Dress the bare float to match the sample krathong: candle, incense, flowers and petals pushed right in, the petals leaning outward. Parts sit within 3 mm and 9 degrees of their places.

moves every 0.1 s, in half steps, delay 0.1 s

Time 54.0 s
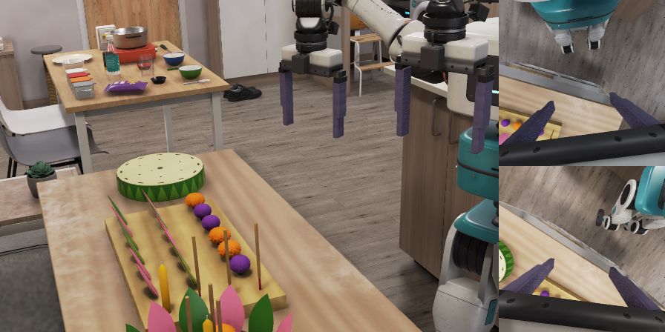C522 R527617598500600500571500429128e550550669 L573598520500600500571500429128e640534485

hold
Re510482496
Re526456490
Re538442482
Re540440478
Re540442474
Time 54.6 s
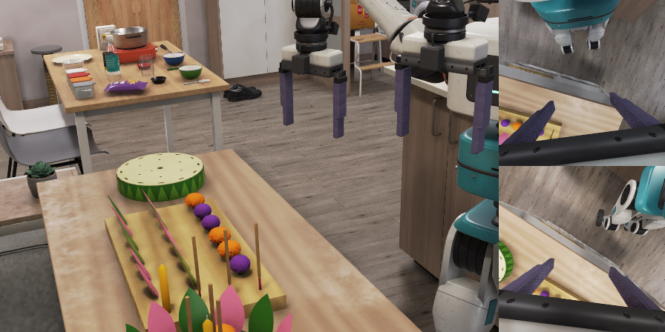C522 R527617598500600500571500429128e555542667 L573598520500600500571500429128e640534485

Re540442470
Re540446466
Re530462472
hold
hold
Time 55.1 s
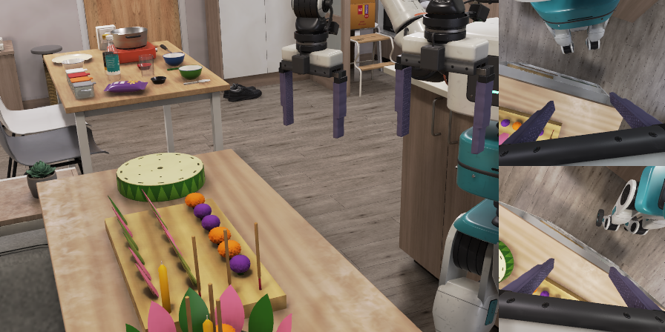C522 R527617598500600500571500429128e565528659 L573598520500600500571500429128e640534485

hold
B500500499
B500500494
B501500488
B501500481
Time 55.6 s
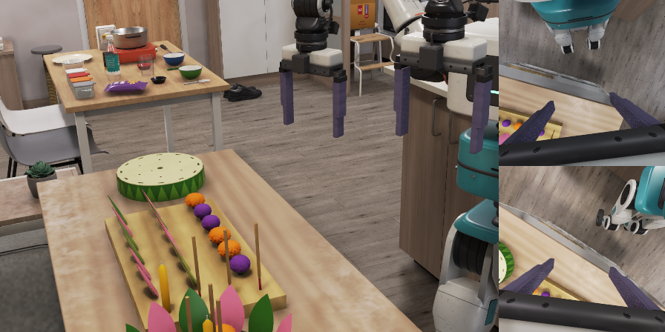C522 R527617599500600500570500429128e566528659 L572598520500600500570500429128e639534485

B501500475
R500500502 B501500469
L500500502 B501500463
B502500458
B502500452
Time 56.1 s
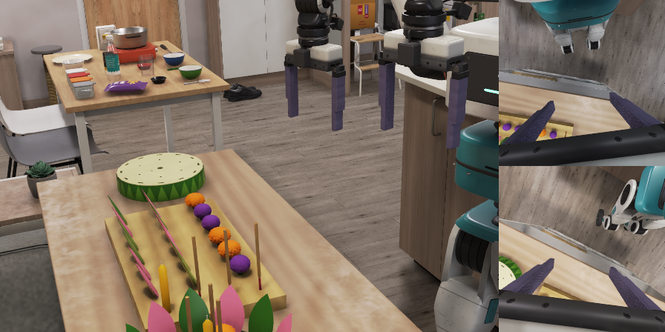C522 R529617612500600500561500421128e574528667 L565598529500600500561500421128e629534486

B502500447
B502500442
B503500437
R501500502 L498500501 B503500433
L498500501 B503500430
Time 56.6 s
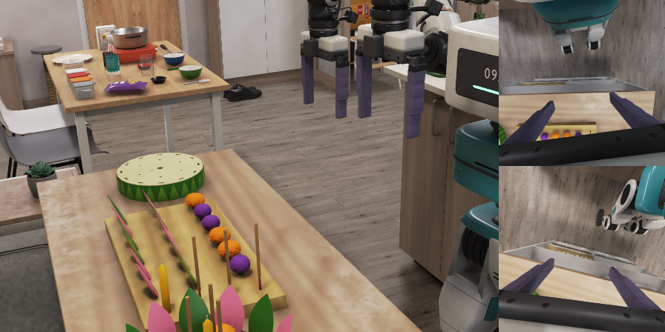C522 R538617635500600500543500410128e592528678 L555598546500600500543500410128e609534490

B503499426
B503499423
B503500421
B503500419
B504500417
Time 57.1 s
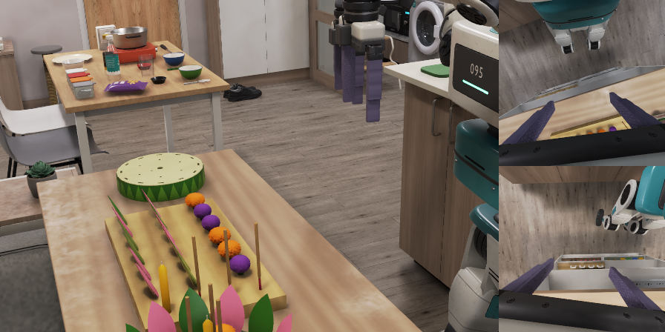C522 R557617662500600500515500401128e621528688 L547598572500600500515500401128e583534503

B504500416
B504500415
B503500415
B503499416
B503499417
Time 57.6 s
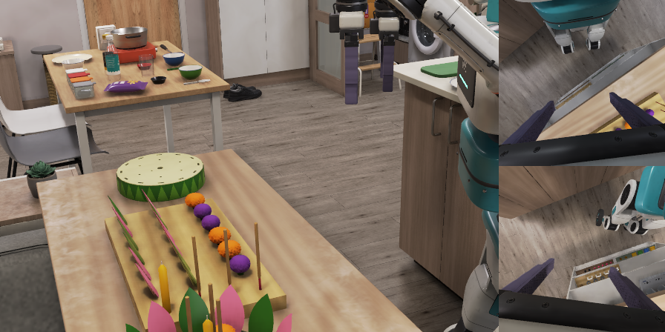C522 R582617683500600500486500401128e654528689 L548598599500600500486500401128e560534525

B504500418
B504500419
B503500421
B503500424
B503500428
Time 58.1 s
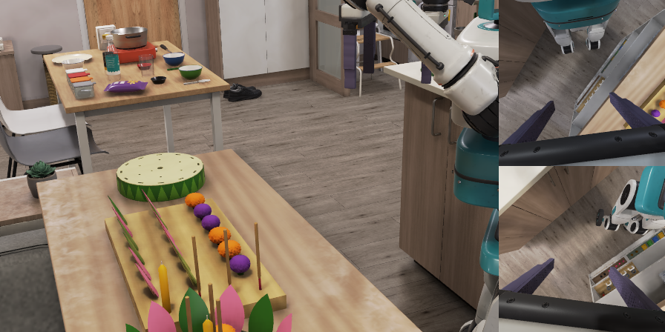C522 R618617696500600500454500411128e686528679 L558598629500600500454500411128e546534552

B503500432
B502500436
B502500440
B502499444
B503500449
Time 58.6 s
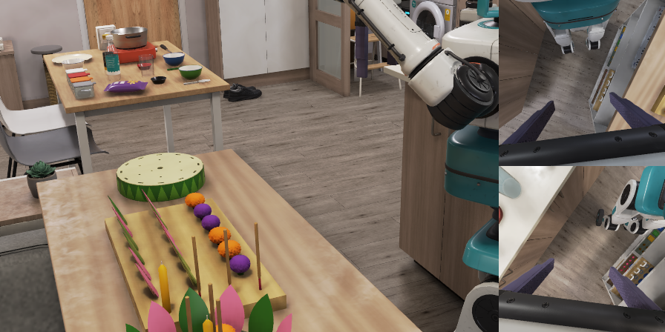C522 R647617698500600500434500425128e708528664 L571598647500600500434500425128e541534577

R498500500 B502500455
B502500460
B501500466
L500500500 B501500472
B501500479
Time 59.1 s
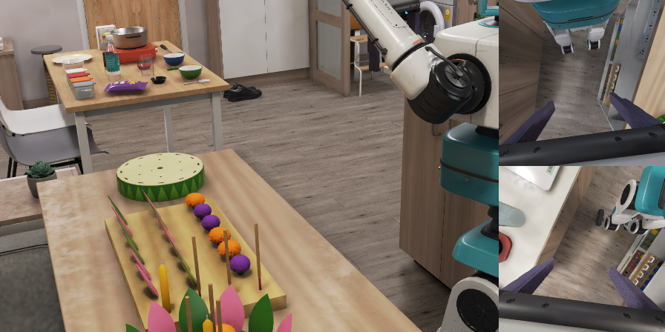C522 R664617695500600500423500436128e720528652 L582598657500600500423500436128e541534593

R498500500 L498500498 B501500485
B500500491
B501500496
B507500499
B517500500
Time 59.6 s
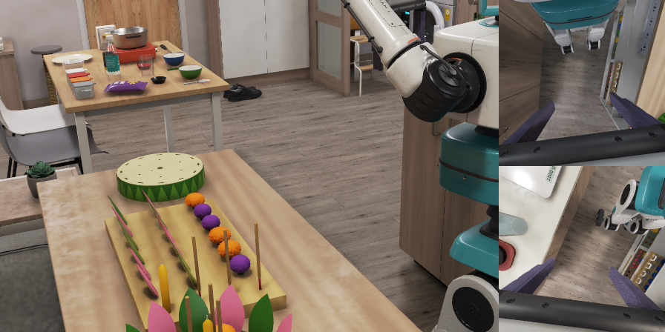C522 R668617694500600500420500440128e723528648 L584598659500600500420500440128e541534598

B527500500
B537500500
B546500500
B553500500
B559500500
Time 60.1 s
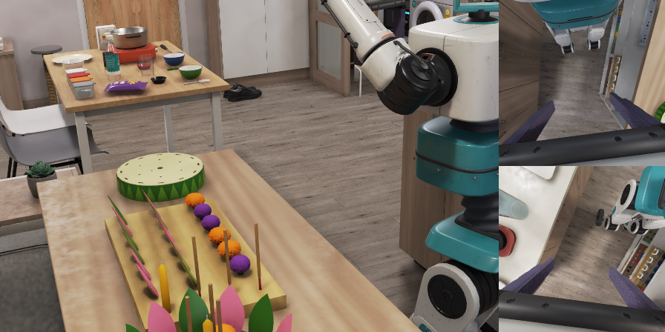C522 R657617709500600500420500440128e714528661 L573598674500600500420500440128e531534611

B563500500
B566500500
B567500500
B567500500
B565500500
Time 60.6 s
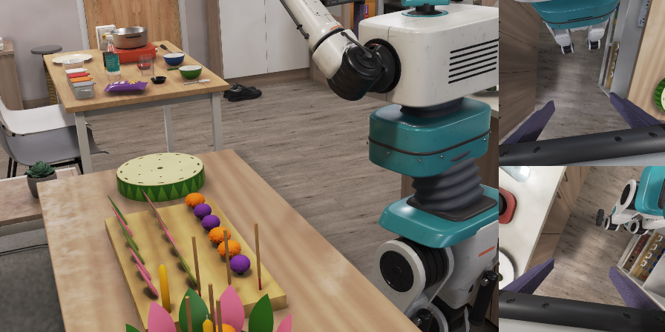C522 R635617738500600500420500440128e693528689 L551598703500600500420500440128e510534638

B561500500
B556500500
B549500500
B541500500
B533500500
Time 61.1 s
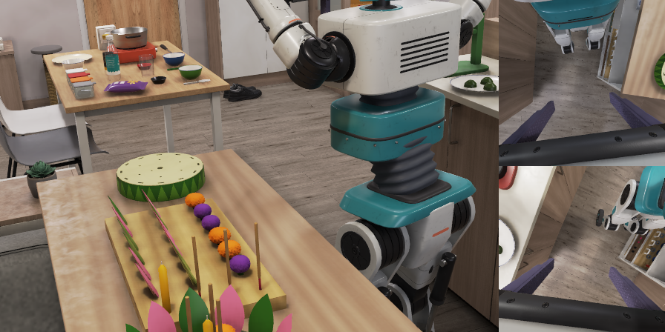C522 R616617763500600500420500440128e673528714 L533598728500600500420500440128e491534664

B523500500
B512500500
B504500503
B500500513
B499500528
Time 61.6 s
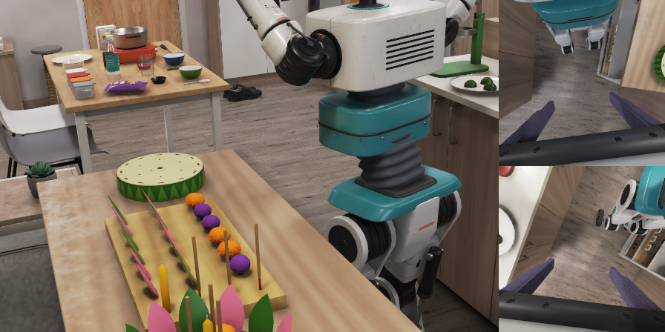C522 R611617769500600500421500439128e666528723 L527598734500600500421500439128e484534673

R496500500 L496500500 B500500543
R496500500 B501500556
L498500498 B501500564
R498500500 B500500569
B500500571
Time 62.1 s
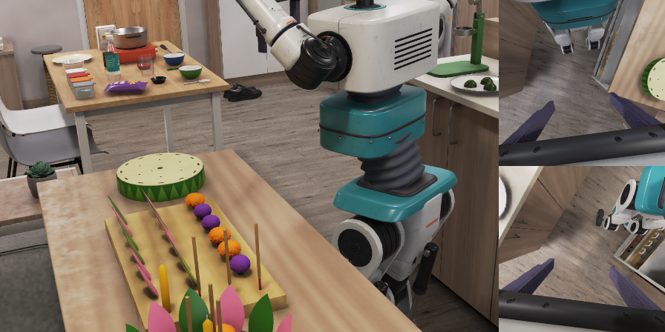C522 R588617773500600500434500425128e653528737 L513598722500600500434500425128e483534656

B500500568
B500500561
B500500552
R502500500 B500500540
B500500524
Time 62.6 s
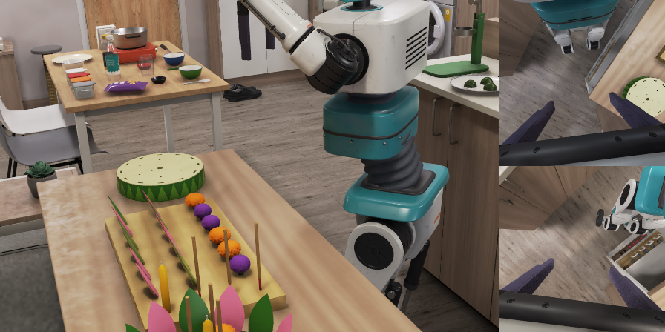C522 R560617772500600500453500412128e631528753 L499598705500600500453500412128e485534633

R502500501 L501500503 B500500509
R504500501
hold
hold
hold
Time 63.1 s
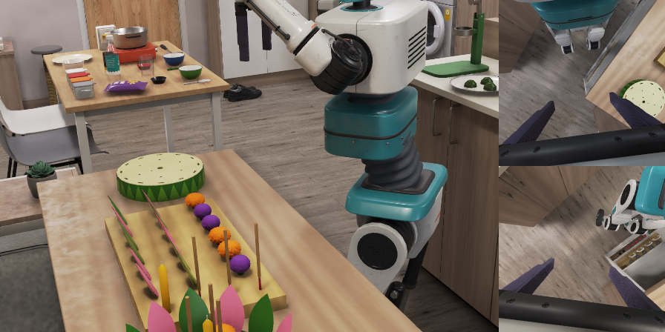C522 R558617772500600500455500411128e628528755 L498598703500600500455500410128e487534629

E502500
E515501
E539502
E570503
E600505
E626506
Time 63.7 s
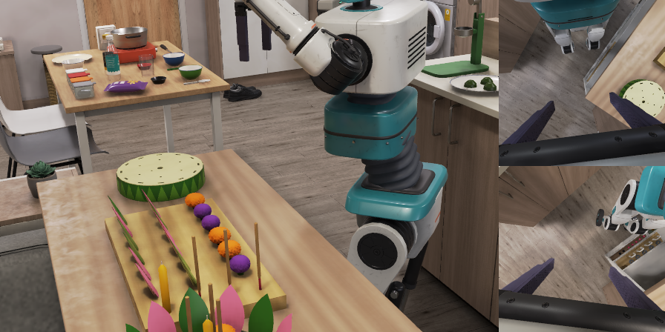C522 R558617772500600500455500410128e628528755 L498598703500600500455500410128e487534629

E645507
E657508
E660508
E655508
E641507
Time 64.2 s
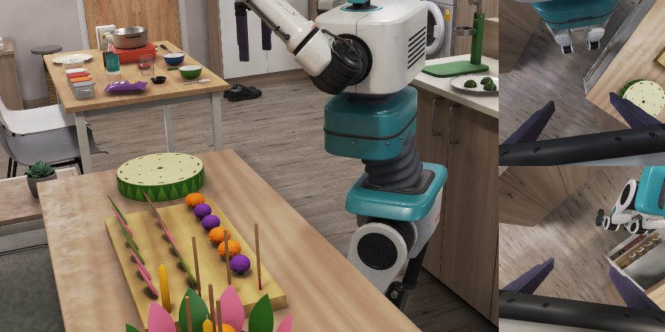C522 R558617772500600500455500410128e628528755 L498598703500600500455500410128e487534629

E620506
E592505
E560503
hold
hold
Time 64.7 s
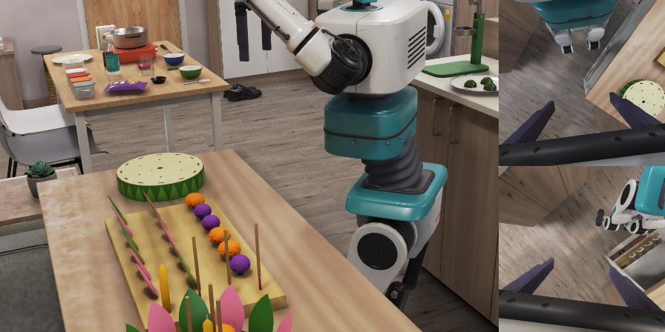C522 R558617772500600500455500410128e628528755 L498598703500600500456500410128e487534629

hold
hold
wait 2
L499502497
L488508479508500501500
L472516457516500501500
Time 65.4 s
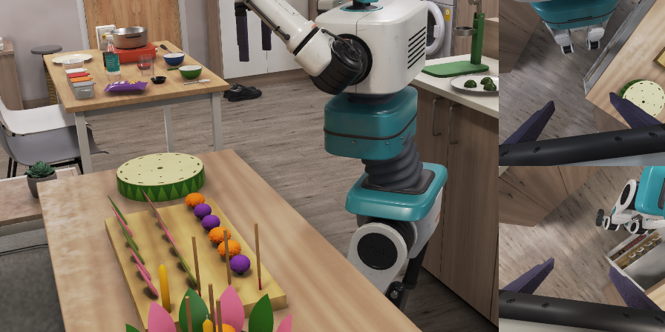C522 R558617772500600500455500410128e628528755 L498598703500600501455501410128e486534629

L457522435527498503500
L446528423533496503495e466530345
L441532413537494502500e477550323
L440532408539492503471
L443532407537490502500
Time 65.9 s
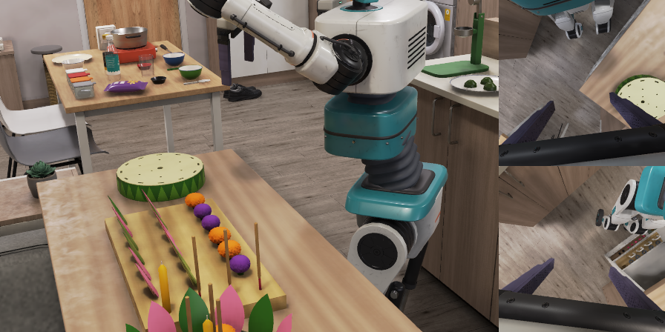C522 R558617772500600500455500410128e628528755 L484606683497595530458526413118e478541594

L445532407536490500469e540602332
L450532405535486497500
L454532400534484494475
L455536394530480491500
L457536390526476486475
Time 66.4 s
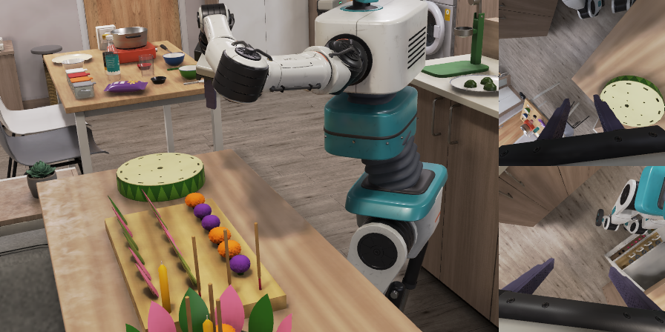C522 R558617772500600500455500410128e628528755 L471614657493580560469556423053e491572549

L463536384523472482500
L468536382518470477495e619602460
L474536377513468473500
L476534376510466470500
L480534373505464466500e568538498
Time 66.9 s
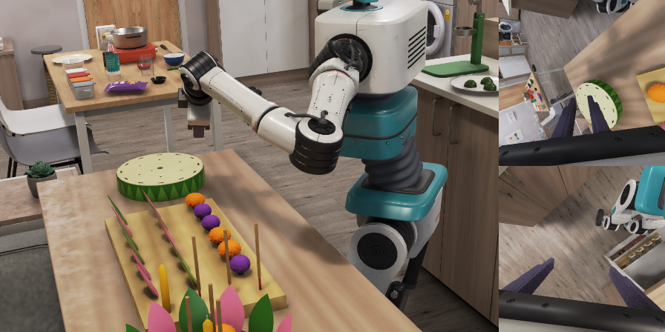C522 R558617772500600500455500411128e628528755 L463623629489568572498572431027e523602533

L483532370500464462500e547520499
L483528368496462463500e532502498
L484524366489460463500e518488496
L485520364485460463500e508482494
L487516363480458466500e498474493
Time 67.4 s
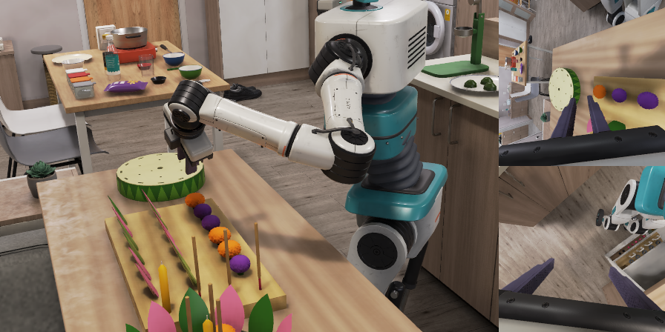C522 R558617772500600500455500410128e628528755 L458632590487573567548563440027e537607533

L489510359473456468500e492468493
L489506357466456470500e485464493
L489500357460458474500e484454492
L493498358455458478500e484446492
L496492361451460483500e487442494
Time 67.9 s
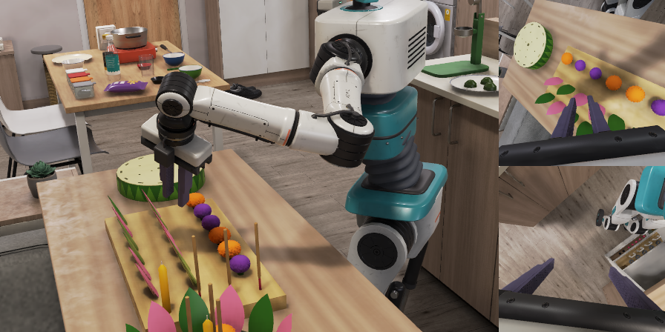C522 R558617772500600500455500410128e628528755 L455634552487592538583531453027e535598531

L497486364448464487500e489446496
L497484370446468490500e492450497
L497484383449472495500e495458503
L498484398454478497500e496478501
L500486413460482499500
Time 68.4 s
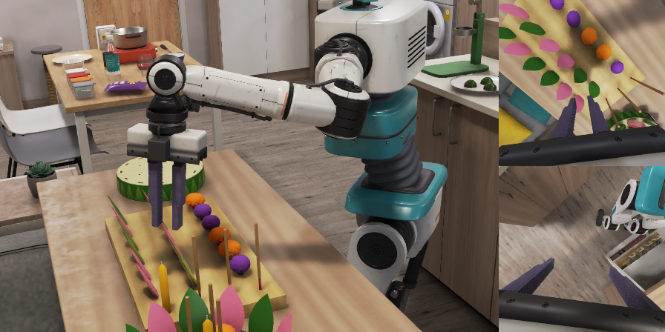C522 R558617772500600500455500411128e628528755 L456631518492599490596505473027e534585530

L500490430468486500500
L499494447475490500500
L499498464483494501500
L500502481
L501502492
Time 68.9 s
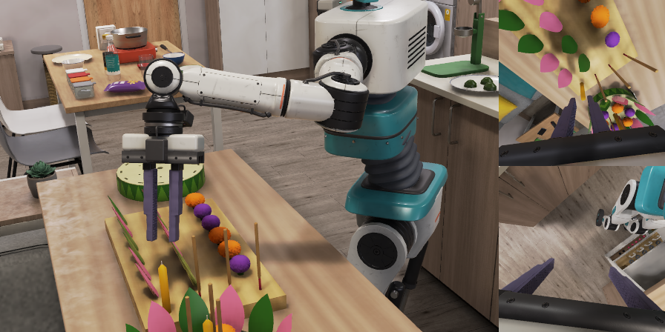C522 R558617772500600500455500410128e628528755 L456630503494594467598500482027e533582530

hold
hold
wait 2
L500510500
L502522501
L503530499497500501500
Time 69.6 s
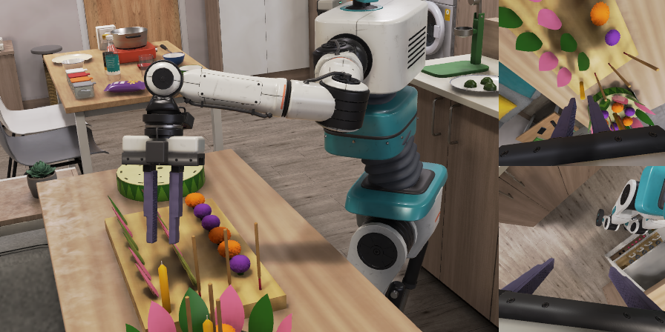C522 R558617772500600500455500410128e628528755 L456631502494594467598500482027e534582530

L501534498
L499542491500500500500
L498552482e498510499
L496558475e494510500
L496554475e492508499
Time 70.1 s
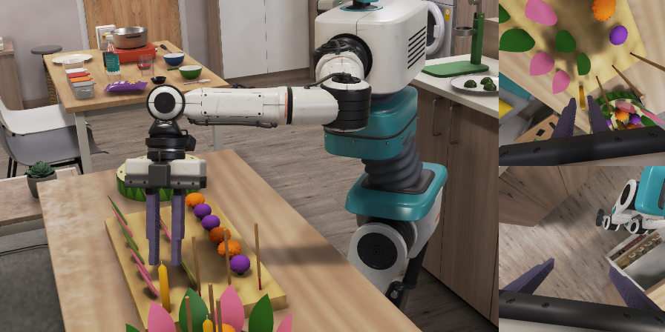C522 R558617772500600500455500410128e628528755 L456641500494594466598500482027e535583530

L498538482
L497520491
L499508497
L500502500
L500500500500500500482
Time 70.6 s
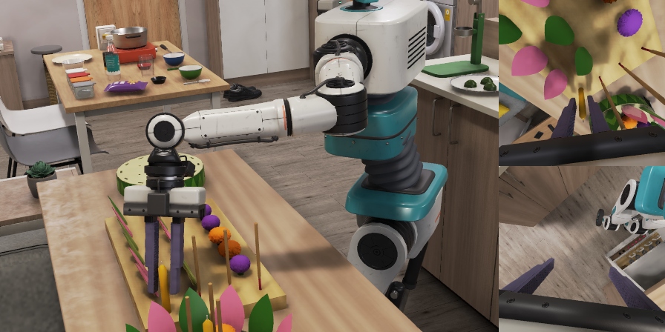C522 R558617772500600500455500410128e628528755 L455650496494594466598500482027e534584530

hold
hold
hold
hold
hold
hold
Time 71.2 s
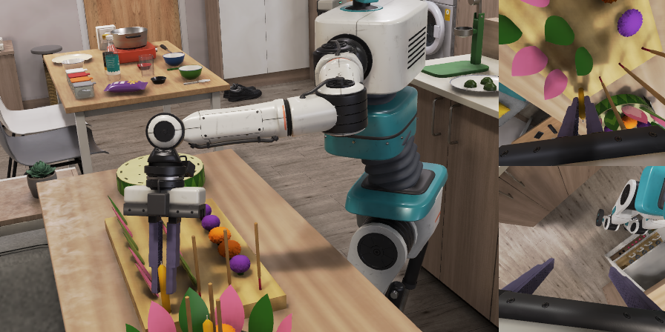C522 R558617772500600500455500410128e628528755 L455650496494594466598500482013e534584530

L502500501500500500495
hold
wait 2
L500490500
L500480500
L500470500
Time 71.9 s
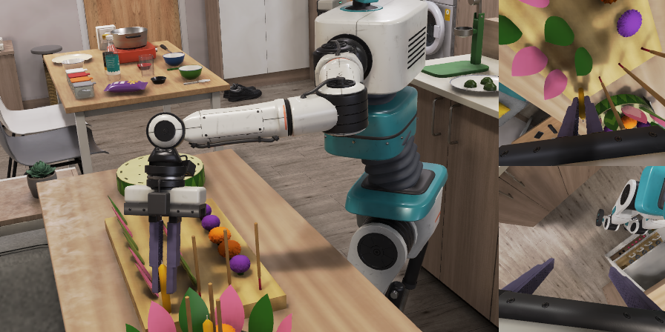C522 R558617772500600500455500410128e628528755 L455650496494594466598500482013e534584530

L499464502502500501500
L497466516505500504500
L494470538511502512500
L486472571520504523500e541518497
L480470603527506532500e555526500
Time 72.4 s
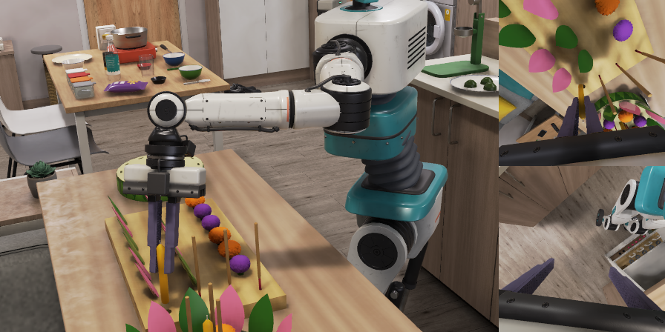C522 R557617772500600500455500410128e628528755 L455641500489595470598505481013e536583530

L475470625531506538500e556532502
L470472638535506541500e553540505
L469478642535508539500e548546508
L467482641532508536500e531542508
L463486640527506532500e519534506
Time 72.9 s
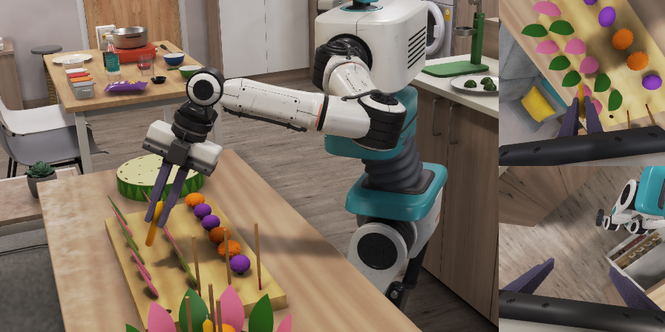C522 R558617772500600500455500410128e628528755 L448634533456590497589543483013e550592530

L460492638525504527500e499528504
L458498638522504522500e481518500
L458500636517502518500e463508496
L462502633513502513500e441496495
L462506633507500504500e407482494
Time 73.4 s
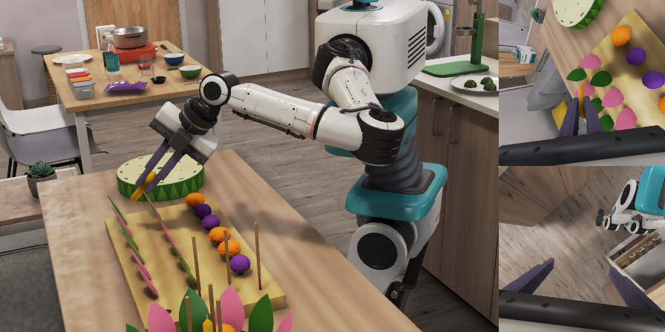C522 R558617772500600500455500410128e628528755 L437632570436575515575566491013e548598531

L469506631499498491500e367464501
L476506627489494482500e327446524
L488502616482492473500
L498502607477492467500
L503498604474492464500e332436610
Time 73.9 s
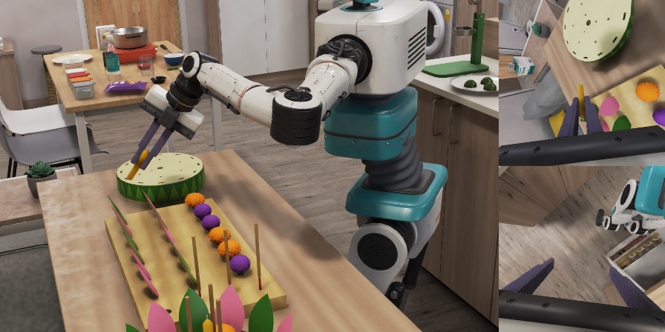C522 R558617772500600500455500410128e628528755 L430633604444582509582557491013e509587536

L506496608470492463500
L508492608470494464500
L510496607472494465500
L510496601475494468500
L510498588477496473500e456472643
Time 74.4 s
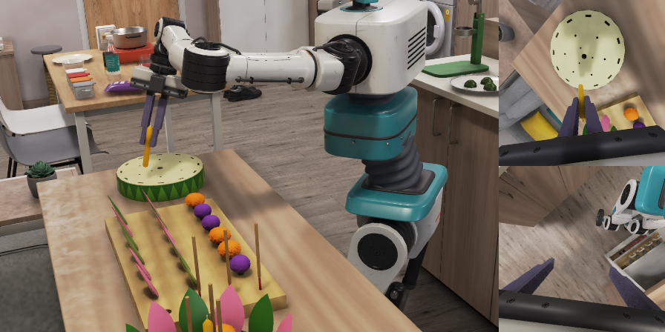C522 R558617772500600500455500410128e628528755 L432632632476595482597522488013e472572573

L509500573482498479500e478468621
L505502554488498485500e492470592
L502504537493498489500e498482563
L502504520
L501504509
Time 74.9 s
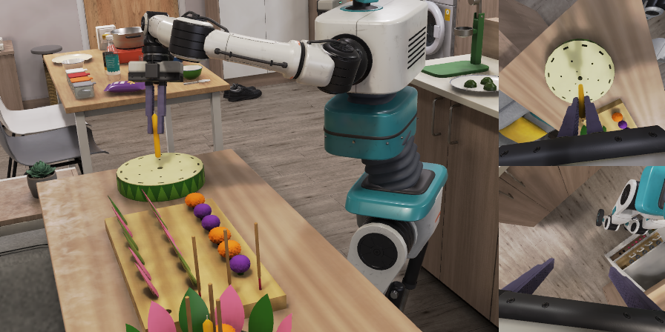C522 R558617772500600500455500410128e628528755 L434632650495594466599501489013e465565603

L499502504500500500500
hold
hold
hold
L501516498
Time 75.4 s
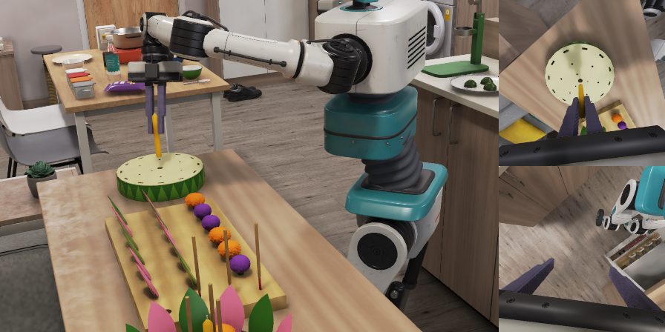C522 R558617772500600500455500410128e628528755 L434633651496594465599500489013e465565605

L499532497
L499536497
L500530500
L500524500
L500520500
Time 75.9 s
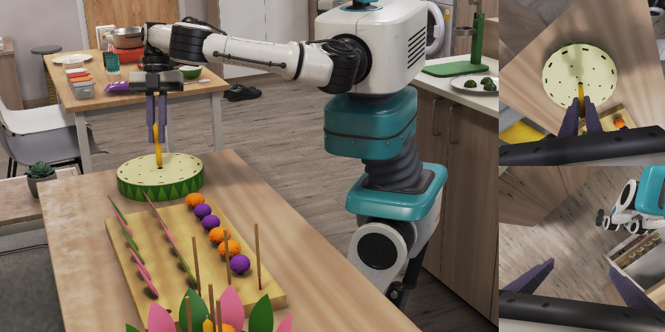C522 R557617772500600500455500410128e628528755 L434640651496594465599500489013e464569605

L500512500
hold
hold
L500508500
L500516500
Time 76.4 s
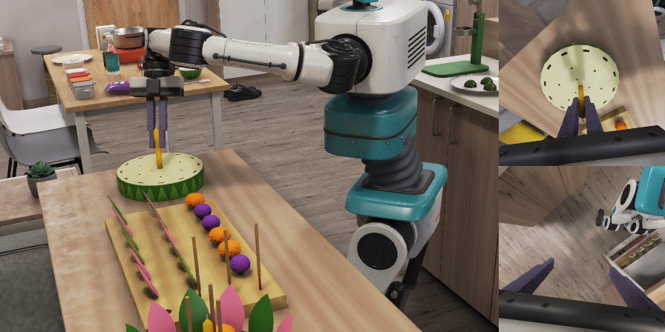C522 R558617772500600500455500410128e628528755 L434642651496594466599501489013e464570605

L500518500
L500516500
L500512500
L500506500500500500511
hold
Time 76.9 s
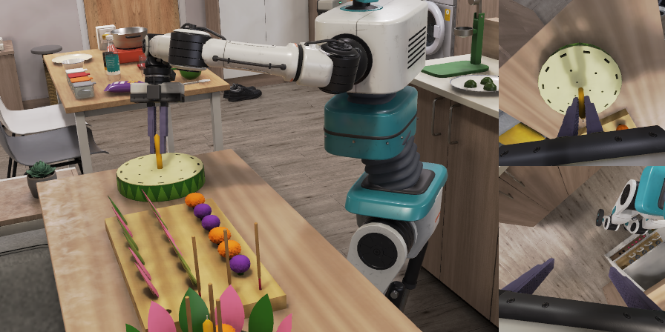C522 R558617772500600500455500410128e628528755 L434646651496594466599501489013e464572605

L500500500
hold
hold
hold
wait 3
L501494511
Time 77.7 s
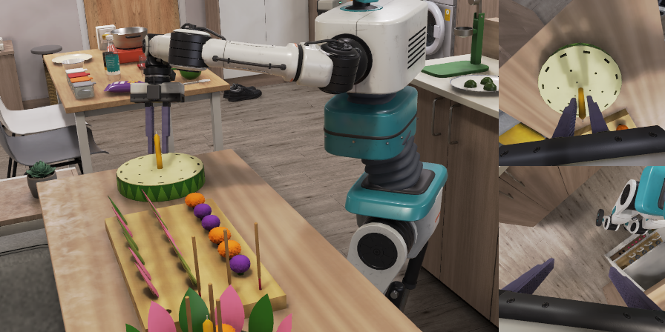C522 R558617772500600500455500410128e628528755 L434646651496594466599500489024e464572605

L502488524
L505482535
L506480538
L518484527508500501500
L535490510520500504500
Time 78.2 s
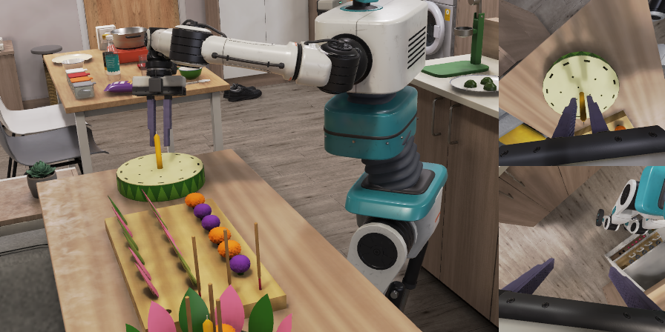C522 R558617772500600500455500410128e628528755 L435643658496594466599500489024e464570611

L548496482533500509500
L556500464543502510500
L556504441544500508500e540510332
L551504418540498505500e566516322
L547508400537498504500
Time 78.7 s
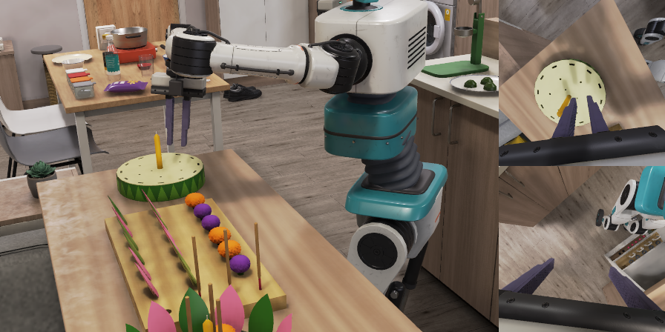C522 R558617772500600500455500410128e628528755 L447642652488599495599512490024e468570581

L538508386531498502500
L531508376523496499500
L525508371517496499500
L521506368511496498497
L520504365508496496500
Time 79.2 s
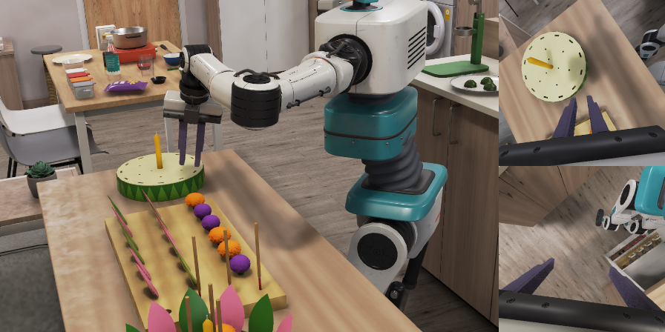C522 R558617772500600500455500410128e628528755 L457643621484596521599517497024e501585540

L516502364504496495500e624554464
L517500362500494494500e601550483
L515498362498494493500
L513494361494496494500
L516492360490496492500e542508500
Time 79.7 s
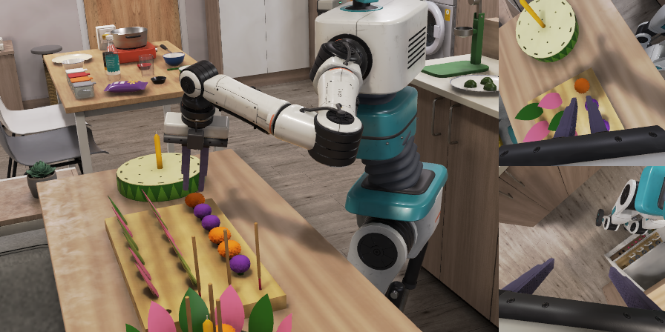C522 R558617772500600500455500411128e628528755 L461643585486596526599514502021e533598531

L516490358484494490500e530492498
L515488355480494491500e525458494
L515486355476496490500e522438492
L514486359472496490500e510438495
L513486367470496490500e503446497
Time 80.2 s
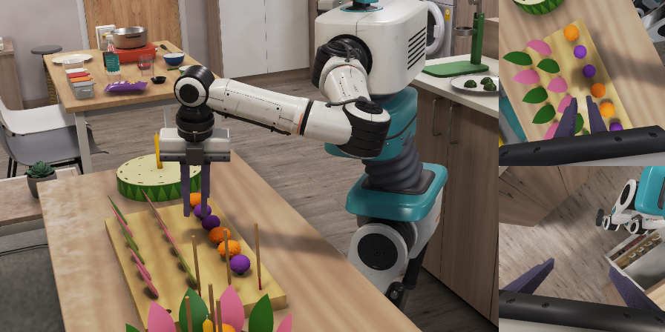C522 R558617772500600500455500410128e628528755 L466640547492599512600507505021e543592530

L512488382469496492500e500454500
L509490398471498492500
L507494416477498494500
L505498436483498494500
L503500454489498496500
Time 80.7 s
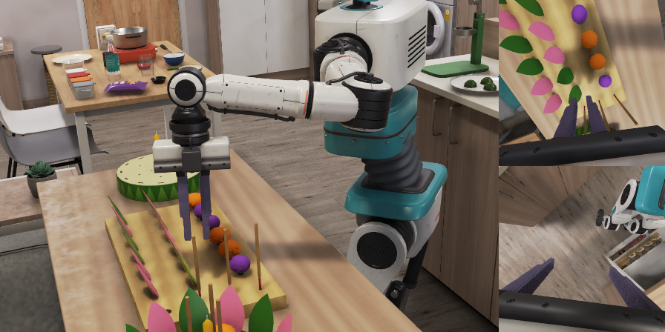C522 R558617772500600500455500411128e628528755 L469637517499599488600501507021e543582530

L500500475
L499500489496500501500
hold
L503502499
hold
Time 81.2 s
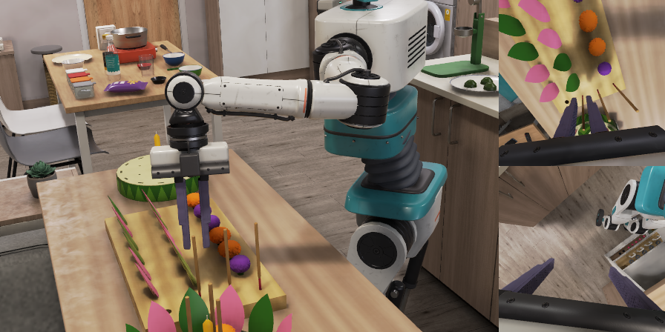C522 R558617772500600500455500410128e628528755 L469637511501598482600500508021e543581530

L500500500
L500508494
L500524481
L502540469
L503546461e498512499
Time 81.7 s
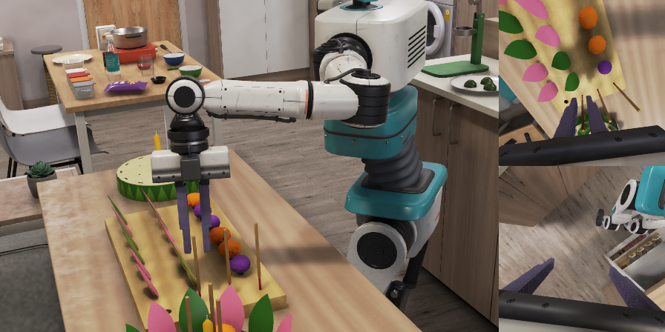C522 R558617772500600500455500410128e628528755 L469640509501598482600500508021e543581530

L501542465
L501526477
L501512490
L501504496
hold
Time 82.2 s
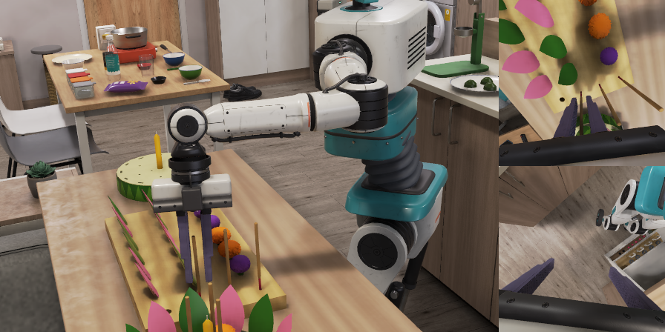C522 R558617772500600500455500410128e628528755 L470649502501598482600500508021e542583530

hold
L500500500500500500479
hold
hold
hold
hold
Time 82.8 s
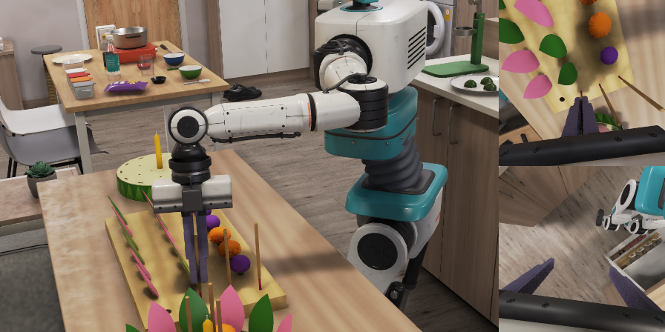C522 R558617772500600500455500410128e628528755 L470649501501598482600500508005e542583530

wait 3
L500490500
L500480500
L500470500
L500460500
L499444508503500503500
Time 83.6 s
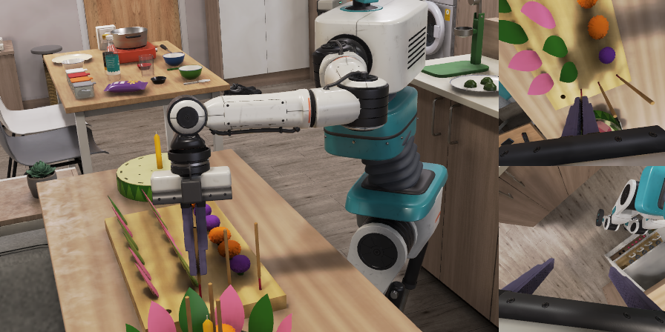C522 R558617772500600500455500410128e628528755 L470644501501598482600501508005e542582530

L498430518506502506500e508502501
L492428537514502515500
L485434558521502524500e525500502
Re500500500 L476446585527502532500e539500503
L468458607530502536500
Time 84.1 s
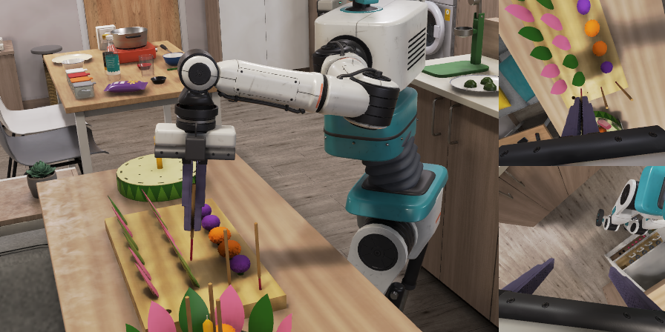C522 R557617772500600500455500411128e628529755 L467626511486599494599514508005e546581530

L459474621529502533500
L453488628526502530500
L450494631521502524500e502534501
L452500629517502518500
L451504627514502515500
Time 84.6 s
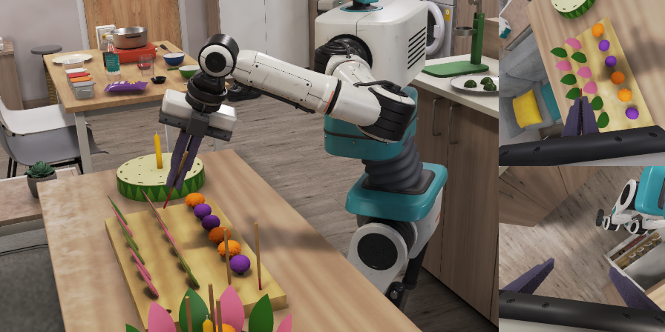C522 R558617772500600500455500410128e628528755 L456621545460591515592538512005e552588530

L451506627511502512500
L451506627509502510500
L453508626508500507500e435494497
L456510624e418492500
L458508625503500503500e404490510
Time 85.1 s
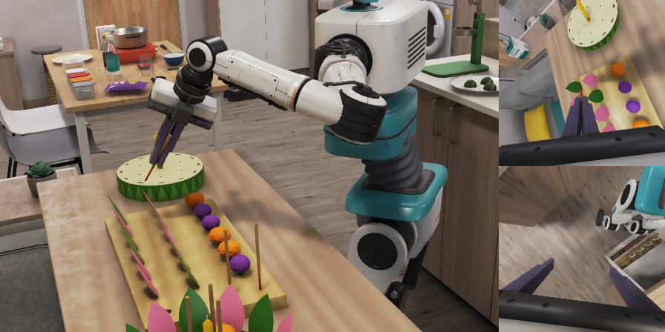C522 R558617772500600500455500410128e628528755 L443622579453585522588545515005e540587530

L460508626
L462508624500498500500
L466508626497498495500
L469506624496498492500
L473506624493496489500
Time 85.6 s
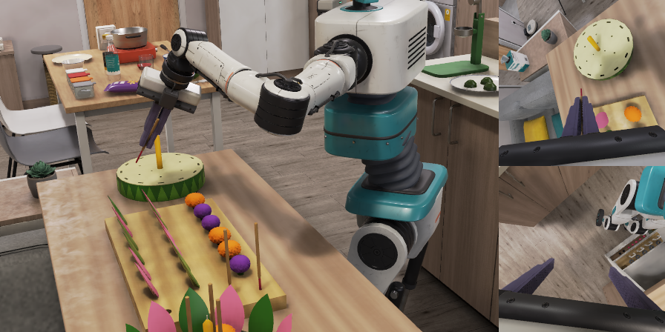C522 R558617772500600500455500410128e628528755 L433625613455587521589543515005e508584536

L479508624488496485500e366490609
L486510624482496479500e374478630
L491512620478494471500e389470653
L502516602474494466500e413476658
L509518579470496464500
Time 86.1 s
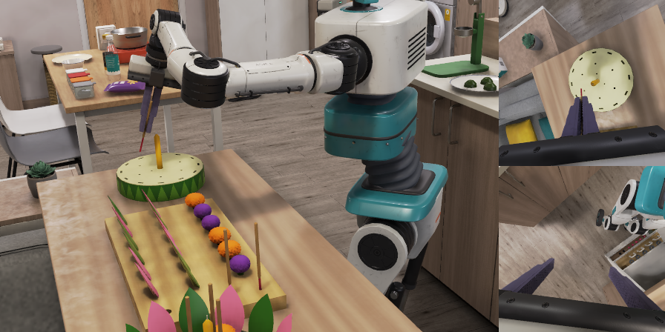C522 R558617772500600500455500411128e628528755 L429628645474596504596525515005e473580569

L514518558473498468500
L516518539477498473500e481484601
L514518526482498479500e492482573
L511516516486500485500e496486556
L507512511492500491500e501488530
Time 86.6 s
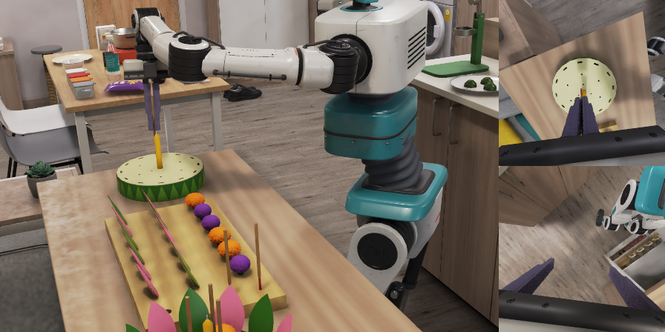C522 R558617772500600500455500410128e628528755 L432633657500598482599502514005e463576601

L504508506e501488511
hold
hold
hold
hold
L498512499
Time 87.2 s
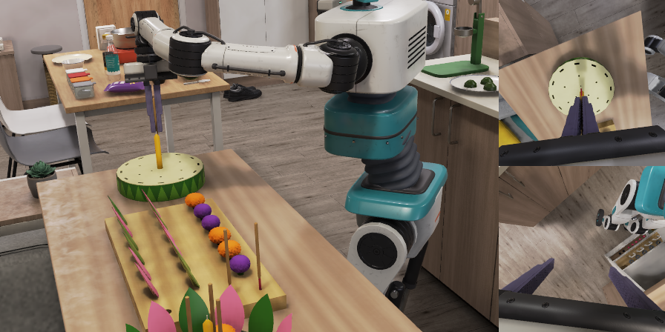C522 R558617772500600500455500410128e628528755 L433634659503598480599500514005e463574605

L498522499498500499500
L498524499
L500520500
L500518500
L500516500
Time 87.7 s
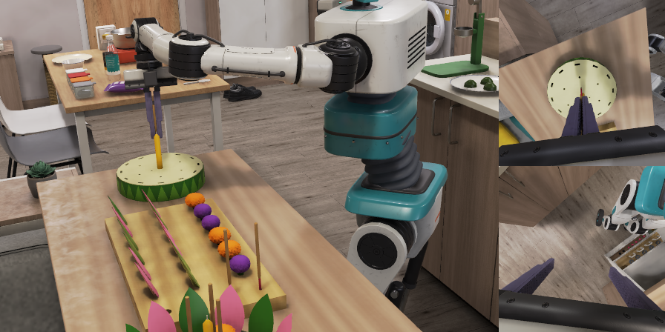C522 R558617772500600500455500410128e628528755 L433639658503598479599500514005e463576605

L500510500
L500504500
hold
hold
L500508500
L500514500
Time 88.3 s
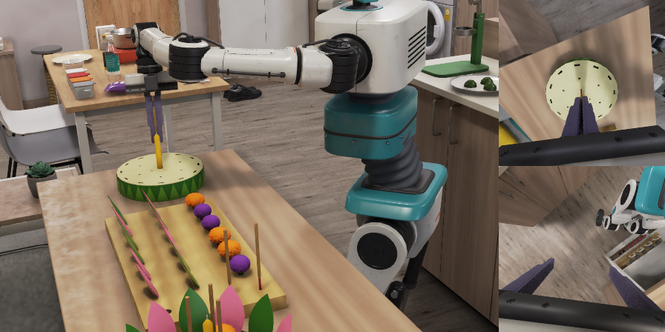C522 R558617772500600500455500410128e628528755 L433641658503598479599500514005e463577605

L502516501499500502500
L502514501
L502512501499500502500
L500508500499498502513
hold
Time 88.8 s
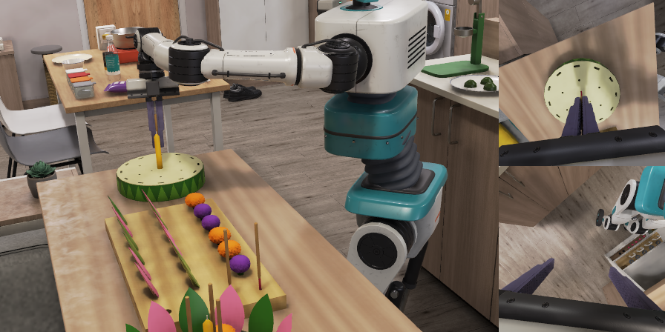C522 R558617772500600500455500410128e628528755 L433645658502598478599501514005e463578605

L500502500
hold
L500500500
hold
hold
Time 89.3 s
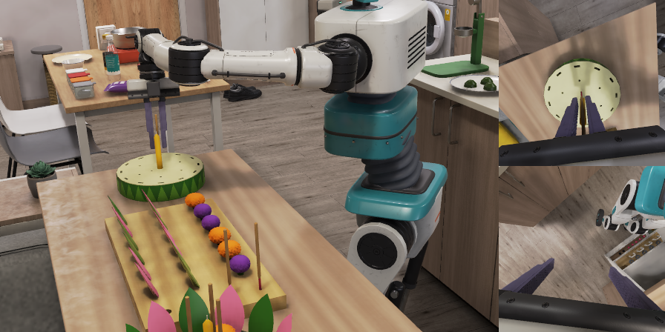C522 R557617772500600500455500410128e628528755 L433645658502598478599502515018e463579605

L500500500
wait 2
L498494512
L496488524
L497482535
L497480539502502501500
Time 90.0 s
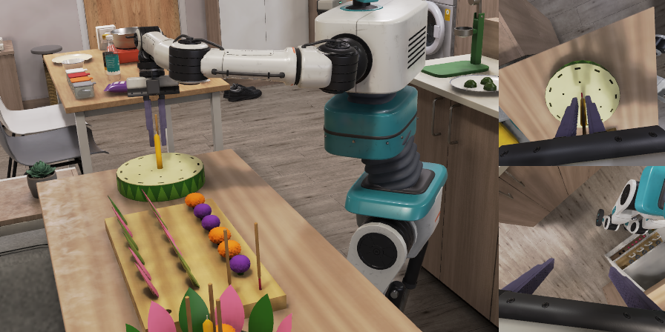C522 R558617772500600500455500410128e628528755 L433644660502598478599502515018e463578607

L511482531506502502500
L528486516511500504500
L551490494523498508500
L568494474533498509500
L575498445537498508500
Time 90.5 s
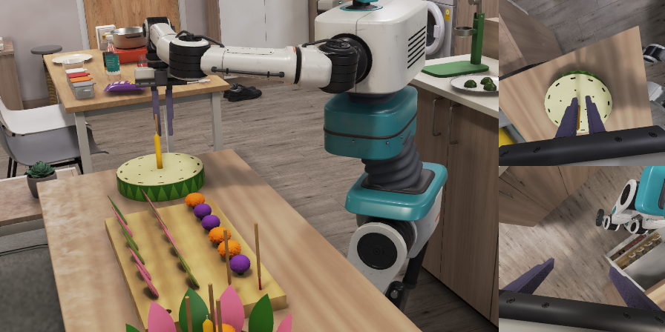C522 R558617772500600500455500410128e628528755 L439639667498599487599504515018e463577604

L576502420535496508500
L567504400528494505500
L555508388519492500503
L543512379514492496500
L538512376510492495504
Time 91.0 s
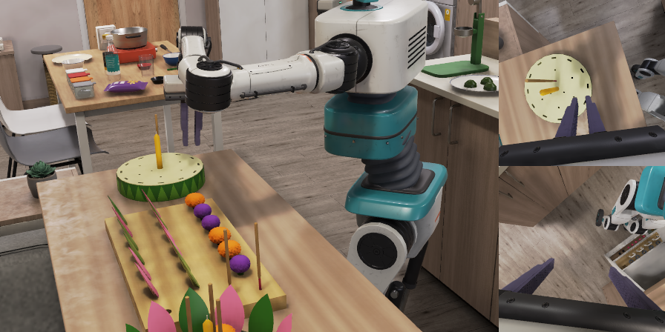C522 R558617772500600500455500410128e628528755 L457640645490598515598507521018e478582561

L533510372504494495500
L527510370499494496500
L525510369496492494500e620512437
Re501504498 L523508369494492492500e612516456
L522504366490494492500e601514471
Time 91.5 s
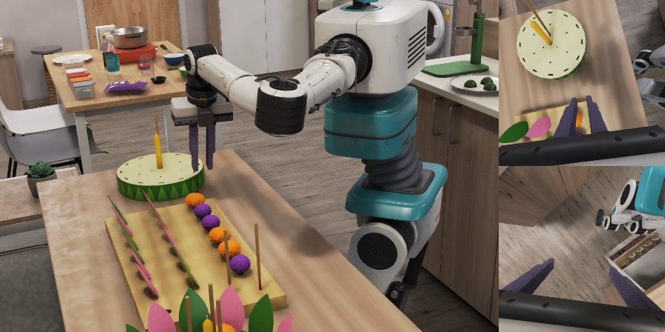C522 R558617772500600500455500411128e628528755 L465642610492598519596503528022e511585535

L520502365486496491500e585510480
L521500363482496492500
L519496361480496491500
L519492361476496490500
Re500502500 L519490361474498489500e539474498
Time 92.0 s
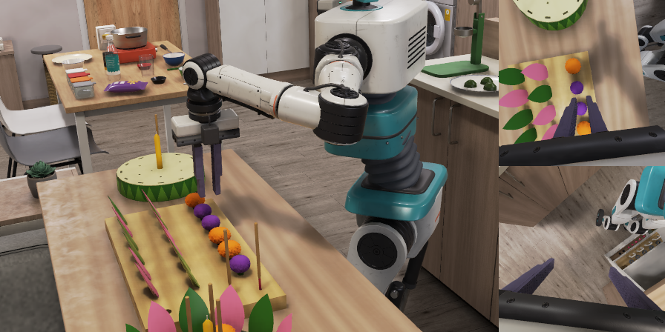C522 R558617772500600500455500411128e628528755 L471642574498600507595500532022e535588530

L519488361472498490500e538452500
L521486362470498490500e530436504
L519484369472500490500e521448505
L517486381473500491500
L514490397477500494500
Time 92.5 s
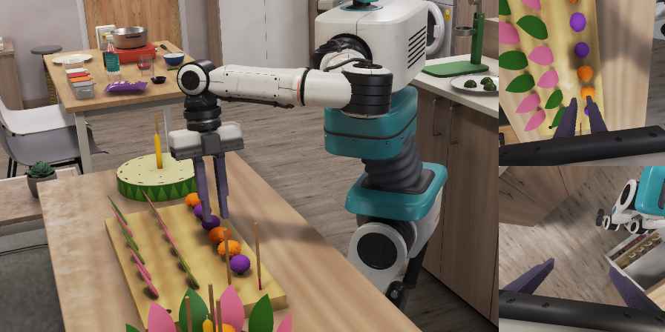C522 R558617772500600500455500411128e628528755 L476639538507598484594499533022e544576530

L512492415480500496500
L512496434485500495500
L508498450489500496500
L505500468
L501502484
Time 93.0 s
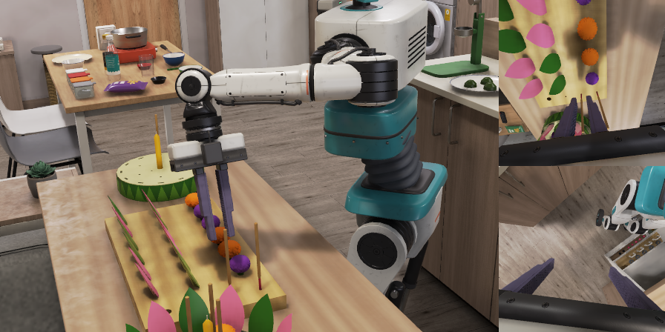C522 R558617772500600500455500410128e628528755 L479637517512594469594499534022e546572531

L500502494498500499500
hold
hold
hold
L506518487e504510499
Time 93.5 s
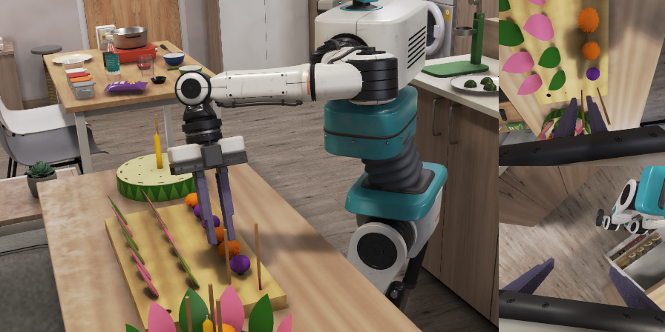C522 R558617772500600500455500410128e628528755 L480638514512594468594500534022e546572531

L511536474
L512544466
L512544464
L509534473
L505518485
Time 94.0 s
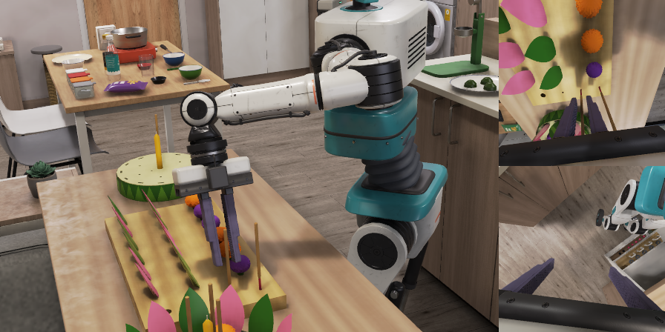C522 R558617772500600500455500410128e628528755 L482646508512594468594499534022e548573531

L502506494
L501502498
hold
L500500500500500500478
hold
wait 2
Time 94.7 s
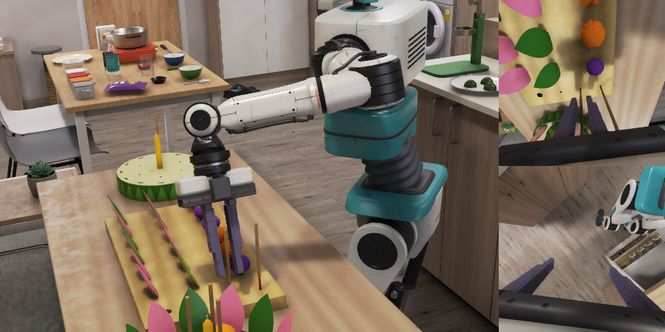C522 R558617772500600500455500410128e628528755 L483649506512594468594499534022e549573531

hold
hold
hold
hold
hold
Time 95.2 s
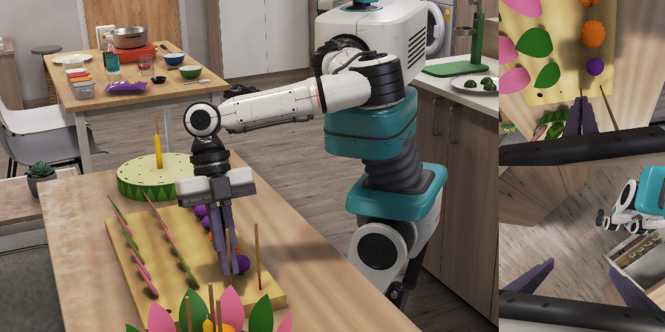C522 R558617772500600500455500410128e628528755 L483649506512594468594500534004e549573531

hold
L500490500
L500478500
L500468500
L499462502e508500501
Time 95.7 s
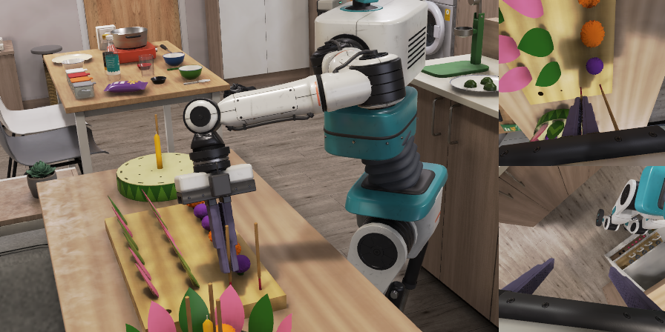C522 R558617772500600500455500410128e628528755 L483647506512594468594500534005e549573531

L496460513506506500500
L490460528513516500500
L481464557520530498500
L471470585524544498500
L462476605523552499500e482512496
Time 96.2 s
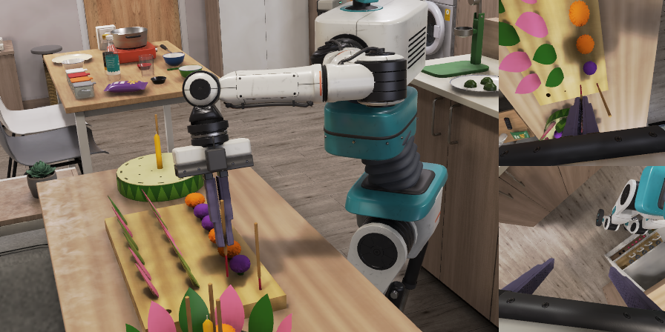C522 R558617772500600500455500410128e628528755 L481636513508596475598497521005e550573531

L459480615521556501500e477518494
L459484621518558504500e472518495
L460488626515558505500e463514496
L462490626513558506500e454516497
L462492626510558508500
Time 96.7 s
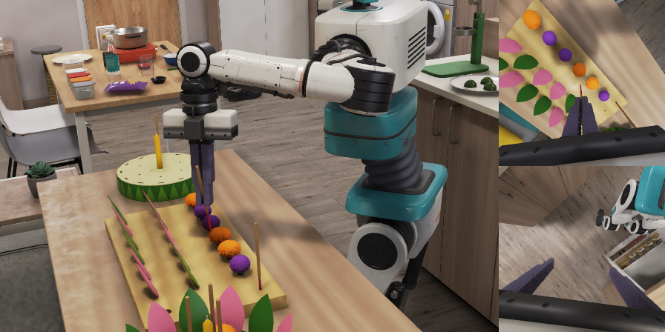C522 R558617772500600500455500410128e628528755 L470631544497599490595499469005e543576530

L462492626510556508500
L463494627508554509500
L463496627507552511500
L463496627504552512500
L464498625502554513500
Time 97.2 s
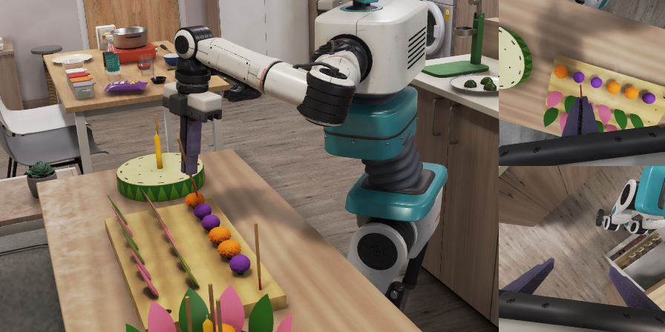C522 R558617772500600500455500410128e628528755 L460629578487599501566509426005e525579531

L464498625502554513500
L463498627501552515500
L466500626499552516500
L466502626497552516500
L465502621494550517500e409516570
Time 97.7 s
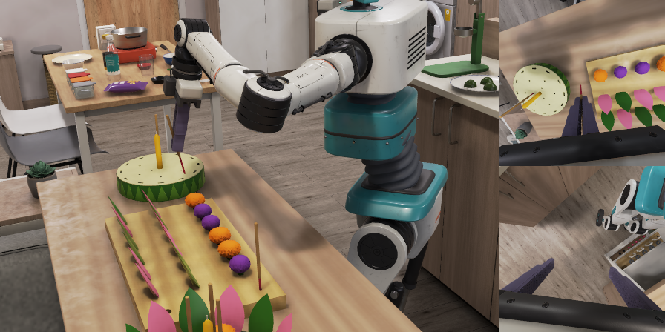C522 R558617772500600500455500410128e628528755 L450628613477597510520514403005e498585542

L466504613492548516500e421510571
L470506602492544516500
L476512585491538514500
L479514569491532514500
L483518549492524510500
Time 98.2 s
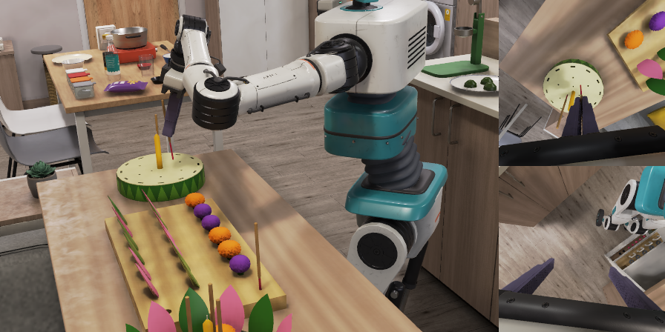C522 R558617772500600500455500410128e628528755 L442630642469594514476506403005e477589562

L488520534494516506500
L494516519497508503500
L497508508
hold
L500500500
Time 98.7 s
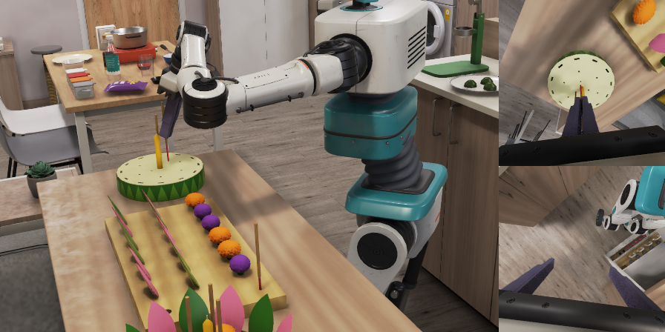C522 R558617772500600500455500410128e628528755 L439634650466593513463500407005e472591569

hold
hold
L499512497
L499520497
L499522497
L500520500
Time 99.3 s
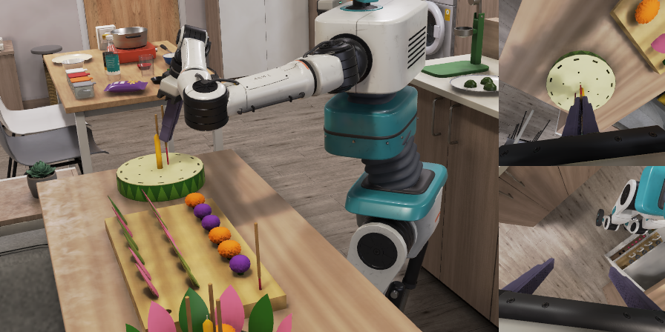C522 R558617772500600500455500410128e628528755 L439637650466593514463500407005e473591569

L502518501
L500516500
L500512500
hold
hold
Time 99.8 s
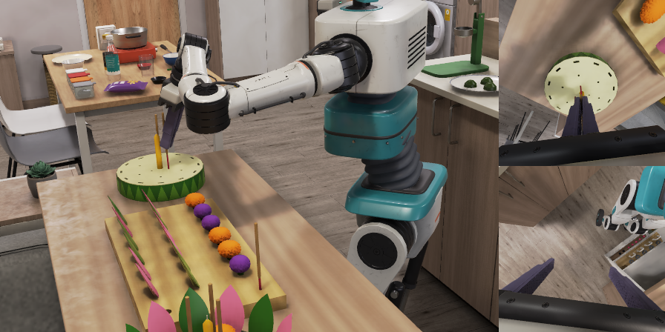C522 R558617772500600500455500410128e628528755 L439641650466593513463500407005e473593568

hold
L500506500
L500514500
L499516497502500501500
L499514497504500499500
L499512497
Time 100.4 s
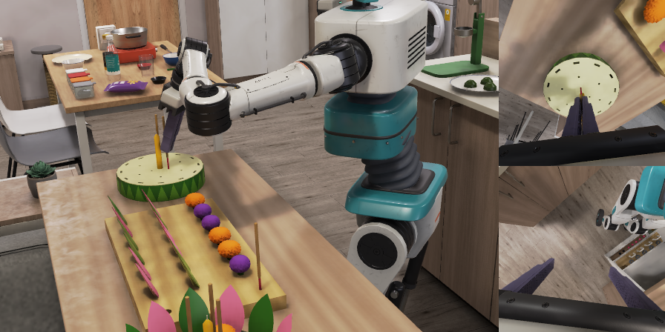C522 R558617772500600500455500410128e628528755 L439644650466593514463501407005e474594568

L499508497500500500514
hold
L500502500500500500500
L500500500
hold
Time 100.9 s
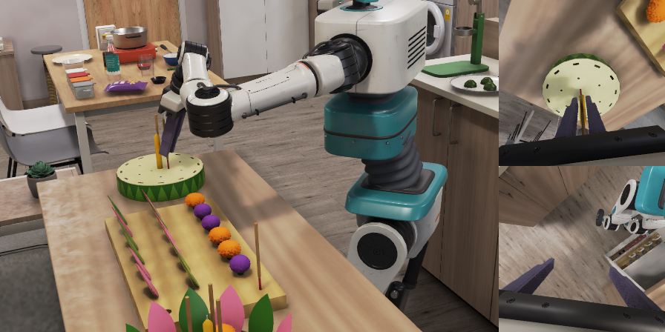C522 R557617772500600500455500410128e628528755 L439645650466593515463502407019e475594566

L500498500
hold
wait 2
L512494496
L524486491
L532482487
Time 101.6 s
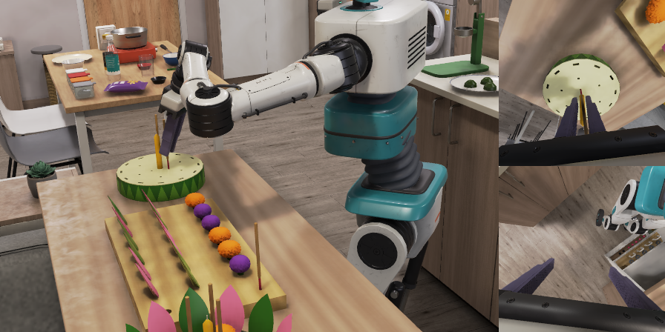C522 R557617772500600500455500410128e628528755 L440644649466593515463502407019e475594566

L535480482500498500500
L536480468502486494500
L535482453506470489500
L531484439507456485500
L528488429508446482500
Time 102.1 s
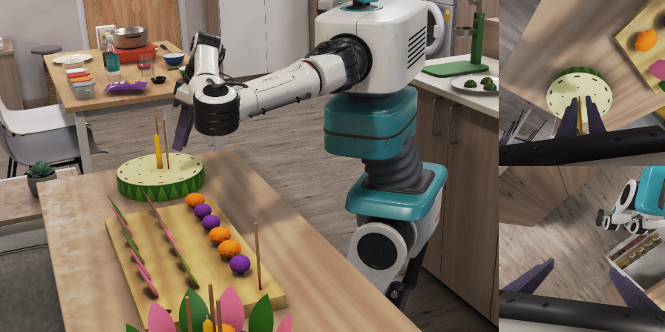C522 R558617772500600500455500410128e628528755 L449639642467594514474505404019e479591560

L526490422508442482500
L526490418508440482500
L526490412506440483500
L524492409504440482503
L523494406503440484500
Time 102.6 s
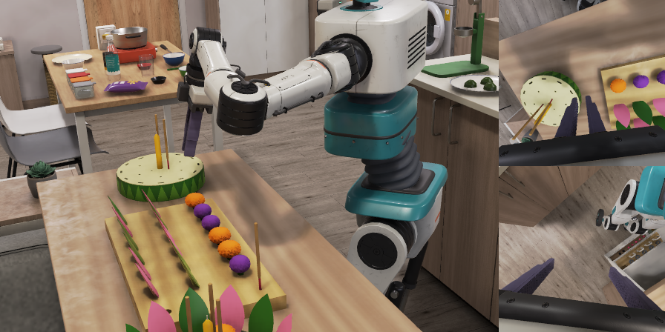C522 R558617772500600500455500410128e628528755 L456636620477597506529513405019e492587546

L524494405503440486500
L525494401503440486500
L524494398501440485500e577486467
L524494398498440487500e572490474
L524496398498440489500e567488483
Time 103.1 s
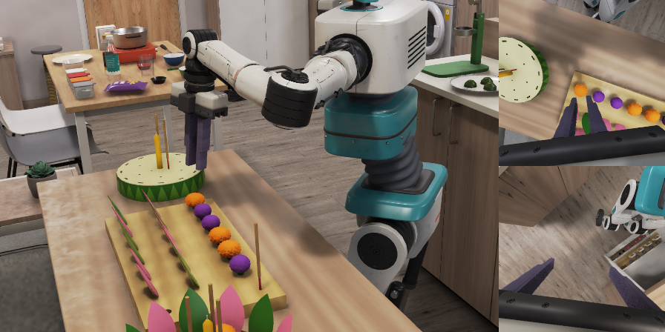C522 R558617772500600500455500410128e628528755 L463634594489599500577508437022e514581534

L526498397496438488500e566486484
L526498397494438487500
L526498397493440489500
L526500397491440490500
L528500400490440492500e544466502
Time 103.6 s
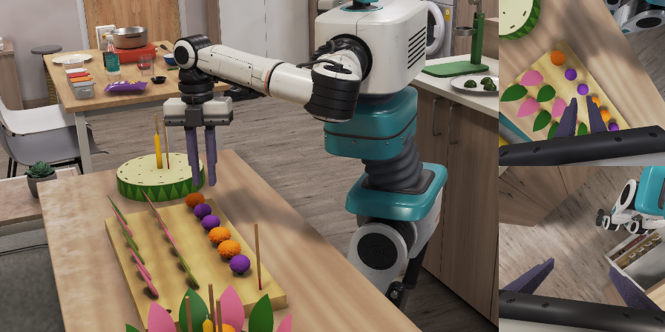C522 R558617772500600500455500411128e628528755 L470633566502600494599497489022e531577530

L527500401488440492500e536454506
L526500403488440492500e527452509
L527502408485440493500
L527504414484440492500
L527506420484442492500
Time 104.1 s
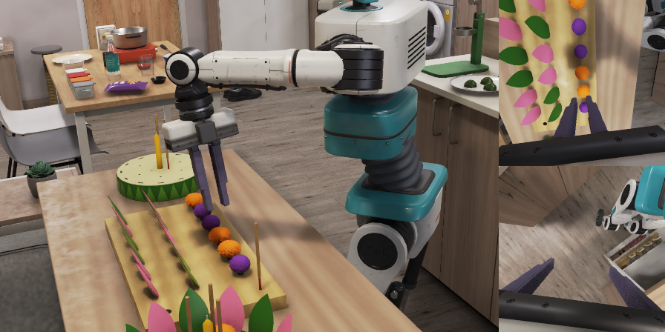C522 R558617772500600500455500410128e628528755 L477634539515598489588491546022e541567532

L526506429483448494500
L525506439485454495500
L521508450487460496500
L518508458487466496500
L516510465489474496500e498502499
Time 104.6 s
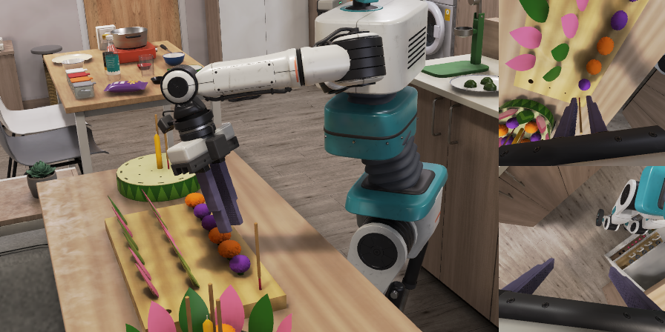C522 R558617772500600500455500410128e628528755 L484635522526596487559495580022e541564533

L513508473492482499500
L510508484496490501500
L507504492498496499500
L503502497
hold
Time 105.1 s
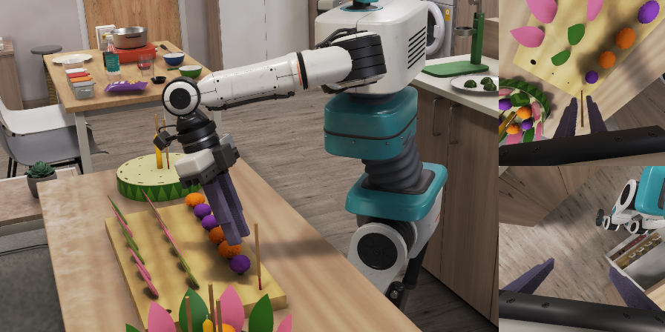C522 R558617772500600500455500410128e628528755 L488637515531594485543500590022e541564533

hold
L513518494
L527538488
L535546484
L535544484
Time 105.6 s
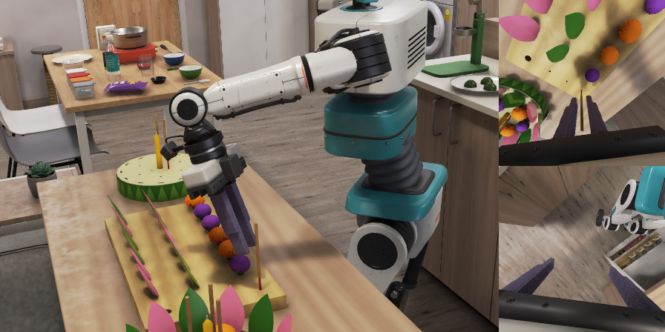C522 R558617772500600500455500410128e628528755 L492643513531594485543500590022e543564533

L525532489
L513518494
L505508497
hold
hold
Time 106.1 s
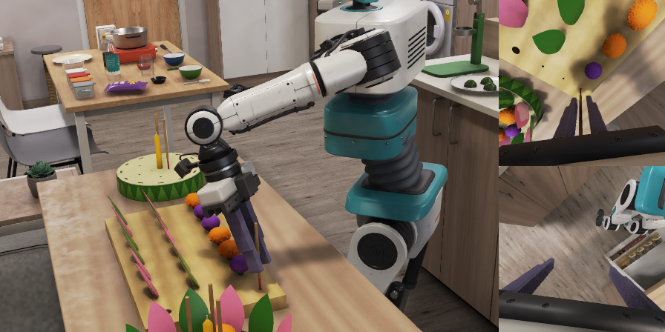C522 R558617772500600500455500410128e628528755 L496649511531594485543500590022e546564533

L500500500500500500479
hold
hold
hold
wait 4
L500490500
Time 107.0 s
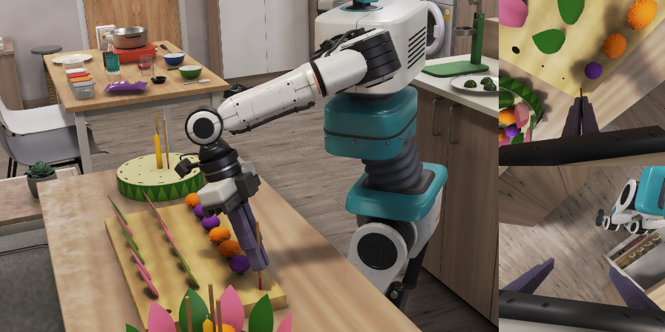C522 R558617772500600500455500410128e628528755 L496649511531594485543500590005e546564533

L500478500
L500468500e508500501
L499460502
L494450511506498502500
L489440526513494506500
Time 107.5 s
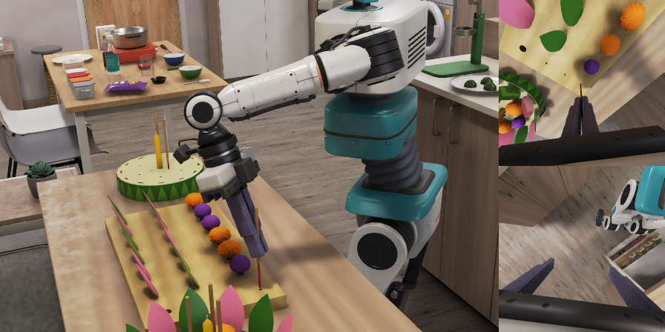C522 R558617772500600500455500410128e628528755 L496641511531594486543500590005e548563533

L477446549524490510500
L465458573535486514500e500502500
L450472599543480517500e492500499
L439484619547476518500e489514494
L434496628544476515500
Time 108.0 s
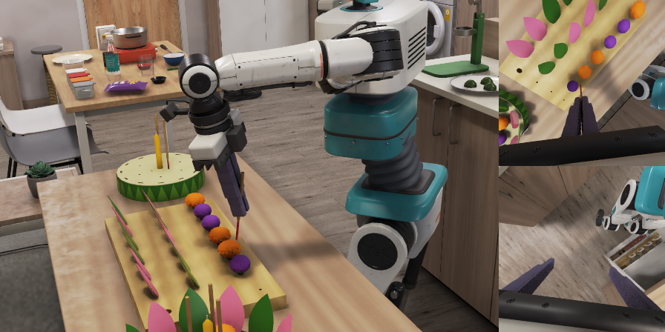C522 R558617772500600500455500410128e628528755 L487629530519597517532478592005e548562534

L431504629537476508500
L430508626530478504500
L431510624525478502500
L433510623520478498500
L434510621516478495500e442526497
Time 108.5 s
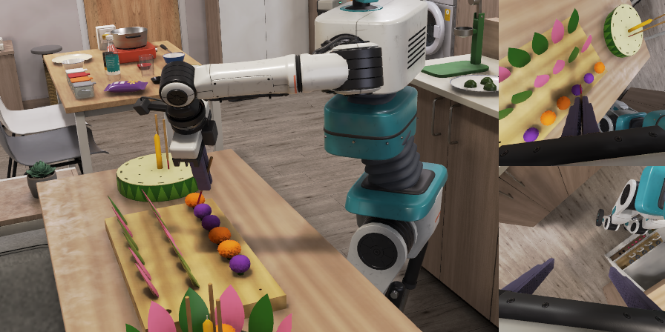C522 R558617772500600500455500410128e628528755 L468631564507588546514453587005e540567532

L436508622513476492500
L436504622510476489500
L438500621507474485500
L440498621504472482500
L443496620499472478500
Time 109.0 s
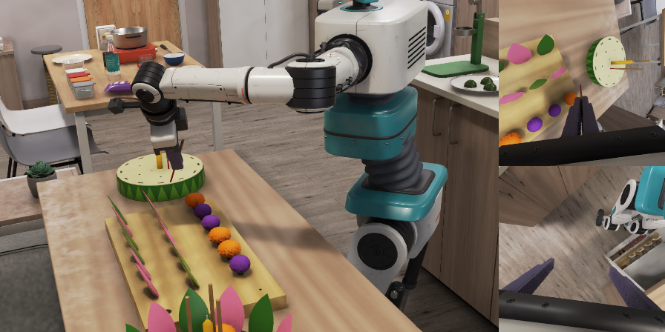C522 R558617772500600500455500410128e628528755 L451631597505583556489445583005e521574533

L445494621495472477500
L447494619488470473500
L450494616479470470500e368562597
L455500607470472469500e376538617
L461502597465476471500e391514630
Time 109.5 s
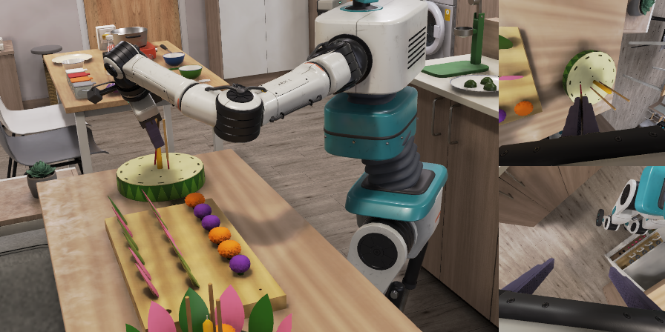C522 R557617772500600500455500410128e628528755 L437630629514587548455462581005e489591549

L471508579464482475500
L477512562467486480500
L484516547473488487500
L488516534482492492500
L494512519491496497500e487486533
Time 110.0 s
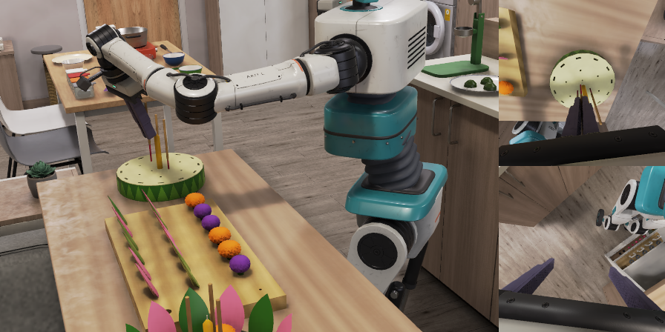C522 R558617772500600500455500410128e628528755 L431633647526593524439497579005e467592581

L497508508496498499500e496494511
L499504502e497496503
Le500502500
hold
hold
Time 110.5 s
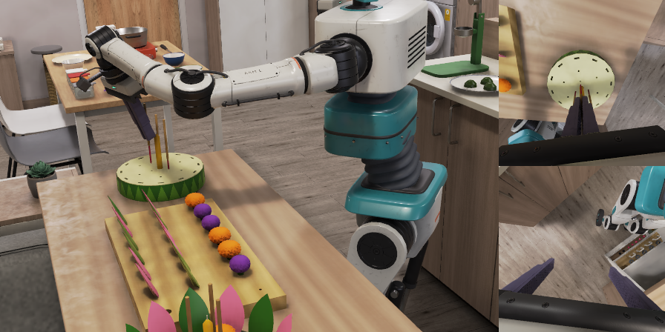C522 R557617772500600500455500411128e628528755 L430634649527594522438500578005e466590586

L498512499
L497520501
L498522499
L500520500
L500518500
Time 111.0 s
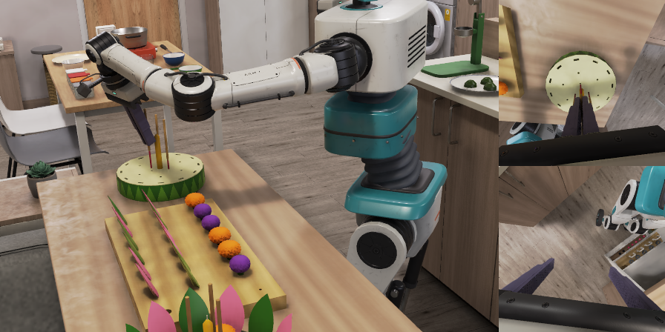C522 R558617772500600500455500410128e628527755 L430638649527594522438500578005e466592586

L500516500
L500510500
L500504500
hold
hold
L500508500
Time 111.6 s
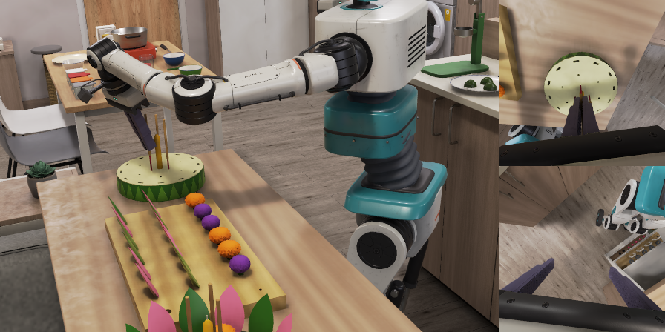C522 R558617772500600500455500410128e628527755 L430641649527594522438500578005e466593585

L500516500
L500516500499500497500
L497512501497500497500
L497510503
L499508502500500500513
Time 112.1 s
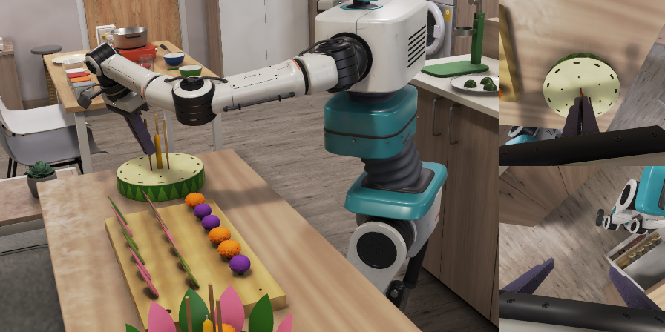C522 R558617772500600500455500411128e628527755 L429644649529594520438502578005e466594586

L500504500500500500500
L500502500
L500500500
hold
hold
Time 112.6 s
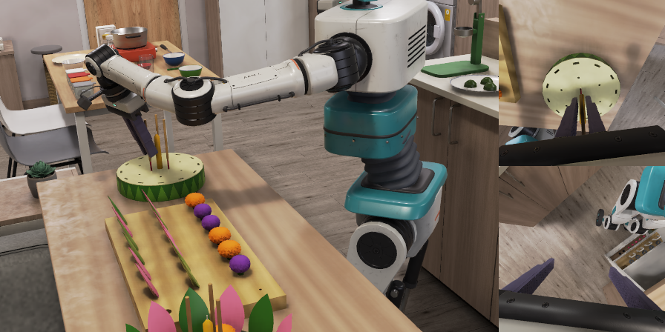C522 R557617772500600500455500410128e628527755 L429645649529594520438502578018e466594587

hold
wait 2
L490494492
L480488485
L473482480
L471480473
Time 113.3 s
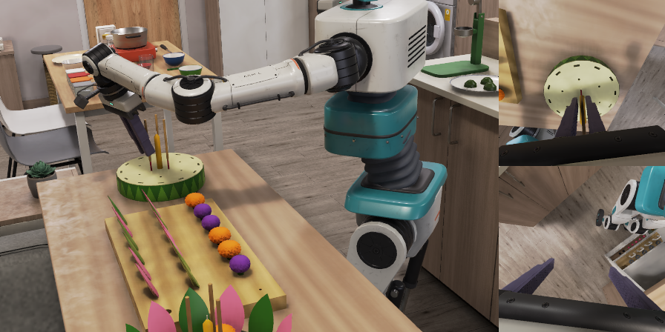C522 R558617772500600500455500410128e628527755 L427643648529594520438502578018e465593588

L481480462501494504500
L496484448499488510513
L514486433499484515500
L528488423499480515532
L542492419501480511500
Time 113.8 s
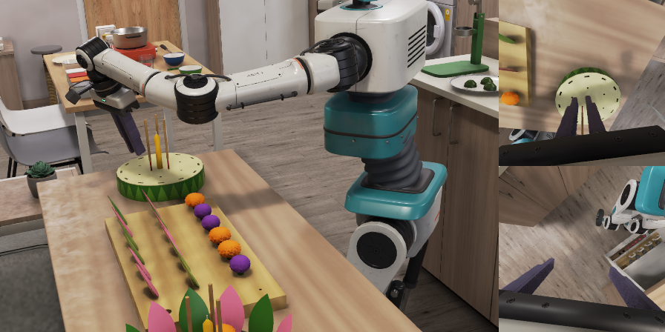C522 R558617772500600500455500410128e628527755 L424639636521595522432498573018e469591577

L552498421502482507529
L558502422501484503500
L562504424502484501500
L563508426503484499500
L563512431504486495500
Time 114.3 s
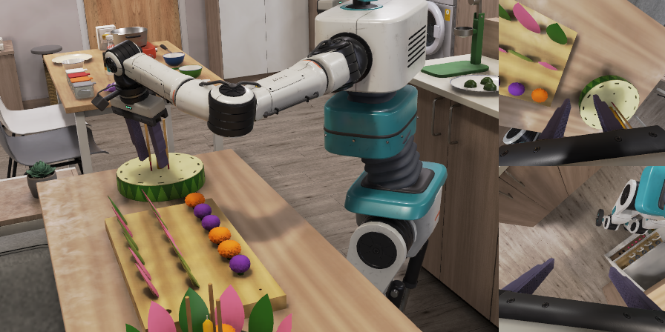C522 R558617772500600500455500411128e628527755 L438638614510596525421492561053e488589550

L560514440503486492500
L553516448503484491500e568478460
L546518458502484488500e553486474
L539518467502486488500e540488482
L529520478501490490500e525492489
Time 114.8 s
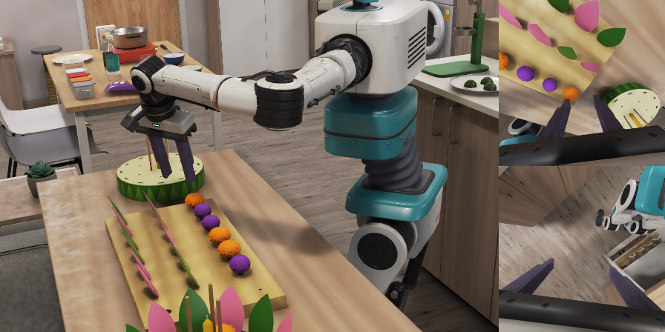C522 R558617772500600500455500410128e628528755 L454642599511595529412496548053e508582537

L521520488501494492500
L512516496
L505510497
hold
hold
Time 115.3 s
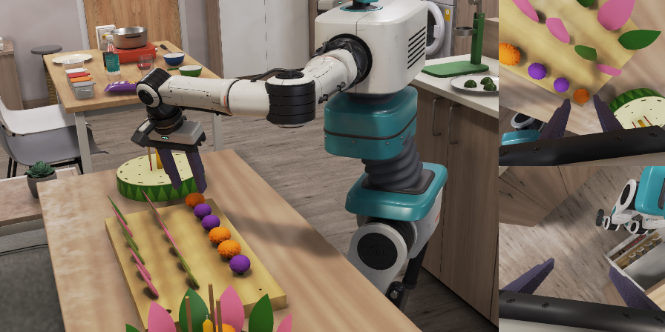C522 R558617772500600500455500410128e628528755 L459647595515594531410500543053e512581535

L500500500
hold
L501502503
L503510505
L504518506
L506528508
L506534513
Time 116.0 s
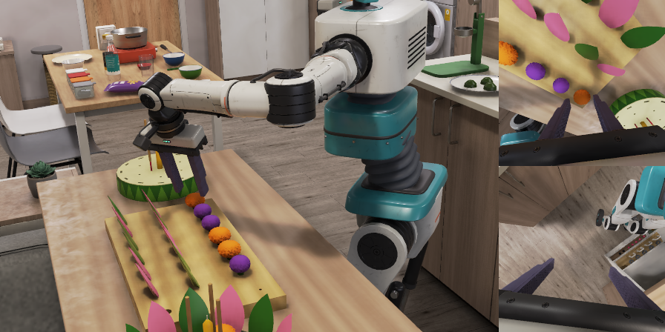C522 R558617772500600500455500410128e628528755 L459649596515594531410500543053e512581535

L506534513
L505532510
L504522508
L501510504
L499504502
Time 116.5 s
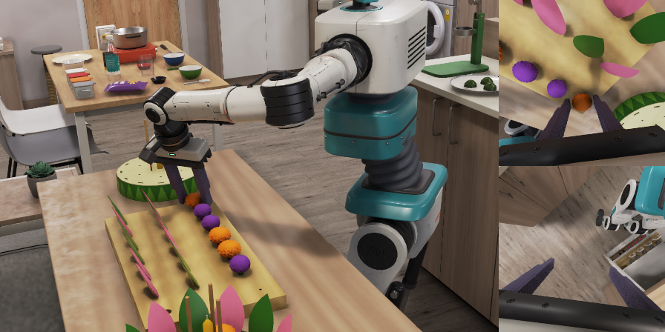C522 R558617772500600500455500410128e628528755 L461657599515594531410500543053e511581535

hold
hold
L500498500500500500484
hold
hold
hold
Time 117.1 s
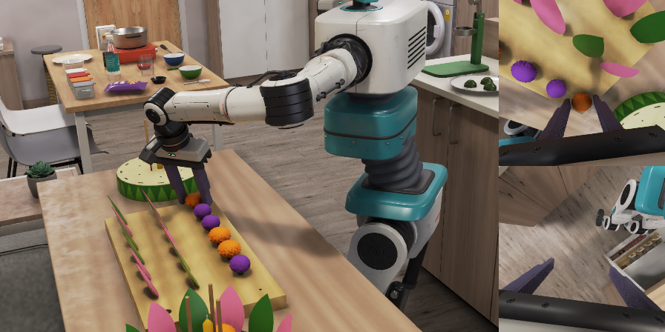C522 R558617772500600500455500410128e628528755 L461657599515594531410500543053e511581535

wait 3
L500500500500500500495
hold
hold
L500492500
L500480500
L500468500
L499462502
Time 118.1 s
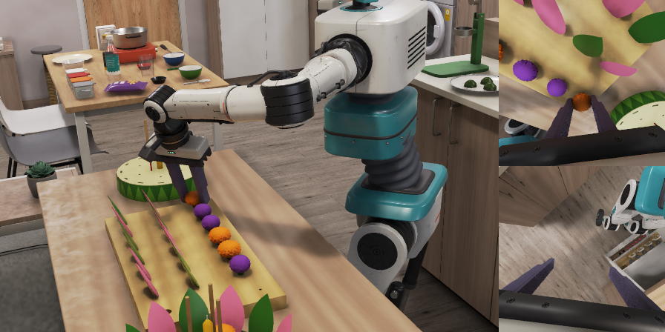C522 R558617772500600500455500410128e628528755 L461655599515594531410500543041e511581535

L492458510
L479456525502498501500
L459460547
L442466567502498501500
L431472578502496501500
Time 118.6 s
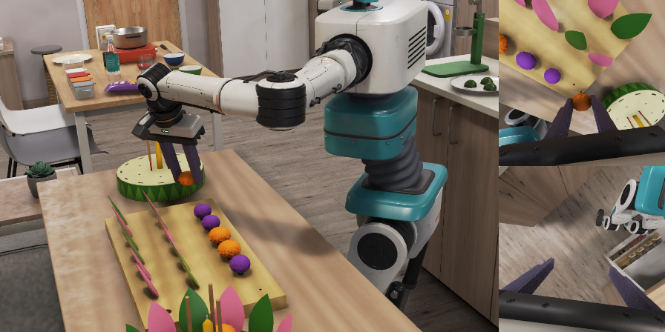C522 R558617772500600500455500410128e628528755 L456644605514594532409500542041e506583538

L428480581
L428486583499496502500
L428492583e424518576
L431498580501496503500e435510575
L438500572e443506574
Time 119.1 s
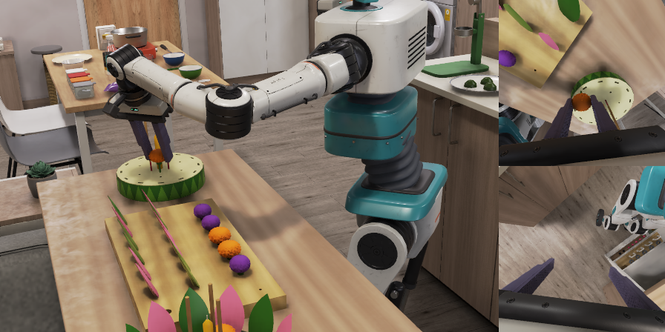C522 R557617772500600500455500410128e628528755 L437639627514594532408500540041e482591556

L448504561499498502500
L456508550497498501500
L469514536
L480520523500498500500
L490516511
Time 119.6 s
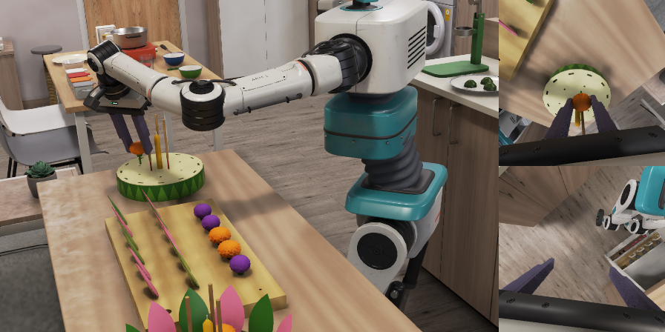C522 R558617772500600500455500410128e628528755 L424640642514594532408501538041e471593573

L496510505
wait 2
L500500500
hold
L500502500
L500510500
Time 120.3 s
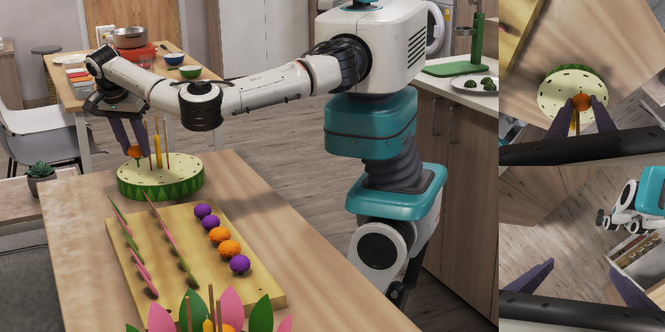C522 R558617772500600500455500410128e628528755 L422643644513594532407500538041e470594575

L500518500
L500520500
L500516500
L500516500
L500518500
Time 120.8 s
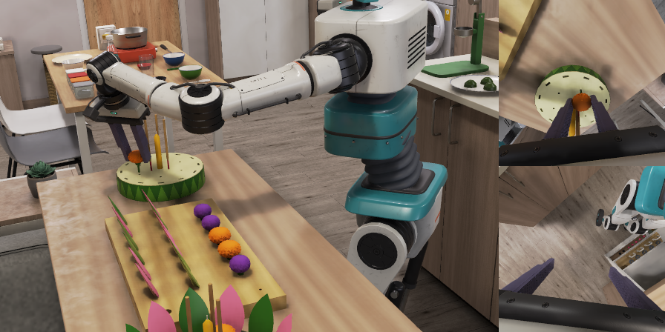C522 R558617772500600500455500410128e628528755 L422647644513594532407500538041e470595575

L500512500
L500504500
hold
hold
L500508500
L500514500
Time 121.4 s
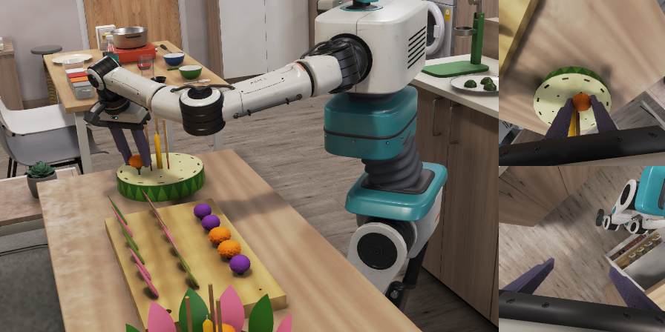C522 R558617772500600500455500410128e628528755 L422649644513594532407500538041e470596575

L500518500
L500518500
L500514500
L500506500500498500510
L500502500
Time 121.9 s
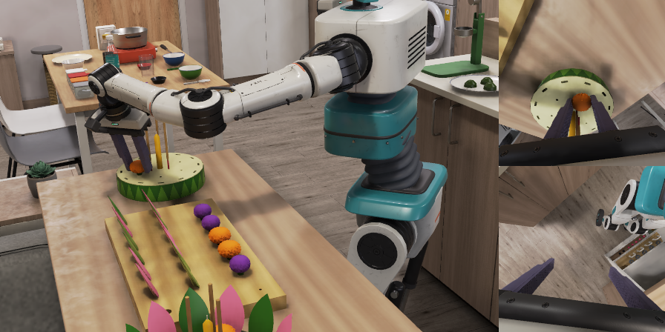C522 R558617772500600500455500410128e628528755 L422653644514594532407500538041e471597574

L500500500
hold
hold
hold
hold
L497488497
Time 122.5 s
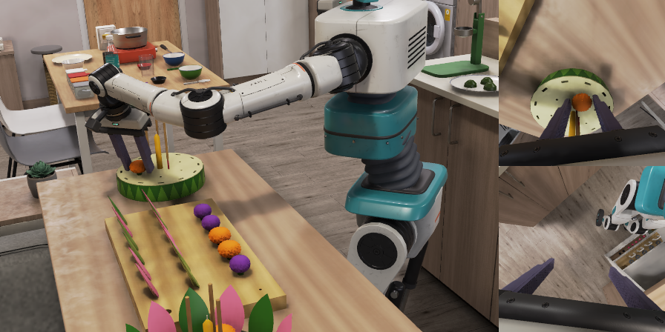C522 R558617772500600500455500410128e628528755 L422653644513594532407501537051e471597574

L496476492
L496468488
L498464482500502500500
L507460467495504503500
L520462446490506505500
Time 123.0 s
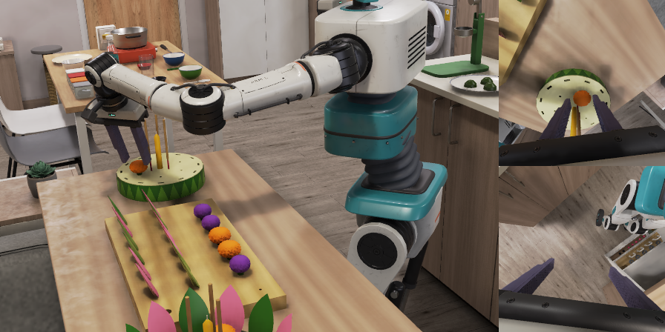C522 R558617772500600500455500410128e628528755 L422646641513594532407500538051e471595574

L538468424488510504500
L551474412487514502496
L559482406489516501500
L561490407494514500500
L564496405496514499500
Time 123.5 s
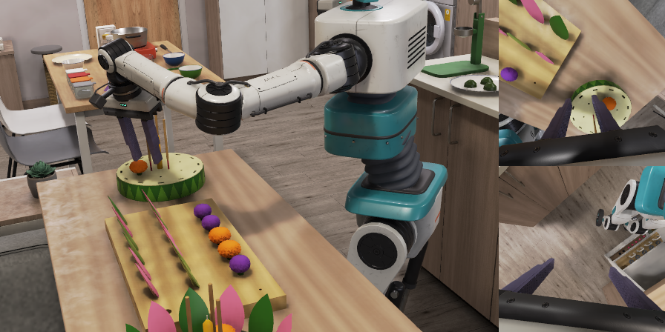C522 R558617772500600500455500410128e628528755 L432639621512597521411501546047e479590559

L563498407496514499500
L564504410499512497500
L565508414501512496500
L561514419504512495500
L556516428506510494500
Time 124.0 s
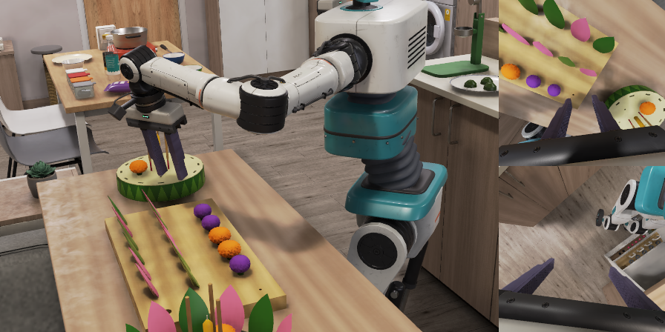C522 R558617772500600500455500410128e628528755 L451639594515597518418502557047e500585541

L549518443511510493500e560486472
L542520457511510493500e549492481
L530522472510508495500e534494488
L522524484508506496500e523488493
L513518492e511492498
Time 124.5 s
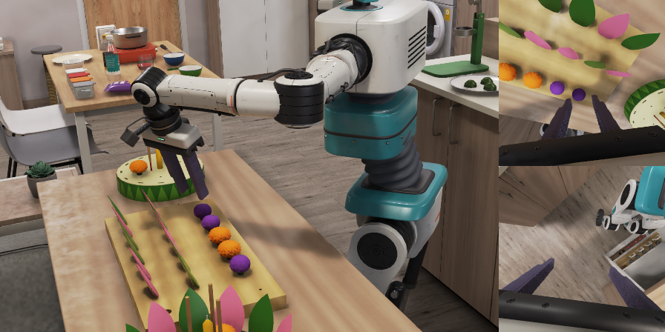C522 R558617772500600500455500410128e628528755 L462645582521594526423500564047e516581534

L505510497e503502499
Le500502500
L500500500
hold
hold
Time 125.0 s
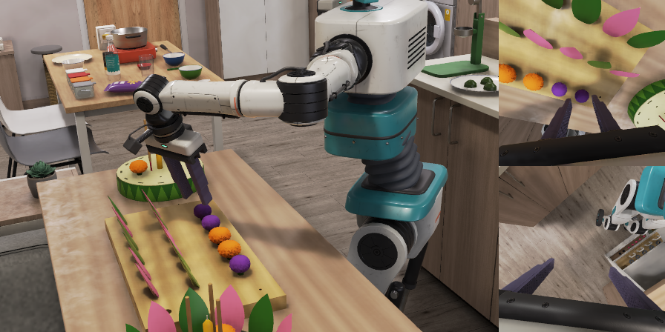C522 R558617772500600500455500410128e628528755 L464647581522594526424500565047e517580533

L503508503
L504518506
L506528506
L508536509
L508536509
L508532509
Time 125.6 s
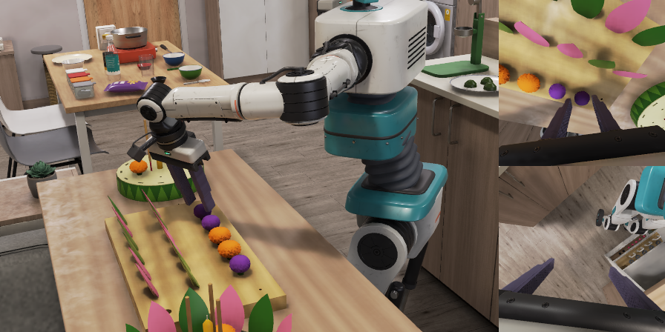C522 R558617772500600500455500410128e628528755 L465652583522594526424500565047e517579533

L506522506
L503510503
hold
L500500500
L500500500500500500484
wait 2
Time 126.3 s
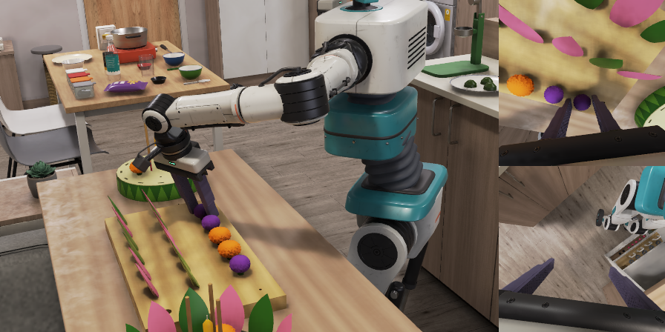C522 R558617772500600500455500410128e628528755 L466657584522594526424500565047e517579533

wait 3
L500500500500500500494
hold
hold
L500490500
L500480500
L500470500
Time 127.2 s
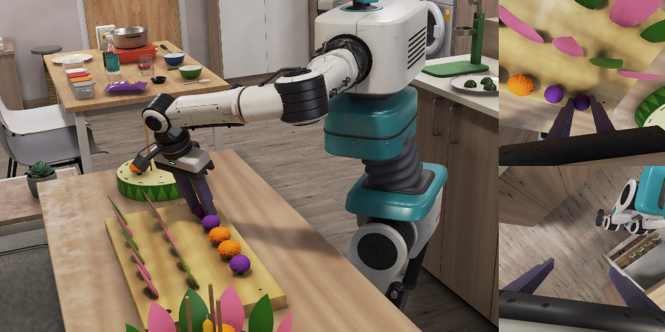C522 R558617772500600500455500410128e628528755 L466656584522594526424500565037e517579533

L497462503
L490460511503502503500
L478462526508502507500
L456460550514504515500
L433456572516508520500
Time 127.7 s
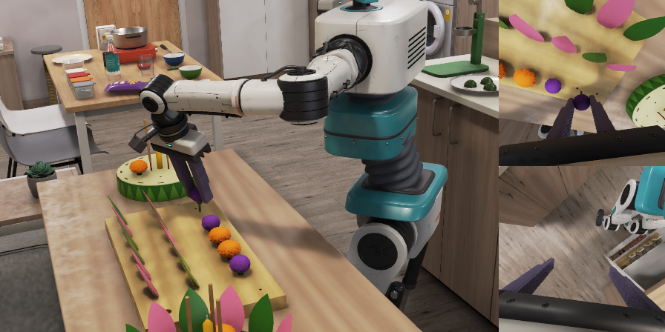C522 R558617772500600500455500410128e628528755 L464647587520594528424496565037e517579533

L420460587516512522500
L416466594512514521500
L415472596509516518500
L415476596506518515500
L417482596502518511500e400520576
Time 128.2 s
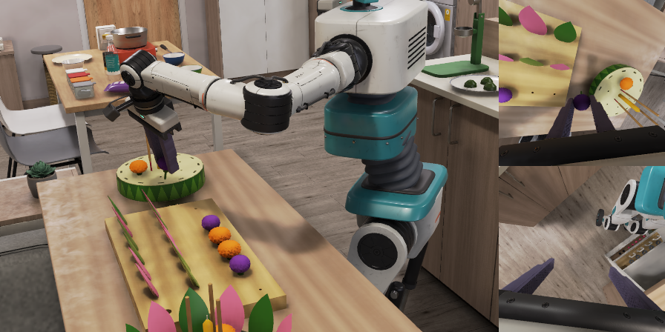C522 R558617772500600500455500410128e628528755 L443637610507592538435475572037e499586541

L418486599499518508500e405506588
L424492601496516505500e408502604
L434498602493516502500
L452510598485516493500
L472522590480516485500
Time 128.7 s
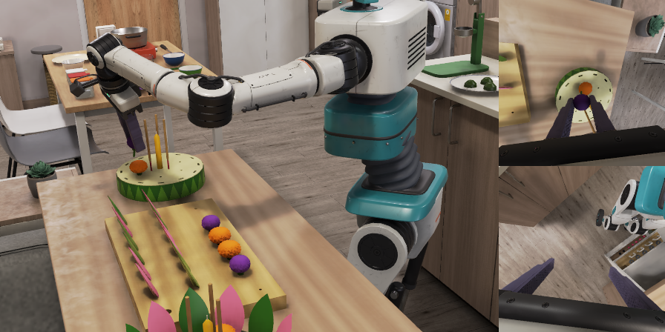C522 R558617772500600500455500410128e628528755 L424633634509593537448473581037e473589568

L490528575479516482500
L502530558479514482500
L508528539484510484500
L508526526489506490500
L506518515494504494500
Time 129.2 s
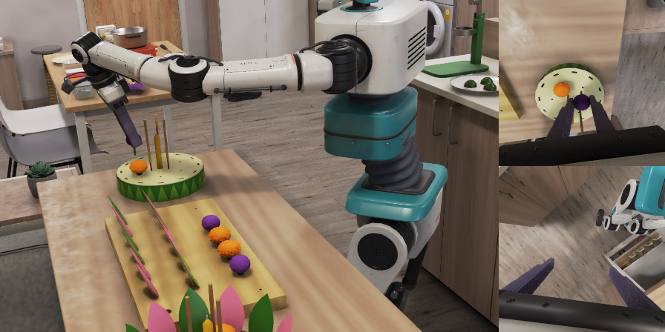C522 R558617772500600500455500410128e628528755 L420640656529594517459496591037e463586604

L504512508
hold
hold
hold
L500510500
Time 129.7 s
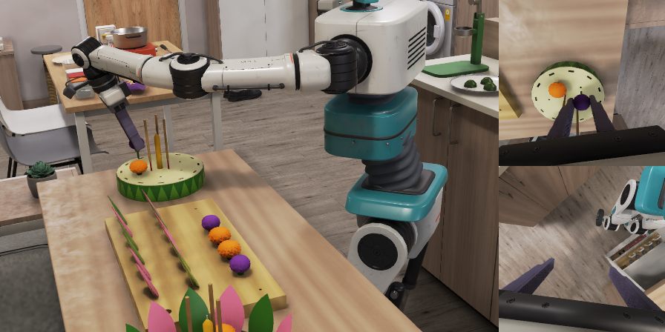C522 R558617772500600500455500410128e628528755 L421643658532594514461500592037e462587609

L500520500
L500520500
L500516500
L500518500
L500518500
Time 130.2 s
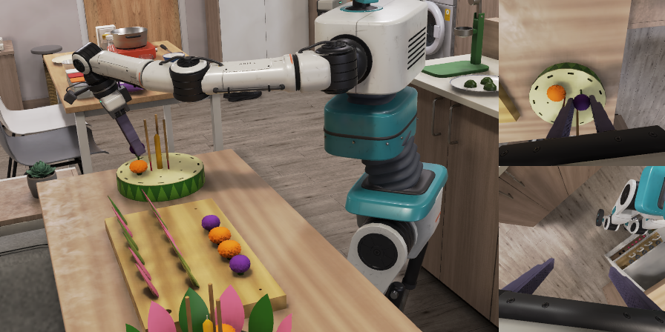C522 R558617772500600500455500410128e628528755 L421647658532594514461500592037e463589609

L500512500
hold
hold
hold
L500508500
L500514500
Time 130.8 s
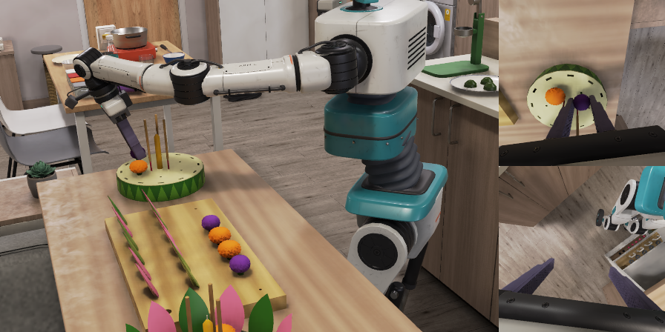C522 R558617772500600500455500410128e628528755 L421649658532594514461500592037e463590609

L500518500
L500518500
L500514500
L500506500499500502510
L500502500499500502509
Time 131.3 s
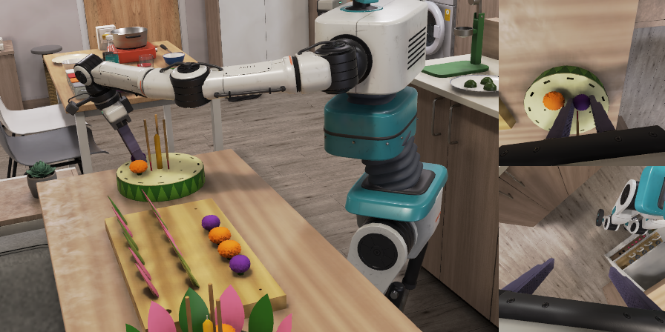C522 R558617772500600500455500410128e628528755 L421653658532594514461500592037e463592609

L500500500
hold
hold
hold
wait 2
L496488499
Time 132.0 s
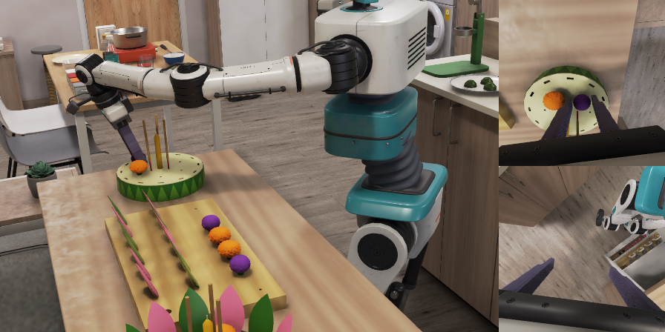C522 R558617772500600500455500410128e628528755 L421653658531594514461500592046e463592608

L492476497
L489468496
L488464492500498500500
L486462472496494505500
L489464452496488513500
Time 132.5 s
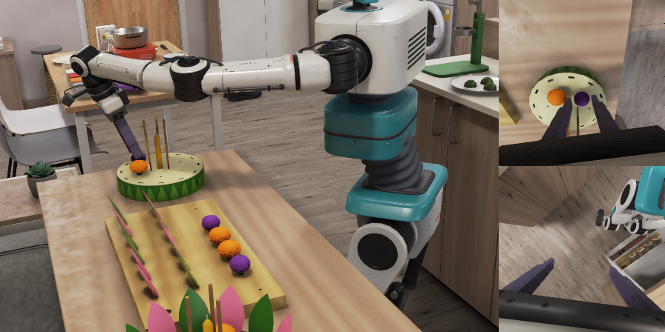C522 R558617772500600500455500410128e628528755 L419647657531594514460500592046e463588610

L496470429494480519500
L508474414496476520500
L521478406496476518500
L533484401498478512500
L542490400502480507500
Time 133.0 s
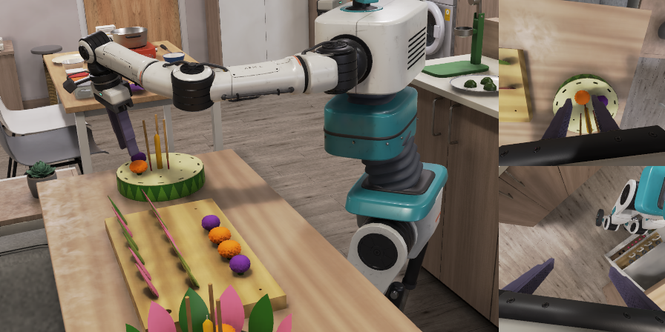C522 R558617772500600500455500410128e628528755 L419639638513598513445496583046e467586581

L548494402503482505500
L553496404502484501500
L559500406503486499500
L560502409503486497500
L562504409503484497500
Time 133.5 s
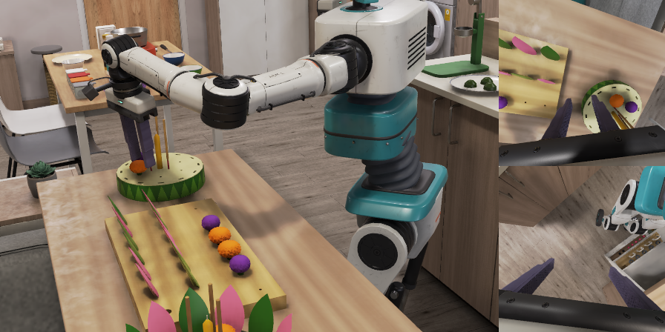C522 R558617772500600500455500411128e628528755 L432637611505599516432492573046e485587552

L564504410504484495500
L566506410504484493500
L567508413504484493500
L567512415507484492500
L564514422508482490500e585492472
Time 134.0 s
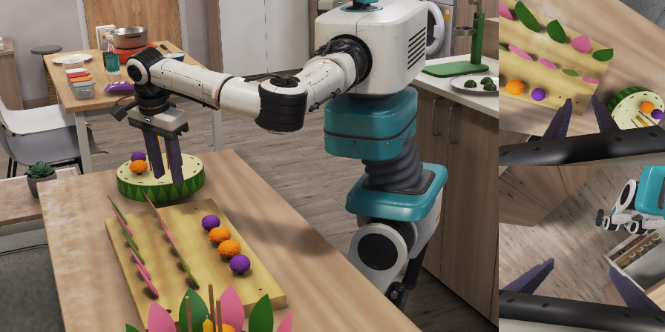C522 R558617772500600500455500410128e628528755 L450638587505598521421491561046e511583535

L562516430506482487500e576492481
L555518443507482485500e556492489
L547520455505484485500e542496493
L534520467504488489500
L526520479503492491500
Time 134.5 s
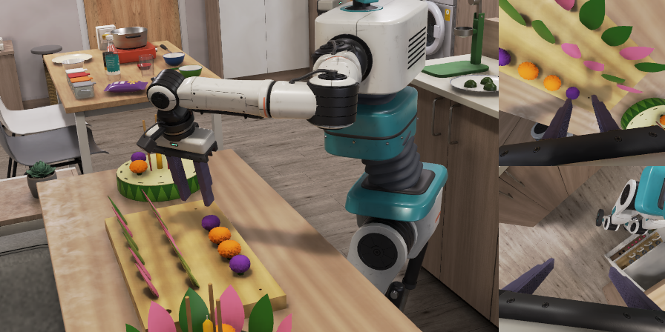C522 R558617772500600500455500410128e628528755 L466643569512595529411497546046e530581530

L516516489502496494500
L506510496
hold
L500502500
hold
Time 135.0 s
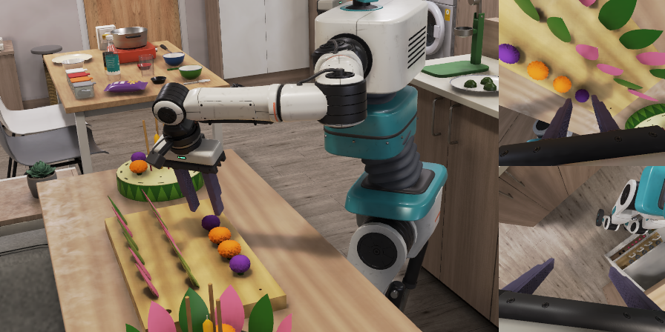C522 R558617772500600500455500410128e628528755 L470646566515594531410500543046e533580530

hold
L501508503
L502518507
L505528510
L504534512
L504536512
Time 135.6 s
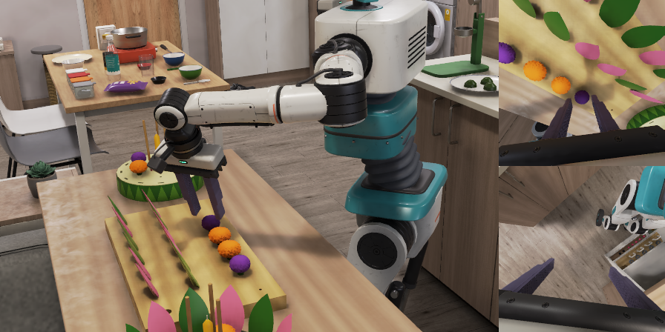C522 R558617772500600500455500410128e628528755 L470650568515594531410500543046e533580530

L505532510
L504522508
L503510505
hold
hold
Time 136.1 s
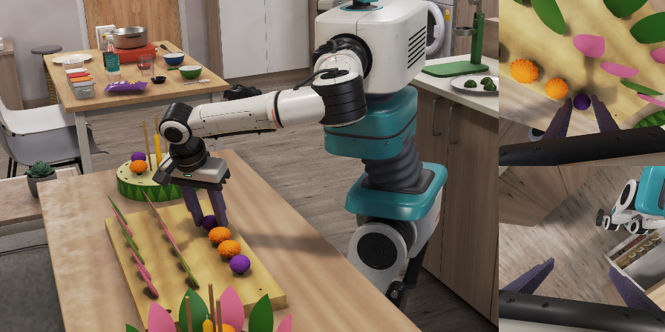C522 R558617772500600500455500410128e628528755 L471657570515594531410500543046e533580530

L499500497500500500486
hold
L500500500
hold
hold
hold
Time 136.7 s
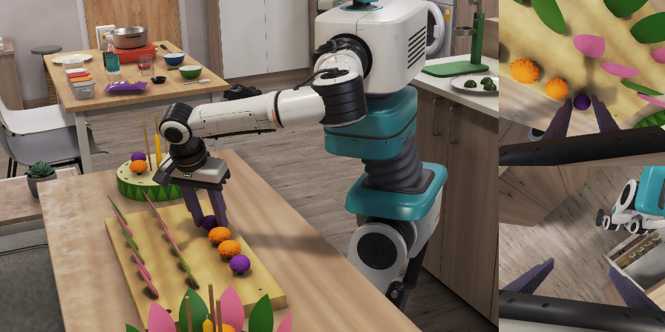C522 R558617772500600500455500410128e628528755 L471657570515594531410500543046e533580530

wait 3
L500500500500500500495
hold
hold
L500492500
L500480500
L500468500
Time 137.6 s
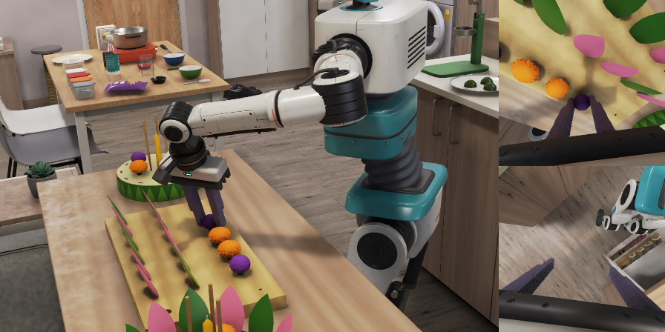C522 R558617772500600500455500410128e628528755 L471657570515594531410500543036e533580530

L499462502e504504499
L495460509e498508499
L489460521502498501500
L476464547504498501500
L464468570504498501500
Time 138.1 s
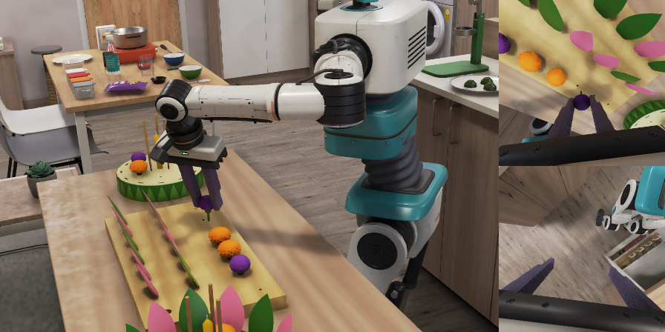C522 R558617772500600500455500410128e628528755 L469645573513594532409499542036e533580530

L455472584504498501500
L453476590
L452480592501496503500
L452486593
L451492595502498501500
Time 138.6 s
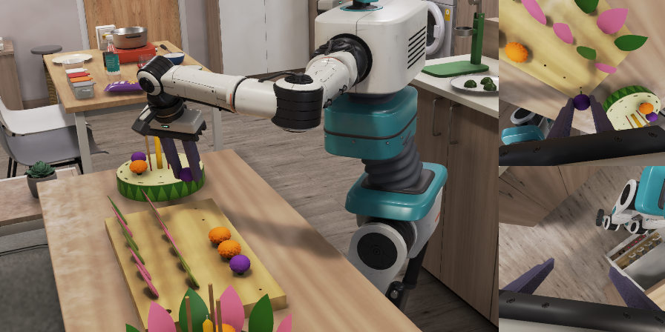C522 R558617772500600500455500410128e628528755 L457639597512594533408497540036e515582534

L451496595502498501500
L452498593500496500500
L454502592
L456504586500498500500
L461504578500498500500e440504554
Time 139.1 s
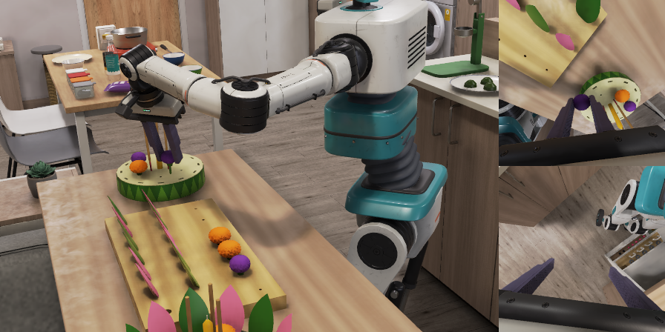C522 R558617772500600500455500410128e628528755 L444638622512593534408498538036e492587547

L468506565498498499500
L471508554
L480514540498498499500
L487518525
L494514513
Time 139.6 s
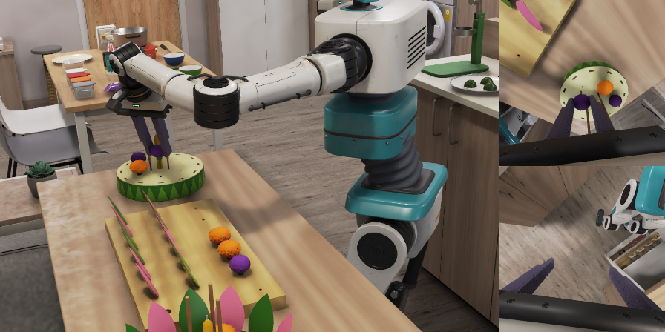C522 R558617772500600500455500410128e628528755 L437640637513594532407500537036e478588560

L498508506
L499504502
L500502500
hold
hold
L500510500
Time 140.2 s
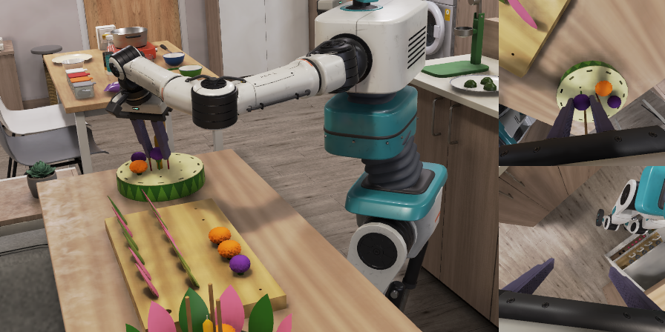C522 R558617772500600500455500410128e628528755 L436643638513594532407500537036e477589561

L502518501
L503520499
L501518498
L500518500
L499518502
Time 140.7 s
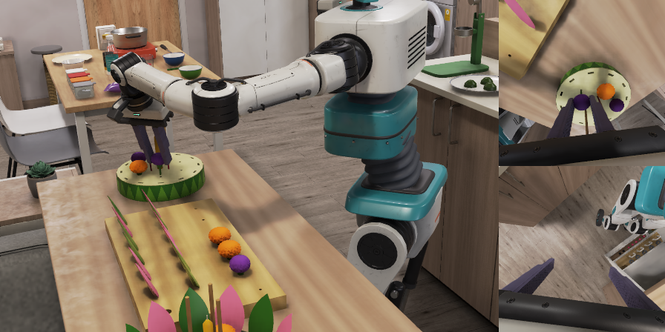C522 R558617772500600500455500410128e628528755 L436647638513594532407500537036e478590561

hold
hold
hold
L500508500
L500516500
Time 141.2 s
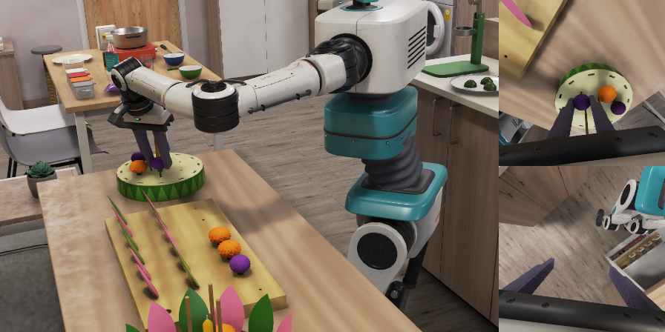C522 R558617772500600500455500410128e628528755 L436649638513594532407500537036e478591561

L501520498
L498516499
L500512500
L500506500500500500510
L500502500
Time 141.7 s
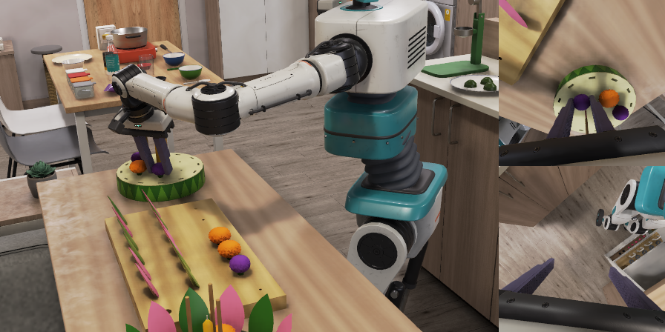C522 R558617772500600500455500410128e628528755 L436653638513594532407500537036e478592561

L500500500
hold
hold
hold
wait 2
L499488496
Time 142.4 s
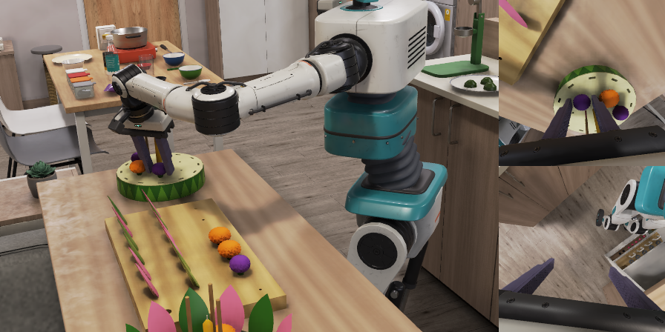C522 R558617772500600500455500410128e628528755 L436653638513594532407500537046e478592561

L498476493
L496468488
L495464484
L503462467498500499500
L514464446498502499500
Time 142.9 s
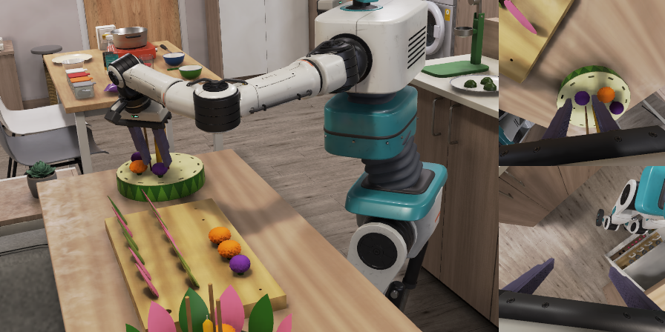C522 R558617772500600500455500410128e628528755 L436645635513594532407500537046e479590560

L526468424
L533476410498502499504
L539484403498502499500
L543490405498504499507
L543494405
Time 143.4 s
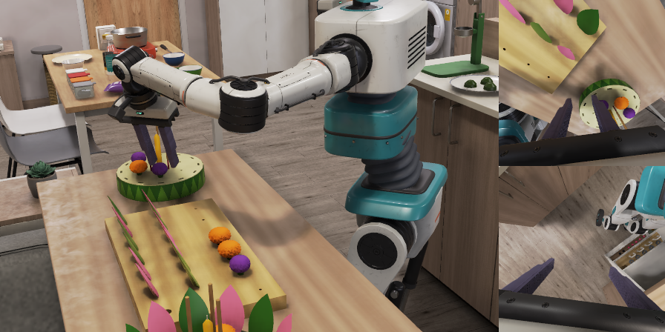C522 R558617772500600500455500410128e628528755 L444639613513594531408500538046e491586547

L543498403
L545500403498502499500
L547504406e575492464
L547506406501502498500e577494471
L547508406501502498500e578494476
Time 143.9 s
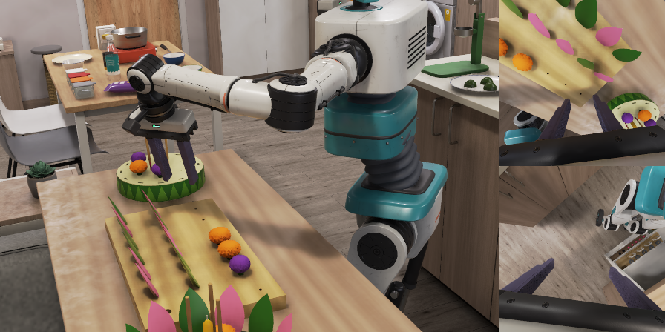C522 R558617772500600500455500410128e628528755 L456639587513595530408500540053e512583535

L547510406e572492482
L545510410500502500500e568492487
L543512415e558492492
L541512423e548496495
L534512436501502498500
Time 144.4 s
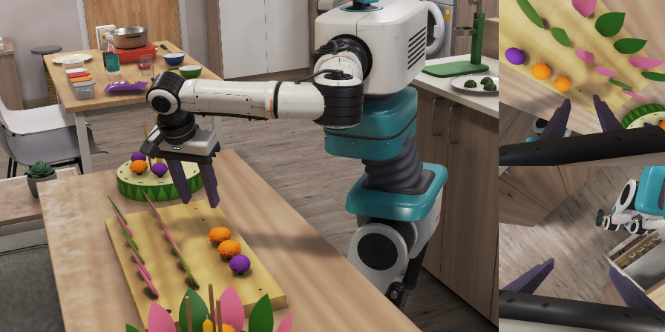C522 R558617772500600500455500410128e628528755 L468641562514594531409500541053e532581530

L528512448
L520516465
L515518480498502499500
L510516491
L503510497
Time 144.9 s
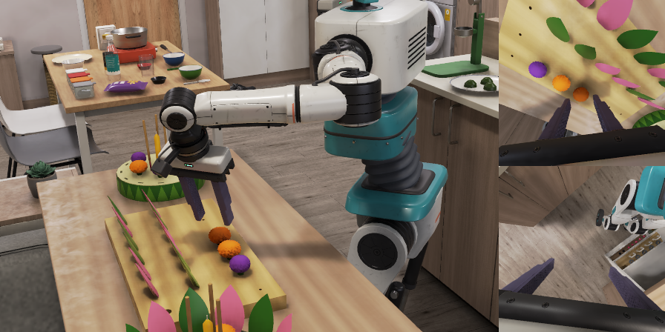C522 R558617772500600500455500411128e628528755 L474645552515594531409500542053e539580530

L501504498500500500500
L500502500
hold
hold
L501510504
L504520508
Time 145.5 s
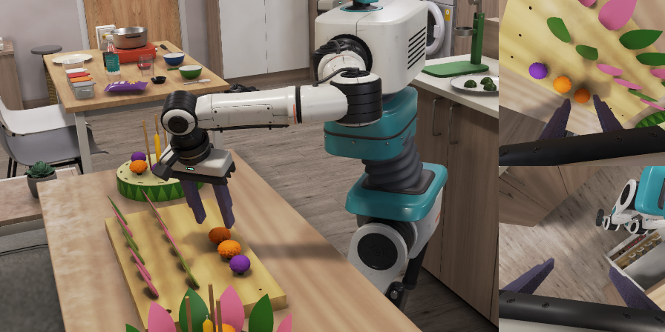C522 R558617772500600500455500410128e628528755 L475646552515594531410500543053e540580530

L505528510
L505534510
L506536513e504506499
L504532512e504508499
L502522507e500504500
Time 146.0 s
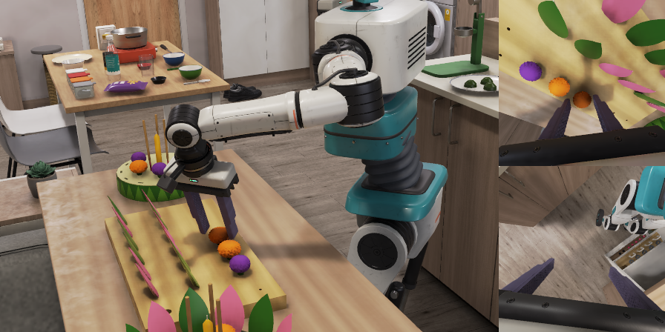C522 R558617772500600500455500410128e628528755 L476654554515594531410500543053e540581530

L501510503e500500500
Le500500500
hold
L500500500500500500485
hold
hold
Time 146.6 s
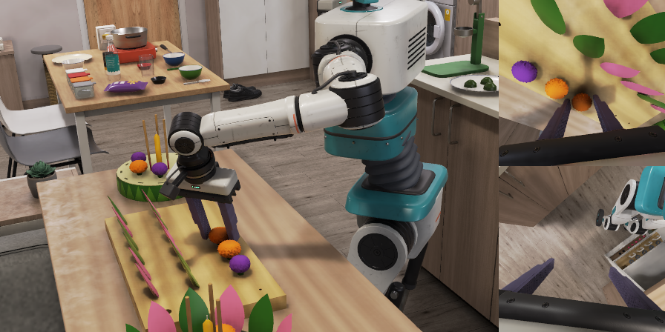C522 R558617772500600500455500410128e628528755 L476657555515594531410500543053e540581530

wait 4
L500500500500500500495
hold
hold
L500490500
L500480500
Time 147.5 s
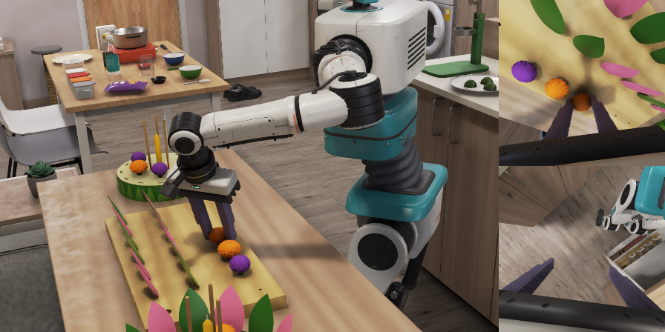C522 R558617772500600500455500410128e628528755 L476657555515594531410500543041e540581530

L502470501
L501464503502502501500
L502462513508508503500
L501466530513516506500
L500468555519530513500e503516499
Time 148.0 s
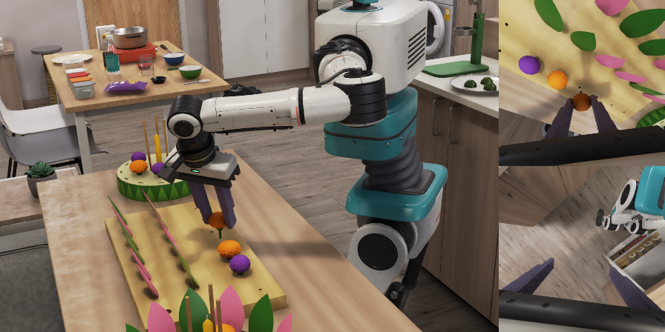C522 R558617772500600500455500410128e628528755 L477648557514593533412497547041e542580530

L500470576523542518500e496524499
L498474592524548523500e492522499
L498480601521552526500
L495484608518554529500
L495488610513556530500
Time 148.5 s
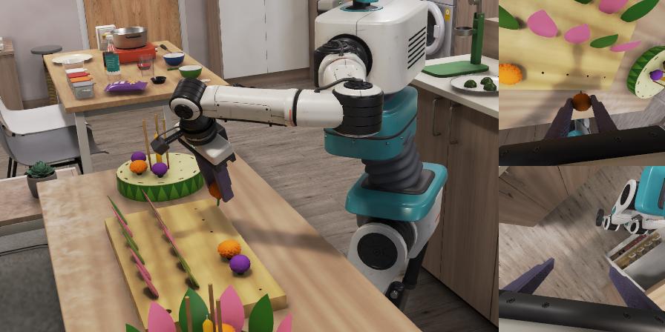C522 R558617772500600500455500410128e628528755 L476641580513589544442471576041e540585529

L492490611511556531500e450510504
L489494613506554532500e436510508
L489496614504554531500e419504515
L487496614501556530500
L484496615499556529500
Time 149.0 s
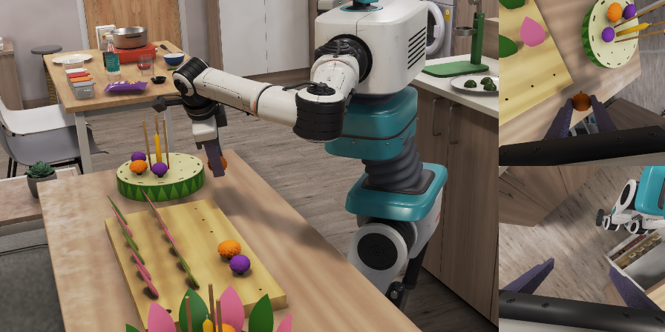C522 R558617772500600500455500410128e628528755 L474639611512590543498457590041e524587531

L482498614497556528500
L479498613495556526500
L475498612492556525500
L469496610490556524500e379480607
L464496606487556521500e389478623
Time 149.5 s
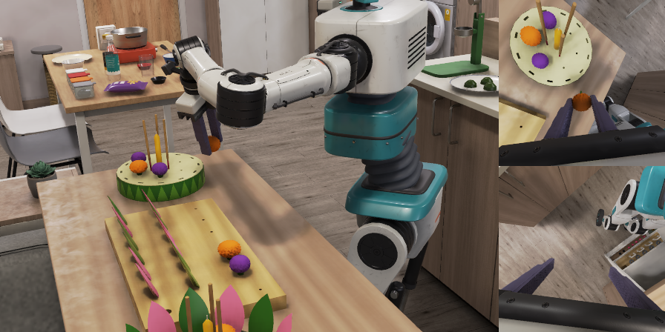C522 R558617772500600500455500410128e628528755 L468639642510594531555469578041e490584548

L455494597482554517500e405480632
L446498585476554515500e422478643
L435500567469552511500e442476647
L426502551464548507500e461474647
L423506529463540504500e478480634
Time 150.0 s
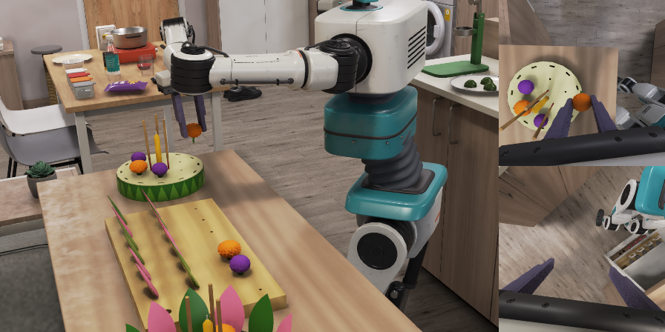C522 R558617772500600500455500410128e628528755 L454638665508600504590491544041e466578585

L424508512463534502500
L430510500468528500500
L439512492471522499500
L451514488477516501500e507496566
L461512489483510501500e509492549
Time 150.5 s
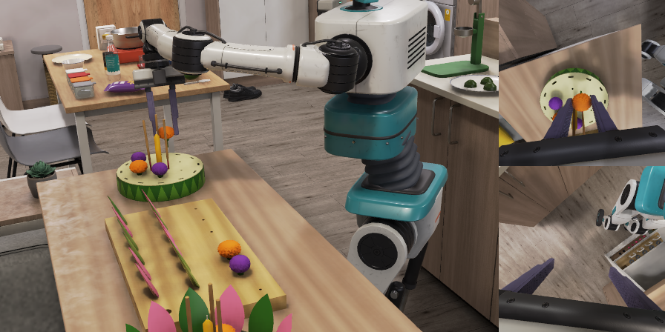C522 R558617772500600500455500410128e628528755 L436641668507596472598499518041e464576616

L473508491491506501500e505494529
L485508493
hold
hold
L500500500
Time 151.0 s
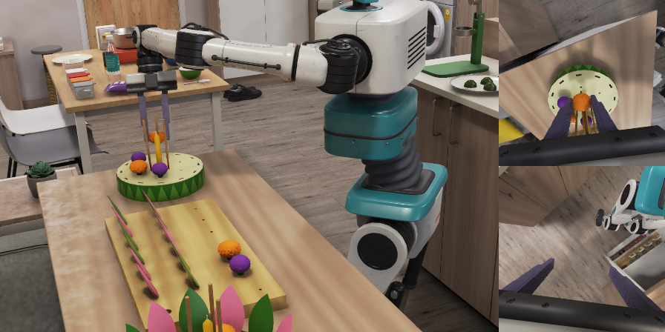C522 R558617772500600500455500410128e628528755 L432643666505594466599500514041e465575623

hold
L500502500
L502510501
L502518501
L500520500
L500518500
L500518500
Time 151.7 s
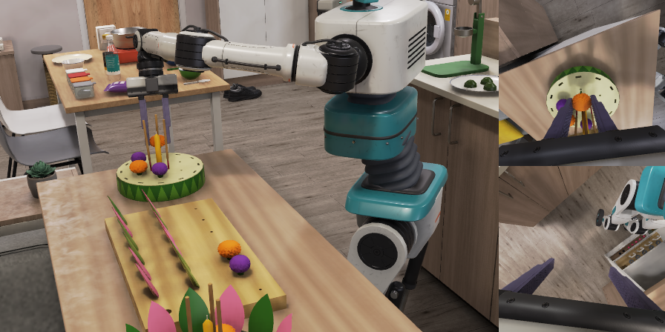C522 R558617772500600500455500410128e628528755 L432646666505594466599500514041e465576623

L500518500
hold
L500502500
hold
hold
L500508500
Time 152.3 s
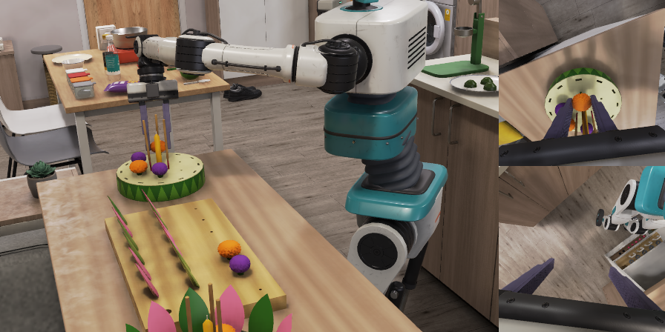C522 R558617772500600500455500410128e628528755 L432649666505594466599500514041e464578623

L500516500
L500520500
L500518500
L500512500
L500506500500500500510
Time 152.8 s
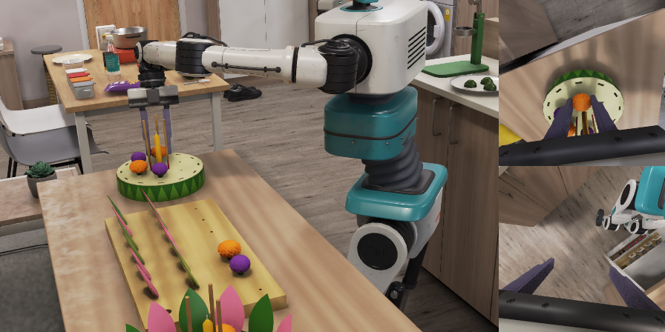C522 R558617772500600500455500410128e628528755 L432653666505594466599500514041e464580623

L500502500
L500500500
hold
hold
hold
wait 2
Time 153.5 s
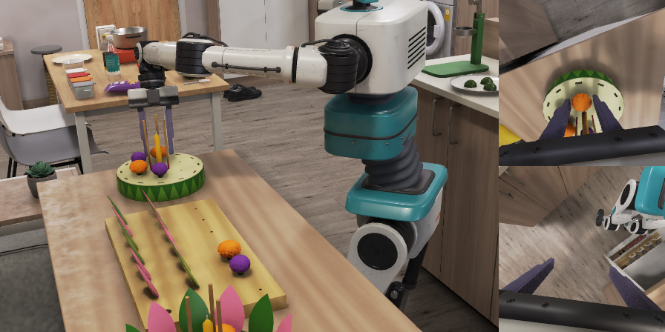C522 R558617772500600500455500410128e628528755 L432653666505594466599500514051e464580624

hold
L499488504
L499476508
L500468513
L502466513
L517466512506500500500
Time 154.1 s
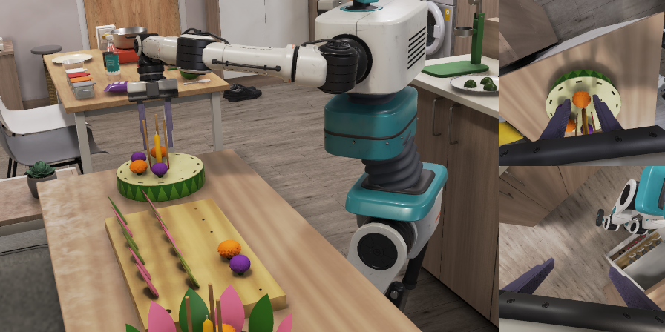C522 R558617772500600500455500410128e628528755 L432648668505594466599500515051e465578625

L539472509516498501500
L558480496527498501500
L570484488535498501500
L575488477538496500500
L583492454540494499500
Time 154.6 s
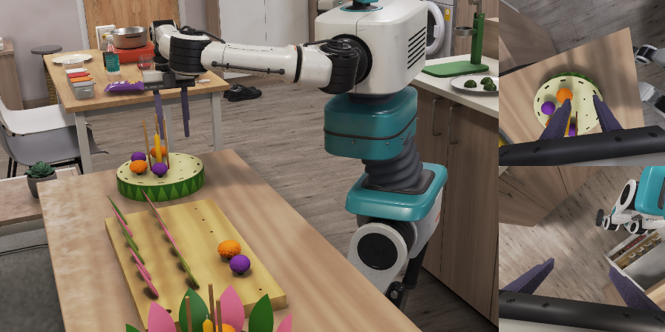C522 R558617772500600500455500410128e628528755 L445641668503599488599499515051e463574607

L584498431540492499500
L576504407535492497500
L562508390527494496500
L552512378518494496500
L543514373511494493500
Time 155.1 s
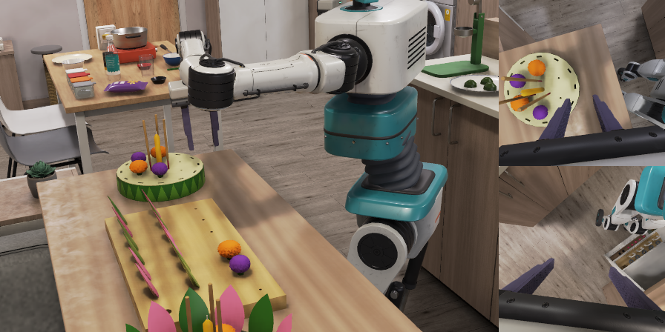C522 R557617772500600500455500410128e628528755 L464642645502598519598494520051e476580563

L534512368504494493500
L528512366499494496500
L525510363493494496500
L522508360489496494500e612518456
L520508359483496494500e594520471
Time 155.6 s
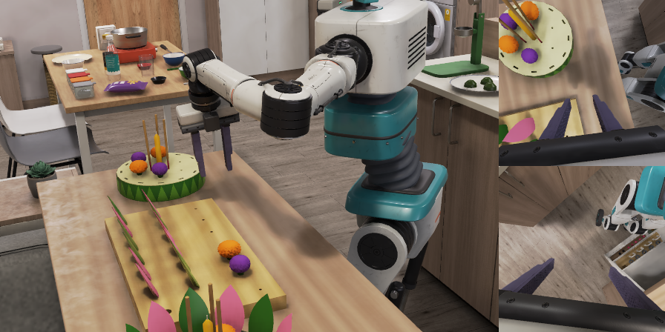C522 R558617772500600500455500411128e628528755 L473644609504598521596490526051e510586535

L519506357479496495500e580518483
L516504353470496494500
L516502353467496493500
Re500502500 L515500362462496494500e540466494
L514498370460498495500e532442498
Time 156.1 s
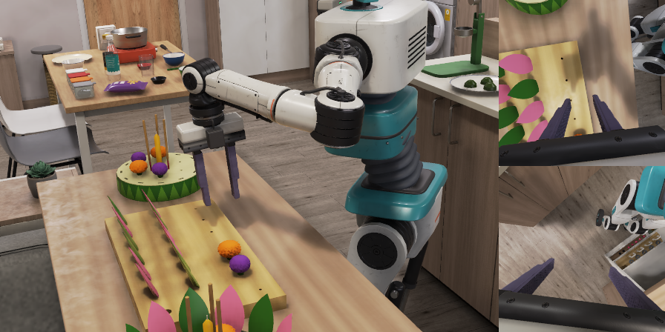C522 R558617772500600500455500411128e628528755 L477645571508600499595492532051e532589530

L511496387461500495500e521438501
L509498406465500497500e514448503
L508502427473500497500
L508504446482500498500
L505504468489500501500
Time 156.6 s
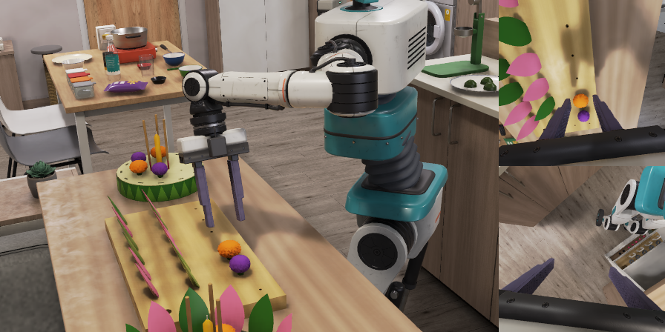C522 R558617772500600500455500410128e628528755 L480645546512595471594499533051e538576530

L501504485494500500500
hold
L501502498
hold
hold
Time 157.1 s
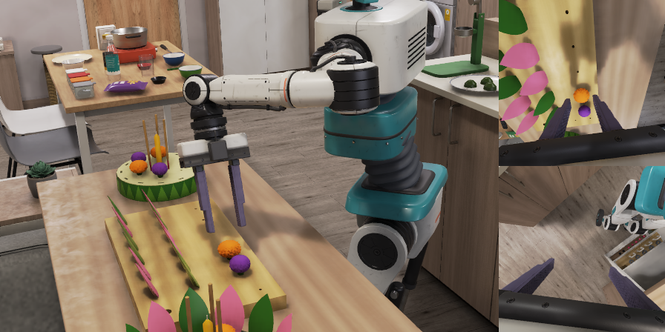C522 R557617772500600500455500410128e628528755 L480646543512594467594500533051e539575530

L501510498
L502522494
L503532491
L504536489
L504536487
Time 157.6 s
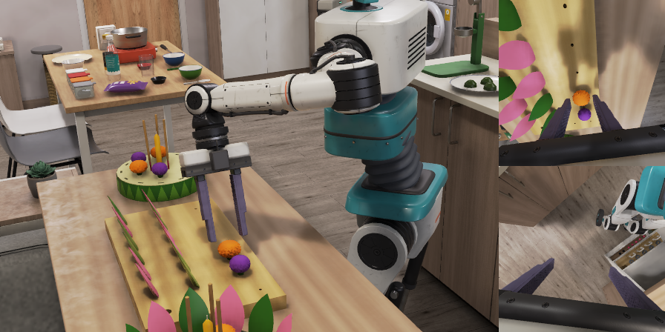C522 R558617772500600500455500410128e628528755 L481651541512594467594500533051e539575530

L504532489
L503520492
L499510496
hold
hold
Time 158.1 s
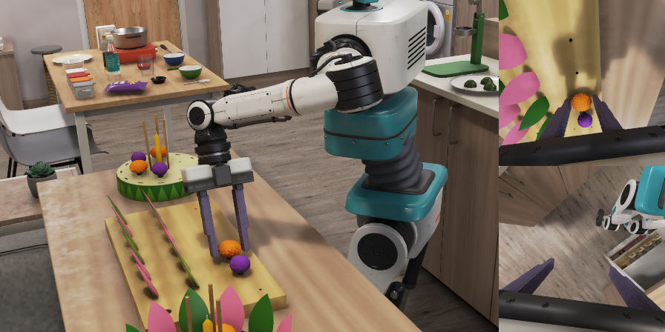C522 R558617772500600500455500410128e628528755 L482657539512594467594500533051e539574530

L502500501500500500486
hold
L500500500
hold
hold
hold
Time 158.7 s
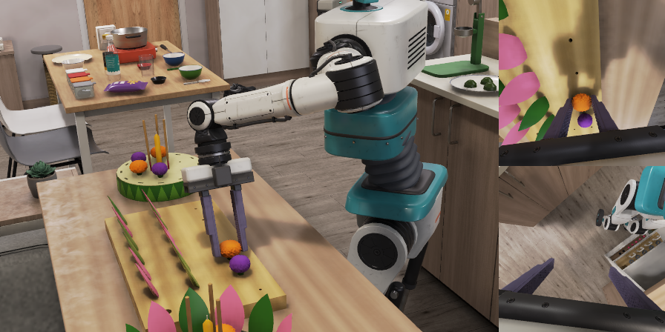C522 R558617772500600500455500410128e628528755 L482657539512594467594500533043e539574530

hold
L500500500500500500494
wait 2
L500490500
L500480500
L500468500e506504500
L499462502502500501500e511506499
L495460515508508501500
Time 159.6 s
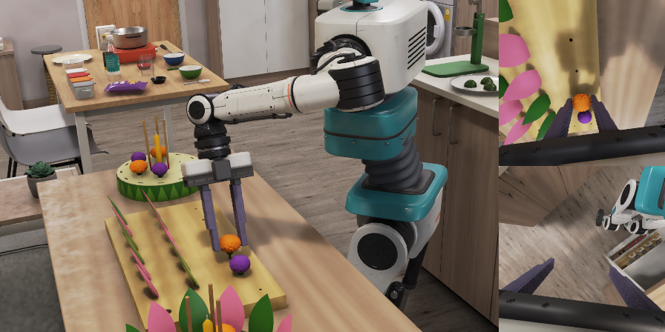C522 R558617772500600500455500410128e628528755 L482653539512594467594500533042e540574530

L488460534513518498500
L478464564520532498500
L468468595525544500500
L461472616525554502500e456520498
L457478627521558505500e436528502
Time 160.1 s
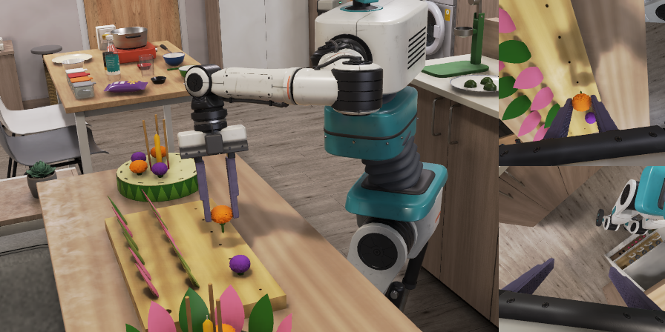C522 R558617772500600500455500410128e628528755 L477643552505598479599497511042e539576530

L456482631516560508500
L458484631512560508500
L458486630509558510500
L458488631507556511500
L458490631504556512500
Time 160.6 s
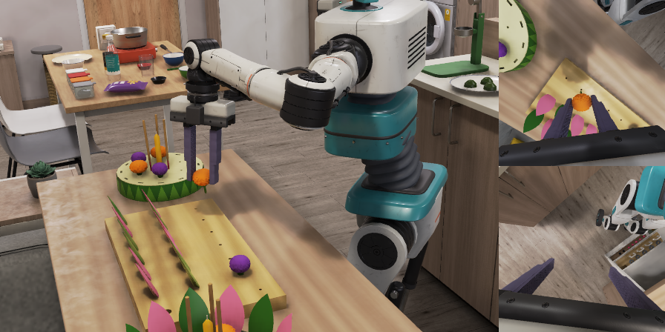C522 R558617772500600500455500410128e628528755 L466638588492599493590505456042e517582533

L458494629499556515500
L461498628497556516500
L461500628493556515500
L462504618489554513500e405514595
Re500500500 L467508605487550514500
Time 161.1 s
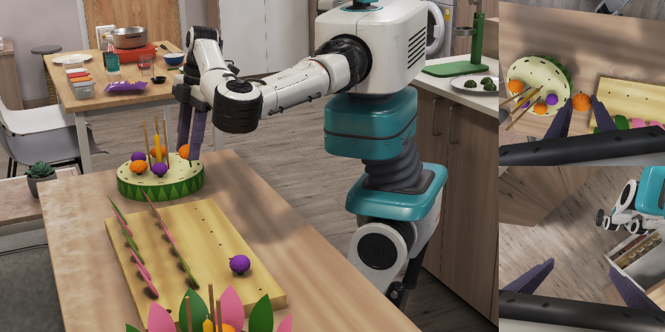C522 R558617772500600500455500410128e628528755 L454636623478598499554511417042e485588552

L472512583485542514500
L478516564485534512500
L485522545489526509500
L489520532492518506500
L492516518495510503500
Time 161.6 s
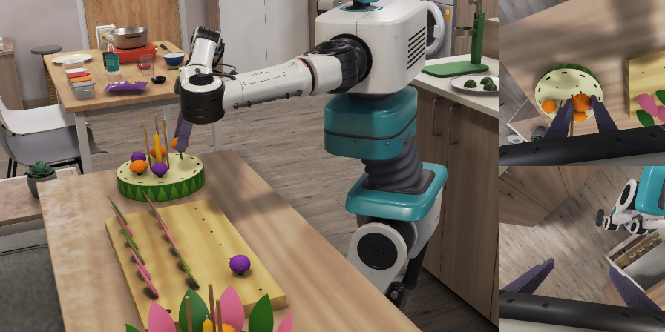C522 R558617772500600500455500410128e628528755 L448639643468595496521503402042e470589573

L497510508
L499504502
L500502500500500500500
hold
hold
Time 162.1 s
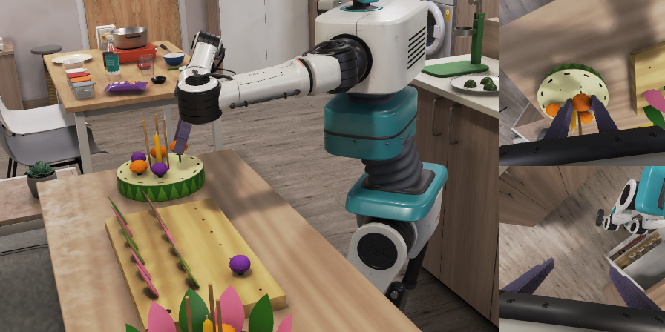C522 R558617772500600500455500410128e628528755 L447643647466594495514500401042e469590576

L501510498
L501520496
L501520498
L500518500
L500518500
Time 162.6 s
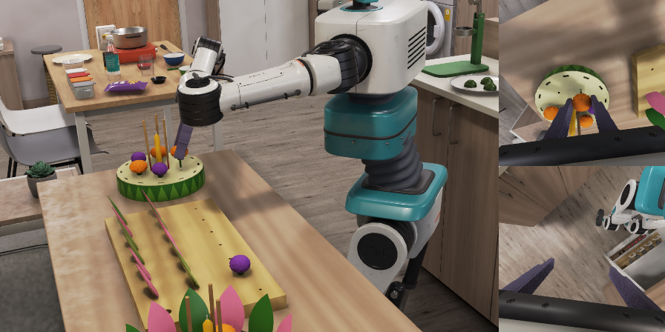C522 R558617772500600500455500410128e628528755 L447646646466594495515500401042e470592575

L500518500
hold
L500502500
L500500500
hold
L500502500
L500508500
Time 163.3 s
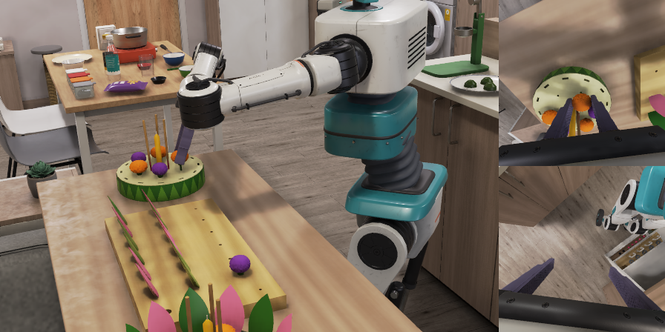C522 R558617772500600500455500410128e628528755 L447649646466594495515500401042e470593575

L500514500
L500518500
L500518500
L500512500
L500506500500500500510
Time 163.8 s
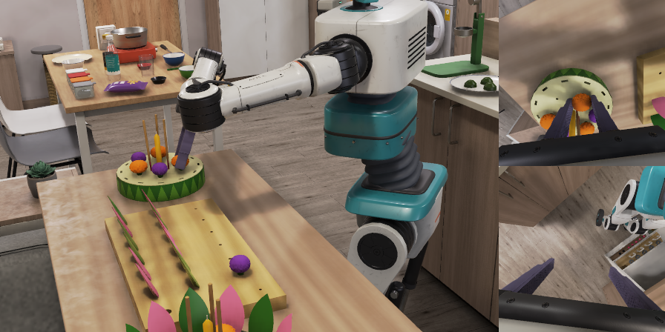C522 R558617772500600500455500410128e628528755 L447653646466594495515500401042e470595575

L500500500500500500509
hold
hold
hold
L500498500
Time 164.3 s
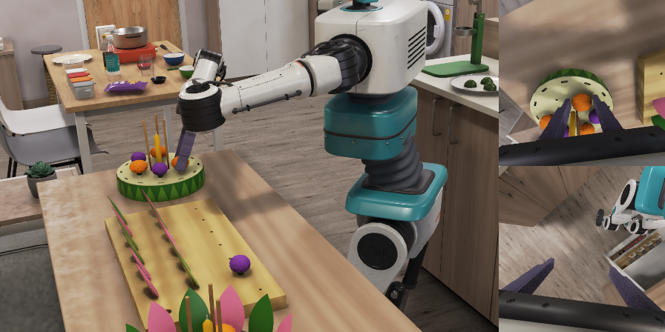C522 R558617772500600500455500410128e628528755 L447653646466594495515500401051e470595575

hold
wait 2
L504490501
L508478501
L512468502
L513464498500498500500
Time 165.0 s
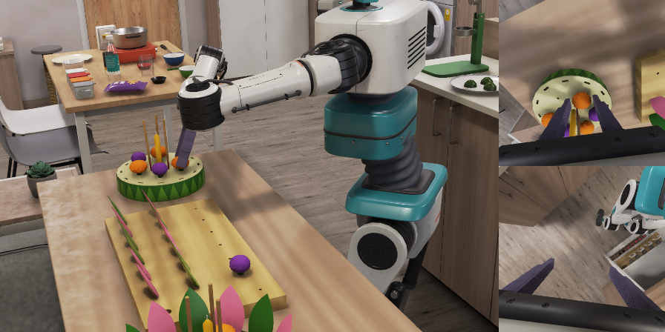C522 R558617772500600500455500410128e628528755 L448650646466594495515500401051e470594575

L517462480503490497500
L521464456508478494500
L527468427511460491500
L531474403513448487500
L531480388513442486500
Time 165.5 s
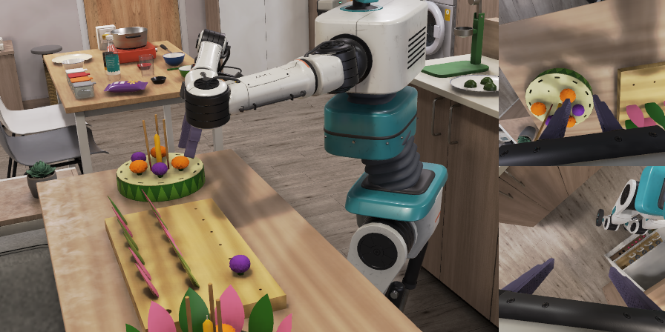C522 R558617772500600500455500410128e628528755 L454640635471596495536506407051e474590567

L532486380511440487497
L531490376506440487500
L532494374503440486500
L533498372500440487500
L533498372499440489500
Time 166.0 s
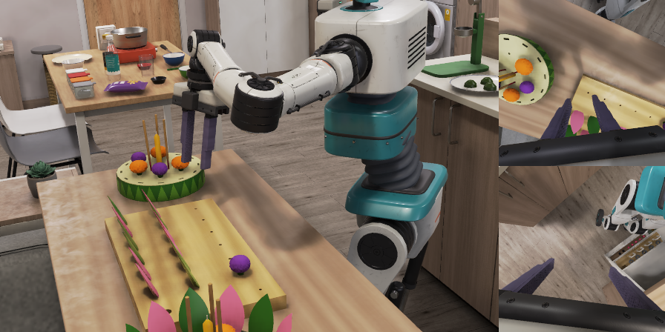C522 R558617772500600500455500411128e628528755 L462637602487599491580505441048e498585542

L535500372497442491500
L537504373494442492500e599486468
L537506373492442493500
L536508375490444492500e585474486
L538512376487444494500e573464495
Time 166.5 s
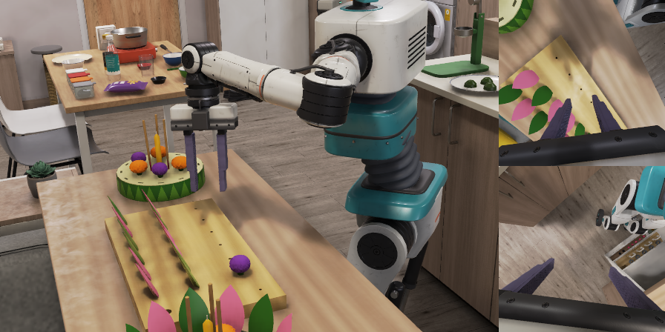C522 R558617772500600500455500410128e628528755 L472638567501599485600497492048e526580531

L537514379484442497500
L534516393482446498500
L531518409484452499500
L526518424485460499500
L522518436485466499500
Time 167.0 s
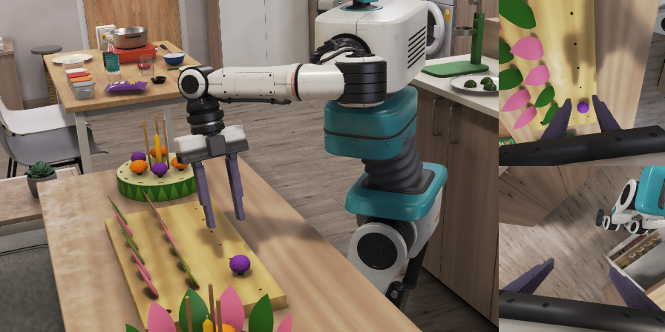C522 R558617772500600500455500411128e628528755 L481642538515596476591497542048e542573531

L517518451489476501500
L513516462492484499500
L508512477496490501500
L501508490497496501500
hold
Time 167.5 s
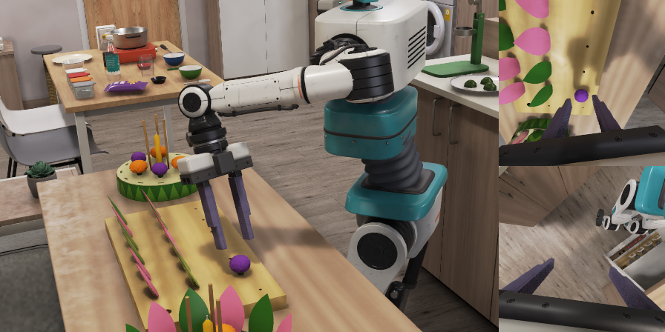C522 R558617772500600500455500410128e628528755 L485646528520594472582500557048e544571531

hold
L502500501
hold
L500502500
L501510498e503506499
L504518495e503510499
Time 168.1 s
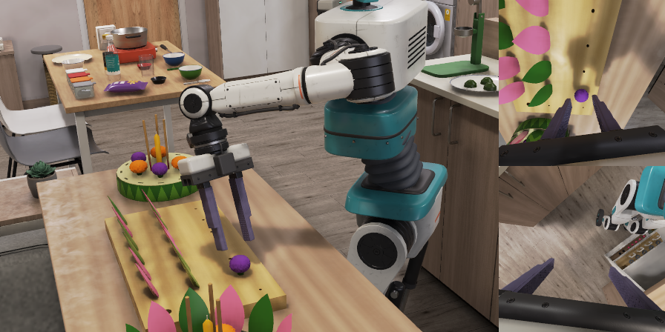C522 R558617772500600500455500410128e628528755 L485647528519594471582500557048e544570531

L505528491
L508534490
L508536490
L505532491
L504522493
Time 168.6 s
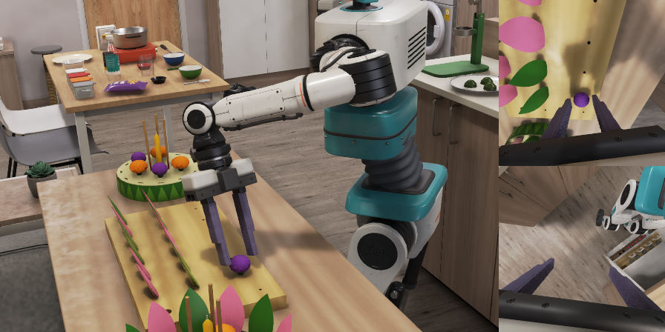C522 R558617772500600500455500410128e628528755 L487654525520594471582500557048e545572531

L503510497
hold
L500500500
L500500500500500500483
hold
hold
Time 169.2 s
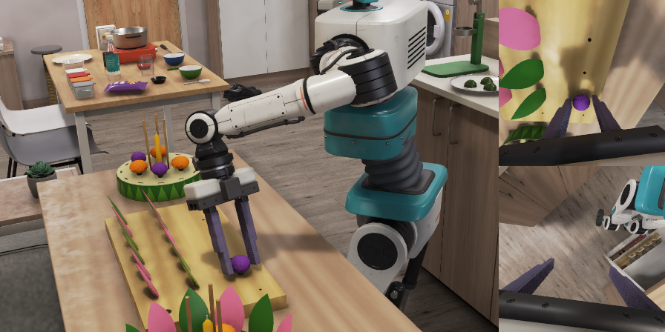C522 R558617772500600500455500410128e628528755 L487657524520594471582500557048e545572531

hold
hold
hold
L498500499500500500495
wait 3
L500490500
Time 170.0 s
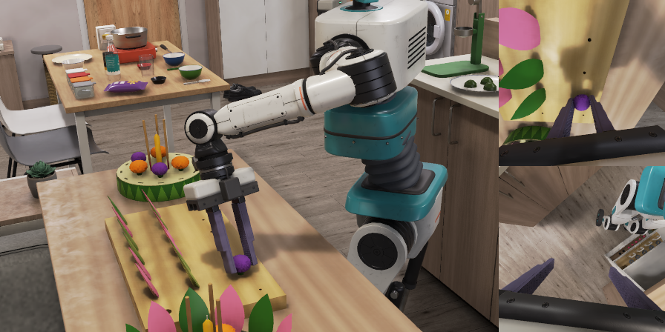C522 R558617772500600500455500410128e628528755 L487657524520594472582500557036e544572531

L500480500
L500470500
L499464502
L497466514506502500500e506504500
L497476535515502501500e509508499
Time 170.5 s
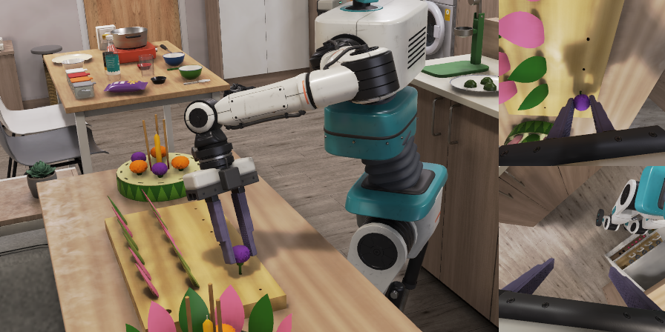C522 R558617772500600500455500410128e628528755 L487651525519594472582500557036e546570531

L492480569529504501500e505514497
L487480601544510502500e503518497
L484484623551514505500e495528496
L482488635551516507500
L481492639547520510500
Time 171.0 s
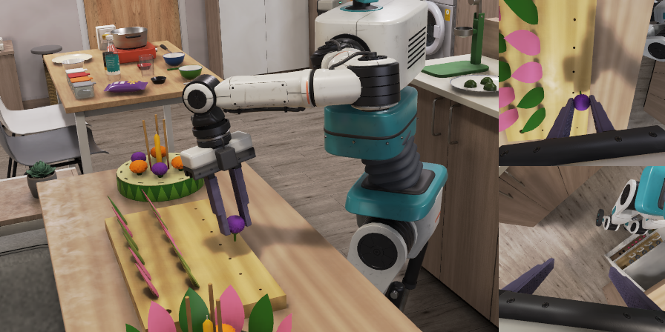C522 R558617772500600500455500410128e628528755 L485645546516599499586486549036e547575531

L479494638542524512500
L475496635537526517500e478528497
L472498632530528518500e470528496
L470500631523530520500e454520497
L469500631518528523500e441516501
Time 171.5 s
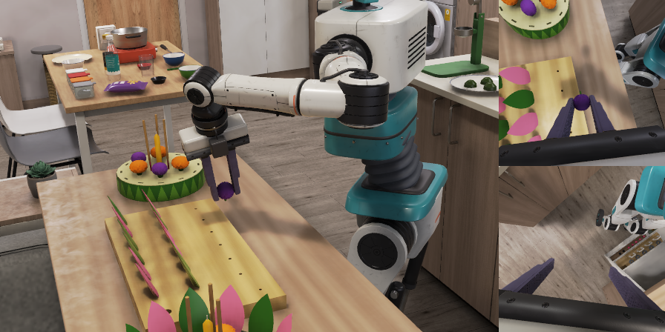C522 R558617772500600500455500410128e628528755 L478644582508595531596485522036e541581530

L467498628511528523500
L466498626503526522500
L465494623497524520500
L464492621491522520500
L460490617483522518500
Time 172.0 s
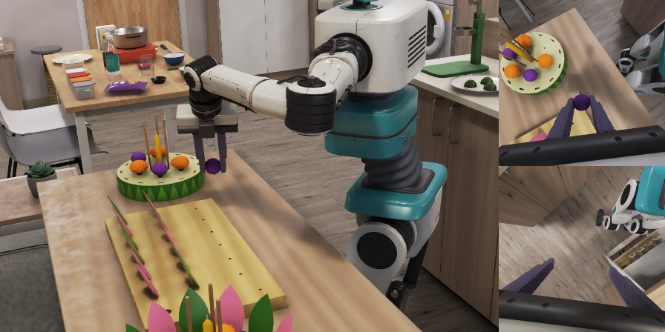C522 R558617772500600500455500411128e628528755 L471643613500593537600501498036e517584533

L455490614476520515500
L453492602466518512500
L452494592458516511500
L454496580454514510500e393480667
L457498566453512507500
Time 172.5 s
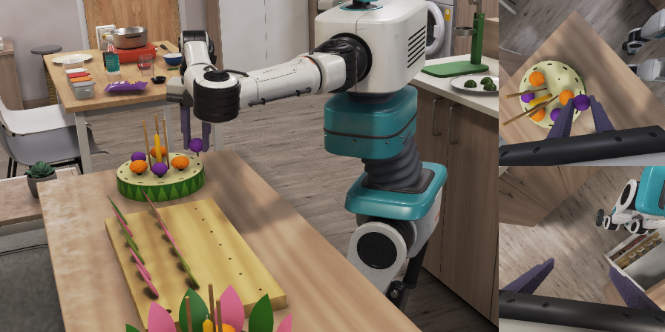C522 R557617772500600500455500410128e628528755 L458641645492599511596510475036e475585564

L459500552456510504500
L466504539463508504500e474470620
L473508529470508502500e490464594
L478508522478506503500e498466575
L485508514487502502500e502476545
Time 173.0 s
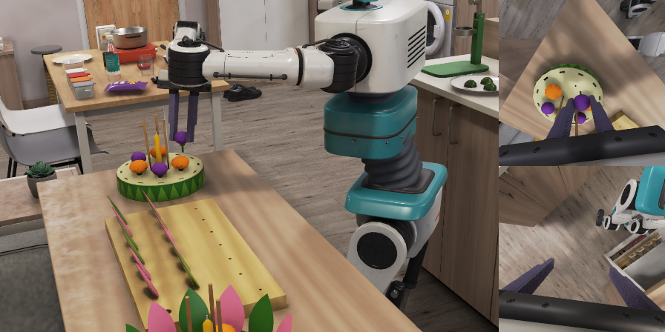C522 R558617772500600500455500411128e628528755 L448641658488596474593502464036e463577601

L491506508e502484520
L497506503e501490509
L499502502500502500500e501496504
L500500500
hold
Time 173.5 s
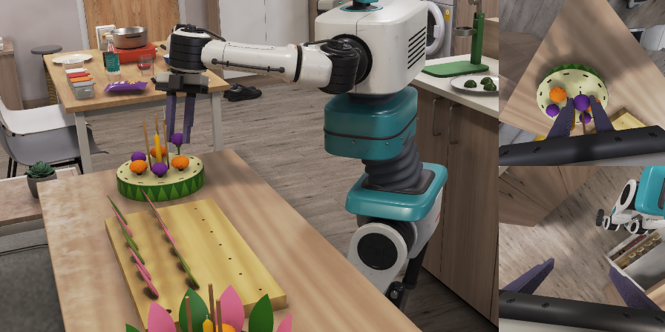C522 R558617772500600500455500410128e628528755 L445643660487594468593500463036e464573608

hold
L501508498
L501518498
L500522500
L500520500
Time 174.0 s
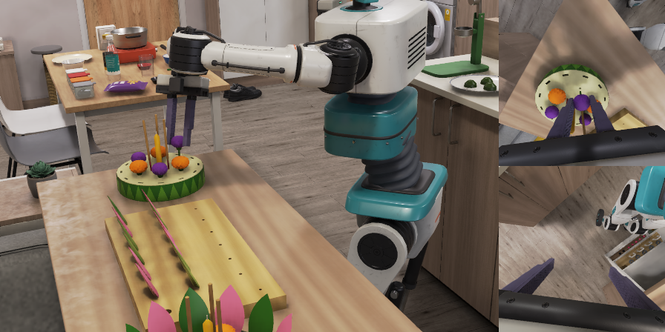C522 R558617772500600500455500410128e628528755 L445645660487594468593500463036e463574608

L500518500
L500518500
L500512500
hold
hold
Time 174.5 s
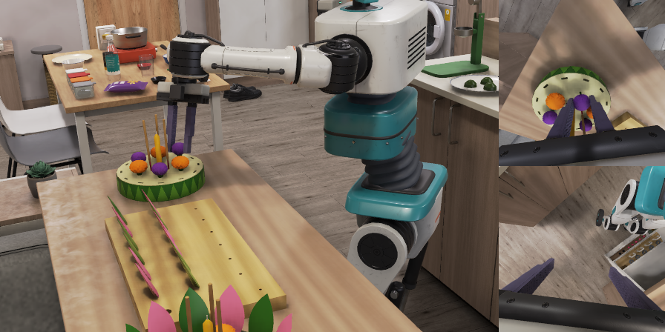C522 R558617772500600500455500410128e628528755 L445649660487594468593500463036e463576608

L500508500
L500516500
L500520500
L500518500
L500512500
L500506500500500500510
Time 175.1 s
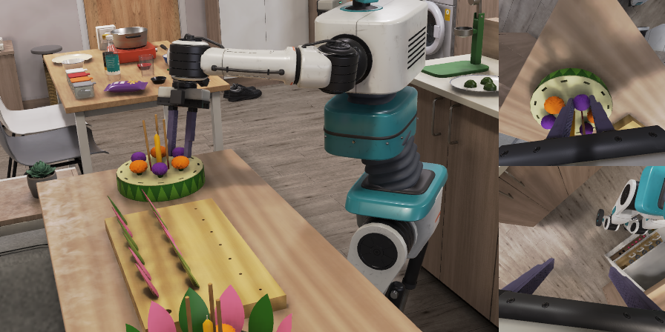C522 R558617772500600500455500410128e628528755 L445653660487594468593500463036e463578608

L500502500
L500500500
hold
hold
hold
hold
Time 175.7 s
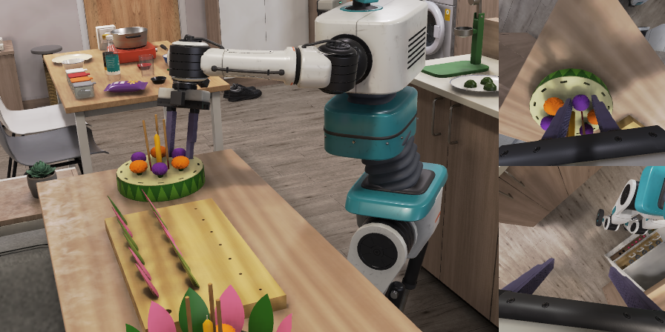C522 R558617772500600500455500410128e628528755 L445653660487594468593500463046e463578608

L501490503
L504478508
L504468512
L507464511
L516462495499498502500
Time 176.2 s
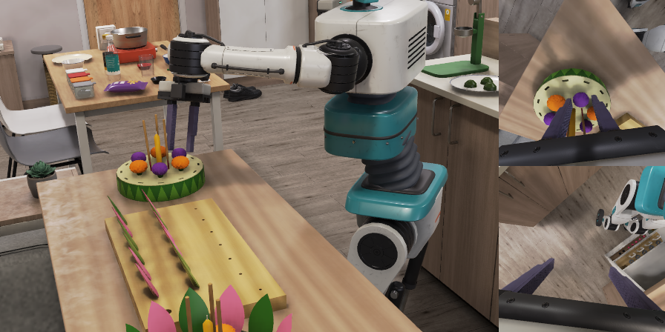C522 R558617772500600500455500410128e628528755 L446648662487594468593500463046e463576609

L526462473501496509497e505466472
L535462440504492514500e508464431
L536460411509488516500e517464398
L522466391514480513500e530476369
L502476380518476508484
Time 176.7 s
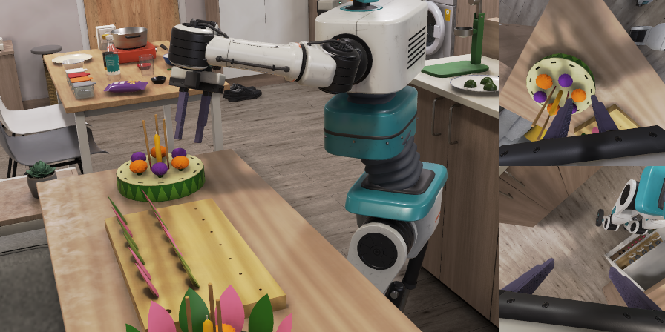C522 R558617772500600500455500410128e628528755 L453638651479593471594511468043e465568595

L485486377523472501500
L471492378527470496500
L461496379526472492500
L454500381523474487500
L448502385522474484500
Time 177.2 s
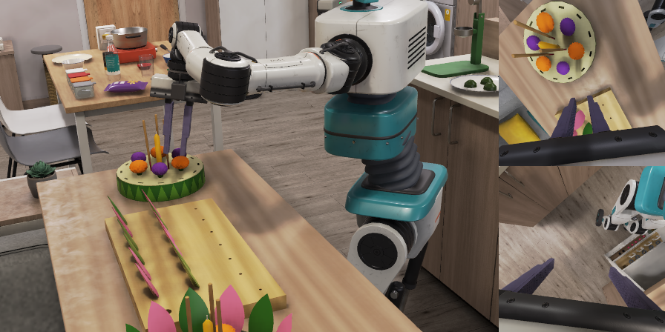C522 R558617772500600500455500410128e628528755 L447634615485598490599515498027e483575555

L442504390521476482497
L440504391520476477500
L438506395522478474500
L445510407520480473500
L453510421515482473500e464484530
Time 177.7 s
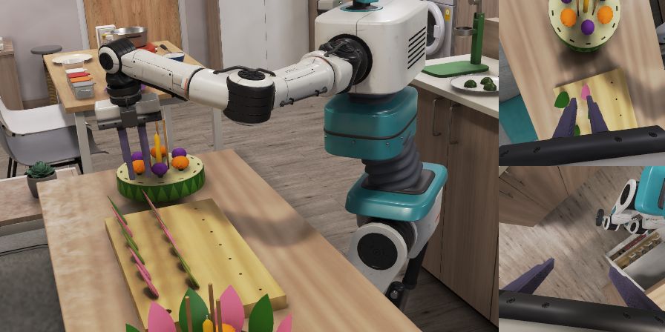C522 R558617772500600500455500410128e628528755 L432635585507599511597491521024e494582545

L459510433513486475500
L465510446510488478500
L473514455506490481500
L476514464505492485500
L483514475503494491500
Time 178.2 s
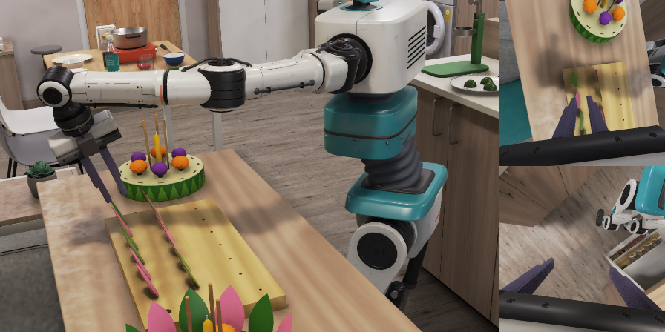C522 R558617772500600500455500410128e628528755 L423638569526593525590467530024e482579556

L492512487
L496508494499500497500
hold
L499502502498500499500
hold
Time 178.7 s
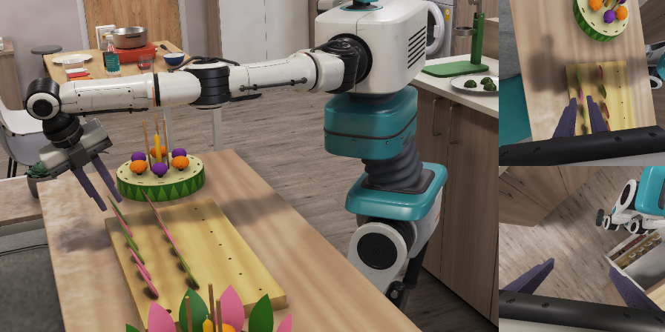C522 R557617772500600500455500410128e628528755 L421641567529592527588463531024e474580566

hold
L505518504
L511538510
L515552511
L518552510
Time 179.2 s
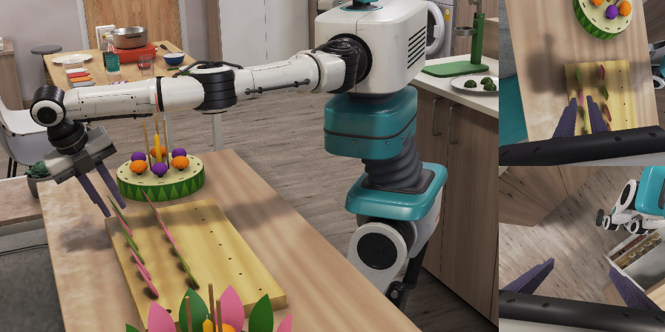C522 R558617772500600500455500410128e628528755 L423646568529592526588464532024e477582562

L513538506
L507522504
hold
hold
hold
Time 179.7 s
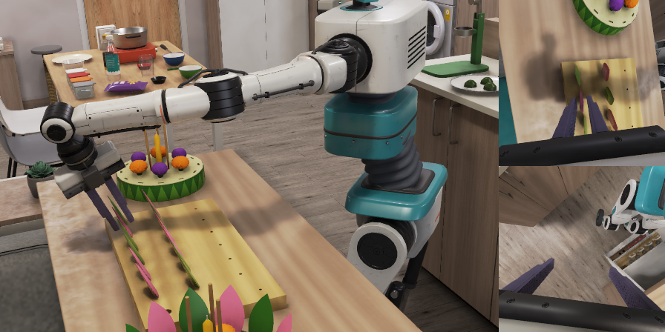C522 R558617772500600500455500410128e628528755 L425653569529592526588464532024e480584558

L500500500500500500476
hold
hold
hold
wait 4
L500490500
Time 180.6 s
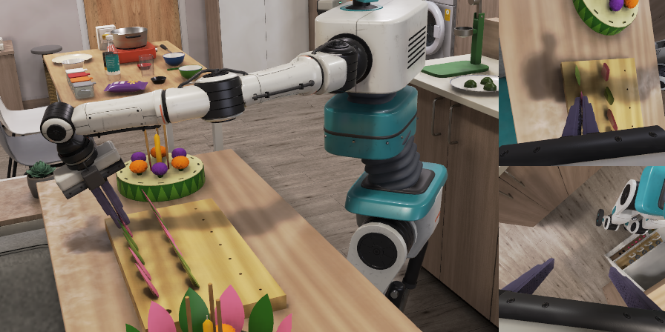C522 R558617772500600500455500410128e628528755 L425653569529592526588464532004e480584558

L500480500
L500468500
L499462502
L497458514501496504500
L495454532504490508500
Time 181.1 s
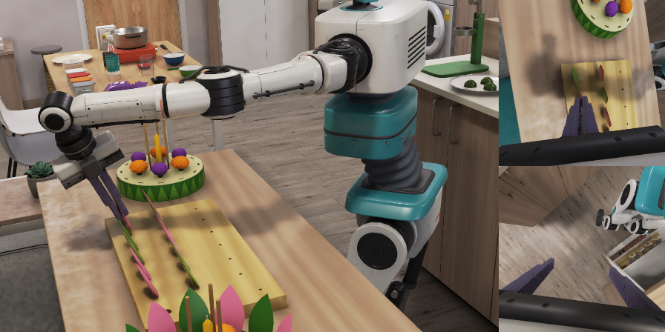C522 R558617772500600500455500410128e628528755 L425647569528592526588464532004e481582557

L491456558505486510500
L487462582505482510500
L484472598504482508500
L482478604505484504500e492484512
L479484607504488501500e478484526
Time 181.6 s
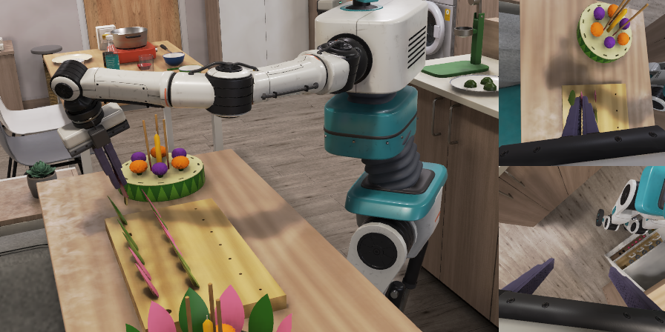C522 R558617772500600500455500410128e628528755 L423637584518593531586470541004e485580553

L477488604502490501500
L477494604503490499500
L476496602501490496500
L479500594499490496500
L481504587499492496500
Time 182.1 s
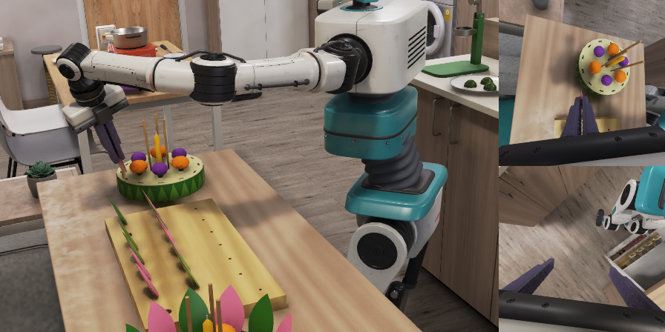C522 R558617772500600500455500410128e628528755 L416634615515593535580468551004e476577564

L486508571500492494500
L489512558498492493500
L492516542498494493500
L495518528497496495500
L497514516
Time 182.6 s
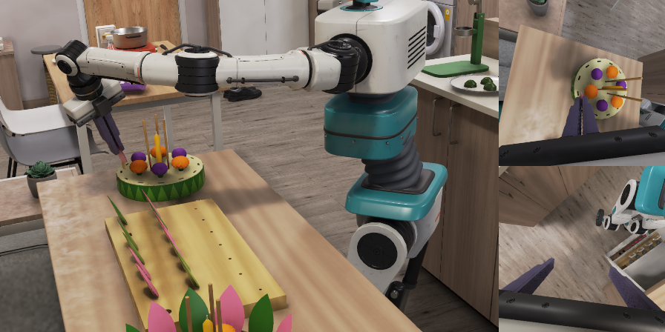C522 R558617772500600500455500410128e628528755 L413636633518592534574464557004e468577578

L498510506500498500500
L499504502
hold
hold
hold
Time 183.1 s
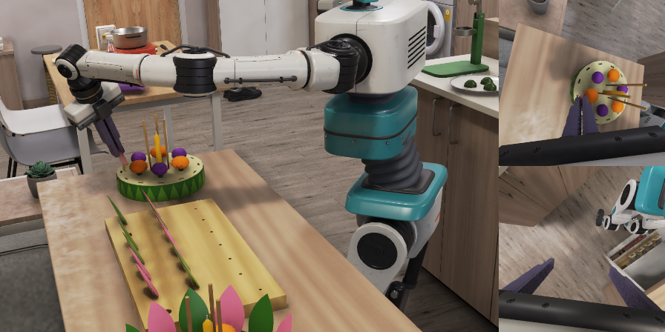C522 R558617772500600500455500410128e628528755 L412639636518592534573464558004e468578580

L500510500
L500520500
L501524498
L500520500
L500518500
L500516500
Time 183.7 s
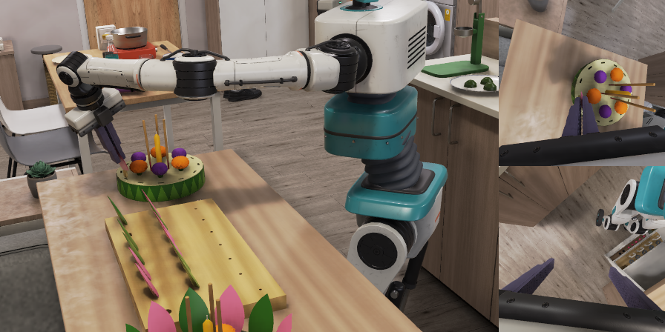C522 R558617772500600500455500410128e628528755 L412643636519592534573464558004e468580580

L500510500
L500504500
hold
hold
L500508500
L500516500
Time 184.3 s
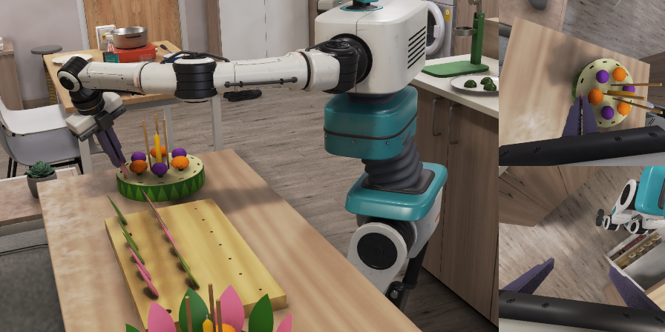C522 R558617772500600500455500410128e628528755 L412645636518592534573464558004e467581580

L500518500
L500516500
L500512500e499496502
L500506500500500500515
hold
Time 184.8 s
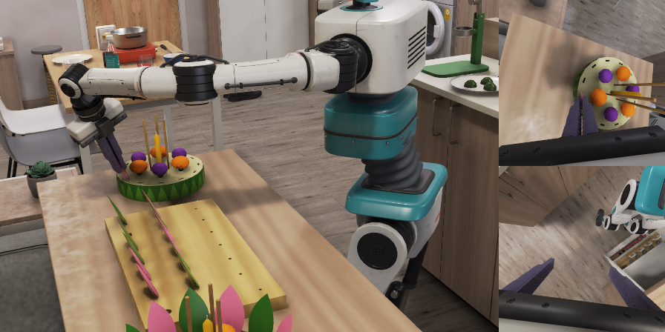C522 R558617772500600500455500410128e628528755 L412649636519592534573464558004e467582580

L500502500
L500500500
hold
hold
hold
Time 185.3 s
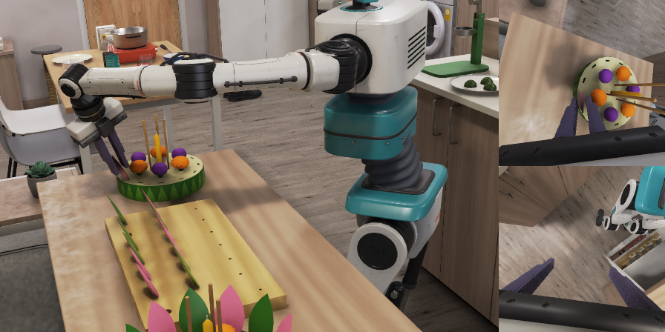C522 R557617772500600500455500410128e628528755 L412649636519592534573464558019e467581580

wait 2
L496482494
L492464487
L489450484
L488444479
L489454463494502504500
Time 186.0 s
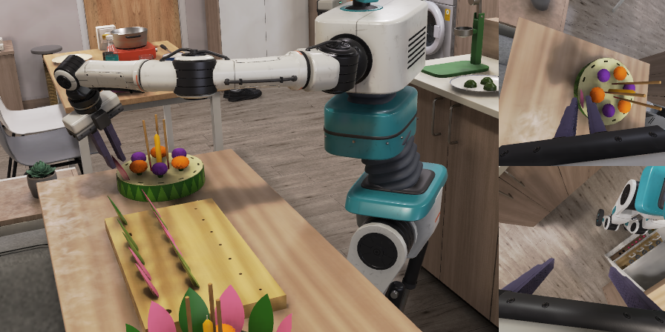C522 R558617772500600500455500410128e628528755 L411643633518592534573464558019e467579581

L492468442488502511500
L497478421482504515500
L498484404478508520503
L502488395475512517500
L507492393475516513505
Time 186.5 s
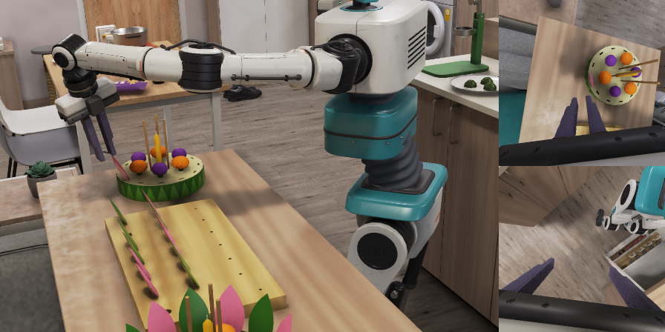C522 R558617772500600500455500410128e628528755 L409634616509597522578480559019e472574571

L513498393479518506500
L517504394486518497500
L522508398495514490500
L527512401503510484500
L532512405506512481500
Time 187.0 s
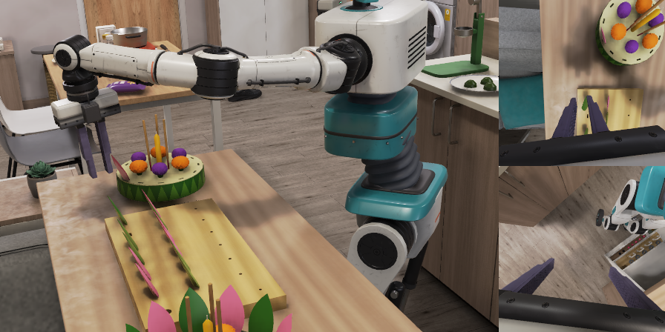C522 R558617772500600500455500410128e628528755 L413633587508599507587490548024e479575561

L533512408505514479500
L531512415505512480500
L527514425504512482500
L524514434503510484500
L522512446502508488500
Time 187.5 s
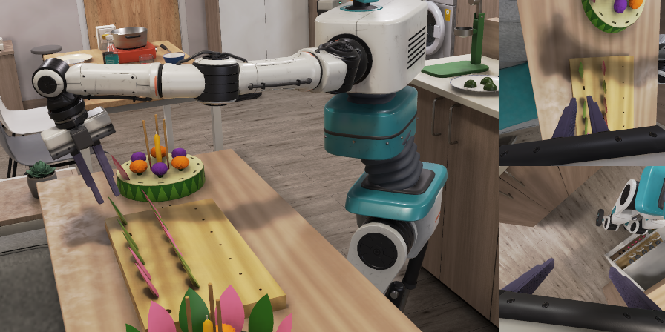C522 R558617772500600500455500410128e628528755 L421637563526596511588472537024e478577561

L518510460501506492500
L514510471502504494500
L508510484
L503506492499502497500
hold
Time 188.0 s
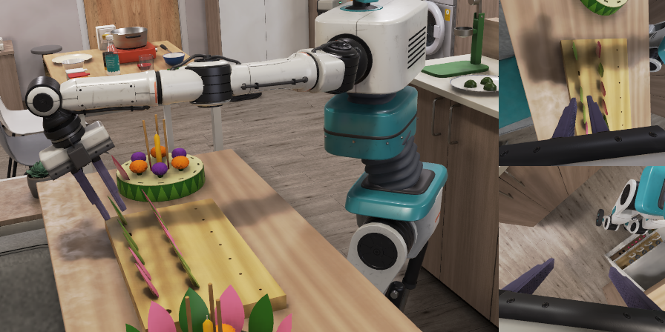C522 R558617772500600500455500410128e628528755 L426640553534593512588464532024e475579565

L500500500
hold
hold
L508522503
L515542505
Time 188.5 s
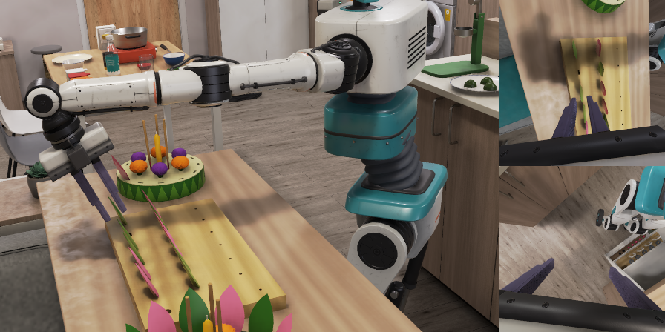C522 R558617772500600500455500410128e628528755 L426640553534593512588464532024e475579566

L521554507
L518554508e528510467
L513538506
L509522503
hold
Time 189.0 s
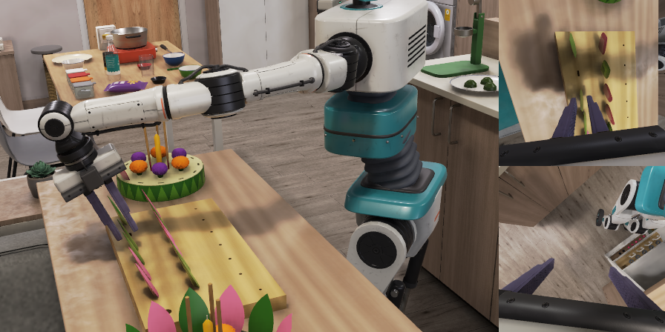C522 R557617772500600500455500411128e627527755 L430652554535593511588464532024e481582557

hold
hold
L500500500500500500476
hold
L500500500
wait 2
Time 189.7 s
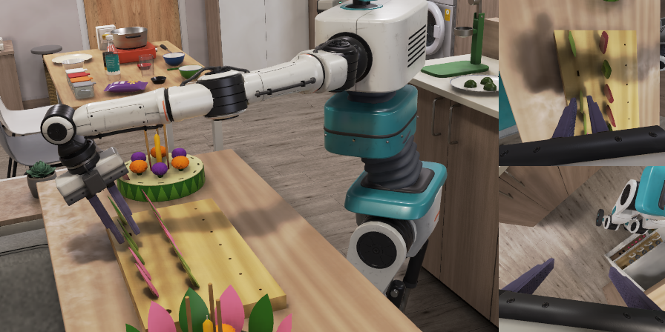C522 R558617772500600500455500410128e627527755 L431653554534593511588464532024e482583556

hold
hold
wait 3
L500490500
L500480500
L500468500
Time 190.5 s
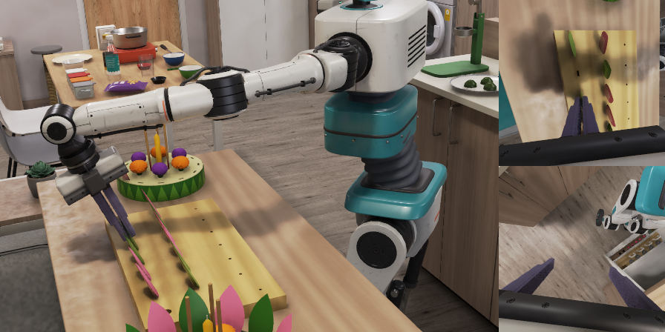C522 R558617772500600500455500410128e627527755 L431653554534593511588464532005e482583556

L499462502501502503500
L500462506506512508500
L501466511508526515500
L502470520511538523500
L502470526512548527500
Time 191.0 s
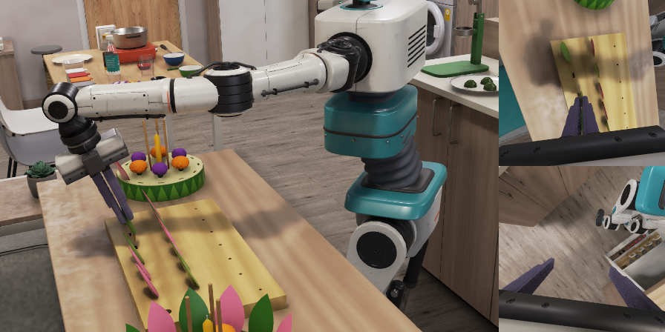C522 R558617772500600500455500410128e627527755 L430643556529595511593469522005e486580552

L504470531511554531500
L505472535508556532500
L505472542506556532500
L507470547505556529500
L512468557501556528500e532518481
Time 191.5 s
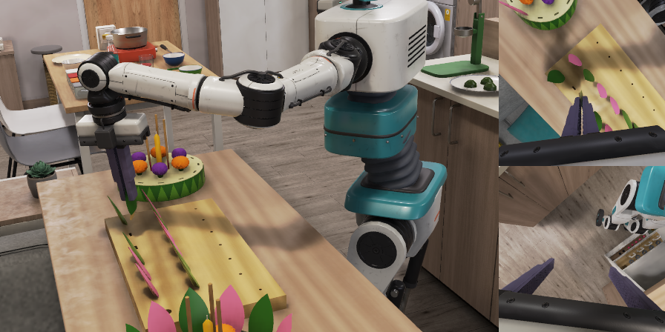C522 R558617772500600500455500410128e627527755 L431636565505599510596498472005e499583541

L516466566499558529500e528518486
L520468578495558528500e518512491
L526472587492558525500e507504498
L526476591489560521500
L528482592487560519500
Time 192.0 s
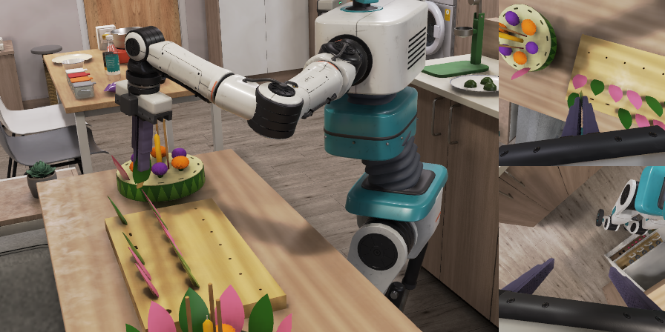C522 R558617772500600500455500410128e628528755 L436627584483598509565518426005e506586538

L529490590485560518500
L528496587482560515500
L527500583480560514500
Re500498500 L526500580481560513500e464472524
L526502579479560512500
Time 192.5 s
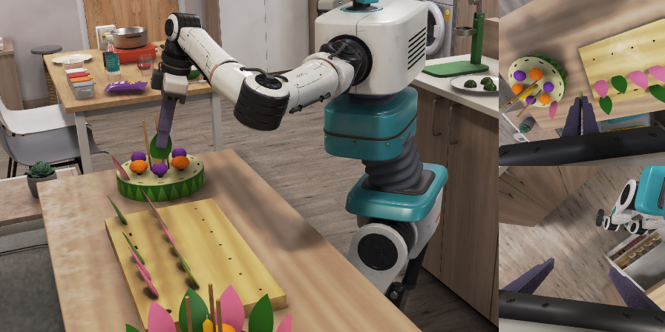C522 R558617772500600500455500410128e628528755 L444624608471596506511509401005e499583541

L525504576477560511500
L526512574474560508500
L524512572474558508500
L525514570475558506500
L523516569473558504500
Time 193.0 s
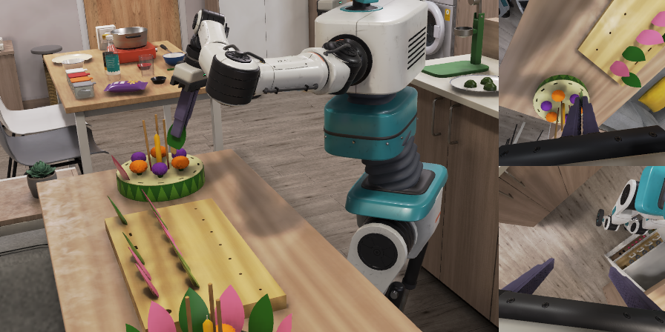C522 R558617772500600500455500410128e628528755 L451626628464593502456485411005e486573553

L524520567472558503500e452466573
L523522565472558501500
L522522560475554498500
L520524553478548497500
L515524543482540498500
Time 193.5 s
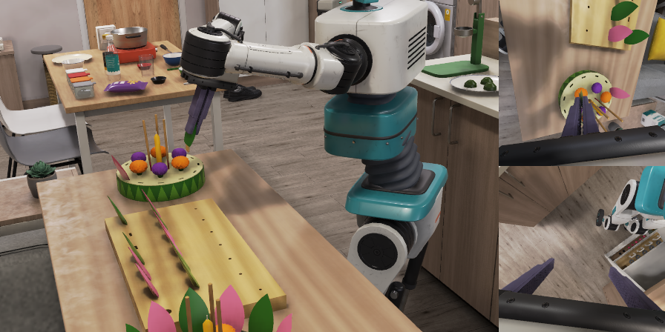C522 R558617772500600500455500410128e628528755 L457632646463593498419466453005e473566573

L513522536484534497500
L511520529488526498500
L507520523490520499500
L504516514494512498500
L502510507
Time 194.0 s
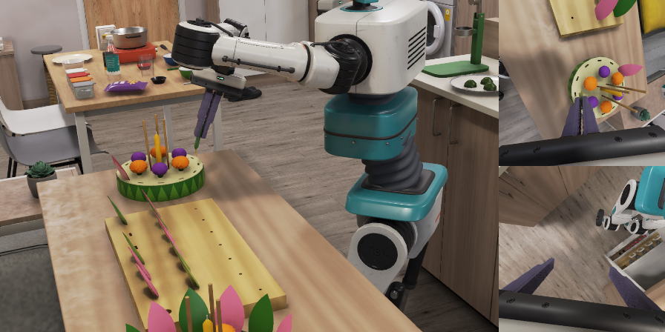C522 R558617772500600500455500410128e628528755 L460638655463593495408463484005e468565586

hold
hold
hold
L502510501
L502520501
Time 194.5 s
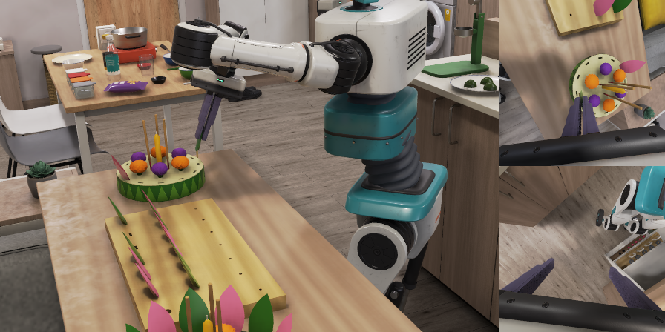C522 R558617772500600500455500410128e628528755 L460639656464593495408464486005e468566587

L500522500
L500518500
L500516500
L500516500
L500512500e499498502
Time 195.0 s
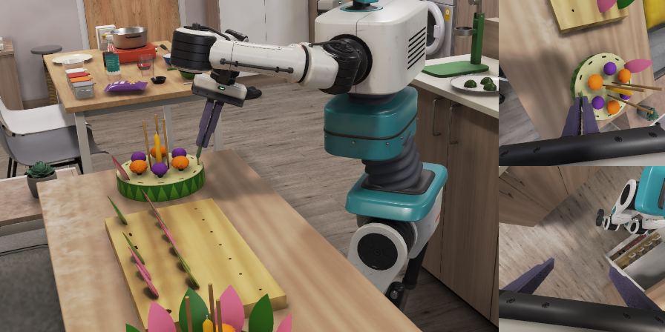C522 R558617772500600500455500410128e628528755 L461644656464593495408464486005e467568588

hold
hold
hold
L500508500
L500516500
L500518500
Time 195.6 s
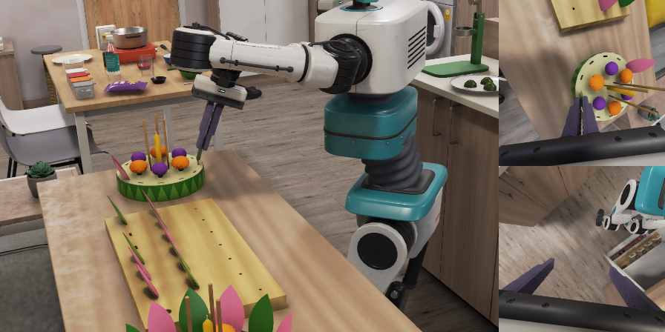C522 R558617772500600500455500410128e628528755 L461646656464593495408464486005e467568588

L500516500
L500512500
L500506500500502500514
L500502500
L500500500
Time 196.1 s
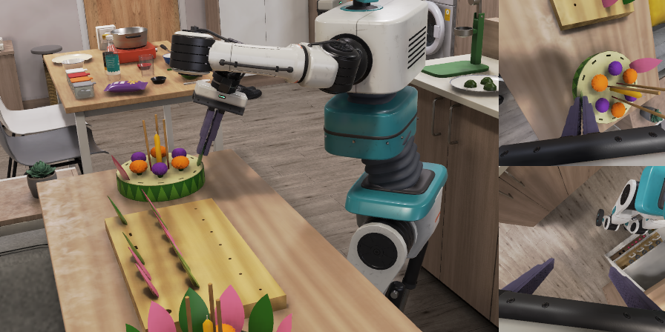C522 R558617772500600500455500410128e628528755 L461649656464593495408463487005e466570589

hold
hold
hold
hold
hold
L508482501
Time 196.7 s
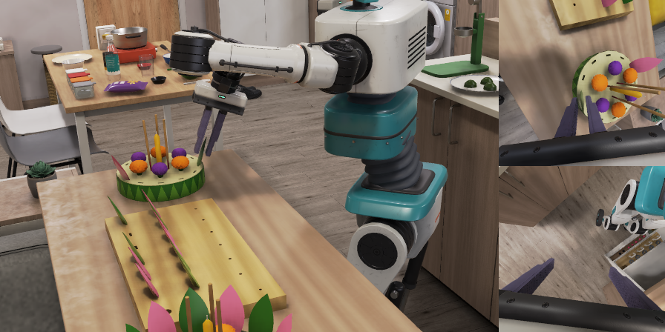C522 R558617772500600500455500410128e628528755 L461649656464593495408464487019e466570589

L516462503
L520448503
L521442501500498500500
L510450484501486503500
L495462465504474508500
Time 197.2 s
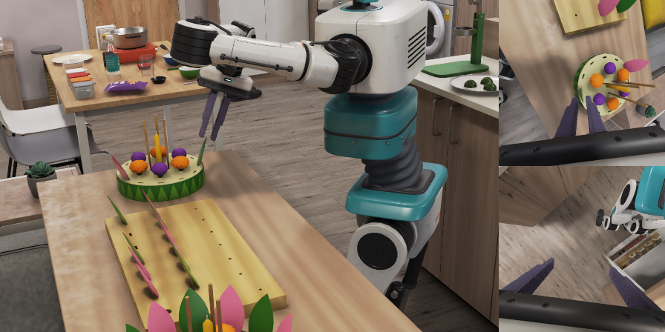C522 R558617772500600500455500410128e628528755 L465638657464593495408463485019e467565589

L481474443508460509500
L471482431512448508500
L465490423516442508500e527510427
L462496420517440506503
L460500419518440504500
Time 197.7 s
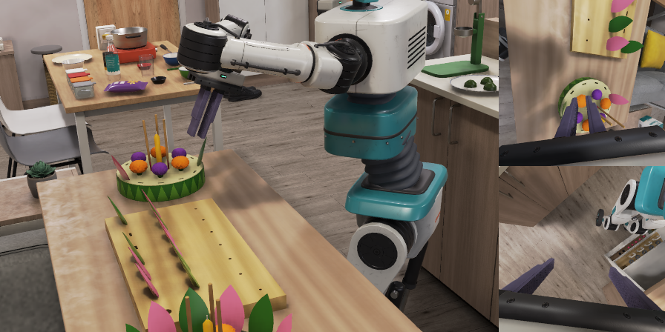C522 R558617772500600500455500410128e628528755 L458632639461591489427461444019e472565575

L458504418518440502500
L457506416518440502500
L457506414518440502500
L456508411519440500500
L457510409517440499500
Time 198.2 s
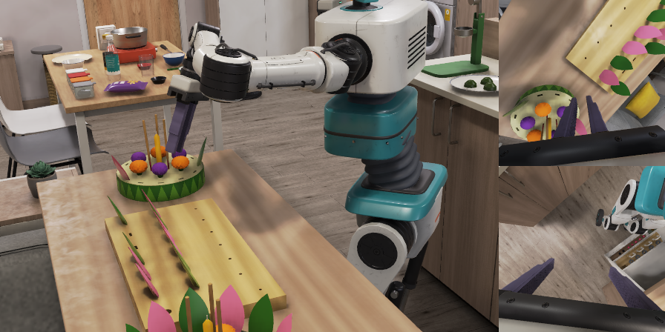C522 R558617772500600500455500410128e628528755 L447633616467593485471475408022e484574555

L454510406516440497503
L451510401516440497500
L453510395515440494500
L455510394513440492500
L464508401512440489503
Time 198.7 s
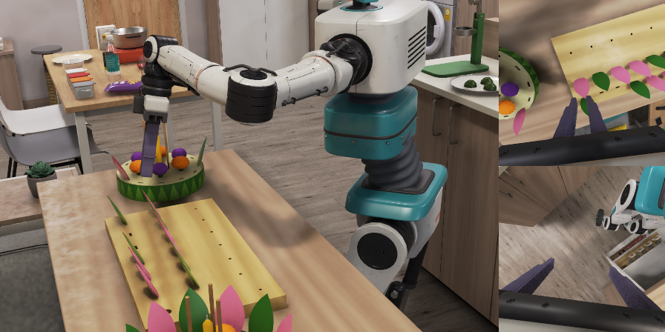C522 R558617772500600500455500410128e628528755 L434636589481597485526490404025e495581544

L473506411510442489500
L483504420508440488500
L489504431506440487500
L494502437503440486500
L497502440501440485500e482486515
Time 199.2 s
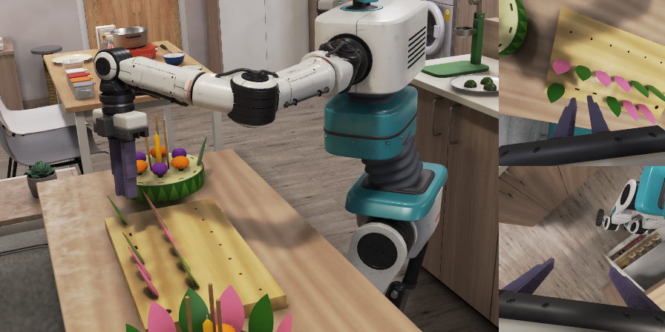C522 R558617772500600500455500410128e628528755 L429638567501599489573492432025e496582543

L500502445499440485500
L500500445495440484500
L501502446493440483500
L503502448491442484500
L503502453488448485500
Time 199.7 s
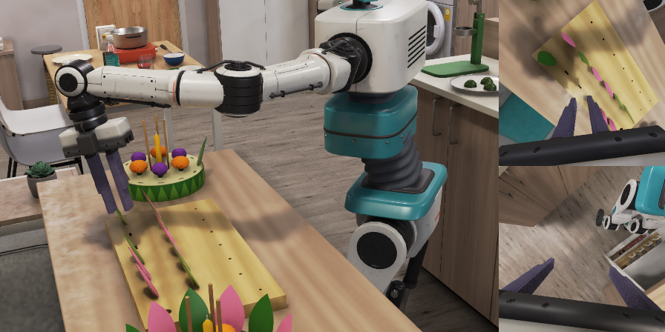C522 R557617772500600500455500411128e627527755 L429638551522597494596477483025e489579549

L504502457488454485500
L505504461489460488500
L503506467489466490500
L503504473490474492500
L503504480494482494500
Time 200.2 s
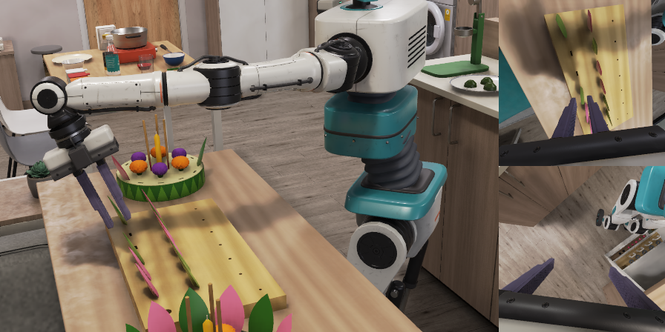C522 R558617772500600500455500410128e628527755 L430639542535593496592466521025e480579559

L503504486495488496500
L503506492
hold
L501500498500500500500
hold
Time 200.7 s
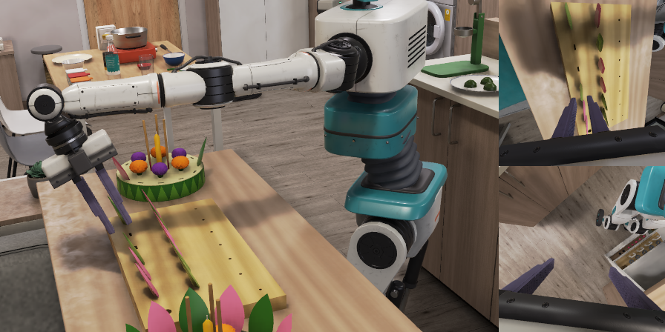C522 R558617772500600500455500410128e627527755 L431640539539592497588464531025e476580564

hold
L508522501
L516544503
L522554503
L520552505
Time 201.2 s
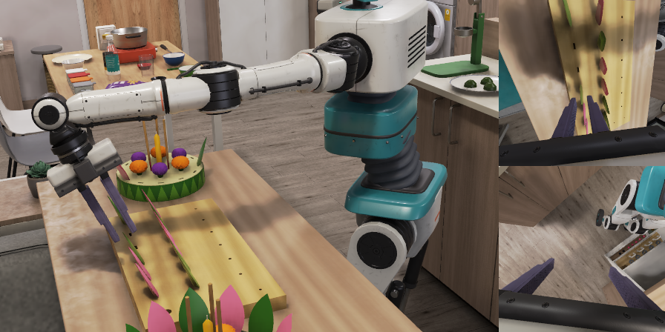C522 R558617772500600500455500410128e627527755 L433646539539592497588464531025e479581560

L516538503
L509522503
hold
L500502500
L500500500500500500475
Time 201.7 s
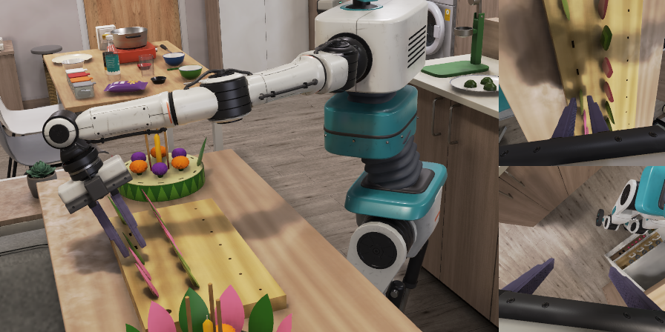C522 R558617772500600500455500410128e627527755 L436653540539592497588464531025e483584554

L500500500
hold
hold
hold
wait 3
L500490500
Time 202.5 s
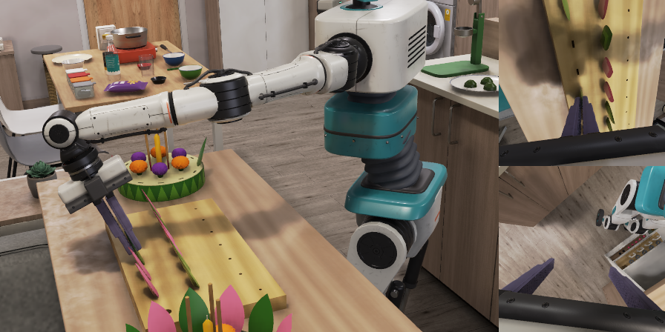C522 R558617772500600500455500410128e627527755 L436653540539592497588464531005e483584554

L500480500
L500468500
L500462500499498502500
L499464510499490508500
L497470522499480515500
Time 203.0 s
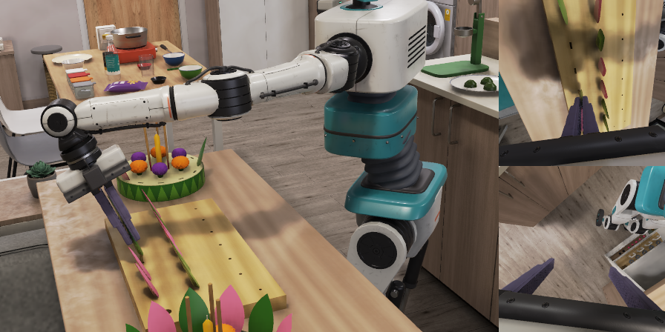C522 R558617772500600500455500410128e627527755 L436647540538592497588465532005e484582553

L494472536501468523500
L493472546502458530500
L494472555506452534500
L493472563507450534500
L495472572513450532500
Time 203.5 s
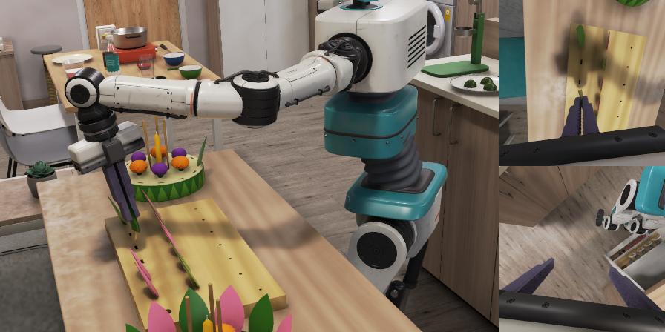C522 R558617772500600500455500410128e627527755 L434639550515599505580485559005e498583542

L495468583517448531500
L501466597520448528500
L507464612522448522500
L513468625525448513500e516512495
L519476627527448503500e497506501
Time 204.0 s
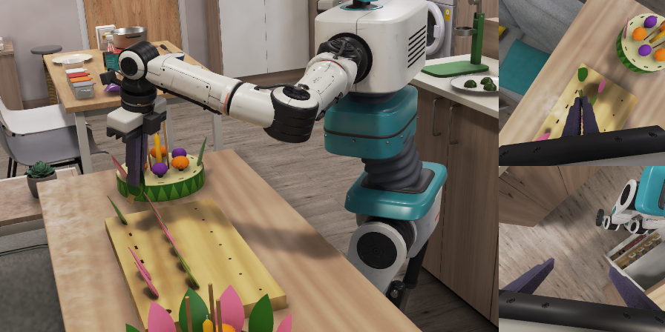C522 R558617772500600500455500410128e627527755 L434630574481597518546493589005e513588535

L525490620527446490500e485498506
L531504614527444482500
L534514606527444475500
L534522598525446470500
L533526589521452469500
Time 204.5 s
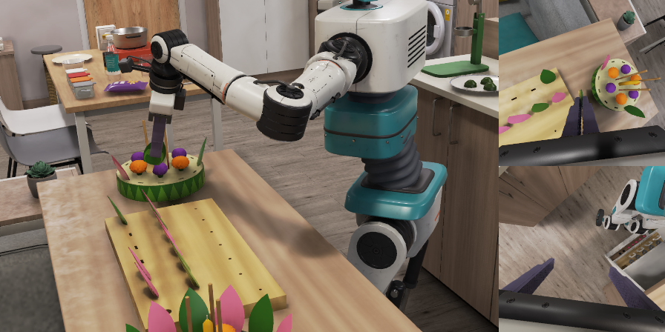C522 R558617772500600500455500411128e627527755 L441629605477593529494469595005e509587536

L531528582518456470500
L526526568515462475500
L523524556511470479500
L519522544510476484500
L514520534506482487500
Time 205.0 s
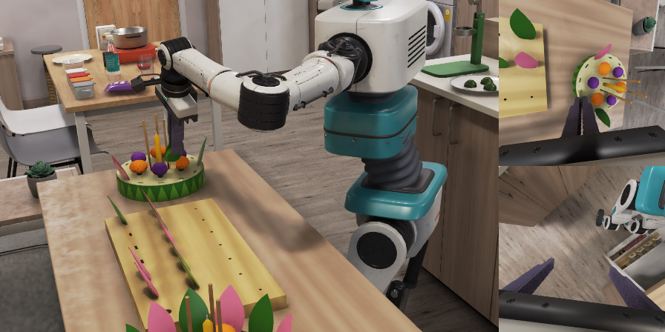C522 R558617772500600500455500410128e627527755 L449635626488593536451463579005e500583541

L508514522
L503508509501496498500
hold
hold
hold
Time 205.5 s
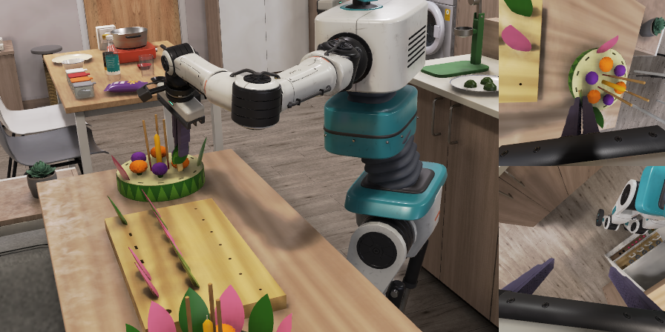C522 R558617772500600500455500410128e627527755 L451639631490592538442464573005e497583542

L500510500
L499520502
L500524500
L498520499
L498518499
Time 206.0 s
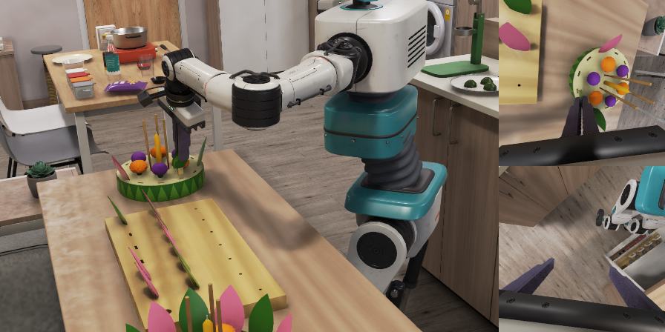C522 R558617772500600500455500410128e627527755 L451642631490592538442464573005e497583542

L500516500
L500510500
L500504500
hold
hold
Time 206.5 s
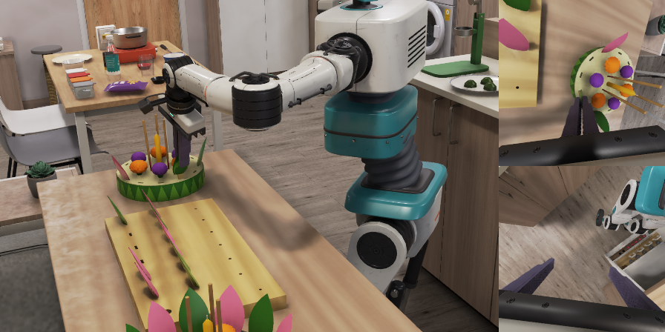C522 R558617772500600500455500410128e627527755 L451646631490592538442464573005e497584542

L500508500
L500516500
L500518500
L500516500
L500512500
L500506500500500500514
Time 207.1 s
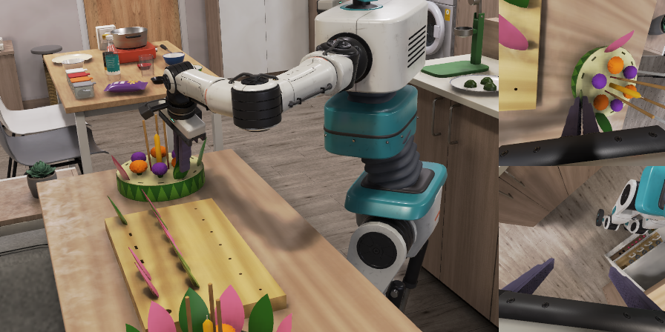C522 R558617772500600500455500410128e627527755 L451649631490592538443464573005e497584542

L500504500
L500502500
hold
hold
hold
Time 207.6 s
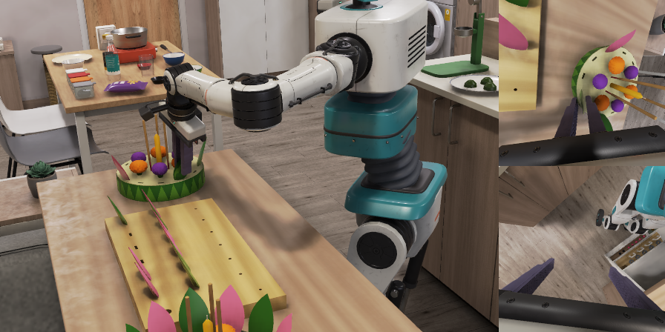C522 R558617772500600500455500410128e627527755 L451650631490592538442464573019e497584542

L500498500
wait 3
L502482494
L504464487
L509450480
L506444475500502500500
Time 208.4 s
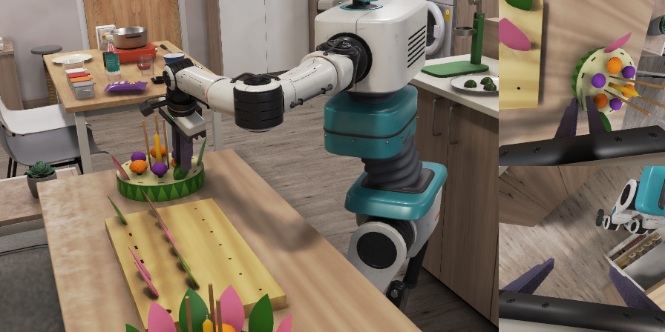C522 R557617772500600500455500410128e627527755 L451646630490592538442464573019e499584541

L496458463497510501500
L482476446492520506500
L468488420484536509500
L455494394479548512503
L449500382477556511500
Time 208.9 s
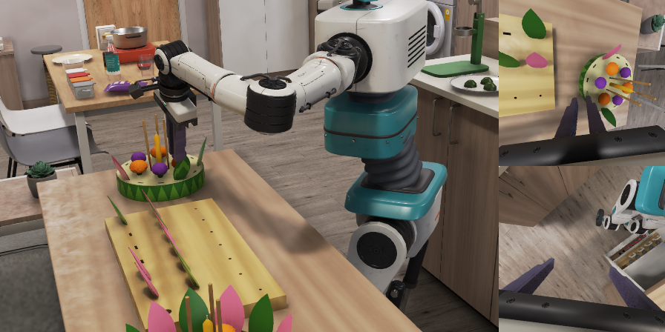C522 R558617772500600500455500410128e627527755 L448636617492594534456466583019e504585539

L447504376477560511505
L447510375477562507500
L445512374475562504500
L445516374477560501500
L449518371478558497500
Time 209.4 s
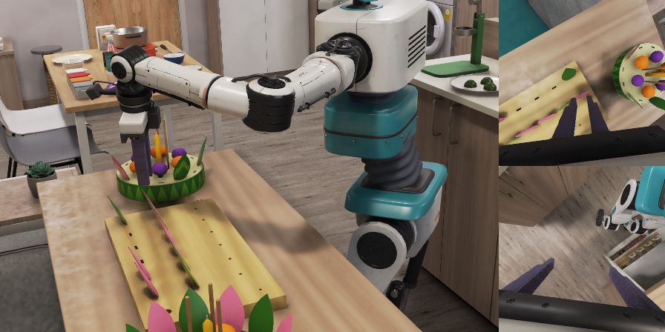C522 R558617772500600500455500410128e628527755 L434637583498599517511483598024e502584540

Re498500499 L453520370479558493500e459484528
L457518370480558489500
L466512364480558485500
L486510366480556478500
L510502377482554473500
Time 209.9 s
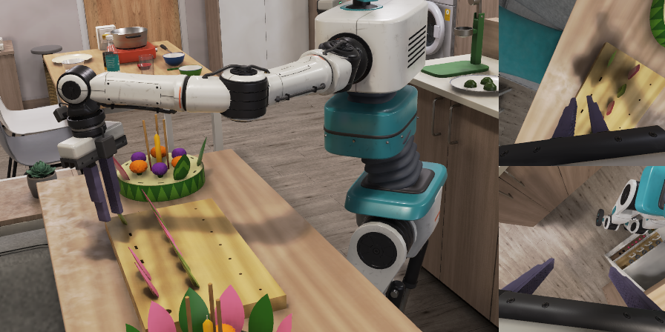C522 R558617772500600500455500410128e628527755 L423641549512599499560494580024e490580548

L531496388484552467500
L543492405486548466500
L546490419490542467500
L544490432492536468500
L539492446494530473500
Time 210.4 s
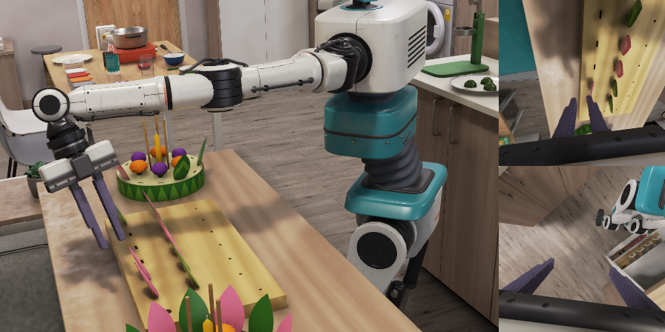C522 R558617772500600500455500410128e627527755 L431640521535591478586479547024e480580559

L533498458494522479500
L530502468497514484500
L520502479499508491500
L510502491499504496500
L503502499
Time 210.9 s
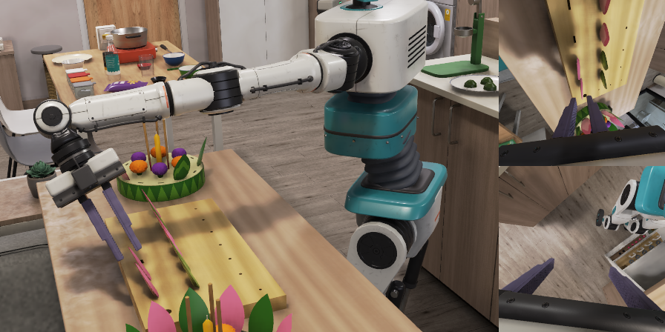C522 R558617772500600500455500410128e627527755 L440640510545583468588464532024e480581559

hold
L500500500
hold
L503504499
L511520499
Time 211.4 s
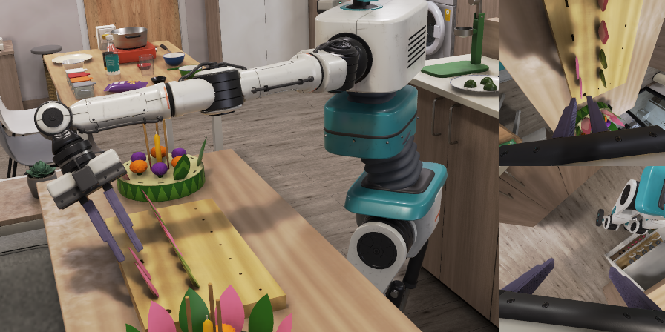C522 R558617772500600500455500410128e627527755 L441640510546583468588464531024e480581558

L520540498
L525552496
L524552498
L517538499
L509522499
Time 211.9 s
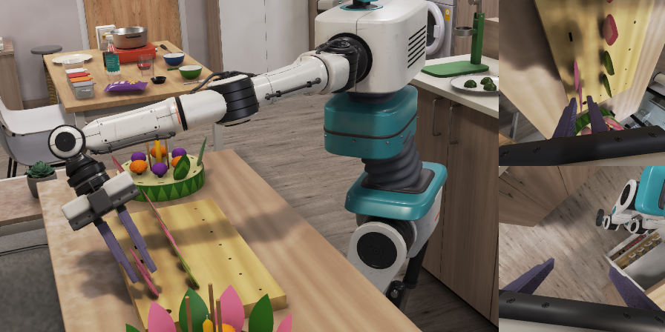C522 R558617772500600500455500410128e627527755 L446651509546583468588464531024e486584551

hold
hold
L500500500500500500476
hold
hold
hold
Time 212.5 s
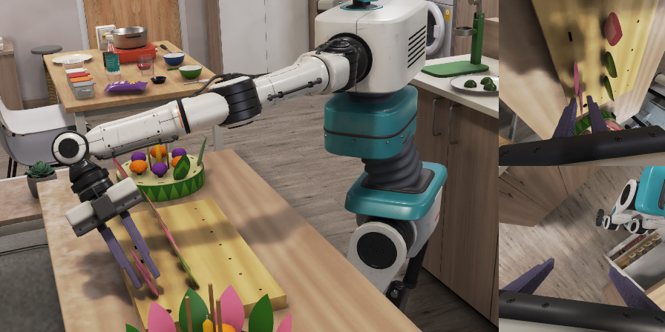C522 R558617772500600500455500410128e627527755 L447653509546583468588464531024e487585550

hold
hold
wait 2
L500490500
L500480500
L500468500
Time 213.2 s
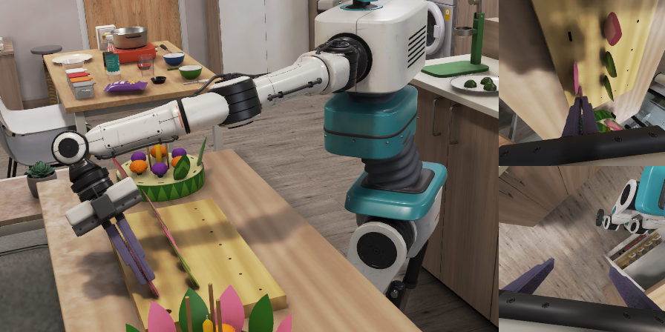C522 R558617772500600500455500410128e627527755 L447652509546583468588464531005e487585550

L498462499499500502500
L487464502499496508500
L473470504499488516500
L454472512501478530500
L440472526501470540500
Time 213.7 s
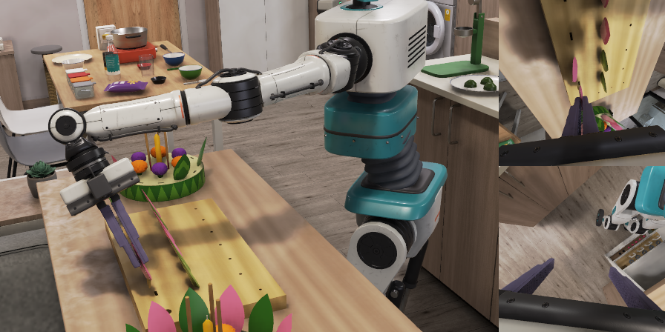C522 R558617772500600500455500410128e627527755 L445644509543585469589468533005e488582549

L438474545503464547500
L443476561505458548500
L455478584511454544500
L465480602514452539500
L477482617518450534500
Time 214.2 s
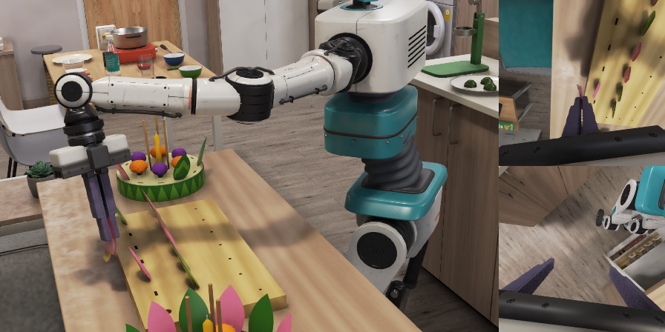C522 R558617772500600500455500410128e627527755 L429637524511598482576503565005e495581544

L489482627521448530500
L498486632523448525500
L505488635527448520500
L512490635529450514500
L518492635530450510500
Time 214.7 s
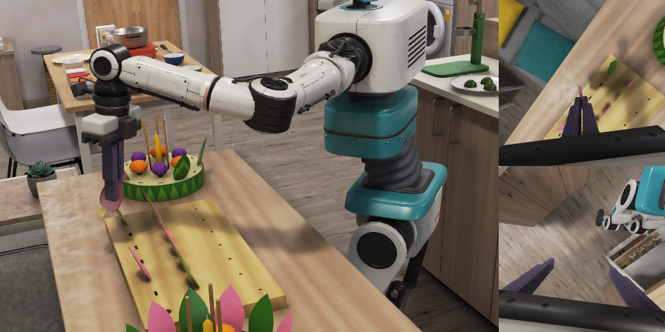C522 R558617772500600500455500410128e627527755 L426632558488599500536504593005e504584539

L525492633532448506500
Re500500500 L529494632533448503500e508510496
L534496630536448500500
L539496629537448496500
L547502624538448487500
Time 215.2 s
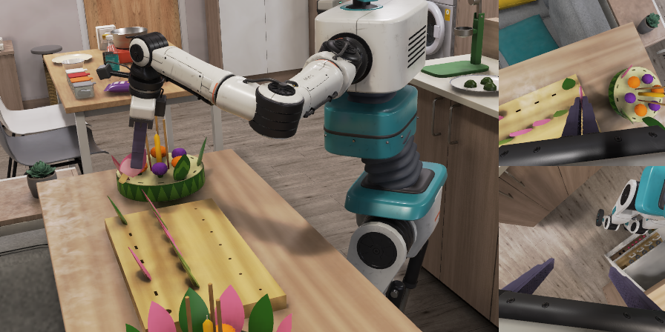C522 R558617772500600500455500410128e627527755 L432629593476595519489477597005e506586537

L551504618539448484500
L553510611539450477500
L556516603537452472500
L556520591534456469500
L552522579530462468500
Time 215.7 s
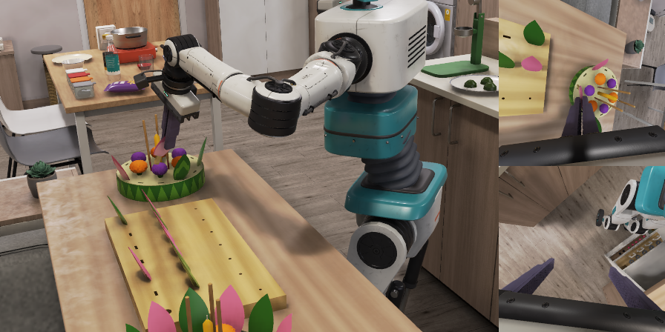C522 R558617772500600500455500410128e627527755 L446631624477589540442455567005e505585538

L545522566525470470500
L539522553519476475500
L533522541515482480500
L524520529511486485500
L515514518505492491500
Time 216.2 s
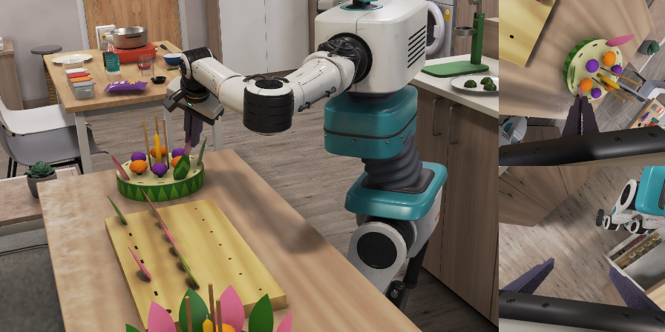C522 R558617772500600500455500410128e627527755 L458636641485584553416461538005e502585539

L506508508501498496500
L501504503
hold
hold
L501510498
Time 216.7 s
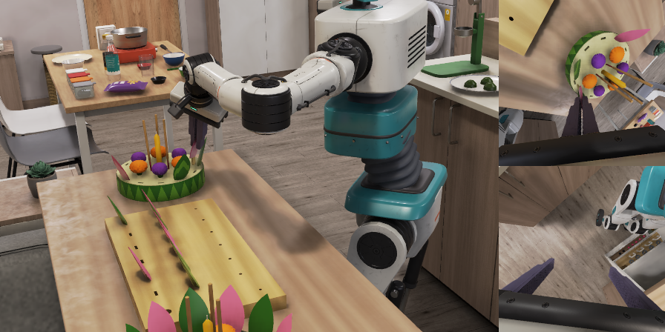C522 R558617772500600500455500410128e627527755 L460639644487583554413464535005e502585540

L503520499
L502522501
L500520500
L500518500
L498518499
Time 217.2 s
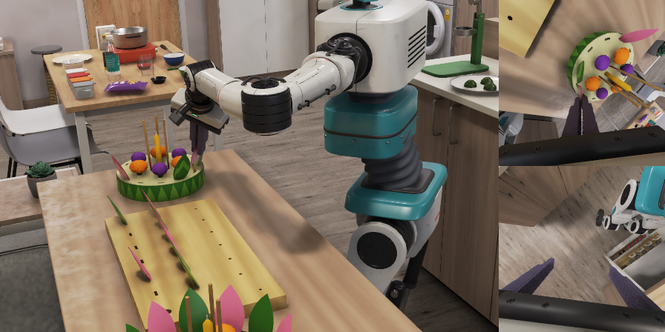C522 R558617772500600500455500410128e627527755 L460643644487583554413464535005e502585540

hold
L501504498
hold
hold
L500508500
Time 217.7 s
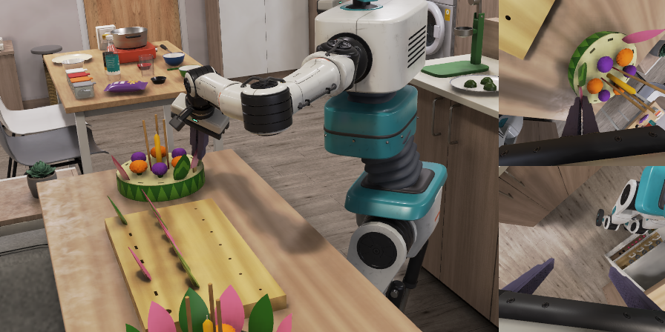C522 R558617772500600500455500410128e627527755 L460645644487583555413464535005e502585540

L500516500
L500520500
L501516498
L500512500
L500506500500500500515
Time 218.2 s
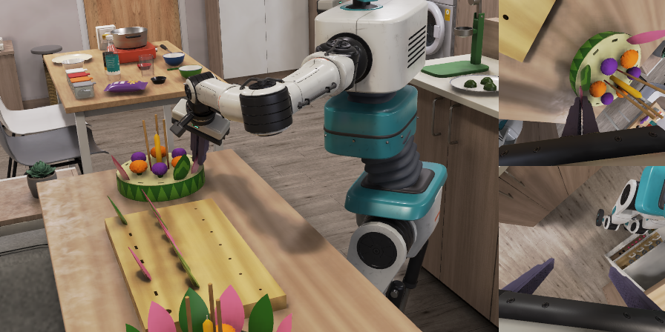C522 R558617772500600500455500410128e627527755 L460649644487583555414464535005e502586540

hold
L500502500
hold
L500500500
hold
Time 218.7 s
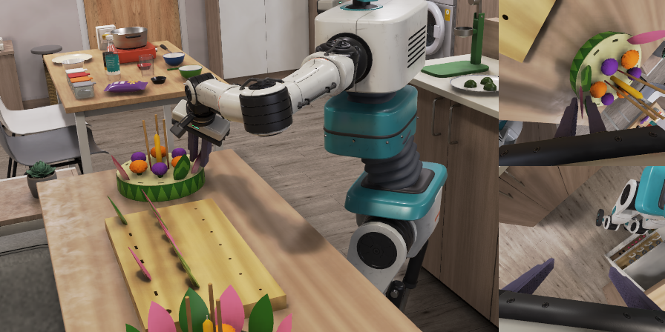C522 R558617772500600500455500410128e627527755 L460649643487583554414464535020e502586540

hold
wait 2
L503484492
L506466483
L510452476
L512450470499498497500
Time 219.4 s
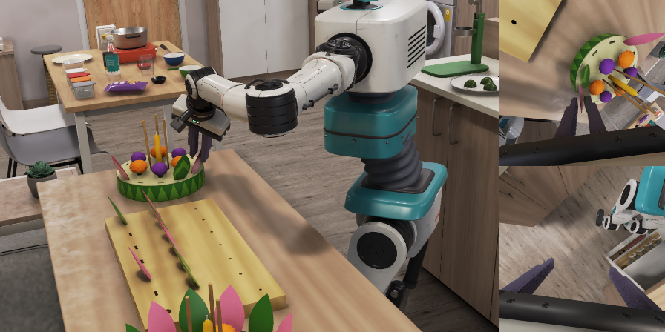C522 R558617772500600500455500410128e627527755 L461644641487583555413464535020e504586538

L512456458501492492500
L511466442501486485500
L510476425499480478500
L510484413499474472504e556522483
L512490403499472472500e560524486
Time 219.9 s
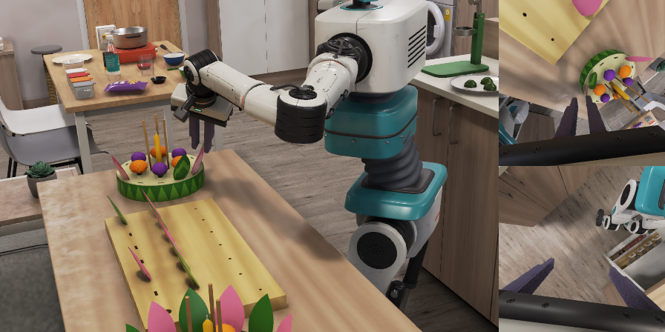C522 R558617772500600500455500410128e627527755 L464634626490584553406475523020e516588533

L514496397497472472500e556520489
L514502391495470471500
L512504390495470471500
L511506392493470472500
L512508396490470473500e526502498
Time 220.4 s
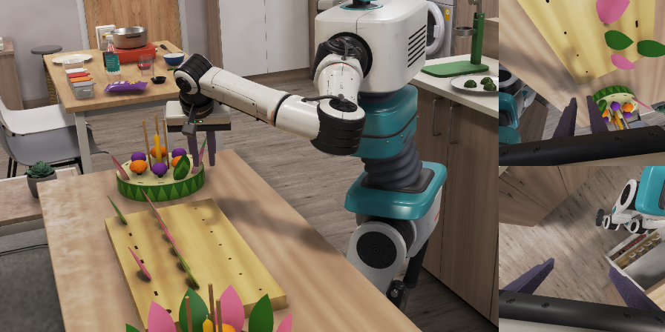C522 R558617772500600500455500411128e627527755 L467633597499587550400501496024e532593530

L511506405489472475500
L510506413491474478500
L509506423492476480500
L507504435492480485500
L507502449493486489500
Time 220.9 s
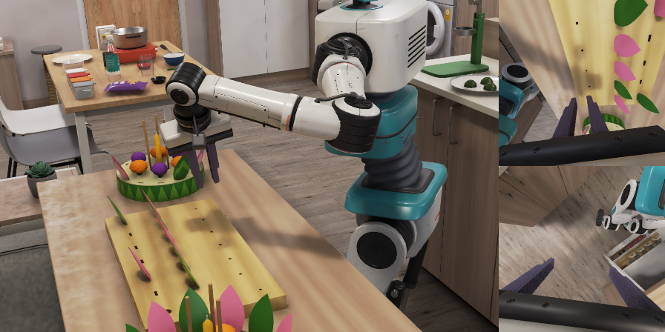C522 R558617772500600500455500410128e627527755 L470635574505590544406519472024e538592530

L505502461496492492500
L502502475497496497500
L500502487e503484499
L501500496
hold
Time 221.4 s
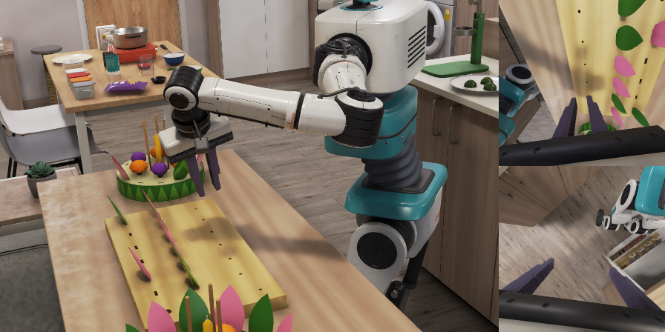C522 R558617772500600500455500410128e627528755 L471635566507591542409523466024e540589530

hold
hold
B500500496
B501500484
B503500468
R502500501 L497500501 B504500453
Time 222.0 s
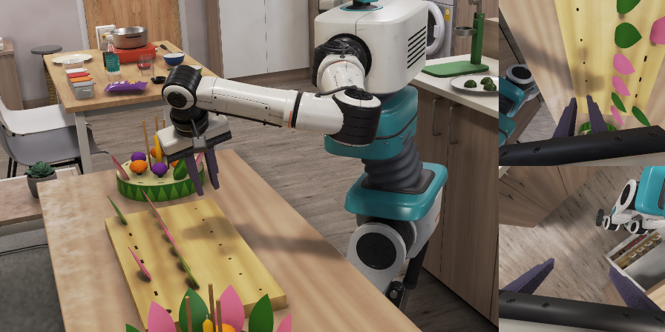C522 R560617772500600500454500411128e629528754 L470635568507591542408522468024e538589530

L497500503 B505500441
R502500500 B505500434
B505499432
B505499434
B505500440
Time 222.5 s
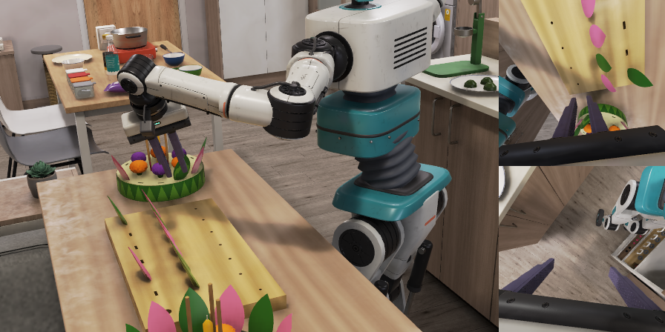C522 R584617775500600500435500424128e648528742 L451635596517591539403523489024e509588544

B504500451
B503500466
R500500500 B501500483
R498500500 L500500498
L500500496
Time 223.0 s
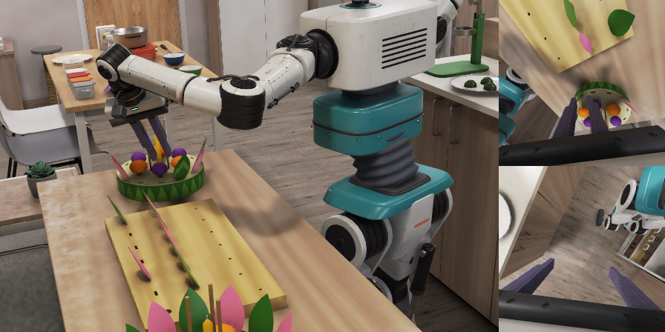C522 R601617774500600500424500435128e659528730 L441635618523591536403523504024e490588557

hold
hold
L500500496
L492500478502494502500
L485500457502488502500
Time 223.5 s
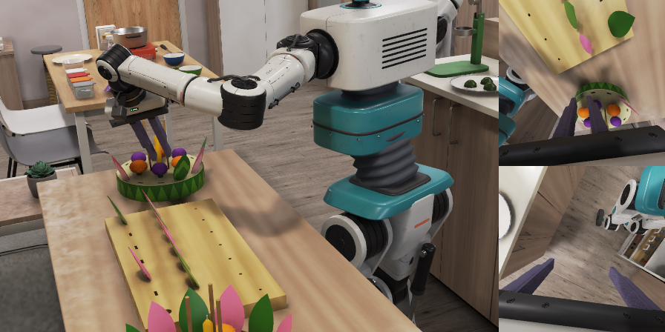C522 R601617773500600500424500435128e659528731 L441635617522591536403522504024e491588557

L477500437502480500500
L472500424502474496500e525484490
L472506416501472492500e514476493
L476510418499472488500e502482500
L483514433495476484500e488482505
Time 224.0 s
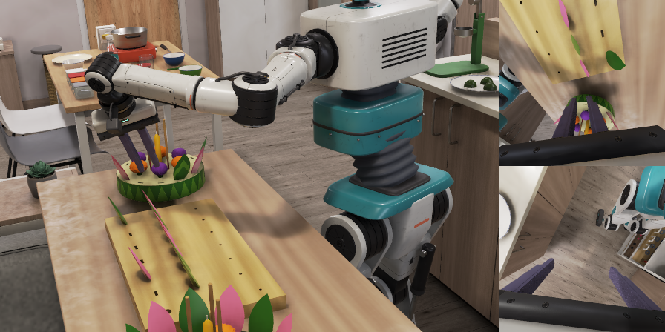C522 R601617773500600500424500435128e659528731 L435635600517589542404525486024e496586555

L491514455493482484500e486476505
Re500496502 L496514474493488488500e488480505
L499514486495490490500
L502512494
L500508498
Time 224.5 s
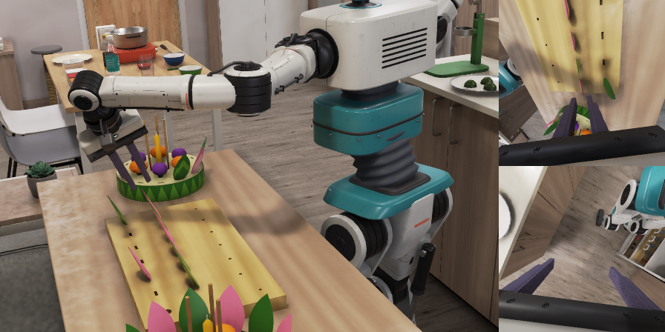C522 R601617773500600500424500435128e659528731 L433639588521588542412536469024e493581556

L500506500498500500500
L500500500
hold
hold
L508522505
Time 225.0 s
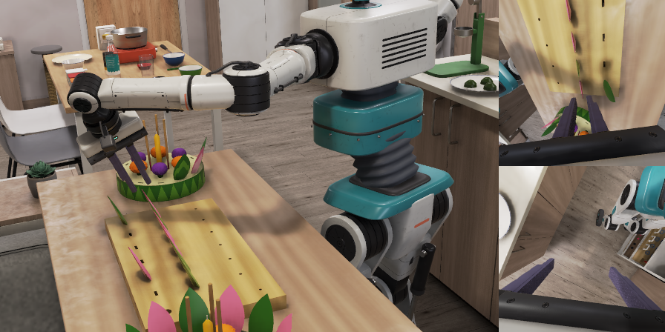C522 R601617773500600500424500435128e659528731 L433640588522589541412536468024e493581556

L515544509
L519552513
L517552513
L513540509e510514495
L506522506
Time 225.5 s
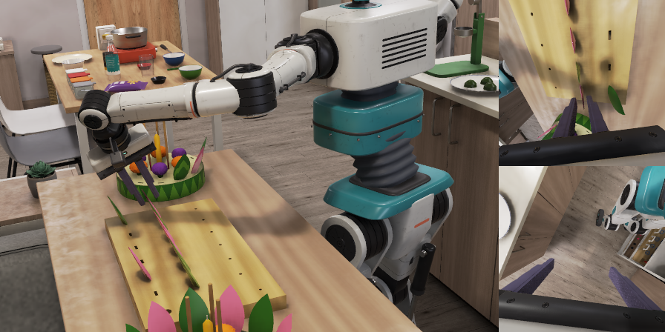C522 R601617773500600500424500435128e659528731 L436650590522589541412536468024e496582555

L502508502
L502502500
L500500500500500500477
L500500500
hold
hold
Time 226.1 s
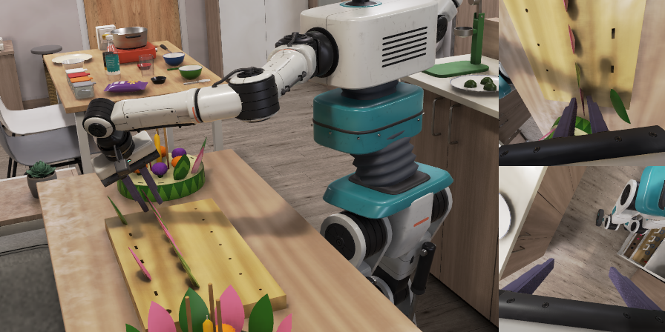C522 R601617773500600500424500435128e659527731 L437653591522589541412536468024e496584555

hold
hold
hold
hold
L500490500
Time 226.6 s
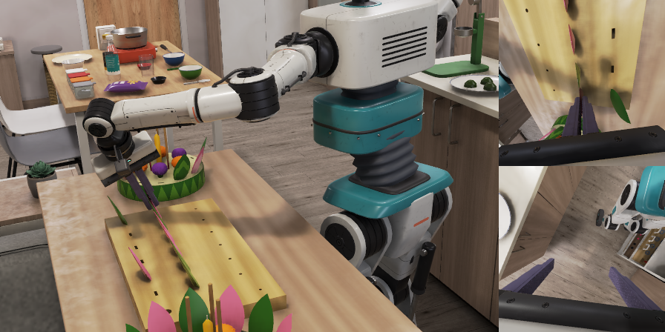C522 R601617773500600500424500435128e659527731 L437653591522589541412536468005e496584555

L500480500
L500468500
L498462502502500500500
L493458515508504503500
L484454533519508509500
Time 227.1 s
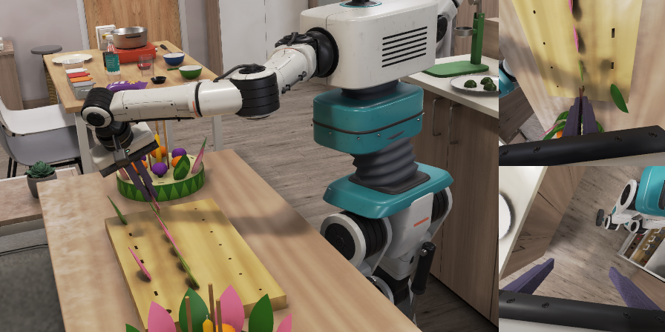C522 R601617773500600500424500435128e659527731 L437647591522589541412536468005e497582555

L467450565527516518500e482524505
L453450594532524524500
L446458610528530522500
L444468614517532519500e424508536
L444478616507532516500e415504546
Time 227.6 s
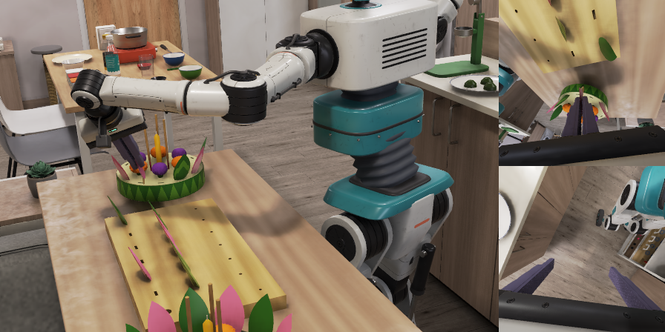C522 R601617773500600500424500435128e659528731 L428634610518580557404526492005e489586557

L446484616501530512500e406496561
L451494618492528507500e401492577
L456500616484526503500
L466510605476526498500
L475516592471526492500
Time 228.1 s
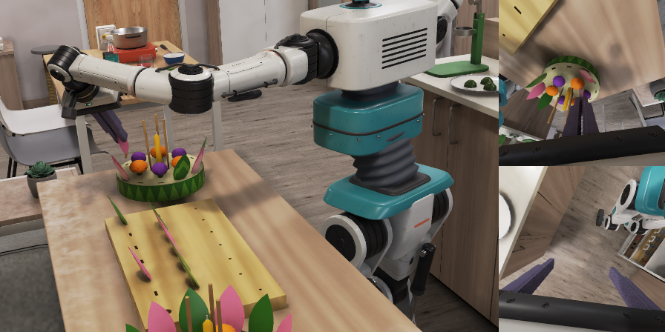C522 R601617773500600500424500435128e659528731 L414631642527583549404519520005e463585577

L481520574471524490500
L488522555475520492500
L495522538479514493500
L498520526486510495500
L497516516492506497500
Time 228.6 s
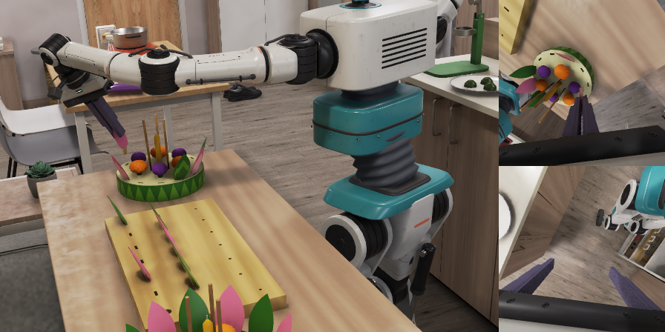C522 R601617773500600500424500435128e659528731 L409636661542588521412534533005e446584608

L499510508
L500504502
hold
hold
hold
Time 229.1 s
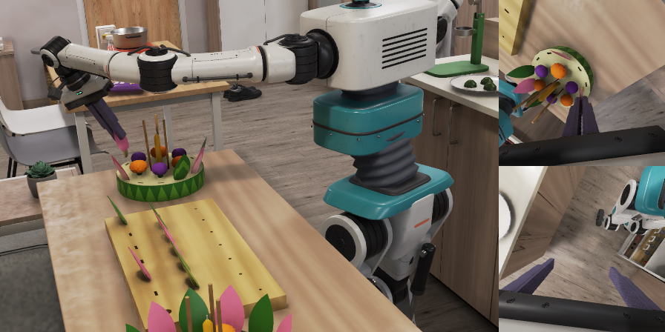C522 R601617773500600500424500435128e659528731 L409639663543589517413536534005e444584614

L498510502
L498522502
L500524502
L500520500
L500518500
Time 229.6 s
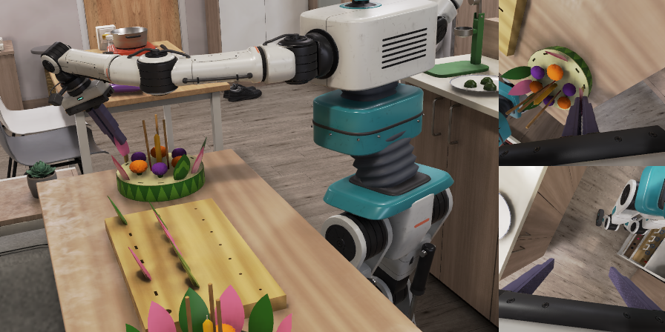C522 R601617773500600500424500435128e659528731 L409643663544588517413536534005e444585614

L500518500
hold
hold
L500500500
hold
L500502500
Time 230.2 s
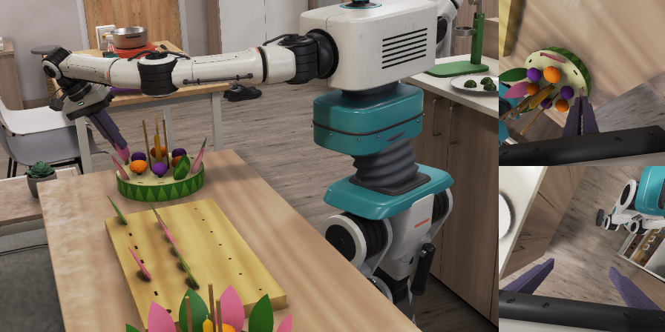C522 R601617773500600500424500435128e659528731 L409645663543589517413536534005e444586614

L500508500
L500514500
L500518500
L500518500
L500512500
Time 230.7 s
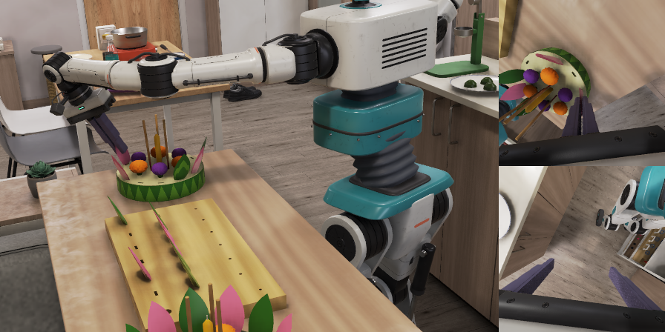C522 R601617773500600500424500435128e659528731 L409649663543589517413536534005e444587614

L500506500500500500515
L500502500
L500500500
hold
hold
hold
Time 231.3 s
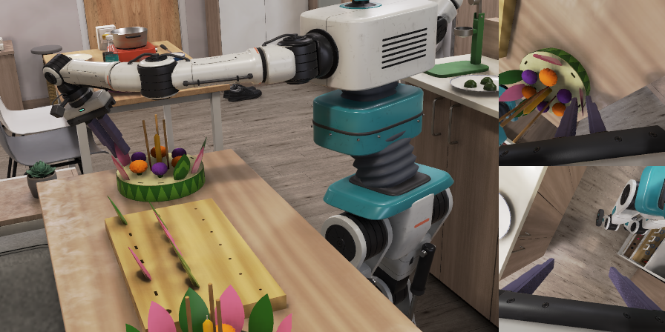C522 R601617773500600500424500435128e659528731 L409649663543589516413536534020e444588614

hold
hold
L492484499
L484464497
L478450496
L475446494502504502500
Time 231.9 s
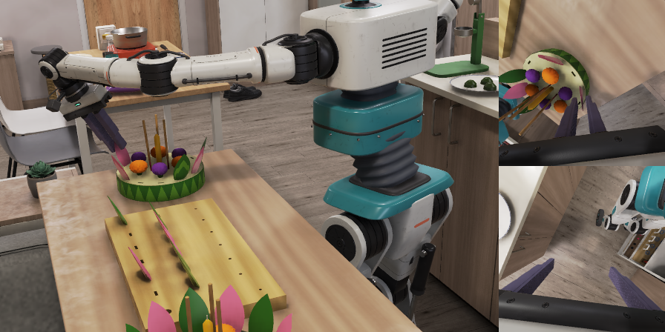C522 R601617773500600500424500435128e659528731 L407644663544588517413536534020e444586616

L483458491515516511500
L491474489528528520500
L495484486536536527500
L497488488541542533500
L499492488541546539500
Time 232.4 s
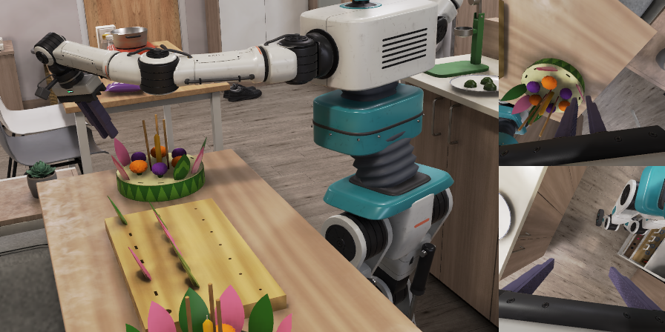C522 R601617773500600500424500435128e659528731 L403636660533590527420512559020e446584609

L499492486541546541500
L501492480537546541500
L504490476535544544500
L510490469533544546500
L513490457530546548500
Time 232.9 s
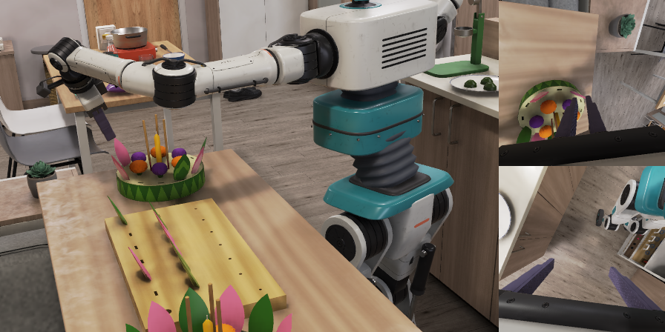C522 R601617773500600500424500435128e659528731 L404633655514586549458460582020e456585585

Re498500500 L518490443524546550500e571502423
L525490428522546551504
L535490409516546549500
L542494389507548546505
L547498378499550538500e571514459
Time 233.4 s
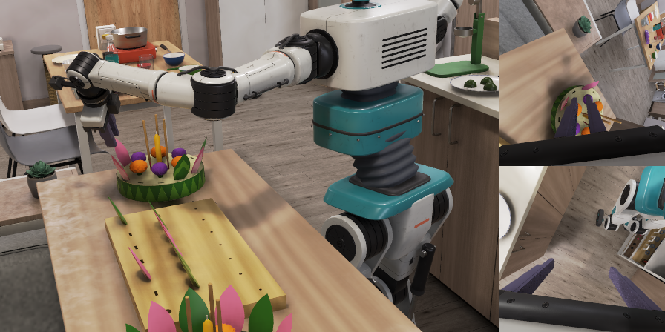C522 R601617773500600500424500435128e659528731 L411630635499578562518439577024e477585564

L549504372490550531500e560514470
L549510372482550521500e537506483
L551514374475552514500e521494490
L548518384470554506500e504484498
L546520392468554498500e490472505
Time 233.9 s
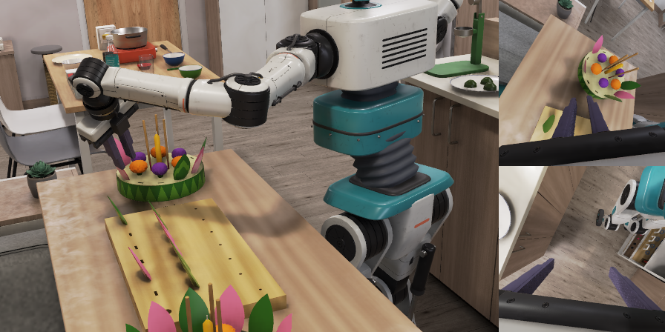C522 R601617773500600500424500435128e659528731 L424633601507586550565458563025e492587556

L541518407469552494500e484452507
L536516421473546492500e485444509
L531516436477540490500e485450511
L526516448481534489500e485462511
L521516458487526491500e491470509
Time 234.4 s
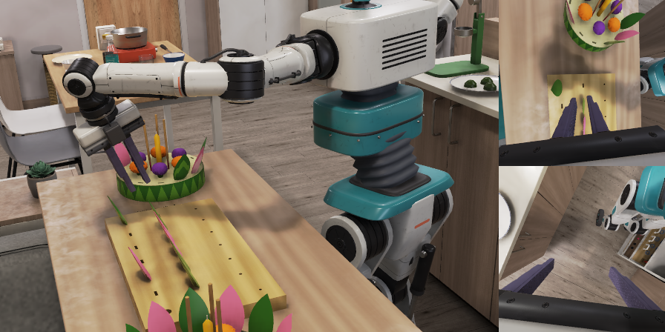C522 R601617773500600500424500435128e659528731 L434637579528594521585466539025e491576558

L518516469491518493500e496476506
L513512481494510496500e500480504
L507506491e498480504
Le500490502
L500500500
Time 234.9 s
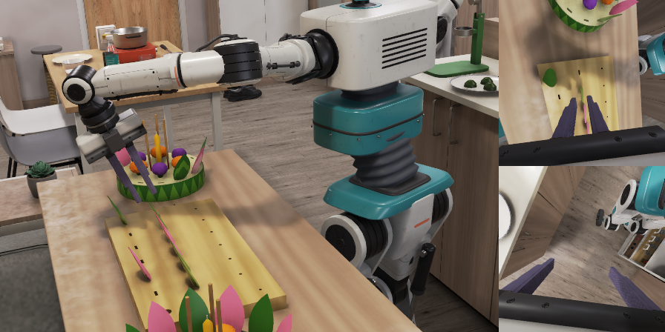C522 R601617773500600500424500435128e659528731 L438640573534593512588464531025e489569559

hold
hold
L508520503
L517542507
L521554507
L521552507
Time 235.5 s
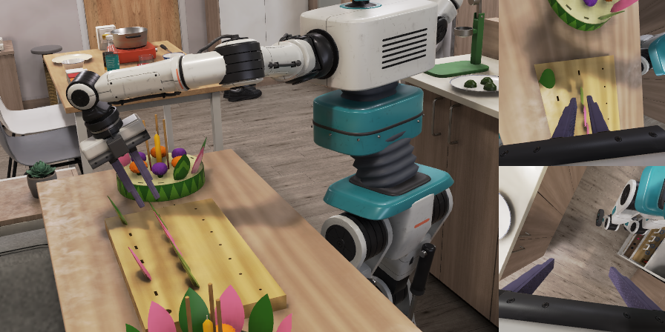C522 R601617773500600500424500435128e659528731 L440645574534593512588464531025e491569559

L515538507
L508522503
hold
hold
L500500500500500500476
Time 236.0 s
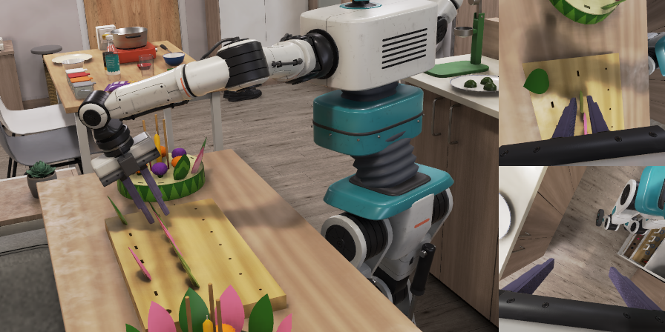C522 R601617773500600500424500435128e659528731 L443654575534593512588464531025e492570558

hold
hold
hold
hold
hold
hold
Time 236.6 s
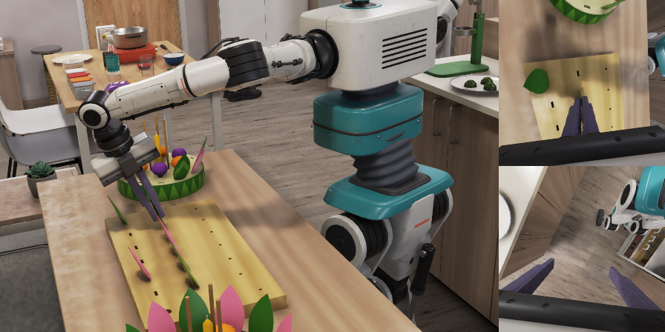C522 R601617773500600500424500435128e659528731 L443654575534593512588464531005e492570558

hold
L500490500
L500480500
L500468500
L500462502
L495458514500492502500e508496497
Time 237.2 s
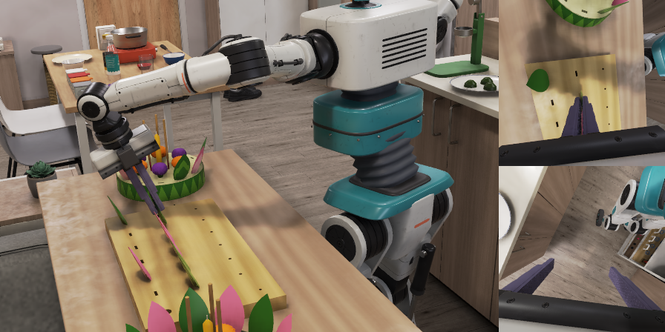C522 R601617773500600500424500435128e659528731 L443648575533593512588464531005e493569558

L486458531498482506500e508498497
L473460564499466508500
L463464595501454508500
L456472616502448506500
L453480624502446502500
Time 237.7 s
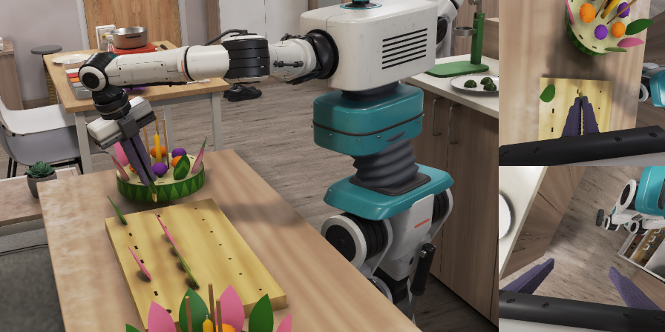C522 R601617773500600500424500435128e659528731 L436638592523595519578470555005e493567558

L457488620504448500500e459512515
L462496609506452498500
L467500591506458496500
L475506572504464494500
L482512551504472494500
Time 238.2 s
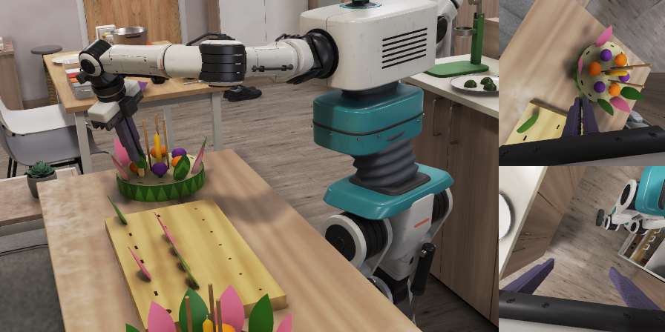C522 R601617773500600500424500435128e659528731 L426636620515594530546466582005e482569563

L488516533504480496500
L493514517502490498500
L498508506
L500504502
L500502500500500500500
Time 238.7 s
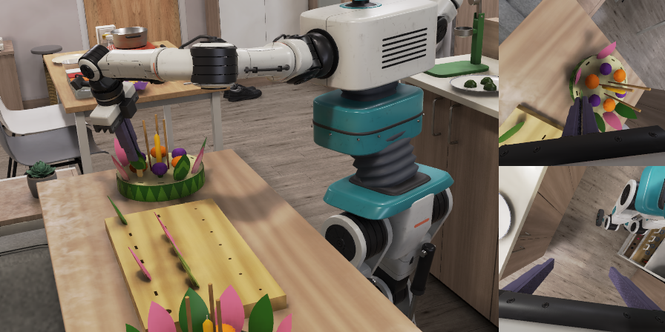C522 R601617773500600500424500435128e659528731 L424639627514593533534464587005e478571565

hold
hold
L502508500
L502516500
L500518498
L498516500
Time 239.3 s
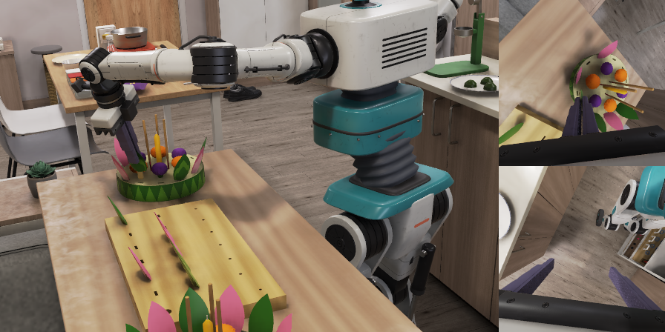C522 R601617773500600500424500435128e659528731 L424641627514593533534464587005e478571565

L500516500
L500518500
hold
hold
hold
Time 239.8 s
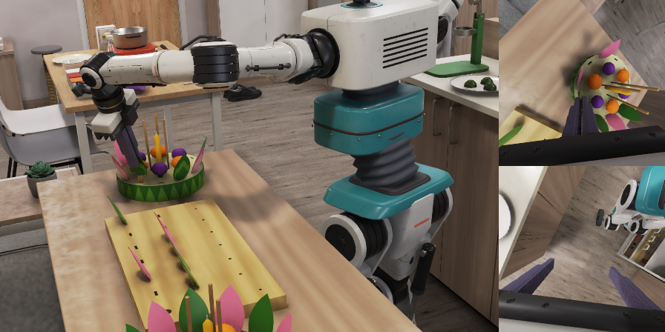C522 R601617773500600500424500435128e659528731 L424643627514593534534463586005e478571565

L500506502
L500494502
L500484502
L502474500
L502478500
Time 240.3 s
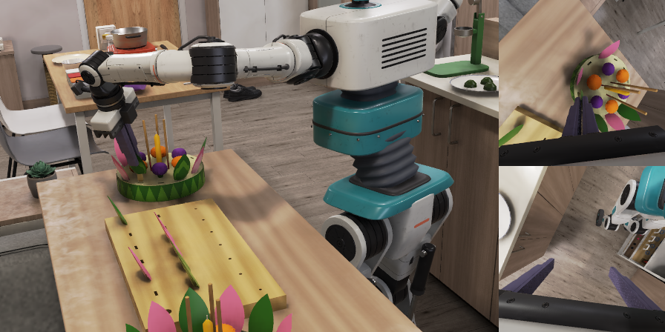C522 R601617773500600500424500435128e659528731 L424641627514593533535464587005e478571565

L500488500
hold
hold
hold
L498510500
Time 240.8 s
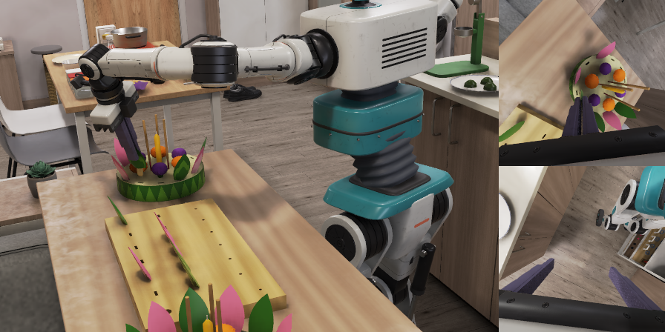C522 R601617773500600500424500435128e659528731 L424638627514593533534464587005e478570565

L498520498
L500522498
L500520498
L500518500e502506498
L500518500e502506498
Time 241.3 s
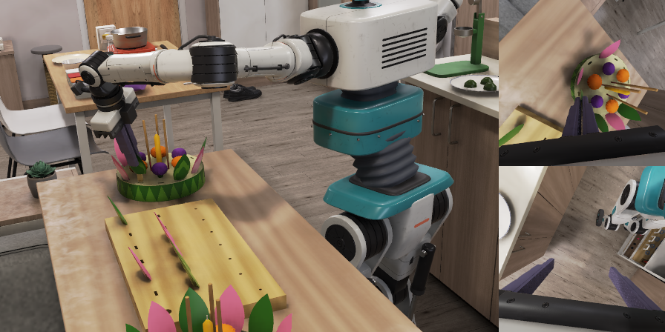C522 R601617773500600500424500435128e659528731 L424642626514593533534464587005e478570565

Le498506500
L500504500
hold
hold
L500508500
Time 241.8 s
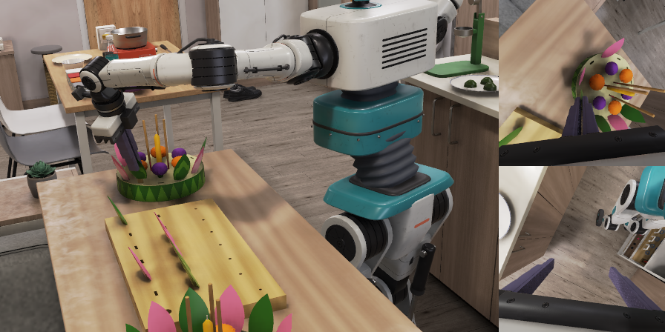C522 R601617773500600500424500435128e659528731 L424645626514593533534464587005e478572565

L500516500
L500518500
L500516500
L500512500
L500508500500500500515
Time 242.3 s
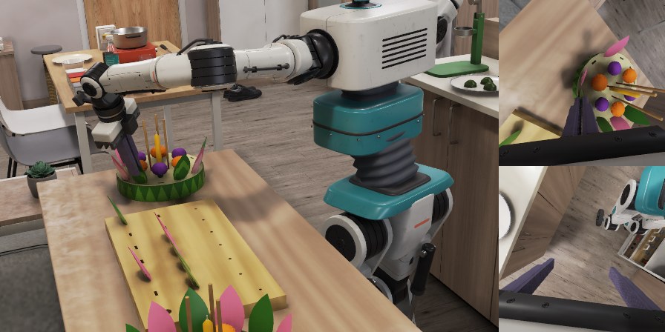C522 R601617773500600500424500435128e659528731 L424648626514593534535464587005e477572566

hold
L500506500
hold
hold
hold
L500498500
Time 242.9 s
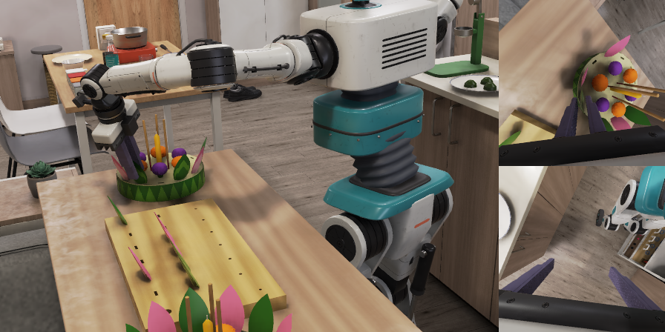C522 R601617773500600500424500435128e659528731 L424649626514593533535464586020e477572566

hold
hold
hold
L498482494
L495462486
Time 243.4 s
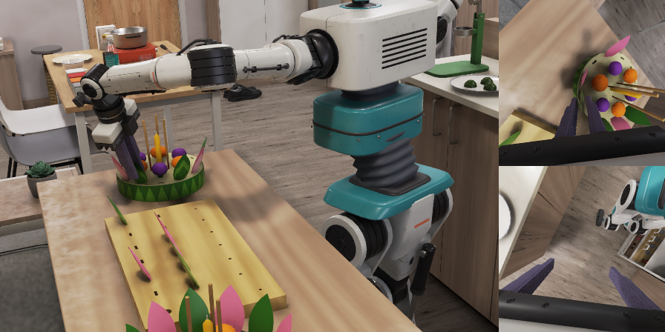C522 R601617773500600500424500435128e659528731 L424648626514593533535464587020e477572566

L493446480
L492442475
L499448460500508504500
L506460441499518508503
L515470425499528508500
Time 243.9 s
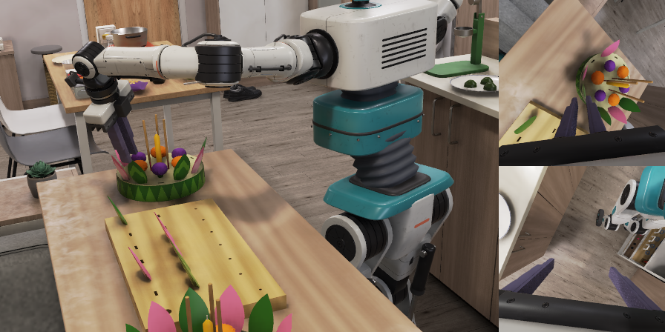C522 R601617773500600500424500435128e659528731 L422635618513594533539465585020e480570564

L520480416499534508505e537496481
L523488410498536506500e533498484
L527494404496536504500e533496486
L531502399496536502500e529496488
L533506399496536500500e525498490
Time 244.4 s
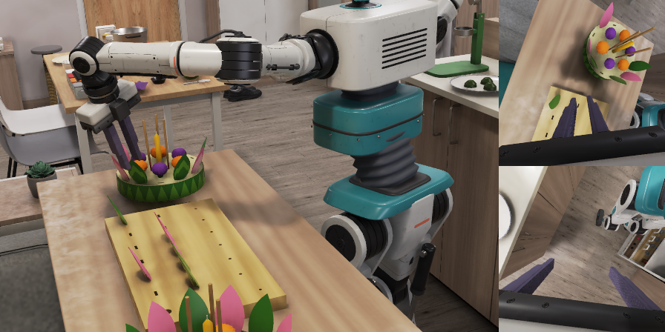C522 R601617773500600500424500435128e659528731 L429631594517595527566469569025e490568559

L535510399496536498500e520498493
L537514401496536496500e518502493
L534518415498534494500e508492499
L531520430497530492500e500478506
L526518444497526492500
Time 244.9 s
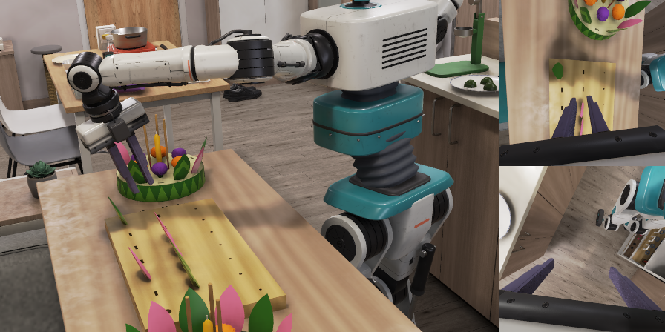C522 R601617773500600500424500435128e659528731 L438634569526595518584468545025e495567557

L521518458497520492500
L518522471498516494500
L514522479498512496500
L509514489
L504508496
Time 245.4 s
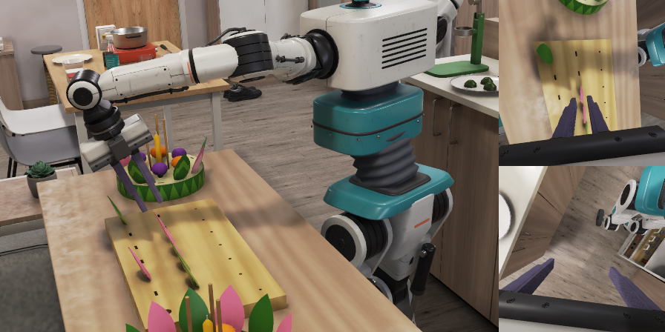C522 R601617773500600500424500435128e659528731 L443640559534593512588464532025e494566558

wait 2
L500500500
hold
L502504500
L508520503
L514540505
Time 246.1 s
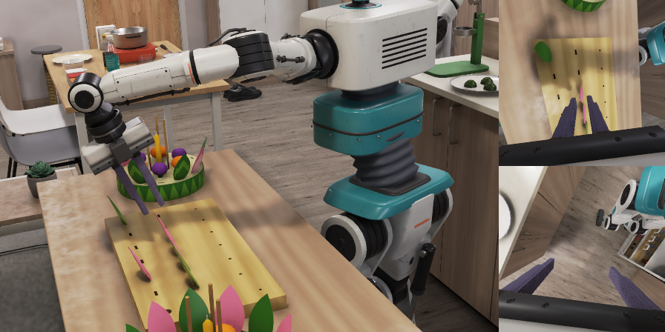C522 R601617773500600500424500435128e659528731 L444641559534593512588464532025e495566558

L519552507
L519552509
L514538505
L508522501
hold
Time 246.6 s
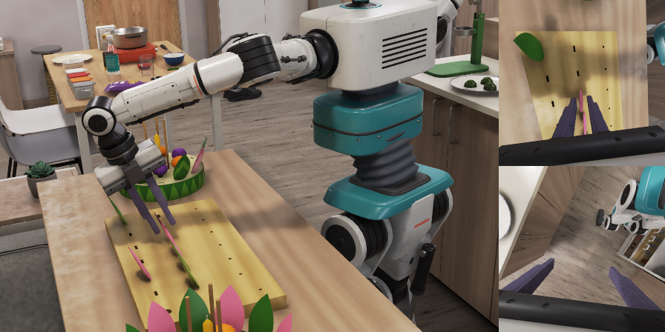C522 R601617773500600500424500435128e659528731 L448653561534593512588464532025e497568557

L500502502
L500500500500500500476
L500500500
hold
hold
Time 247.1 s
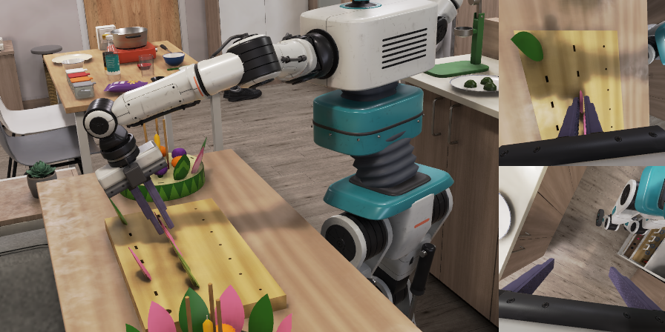C522 R601617773500600500424500435128e659528731 L448653561534593512588464532005e497568556

hold
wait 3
L500490500
L500480500
L502468500
L498464502502500500500e506496500
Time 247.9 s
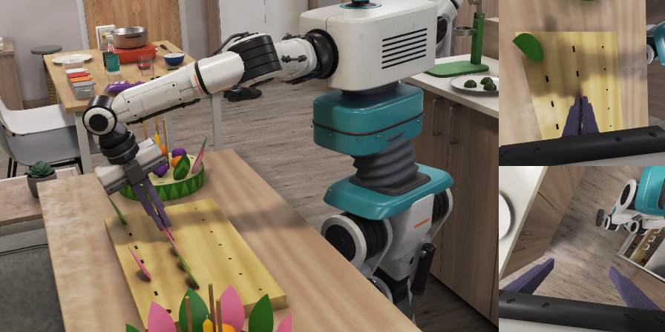C522 R601617773500600500424500435128e659528731 L448651561534593512588464532004e497567557

L491470515510504501500e498506498
L482482529520510503500e488516499
L466490551534518505500
L453494570547522509500
L442496582555524514500
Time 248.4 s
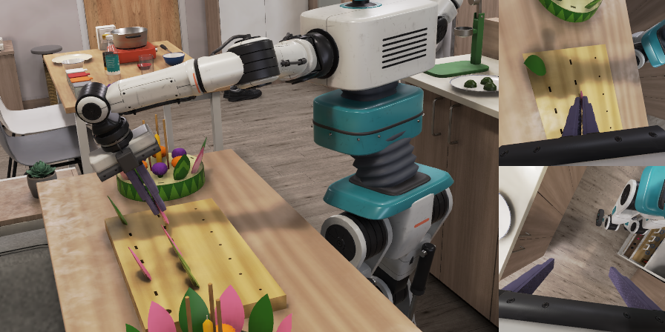C522 R601617773500600500424500435128e659528731 L444645567533591523591462520004e496570557

L436498589557526518500
L433496591558526522500
L425496592558526526500
L419492594556524530500
L413488597553522534500
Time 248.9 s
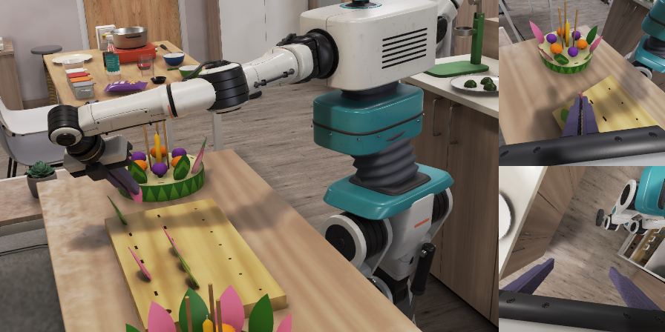C522 R601617773500600500424500435128e659528731 L426643591529574561596479479004e480582562

L409482597545520537500
L411478597537520537500
L427474596523520536500
L445470594509518537500
L473466594497518536500
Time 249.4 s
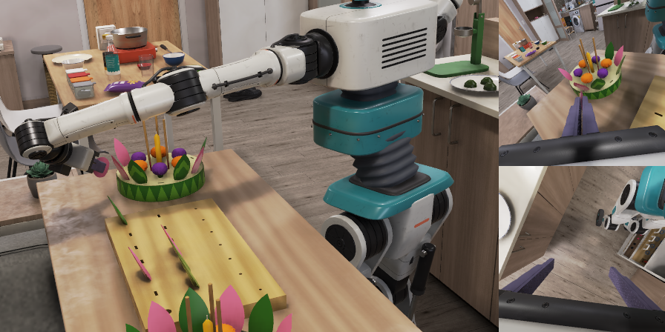C522 R601617773500600500424500435128e659528731 L404638618524555580588522459004e459587581

L495466595484520533500
L515470595472522534500
L533476594462526533500
L543486587456528531500
L546496581454528527500
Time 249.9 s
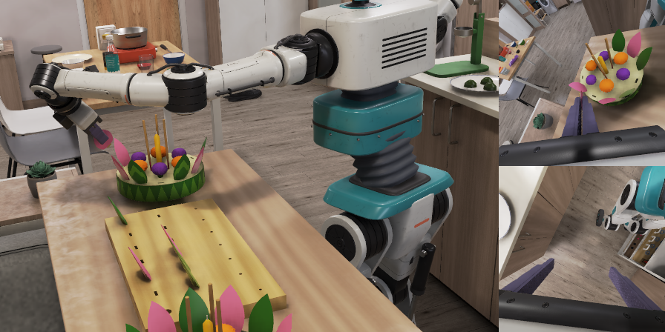C522 R601617773500600500424500435128e659528731 L404630643519575563567537436004e462585578

L547506573451530522500
L547510567449530518500
L547514563449530514500e452468588
L549516561449530512500
L544514553451528510500
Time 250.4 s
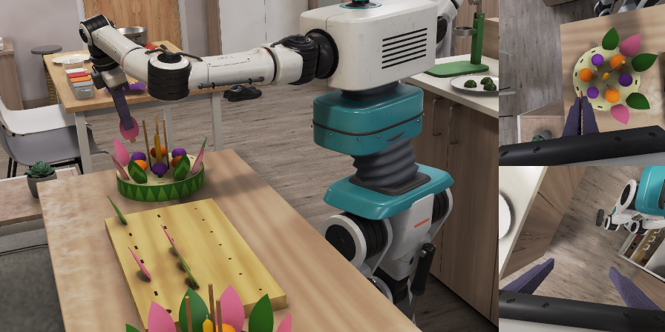C522 R601617773500600500424500435128e659528731 L416632663513598517539511409004e452581593

L542520547454524505500
L535518542460520503500
L531516536466518501500
L524516528474514500500e494486579
L520514521482510499500e500480556
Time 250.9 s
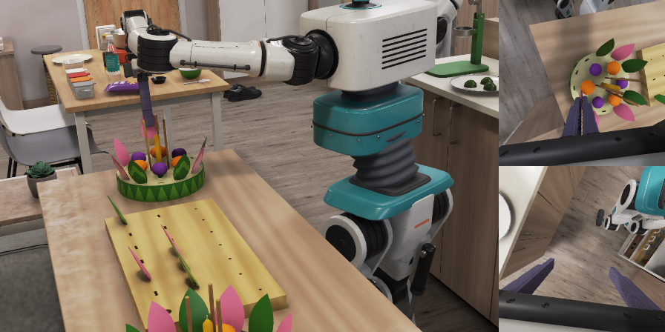C522 R601617773500600500424500435128e659528731 L427636676507596474518474405004e444574621

L513510513490506501500
L507508508496504500500
hold
hold
hold
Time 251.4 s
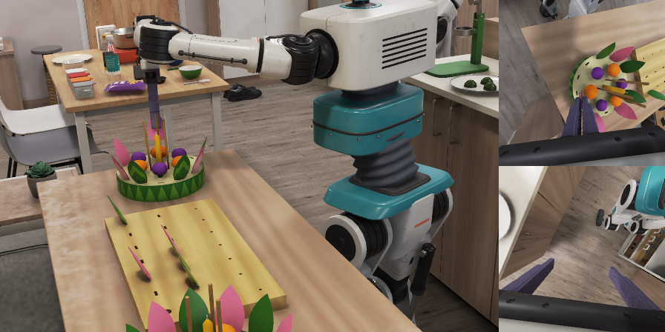C522 R601617773500600500424500435128e659528731 L430639679505593465513464408004e444572630

L500512500
L500522500
L500524500498500500500
L500518500
L502518500
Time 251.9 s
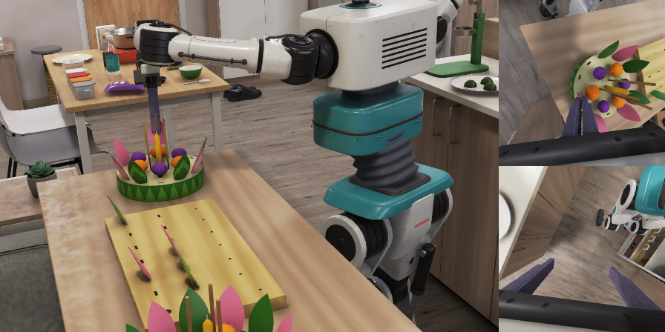C522 R601617773500600500424500435128e659528731 L430642679505593464513464408004e444573630

L500518500
L500512500
hold
hold
hold
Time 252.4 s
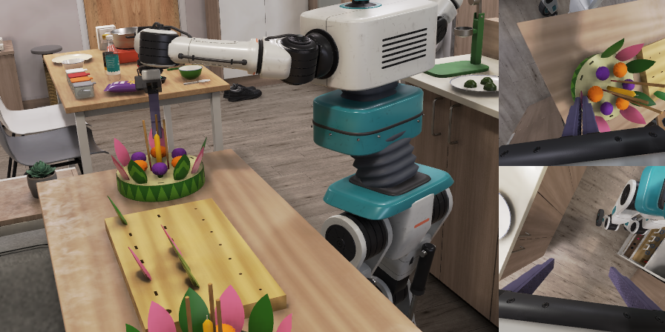C522 R601617773500600500424500435128e659528731 L430646679504593464513464408004e444575631

L500506500
L500514500
L500520500
L500518500
L500512500
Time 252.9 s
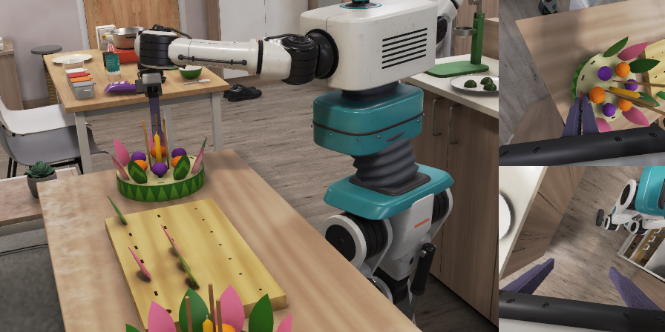C522 R601617773500600500424500435128e659528731 L430648679505593464513464408004e444576631

L500506500500498500515
L500504500
L500502500
hold
hold
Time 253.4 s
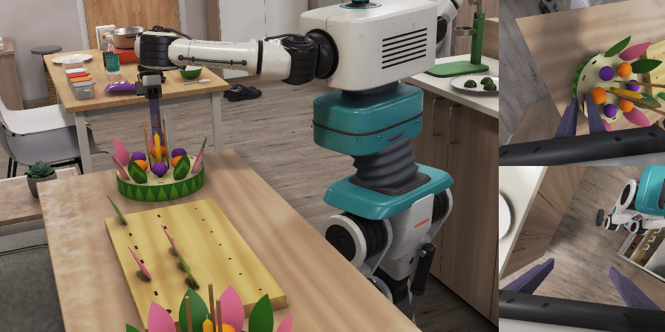C522 R601617773500600500424500435128e659528731 L430650679505593464514463408019e444576631

hold
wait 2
L498482506
L499462514
L498446522
L498442522502500500500e507466516
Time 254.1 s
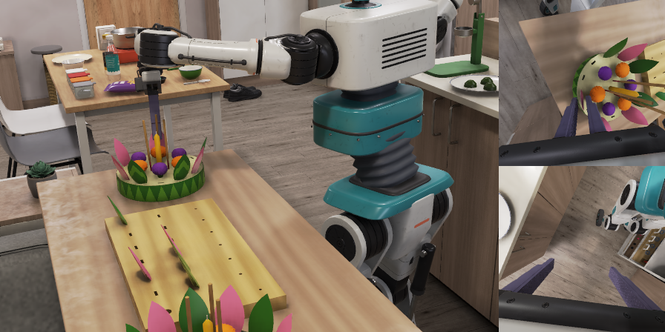C522 R601617773500600500424500435128e659528731 L430646681505593464514464408019e444575632

L513456509512500499500e505464484
L528474494524496496500e502480440
L541486481540492493500
L552490474552488492500
L558492466557484490500
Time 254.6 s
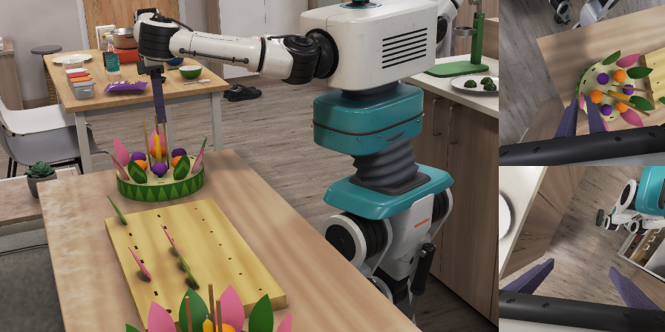C522 R601617774500600500424500435128e659528731 L435636682508598481516480403019e445570621

L559494456559480486500
L554494440555478484500
L551492424551476482503
L545494408544472477500
L540496395540470473504
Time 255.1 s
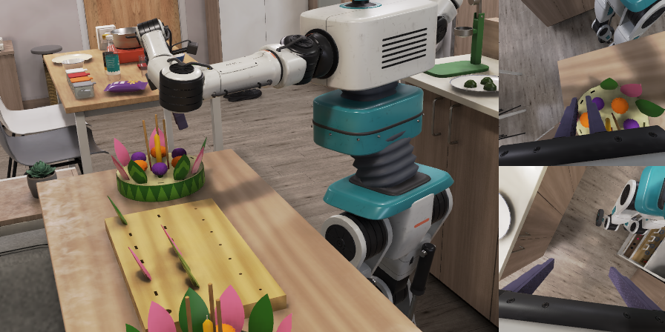C522 R601617773500600500424500435128e659528731 L449634667517592534534527410019e464587575

L532498383530470472500e655576420
L525500378522470468500e635558452
L519502376511468463500e606534472
L513502375503468460500
L507506373491464457500e555460480
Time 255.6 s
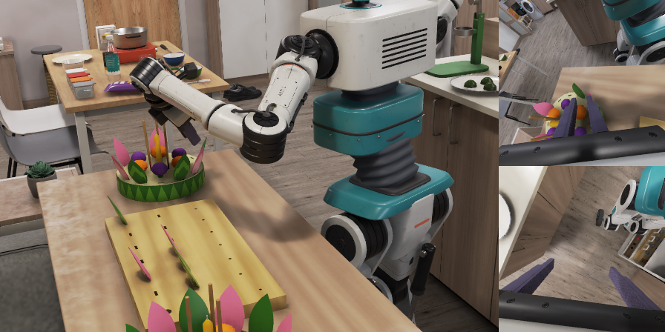C522 R601617773500600500424500435128e659528731 L458633637524573563567535434023e502605556

L499508372477462456500e534414477
L492508370465462456500e513388483
Re500500500 L486510371459462461500e494396494
L480510369453462465500e482400503
L478508365450462470500e475408510
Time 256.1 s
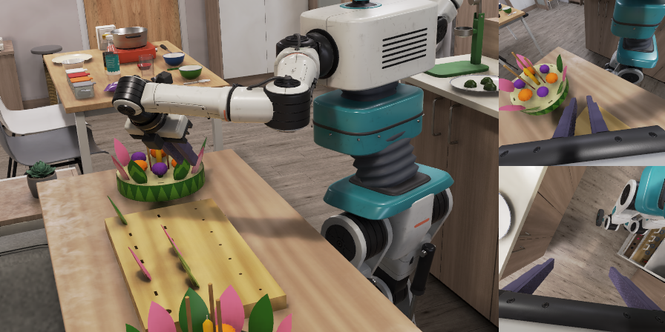C522 R601617773500600500424500435128e659528731 L457635603530576558592493461023e511586551

L478508365448464476500e469408518
L480510363448466480500
L480508371451468484500
L481508383455470487500
L485508399461474491500
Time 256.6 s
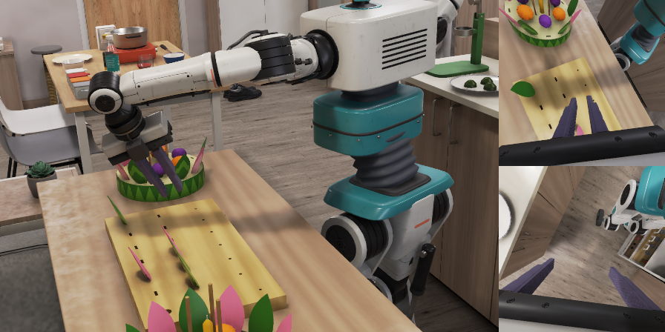C522 R601617773500600500424500435128e659528731 L452636567533589532593464503023e503566555

L488510415467480492500
L491510432474484496500
L494510450480488497500
L498508470488494499500
L499508486
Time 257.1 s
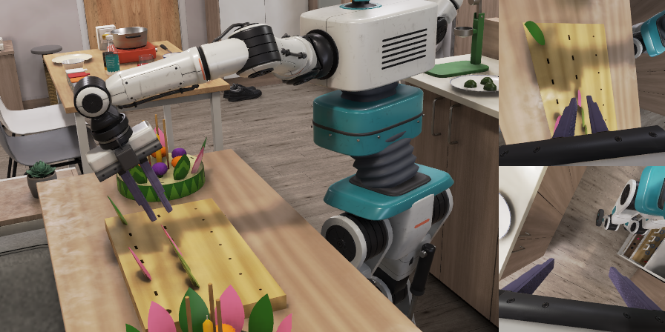C522 R601617773500600500424500435128e659528731 L449639547534593514588463530023e497563558

L500504494
L500502498498500500500
hold
hold
L506520502
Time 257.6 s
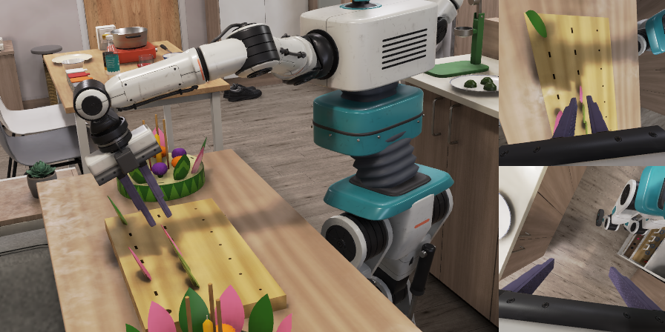C522 R601617773500600500424500435128e659528731 L449640545534593511588464532023e497563558

L514542505
L519554507
L519554507
L514540505
L508522503
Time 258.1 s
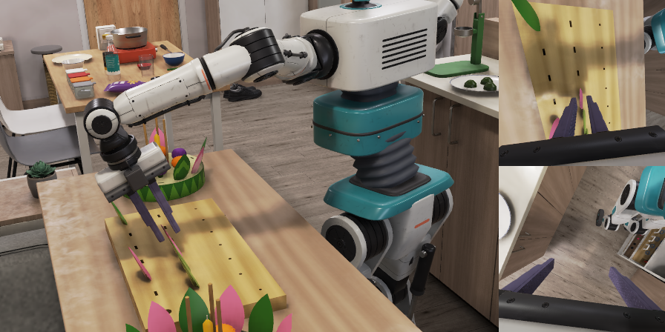C522 R601617773500600500424500435128e659528731 L452650546534593511588464532023e499566557

hold
L500502500
L498500500500500500477
hold
L500500500
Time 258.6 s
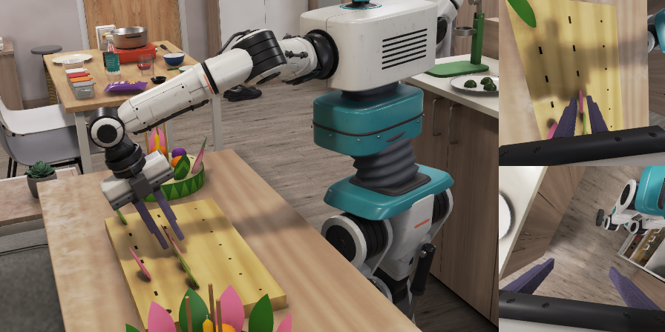C522 R601617773500600500424500435128e659528731 L453653546534593511588464532023e499566556

hold
hold
hold
hold
hold
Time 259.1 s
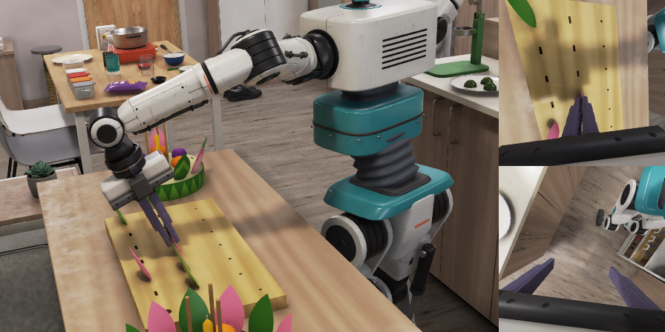C522 R601617773500600500424500435128e659528731 L453653546534593511588464532004e499566556

L500490500
L500478500
L500468500e510494499
L500464504502500500500
L501468516508506499500
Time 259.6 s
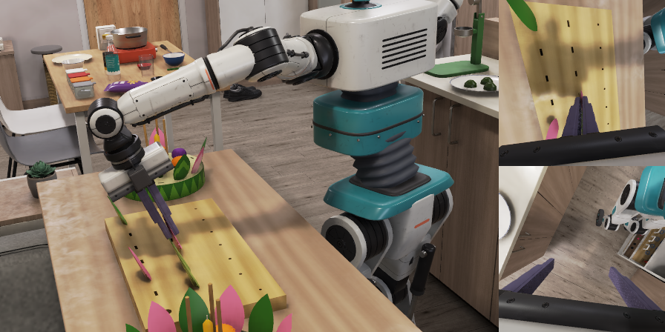C522 R601617773500600500424500435128e659528731 L453648546534593511588464532004e500565556

L504474532514514501500
L508474558526526504500
L510472581538536505500
L511472597545544509500
L510472604549546512500
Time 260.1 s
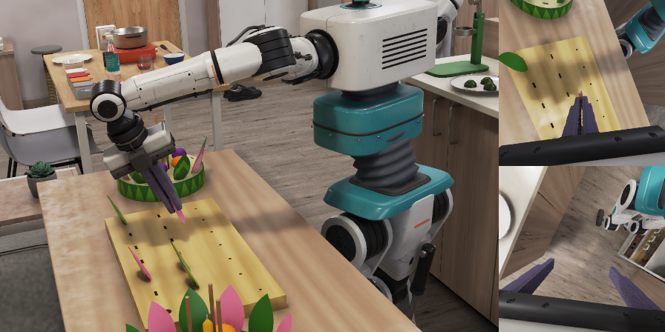C522 R601617773500600500424500435128e659528731 L455640561535590525593463503004e504565555

L510472604549546514500e512510495
L510474604549544518500e510510495
L507476602550544522500e511528491
L507476600548542525500
L505476598546542527500
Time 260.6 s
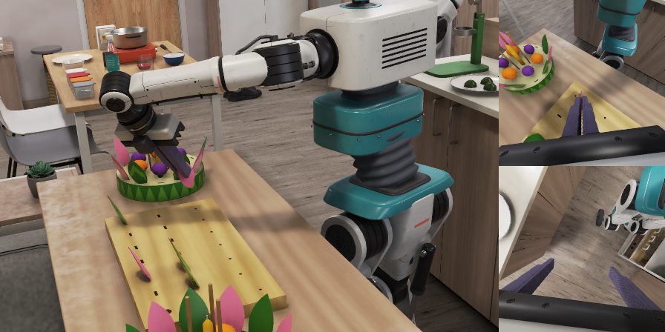C522 R601617773500600500424500435128e659528731 L458633589536580548587491451004e508569553

L503478598546542531500
L501482596545540535500
L501484592543538537500
L498484588539538541500
L496488588535538544500
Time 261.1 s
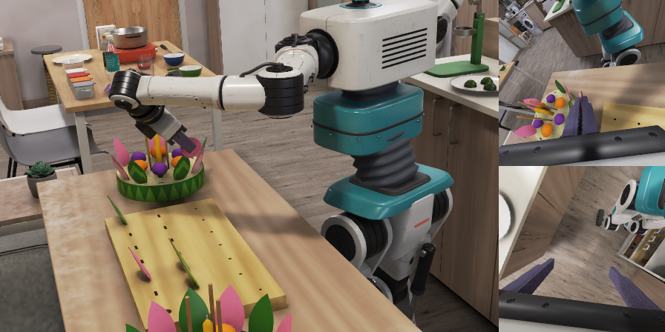C522 R601617773500600500424500435128e659528731 L459628615534568565557540428004e508582552

L494492589532536548500
L495496591530536550500
L493500595522536553500
L493504601512536553500e457530513
L494512607498534554500
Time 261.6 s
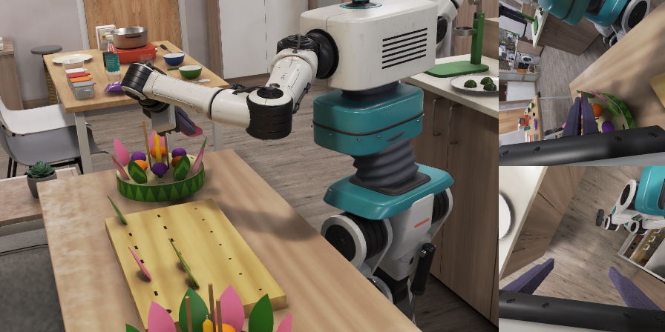C522 R601617773500600500424500435128e659528731 L457627640528565570503573431004e503592553

L496520609486532555500
L497522594474528552500
L497522572463524547500
L498522550455522541500
L497520534451522540500
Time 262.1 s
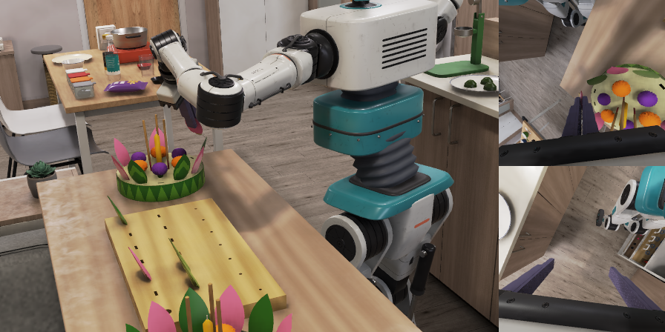C522 R601617773500600500424500435128e659528731 L456632665510588546453545424004e480589563

L495516520451522538500
L495512512450522534500
L494510506450520528500e421480620
L494508502454518525500e439478621
L496506500459516521500e458478605
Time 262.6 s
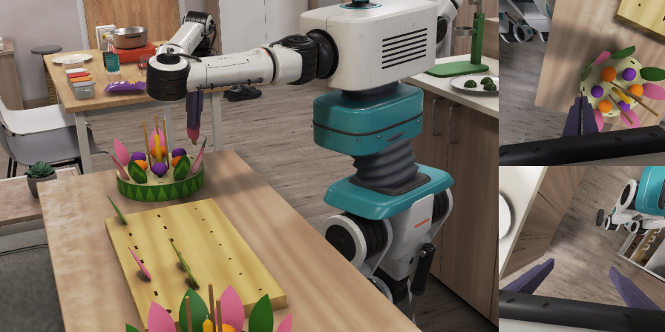C522 R601617773500600500424500435128e659528731 L455636669485599502431491428004e452582592

L500506500467514516500
L500508500475510512500
L500510500480506507500
L500508500488504503500e496490532
L502508500494502500500e499486514
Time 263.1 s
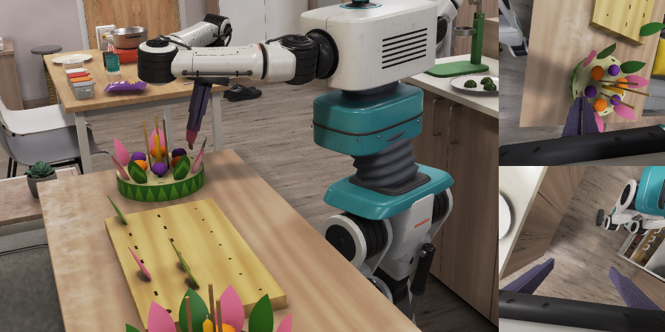C522 R601617773500600500424500435128e659528731 L455638669472594479427465441004e445579613

hold
hold
L500500500
hold
L500502500
L500510500
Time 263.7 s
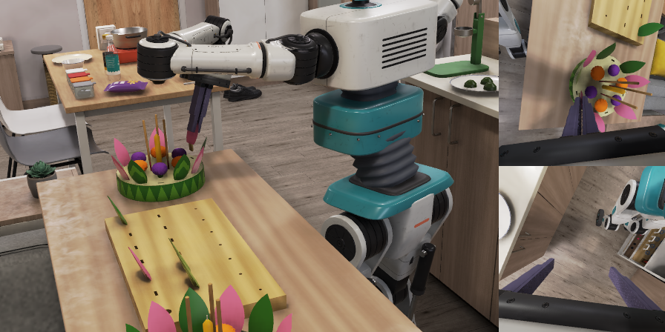C522 R601617773500600500424500435128e659528731 L455639669472593478427464442004e445577615

L500520500
L500522500
L500520500
L500518500
L500516500
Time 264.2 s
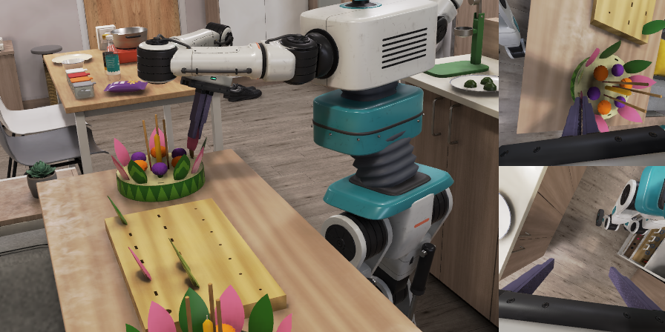C522 R601617773500600500424500435128e659528731 L455643669472593478427464442004e444579615

L500510500
hold
hold
hold
L500508500
L500516500
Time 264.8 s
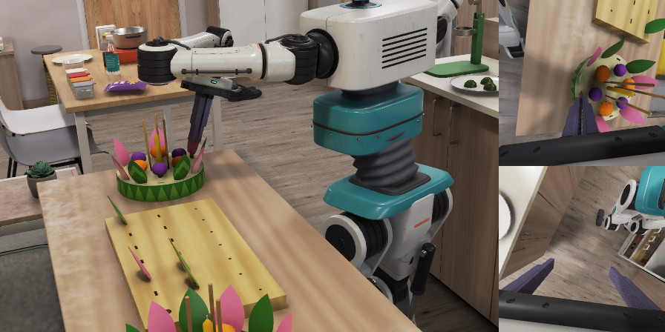C522 R601617773500600500424500435128e659528731 L455645669472593478427464442004e444580615

L500520500
L500518500
L500512500
L500504500500500500515
hold
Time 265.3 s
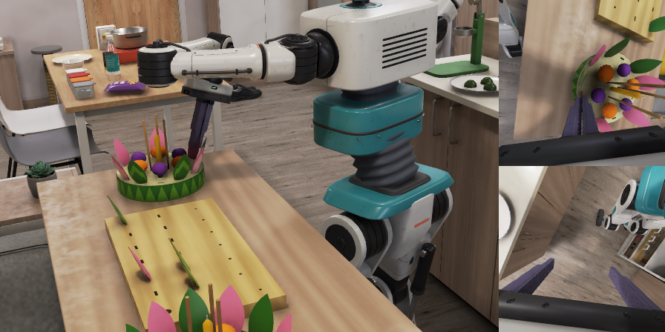C522 R601617773500600500424500435128e659528731 L455649669471593478427464442004e444581615

L500500500
hold
hold
hold
hold
hold
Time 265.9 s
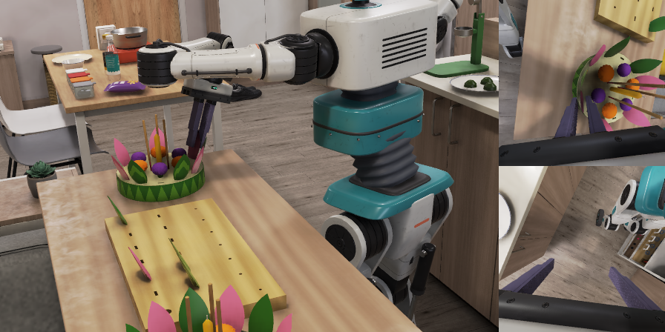C522 R601617773500600500424500435128e659528731 L455649669472593478427464442019e444581615

L504482506
L511462509
L517448513e499466518
L517444513502500500500
L508452497510492497500
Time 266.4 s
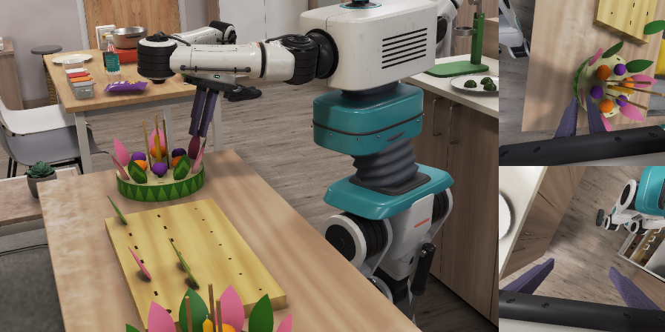C522 R601617773500600500424500435128e659528731 L458641671471593478427464442019e444578618

L496466478521484492500
L489476461533474486500
L488482451543466481500
L488486443544460477500
L487490435542458475500
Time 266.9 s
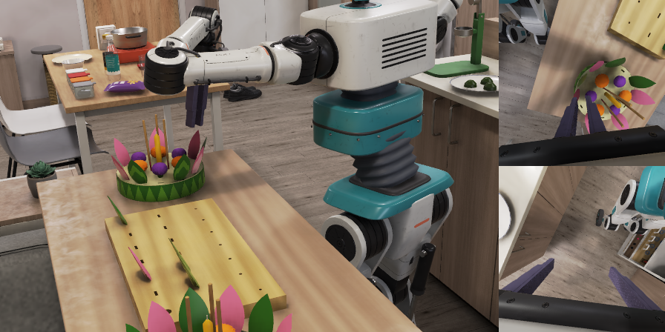C522 R601617773500600500424500435128e659528731 L456633663485599501440492421019e451579594

L487494427538456471500
L488498419534454469503e621560399
L491502406530452466500
L492508396523452464504
L494512388517452461500
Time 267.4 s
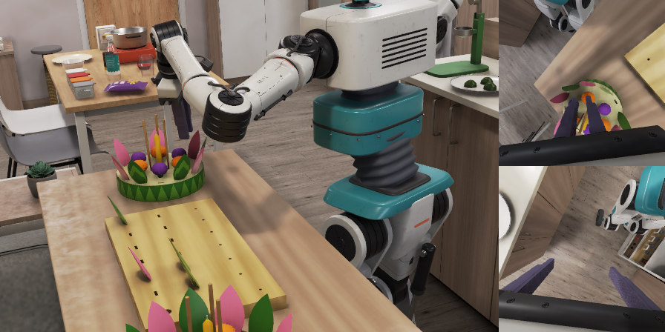C522 R601617773500600500424500435128e659528731 L453632641507594533482533407019e483595561

L495516382513452459505e588504469
L495520378505450460500e578470472
L495520376497450460500e555450480
L497518378487450463500e535438487
L497516382476450468500e522434492
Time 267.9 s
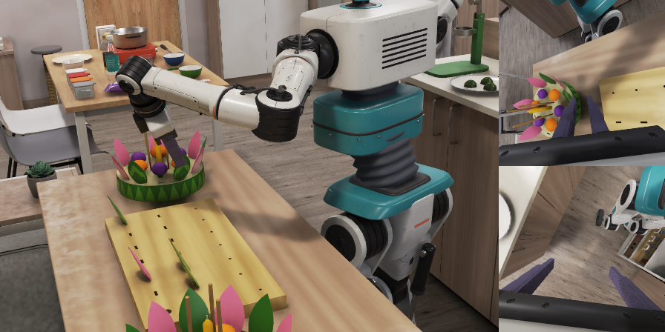C522 R601617773500600500424500435128e659528731 L452636608521586547539537415024e506593553

L500510388468450470500e516424497
Re500506498 L500506394466450472500e506428502
L500502398464448475500e500448504
L500500398466448474500e496460506
L502500396468446476500
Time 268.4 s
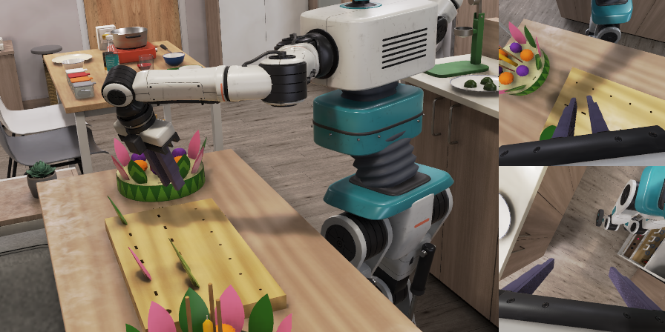C522 R601617773500600500424500435128e659528731 L452638579525591533580499441024e510577552

L502502396466446478500e485446513
L502502396466446480500e477450514
L502502398468448480500
L503504404471450482500
L504504412471456486500
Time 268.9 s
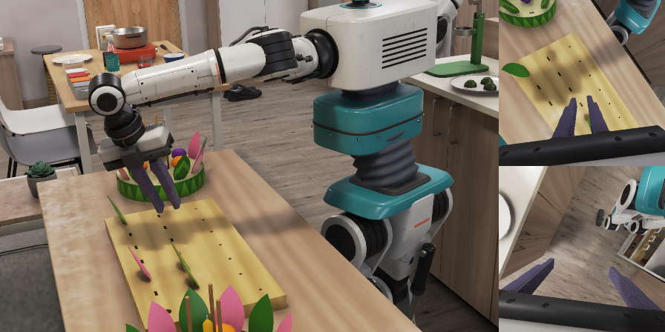C522 R601617773500600500424500435128e659528731 L453638550530593521595471491024e505565555

L502504424475462490500
L501506436479468491500
L502508450483476493500
L503508462488482495500
L502506476492490499500
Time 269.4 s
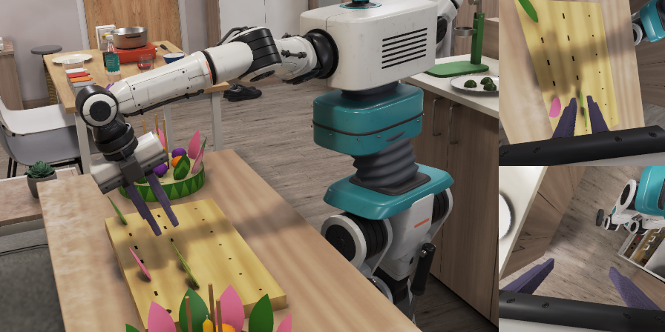C522 R601617773500600500424500435128e659528731 L453639532534593513589464527024e497565557

L501504488496496498500
hold
L500502500498500500500
hold
hold
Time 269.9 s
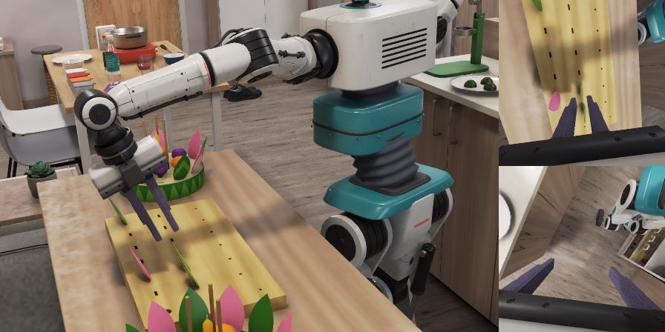C522 R601617773500600500424500435128e659528731 L454640530534593512588464531024e496566557

L508520501
L516542505
L521554507
L519554507
L514540505
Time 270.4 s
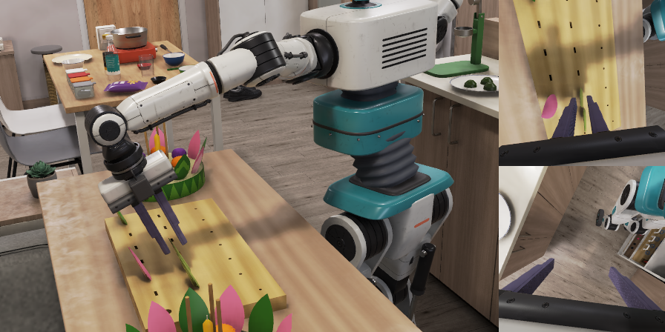C522 R601617773500600500424500435128e659528731 L457649531534593512588464531024e499567556

L508522503
hold
hold
L500500500500500500476
L500500500
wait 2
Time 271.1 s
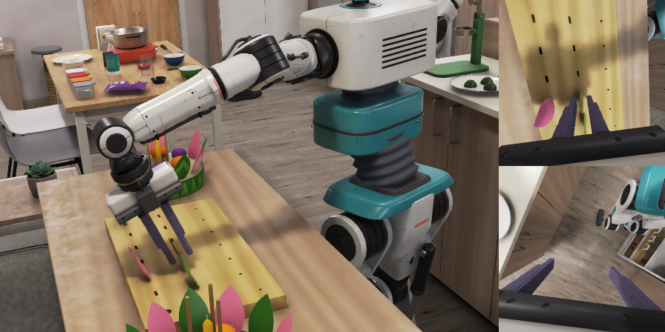C522 R601617773500600500424500435128e659528731 L459653532534593512588464531024e500569555

hold
hold
hold
hold
L500490500
L500478500e506496500
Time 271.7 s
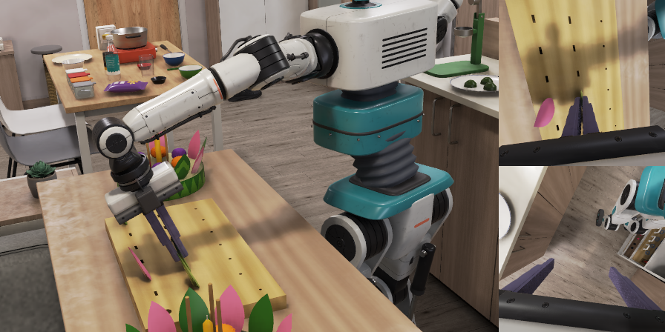C522 R601617773500600500424500435128e659528731 L459653532534593512588464531005e500568555

L500468500
L500466504502500500500
L495472516508502501500
L487482535514506503500
L471490566528512504500
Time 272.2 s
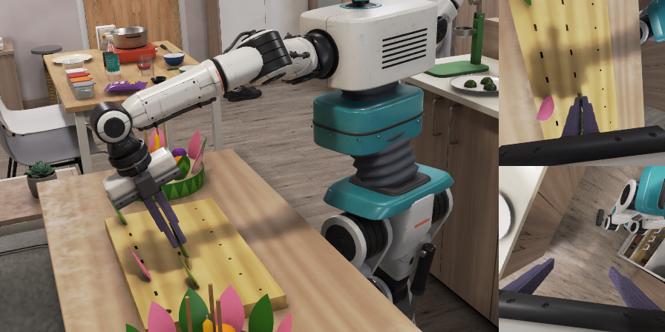C522 R601617773500600500424500435128e659528731 L458647532534593512588464531005e502566556

L457496599541516507500
L445498620549520512500
L439498629553520514500
L435498627553518516500e460556505
L431500625551518518500
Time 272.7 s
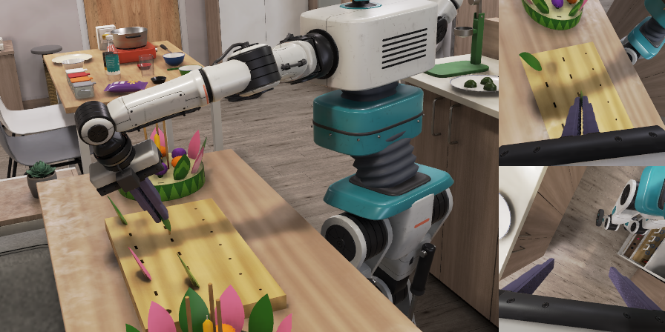C522 R601617773500600500424500435128e659528731 L446644560530586542594466502005e496573556

L427498622548516521500
L420496618546514521500
L414492611542512521500
L409490605538510521500
L407486599532508520500
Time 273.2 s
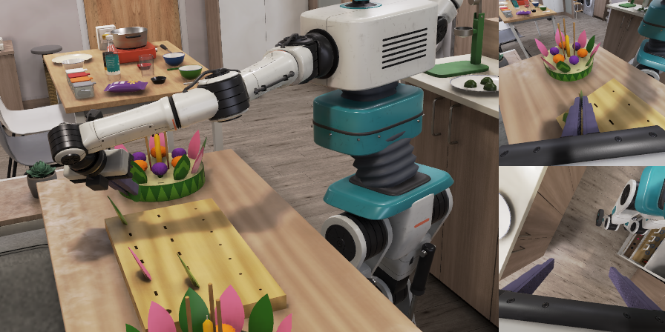C522 R601617773500600500424500435128e659528731 L425643592525564572597489477005e480586562

L407482595526508520500
L417474592513508519500
L434468589501508518500
L464468585487510515500
L486466581477512516500
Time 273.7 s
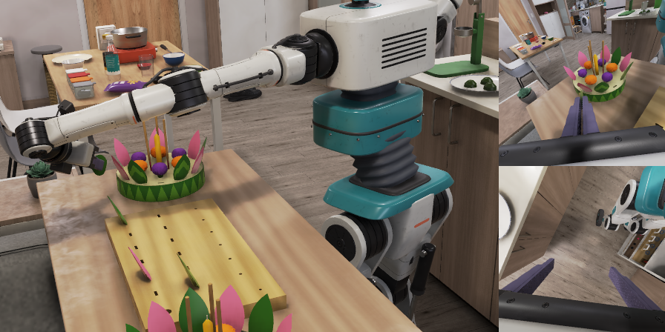C522 R601617773500600500424500435128e659528731 L403637618522555581594510467005e460587580

L504470584465516517500
L521478589453520517500
L527488588447524518500
L530498584447526516500
L532510580445528510500e455468573
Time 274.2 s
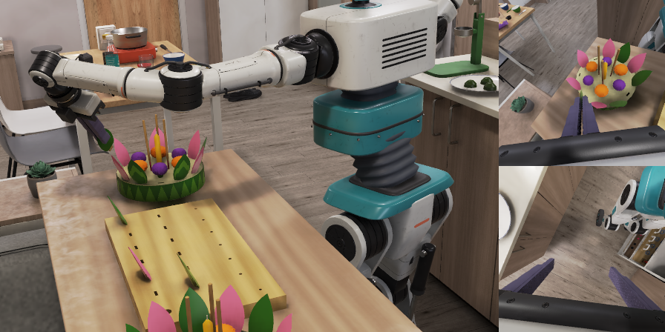C522 R601617773500600500424500435128e659528731 L405631642523583552585509448005e459584581

L532514576444528508500e451460592
L529514572448528506500
L527516566452526504500
L522518559458524501500
L520516551466520501500
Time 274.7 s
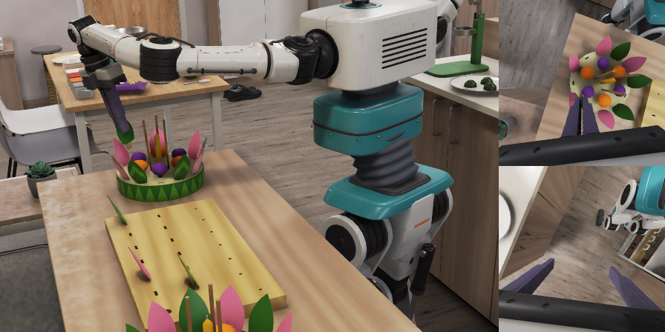C522 R601617773500600500424500435128e659528731 L413634662523597499569483429005e447575607

L517514541474516500500
L512514531480512497500
L508514522486508499500
L503510512492504501500
L500504504
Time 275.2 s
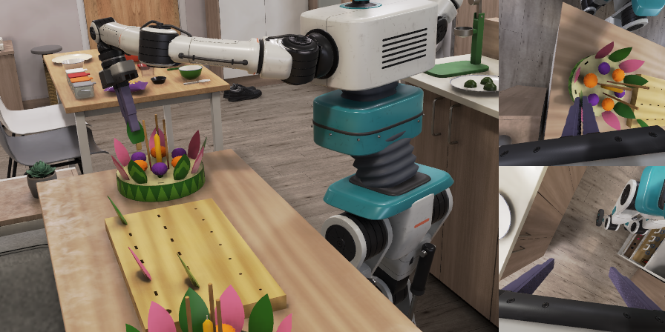C522 R601617773500600500424500435128e659528731 L417638673522594473558465427005e444574629

hold
L500500502
hold
hold
L500506500500500498500
L500516502
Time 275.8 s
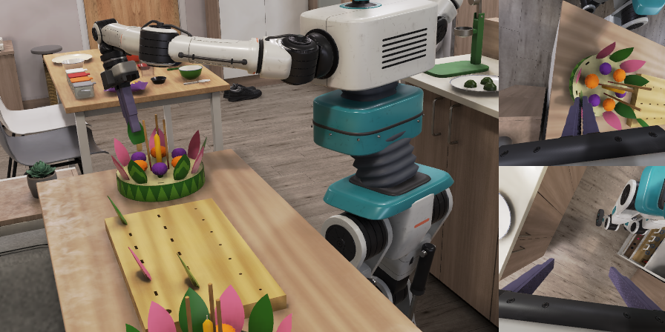C522 R601617773500600500424500435128e659528731 L417638673521593471558464427005e444574630

L500520504
L500518502
L500516500
L500518500
L500514500
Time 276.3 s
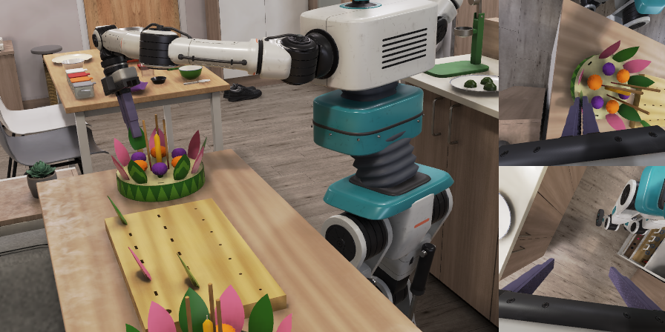C522 R601617773500600500424500435128e659528731 L417643674522593471558464427005e444576631

hold
hold
L500502500
L500508500
L500516500
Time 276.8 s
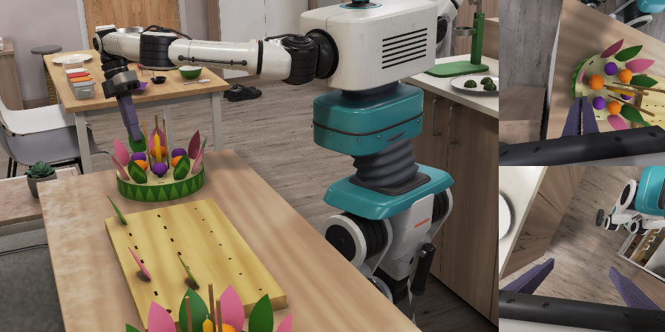C522 R601617773500600500424500435128e659528731 L417645674522593471558464427005e444576631

L502518500
L500518502
L500512502
L500506500500500500514
L500500500
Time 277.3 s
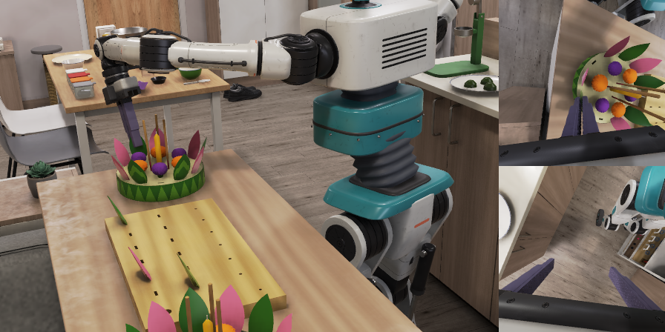C522 R601617773500600500424500435128e659528731 L417649674522593471558464427005e443578631

L500498500
L500496500
hold
hold
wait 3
L496482506
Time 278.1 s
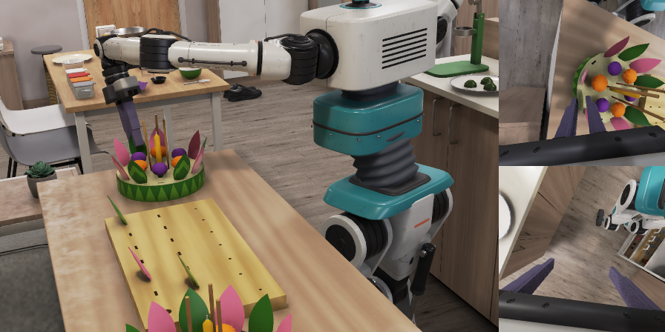C522 R601617773500600500424500435128e659528731 L417649674522593471558464427019e443578631

L493462513
L487448517
L485444515502498502500
L486454505514492505500e502474476
L487470491529486510500
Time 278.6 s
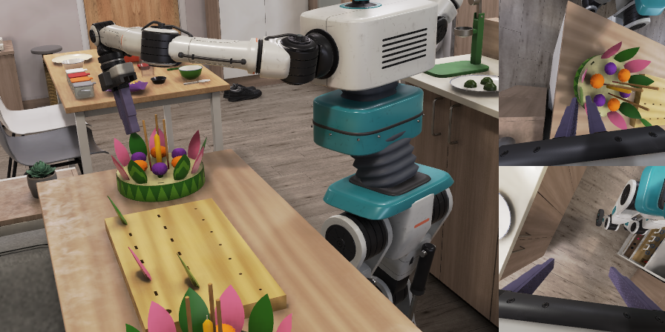C522 R601617773500600500424500435128e659528731 L414639677522593472558464427019e444574635

L487482481541478513500
L488486477551472512500
L490488473555472510500
L490490467555472508500
L491492455556470504500
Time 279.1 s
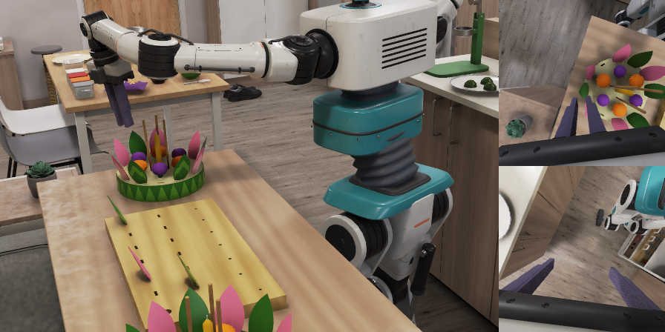C522 R601617773500600500424500435128e659528731 L411633672513598514575500434019e448576603

L491492436556470500504
L491494410552470494500
L494496392545468489505
L497500380535468481500e583550430
L503502375524468472500
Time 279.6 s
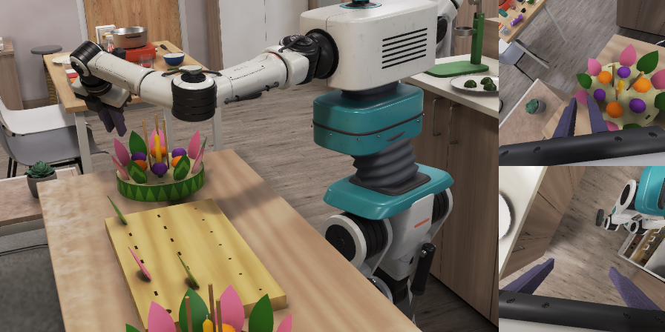C522 R601617773500600500424500435128e659528731 L409631652502579561591524465024e469589570

L507506375513466463500
L511508371501464456500
L512510369488466453500
L514514367476468452500
L515518375467474454500e481474511
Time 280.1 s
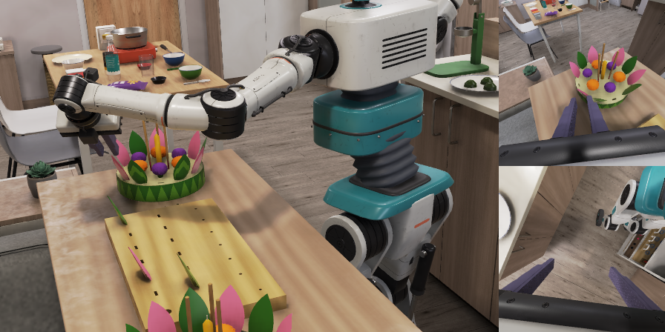C522 R601617773500600500424500435128e659528731 L411632617505572569600494499024e481594562

L514520387461478461500e473476516
L513520403462482469500
L512520419466486476500
L509520437473490482500
L507518455481494487500
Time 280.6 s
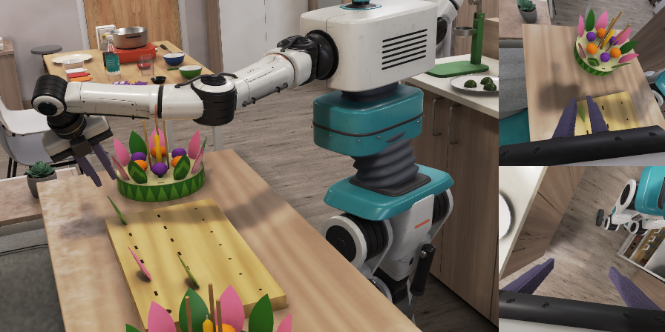C522 R601617773500600500424500435128e659528730 L414637588518586548591466526024e476588565

L504514474487498493500
L503508488
L502504496
hold
hold
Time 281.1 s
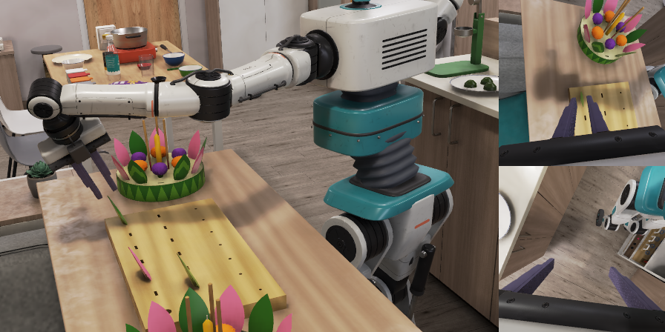C522 R601617773500600500424500435128e659528730 L416640581522589540588464531024e474586566

L506520506
L513542511
L517554513
L517554513
L513538509
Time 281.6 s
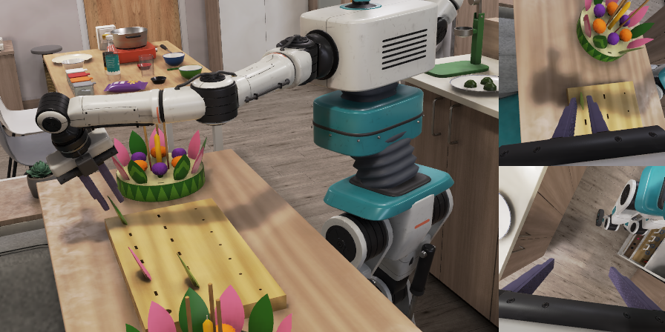C522 R601617773500600500424500435128e659528730 L418649584523589540588463531024e477587564

L506520506
L502508502
hold
hold
L500500500500500500476
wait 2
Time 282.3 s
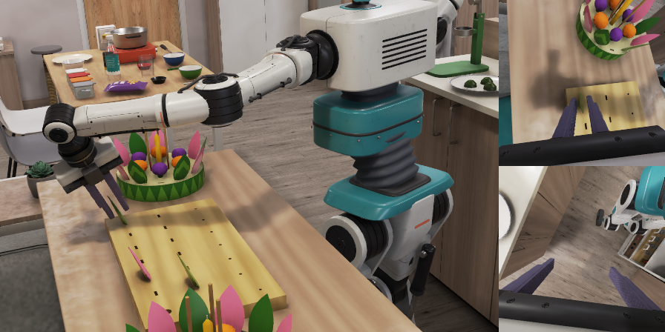C522 R601617773500600500424500435128e659528730 L420653585523589540588464531024e479588563

hold
hold
hold
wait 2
L500490500
L500478500
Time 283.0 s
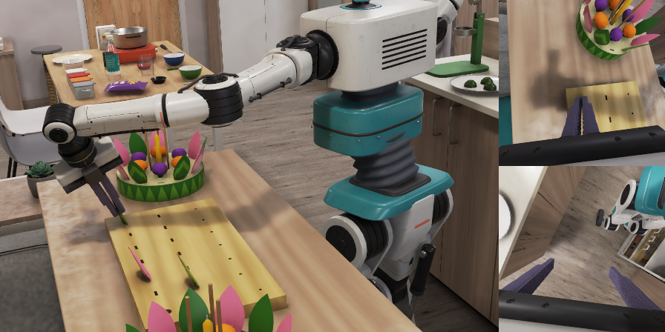C522 R601617773500600500424500435128e659528730 L420654585523589540588464531005e479588563

L500468500
L500462502
L499462512502498502500
L496460526
L493454547506498506500
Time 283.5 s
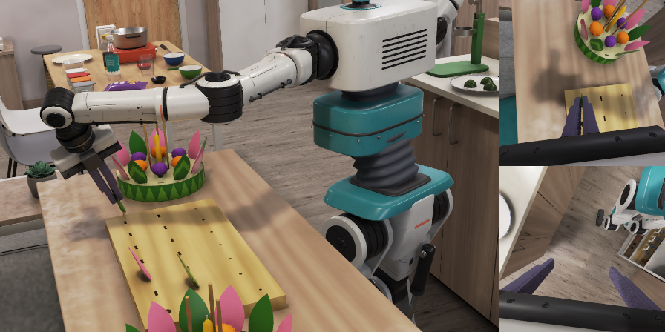C522 R601617773500600500424500435128e659528730 L420645586522589541588464532005e480587562

L491448567509500507500
L490446581509500509500
L489448591509500509500
L489454595509500509500
L489460597509504507500e479506516
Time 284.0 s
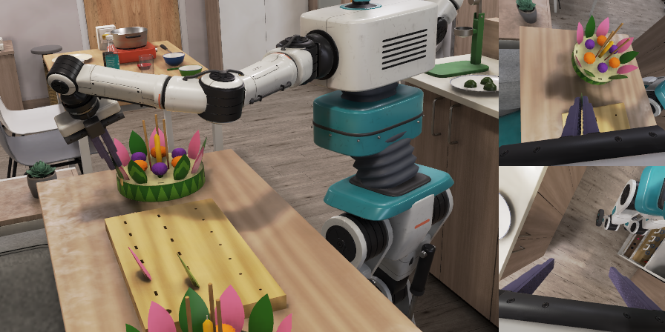C522 R601617773500600500424500435128e659528730 L417631604515588546590469530005e480586562

L489472597504510506500
L489484597500514502500
L487502593496518498500
L482520586494520494500
L477534574491516491500
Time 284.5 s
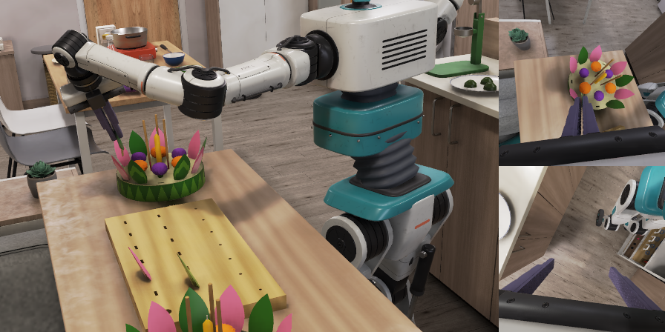C522 R601617773500600500424500435128e659528730 L414625630517588545594471520005e469585570

L477540564491510491500
L478538552491506493500
L481534540494504494500e468498551
L486528529496502496500e479496538
L489524519498500498500e486500525
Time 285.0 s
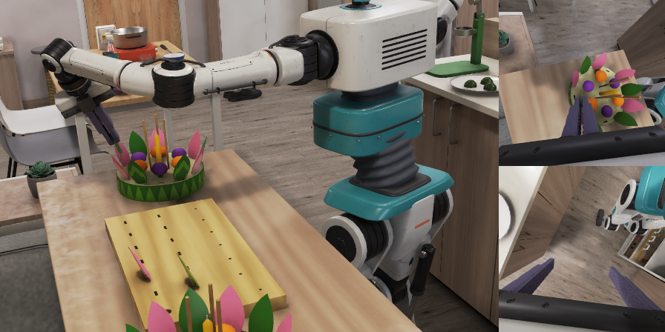C522 R601617773500600500424500435128e659528730 L408635646529589536592464513005e455585587

L493516511e493502513
L496508506500500500500e496502506
Le498500502
L500502500
hold
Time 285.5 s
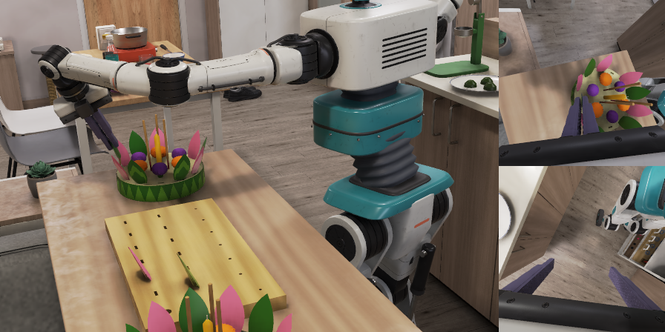C522 R601617773500600500424500435128e659528731 L407639649530589535592463513005e453585591

hold
L500510498
L500520498
L500520500
L502518500
L500518500
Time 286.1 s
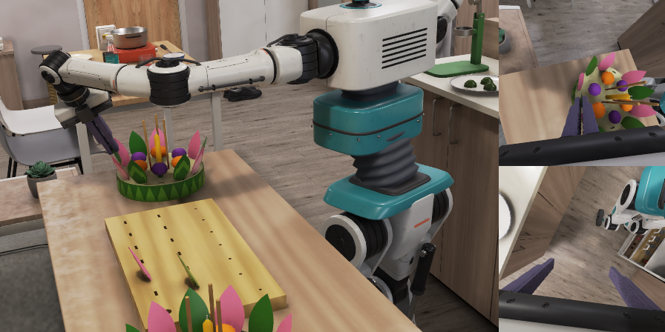C522 R601617773500600500424500435128e659528731 L407642649530589535592463513005e453585591

L500516500
L500510500
hold
hold
hold
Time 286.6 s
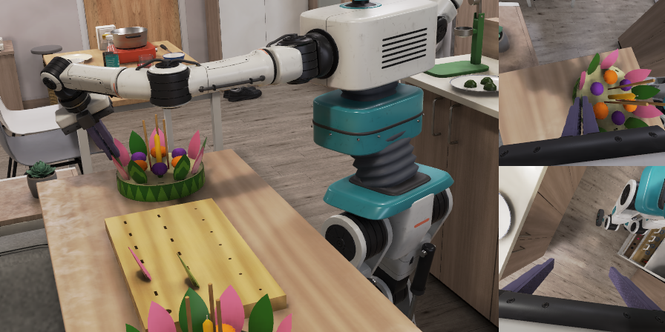C522 R601617773500600500424500435128e659528731 L407645649530589535592464513005e453586590

L500508500
L500516500
L500520500
L500518500
L500512500
L500504500500500500514
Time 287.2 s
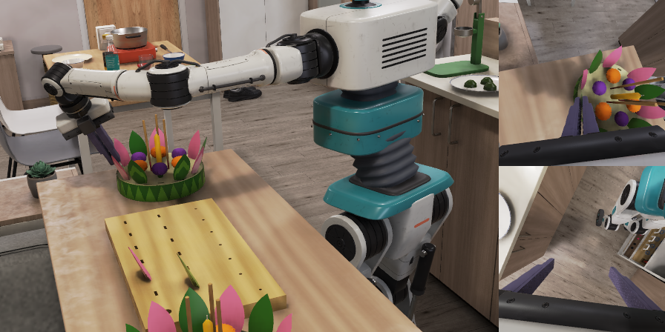C522 R601617773500600500424500435128e659528731 L407649649530589535592463513005e453587591

hold
L500502500
hold
L500500500
hold
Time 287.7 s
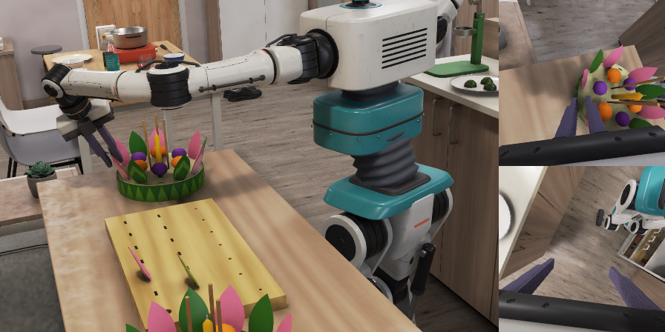C522 R601617773500600500424500435128e659528731 L407650649530589535592463513019e453587591

hold
L500500500
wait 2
L496482494
L489464489
L483452485
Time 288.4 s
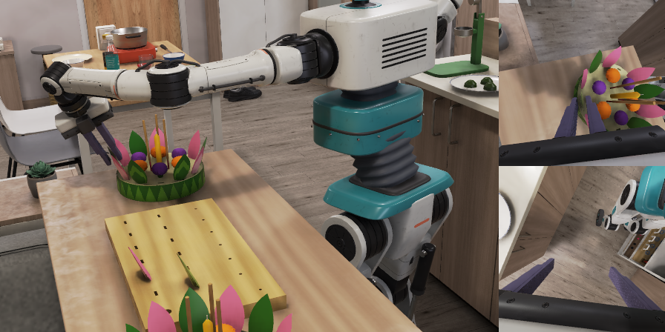C522 R601617773500600500424500435128e659528731 L406647648530589535592463513019e453586591

L481448481500500502500
L488458469500498506500
L498472452501498514500
L506482423502496526500
L510484397502492534503e584500392
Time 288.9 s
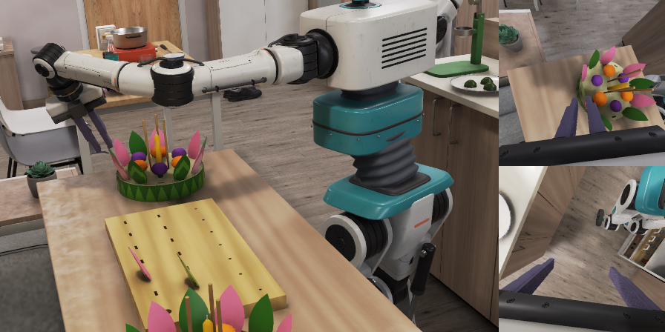C522 R601617774500600500424500435128e659528731 L403636639522590536595471514019e455585587

Re500502498 L517490382498492532500e595510401
L521494380494494529504
L523500380489494521500
L527502376485494513504
L529504376482496507500e564502467
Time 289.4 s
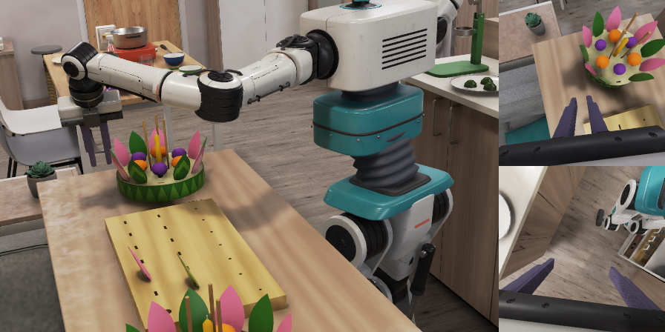C522 R601617773500600500424500435128e659528730 L408634607495595532598498522024e479586563

L531506375478496502500e548502476
L533506373476496496500e539494481
L535504373475496492500e531486488
L537504373473496486500e520482493
Re500502500 L537504373473496482500e508464499
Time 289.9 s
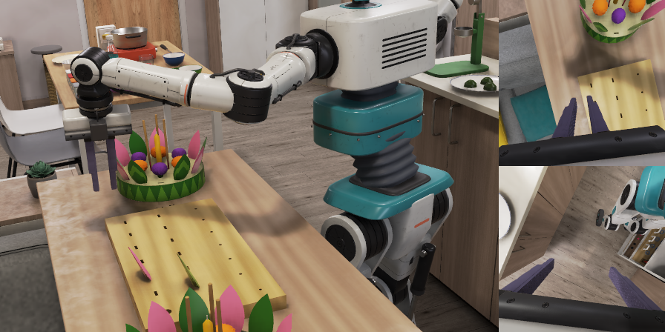C522 R601617773500600500424500435128e659528731 L418636572495599512597501525024e493585556

L539506375474498476500e496452504
L539504379474498472500e479446514
L538504389478498468500e460452523
L539506401479498463500e446464532
L534506417483500465500
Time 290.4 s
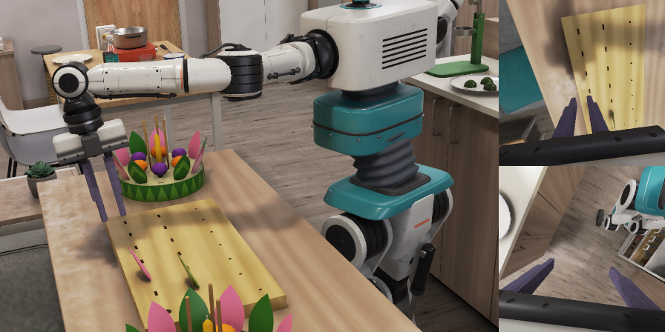C522 R601617773500600500424500435128e659528731 L428637540521597491594483529024e490574558

L529510432488500469500
L524512448490500477500
L519512464493500482500
L512510479495500490500
L505508492498500496500
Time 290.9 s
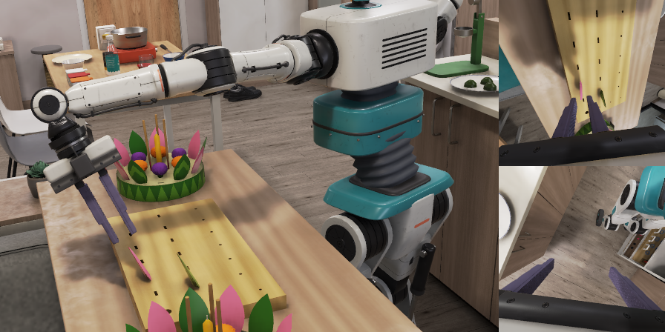C522 R601617773500600500424500435128e659528731 L436639525542589483588464532024e476574566

hold
hold
hold
hold
L508520499
L516542499
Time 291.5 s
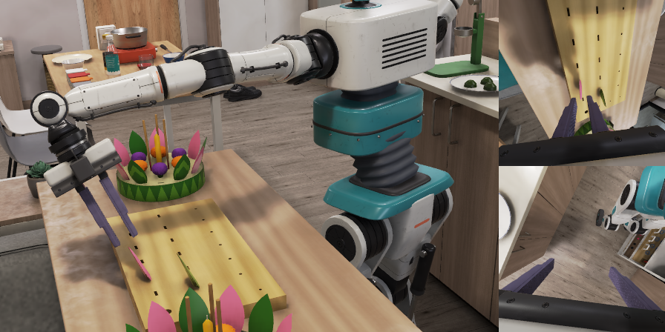C522 R601617773500600500424500435128e659528731 L436640524543588482588464532024e476574566

L520554501
L520554503
L516540501
L508522501
L504508500
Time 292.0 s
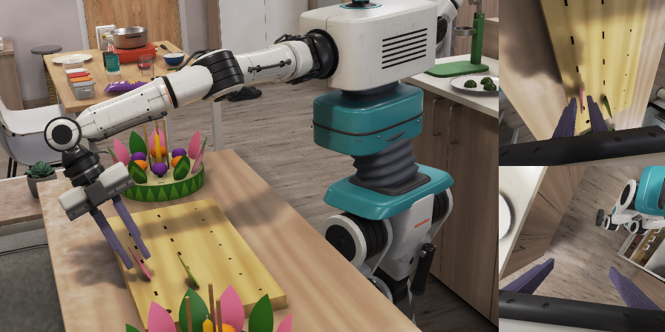C522 R601617773500600500424500435128e659528731 L441652524543588482588464532024e480576563

hold
hold
L500500500500500500476
hold
hold
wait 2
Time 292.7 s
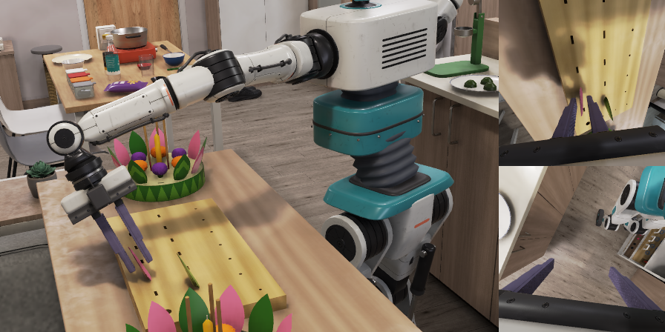C522 R601617773500600500424500435128e659528731 L441653524543588482588464532016e480576563

hold
hold
hold
L500490500
L500478500
L500468500
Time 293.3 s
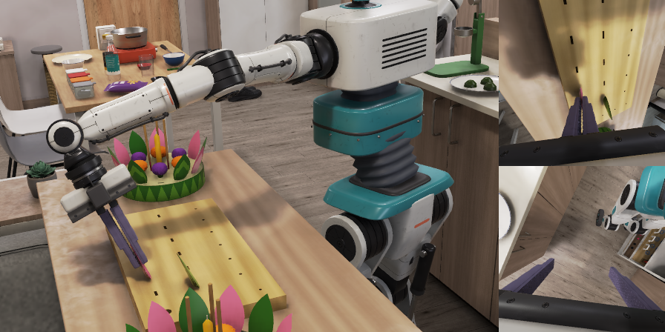C522 R601617773500600500424500435128e659528731 L441652524543588482588464532004e480575563

L500462502e510494495
L499460512498494504500e520486493
L496462528497488510500e525478488
L495466563497474516500e537468487
L491472599499460520500e539464489
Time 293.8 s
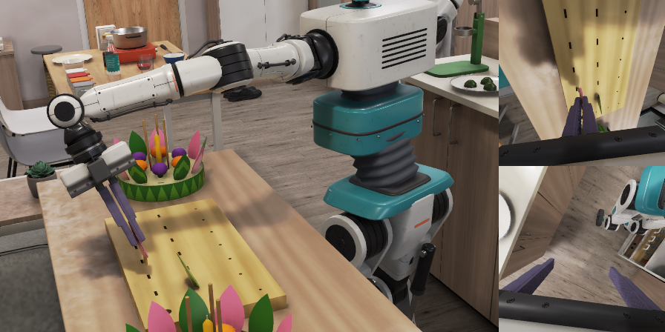C522 R601617773500600500424500435128e659528731 L440642529539590483587469538004e485571561

L493476623501450518500e533470492
L494480635505446514500e524470498
L494484641507446512500e516470503
L494486641509446507500e510484501
L496488641510446503500e504496500
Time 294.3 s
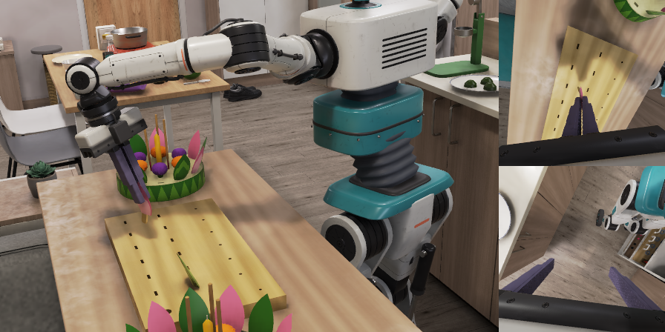C522 R601617773500600500424500435128e659528731 L439636563529596499565481574004e493562560

L496492643510446501500e500502500
L496494643512448499500
L498496642512448497500
L500500632514450493500
L501504620513454489500
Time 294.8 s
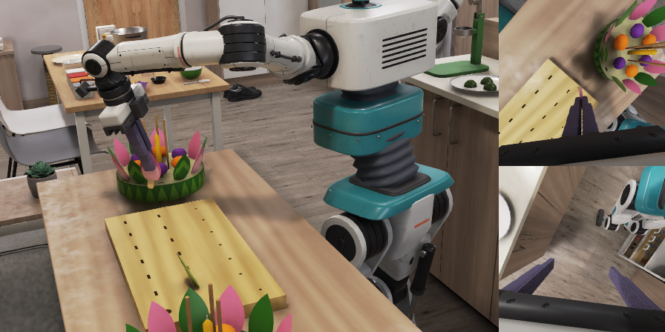C522 R601617773500600500424500435128e659528731 L438634601525595520523474594004e492561560

L500508602513460487500
L500512582511466487500
L500516560509474489500
L501518542507482491500
L502516524
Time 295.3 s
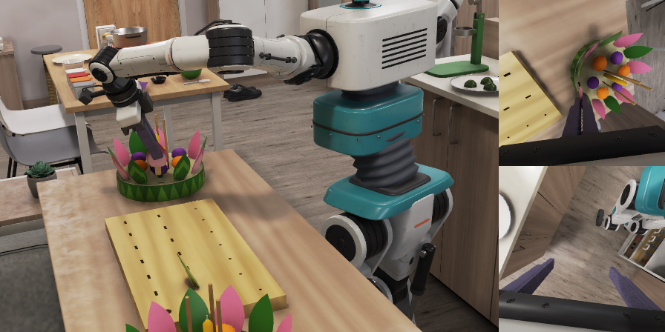C522 R601617773500600500424500435128e659528731 L439637623526589537490465593004e486563563

L503510510
hold
L500502500500498500500
hold
L500500500500500500500
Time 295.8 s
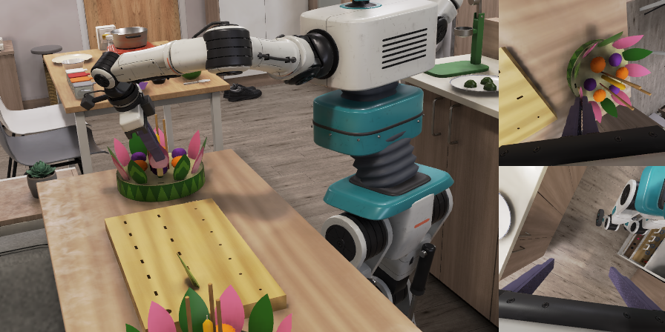C522 R601617773500600500424500435128e659528731 L439639625526589538486464592004e485564563

L500500500
L498510500
L498520500
L500520500
L500518500
L500518500
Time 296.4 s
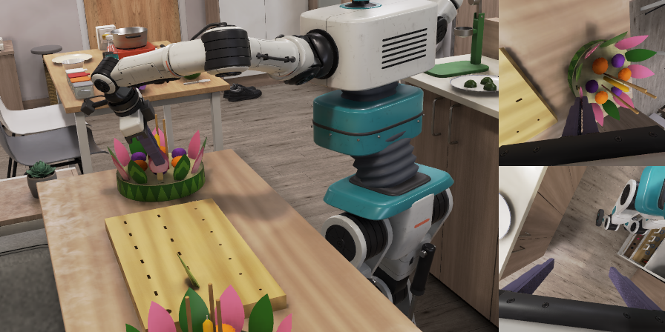C522 R601617773500600500424500435128e659528731 L439642626526589538487464592004e484564563

L500518500
hold
L500504500
hold
hold
L500506500
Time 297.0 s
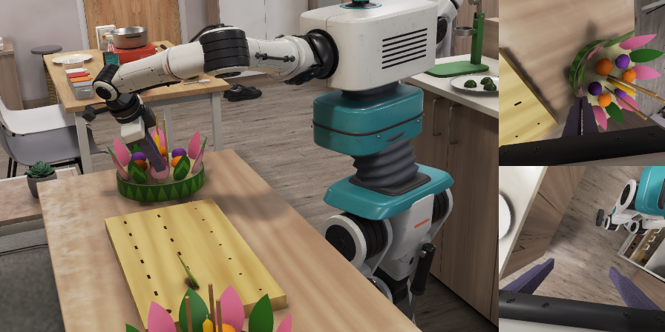C522 R601617773500600500424500435128e659528731 L439645625526589538487464592004e484565563

L500514500
L500518500e494510500
L498518500e494510500
L500512500e498504500
L500508500500500500515
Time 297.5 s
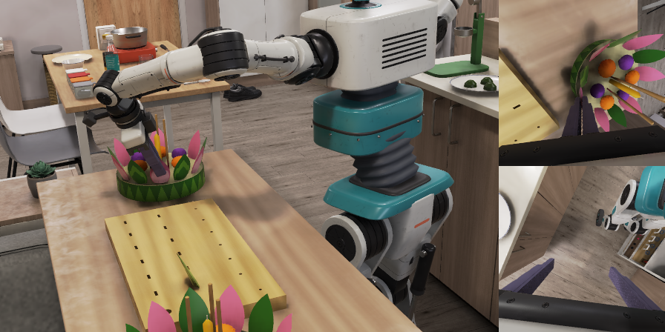C522 R601617773500600500424500435128e659528731 L439649625526589538487464592004e483566563

L500506500
hold
L500504500
hold
hold
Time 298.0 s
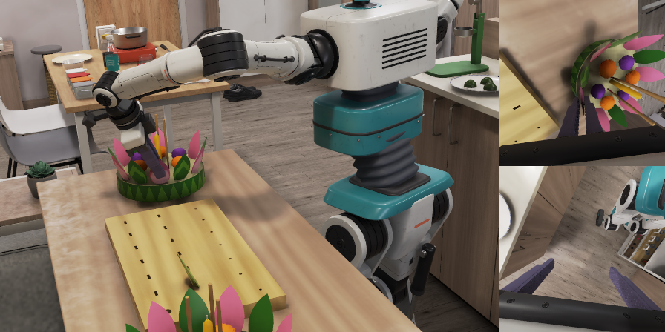C522 R601617773500600500424500435128e659528731 L438649625526588539487464592019e483566563

hold
hold
hold
L498484494
L493464486
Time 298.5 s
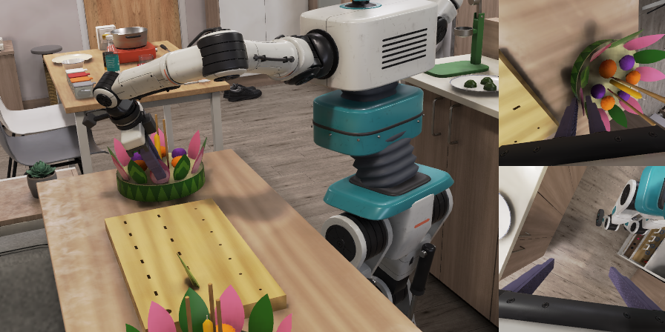C522 R601617773500600500424500435128e659528731 L439649625526589538487464592019e483566563

L490450479
L490446471500502502500
L496450452498512506500
L505460429495524510500
L513470401493538513500e535492485
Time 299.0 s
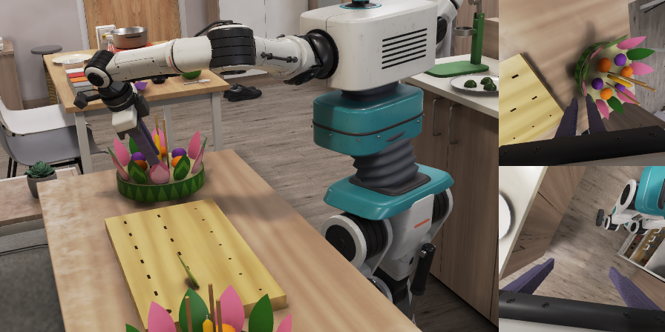C522 R601617773500600500424500435128e659528731 L437636616525590536494464593019e487563562

L521478378491548513504e539494485
L524486366491550511500e539492487
L528490366490550507505e533494490
L528494366490552503500
L528500364492552501500
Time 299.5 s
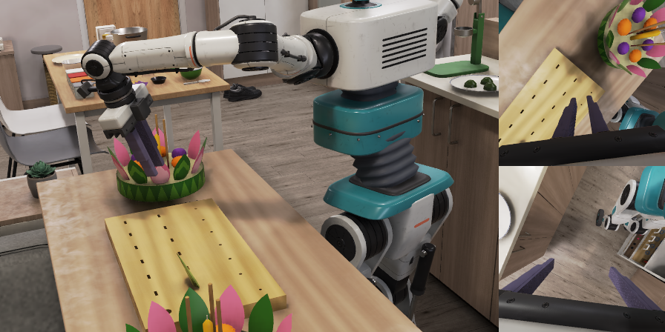C522 R601617773500600500424500435128e659528731 L443631582528594518538473588024e497561558

L528506364494550498500
L526508364494550496500
L526510366494550494500e500484506
L526514368493548492500
L525514374493546490500
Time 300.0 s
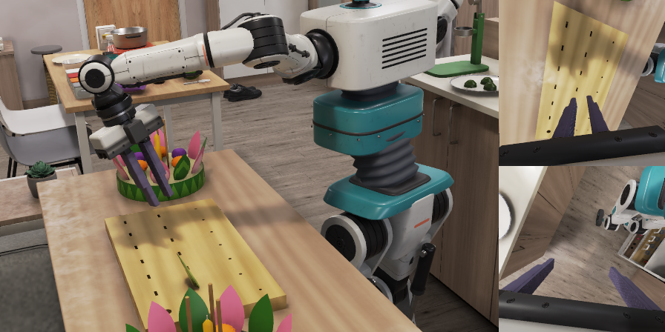C522 R601617773500600500424500435128e659528731 L451632546534594499573474563024e501559558

L522516386495544488500
L521518404497538488500
L518518422497532488500
L516520443497524490500
L513522463497516492500
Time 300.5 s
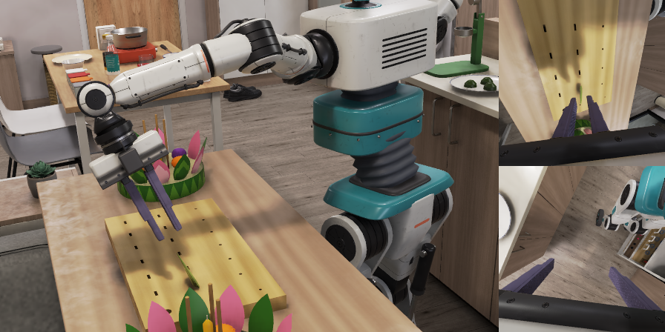C522 R601617773500600500424500435128e659528731 L457637520541590485587466535024e498561558

L509518479
L503510490
hold
L500502500
hold
hold
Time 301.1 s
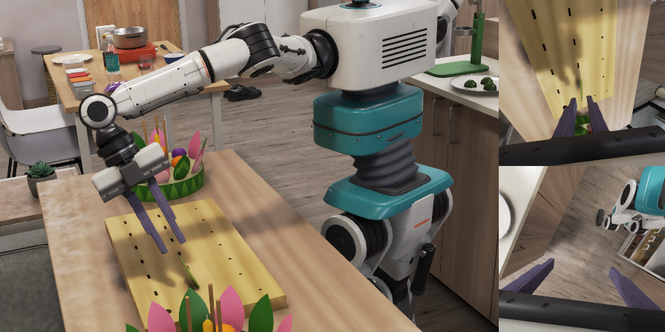C522 R601617773500600500424500435128e659528731 L458640516542589482588465532024e497563558

L510520501
L520542503
L524554502e517518489
L522554500e517522489
L516538501
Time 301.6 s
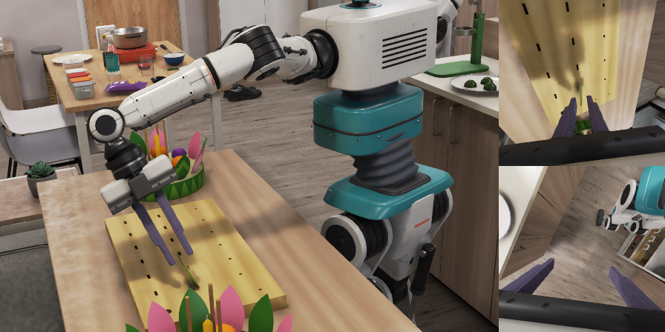C522 R601617773500600500424500435128e659528731 L462648516542589482588464532024e499565557

L510520501
L504508500
hold
hold
L500500500500502500476
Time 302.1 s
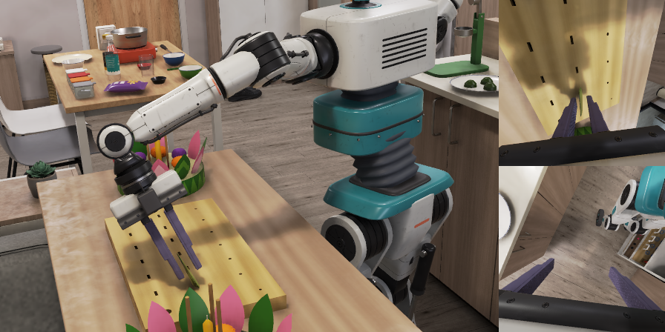C522 R601617773500600500424500435128e659528731 L464653516542589482588465532024e501567556

hold
hold
hold
hold
hold
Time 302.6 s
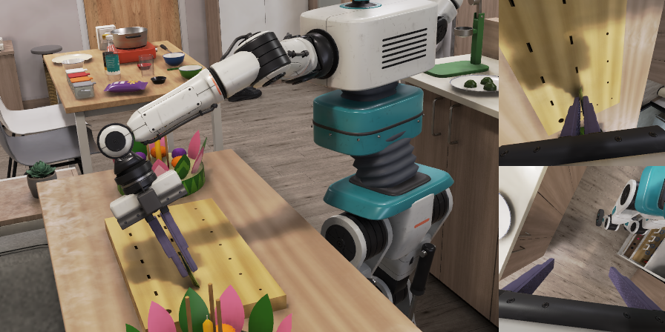C522 R601617773500600500424500435128e659528731 L464653516542589482588465531006e501567556

hold
hold
L500490502
L500480502
L500468500
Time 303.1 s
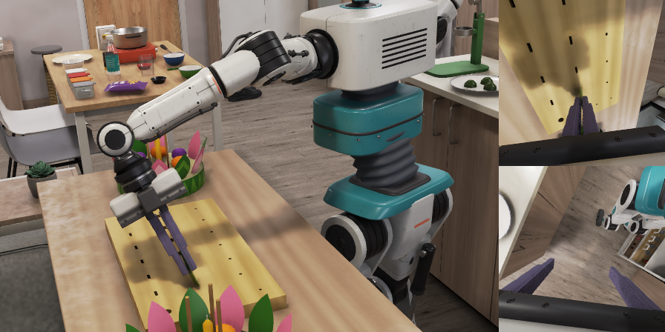C522 R601617773500600500424500435128e659528731 L464652516542589481588465531005e501567556

L500464502502500498500
L499470516508502497500
L500480534514504497500
L501484570528510498500
L500484604542516497500
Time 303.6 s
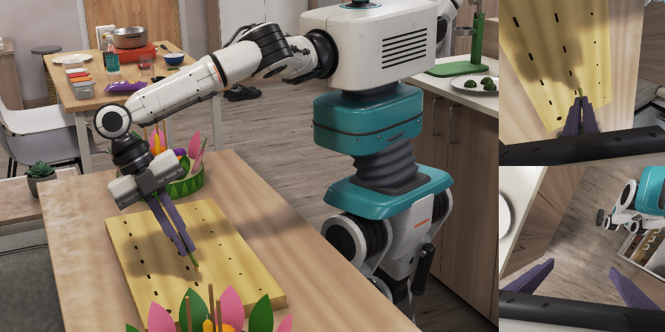C522 R601617773500600500424500435128e659528731 L464645520543589486588462527005e502563556

L499486626550522498500e514494499
L498486639556526500500e514492501
L499484644558526504500e510490501
L499484644559526508500e512502497
L497484645559528512500
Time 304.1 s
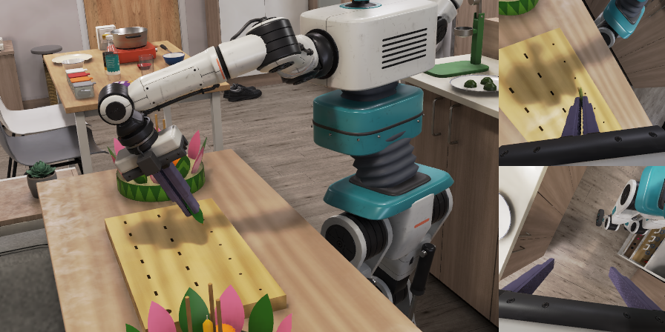C522 R601617773500600500424500435128e659528731 L464640557543588520590460485005e506561556

L494484643559530518500
L492482643558530522500
L490480641554532528500
L488478641553532534500
L486476639551532538500
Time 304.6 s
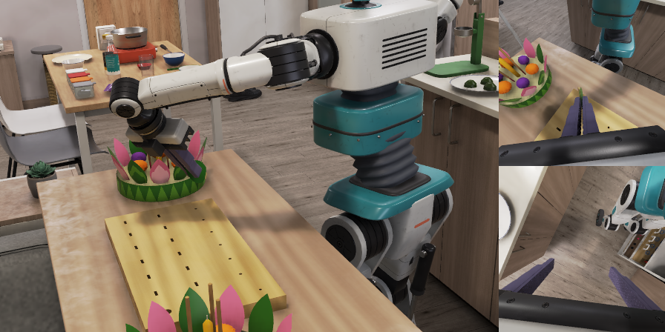C522 R601617773500600500424500435128e659528731 L462635595537578551584496446005e511569553

L484476636547534545500
L482476634544534549500
L482478632538532553500e486562497
L479478630532532558500
L475482630525532560500
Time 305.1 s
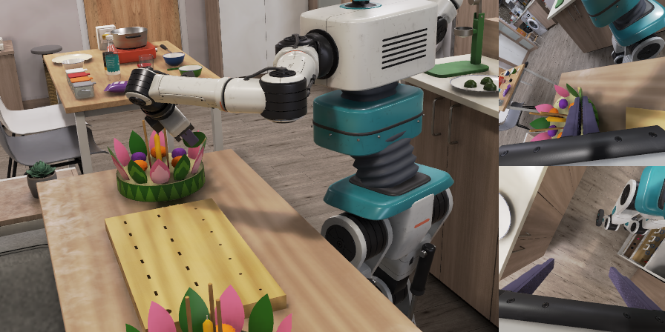C522 R601617773500600500424500435128e659528731 L458629631524567570552551432005e510584552

L473486630517530563500
L470494631505528562500
L467504627492526559500e400492533
L470516609474522554500e378478553
L472522588459518549500e367474574
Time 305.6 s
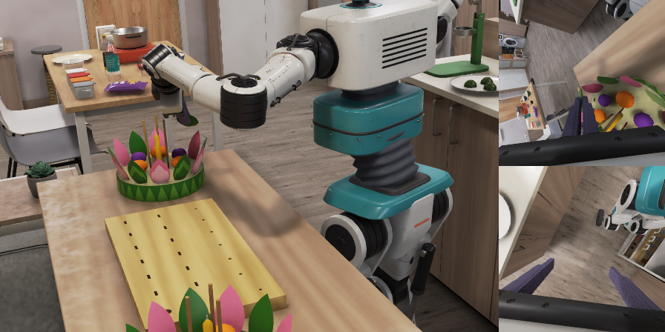C522 R601617773500600500424500435128e659527731 L451628665507574567497567426005e491588557

L476522562451514544500e367484596
L479520540447510540500
L482518523445508536500
L485514515444508532500
L488510507446508528500
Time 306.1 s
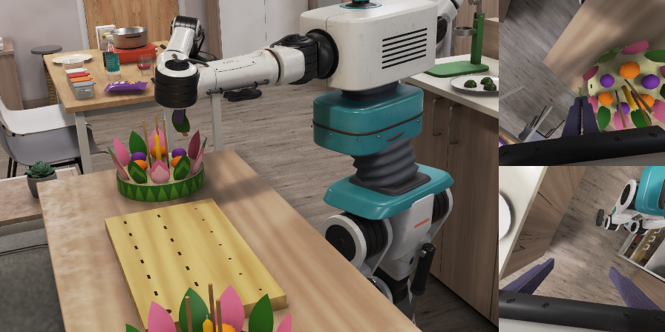C522 R601617773500600500424500435128e659528731 L445634678480595525470518406005e458584583

L492510503450508526500e449490626
L494508500455506521500
L494506498463506517500e481486592
L498508498471504512500e489482567
L500510498479504510500e496480550
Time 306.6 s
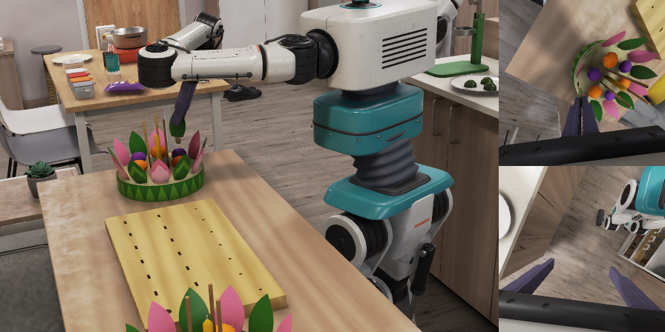C522 R601617773500600500424500435128e659528731 L443636678462591487465473410005e444582615

L500510500488502505500e498484526
L500508500e501488510
L500504500498500500500
hold
hold
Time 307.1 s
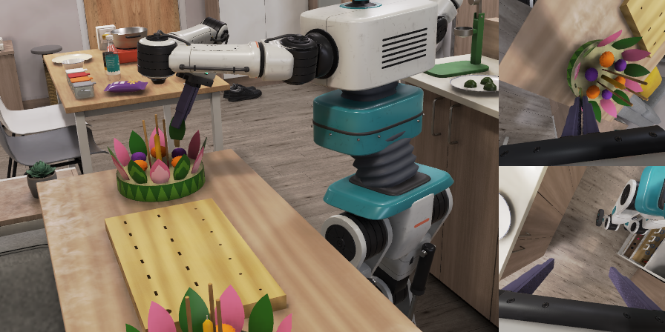C522 R601617773500600500424500435128e659528731 L443638678458588480465464414005e444578622

hold
L500512500
L500522500e500502500
L500524500e500494498
L500518500e500494496
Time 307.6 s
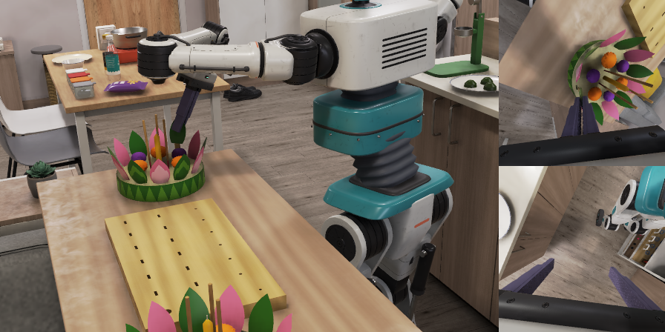C522 R601617773500600500424500435128e659528731 L443641678458589480465464414005e444578622

L500518500e500498500
L500518500e500502502
L500512500e500502502
Le500504500
hold
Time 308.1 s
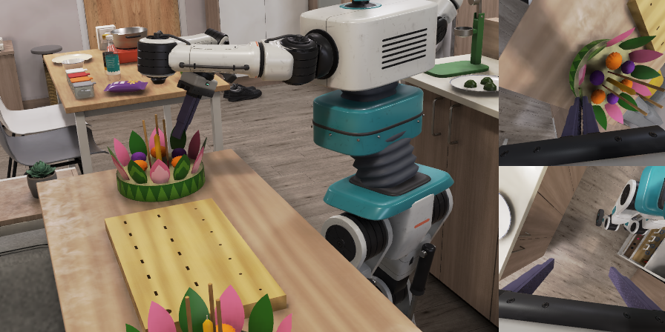C522 R601617773500600500424500435128e659528731 L443645678458588480465464414005e444578622

hold
L500508500
L500514500
L500518500
L500518500
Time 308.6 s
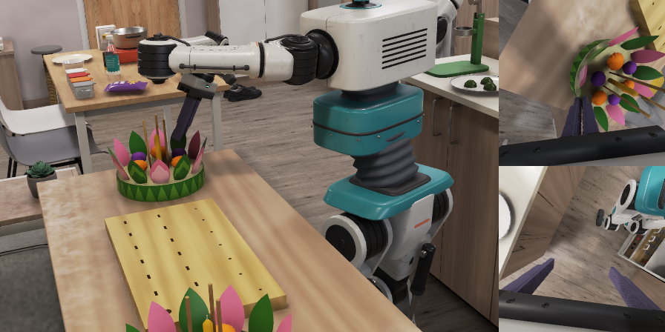C522 R601617773500600500424500435128e659528731 L443647678458588480465464414005e444579622

L500512500
L500506500500500500514
L500502500
hold
L500500500
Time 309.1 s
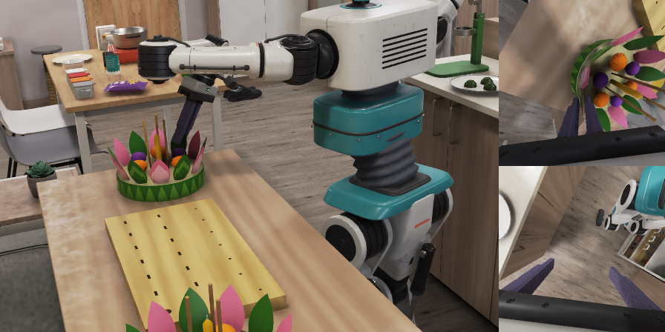C522 R601617773500600500424500435128e659528731 L443649678458588480465464414019e444580623

hold
hold
hold
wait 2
L506482504
L513464509
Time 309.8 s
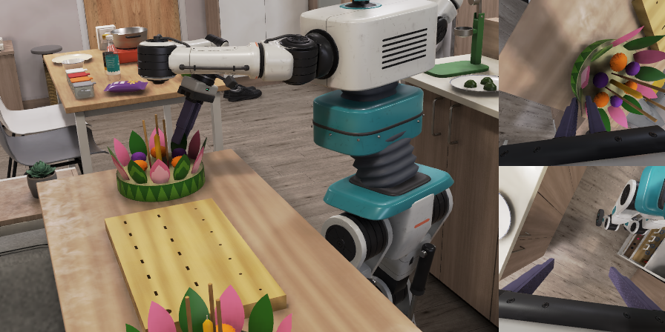C522 R601617773500600500424500435128e659528731 L443649678458589480465464414019e444580623

L519450515e503462520
L521444516502500500540e507442520
L524444524508502495540e508440503
L522446530513502491540e510454497
L518446533506500494537e509460517
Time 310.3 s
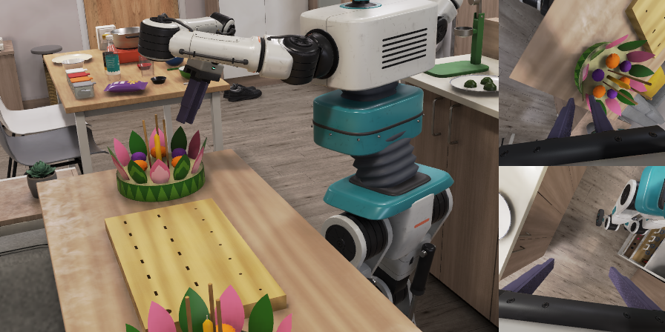C522 R601617773500600500424500435128e659528731 L449635683460590484463468413044e445569626

L516448531496500500500e515448541
L514456525490500505500e519442547
L509466515490498507500e521448537
L503480508e516464521
L500492504e509480507
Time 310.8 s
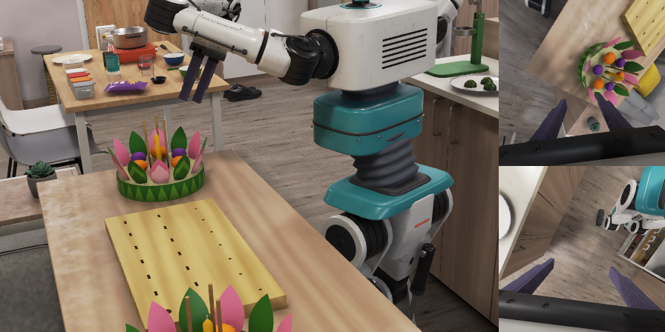C522 R601617773500600500424500435128e659528731 L452623690458589480465464414071e449556634

L500498502e504490502
hold
hold
hold
L500506474505498492497
L502514444511494481500
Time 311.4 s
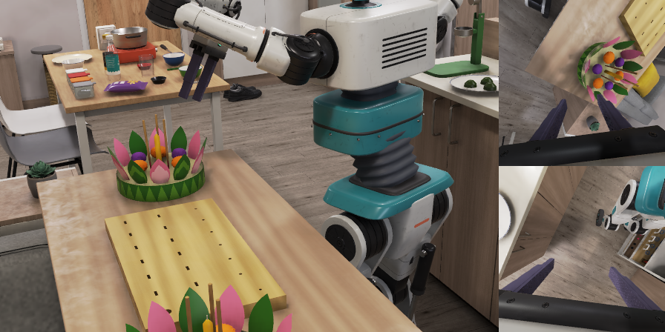C522 R601617773500600500424500435128e659528731 L452622690458589480465464413071e450553635

L504518415520488470500
L505520399525482462500
L502518396528476466461
L497518398524472478500
L492520412518474493500
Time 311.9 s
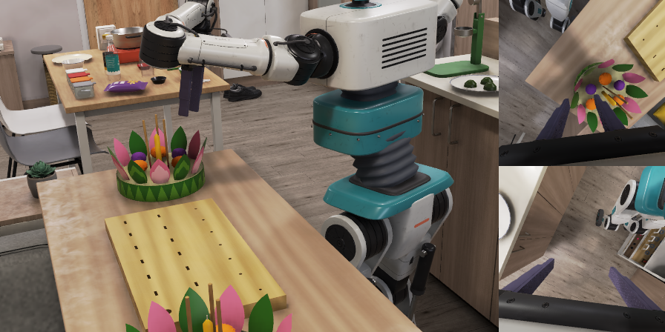C522 R601617773500600500424500435128e659528731 L453627668485599496471491405047e451570597

L487520427508478503500
L482520445501484508500
L483520461499492510500
L486514479498496506500
L491508491
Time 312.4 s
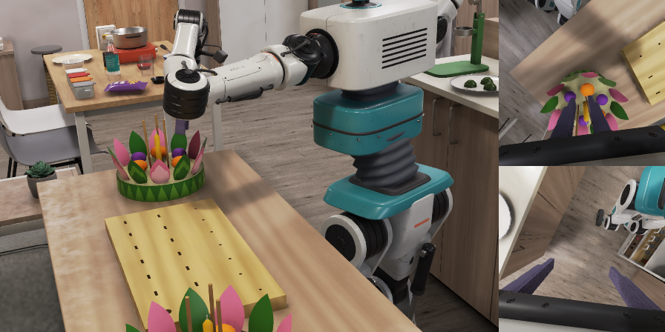C522 R601617773500600500424500435128e659528731 L449632650484599503487501401029e463588576

hold
hold
hold
L484518501500500502500
L470536504
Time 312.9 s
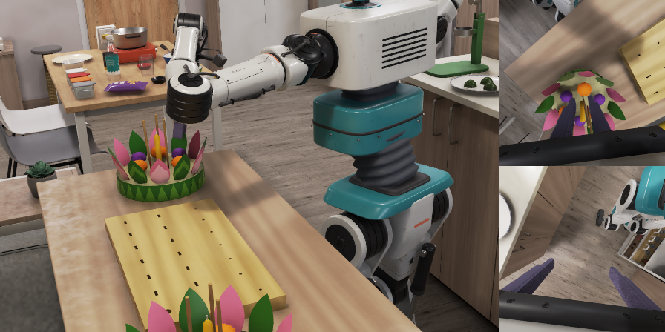C522 R601617773500600500424500435128e659528731 L448634649483598502488500401029e464589576

L462546505
L460544505
L472532504
L484518501
hold
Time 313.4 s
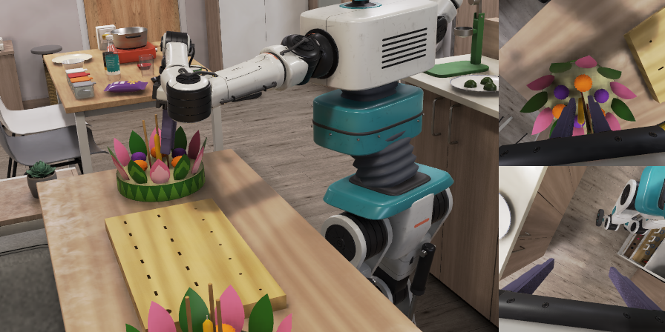C522 R601617773500600500424500435128e659528731 L439644650483598502488500401029e464589575

L498502500500500500500
hold
L500500500500500500472
hold
hold
hold
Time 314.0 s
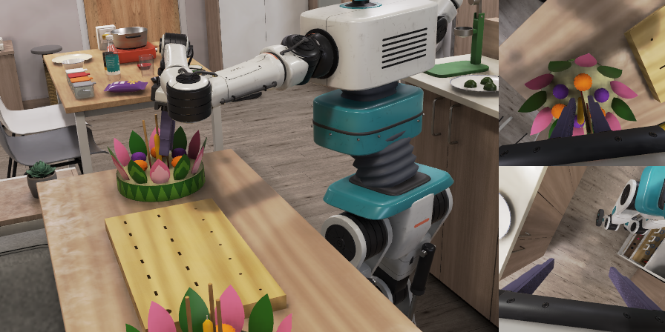C522 R601617773500600500424500435128e659528731 L439645650482598502488500401029e464589575

hold
hold
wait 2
L500492500
L500488500
L498496500502500498500e502508500
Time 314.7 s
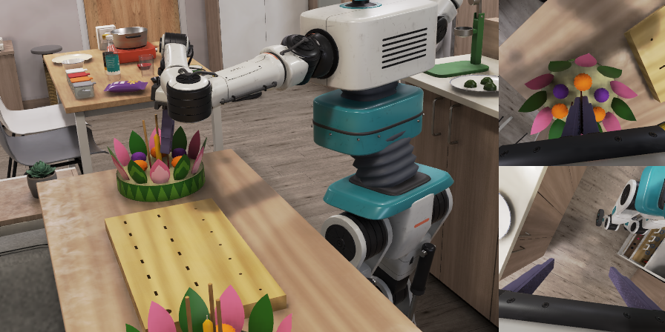C522 R601617773500600500424500435128e659528731 L439644650482598502488500401005e464589575

L498506498504500496500e504512500
L498510498502500496500
L500510498500500498513
L500504500
L500500500
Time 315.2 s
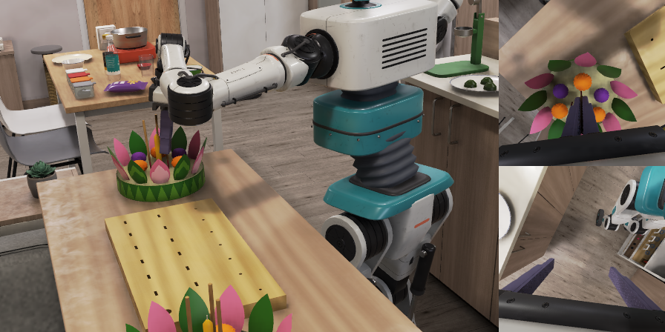C522 R601617773500600500424500435128e659528731 L438645650485599504488502401005e465591575

hold
hold
hold
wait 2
L512494499
L524486496
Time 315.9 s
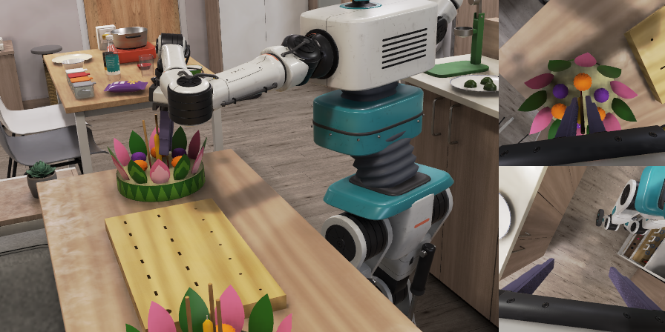C522 R601617773500600500424500435128e659528731 L438645650485599503488502401018e465591575

L534482496
L537480491
L529480480504500500500
L515480463508500499537
L506478439514502497500
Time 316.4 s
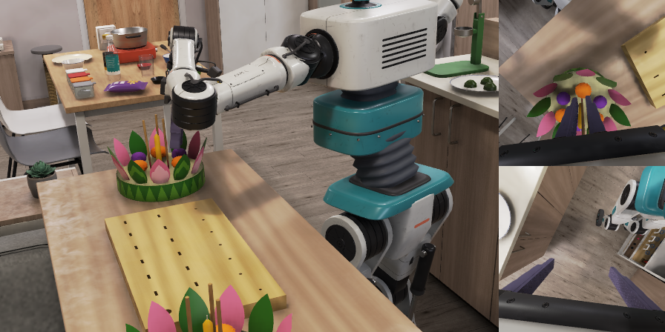C522 R601617774500600500424500435128e659528731 L446640647484599505488503401018e468593572

L498476422518502497540e596550443
L494476412516502497540e600524444
L491474410510500497540e593498451
L492472420494498500522e552472470
L491470430480498501500e517450483
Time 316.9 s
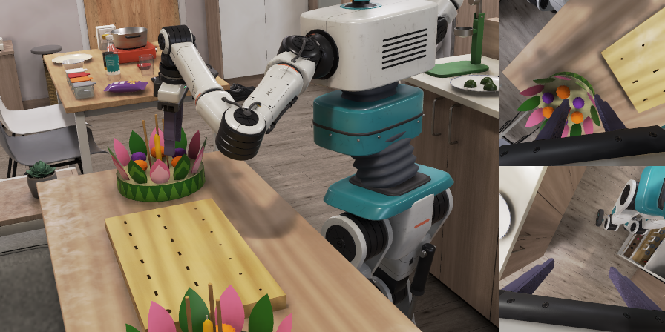C522 R601617773500600500424500435128e659528731 L446633627487597519487517402067e491603559

L492470442478500502500e505448490
L492470452482500501500e507458489
L493474460e510470493
L494480470494498500500e512474493
L497488482e514476493
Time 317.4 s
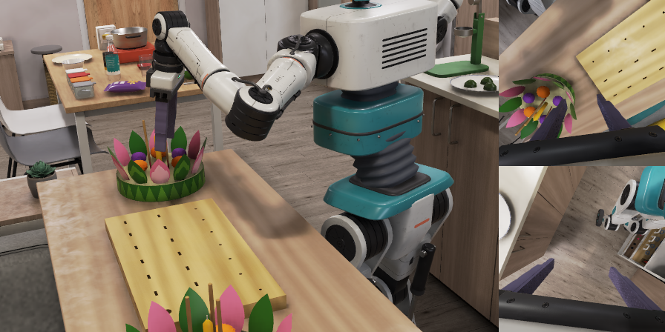C522 R601617773500600500424500435128e659528731 L444625612485599505488503401070e496592555

L497494492e510482495
hold
hold
L500500500
hold
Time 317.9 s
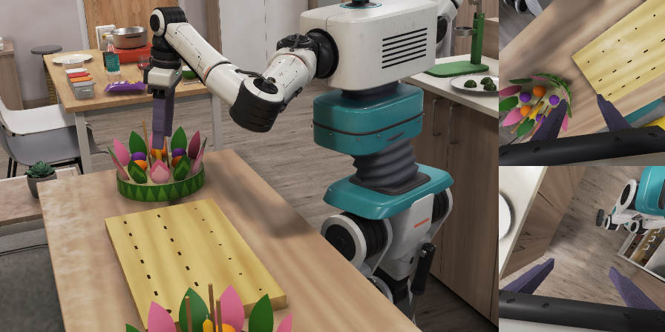C522 R601617773500600500424500435128e659528731 L443623609485599503488502401070e497588554

hold
hold
hold
hold
hold
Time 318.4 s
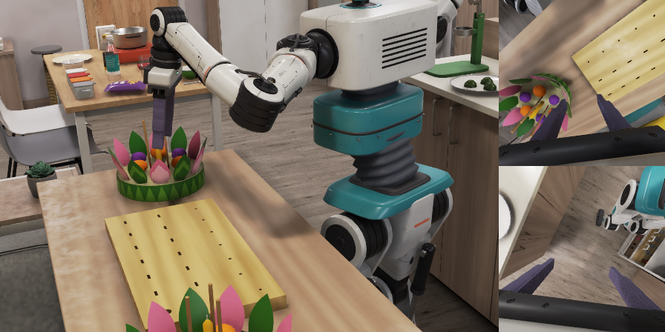C522 R601617773500600500424500435128e659528731 L443623609485599503488502401070e497588554

hold
hold
hold
hold
hold
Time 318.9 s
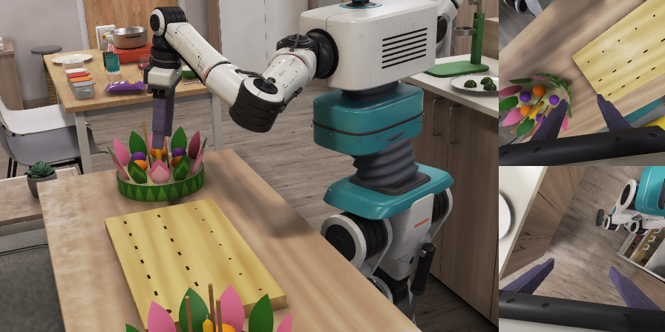C522 R601617773500600500424500435128e659528731 L443623609485599503488502401070e497588554

done
